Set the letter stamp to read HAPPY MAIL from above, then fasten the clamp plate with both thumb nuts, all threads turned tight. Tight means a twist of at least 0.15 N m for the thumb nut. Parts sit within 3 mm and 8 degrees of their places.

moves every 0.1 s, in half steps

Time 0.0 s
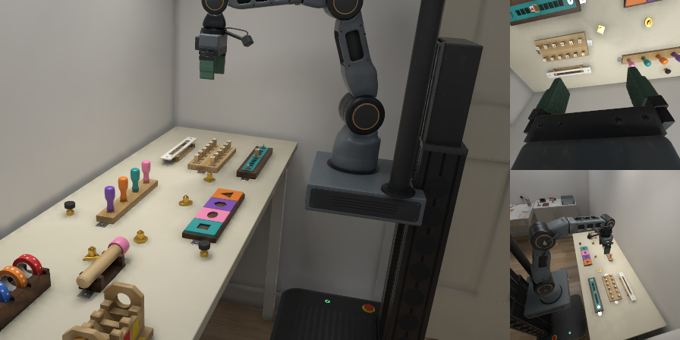C520 R473558591501600500479500402094e557502594

R500500500500500500470
R500512512499508497500
R501530530499518497500
R499544543497536494500
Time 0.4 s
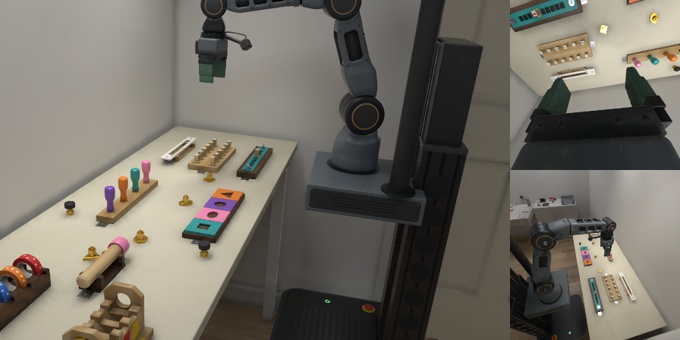C520 R473562595502600499470500405086e556502595

R498546545495556488500
R496548544493566487500
R496548544492568489500
R495546545490568490500
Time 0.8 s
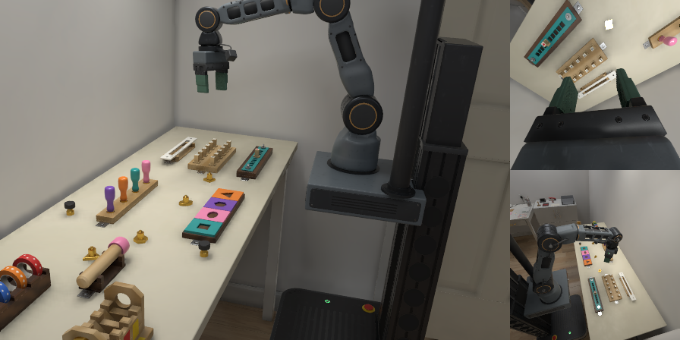C520 R472572604509599491429500430064e551504598

R494548544487568490500
R491550545486568492500
R493548546488568493500
R493550546487568495500
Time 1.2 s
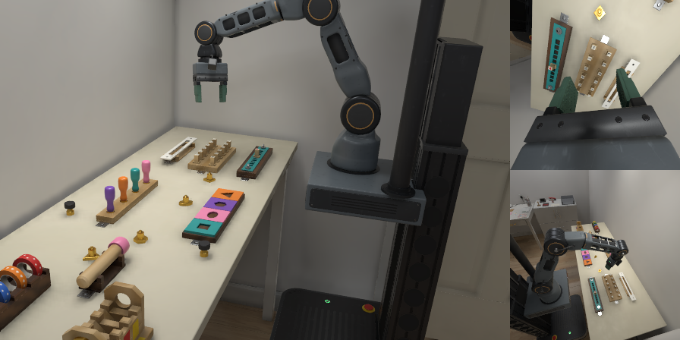C520 R470583614506597477404500474064e546507604

R492552548486568497500
R492556551487564499500
R493564553487558502500
R494566547492540502500
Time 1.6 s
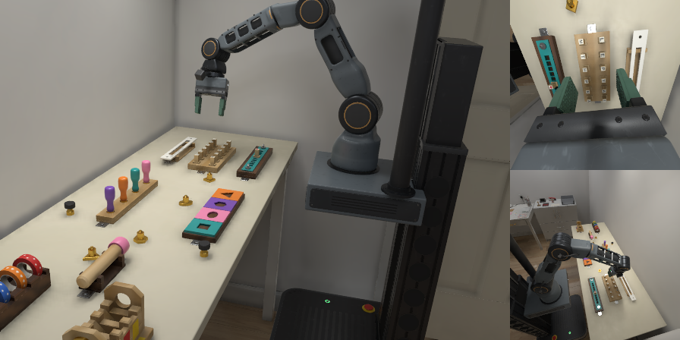C520 R469596625494594467402500519064e542510611

R498562536497518501500
R501544519
R501518507
hold
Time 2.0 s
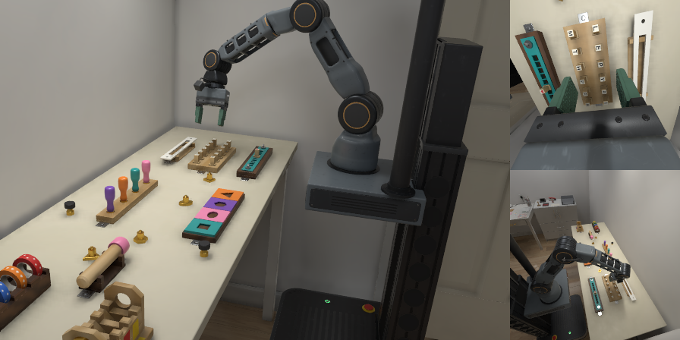C520 R469603629492594467403500523064e539513614

hold
R500500500
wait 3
R496526507500500500462
R493554512
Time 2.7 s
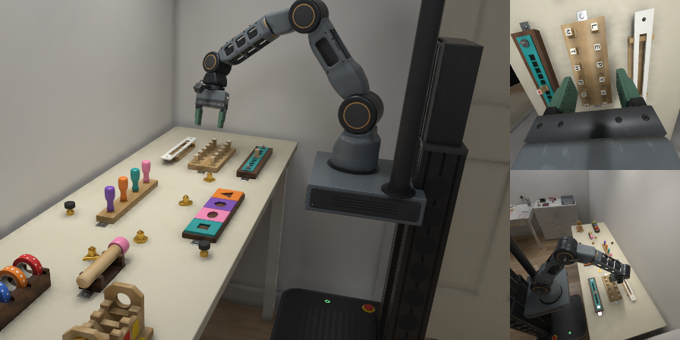C520 R469607630493594467403500523064e538514615

R491576516500502500500
R492580514
R495568509
R498546503
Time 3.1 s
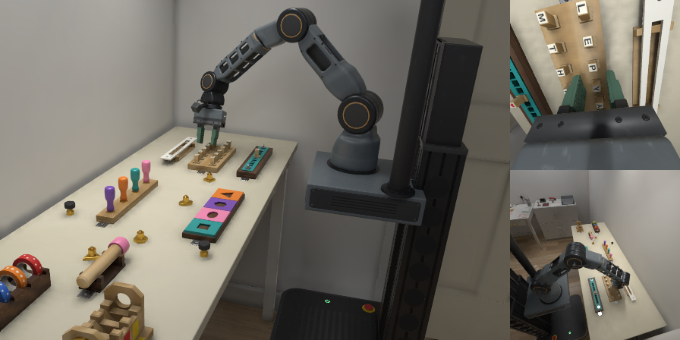C520 R467622632492594467403500523031e531521619

R500522500
hold
hold
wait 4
R502500501500500500474
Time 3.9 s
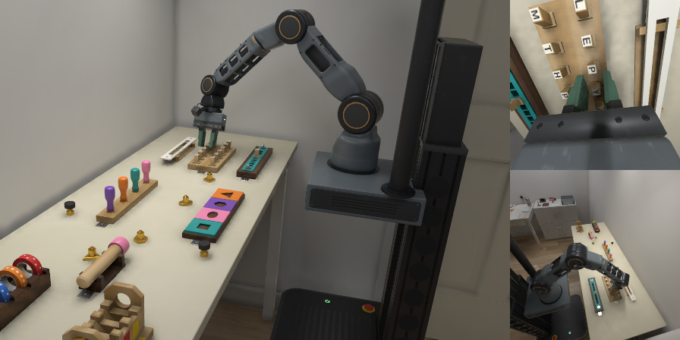C520 R467624632492594467403500524026e530522620

hold
hold
hold
hold
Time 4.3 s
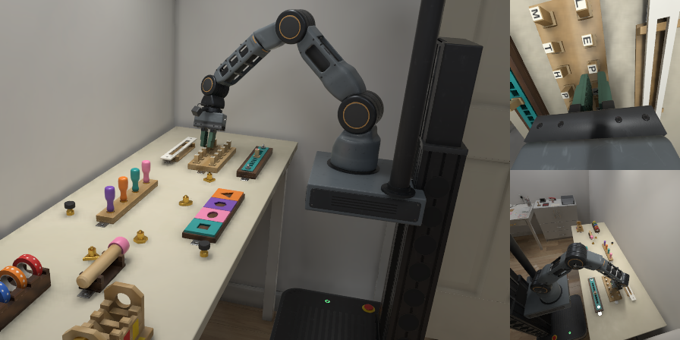C520 R467624632492594467403500524012e530522620

hold
hold
hold
R500480500
R500460500
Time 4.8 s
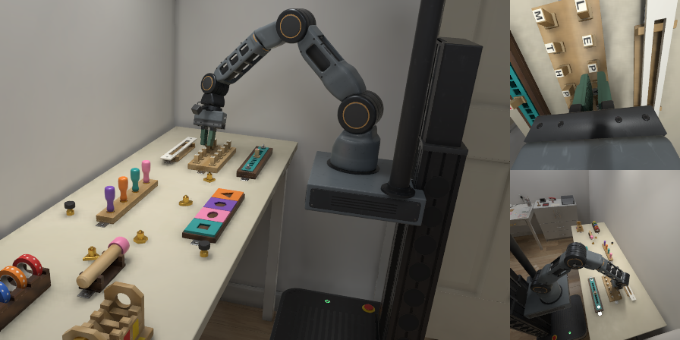C520 R467621632492594467403500524012e531521619

R511442497
R525438491
R554452482
R578474475
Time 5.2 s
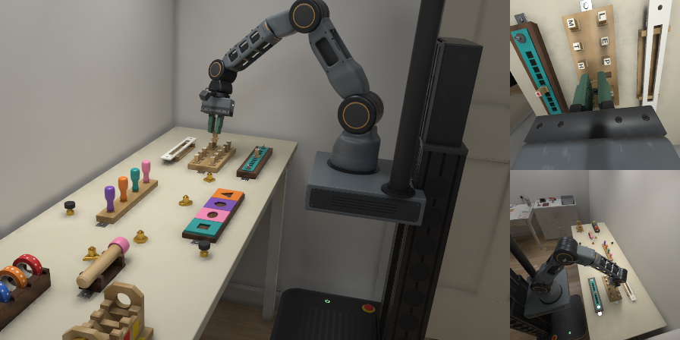C520 R475610629492594467403500524012e539513616

R590490470
R594498470498500499500
R597504469
R593508472
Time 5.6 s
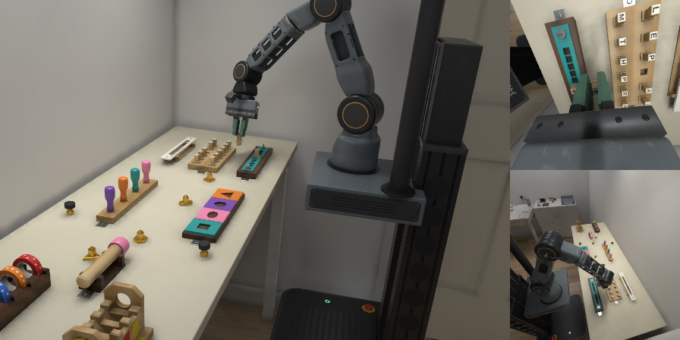C520 R496610623491594467403500524012e552505610

R577522477
R559534485
R536540493
R518536496
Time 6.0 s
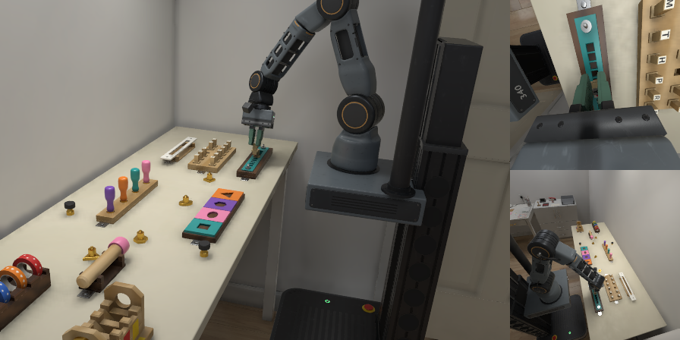C520 R507617620492594466403500524012e557503609

R507522499
hold
R500500500
hold
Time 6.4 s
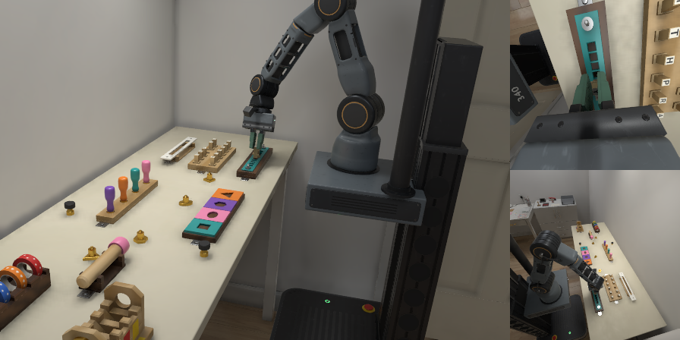C520 R507618620492594467403500524012e556504610

hold
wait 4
R501504503
R502508505
R502508505
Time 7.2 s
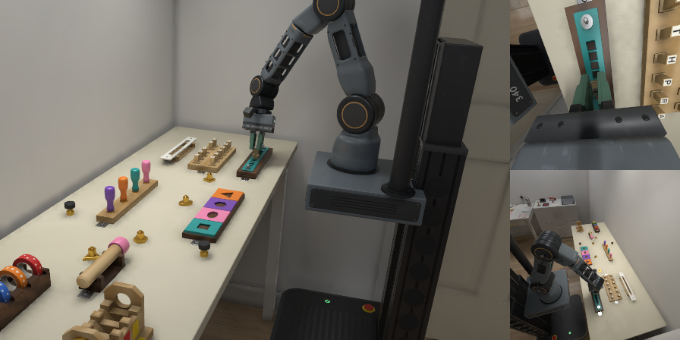C520 R507620621492594466403500524012e555504611

R501510503
R499516502
R497524501
R497526501
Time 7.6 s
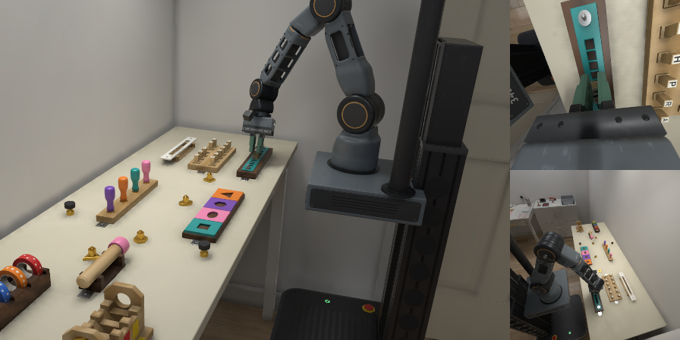C520 R507622621492594466403501524012e553505612

hold
R500504500
hold
R500504500502500501514
hold
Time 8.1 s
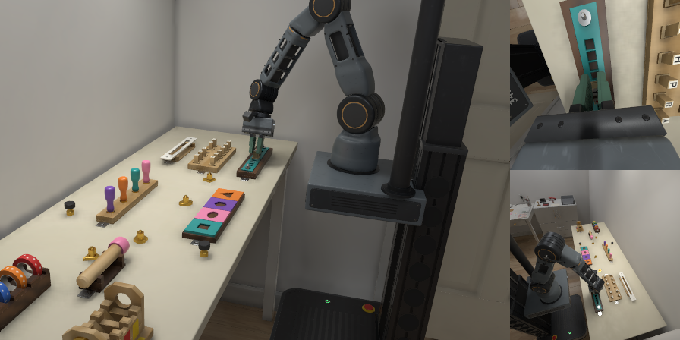C520 R507622621492594467403500524012e552505612

hold
hold
hold
hold
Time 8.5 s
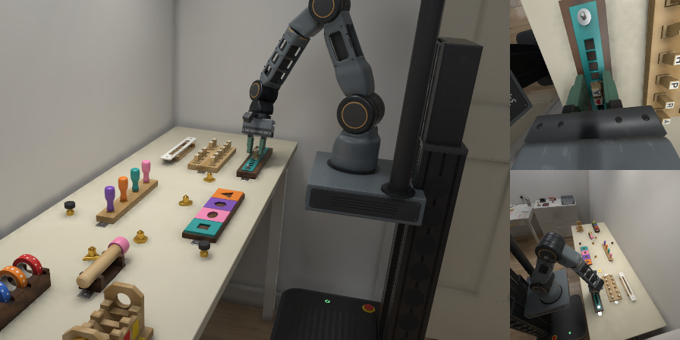C520 R507623621492594467403500524026e552506613

R499496502
R497476501
R489456503
R462454511
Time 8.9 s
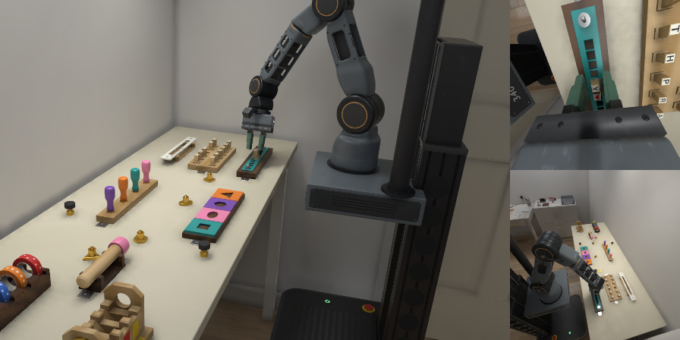C520 R506618621492594467403500524026e555504611

R434466520
R412484527
R405500527
R415520526
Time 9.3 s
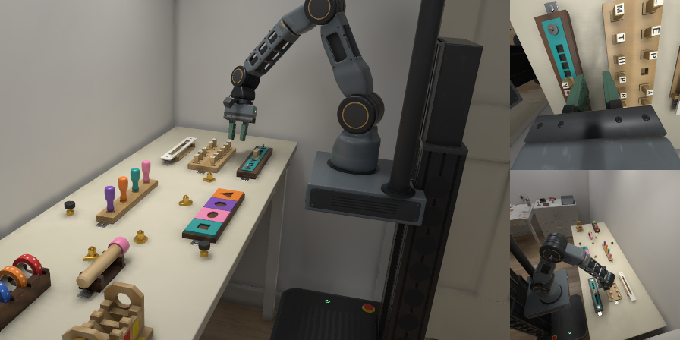C520 R489614626492594467403500524026e547508613

R432536519
R462544511499502502500
R486542504
R499524502
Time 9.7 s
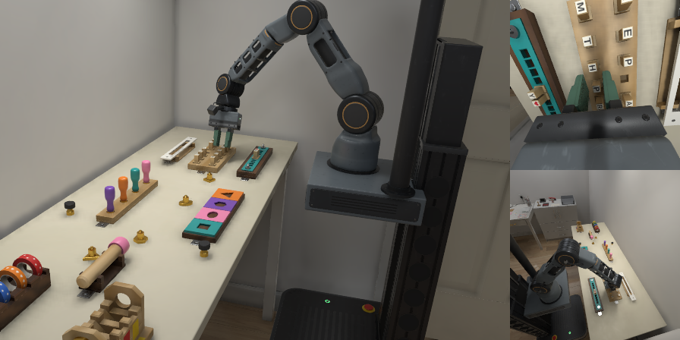C520 R480622629492594467403500524026e537515618

hold
hold
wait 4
R500502500500500500474
hold
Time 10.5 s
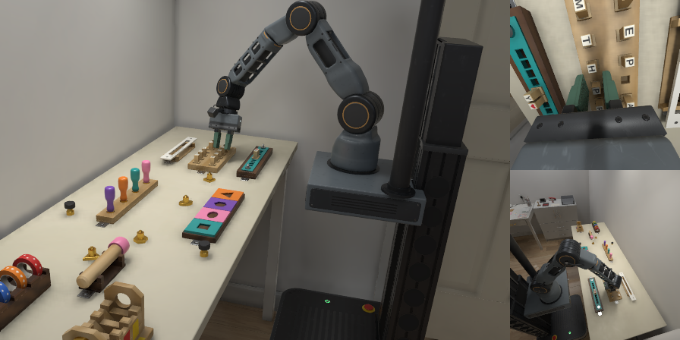C520 R480623629491594467403500525026e537515618

hold
hold
hold
hold
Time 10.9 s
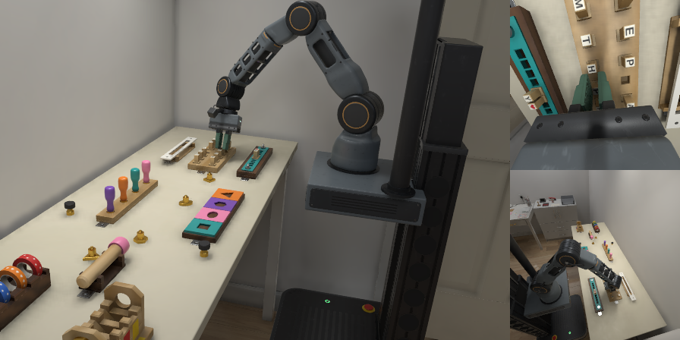C520 R480624629491594467403500525013e537516618

hold
hold
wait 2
R500480500
R503460499
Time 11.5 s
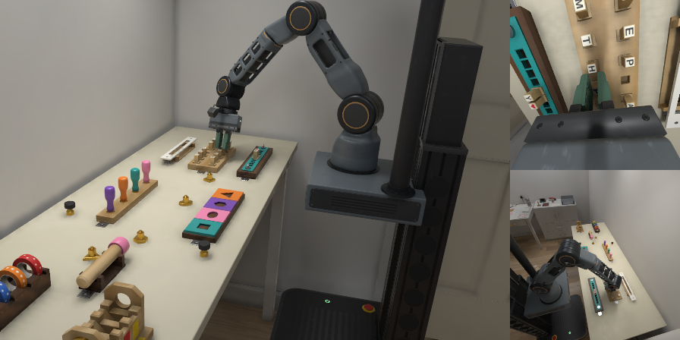C520 R480622629491594467403500525012e538515618

R510444494
R523438488
R548452476
R571474464
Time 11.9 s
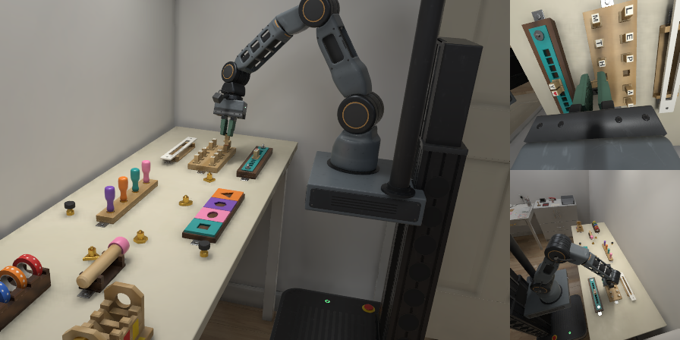C520 R485610626491594467403499524012e547508613

R582494456501498498500
R583506457
R570524468
R552536481
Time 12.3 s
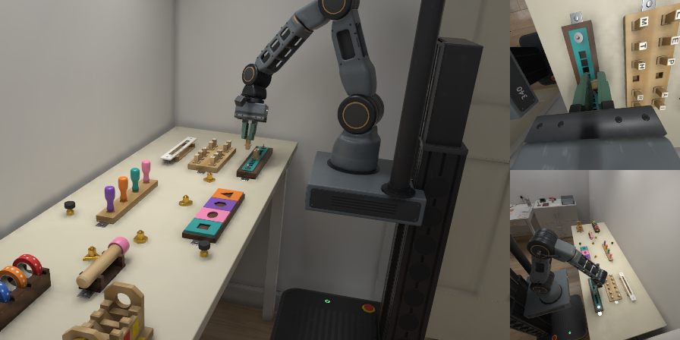C520 R502612618492594467403500524012e558502607

R530540491498500499500
R516536495
R505522498
hold
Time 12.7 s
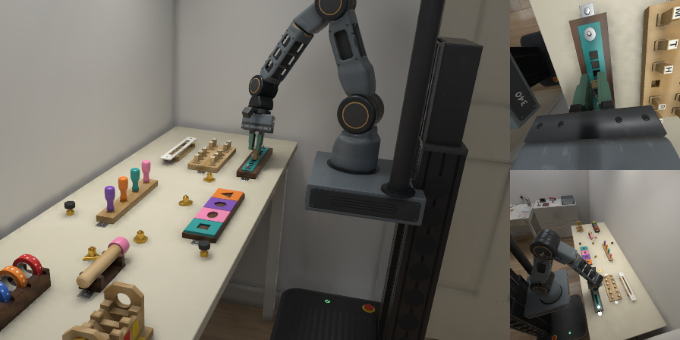C520 R507619616492594467403500524012e555503609

hold
hold
R500500500
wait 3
R500506500
R499514502
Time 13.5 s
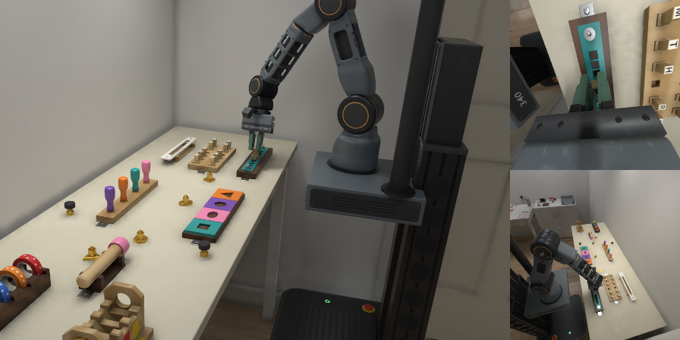C520 R507619616492594467403500524012e555504609

R499520502
R499524502
R499526502
hold
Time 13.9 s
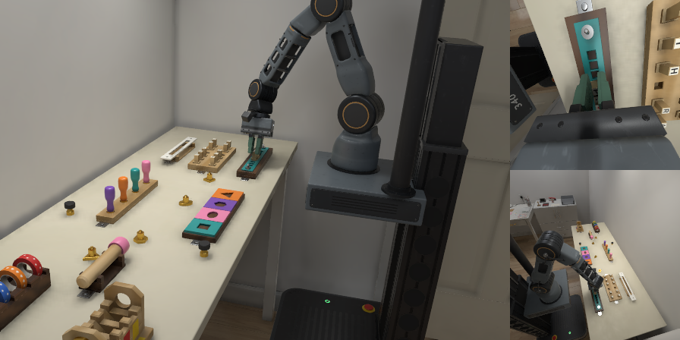C520 R506622617492594466403500524012e552505611

hold
hold
R500504500500500500514
hold
hold
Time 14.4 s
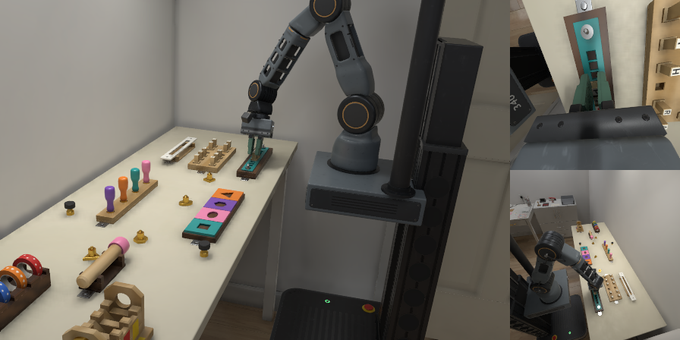C520 R506622617492594467403500524012e552505611

hold
R500502500
hold
R497486501
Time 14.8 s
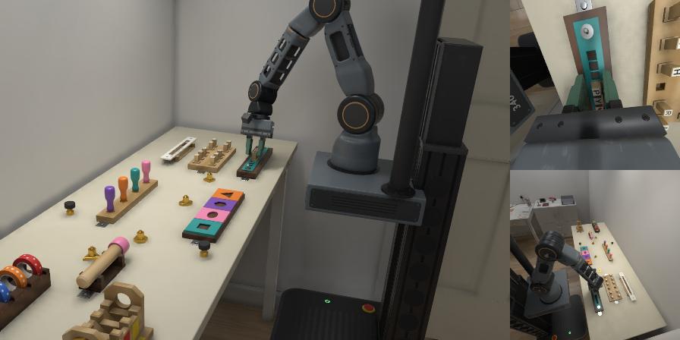C520 R506623617492594467403500524026e552505611

R495464502
R475454504
R442460509
R413476513
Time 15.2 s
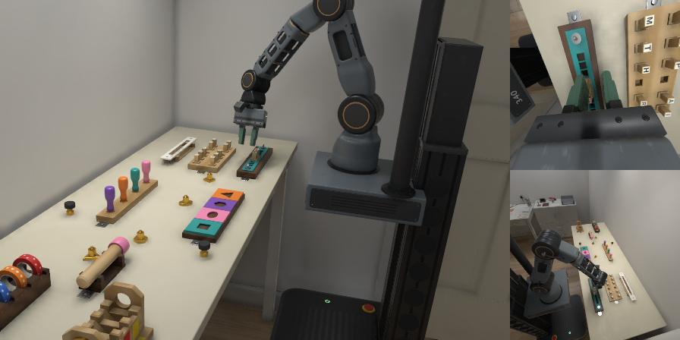C520 R498614618492594467403500524026e554504609

R397490516
R395498517
R392502518
R402512516
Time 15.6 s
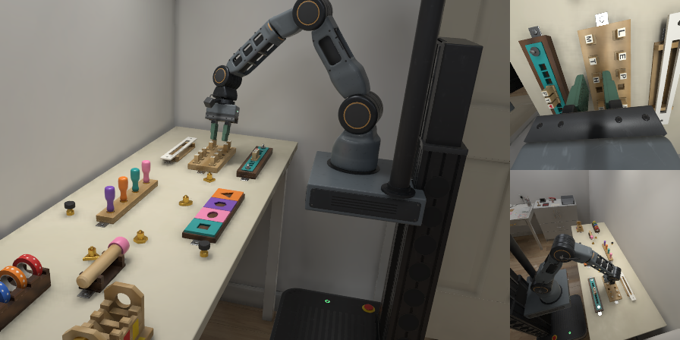C520 R475614622492594467403501524026e541511612

R417530513
R442540509
R473544503
R495534502
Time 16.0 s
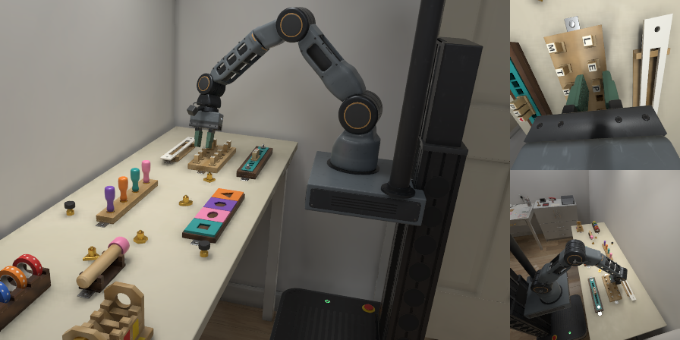C520 R465622623493594466403501524026e530520615

hold
hold
R500500500
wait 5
R502500501500500500474
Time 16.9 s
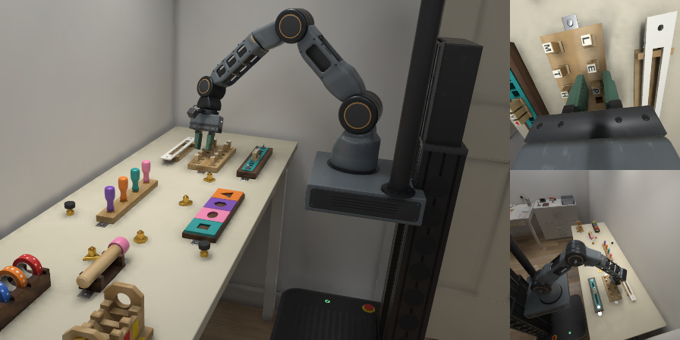C520 R465623624492594467403500524026e529521616

R503500499
hold
hold
hold
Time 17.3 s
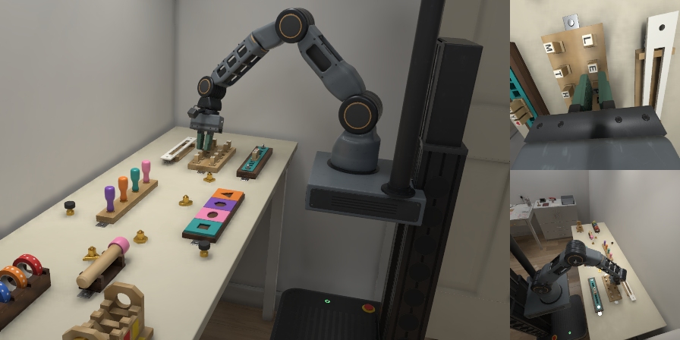C520 R465623623492594467403500524013e529521616

hold
hold
hold
R500482500
R501460498
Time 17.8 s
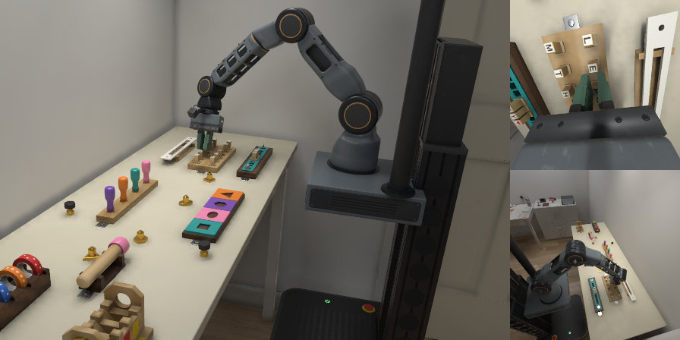C520 R465622623492594467403500524012e530520615

R511442497
R527438492500502500500
R554450484
R577472477500500500500
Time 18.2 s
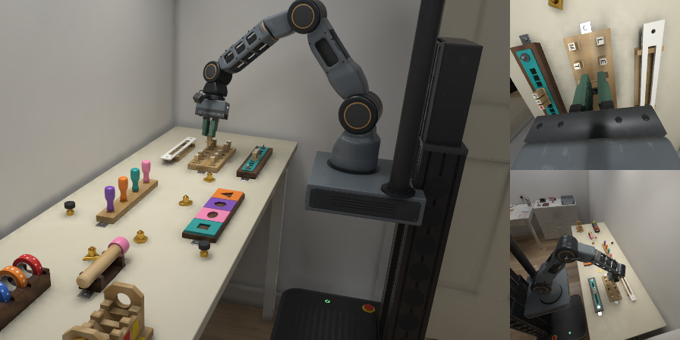C520 R471610622491594467403500525012e539512612

R591490473
R595500473
R598504472
R595508473
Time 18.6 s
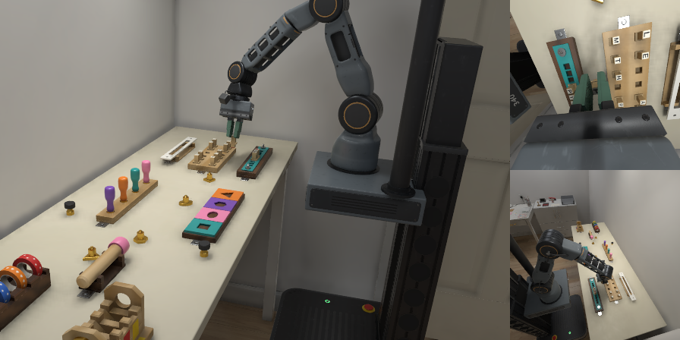C520 R491609616491594467403499524012e553504607

R578524479
R558538486
R535542494
R519536499
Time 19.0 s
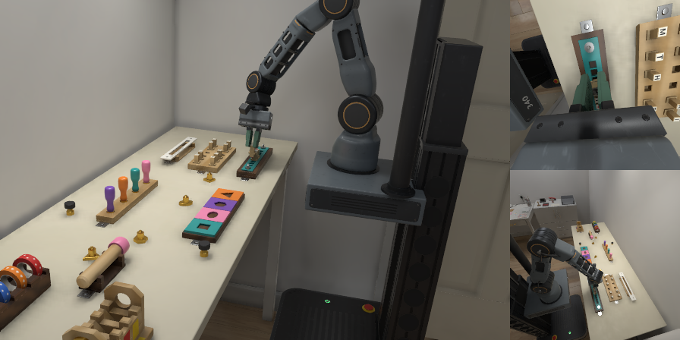C520 R505616612491594467403500524012e557502606

R507522499
hold
hold
hold
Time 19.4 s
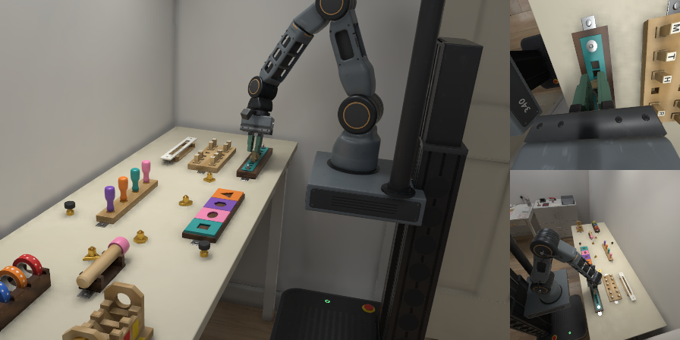C520 R506619612492594467403500524012e556503607

hold
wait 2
R499506502
R497512501
R496518503
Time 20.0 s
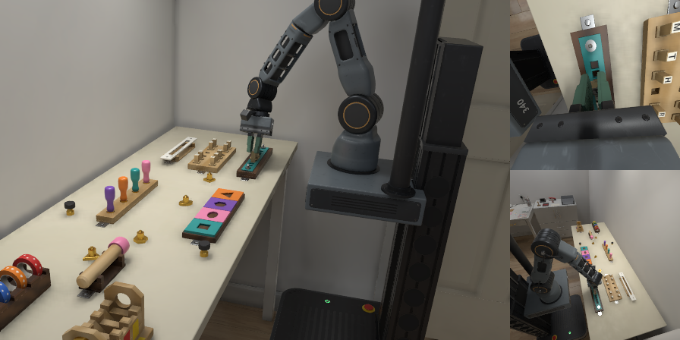C520 R505619612492594467403500524012e555503608

R498524503
R499526502
hold
hold
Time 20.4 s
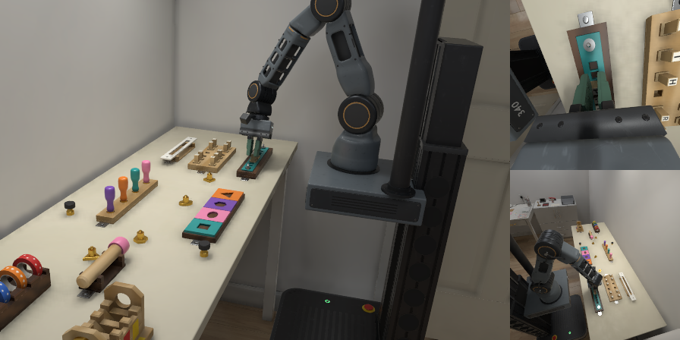C520 R505622613492594467403500524012e552505609

hold
R500504500500500500514
hold
hold
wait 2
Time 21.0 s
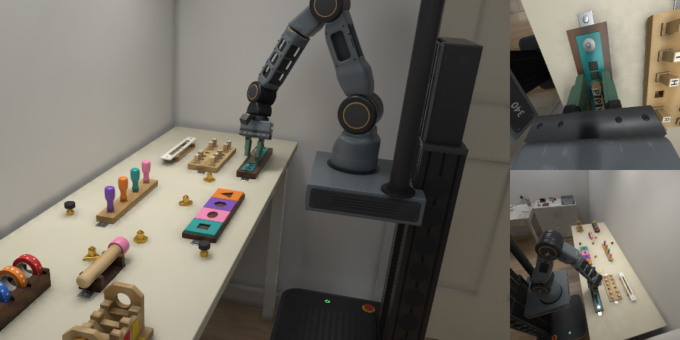C520 R505623613492594467403500524026e552505609

hold
R497488501
R496468503
R484458512
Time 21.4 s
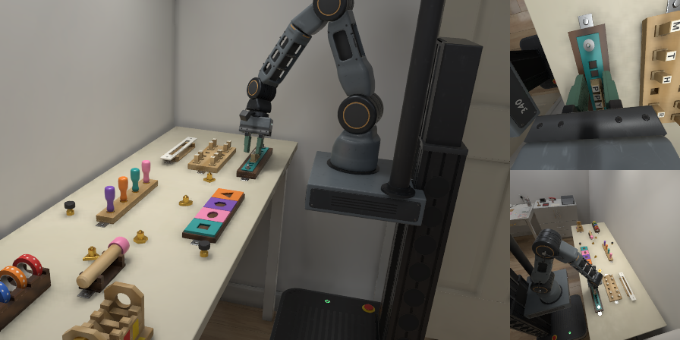C520 R505619613491594467403500524026e554504608

R463460530
R442472546
R430486555
R424496558
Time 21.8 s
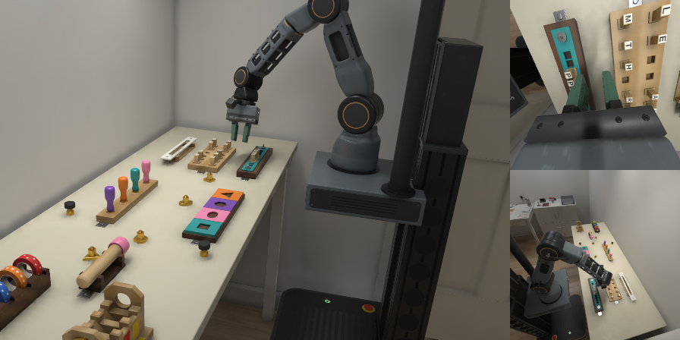C520 R492614623492594467403500524026e551506611

R422500562
R422502562
R423506560
R431516553
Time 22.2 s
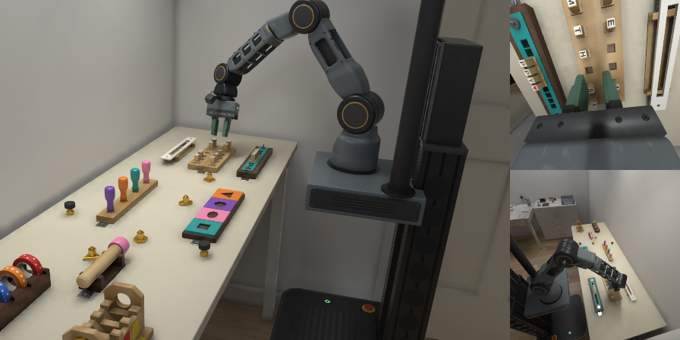C520 R475615636492594467403500524026e539514618

R447532542
R468540525
R485540510
R496528503
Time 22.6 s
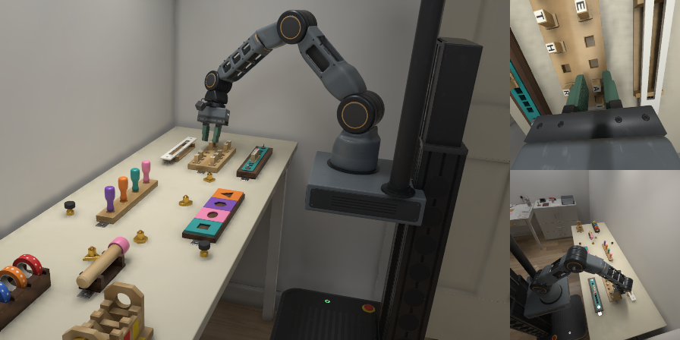C520 R469622641492594467403500524026e532522624

R500514500
hold
hold
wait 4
R500500500500498500474
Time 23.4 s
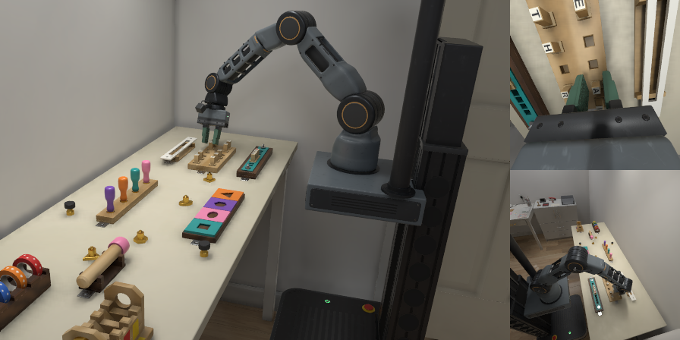C520 R469623641491594467403500524026e531523624

hold
hold
hold
hold
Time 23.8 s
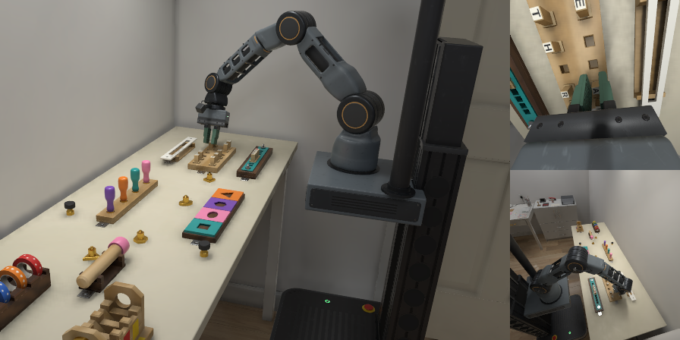C520 R469623641492594467403500523013e531523624

hold
hold
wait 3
R501478498
R504454497
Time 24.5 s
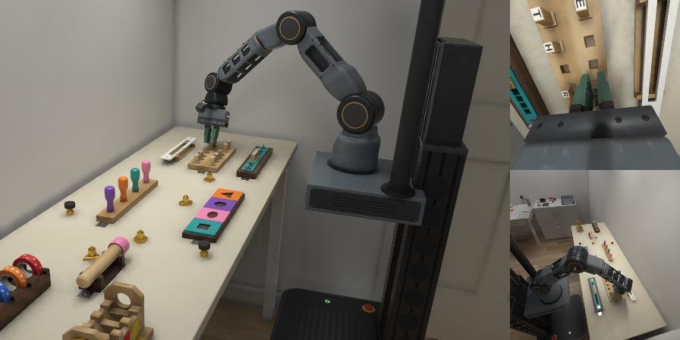C520 R469622641492594467403500524012e532522624

R514436487
R526436473
R548454451
R566478434
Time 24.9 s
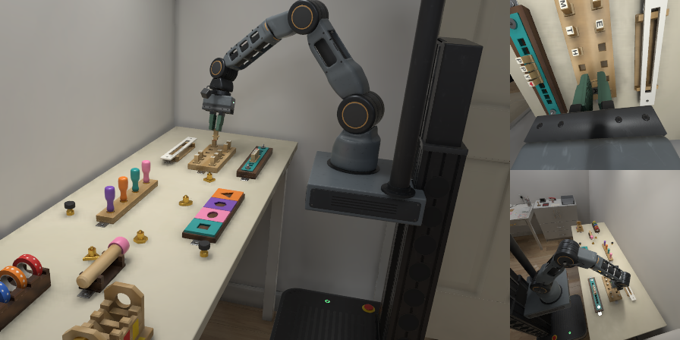C520 R475610635491594467403499524012e540513618

R575494423
R576500421
R578502422
R579506425
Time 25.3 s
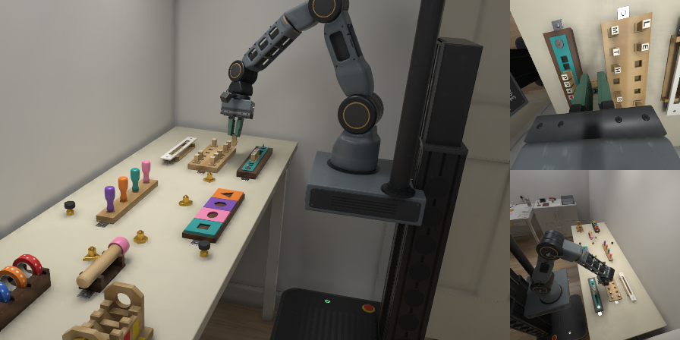C520 R491609618491594467403499524012e553504608

R568520439
R556534458
R535542478
R520540493
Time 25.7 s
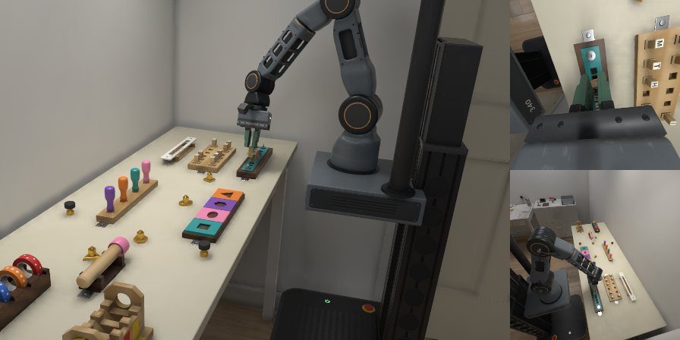C520 R504615609492594467403500524012e557502605

R507526499
hold
hold
hold
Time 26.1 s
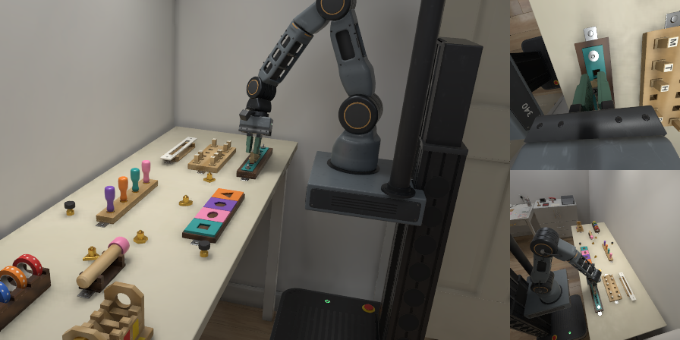C520 R505618609492594467403500524012e555503606

hold
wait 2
R500506500
R499514502
R499520502
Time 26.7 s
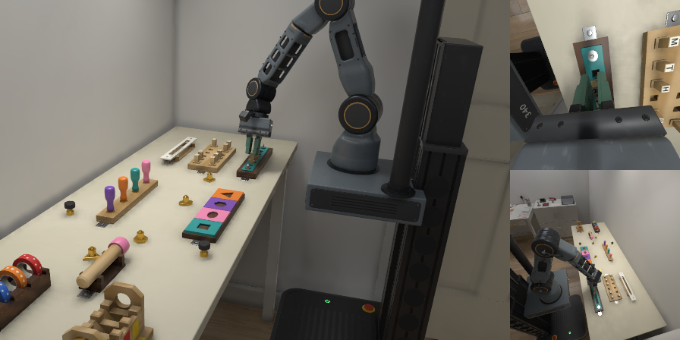C520 R504620609492594467403500524012e554503606

R499524502
R499514502
hold
hold
R499506502500500500514
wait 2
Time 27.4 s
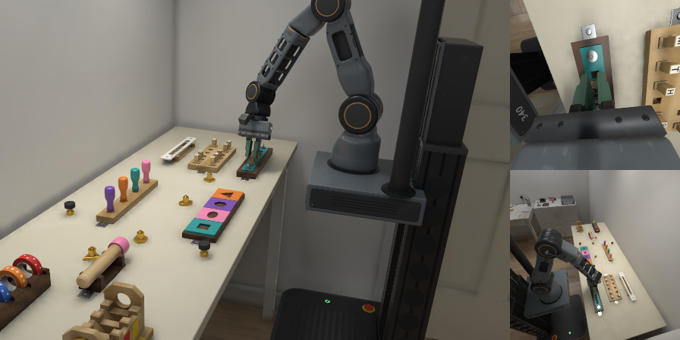C520 R504622609492594467403500524012e552504607

hold
hold
hold
R500486500
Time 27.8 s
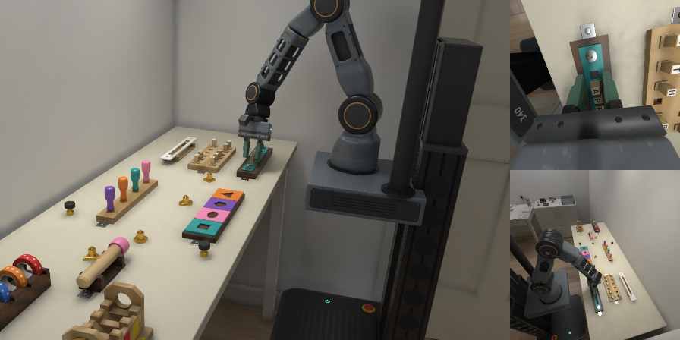C520 R504623609492594467403500524026e551505607

R495464502
R476454510
R447462521
R422478534
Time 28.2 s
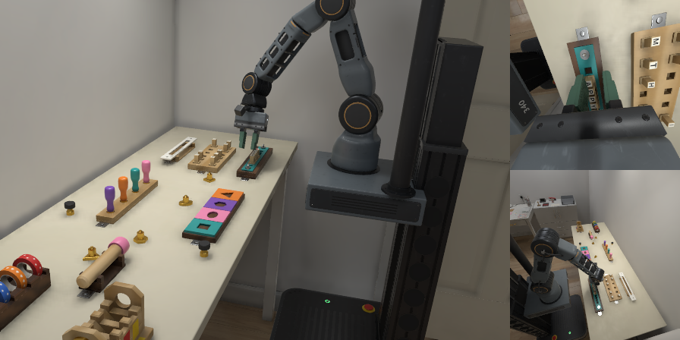C520 R499615611492594467403500524026e554504606

R407492540
R412510538
R426530530
R450542520
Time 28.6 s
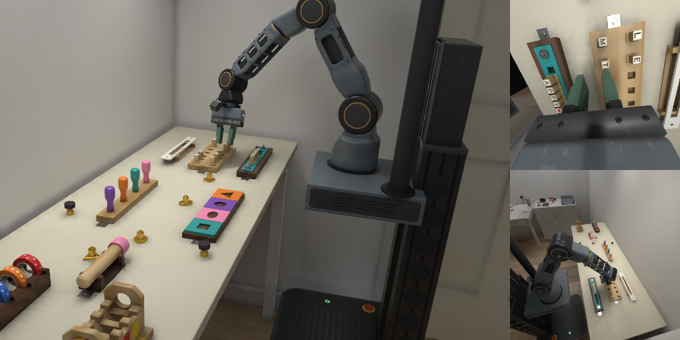C520 R481617619492594467403500523026e541511612

R476544510
R495534502
hold
hold
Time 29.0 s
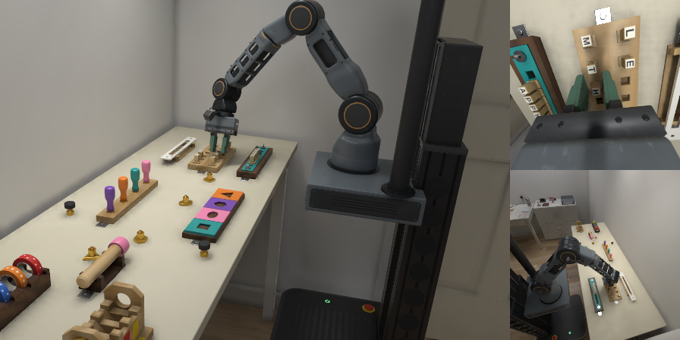C520 R478624620492594467403500524026e536515614

R502500501
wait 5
R500500500500500500474
hold
hold
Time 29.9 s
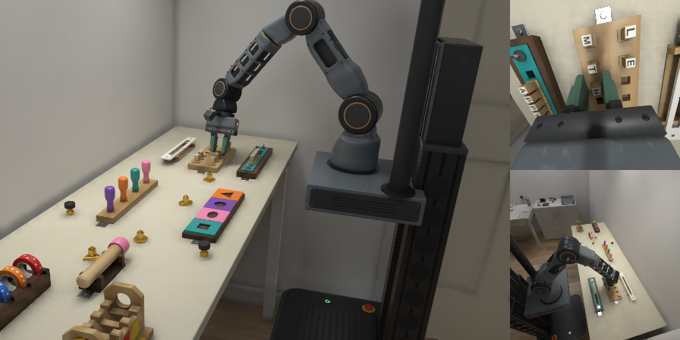C520 R478624620492594467403500524026e536515614

hold
hold
hold
hold
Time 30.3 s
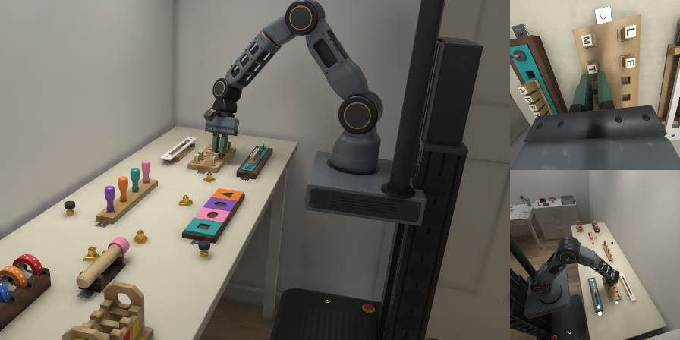C520 R478624620492594467403500524012e536515614

hold
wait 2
R500480500
R501460498
R511442492
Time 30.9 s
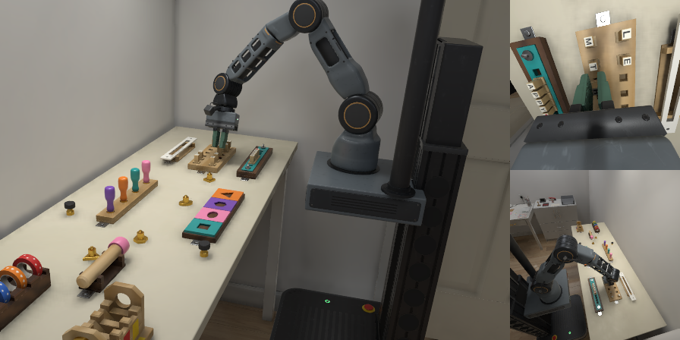C520 R478618620492594467403500524012e538513613

R522436485
R544450470
R565474454
R577492444
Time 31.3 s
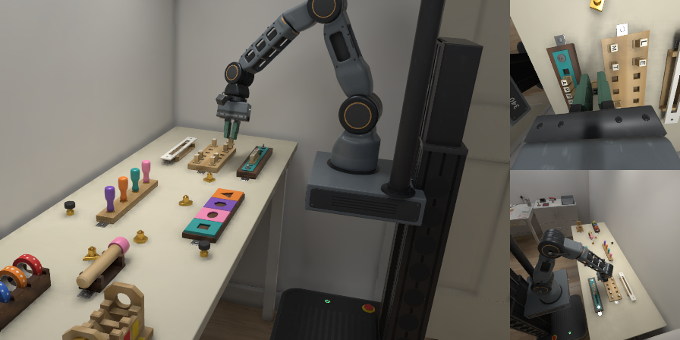C520 R489609612491594467403500524012e550505607

R579504445
R569524458
R551538474
R532542488
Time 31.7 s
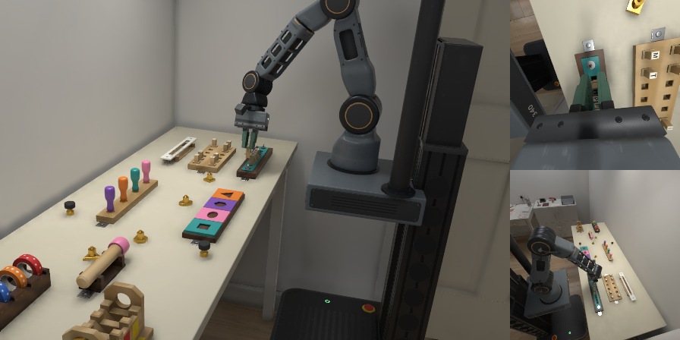C520 R502615604492594467403500524012e558502603

R516536495
R506520501
R502508501
hold
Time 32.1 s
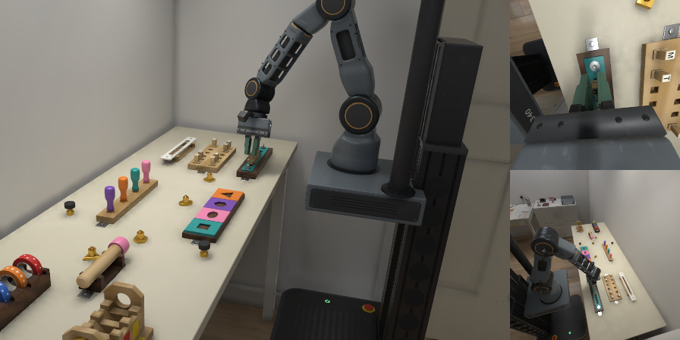C520 R503619604492594467403500524012e555503604

hold
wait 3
R500504500
R500512500
R499518502
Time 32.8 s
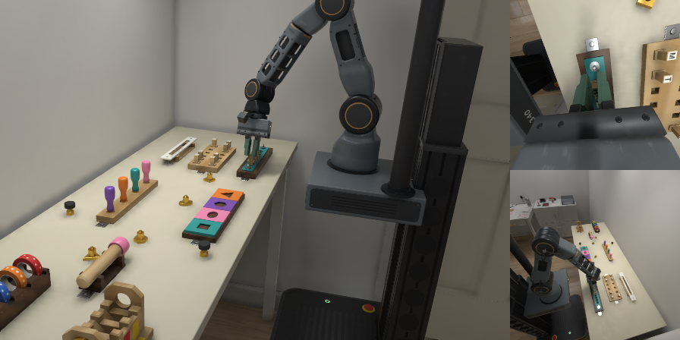C520 R503620604492594467403500524012e554503605

R499522502
R499522502
R499522502
hold
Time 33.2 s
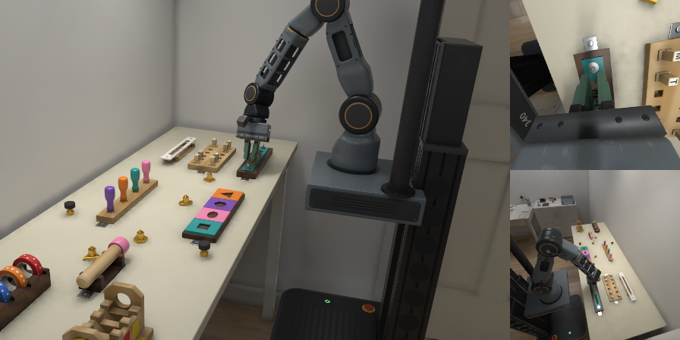C520 R503623605492594467403500524012e552504605

hold
R500500500500500500514
hold
hold
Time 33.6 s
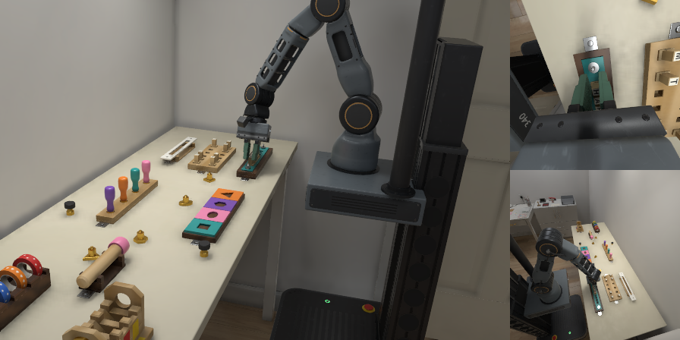C520 R503623605492594467403500524020e551504605

hold
hold
hold
R498486499500498500500
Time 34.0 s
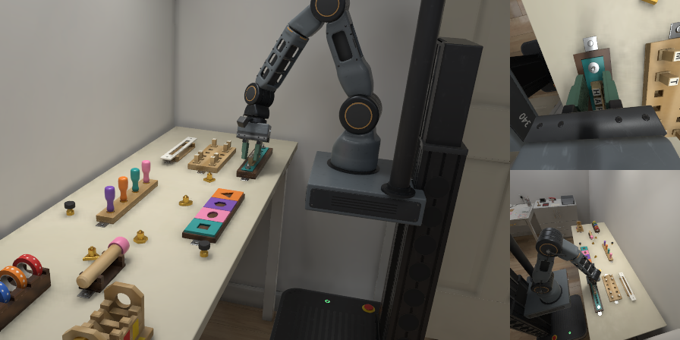C520 R503622605492594467403500524026e551504605

R497460501500494500500
R497446498500472500500
R497450498500438500500
R491464500501412498500
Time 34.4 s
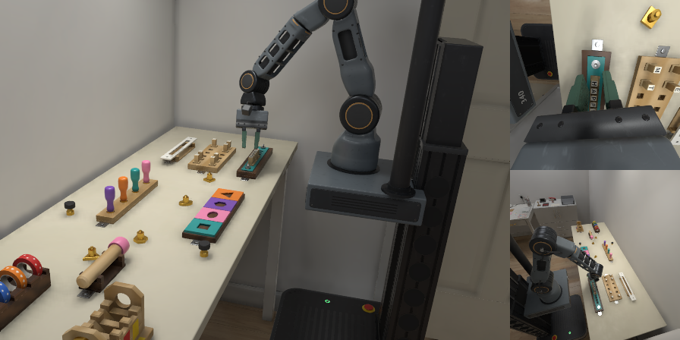C520 R502612604502594466400500492026e556502603

R488474500501404498500
R484482500500402500500
R480488503500404500500
R478492506501404498500
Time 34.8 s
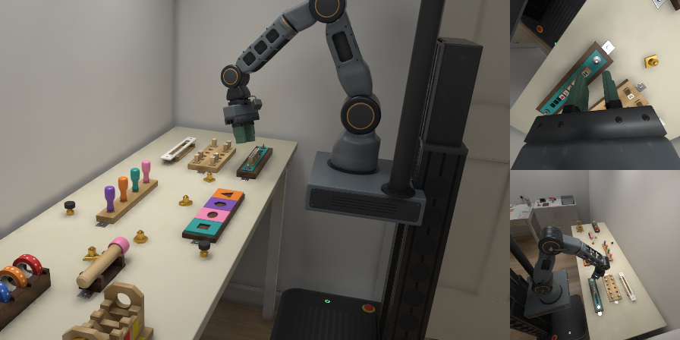C520 R499609605525594476430500428026e550505603

R475496509501404498500
R472498510500404500500
R469500510500404500500
R467502509500404500500
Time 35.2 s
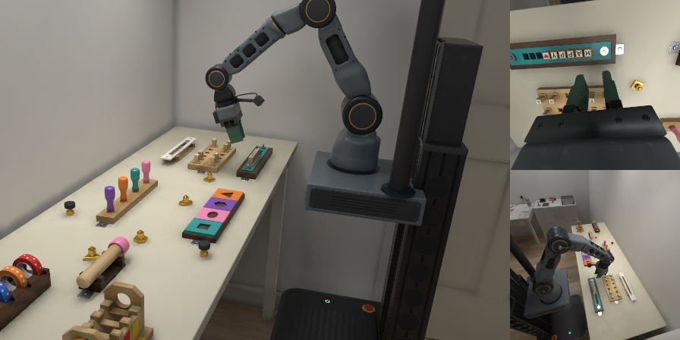C520 R492608607534594498495500400026e543508600

R465504510500404500500
R463504509500404500500
R460506510500404500500
R458512509500404500500
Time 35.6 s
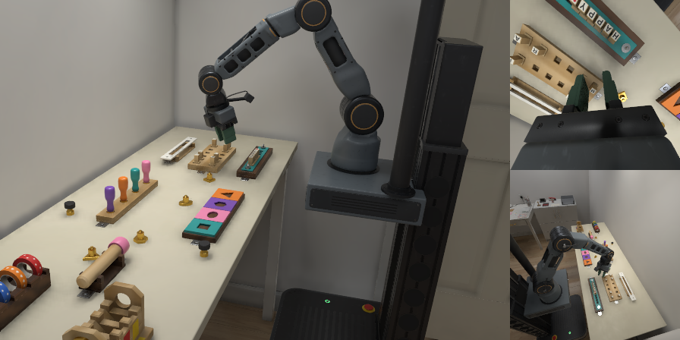C520 R484609609527594521562499422026e538510597

R459516507502402501500
R461528504502410501500
R463544500500426500500
R472554501500452500500
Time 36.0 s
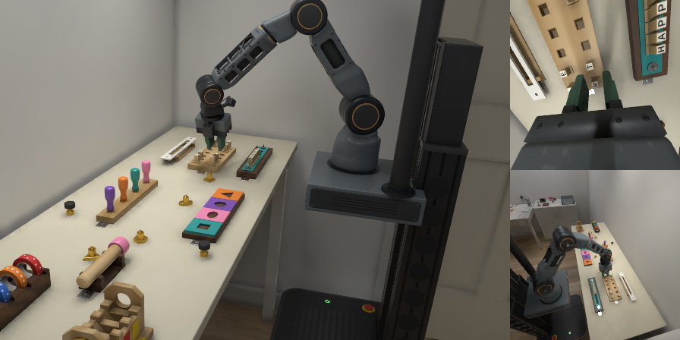C520 R476617610511594533596499471026e535513594

R487552499500478500500
R498536499
R500516500
hold
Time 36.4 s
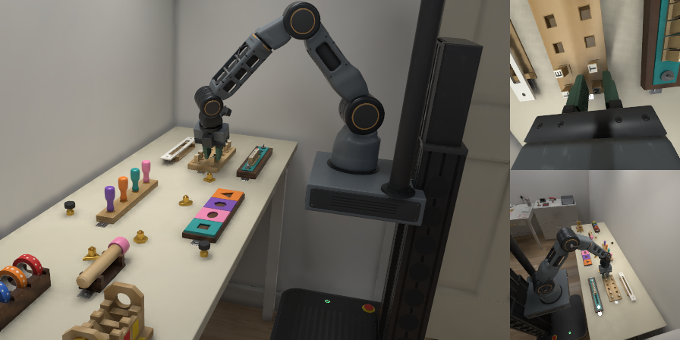C520 R475623610509594533597499476026e531516594

hold
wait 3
R500502500500500500474
R500504500
hold
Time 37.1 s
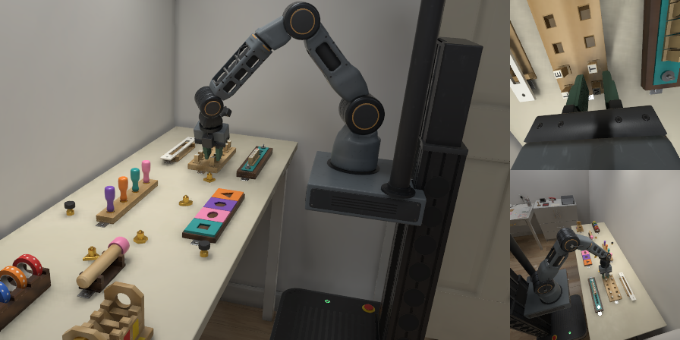C520 R475624610509594533597500476023e531516594

hold
hold
hold
hold
hold
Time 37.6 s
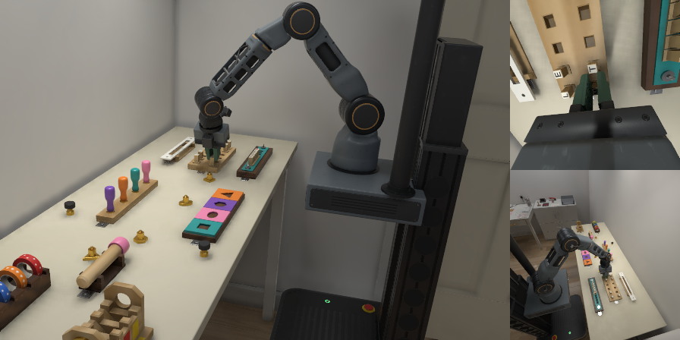C520 R475624610509594533597500476012e531516594

R500478500
R503456502
R513438510
R529436523500502500500
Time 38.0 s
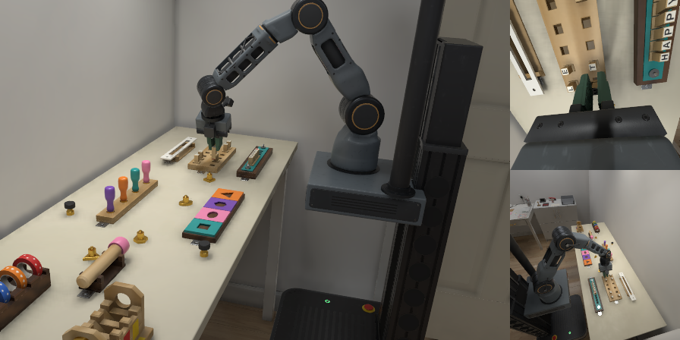C520 R477614611508594533597500476012e536512594

R549452543
R569476561500500500500
R580494570
R582500571
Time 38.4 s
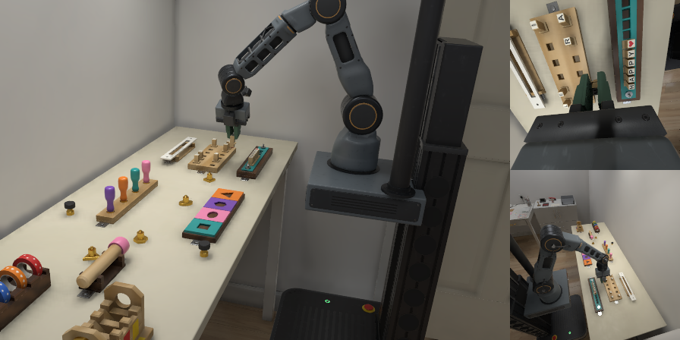C520 R492609624508594533597500476012e548505599

R583502569
R582506566
R570518551
R553532532
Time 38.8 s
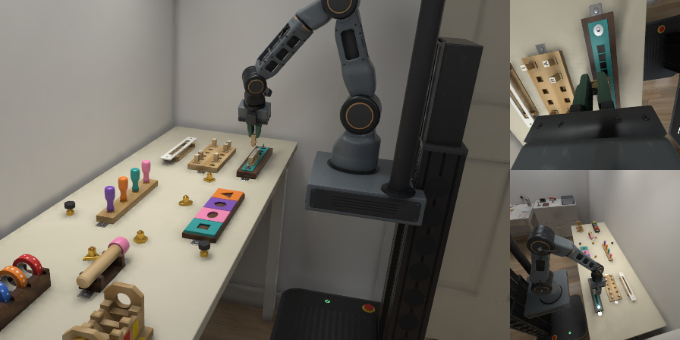C520 R508612636508594533597500476012e558502602

R532540513
R518540501
R508524498
hold
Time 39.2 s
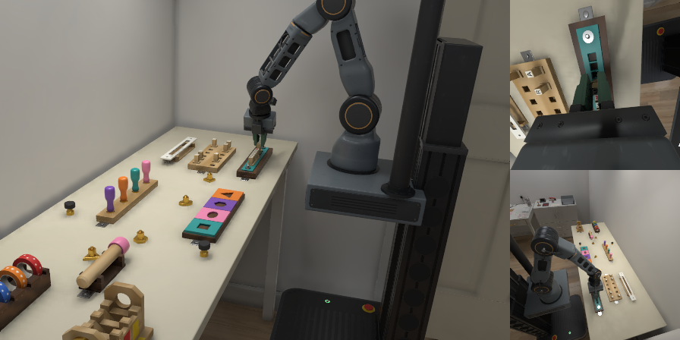C520 R512618637508594533597500476012e555503604

R500500500
hold
hold
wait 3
R499504497
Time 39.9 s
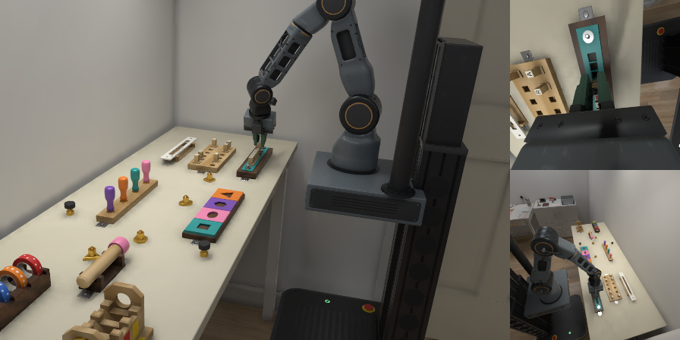C520 R511618636508594533597500476012e555503604

R497506496
R497508496
R498510499
R498516499
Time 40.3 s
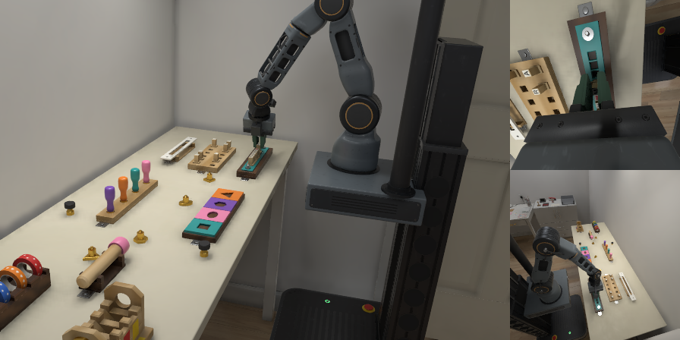C520 R511620636508594533597500476012e554503604

R498522499
R498524499
hold
hold
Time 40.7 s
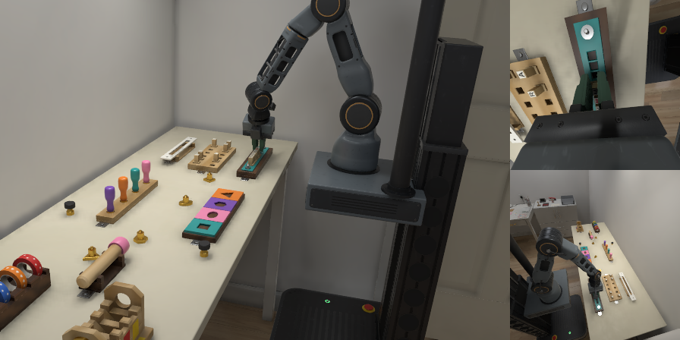C520 R511622636508594533597500476012e551504605

R500504500500500500514
hold
hold
hold
hold
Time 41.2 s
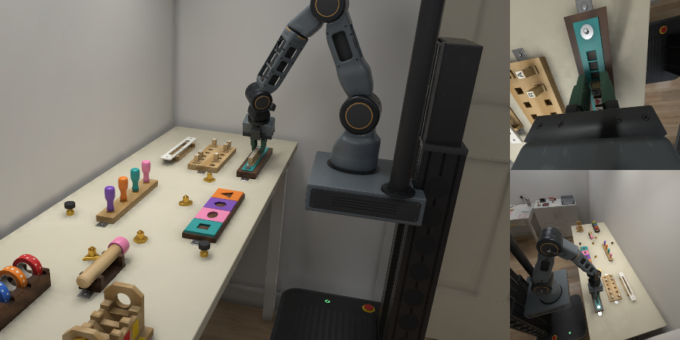C520 R511623636508594533597500476024e551505605

hold
R499494502
R496476503
R489456508
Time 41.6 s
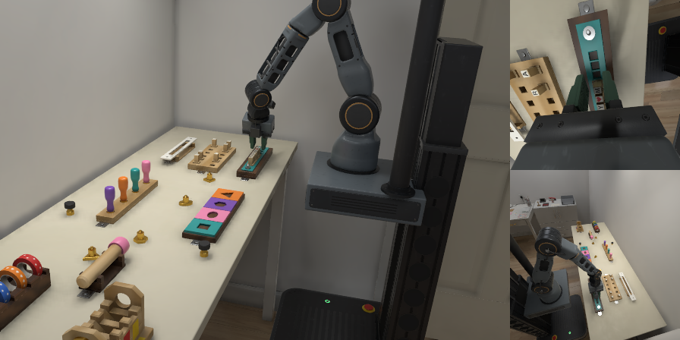C520 R510620636508594533597500476026e552504604

R466454524
R439468544
R421486556
R417500559
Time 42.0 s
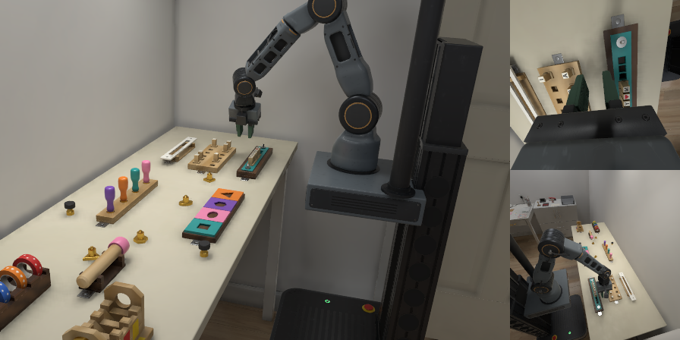C520 R497614646508594533597500476026e550505607

R424520554
R439536544
R466544524
R488540509
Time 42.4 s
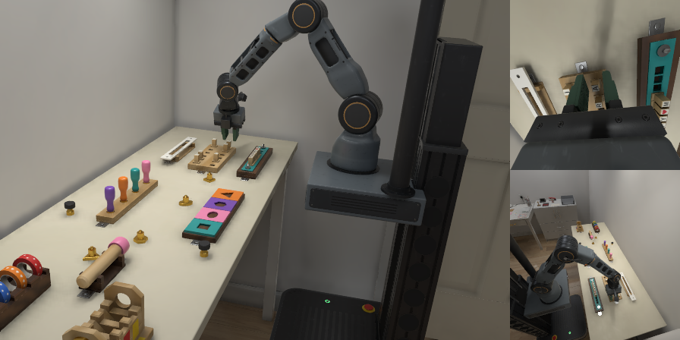C520 R486622653509594533597500475026e538513613

R497524501
hold
R501502498
hold
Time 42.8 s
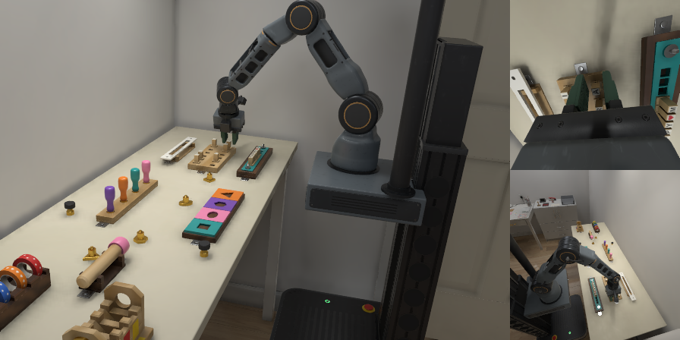C520 R486624653508594533597500476026e536515614

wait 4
R498500499500500500474
R498498499
hold
hold
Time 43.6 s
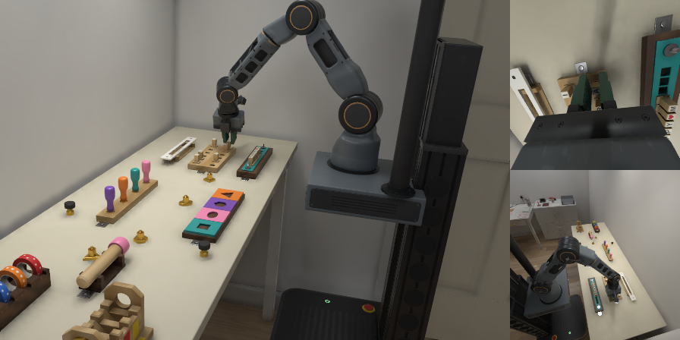C520 R486623653508594533597500476013e536515614

hold
hold
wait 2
R500482500
R501462498
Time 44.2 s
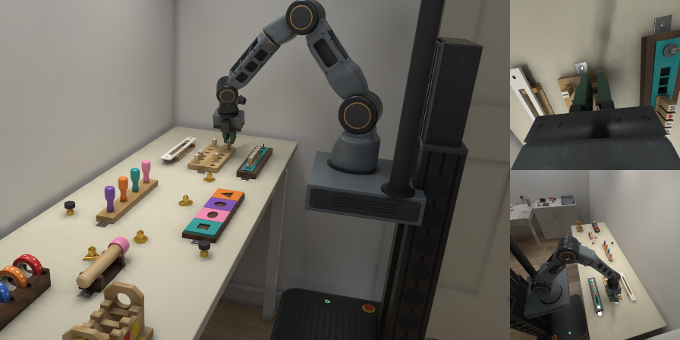C520 R486622653508594533597500476012e537514613

R510442494
R522436489
R547450478
R570472465
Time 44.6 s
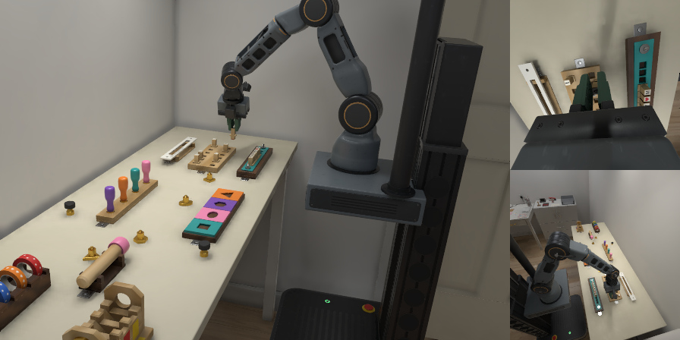C520 R491610650508594533597501476012e547507609

R580492460
R582506459
R570524465
R551538474
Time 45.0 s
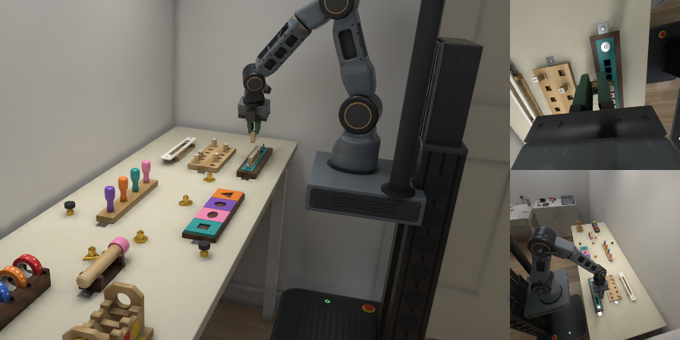C520 R508611642508594533597501476012e558502604

R529542484
R516536493
R505520498
hold
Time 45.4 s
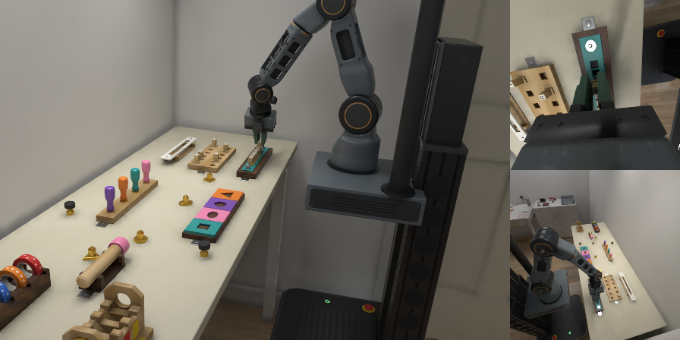C520 R512618640508594533597500476012e555503605

R500500500
hold
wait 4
R500508500
R500514500
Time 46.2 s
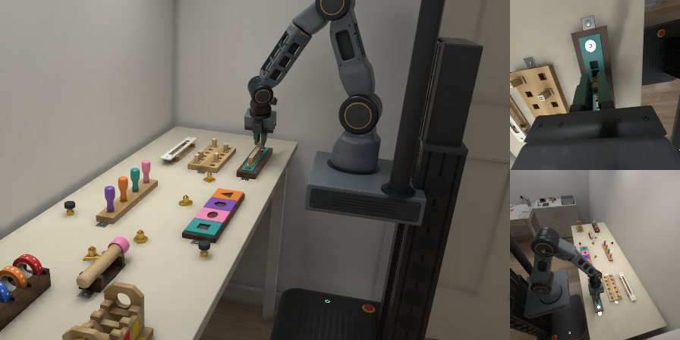C520 R512619640508594533597500476012e555503605

R498520499500498500500
R498522499
R498524499
hold
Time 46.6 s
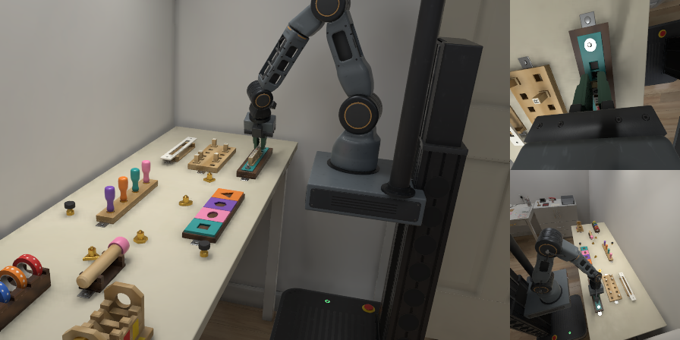C520 R512622640508594533597500476012e552504606

hold
R500504500500500500514
hold
hold
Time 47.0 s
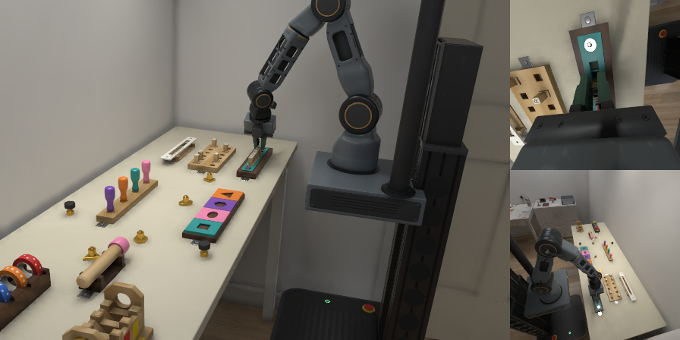C520 R512622640508594533597500476012e552504606

hold
hold
hold
R499494502
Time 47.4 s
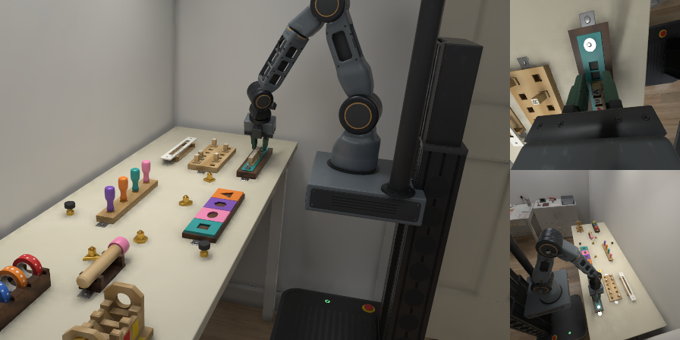C520 R512623640508594533597500476026e551505606

R495476502
R488458505
R461456517
R431468530
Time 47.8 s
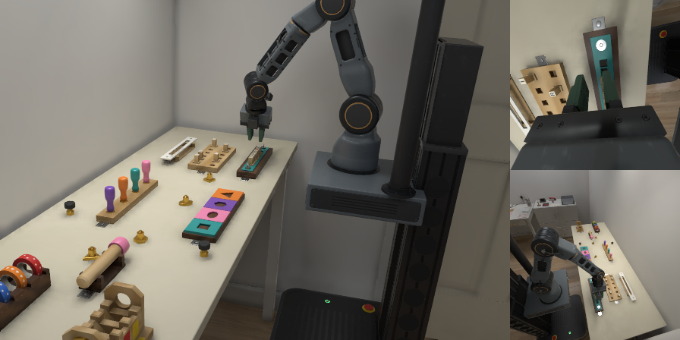C520 R506615642507594533597501476026e555503605

R410484539
R403494542
R401500543
R401506541500500500500
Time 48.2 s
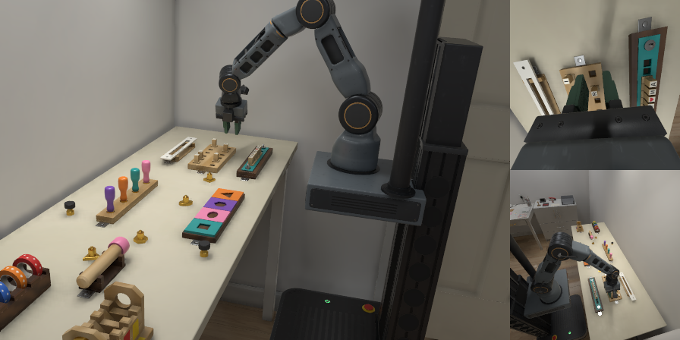C520 R485614651508594533597500476026e543510610

R414522535
R433536529
R462542518
R487540507
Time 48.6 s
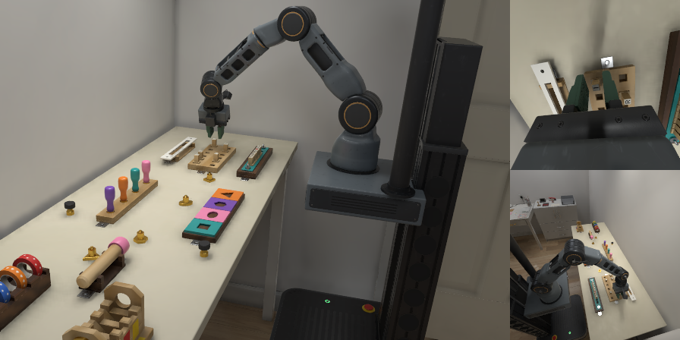C520 R473621656508594533597500476026e531519615

R497526501
hold
hold
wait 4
R500500500500502500474
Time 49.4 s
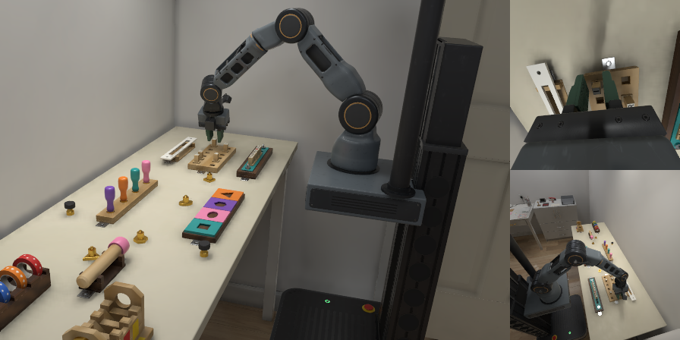C520 R473624656508594533597500476026e529521615

hold
hold
hold
hold
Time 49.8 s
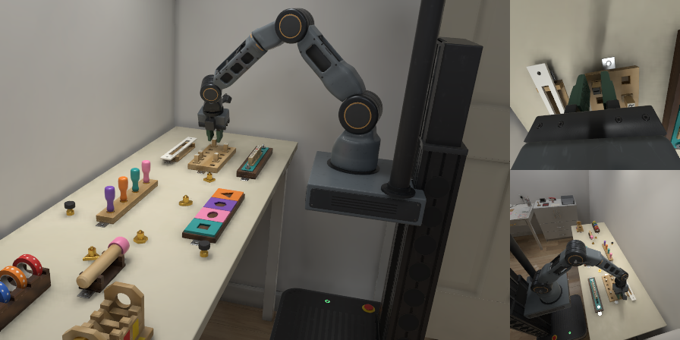C520 R473624656508594533597500476017e529521616

hold
hold
hold
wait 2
R502480501
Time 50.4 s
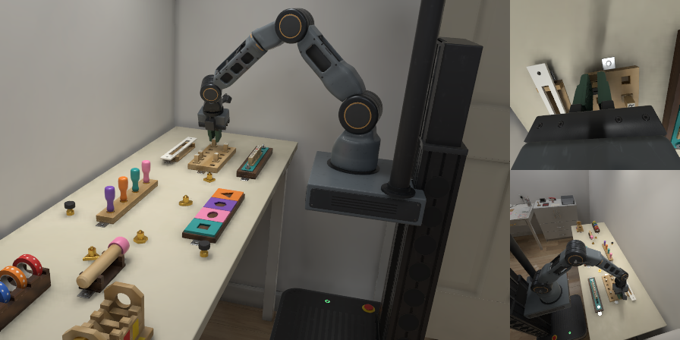C520 R473624656508594533597500475012e529521616

R503460499
R512442495
R525436491
R552450485
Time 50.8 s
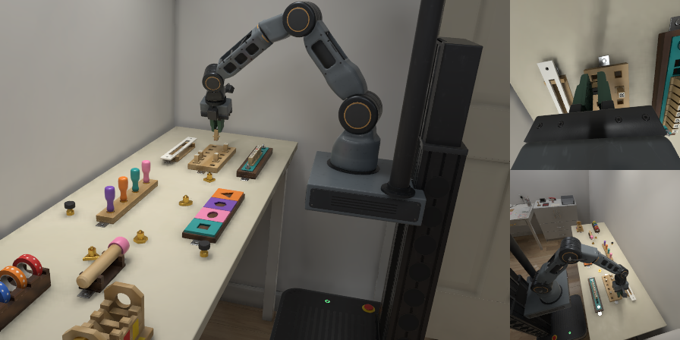C520 R476613655508594533597500476012e536515613

R578472479
R592490474
R596498471
R596504471
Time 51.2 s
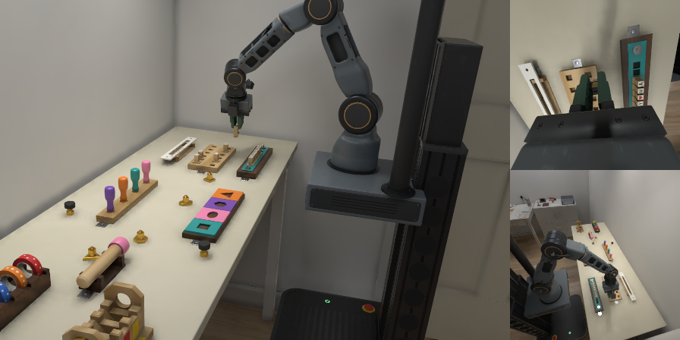C520 R494609650508594533597501476012e549506608

R593510472
R578524475
R556536481
R534540489
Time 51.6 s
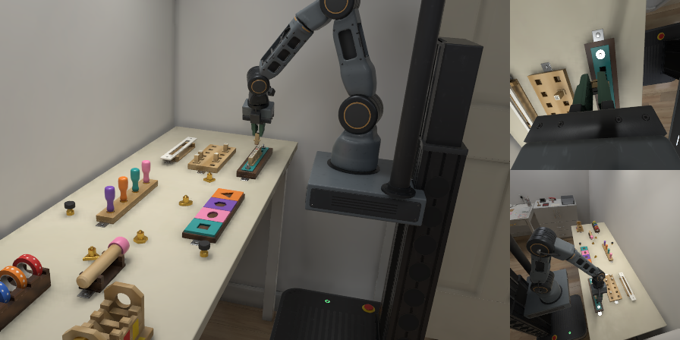C520 R511613645508594533597500476012e558502605

R517536494
R506522497
R501508498501498498500
hold
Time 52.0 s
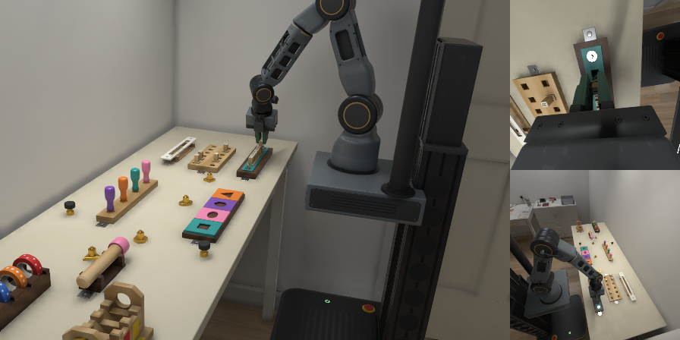C520 R513618644508594533597500476012e555503606

R500500500500500500500
hold
hold
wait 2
R499506502
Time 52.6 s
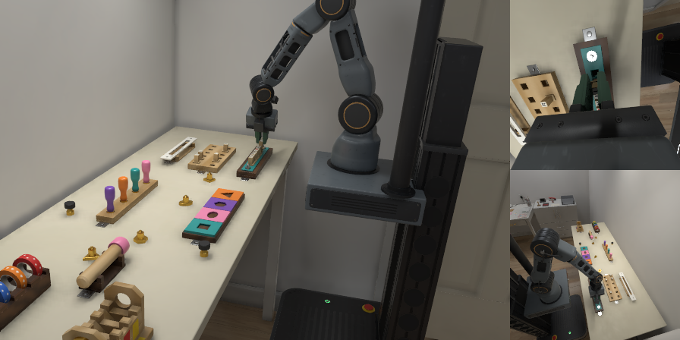C520 R513619644508594533597500476012e555503606

R499512502
R497518501
R498522499
R498514499
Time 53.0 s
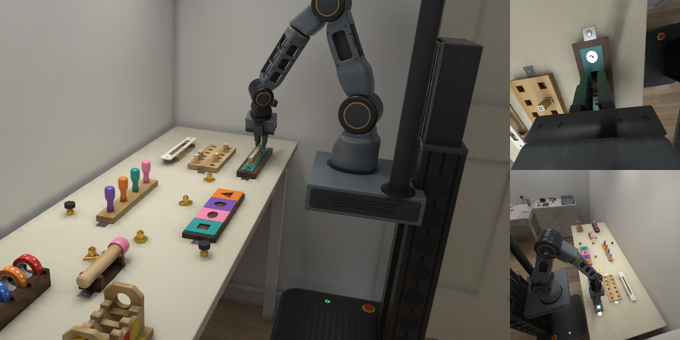C520 R513622644509594533597500476012e552505608

hold
hold
R500504500500500500514
hold
hold
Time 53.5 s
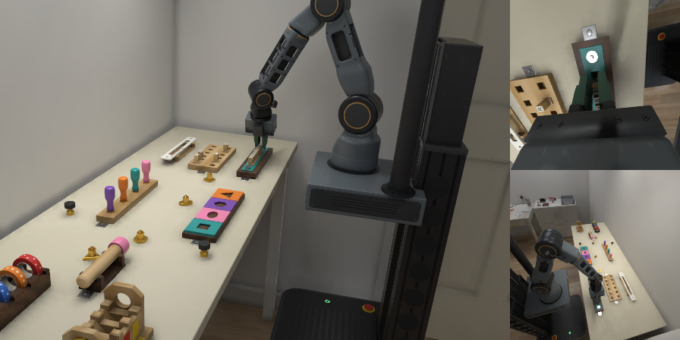C520 R513622644509594533597500476018e552505608

hold
hold
hold
R498488499
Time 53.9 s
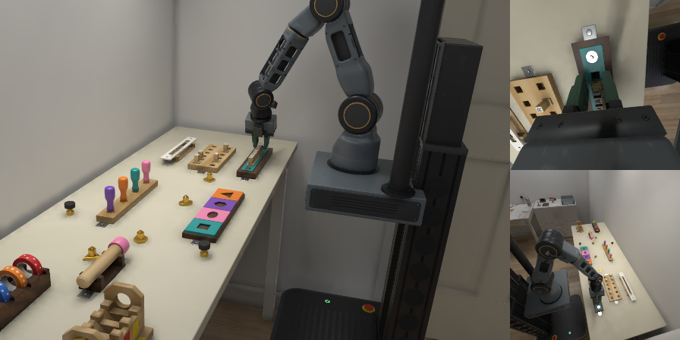C520 R513622644509594533597500476026e552505608

R497466498
R482456488
R457460474
R433474460
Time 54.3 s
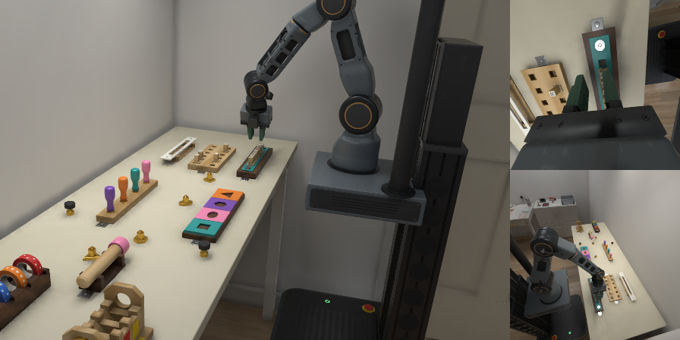C520 R506614640508594534597500476026e555503605

R420488451
R414496445
R412500444
R413500447
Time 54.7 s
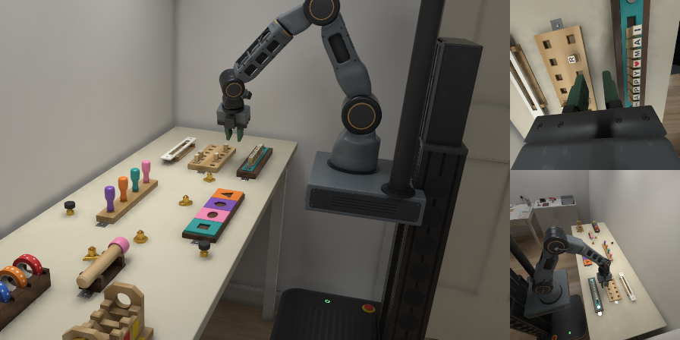C520 R488613628509594534597499476026e546507602

R413500447
R414502445
R414506445
R422516452
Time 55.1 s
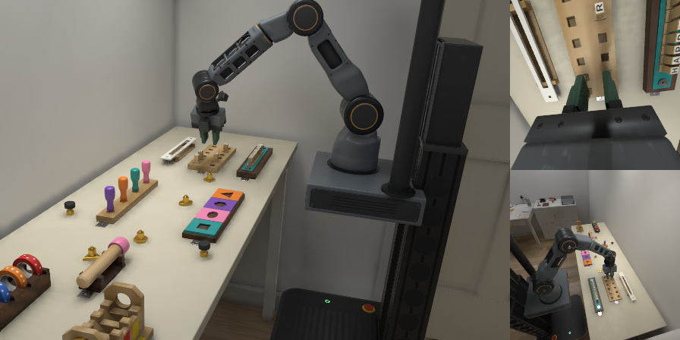C520 R470614617509594534597499476026e534514598

R438532463
R461540476499500502500
R481542489
R497532498
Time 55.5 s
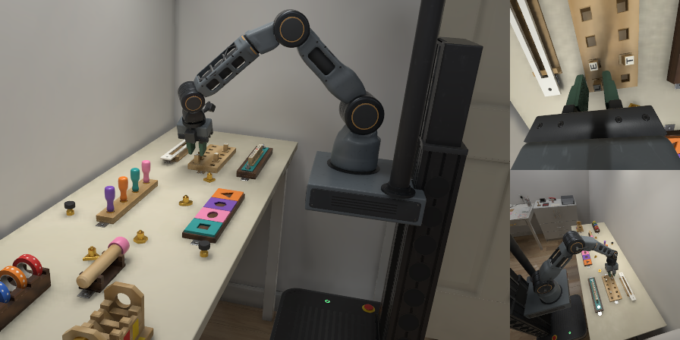C520 R462623612509594534597500476026e525522595

hold
hold
hold
R499500502
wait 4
R503500499500500500474
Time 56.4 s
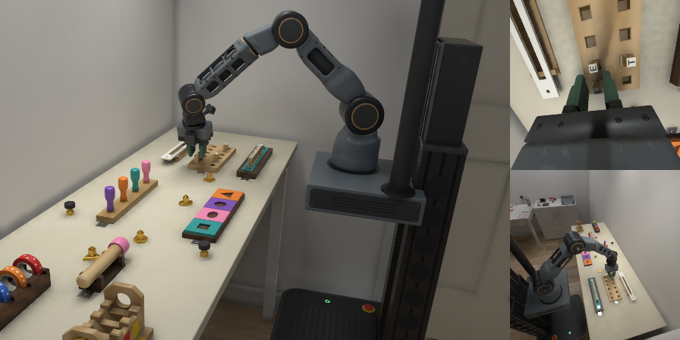C520 R462623613508594534597500476026e524522595

hold
hold
hold
hold
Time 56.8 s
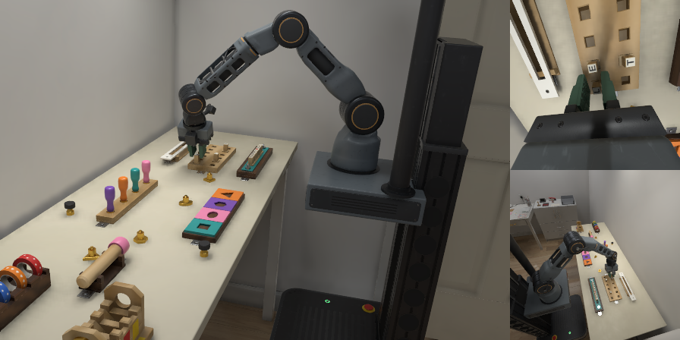C520 R463623613508594534597500476017e524522595

hold
hold
hold
R502482501
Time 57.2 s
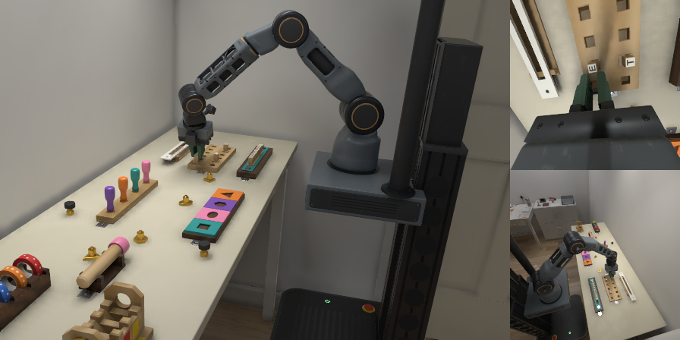C520 R463623613508594534597500476012e524522595

R503460502
R510440508
R521436516
R543450533
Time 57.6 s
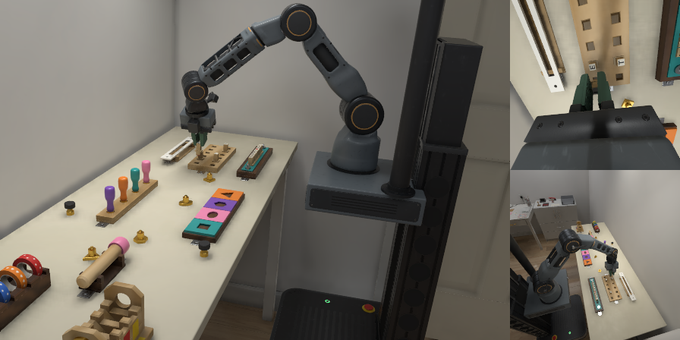C520 R465612614508594533597500476012e530516596

R566472550
R576490561
R580498563
R582500562
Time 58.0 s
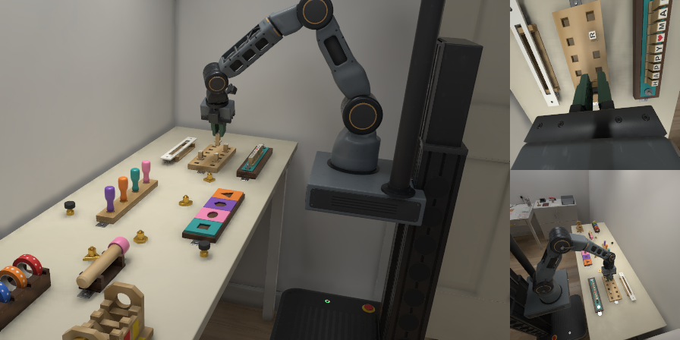C520 R480609626508594533597500476012e542508600

R582500562
R582500562
R581500561
R581504561
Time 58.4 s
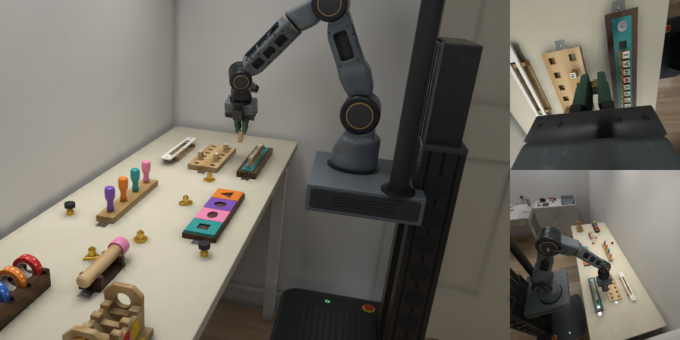C520 R498609639508594533597500476012e553504604

R580508558
R564522540
R547534522
R528542507
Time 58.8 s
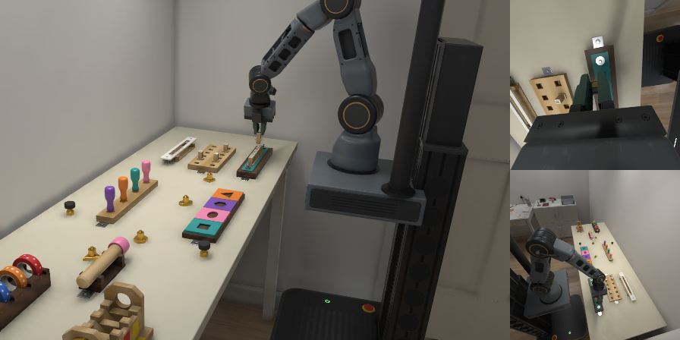C520 R512613648508594533597500476012e558502606

R516536500
R506522497
hold
hold
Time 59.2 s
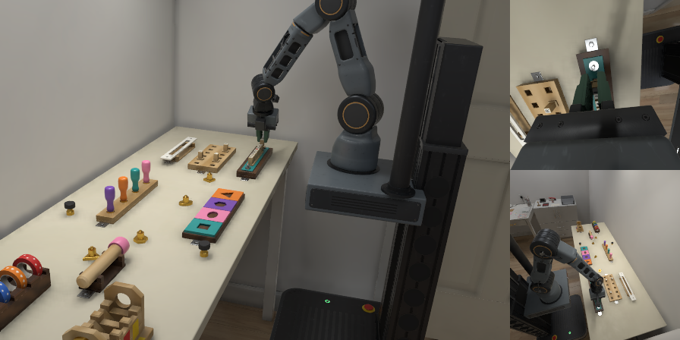C520 R514618648508594533597500476012e556503608

hold
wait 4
R499506502
R499512502
R498520499
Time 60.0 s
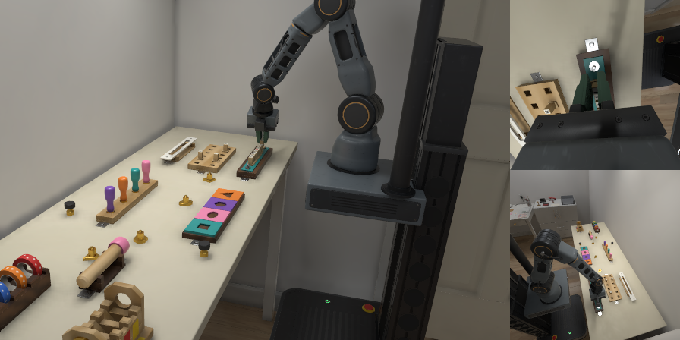C520 R514619648508594533597500476012e555504608

R498522499
R497522501
hold
hold
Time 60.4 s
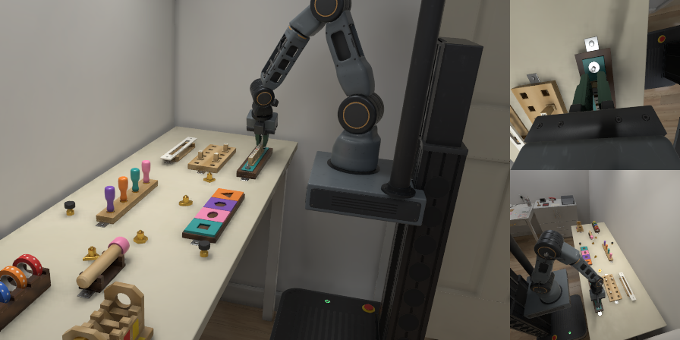C520 R514622648508594533597500476012e552505609

R500504500500500500540
R500504500500500500540
R500502500500500500540
R500502500500500500540
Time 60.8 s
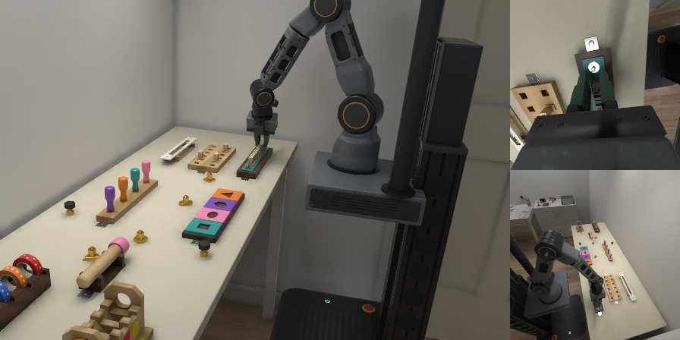C520 R514622648508594533597500476022e552505610

R500500500500500500540
R500500500500500500540
R500498500500500500538
R500498500
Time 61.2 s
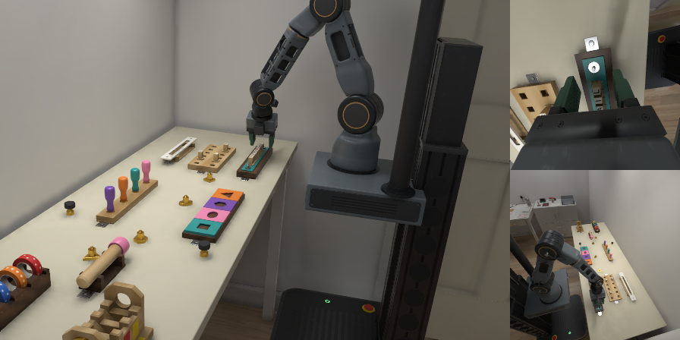C520 R514622648508594533597500476058e552505610

hold
hold
hold
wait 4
R500498500
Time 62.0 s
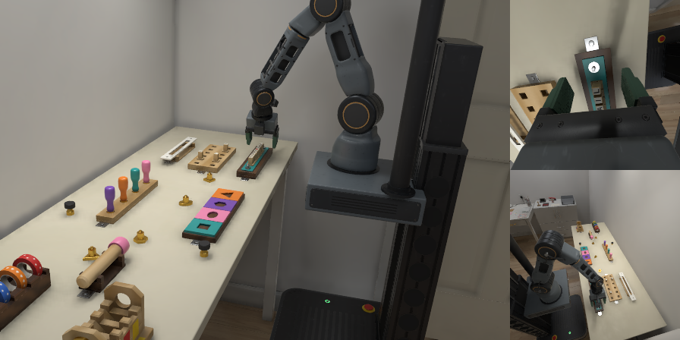C520 R514622648508594533597500476078e552505610

R498494499
R491478500
R476462498
R445462497497500501500
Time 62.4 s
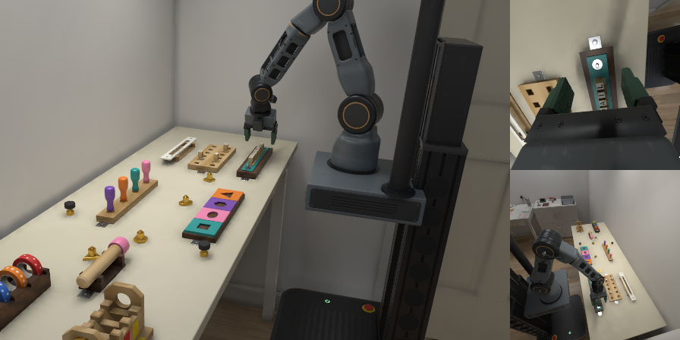C520 R511618648508594533597500476078e554504608

R415474496492500502500
R399490496485500503500
R395498496482500504500
R393500495481500505500
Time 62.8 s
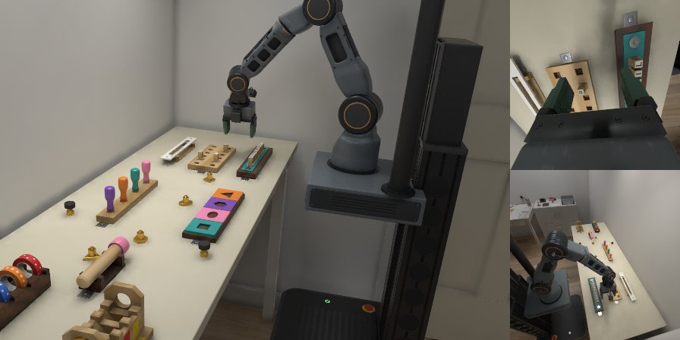C520 R491614647507597525597500476078e545508610

R393500495481500505500
R393500495481500505500
R395500496481500505500
R395500496481500505500
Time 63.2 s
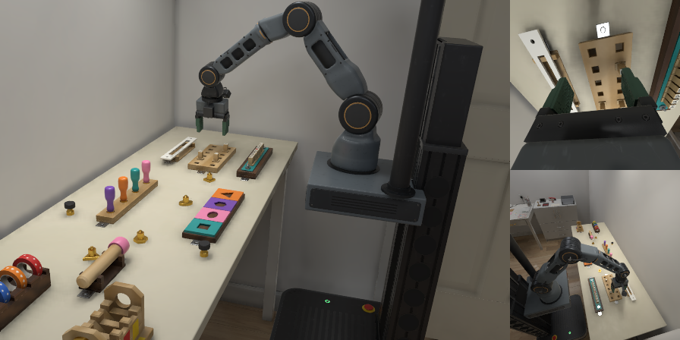C520 R468614646503599511597499476078e533518614

R395504496481500505500
R403522497486500504500
R420538496492500502500
R449548497496500503500
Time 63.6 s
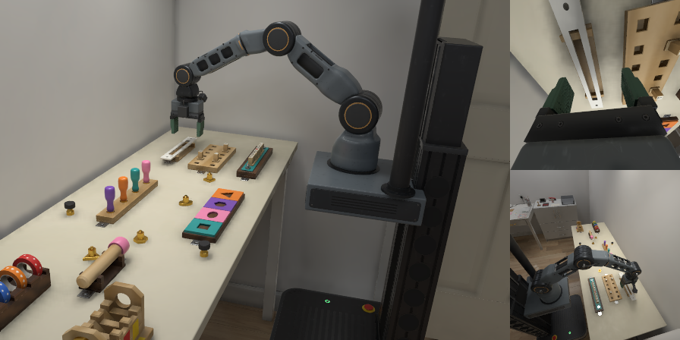C520 R448619645501600500597499476078e520533618

R477548501
R495530502
R499510502
hold
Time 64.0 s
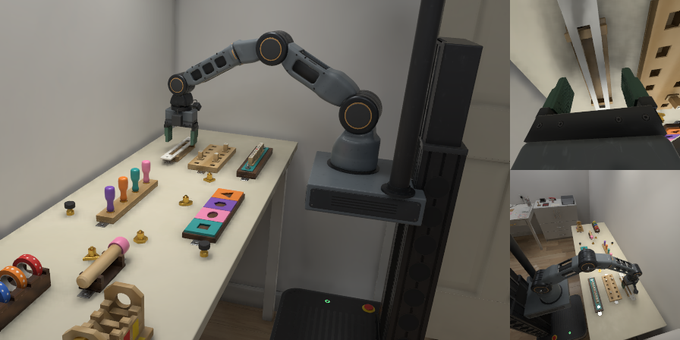C520 R445625645500600500597500476078e517538618

hold
hold
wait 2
R500512500500500500460
R499522497500500500460
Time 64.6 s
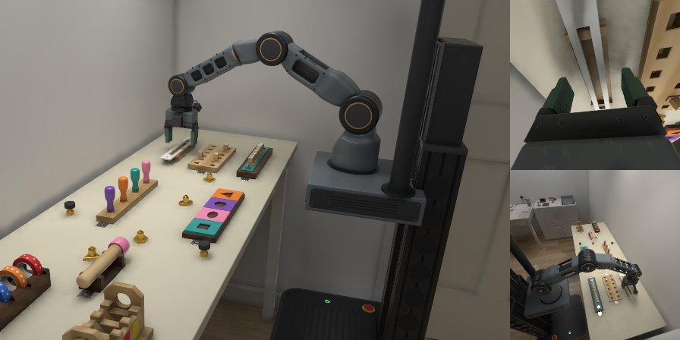C520 R445627645500600500597500476078e516538618

R499526497500500500460
R500522500
R500514500500500500460
R500504500500500500460
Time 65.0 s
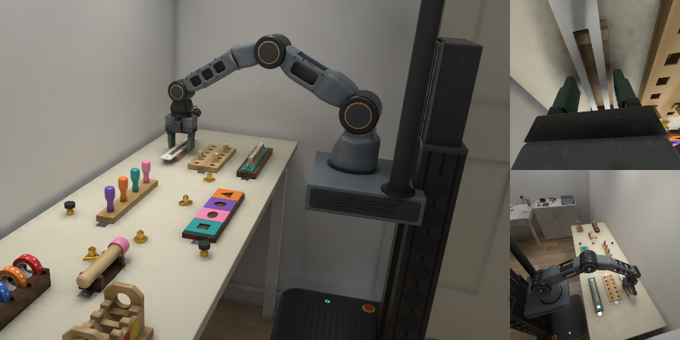C520 R445630645500600500597500476052e515540619

R500498500500500500460
R500498500500500500460
R500500500500500500462
R500500500
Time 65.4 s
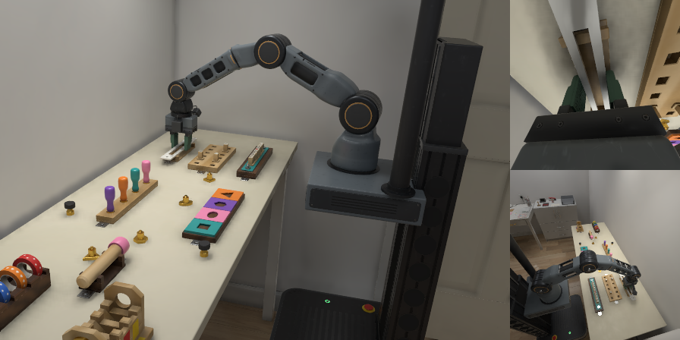C520 R445630645500600500597499476035e515540619

hold
hold
R500478500
R505454498
R524438495
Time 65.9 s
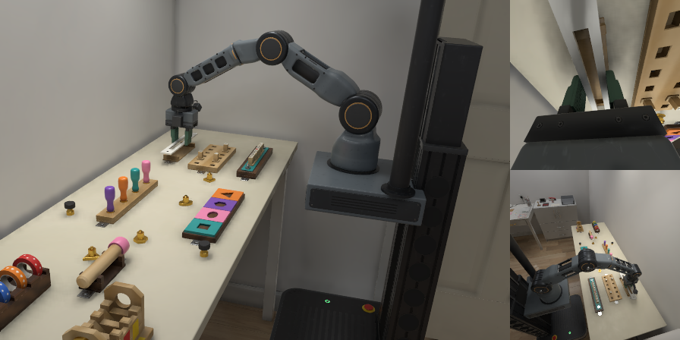C520 R446624644500600500597500476035e517538618

R547440490
R574458482
R595480477500500500500
R603496475
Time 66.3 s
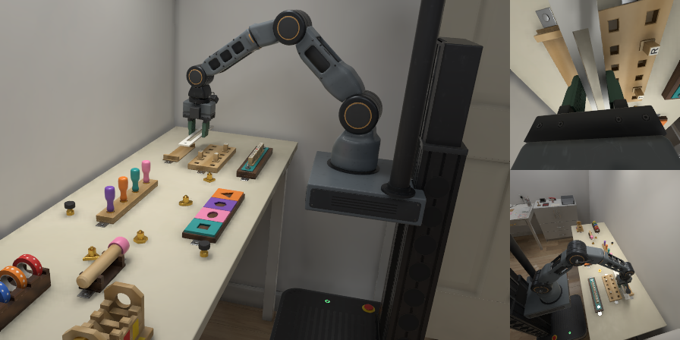C520 R462617640499600500597501476035e528522615

R603500475
R604502473
R606500474
R606500474
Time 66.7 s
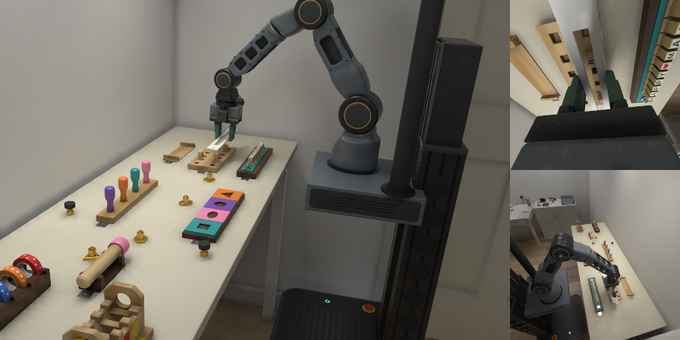C520 R485617635500600500597500476035e541510611

R605502476
R600504476
R595508477
R569516483
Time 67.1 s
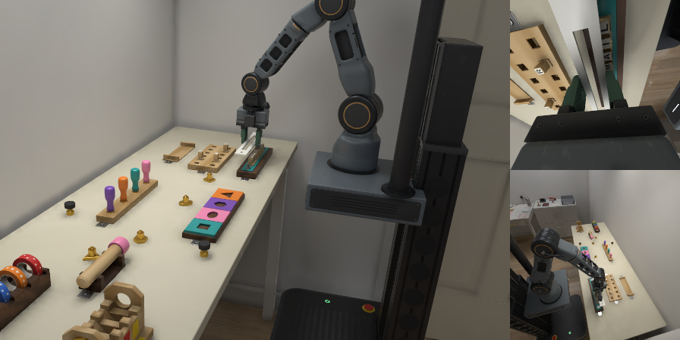C520 R506618630500600500597500476035e555503607

R542524491
R516518495
hold
R500500500
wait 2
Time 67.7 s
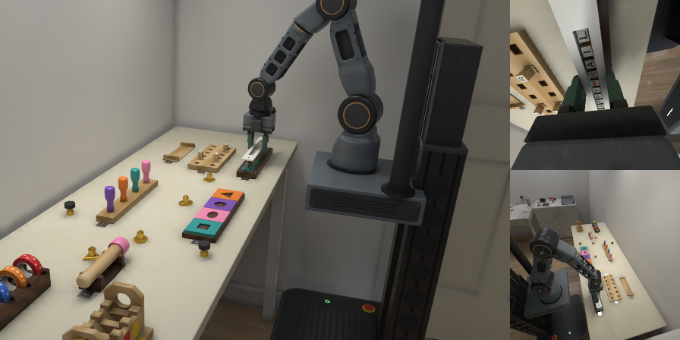C520 R509621629500600500597500476035e556503607

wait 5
R500508500
R500516500
R500522500
R500524500
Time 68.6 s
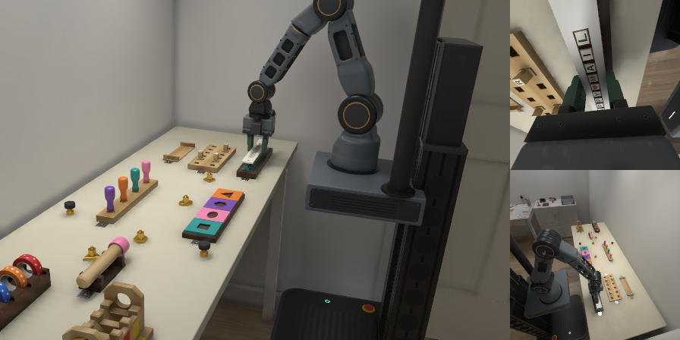C520 R509624629500600500597500476035e553504608

R500524500
R500522500
R500514500
hold
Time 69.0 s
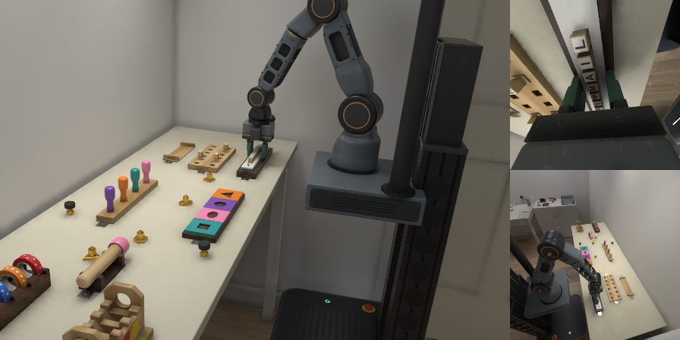C520 R509628629500600500597500476035e550506609

hold
R500504500500500500540
R500504500500500500540
R500504500500500500540
R500502500500500500540
R500502500500500500537
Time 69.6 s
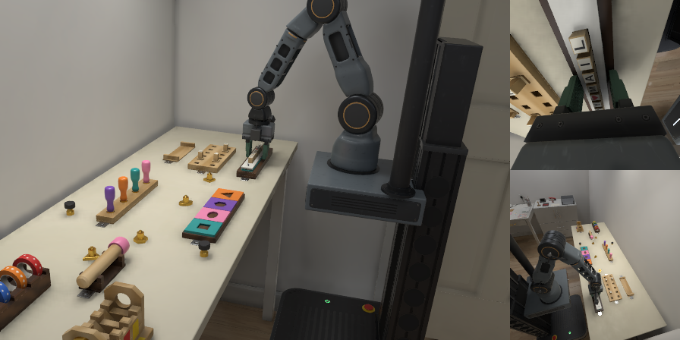C520 R509628629500600500597500476048e550506610

hold
hold
hold
hold
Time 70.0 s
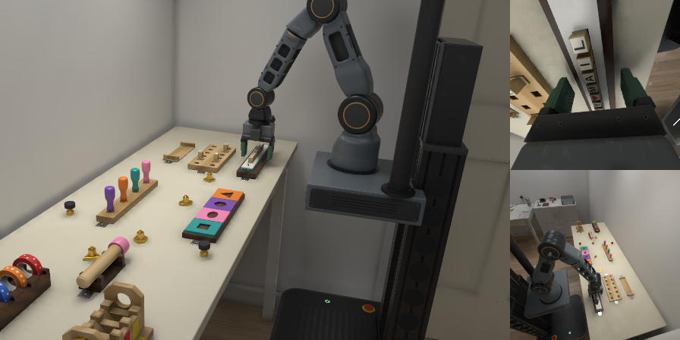C520 R509628629500600500597500476076e550506610

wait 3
R500498500
hold
R500484500
R500458500
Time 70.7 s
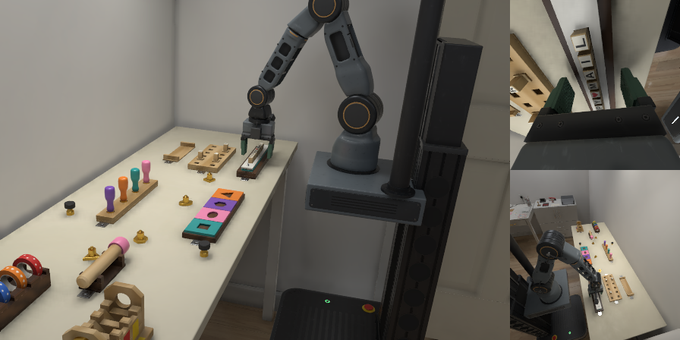C520 R509625629500600500597500476076e551505609

R500434496
R499418486
R493424464
R487446433
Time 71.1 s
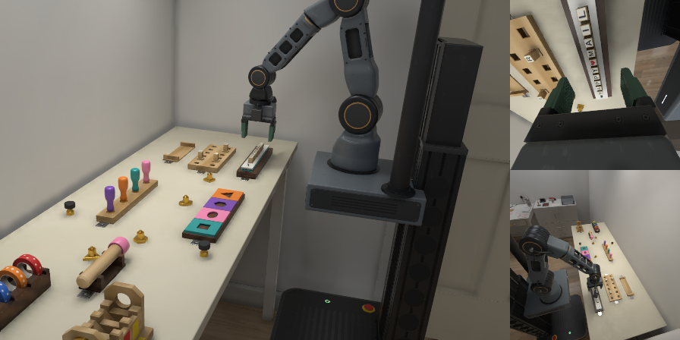C520 R508610623500600500597500476076e564500602

R482472410
R478490399500502500500
R479500394498506499500
R479502394497508501500
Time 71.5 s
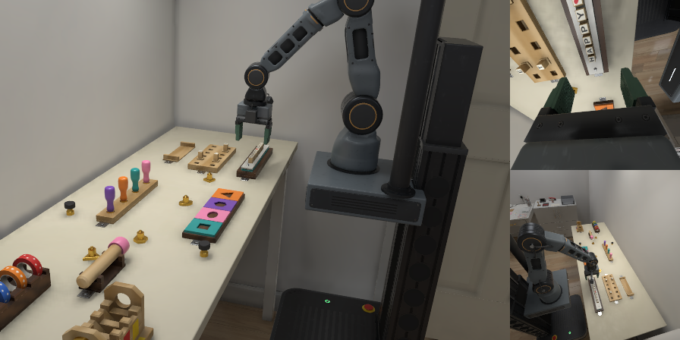C520 R504607602500600501596500473076e566499597

R479502394497510501500
R479502394498510499500
R479502394498512499500
R480500393499512502500
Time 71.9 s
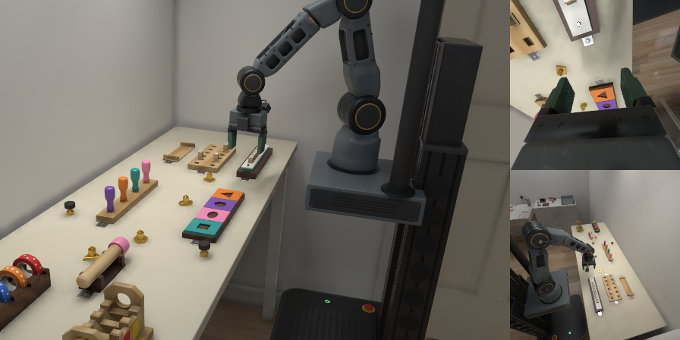C520 R499607580500600501594500465076e562500592

R480500393499510502500
R479502394498510499500
R477502393498510499500
R477502393497510501500
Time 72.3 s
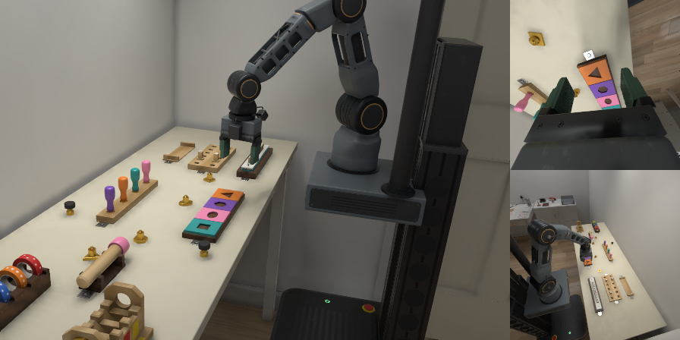C520 R495607557500600501591500459076e556503585

R479502394497512501500
R479502394498512499500
R479502394500510500500
R477502393499510502500
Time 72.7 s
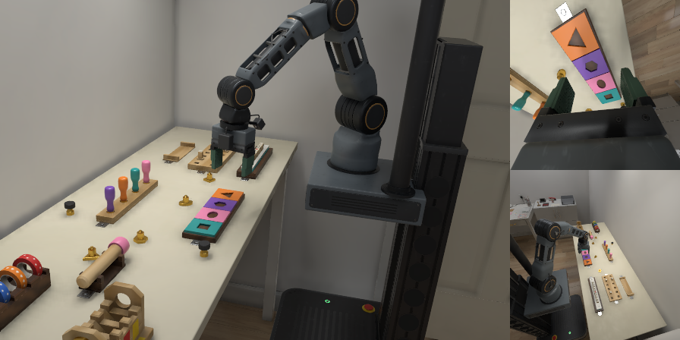C520 R490607535500600501588500452076e549508575

R479502394497512501500
R479502394498512499500
R479502394500510500500
R479502394500508500500
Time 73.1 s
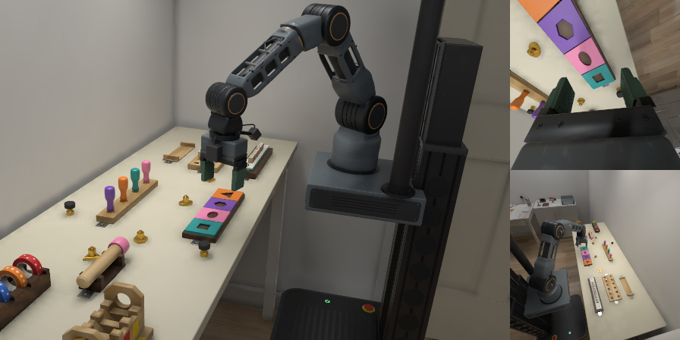C520 R486607512500600501583500445076e543516563

R479500394497508501500
R479500394
R478506396
R479514397
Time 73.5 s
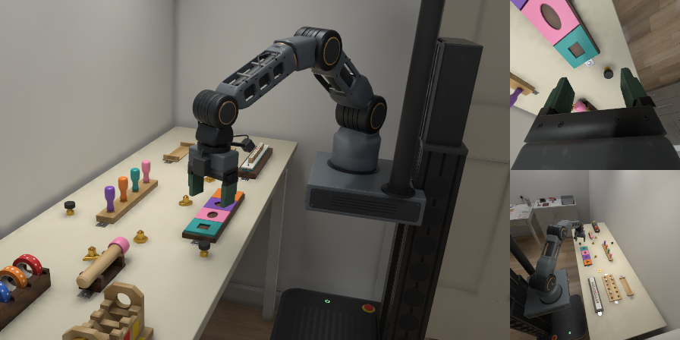C520 R481608489500600500582500442076e538529550

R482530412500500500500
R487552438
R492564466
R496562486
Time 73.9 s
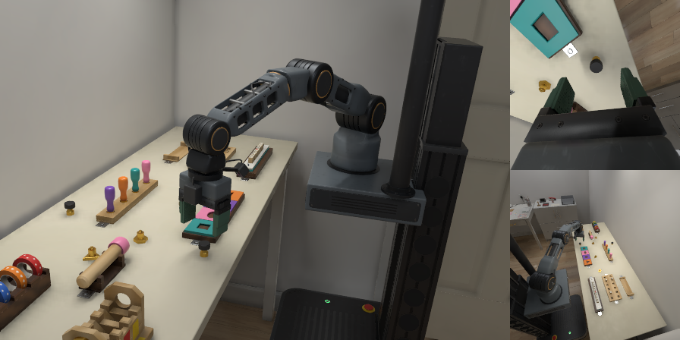C520 R479619478500600501582500442076e533547540

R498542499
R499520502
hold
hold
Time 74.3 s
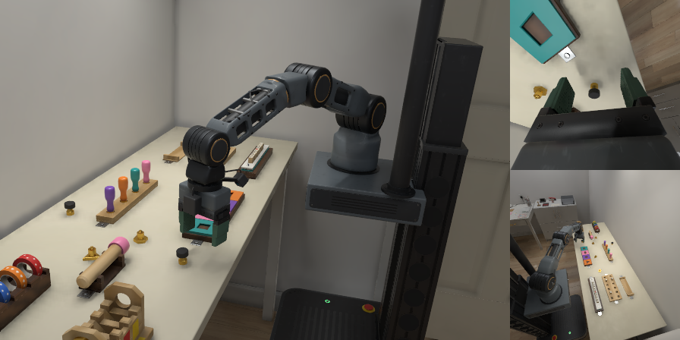C520 R479623478500600500582500442076e533550539

hold
hold
hold
hold
R500478500
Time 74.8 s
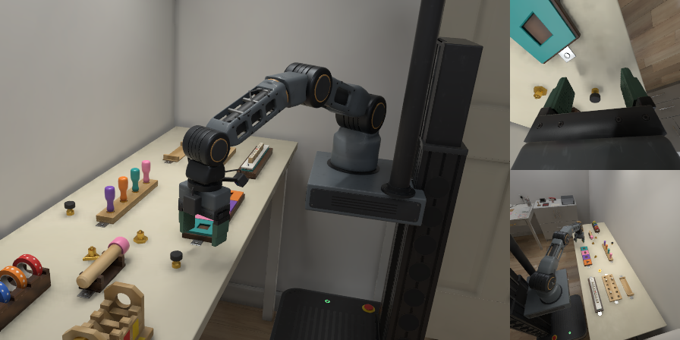C520 R479622478500600500582500442076e533550539

R500452500
R500426500
R502416501
R500424500
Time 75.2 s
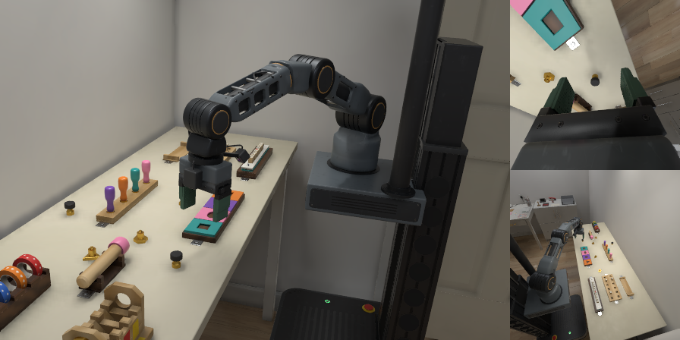C520 R479607478500600500582500443076e534545541

R501444503
R499470502
hold
hold
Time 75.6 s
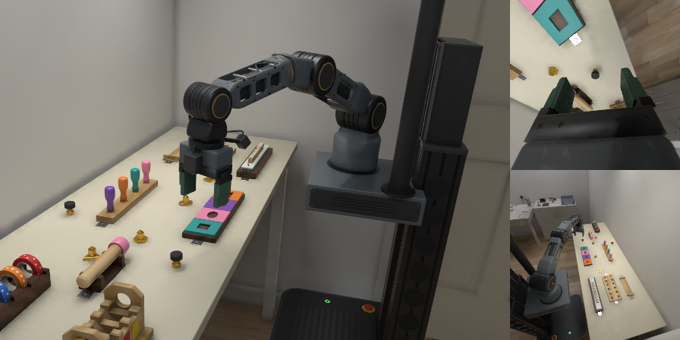C520 R479601478500600500582500443076e535543541

hold
B501500500
B508500500
R500500500 B518500500
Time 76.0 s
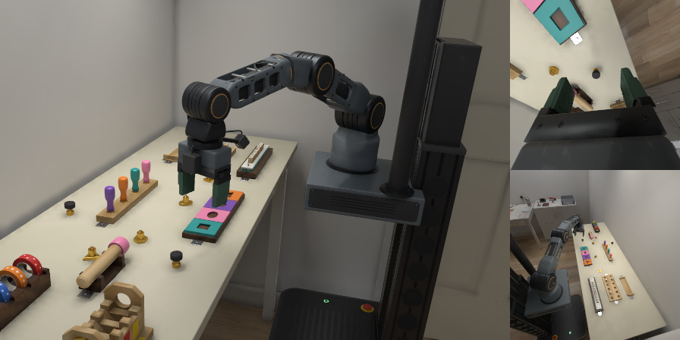C520 R477601478500600500582500443076e533543542

B523500500
B517500500
hold
hold
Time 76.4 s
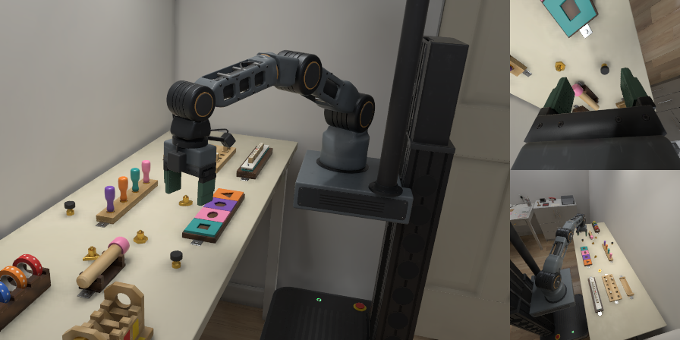C520 R471601479500600500582500443076e527543543

hold
hold
hold
R499498497
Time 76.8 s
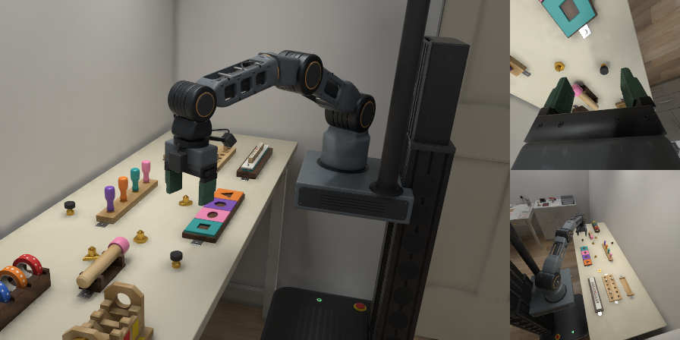C520 R471601479500600500582500443076e527543543

R492494477496502503500
R489494457494504503500
R490508453493504505500
R488524459492504507500
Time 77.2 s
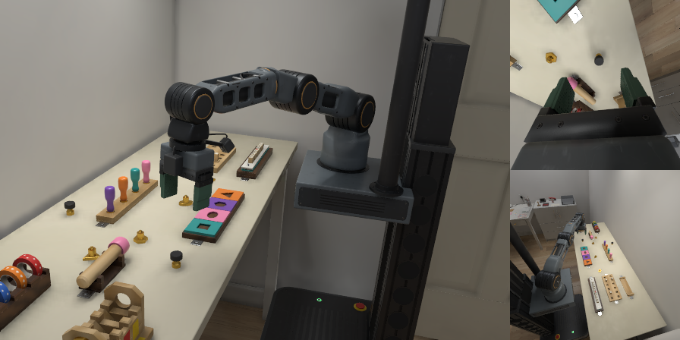C520 R469602471497600496580500441076e525554539

R487532465491504509500
R492536477492504507500
R499538490493504505500
R501538498493502505500
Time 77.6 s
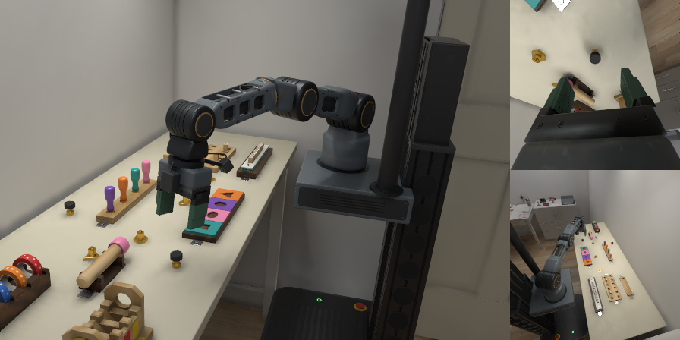C520 R468610467492599490579500438076e525558537

R500540500493502505500
R498540499494504503500
R498544499496502503500
R500550500
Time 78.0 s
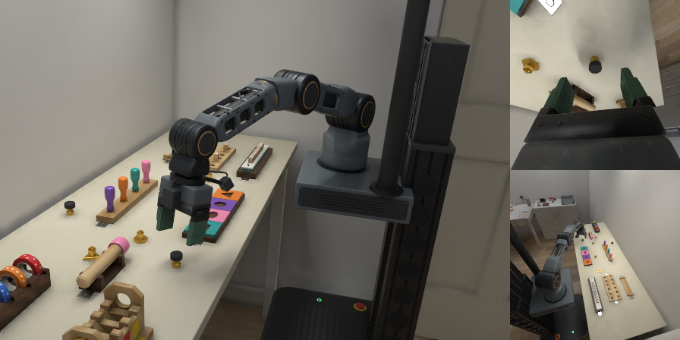C520 R468619467490599487578500437076e526554538

R500538500499500502500
R500516500
hold
hold
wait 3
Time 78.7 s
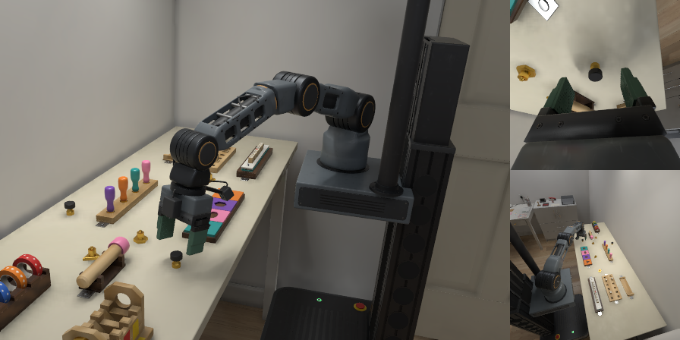C520 R468623467489598487578500437076e526555538

R496512495500500500460
R493522492500500500460
R495526493501500498460
R499520497
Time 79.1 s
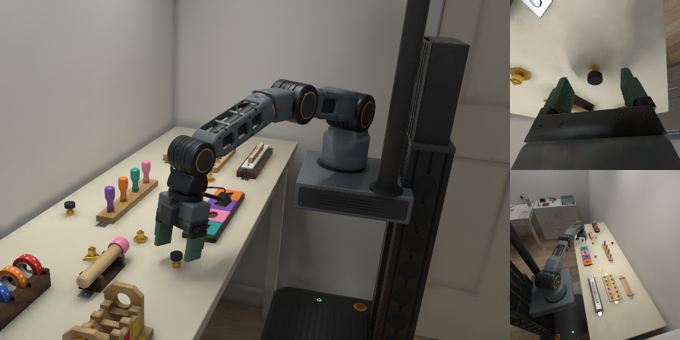C520 R467626466489599487578500437075e525561537

R500514500500500500460
R500504500499500502460
R500500500499500502460
R500498500500500500460
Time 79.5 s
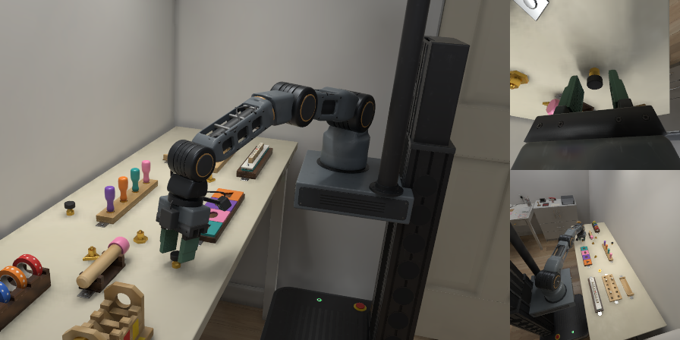C520 R467628466489598487578500437039e525561537

R499500502500500500462
R499500502
hold
hold
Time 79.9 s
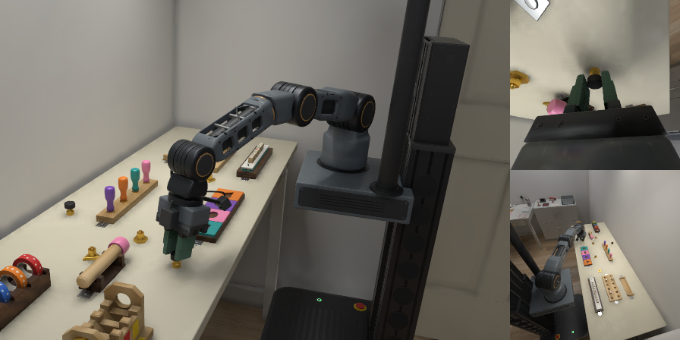C520 R467628466489599487578500437023e525561537

R500478500
R502450501
R503420506
R507406513
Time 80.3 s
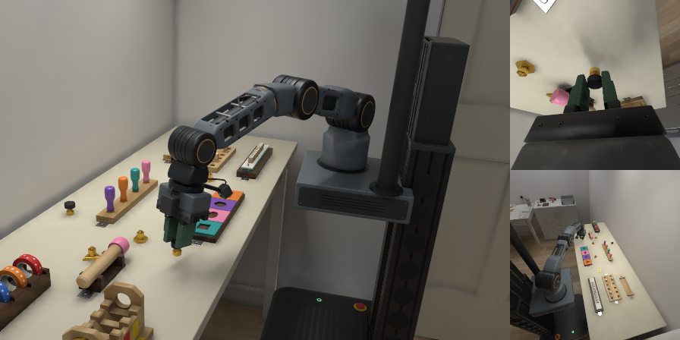C520 R467619466489598487578500437023e526556538

R510406531
R515422552501496498500
R521452578501486498500
R524480596500474500500
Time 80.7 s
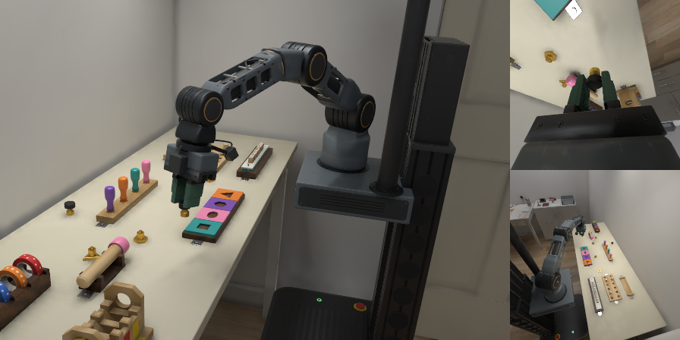C520 R470603477490598486580500441023e530535546

R527494604500462500500
R528500607501454498500
R528502607503450499500
R527502604503448499500
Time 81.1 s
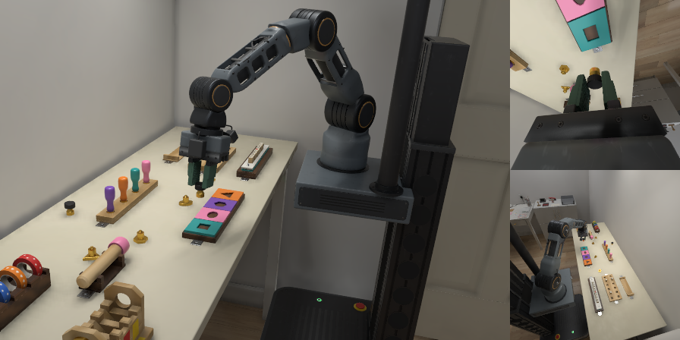C520 R476602499494598483595500468023e536518561

R527502604503448499500
R526502606501448498500
R528502607501446498500
R528502607503446499500
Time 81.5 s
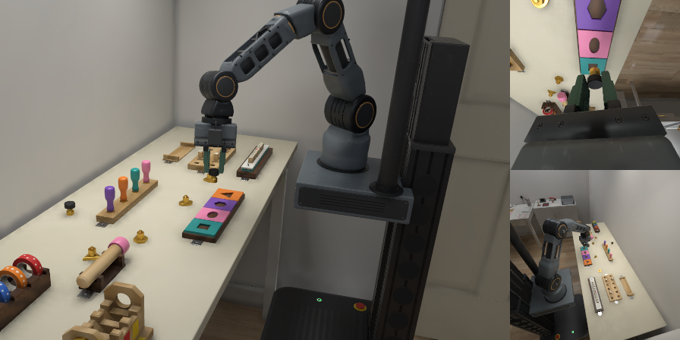C520 R482602522501598482600500507023e541509573

R527502604503448499500
R527502604503448499500
R526502606501448498500
R526502606501448498500
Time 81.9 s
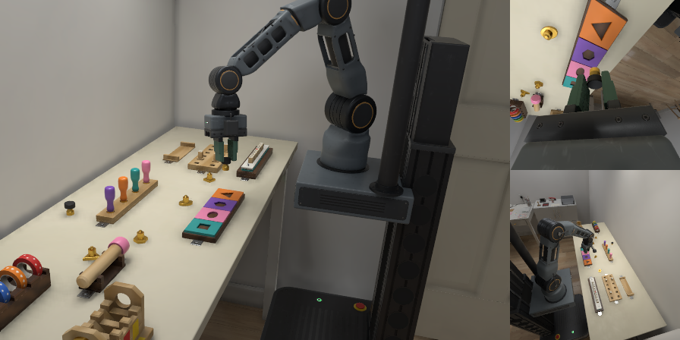C520 R487602544507598484590500544023e546504583

R526500606503448499500
R526500606502446501500
R526500606500448500500
R526502606503452499500
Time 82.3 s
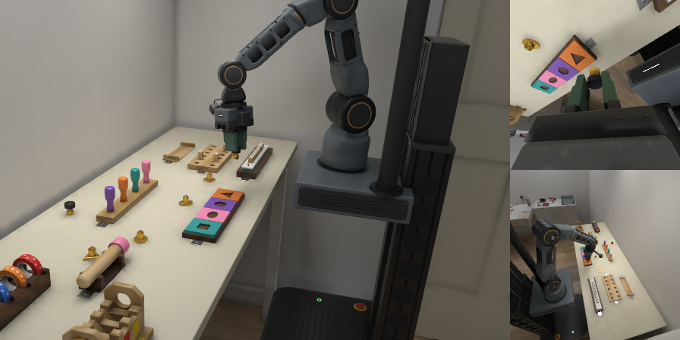C520 R493602566512598487567501574023e553501591

R526502606503462499500
R526502606503474499500
R525506603501486498500
R523516595
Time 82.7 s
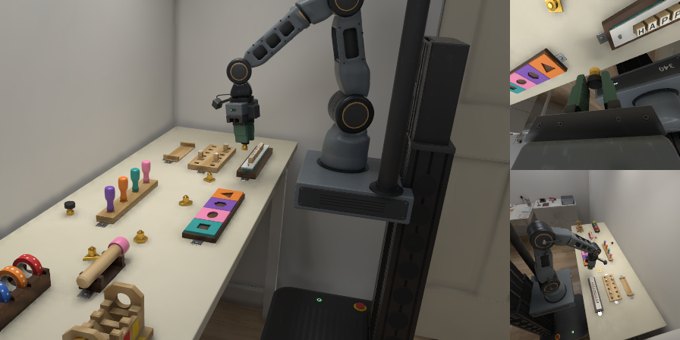C520 R499602588514598490551501586023e558499596

R516542573
R509564549503500499500
R503564524
R501548507
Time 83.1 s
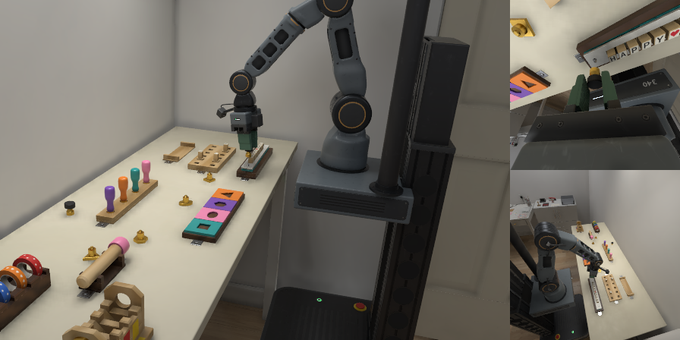C520 R502613600515598491550500586023e551501599

R500526500
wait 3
R500500500
hold
hold
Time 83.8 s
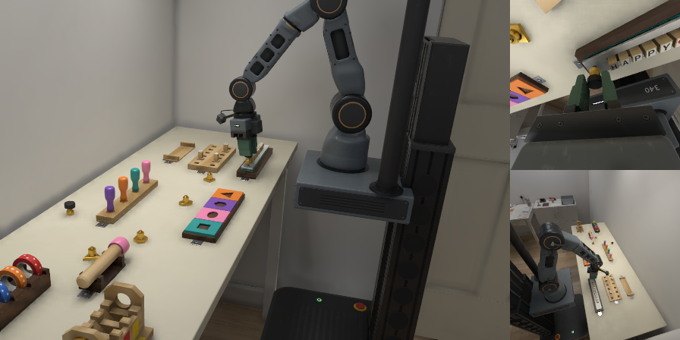C520 R502617600515599491550500586023e549502599

R502506501
R503510502
R502512501
R500512500
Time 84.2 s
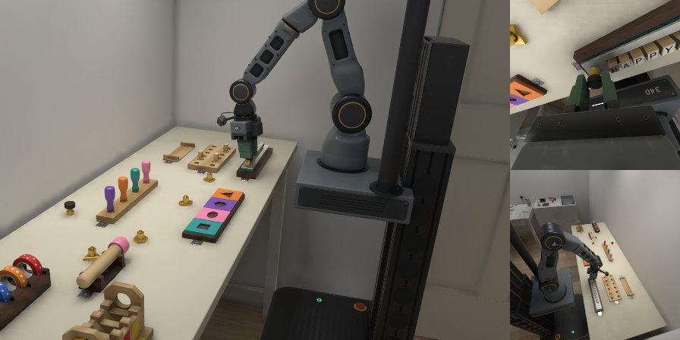C520 R502619600515598491550500586023e547502599

R500510500
hold
hold
R500504500500546500500
R500502500500592500500
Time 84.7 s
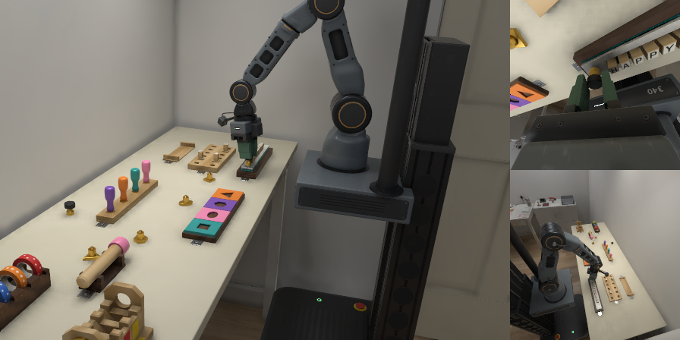C520 R502619600514598490560500580023e547502599

R500502500500612500500
R500502500500614500500
R502502501500616500500
R502502501500616500500
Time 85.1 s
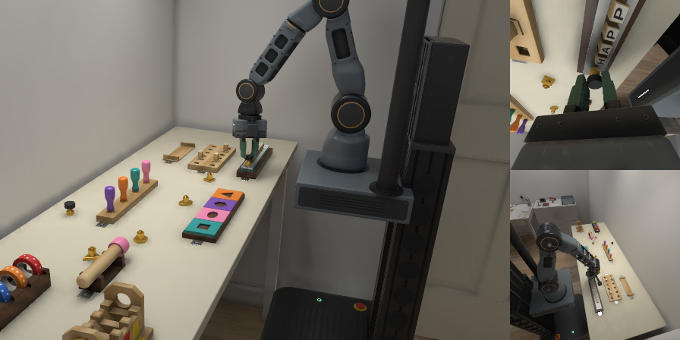C520 R502619600502599483600500509023e551501600

R502502501500614500500
R500502500500614500500
R500502500500612500500
R500502500499610502500
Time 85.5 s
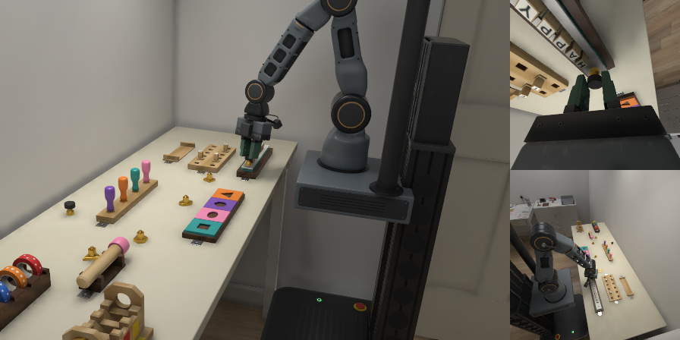C520 R502619600489599488574500433023e556500599

R497502501500602500500
R497502501498572499500
hold
hold
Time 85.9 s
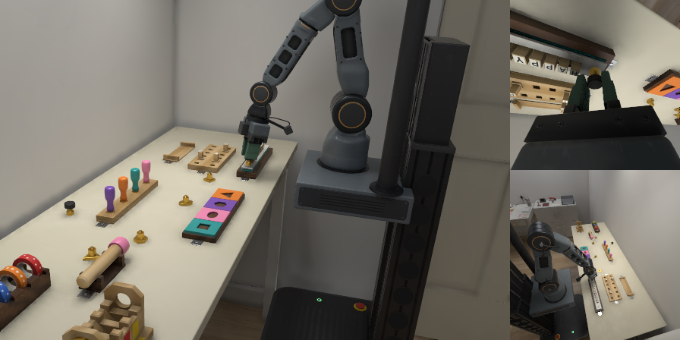C520 R502619600484599494531500405023e558499598

R498502499500502500500
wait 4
R497502501
hold
hold
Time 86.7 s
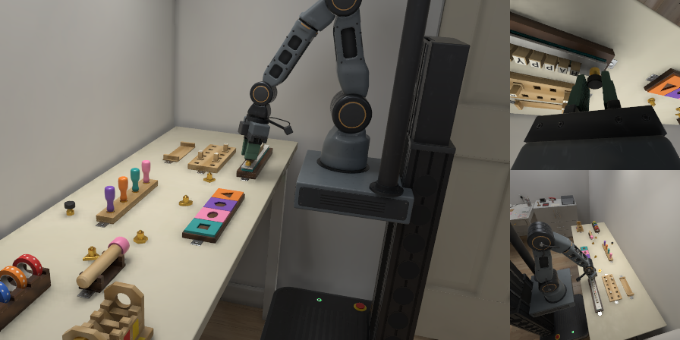C520 R502619600485599494530499405023e558499598

R497502501500498500510
R497502501500498500509
hold
hold
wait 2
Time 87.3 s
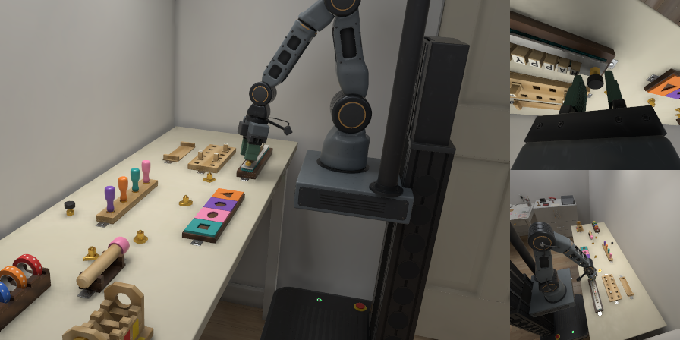C520 R502619600485599494531499405032e557500598

R501500498503474499500
R501502498506430494500
R501502498509398489500
R500502500513386489500
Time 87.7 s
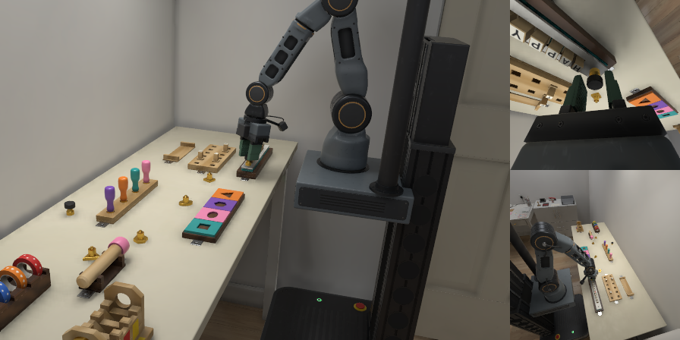C520 R502619600492599493568500427032e555500599

R502502501514384492500
R500502500515384494500
R499502502513384498500
R499500502506386501500
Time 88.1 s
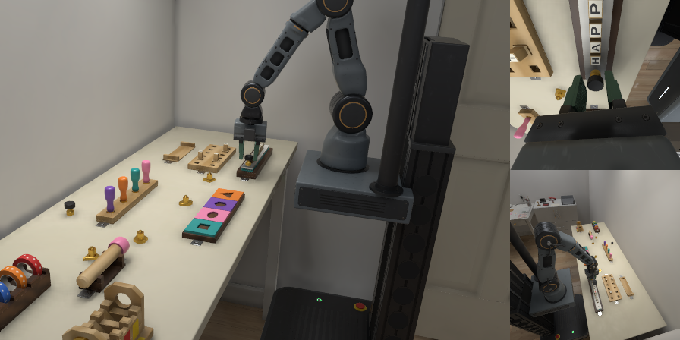C520 R502620600500600499600500504032e552501598

R500500500502386501500
R500500500500384500500
R500500500501384498500
R500500500502384501500
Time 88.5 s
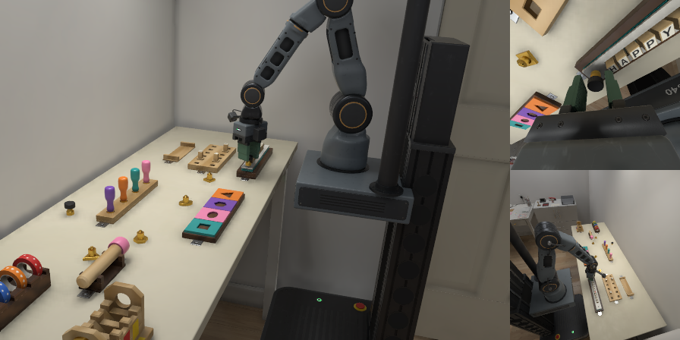C520 R502620600500600500562500578032e552501598

R500500500502410501500
R500500500500456500500
hold
hold
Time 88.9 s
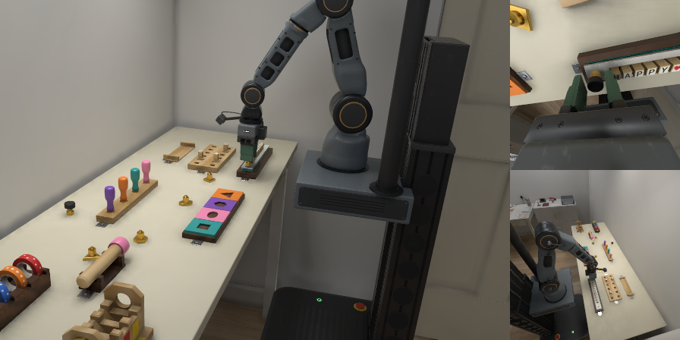C520 R502620600500600500526500597032e552501598

hold
R500500500500500500468
hold
hold
hold
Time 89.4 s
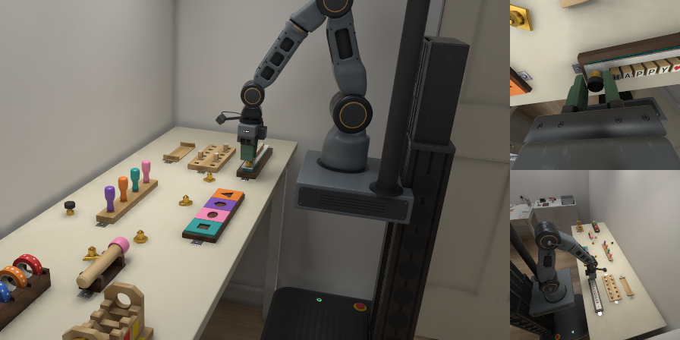C520 R502620600500600500526500597025e552501598

hold
hold
R500500500500528500500
R500502500500574500500
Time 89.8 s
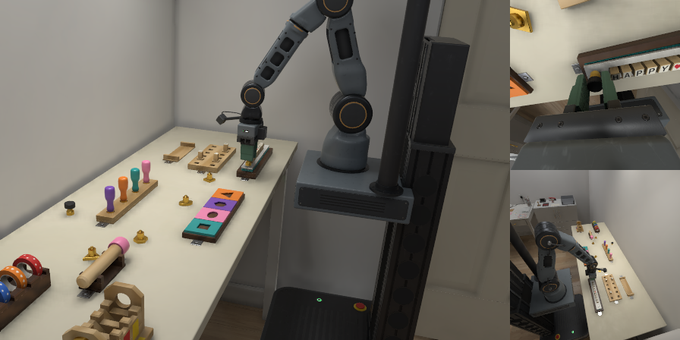C520 R502620600500600500533500594023e552501598

R500502500500608500500
R500502500499620502500
R500502500497622501500
R500502500497622501500
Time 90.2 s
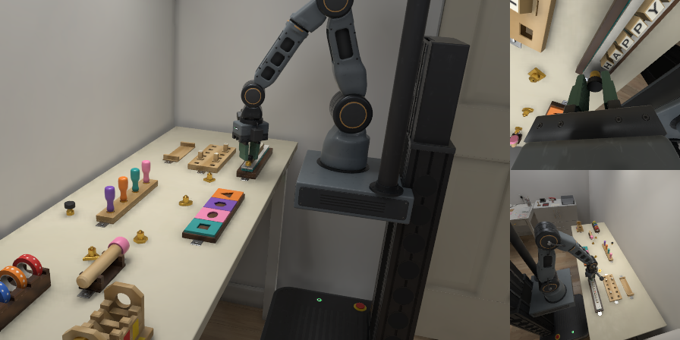C520 R502620600500600500592500539023e552501598

R498502499497622501500
R498502499499622502500
R498502499499622502500
R498502499499622502500
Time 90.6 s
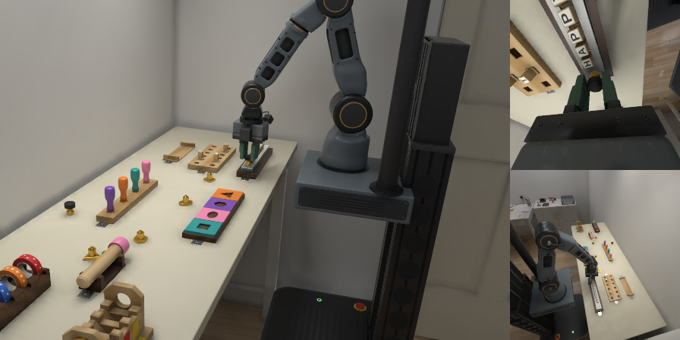C520 R502620600500600500588500452023e552501598

R496502500499622502500
R496502500499622502500
R496502500499622502500
R496502500499622502500
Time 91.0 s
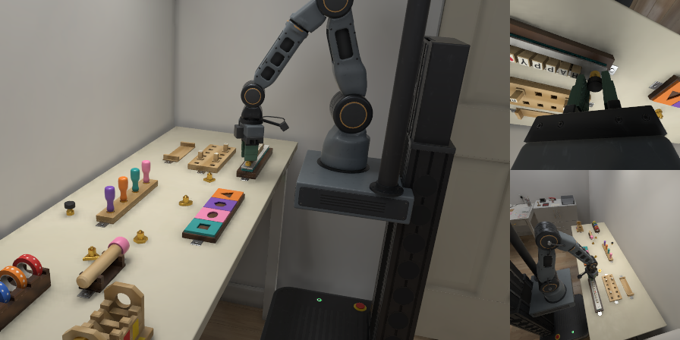C520 R502620600501600500517500401023e552501598

R496502500499622502500
R496502503501622503500
R496502503501620503500
R496502503499622502500
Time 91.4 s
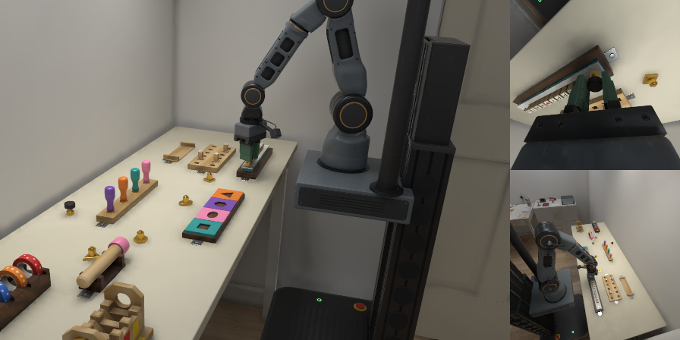C520 R502620600500600500434500425023e552501598

R496502503499622502500
R496502503499622502500
R496502503499622502500
R496502503499622502500
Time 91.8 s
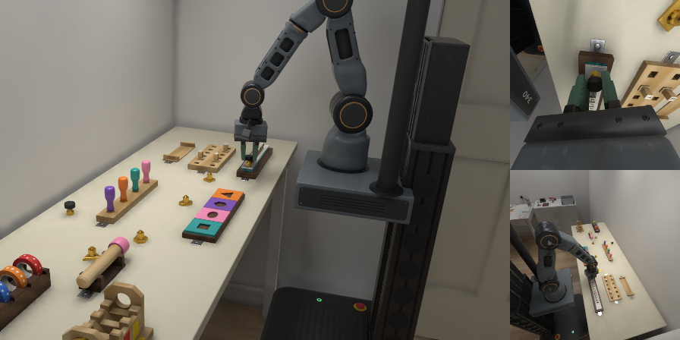C520 R502620600501600500400501505023e552501598

R498502503501622503500
R499502502501622503500
R499502502499620502500
R499502502499620502500
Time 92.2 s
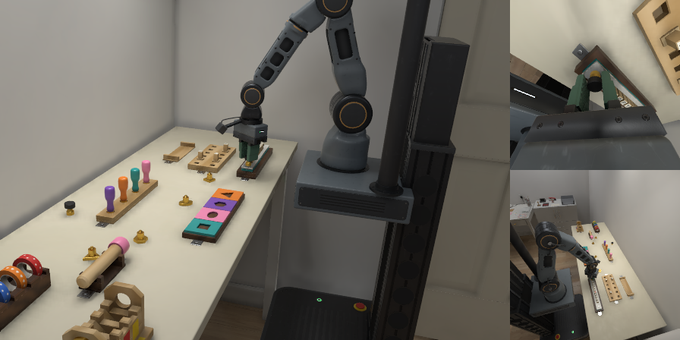C520 R502620600500600500441500581023e552501598

R499504502499596502500
R499502502500548500500
hold
hold
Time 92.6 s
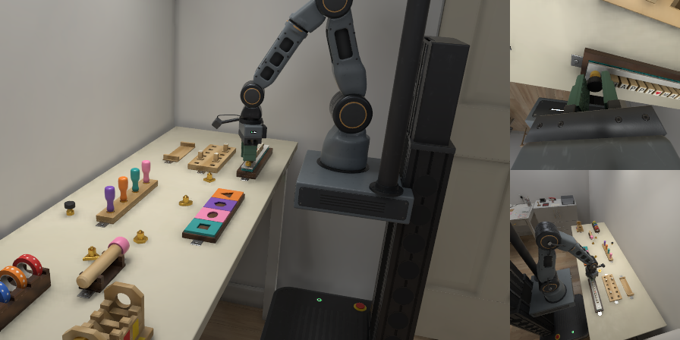C520 R502620600500600500481500598023e552501598

R500502500502500501510
R500502500502500501509
hold
hold
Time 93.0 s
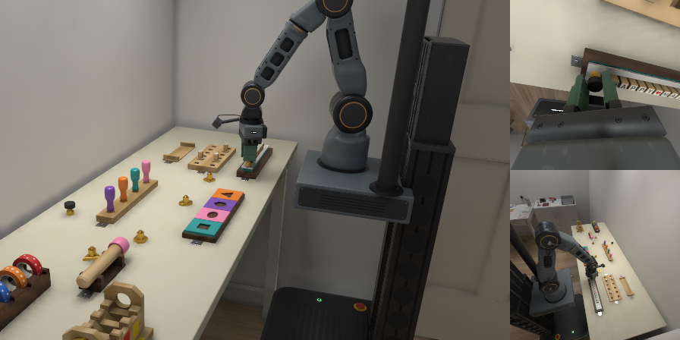C520 R502620600500600500481500598030e552501598

hold
hold
R500500500500492500500
R500500500500450500500
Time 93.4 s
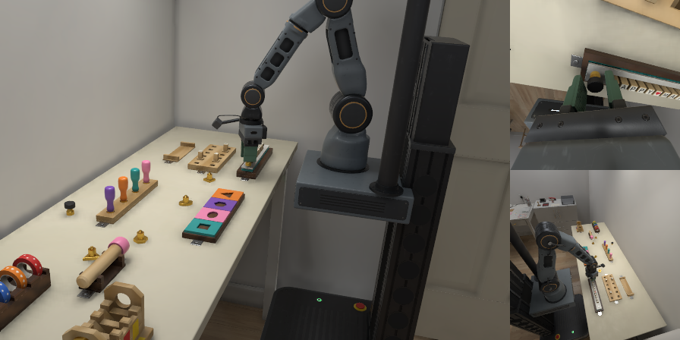C520 R502620600500600500479500598032e552501598

R500500500500406500500
R500500500501384498500
R499500502501380498500
R499500502500378500500
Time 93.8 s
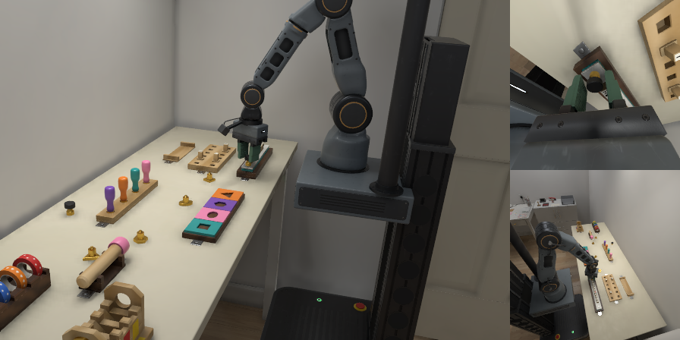C520 R502620600500600500417500555032e551501598

R500500500500378500500
R500500500502380501500
R500500500502380501500
R500500500500378500500
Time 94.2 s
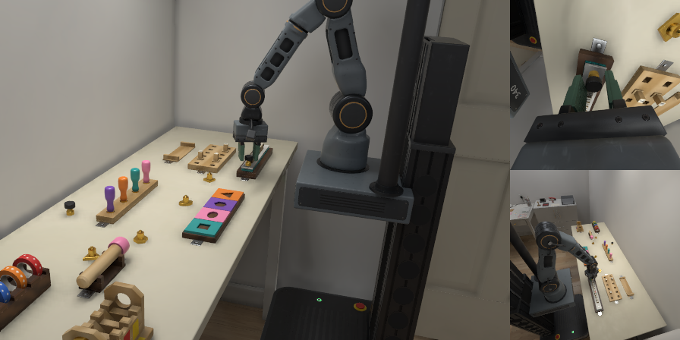C520 R502620600499600500405499470032e552501598

R500500500501378498500
R500500500501380498500
R500500500500380500500
R500500500500378500500
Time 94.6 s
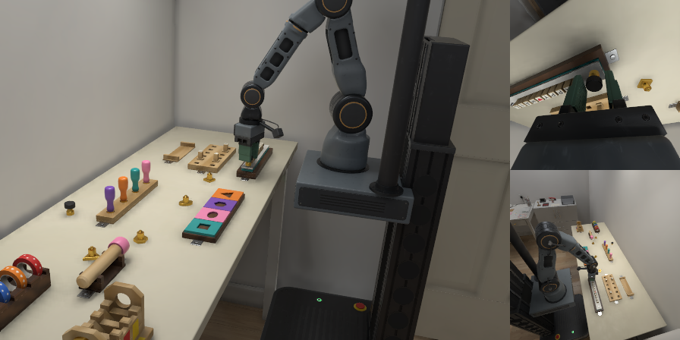C520 R502620600500600500464500407032e551501598

R500500500502378501500
R500498500502378501500
R500498500503380499500
R500500500501380498500
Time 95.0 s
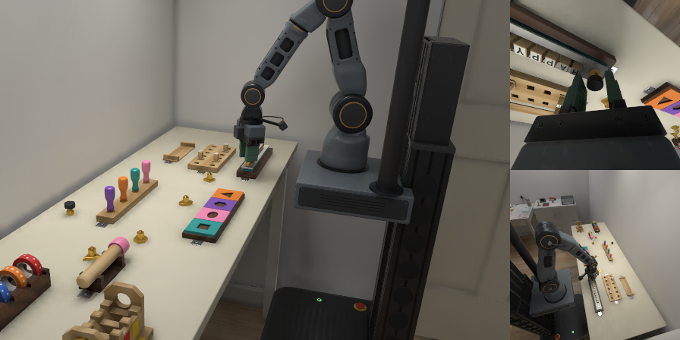C520 R502620600499600500550500414032e552501598

R500500500500378500500
R502500501500378500500
R502500501502380501500
R500500500502380501500
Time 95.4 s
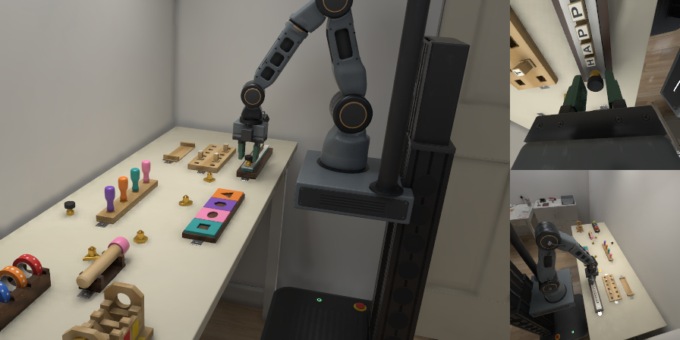C520 R502620600500600500599500485032e552501598

R500500500501378498500
R500500500501378498500
R498500499502378501500
R500498500502380501500
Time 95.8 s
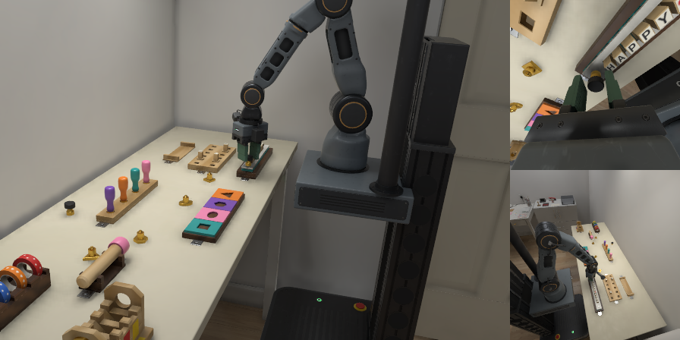C520 R502620600500600500573500568032e552501598

R500498500500388500500
R500500500500428500500
hold
R500500500500496500500
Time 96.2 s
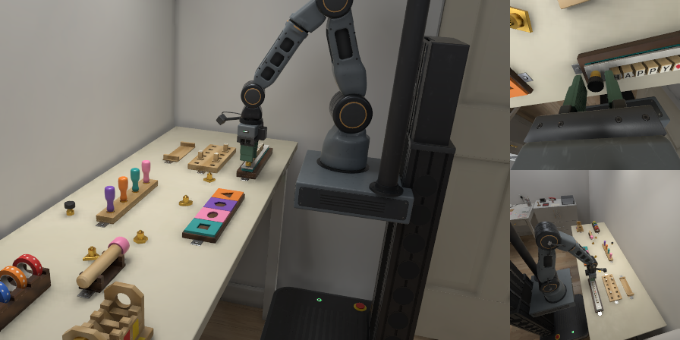C520 R502620600500600500528500596032e552501598

hold
hold
R500500500500500500468
hold
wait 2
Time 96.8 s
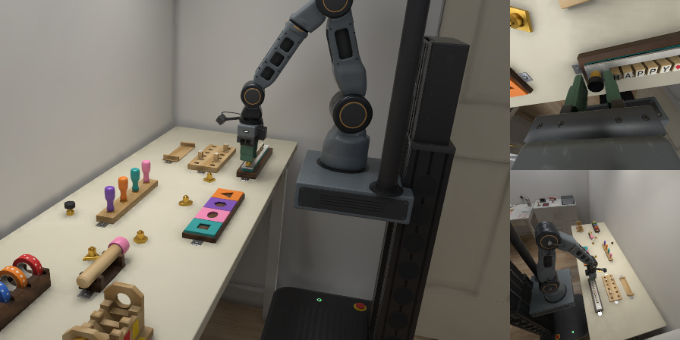C520 R502620600500600500527500596026e552501598

hold
hold
R500500500500508500500
R500502500500550500500
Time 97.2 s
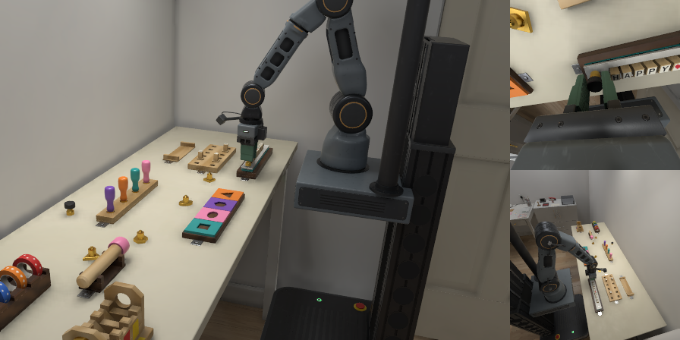C520 R502620600500600500530500596023e552501598

R500502500500596500500
R500504500498618499500
R500504500497622501500
R500504500499622502500
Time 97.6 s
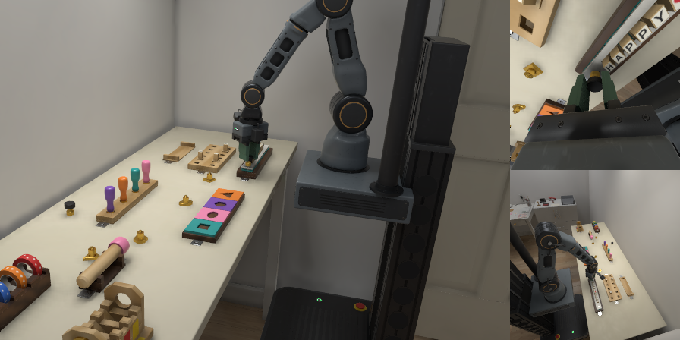C520 R502620600500600500588500547023e552501598

R498504499499622502500
R498504499497622501500
R498504499499622502500
R498504499499622502500
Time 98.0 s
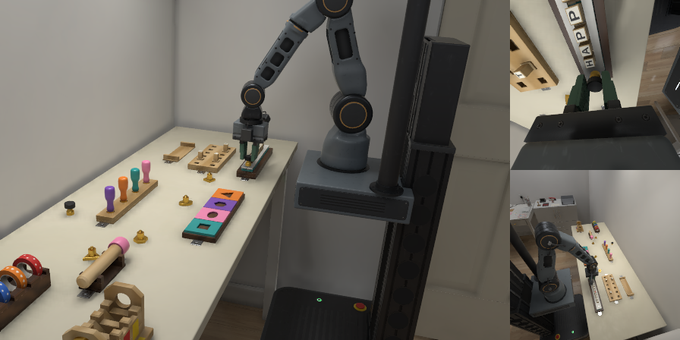C520 R502620600500600500592500461023e552501598

R498504499499622502500
R496504500499622502500
R496504500499622502500
R496504500499622502500
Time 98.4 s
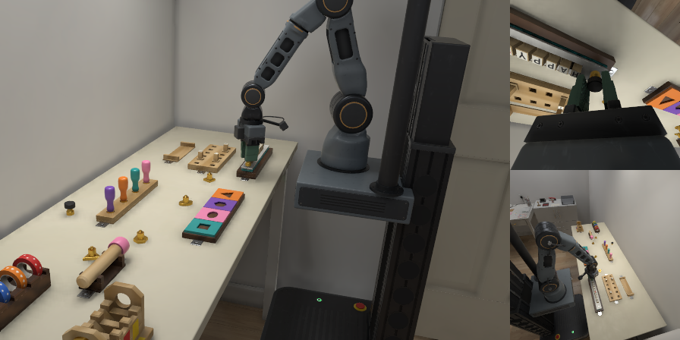C520 R502620600500600500527500404023e552501598

R496504500499624502500
R495504502499624502500
R496504503499622502500
R496504503499622502500
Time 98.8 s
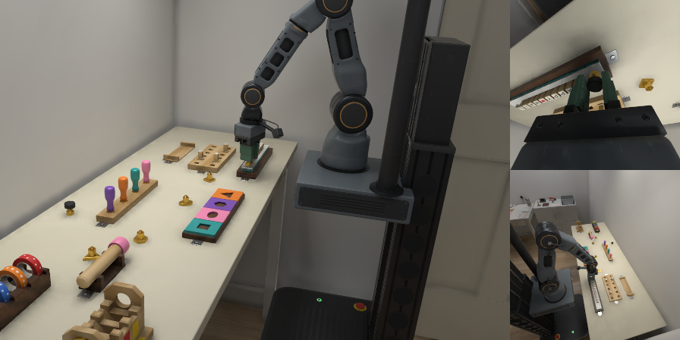C520 R502620599501600500441501419023e551501598

R496504503499622502500
R496504503501622503500
R496504503501622503500
R498504503499622502500
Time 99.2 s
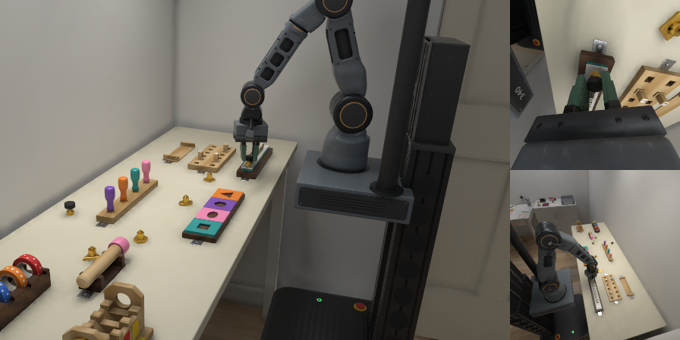C520 R502620599501600500400501495023e551501598

R498504503499624502500
R498504503501624503500
R499504502501622503500
R499504502499622502500
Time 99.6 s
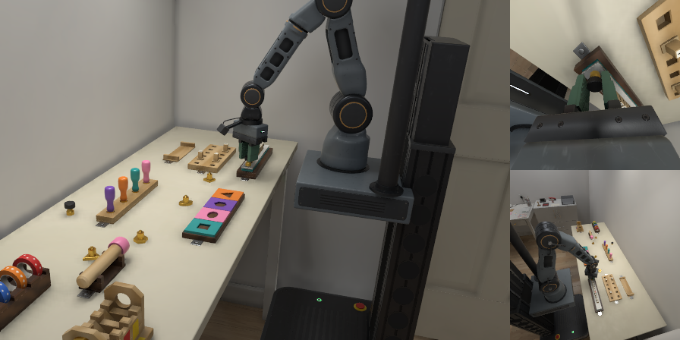C520 R502620600500600500434500575023e551501598

R499504502499614502500
R499504502500572500500
R500504500500528500500
hold
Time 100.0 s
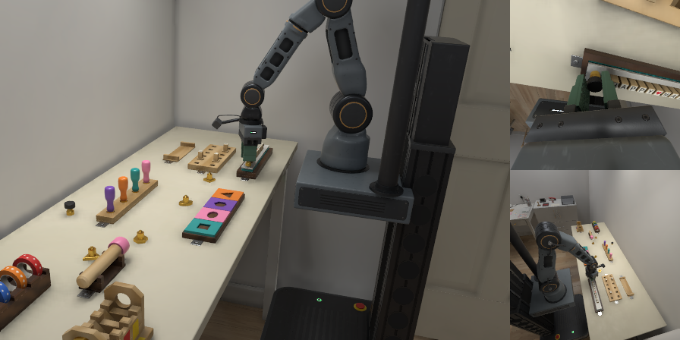C520 R502620600500600500483500598023e551501598

hold
R500504500500500500510
R500504500500500500509
hold
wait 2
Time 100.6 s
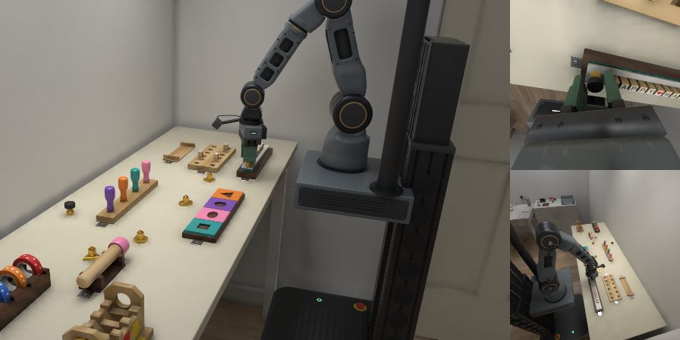C520 R502621600500600500483500599032e551501598

hold
R500500500500492500500
R500500500500454500500
R500498500502412501500
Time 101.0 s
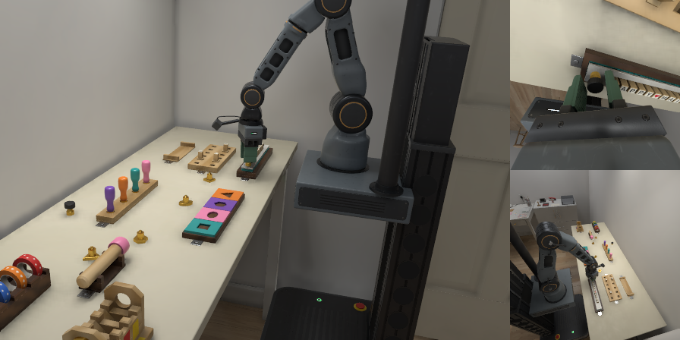C520 R502621600500600500469500595032e551501598

R500498500502392501500
R500500500501388498500
R499500502501386498500
R499500502500386500500
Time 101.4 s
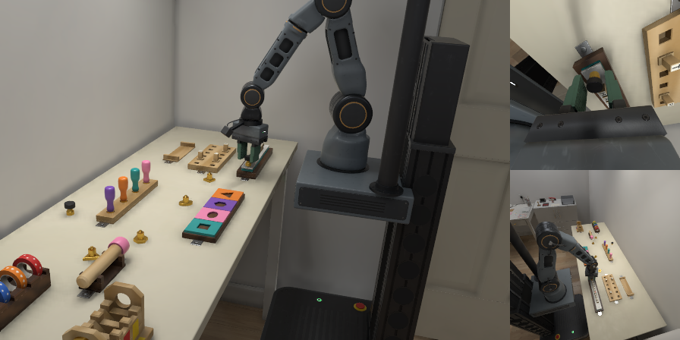C520 R502621600500600500410500543032e551501598

R500500500500388500500
R500500500500388500500
R500500500500386500500
R502498501502386501500
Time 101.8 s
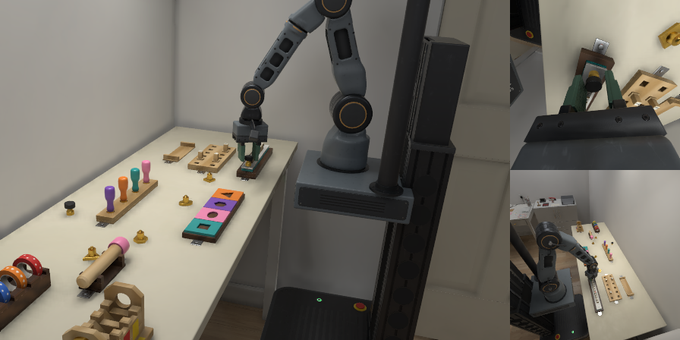C520 R502621600500600500408500462032e551501598

R500498500502388501500
R500500500501388498500
R500500500501388498500
R500500500500388500500
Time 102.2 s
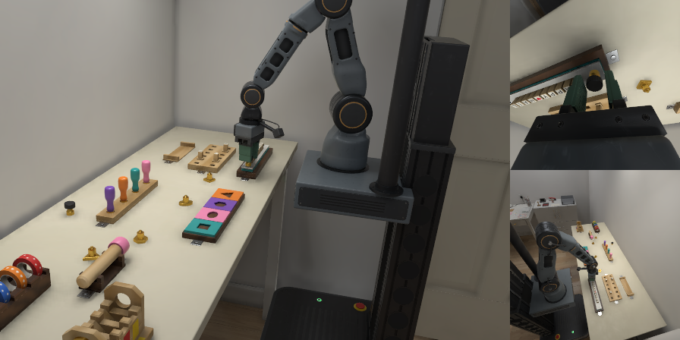C520 R502620600500600500466500406032e551501598

R500500500502386501500
R500500500502386501500
R500500500501388498500
R500498500501388498500
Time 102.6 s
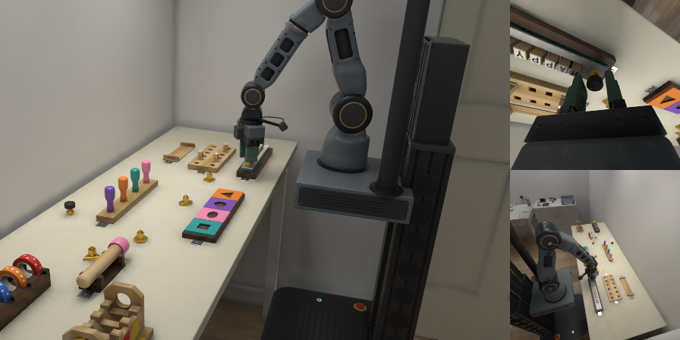C520 R502620600500600500547500412032e551501598

R500500500500386500500
R500500500500386500500
R500500500502388501500
R500498500502388501500
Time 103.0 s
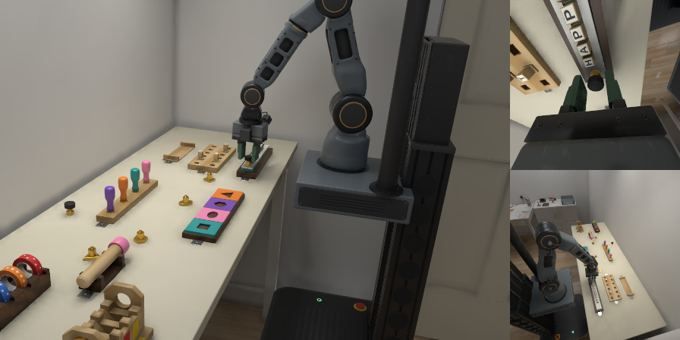C520 R502620600500600500597500475032e552501598

R500498500500388500500
R500500500501386498500
R500500500502386501500
R500500500502386501500
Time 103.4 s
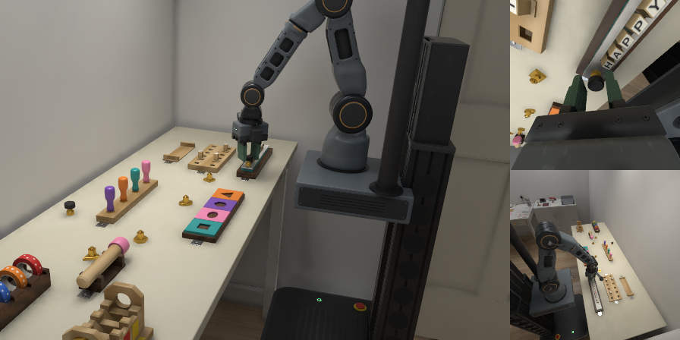C520 R502620600500600500583500556032e552501598

R500500500500388500500
R500500500501396498500
R500498500500434500500
hold
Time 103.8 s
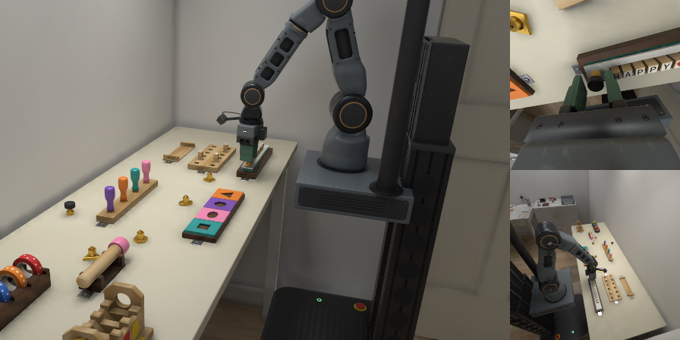C520 R502620600500600500528500596032e552501598

R499500502500496500500
hold
R500500500500500500468
hold
hold
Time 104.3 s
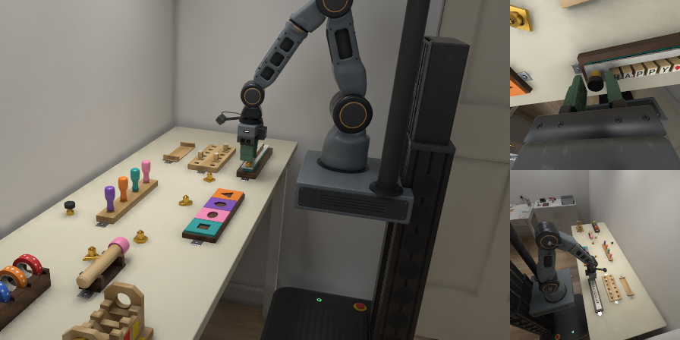C520 R502620600500600500526500596032e552501598

hold
hold
hold
R500500500500508500500
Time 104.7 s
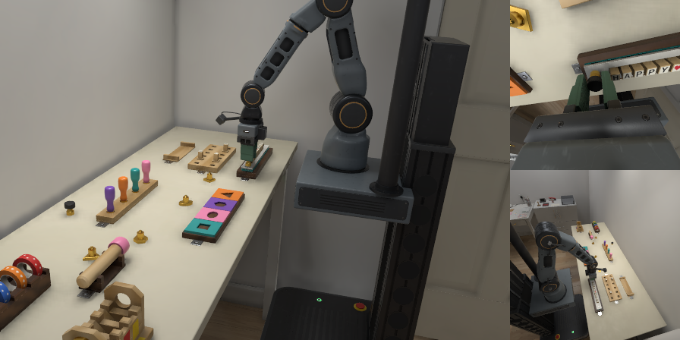C520 R502620600500600500527500596024e552501598

R500502500500550500500
R500506500500596500500
R500506500500618500500
R500506500499622502500
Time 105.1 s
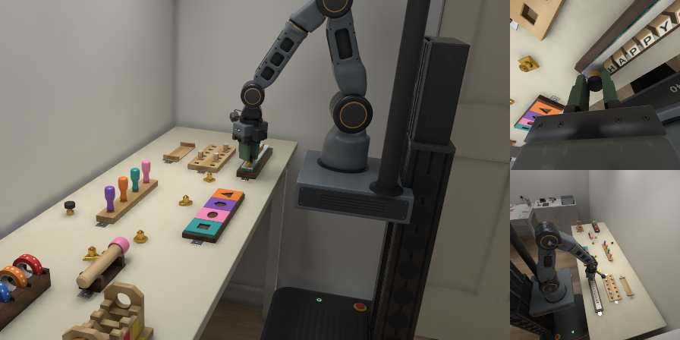C520 R502620600500600500582500557024e552501598

R500506500499622502500
R498506499497622501500
R498506499497622501500
R498506499499622502500
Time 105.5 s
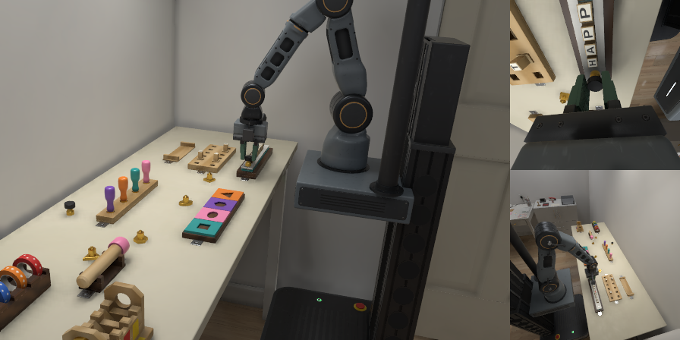C520 R502620600500600500596500472024e552501598

R498506499499622502500
R497506498499622502500
R496506500499624502500
R496506500499624502500
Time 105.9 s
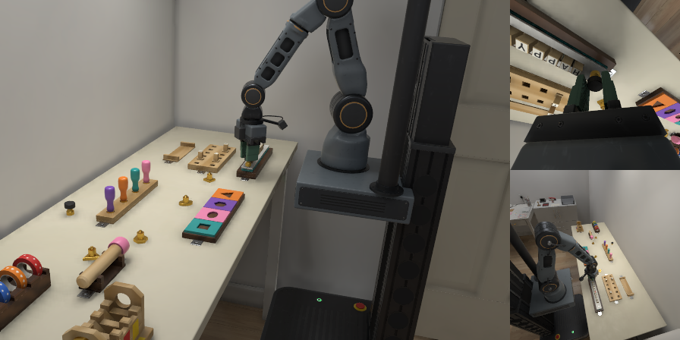C520 R502620600500600500538500408024e552501598

R496506500499622502500
R496506500499622502500
R495506502499622502500
R495506502499622502500
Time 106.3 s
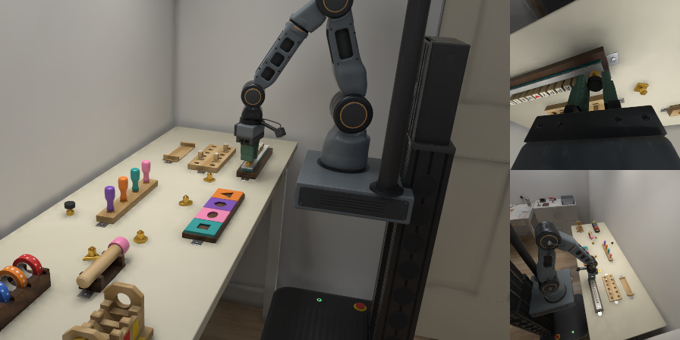C520 R502620600501600500452501412024e552501598

R496506503499622502500
R496506503499622502500
R496506503499622502500
R496506503499624502500
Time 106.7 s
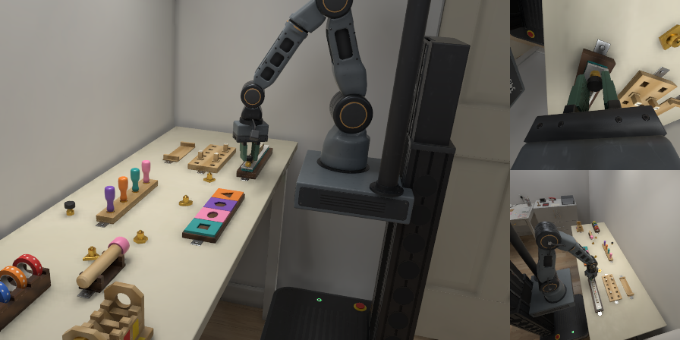C520 R502620599501600500402501483024e551501598

R498506503499624502500
R498506503499622502500
R498506503499622502500
R498506503500622500500
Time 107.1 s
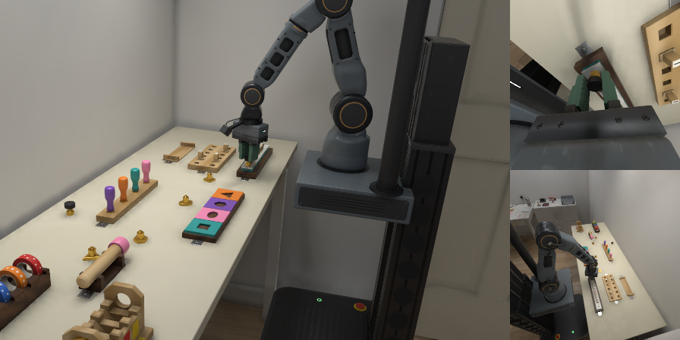C520 R502620600500600499425500566024e551501598

R498506503500624500500
R499506502500618500500
R499506502502576501500
R499504502502530501500
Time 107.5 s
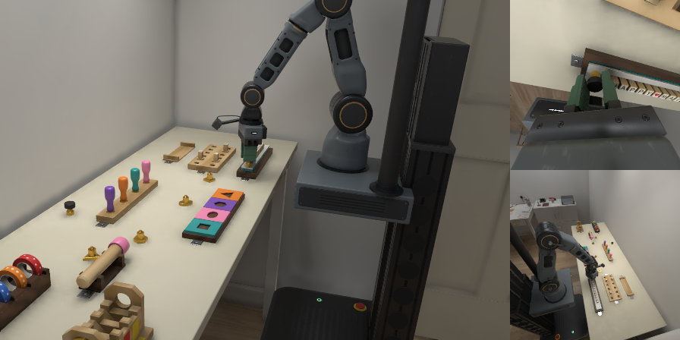C520 R502620600500600500480500598024e551501598

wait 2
R499504502500502500540
R499504502500502500540
R499504502500502500540
R499504502500502500540
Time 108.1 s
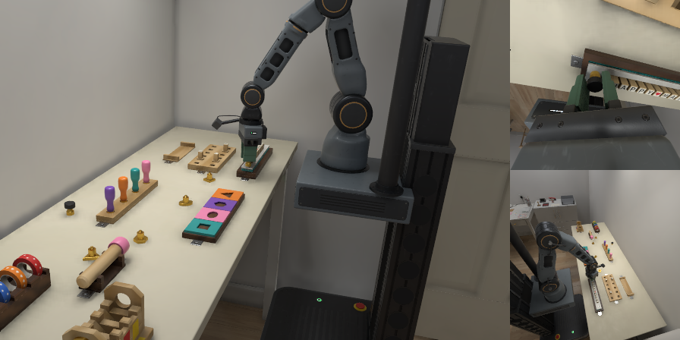C520 R502621600500600500481500598029e551501598

R502502501500502500540
R502498501500502500538
R500500500
hold
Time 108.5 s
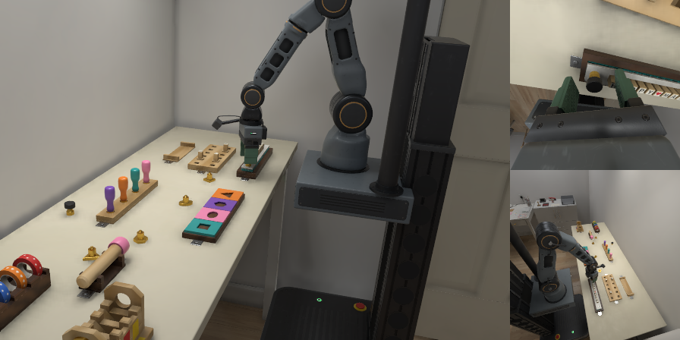C520 R502621600500600500482500598065e551501598

hold
hold
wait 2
R500498500
hold
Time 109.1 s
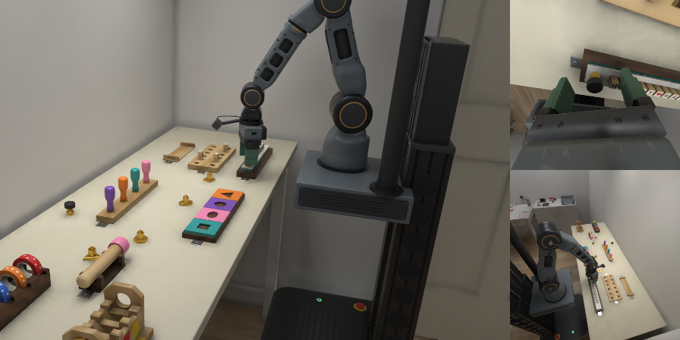C520 R502621600500600500482500598076e551501598

R500496500
R500480500
R502460501
R502438501
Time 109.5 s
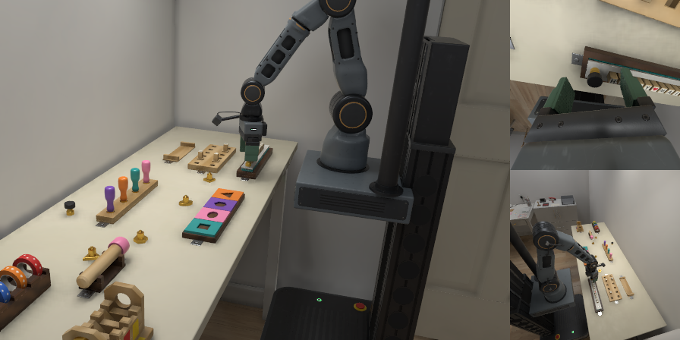C520 R502616600500600500482500598076e555500598

R500426500
R500434500
R500450500
R500474500
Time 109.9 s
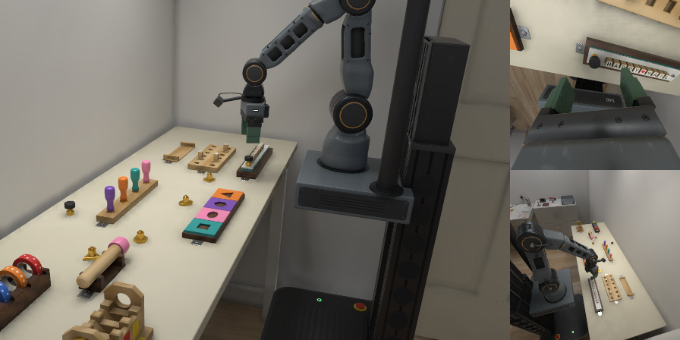C520 R502603600500600500482500598076e567498597

hold
hold
hold
hold
B500500502
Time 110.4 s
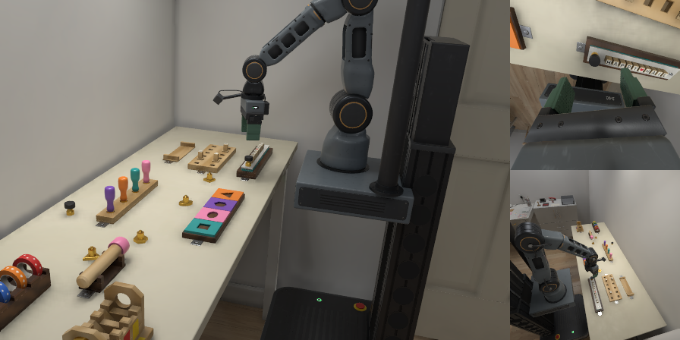C520 R502602600500600500482500598076e568498597

B500500509
B500500519
B500500529
B500500538
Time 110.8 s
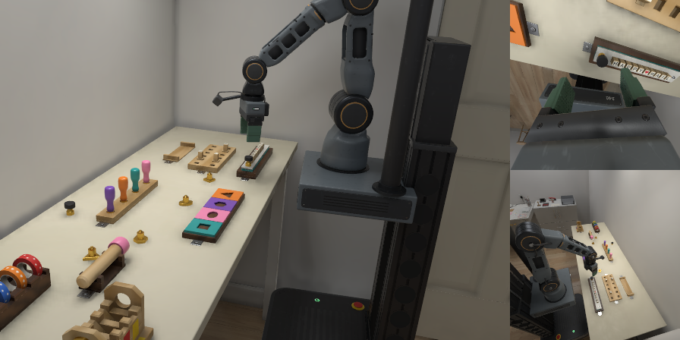C520 R502602595500600500476500597076e568498596

R501500498 B500500546
B500500554
R500500500500498500500 B500500561
R500500500 B500500567
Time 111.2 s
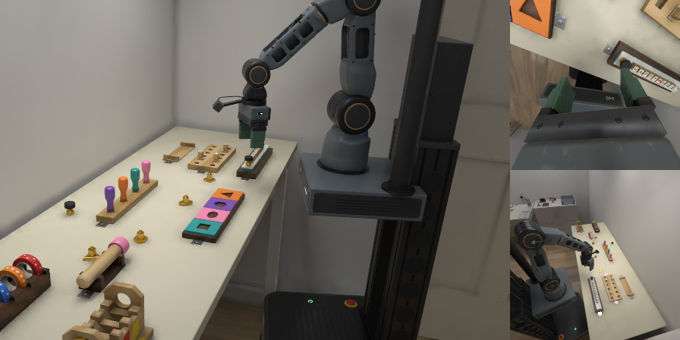C520 R503602580500600500459500591076e568498593

B500500573
B500500577
B500500580
B500500582
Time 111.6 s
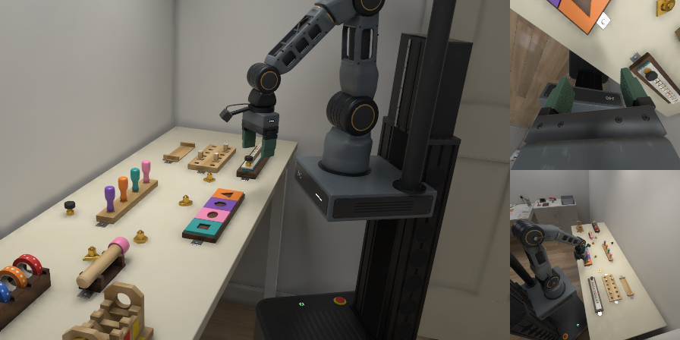C520 R508602561500600500440500580076e569498588

B500500584
B500500584
B500500582
B500500578
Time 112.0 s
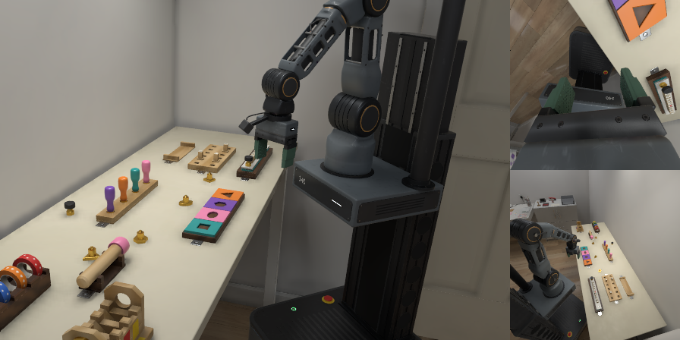C520 R519602543500600500422500563076e570498584

B500500575
B500500570
B500500565
B500500558
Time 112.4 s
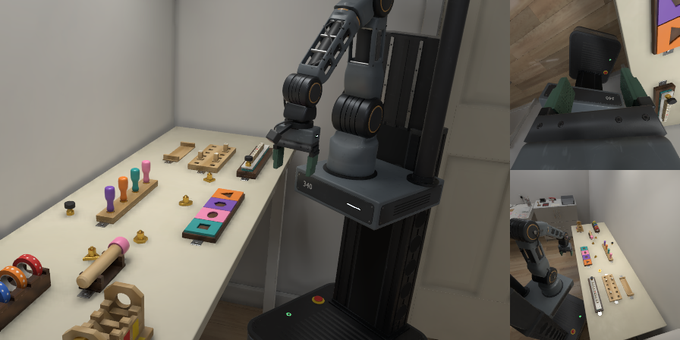C520 R531602530500600500411500546076e573498580

B500500550
B500500541
B500500532
B500500523
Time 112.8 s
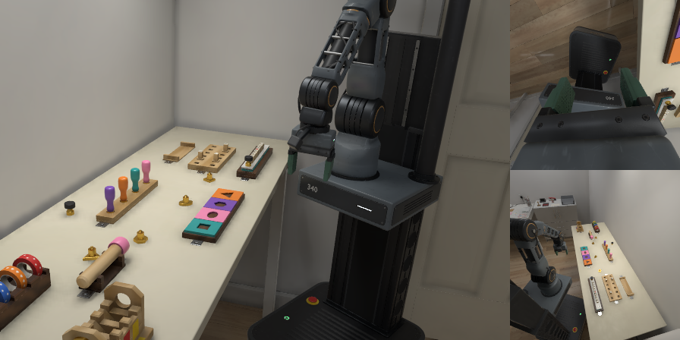C520 R538602523500600500406500535076e575498579

B500500514
R497500501500502500500 B501500507
B509500509
B521500520
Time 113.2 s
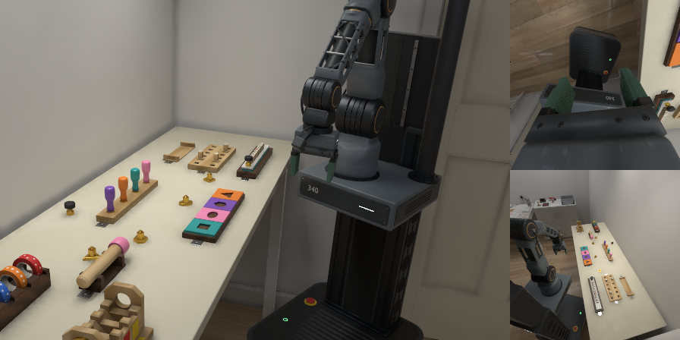C520 R539602520500600500406500533076e574498577

B534501535
R499500497 B545502548
R501500498500498500500 B554503556
B560503561
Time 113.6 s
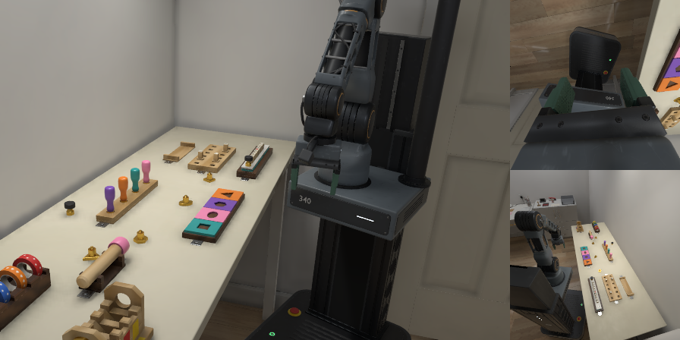C520 R538602498500600500402500518076e566498561

B563504564
B564504564
B561504561
B555503554
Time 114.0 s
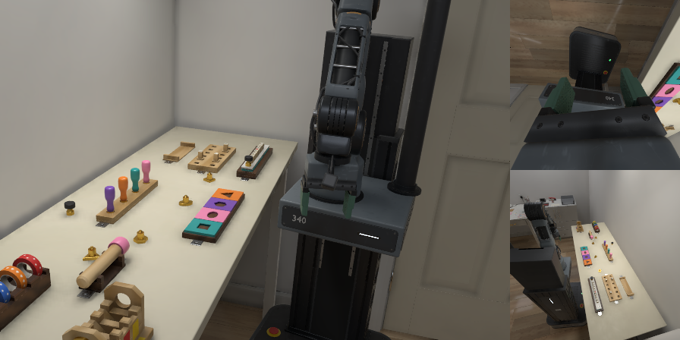C520 R541602468500600500400500499076e556498536

B546502546
B536501534
B524501523
B511501511
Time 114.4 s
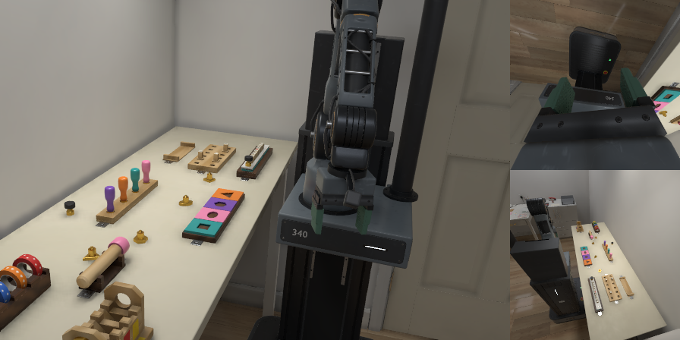C520 R544602454500600500401500489076e553498520

hold
hold
R500500500500502500500
R498500499
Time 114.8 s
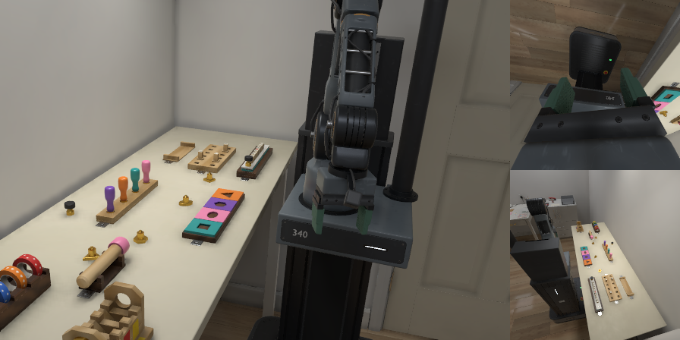C520 R544602454500600500400500490076e553498520

hold
hold
hold
R479496509 B500500500
R455492519500498500500
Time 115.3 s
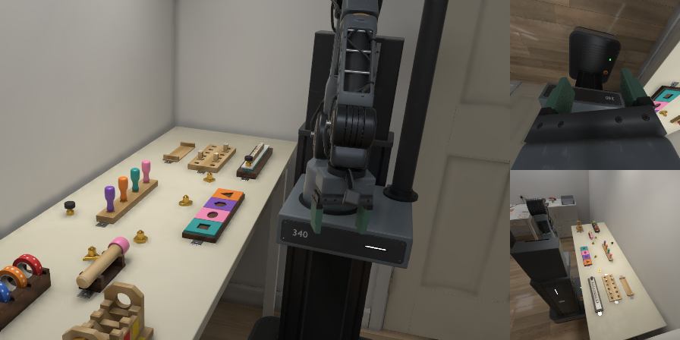C520 R543602455500600500400500490076e553498520

R431492530500492500500
R413496536500486500500
R403500542500480500500
R401500543501476503500
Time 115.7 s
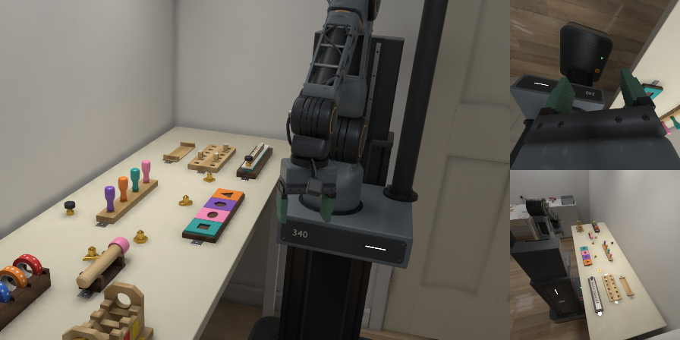C520 R526601462501600499402501481076e553498523

R401500543501474503500
R401500543502472501500
R401500543502470501500
R401500541501470503500
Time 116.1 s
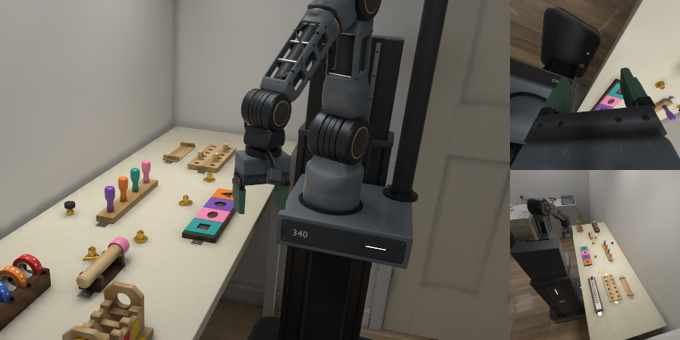C520 R505601471501600500408501462076e550498521

R401500543501470503500
R399500542502470501500
R399500542502472501500
R401500541502472501500
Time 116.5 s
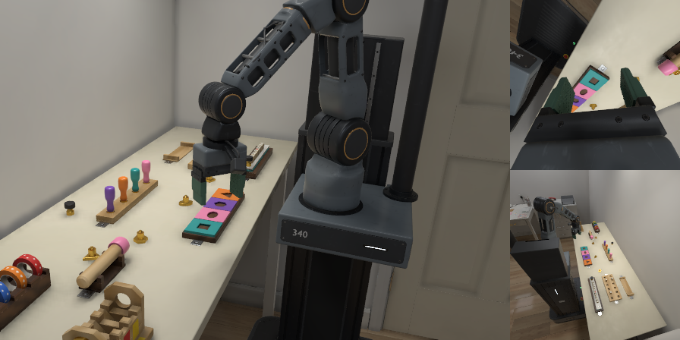C520 R484601480501600500418501443076e541499517

R401500543501470503500
R399500542501470503500
R399500542502470501500
R400500540500472500500
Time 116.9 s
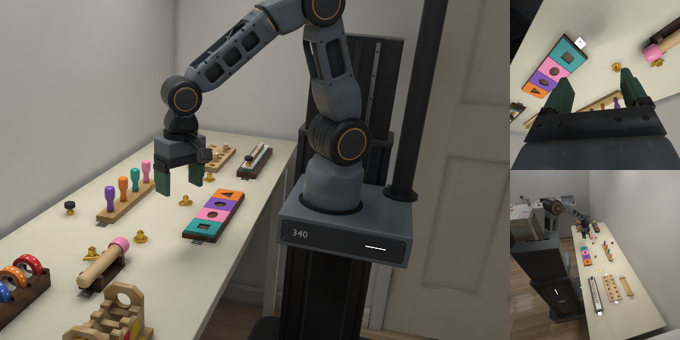C520 R463601489500600500432500427076e528503515

R401500541500472500500
R401500543501470503500
R399500542501470503500
R400500540502472501500
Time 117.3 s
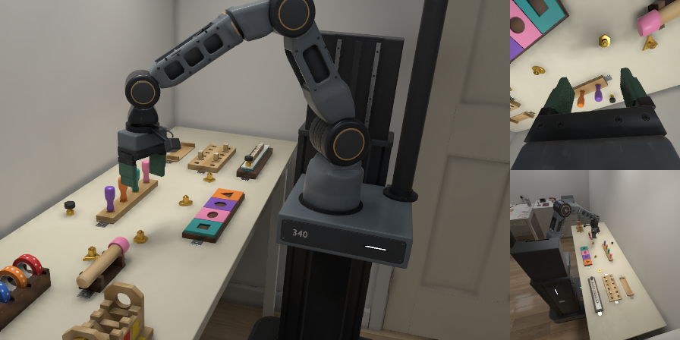C520 R441601498500600500449500414076e514509515

R401500541502472501500
R401500541500472500500
R401500541500474500500
R401500541502478501500
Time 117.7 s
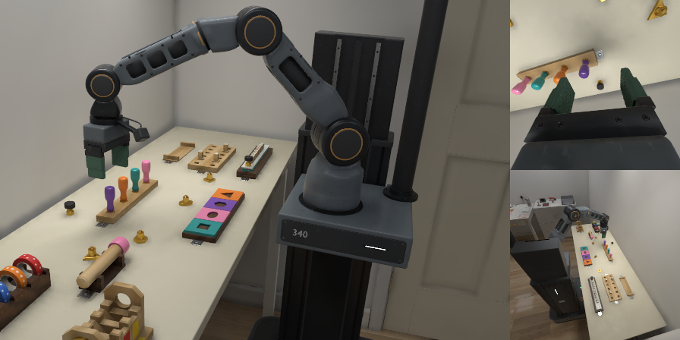C520 R420601507501600500467500405076e499520518

R401502541501486503500
R402508540499492502500
R414526535
R432546528
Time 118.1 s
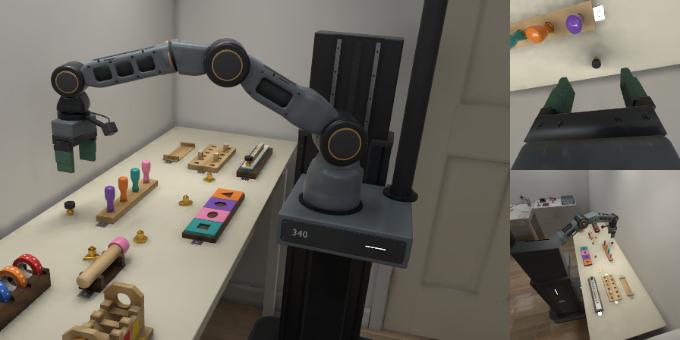C520 R400603516501600500475500403076e484540521

R459572516
R484588505
R496578500
R498556499
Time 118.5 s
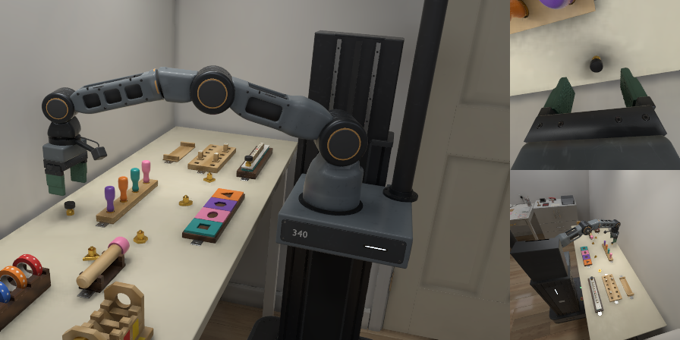C520 R395619518500600500474500403076e478553522

R500532500
hold
hold
hold
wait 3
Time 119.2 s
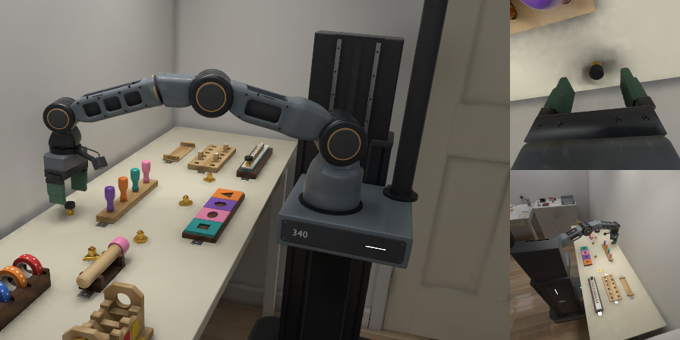C520 R395623518500600500474500403076e478554521

R503512495500500500460
R504524493502500501460
R503528495502500501460
R501524498500500500500
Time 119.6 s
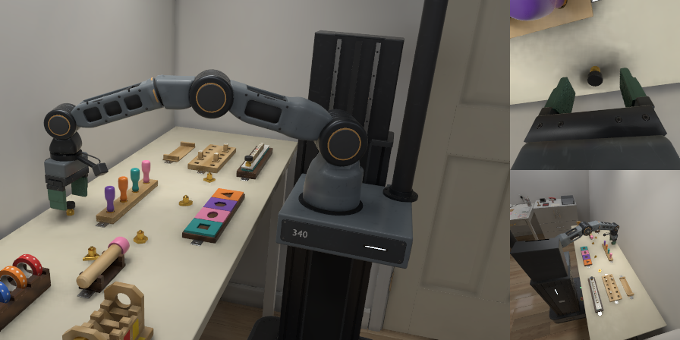C520 R396627517500600500474500403070e478555521

R500514500500500500460
R500504500500500500460
R500500500500500500460
R500500500500500500460
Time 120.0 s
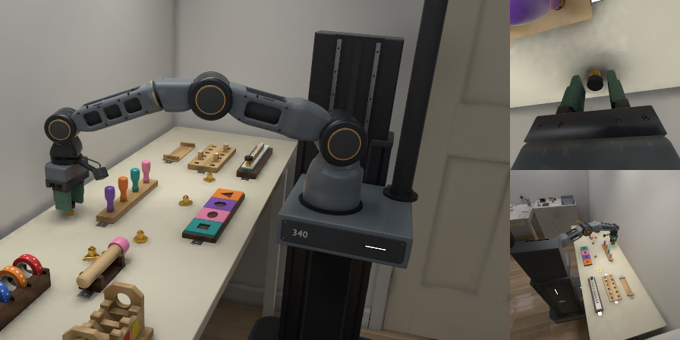C520 R396629517500600500474500403034e478556521

R500500500500500500466
hold
hold
hold
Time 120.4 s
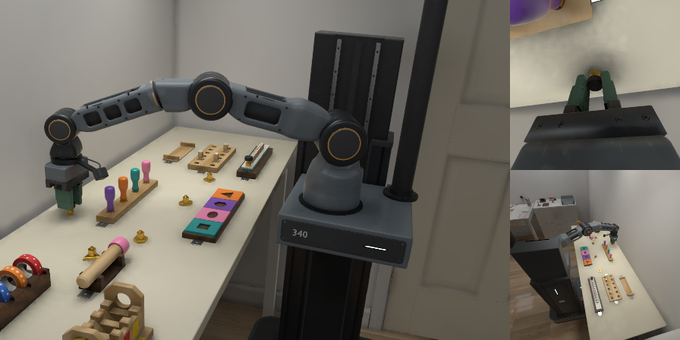C520 R396629517500600500474500403023e478556521

R500474500
R500444500
R501412498
R501398498
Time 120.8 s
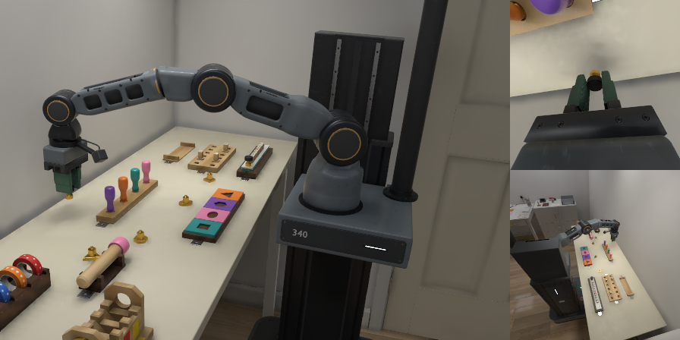C520 R396615517500600500474500403023e479551521

R501406498
R502430501
R502462501
hold
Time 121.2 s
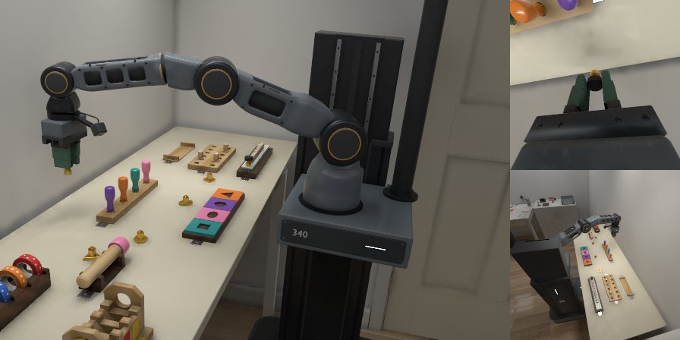C520 R396603517500600500474500403023e481547521

hold
hold
B503500502
B511500508
R499500497 B523500518
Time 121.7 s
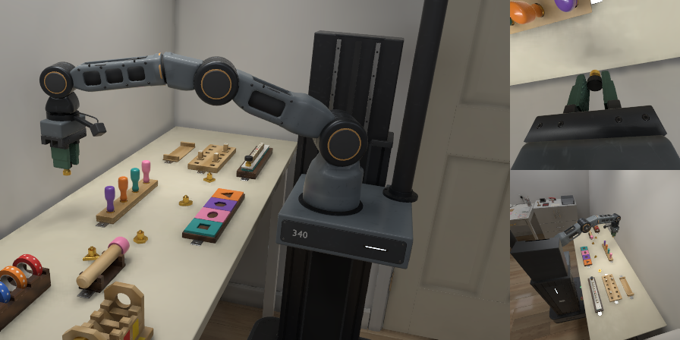C520 R396603515500600500475500403023e480547519

B536501527
B546501535
R500500496 B554502540
B560502545
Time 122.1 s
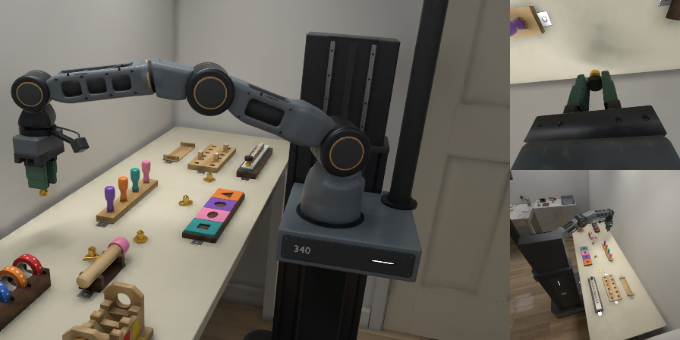C520 R394603481500600500485500401023e478547493

B564503548
R501500498 B566503549
B564503547
B560502543
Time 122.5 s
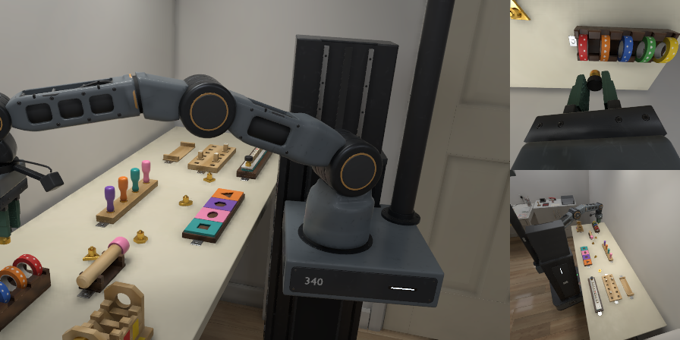C520 R399603430500600500499500400023e480547455

B554502539
B546502534
B535501526
R500498504 B523501516
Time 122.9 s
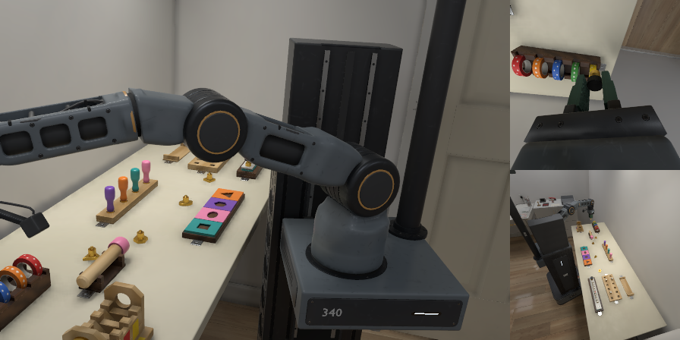C520 R406603394500600501510501400023e484547428

B510500506
R498498503 B501500499
B495500490
B492501482
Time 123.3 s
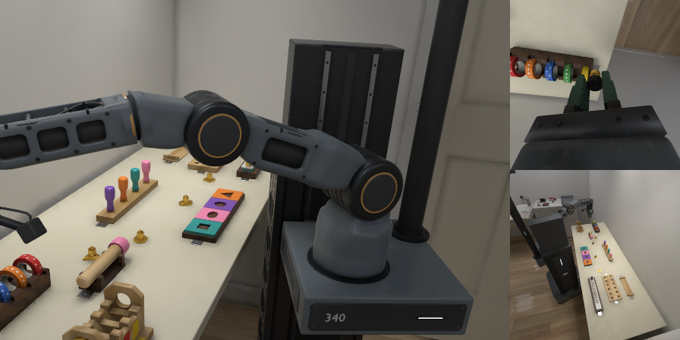C520 R406602393500600500510500400023e484547426

B488501473
R501500503 B485501465
R500500504 B481501458
B479501450
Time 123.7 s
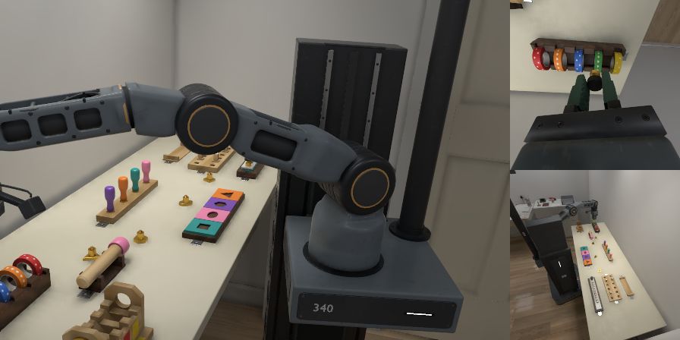C520 R399603415500600500499500400023e480547439

B476502444
B473502437
R499500502 B471502433
B469502430
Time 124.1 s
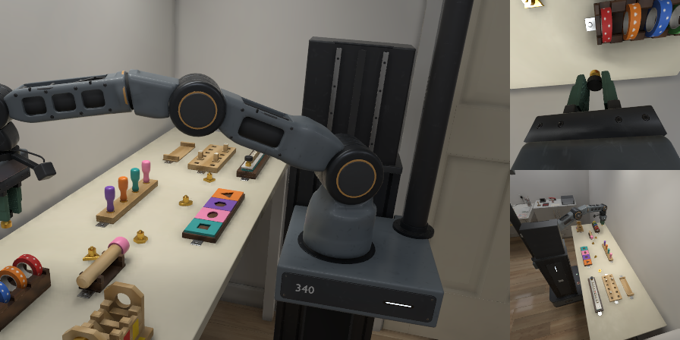C520 R391603456500600500481500402023e476547464

B468503425
B466503420
R501498503 B466503419
B465503419
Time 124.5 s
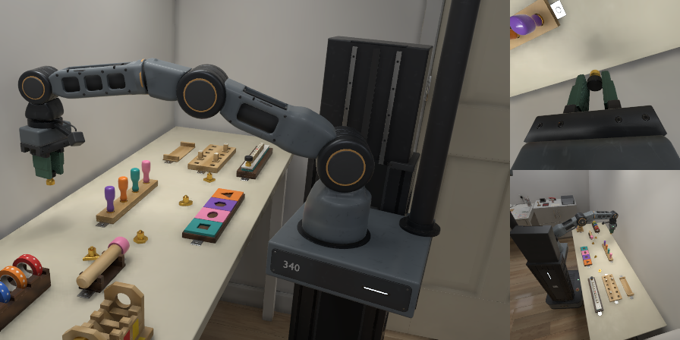C520 R393603508500600500458500409023e477548497

B465503418
B466503418
B467503420
B467503423
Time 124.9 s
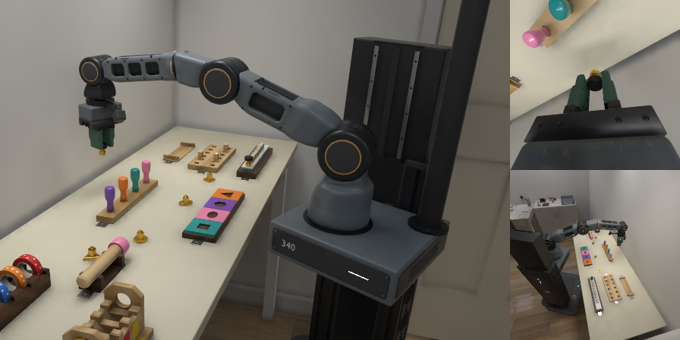C520 R408603561500600500437500422023e487548529

B468503426
B470503430
R499500497 B473502436
B475502443
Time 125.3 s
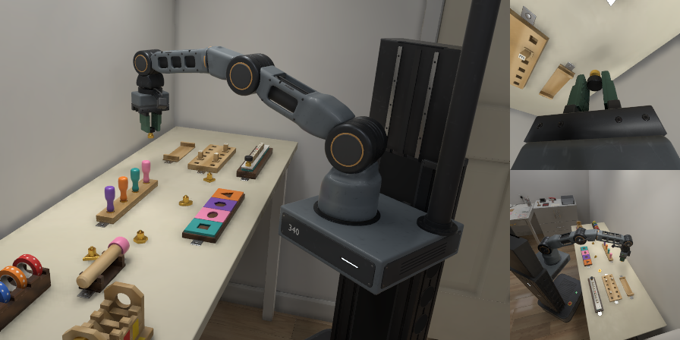C520 R431603602500600500422500438023e501548554

B478502449
B481502454
B484502463
R497500496 B487501470
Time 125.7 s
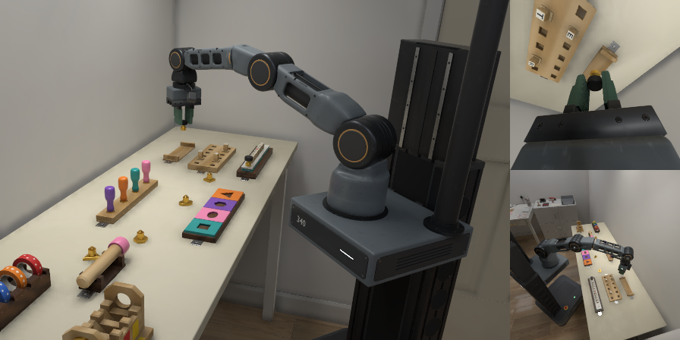C520 R451603626500600500414500449023e514547569

B491501479
B495501486
hold
R498498499
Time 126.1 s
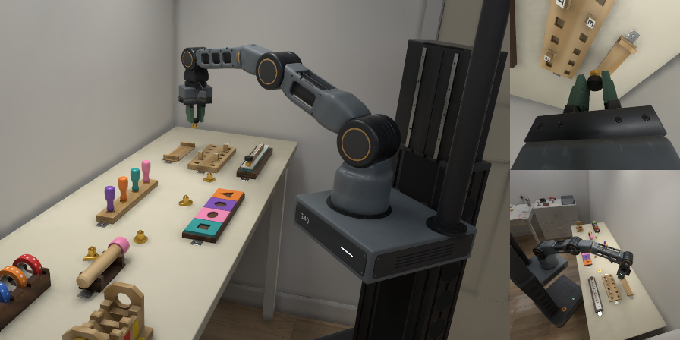C520 R457603632500600500412500453023e518547573

hold
hold
hold
hold
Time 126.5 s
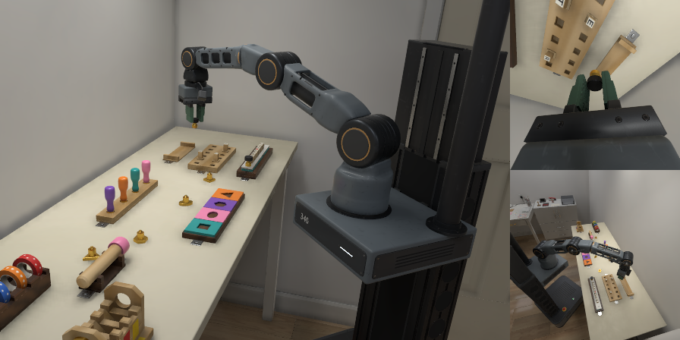C520 R457602632500600500412500453023e518548573

hold
hold
hold
R523500508500486500500
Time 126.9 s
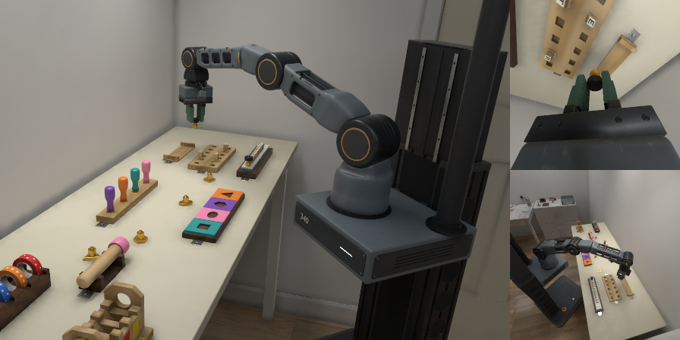C520 R458602633500600500412500453023e518548573

R548500517500468500500
R562498521500442500500
R560498520500422500500
R556500519501412498500
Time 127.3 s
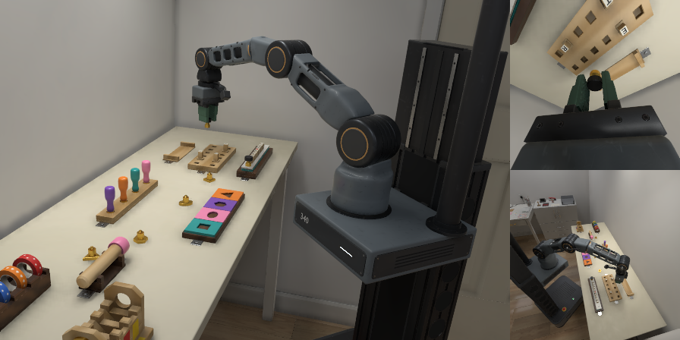C520 R469603637500600500436500423023e524539573

R556500519501410498500
R556500519501410498500
R556498519500410500500
R554500518498408499500
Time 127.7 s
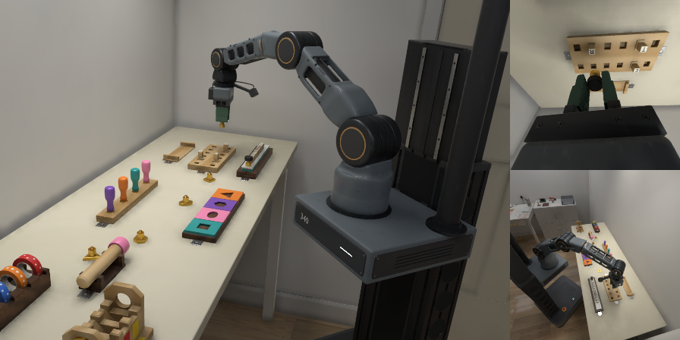C520 R481603641499600500498500400023e530533574

R554500518499408497500
R554500518501410498500
R556498519500410500500
R556500519500410500500
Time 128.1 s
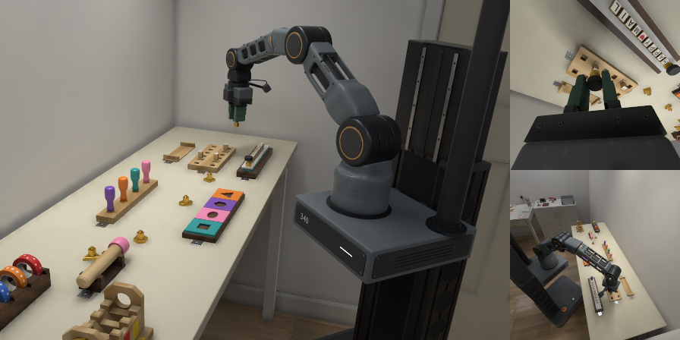C520 R492602645500600500560500420023e536530575

R554500518501410498500
R554498518501410498500
R556500519501410498500
R557508520500412500500
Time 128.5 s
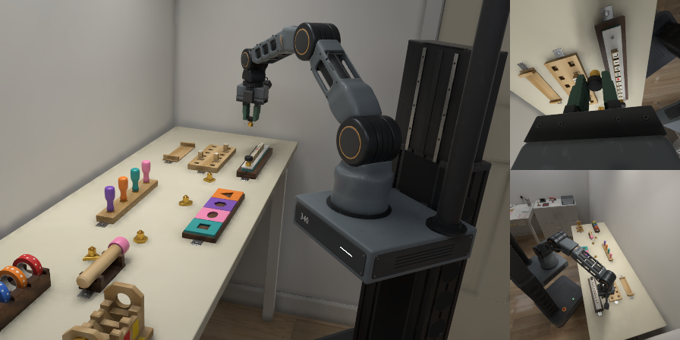C520 R504603649500600500597500474023e541528576

R558518519500418500500
R550542517500446500500
R534564512501474498500
R517564507
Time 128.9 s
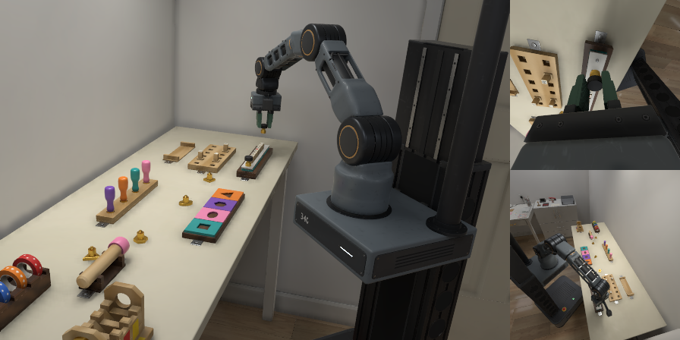C520 R515611652500600500599500516023e545529580

R505546503500498500500
R502522501
hold
hold
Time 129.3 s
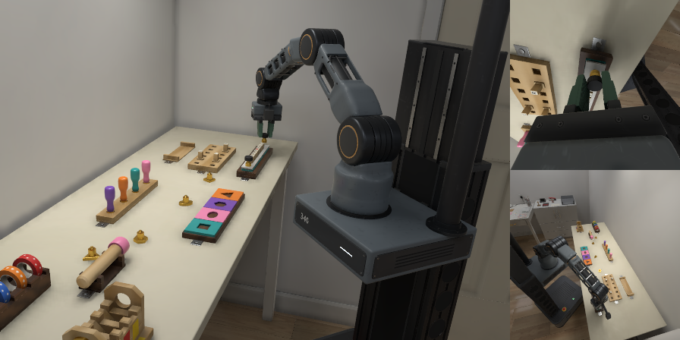C520 R516617653500600500599500517023e545532581

hold
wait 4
R498504499
R497510498
R497514498
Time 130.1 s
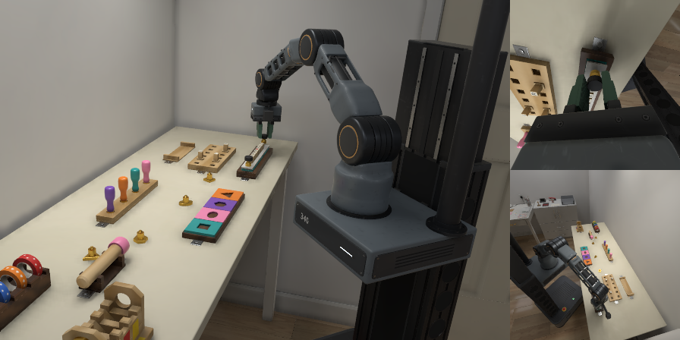C520 R515619653500600500599500517023e545532581

R498514499
hold
R500504500
hold
hold
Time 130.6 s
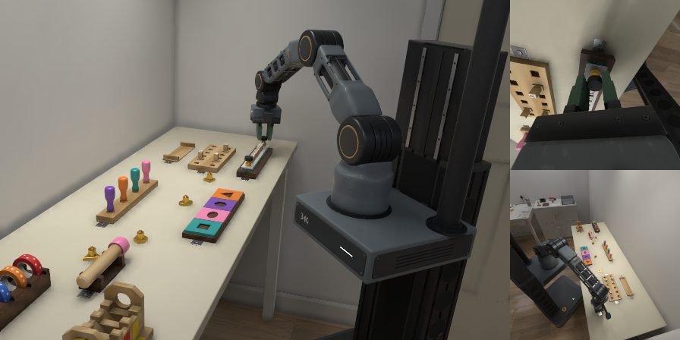C520 R515620652500600500599500517023e545533582

R500502500500548500500
R500502500500598500500
R500502500500620500500
R500502500500622500500
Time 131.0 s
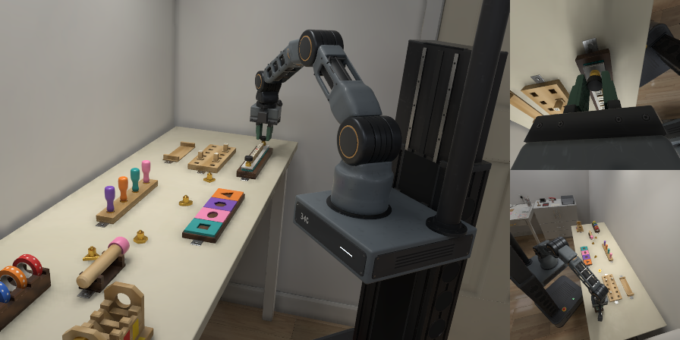C520 R515620652500600500592500461023e544533582

R500502500500622500500
R500502500500622500500
R500502500500622500500
R500502500500622500500
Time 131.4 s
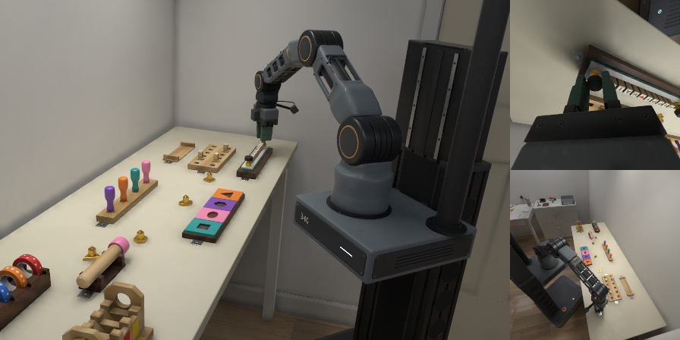C520 R515620652501600500526500404023e544533582

R500502500501620503500
R500502500502620501500
R500502500500622500500
R500502500500622500500
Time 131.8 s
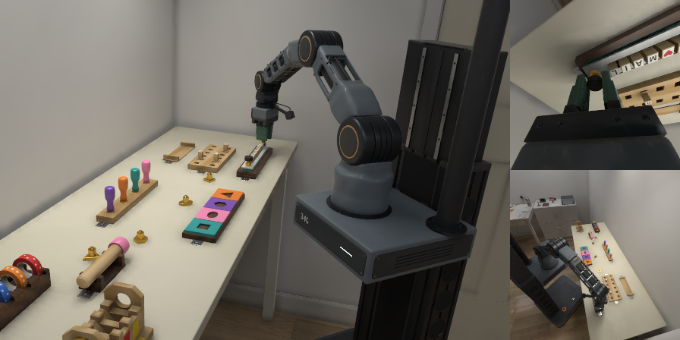C520 R515620652501600500441500419023e544533582

R500502500502622501500
R500502500502622501500
R500502500502622501500
R500502500502622501500
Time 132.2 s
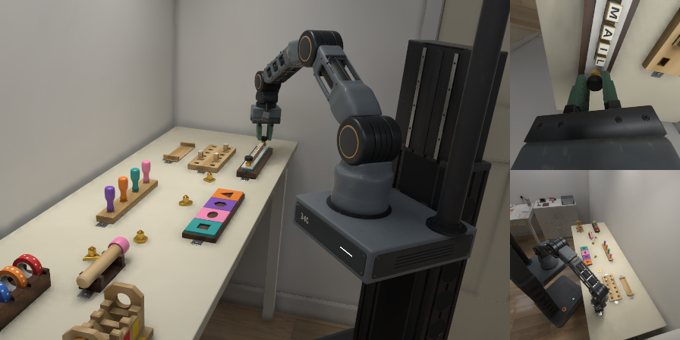C520 R515620652500600500400500496023e544533582

R500502500502620501500
R500502500500620500500
R500502500499622502500
R500502500502622501500
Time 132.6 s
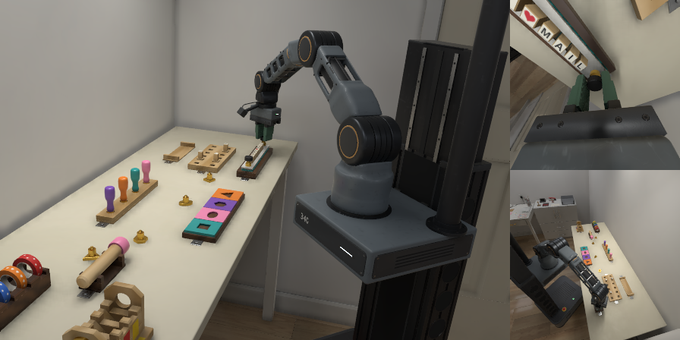C520 R515620652500600499434501575023e544533582

R500502500502622501500
R500502500502620501500
R500502500502622501500
R500504500502622501500
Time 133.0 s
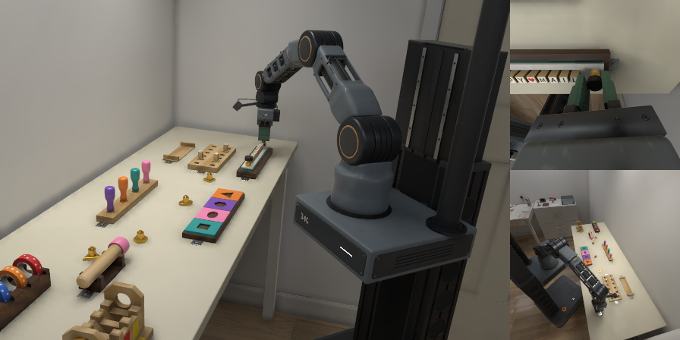C520 R515620652500600499517501598023e544533582

R500504500502622501500
R500502500502614501500
R500502500500572500500
R500502500500526500500
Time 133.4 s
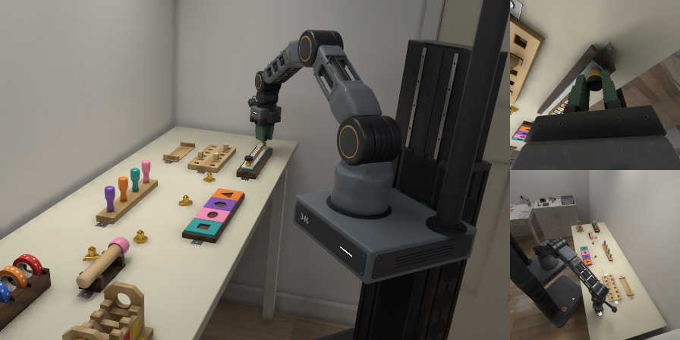C520 R515620652500600500580500560023e544533582

hold
hold
R500502500500500500510
R500502500500500500509
hold
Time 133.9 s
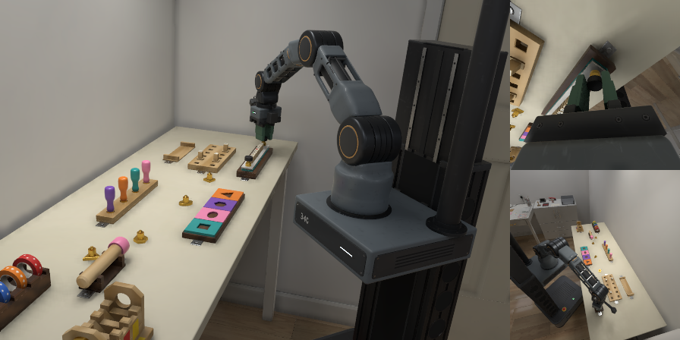C520 R515620652500600500581500558024e544533582

hold
R500502500
hold
R500500500500490500500
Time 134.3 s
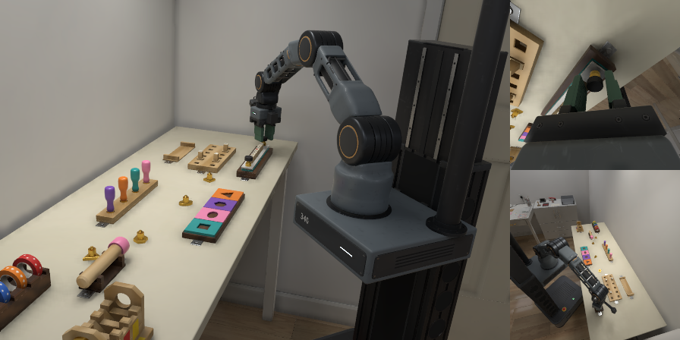C520 R515621652500600500581500559032e544533582

R500500500500450500500
R500498500500406500500
R500498500500382500500
R500500500500378500500
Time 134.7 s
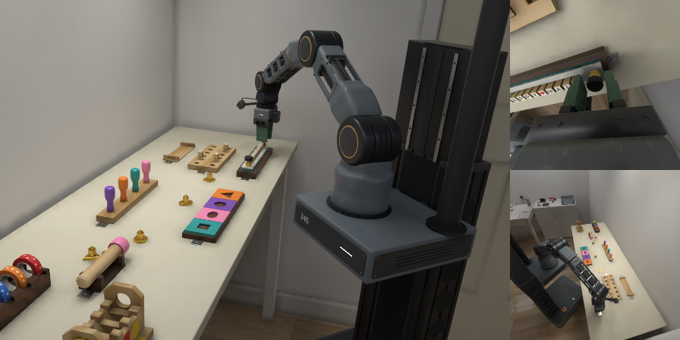C520 R515620652500600500525500597032e544533582

R500500500501378498500
R500500500501378498500
R500500500500380500500
R500500500500380500500
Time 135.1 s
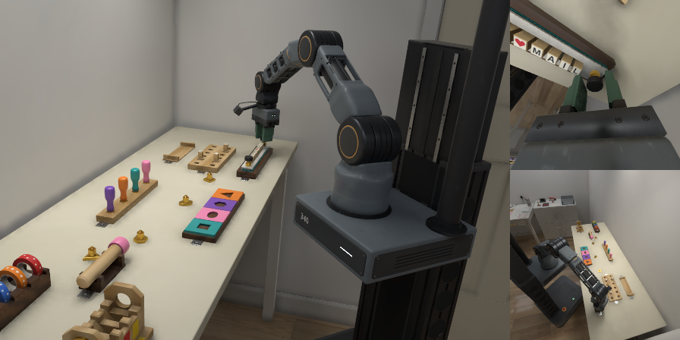C520 R515621652500600500440500580032e544533582

R501500498498378499500
R501498498498378499500
R500500500500378500500
R500500500500378500500
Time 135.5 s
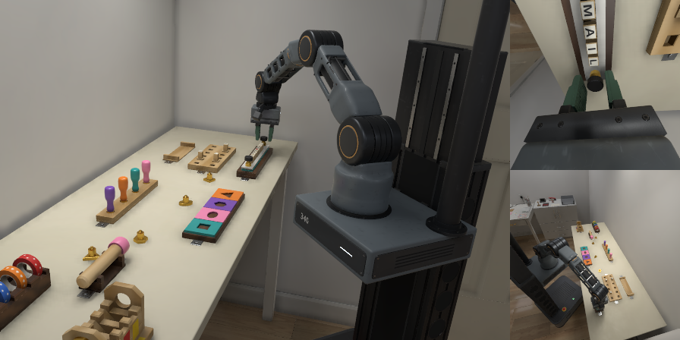C520 R515621652500600500400500503032e545533582

R500500500500380500500
R500500500500380500500
R500500500501378498500
R500500500501378498500
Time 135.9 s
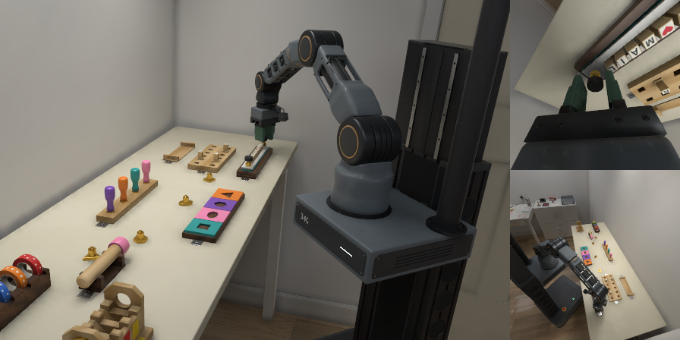C520 R515620652500600500435500424032e545533582

R498498499500378500500
R500498500498378499500
R500500500501380498500
R500500500500378500500
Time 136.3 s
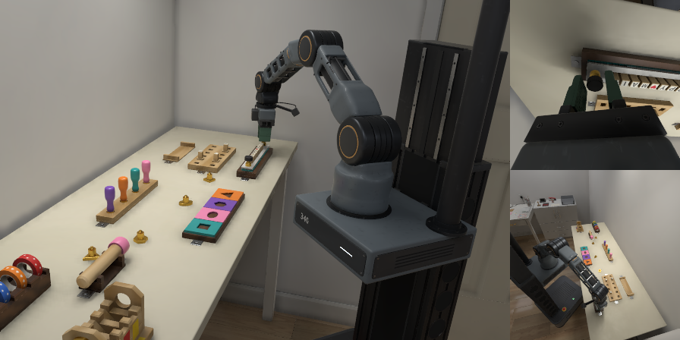C520 R515620652500600500519500402032e544533582

R500500500500378500500
R500500500500378500500
R500500500501378498500
R500500500501378498500
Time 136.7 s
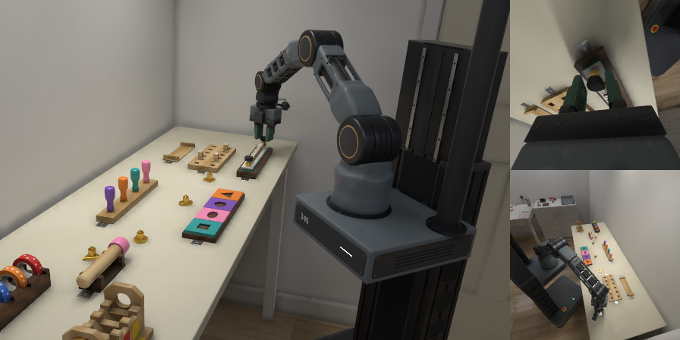C520 R515620652500600500589500454032e544533582

R500500500500380500500
R500500500498388499500
R500498500500428500500
R500500500500472500500
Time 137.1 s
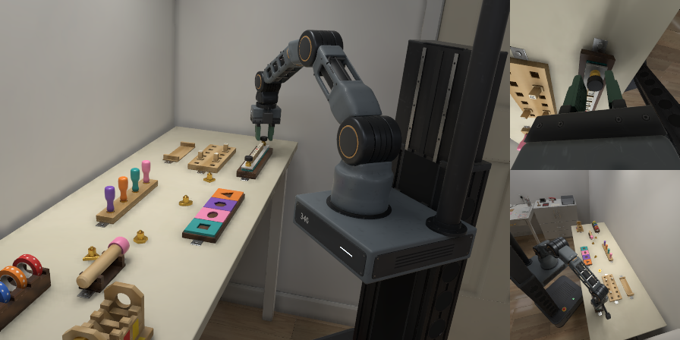C520 R515620652500600500599500517032e544533582

hold
hold
R500500500500502500468
hold
hold
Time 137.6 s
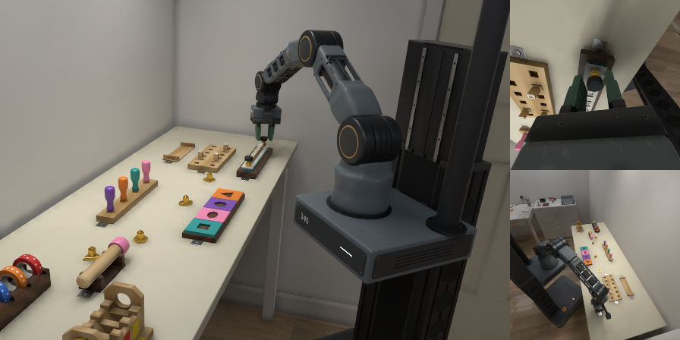C520 R515620652500600500599500517027e544533582

hold
hold
hold
R500500500500508500500
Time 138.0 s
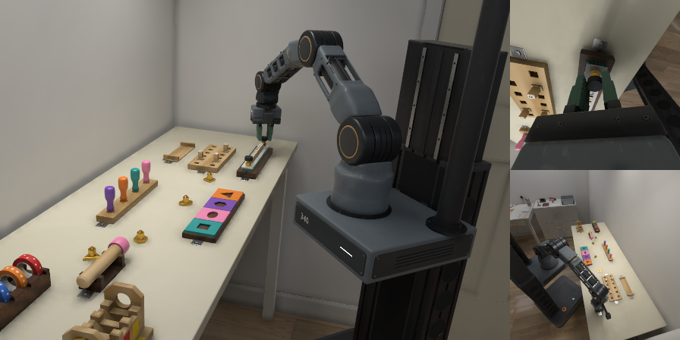C520 R515620652500600500599500516023e544533582

R500500500500548500500
R500502500500594500500
R500502500500618500500
R500502500502622501500
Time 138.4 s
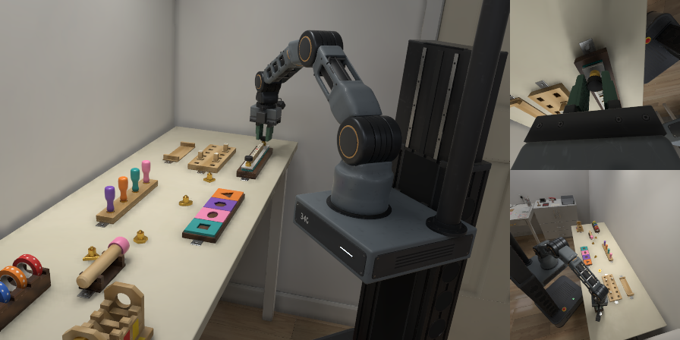C520 R515620652500600500587500451023e544533582

R500502500502620501500
R498502499500620500500
R498502499500622500500
R500502500502622501500
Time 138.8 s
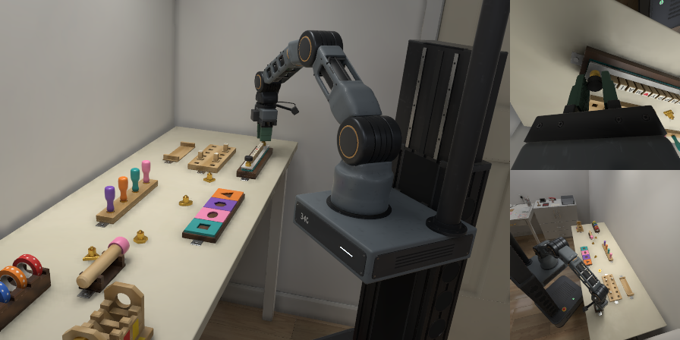C520 R515620652501600500516499401023e544533582

R500502500502622501500
R500502500502622501500
R500502500502622501500
R500502500502622501500
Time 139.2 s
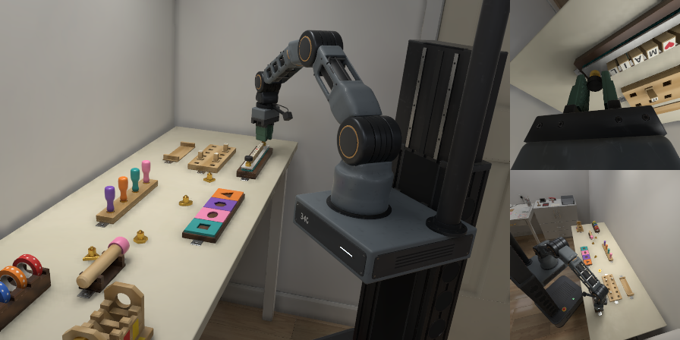C520 R515620652500600500433500426023e544533582

R500502500502620501500
R500502500500620500500
R500502500500622500500
R500502500500622500500
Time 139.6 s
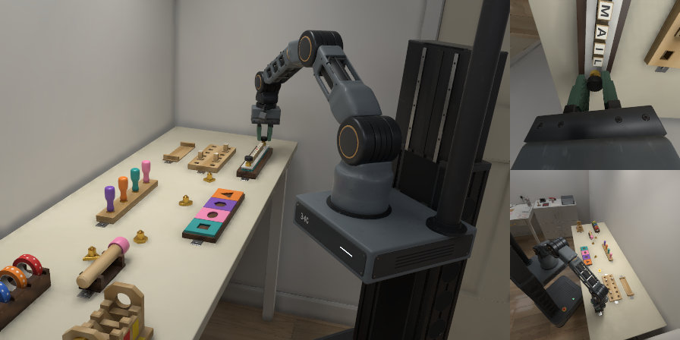C520 R515621652500600500400500506023e544533582

R500502500502622501500
R500502500502622501500
R500502500500622500500
R500502500500622500500
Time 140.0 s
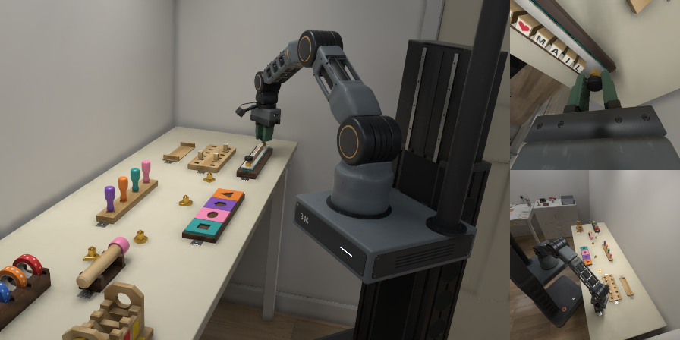C520 R515621652501600500443501582023e544533582

R500502500502620501500
R500502500502620501500
R500502500502622501500
R500502500502622501500
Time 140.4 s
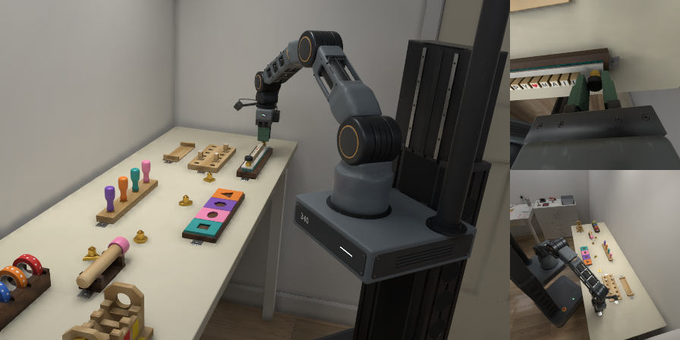C520 R515621652500600499528501596023e544533582

R500502500502622501500
R500502500502614501500
R500502500502572501500
hold
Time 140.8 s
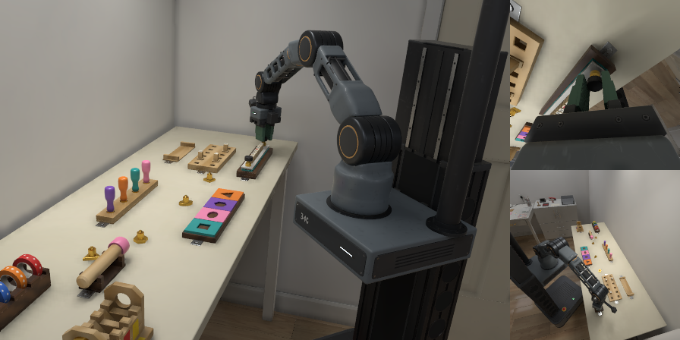C520 R515621652500600500581500559023e544533582

R500502500500504500500
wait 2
R500502500500500500510
R500502500500500500509
hold
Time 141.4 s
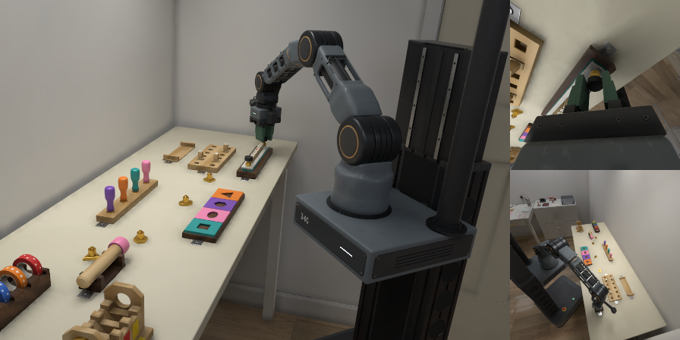C520 R515621652500600500581500558029e544533582

hold
R500500500500490500500
R500500500500450500500
R500500500501404498500
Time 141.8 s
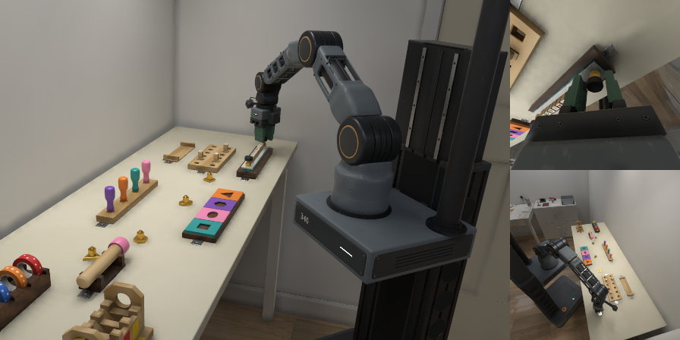C520 R515621652500600500564500576032e544533582

R500498500501382498500
R500498500500378500500
R500500500500378500500
R500500500500380500500
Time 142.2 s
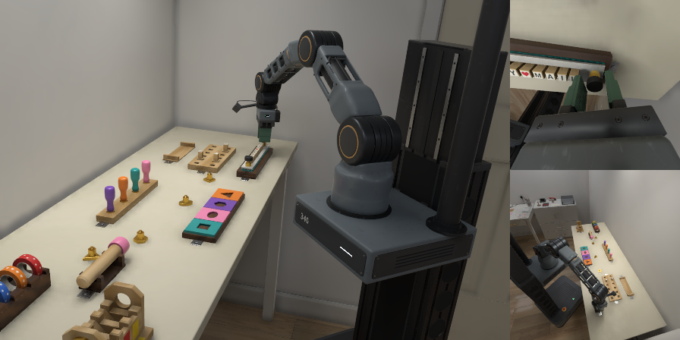C520 R515621652500600500480500598032e544533582

R500500500498380499500
R500500500498378499500
R500500500500378500500
R500498500500378500500
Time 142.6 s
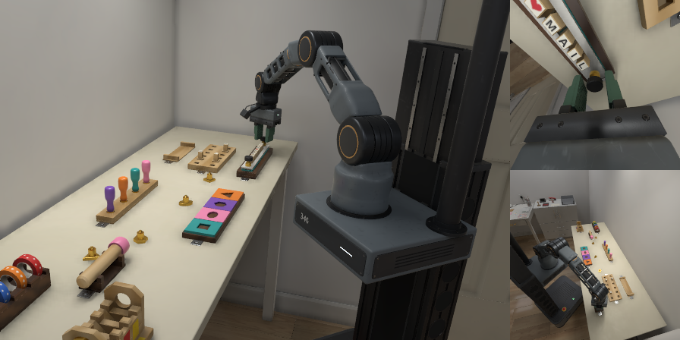C520 R515621652500600500411500546032e544533582

R501498498500378500500
R500500500500380500500
R500500500501380498500
R500500500501378498500
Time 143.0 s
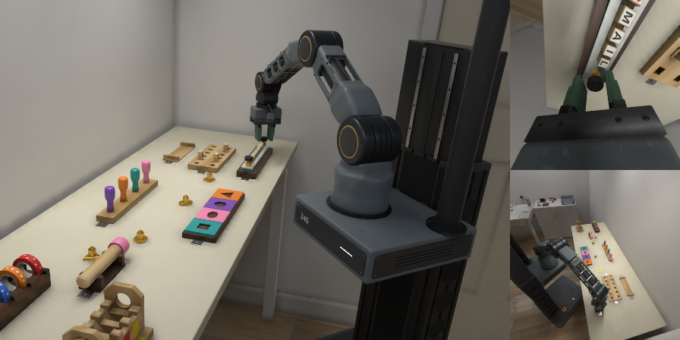C520 R515621652500600500409500460032e544533582

R500500500500378500500
R500500500498378499500
R500500500498380499500
R498500499500380500500
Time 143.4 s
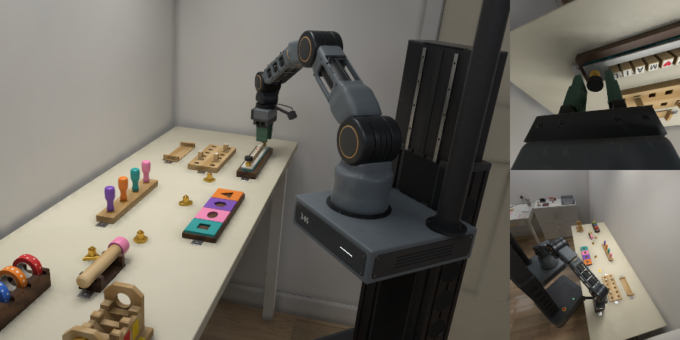C520 R515621652500600499474499403032e544533582

R500500500500378500500
R500498500501378498500
R500500500500378500500
R500500500500378500500
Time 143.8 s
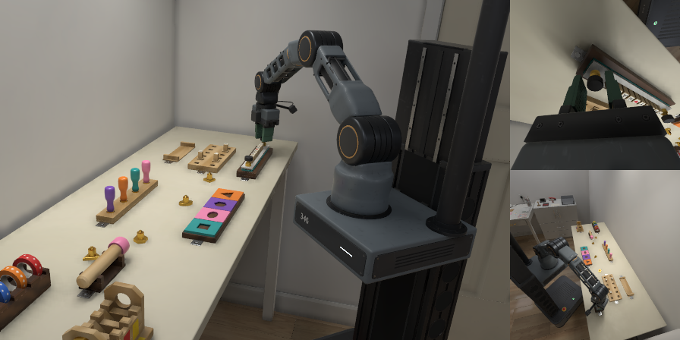C520 R515621652500600500560500420032e544533582

R500500500500380500500
R500498500500380500500
R501498498500378500500
R500500500500386500500
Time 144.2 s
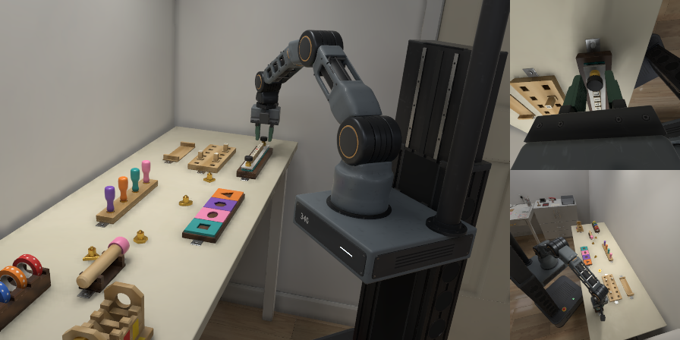C520 R515620652500600500600500496032e544533582

R500500500500428500500
hold
R500500500500496500500
hold
hold
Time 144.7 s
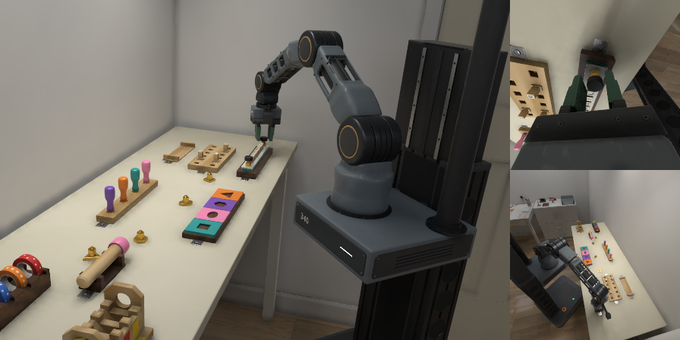C520 R515621652500600500598500518032e544533582

R500500500500502500468
hold
hold
hold
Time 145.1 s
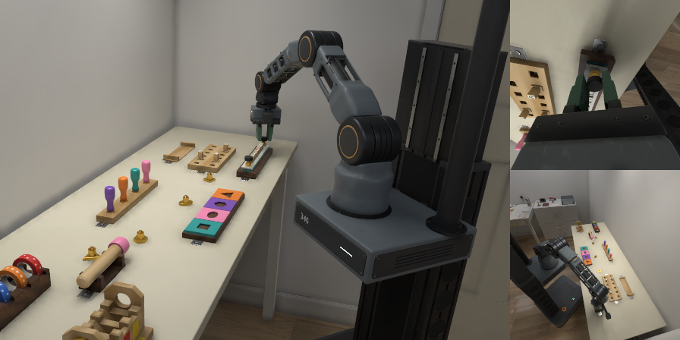C520 R515621652500600500599500517024e544533582

hold
hold
R500500500500508500500
R500500500500548500500
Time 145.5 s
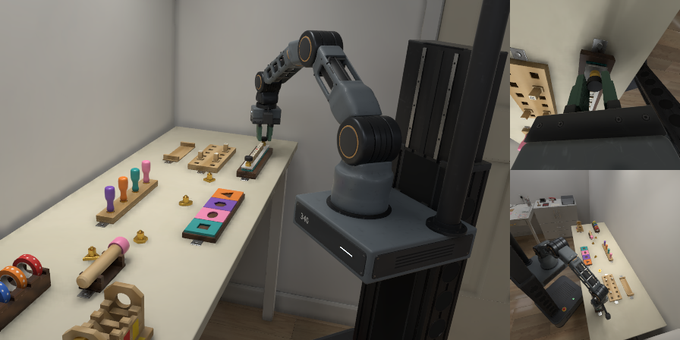C520 R515621652500600500599500511023e544533582

R500502500500594500500
R500502500500616500500
R500502500500622500500
R500502500500622500500
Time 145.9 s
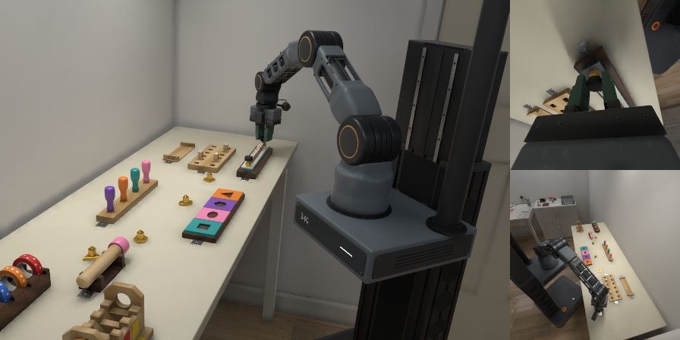C520 R515621652500600500574500433023e544533582

R500502500502622501500
R500502500502622501500
R500502500500622500500
R500502500500622500500
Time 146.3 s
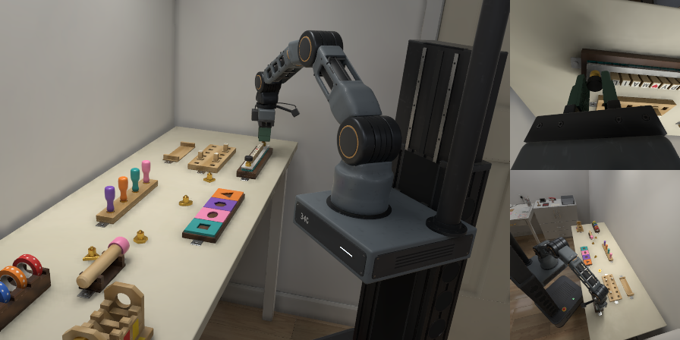C520 R515621652500600499493500400023e544533582

R500502500502622501500
R500502500502622501500
R500502500502620501500
R500502500500620500500
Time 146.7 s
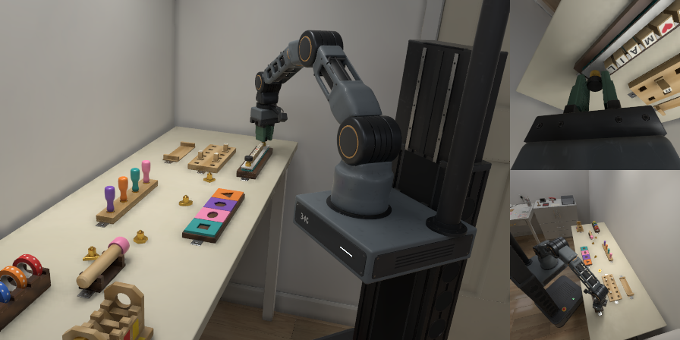C520 R515621652500600500418500442023e544533582

R500502500500622500500
R500502500500622500500
R500502500500622500500
R500502500500622500500
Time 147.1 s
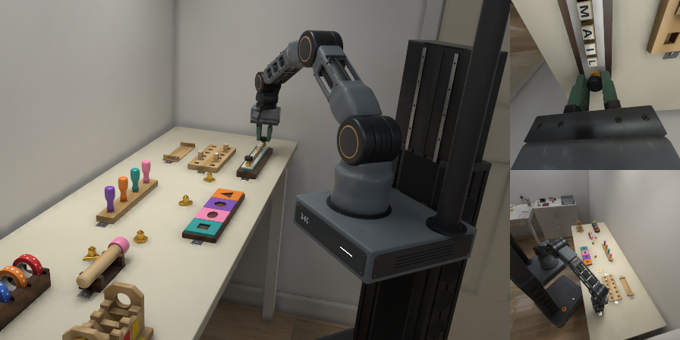C520 R515621652500600500404500529023e544533582

R500502500500622500500
R500502500502620501500
R500502500502622501500
R500502500500622500500
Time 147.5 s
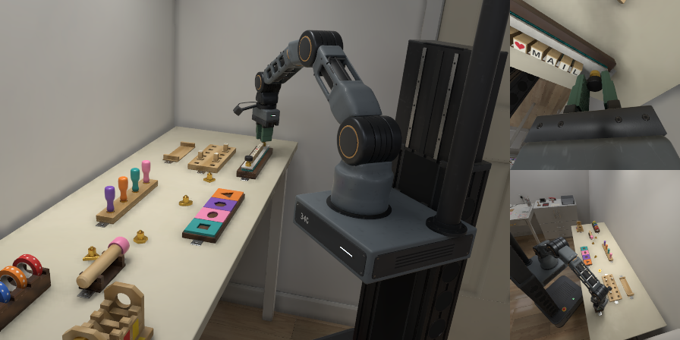C520 R515621652500600500463500593023e544533582

R500502500500622500500
R500502500502620501500
R500502500502622501500
R500502500502622501500
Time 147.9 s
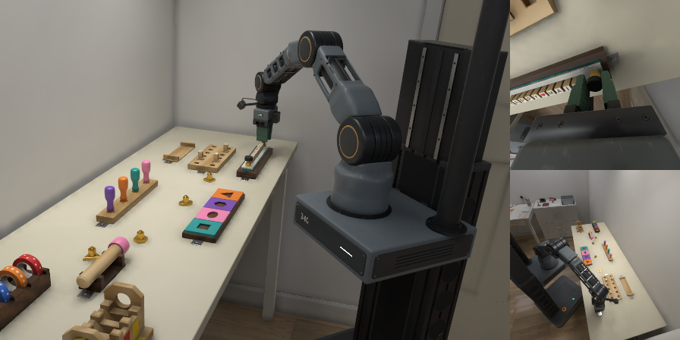C520 R515621652500600500549500587023e544533582

R500502500502614501500
R500502500500572500500
R500502500500526500500
hold
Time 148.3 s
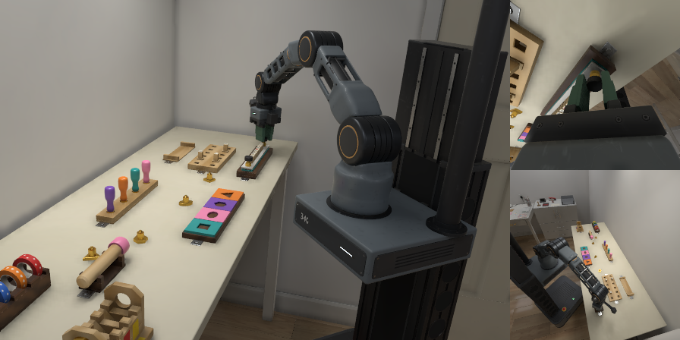C520 R515621652500600500581500559023e544533582

hold
R500502500500500500510
R500502500500500500509
hold
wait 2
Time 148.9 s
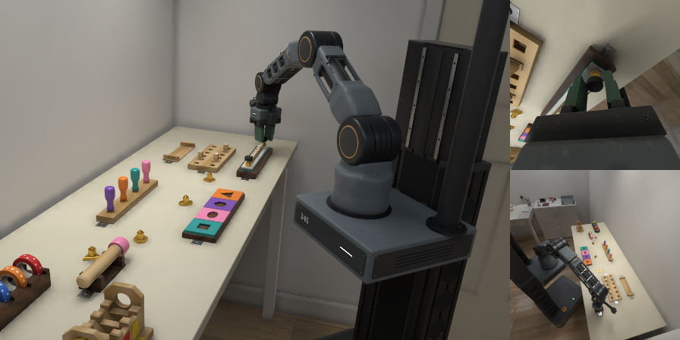C520 R515621652500600500581500558032e544533582

hold
R500500500500474500500
R500500500501428498500
R500498500501394498500
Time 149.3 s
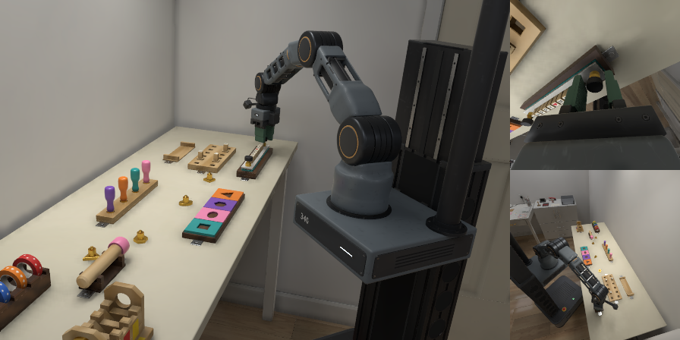C520 R515621652500600500557500582032e544533582

R500498500500382500500
R501498498500382500500
R500500500500382500500
R500500500498382499500
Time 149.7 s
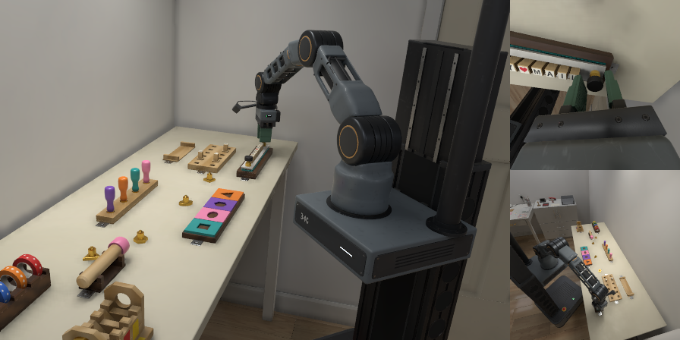C520 R515621652500600500473500596032e544533582

R500500500498382499500
R500498500500382500500
R500498500500382500500
R500500500500382500500
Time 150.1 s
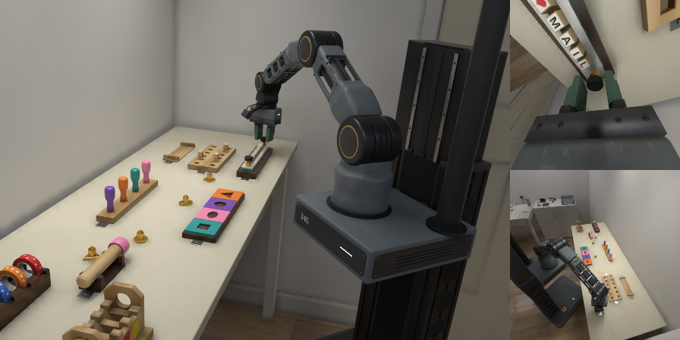C520 R515621652500600500409500542032e544533582

R500500500500382500500
R500500500500408500500
R500500500500454500500
hold
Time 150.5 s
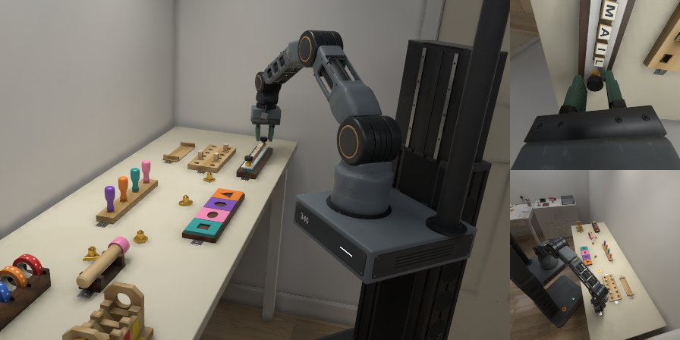C520 R515621653500600500401500490032e544533582

hold
R501498498501502498468
hold
R498500499500500500500
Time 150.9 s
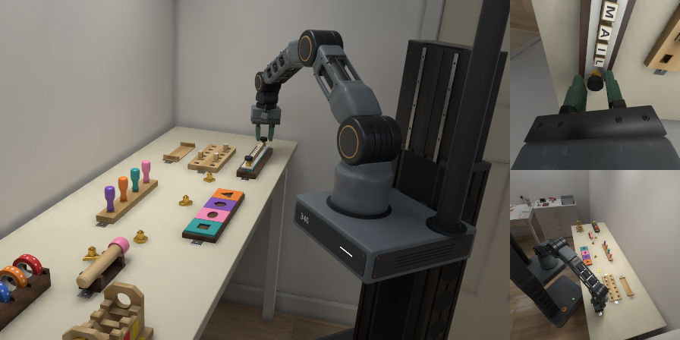C520 R515621652500600500400500490032e544533582

hold
hold
hold
R500500500500508500500
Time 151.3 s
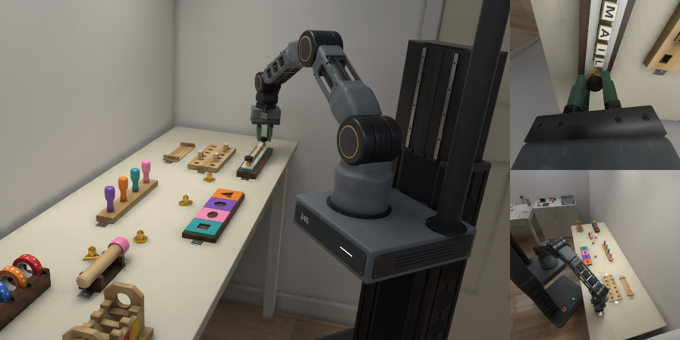C520 R515621652500600500400500491024e544533582

R500502500500548500500
R500504500500592500500
R500504500500614500500
R500504500500618500500
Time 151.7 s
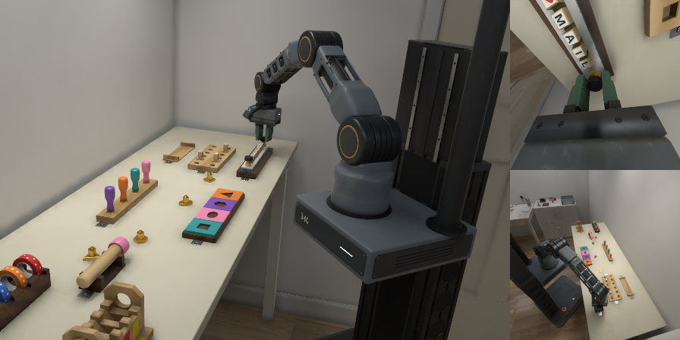C520 R515621652500600500416501554024e544533582

R500504500502618501500
R500504500502618501500
R500504500502618501500
R500504500501618503500
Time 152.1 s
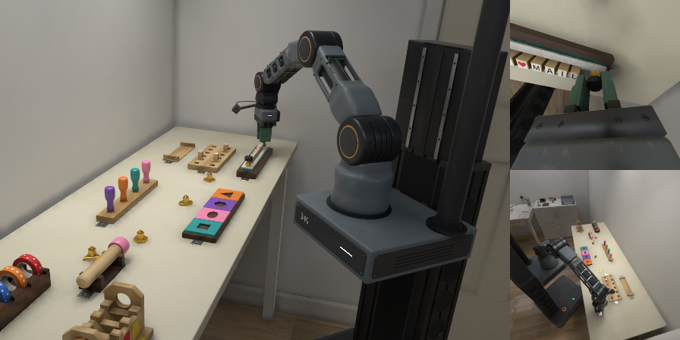C520 R515621652501600500486500599024e544533582

R500504500501620503500
R502504501500620500500
R500504500500622500500
R500504500500614500500
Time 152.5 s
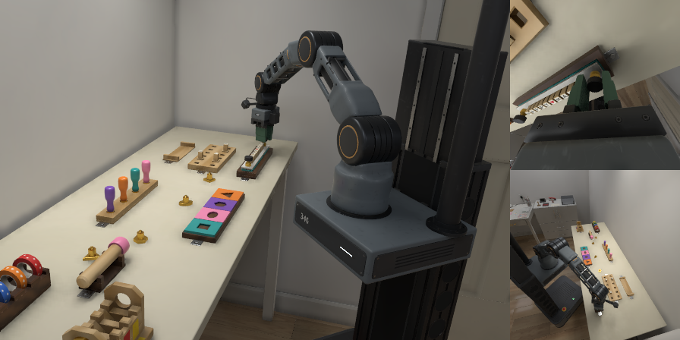C520 R515621653500600500566500575024e544533582

R501502498500572500500
R501502498500530500500
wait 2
R500502500500500500540
R500502500500500500540
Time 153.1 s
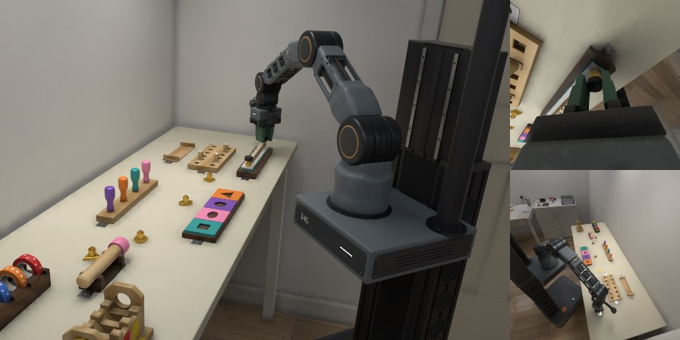C520 R515621652500600500581500559023e544533582

R500502500500500500540
R500502500500500500540
R500500500500500500540
R500498500500500500540
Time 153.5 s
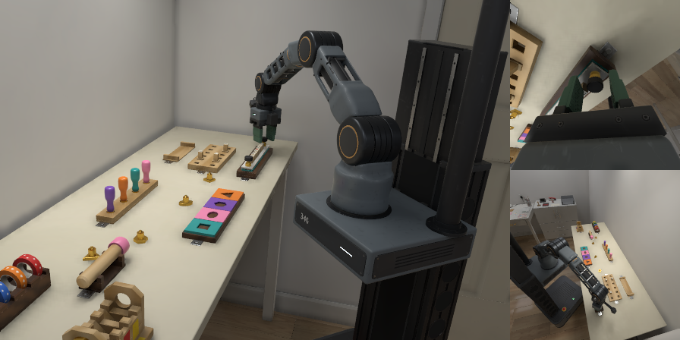C520 R515621652500600500581500559048e544533582

R500498500500500500532
hold
hold
hold
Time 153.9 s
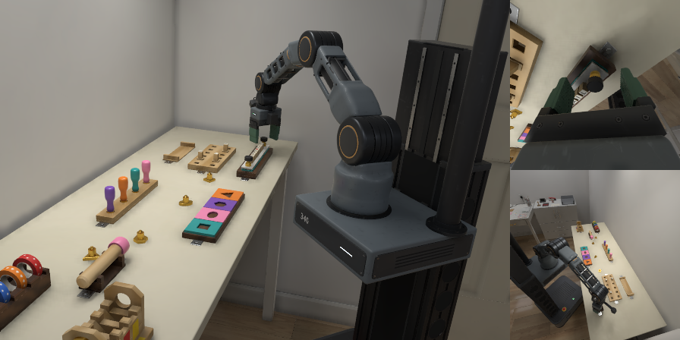C520 R515621652500600500581500559076e544533582

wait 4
R500496500
R500476500
R500452500
R501426498
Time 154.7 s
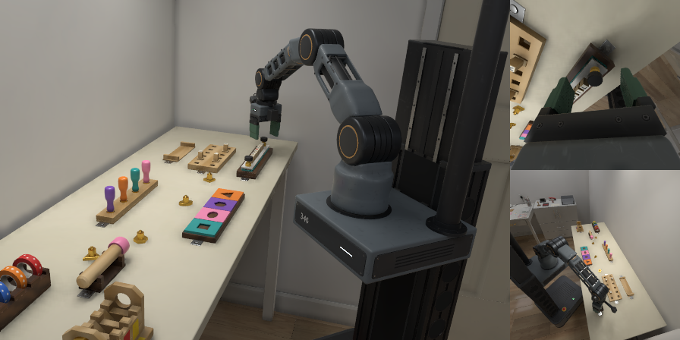C520 R515616652500600500581500559076e545531581

R498414499
R498422499
R500442500
R500468500
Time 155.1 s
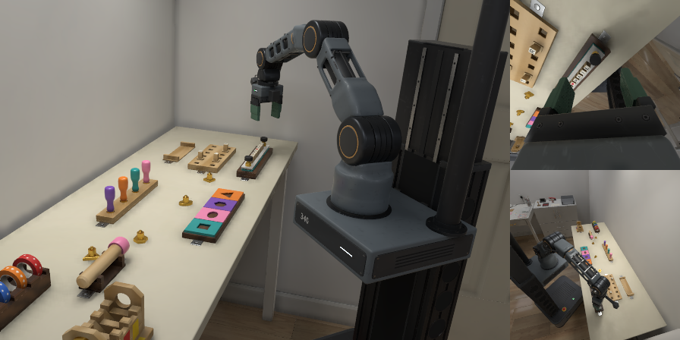C520 R515600652500600500581500559076e546526577

hold
hold
hold
hold
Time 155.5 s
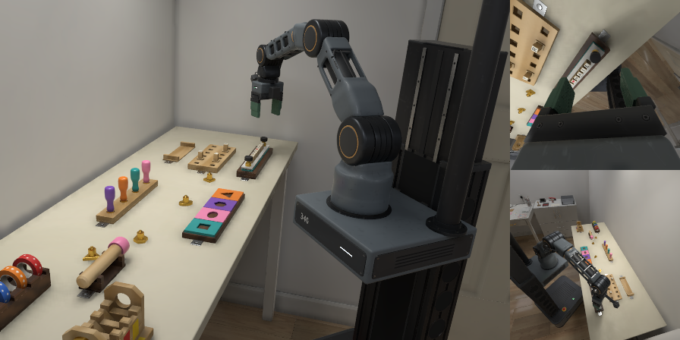C520 R515599652500600500581500559076e547526577

hold
hold
hold
hold
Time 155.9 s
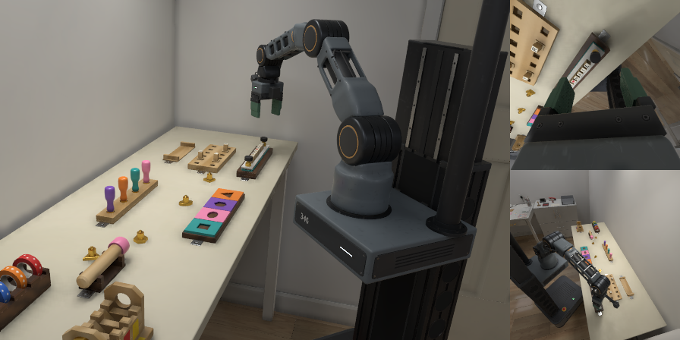C520 R515599652500600500581500559076e547526577

done
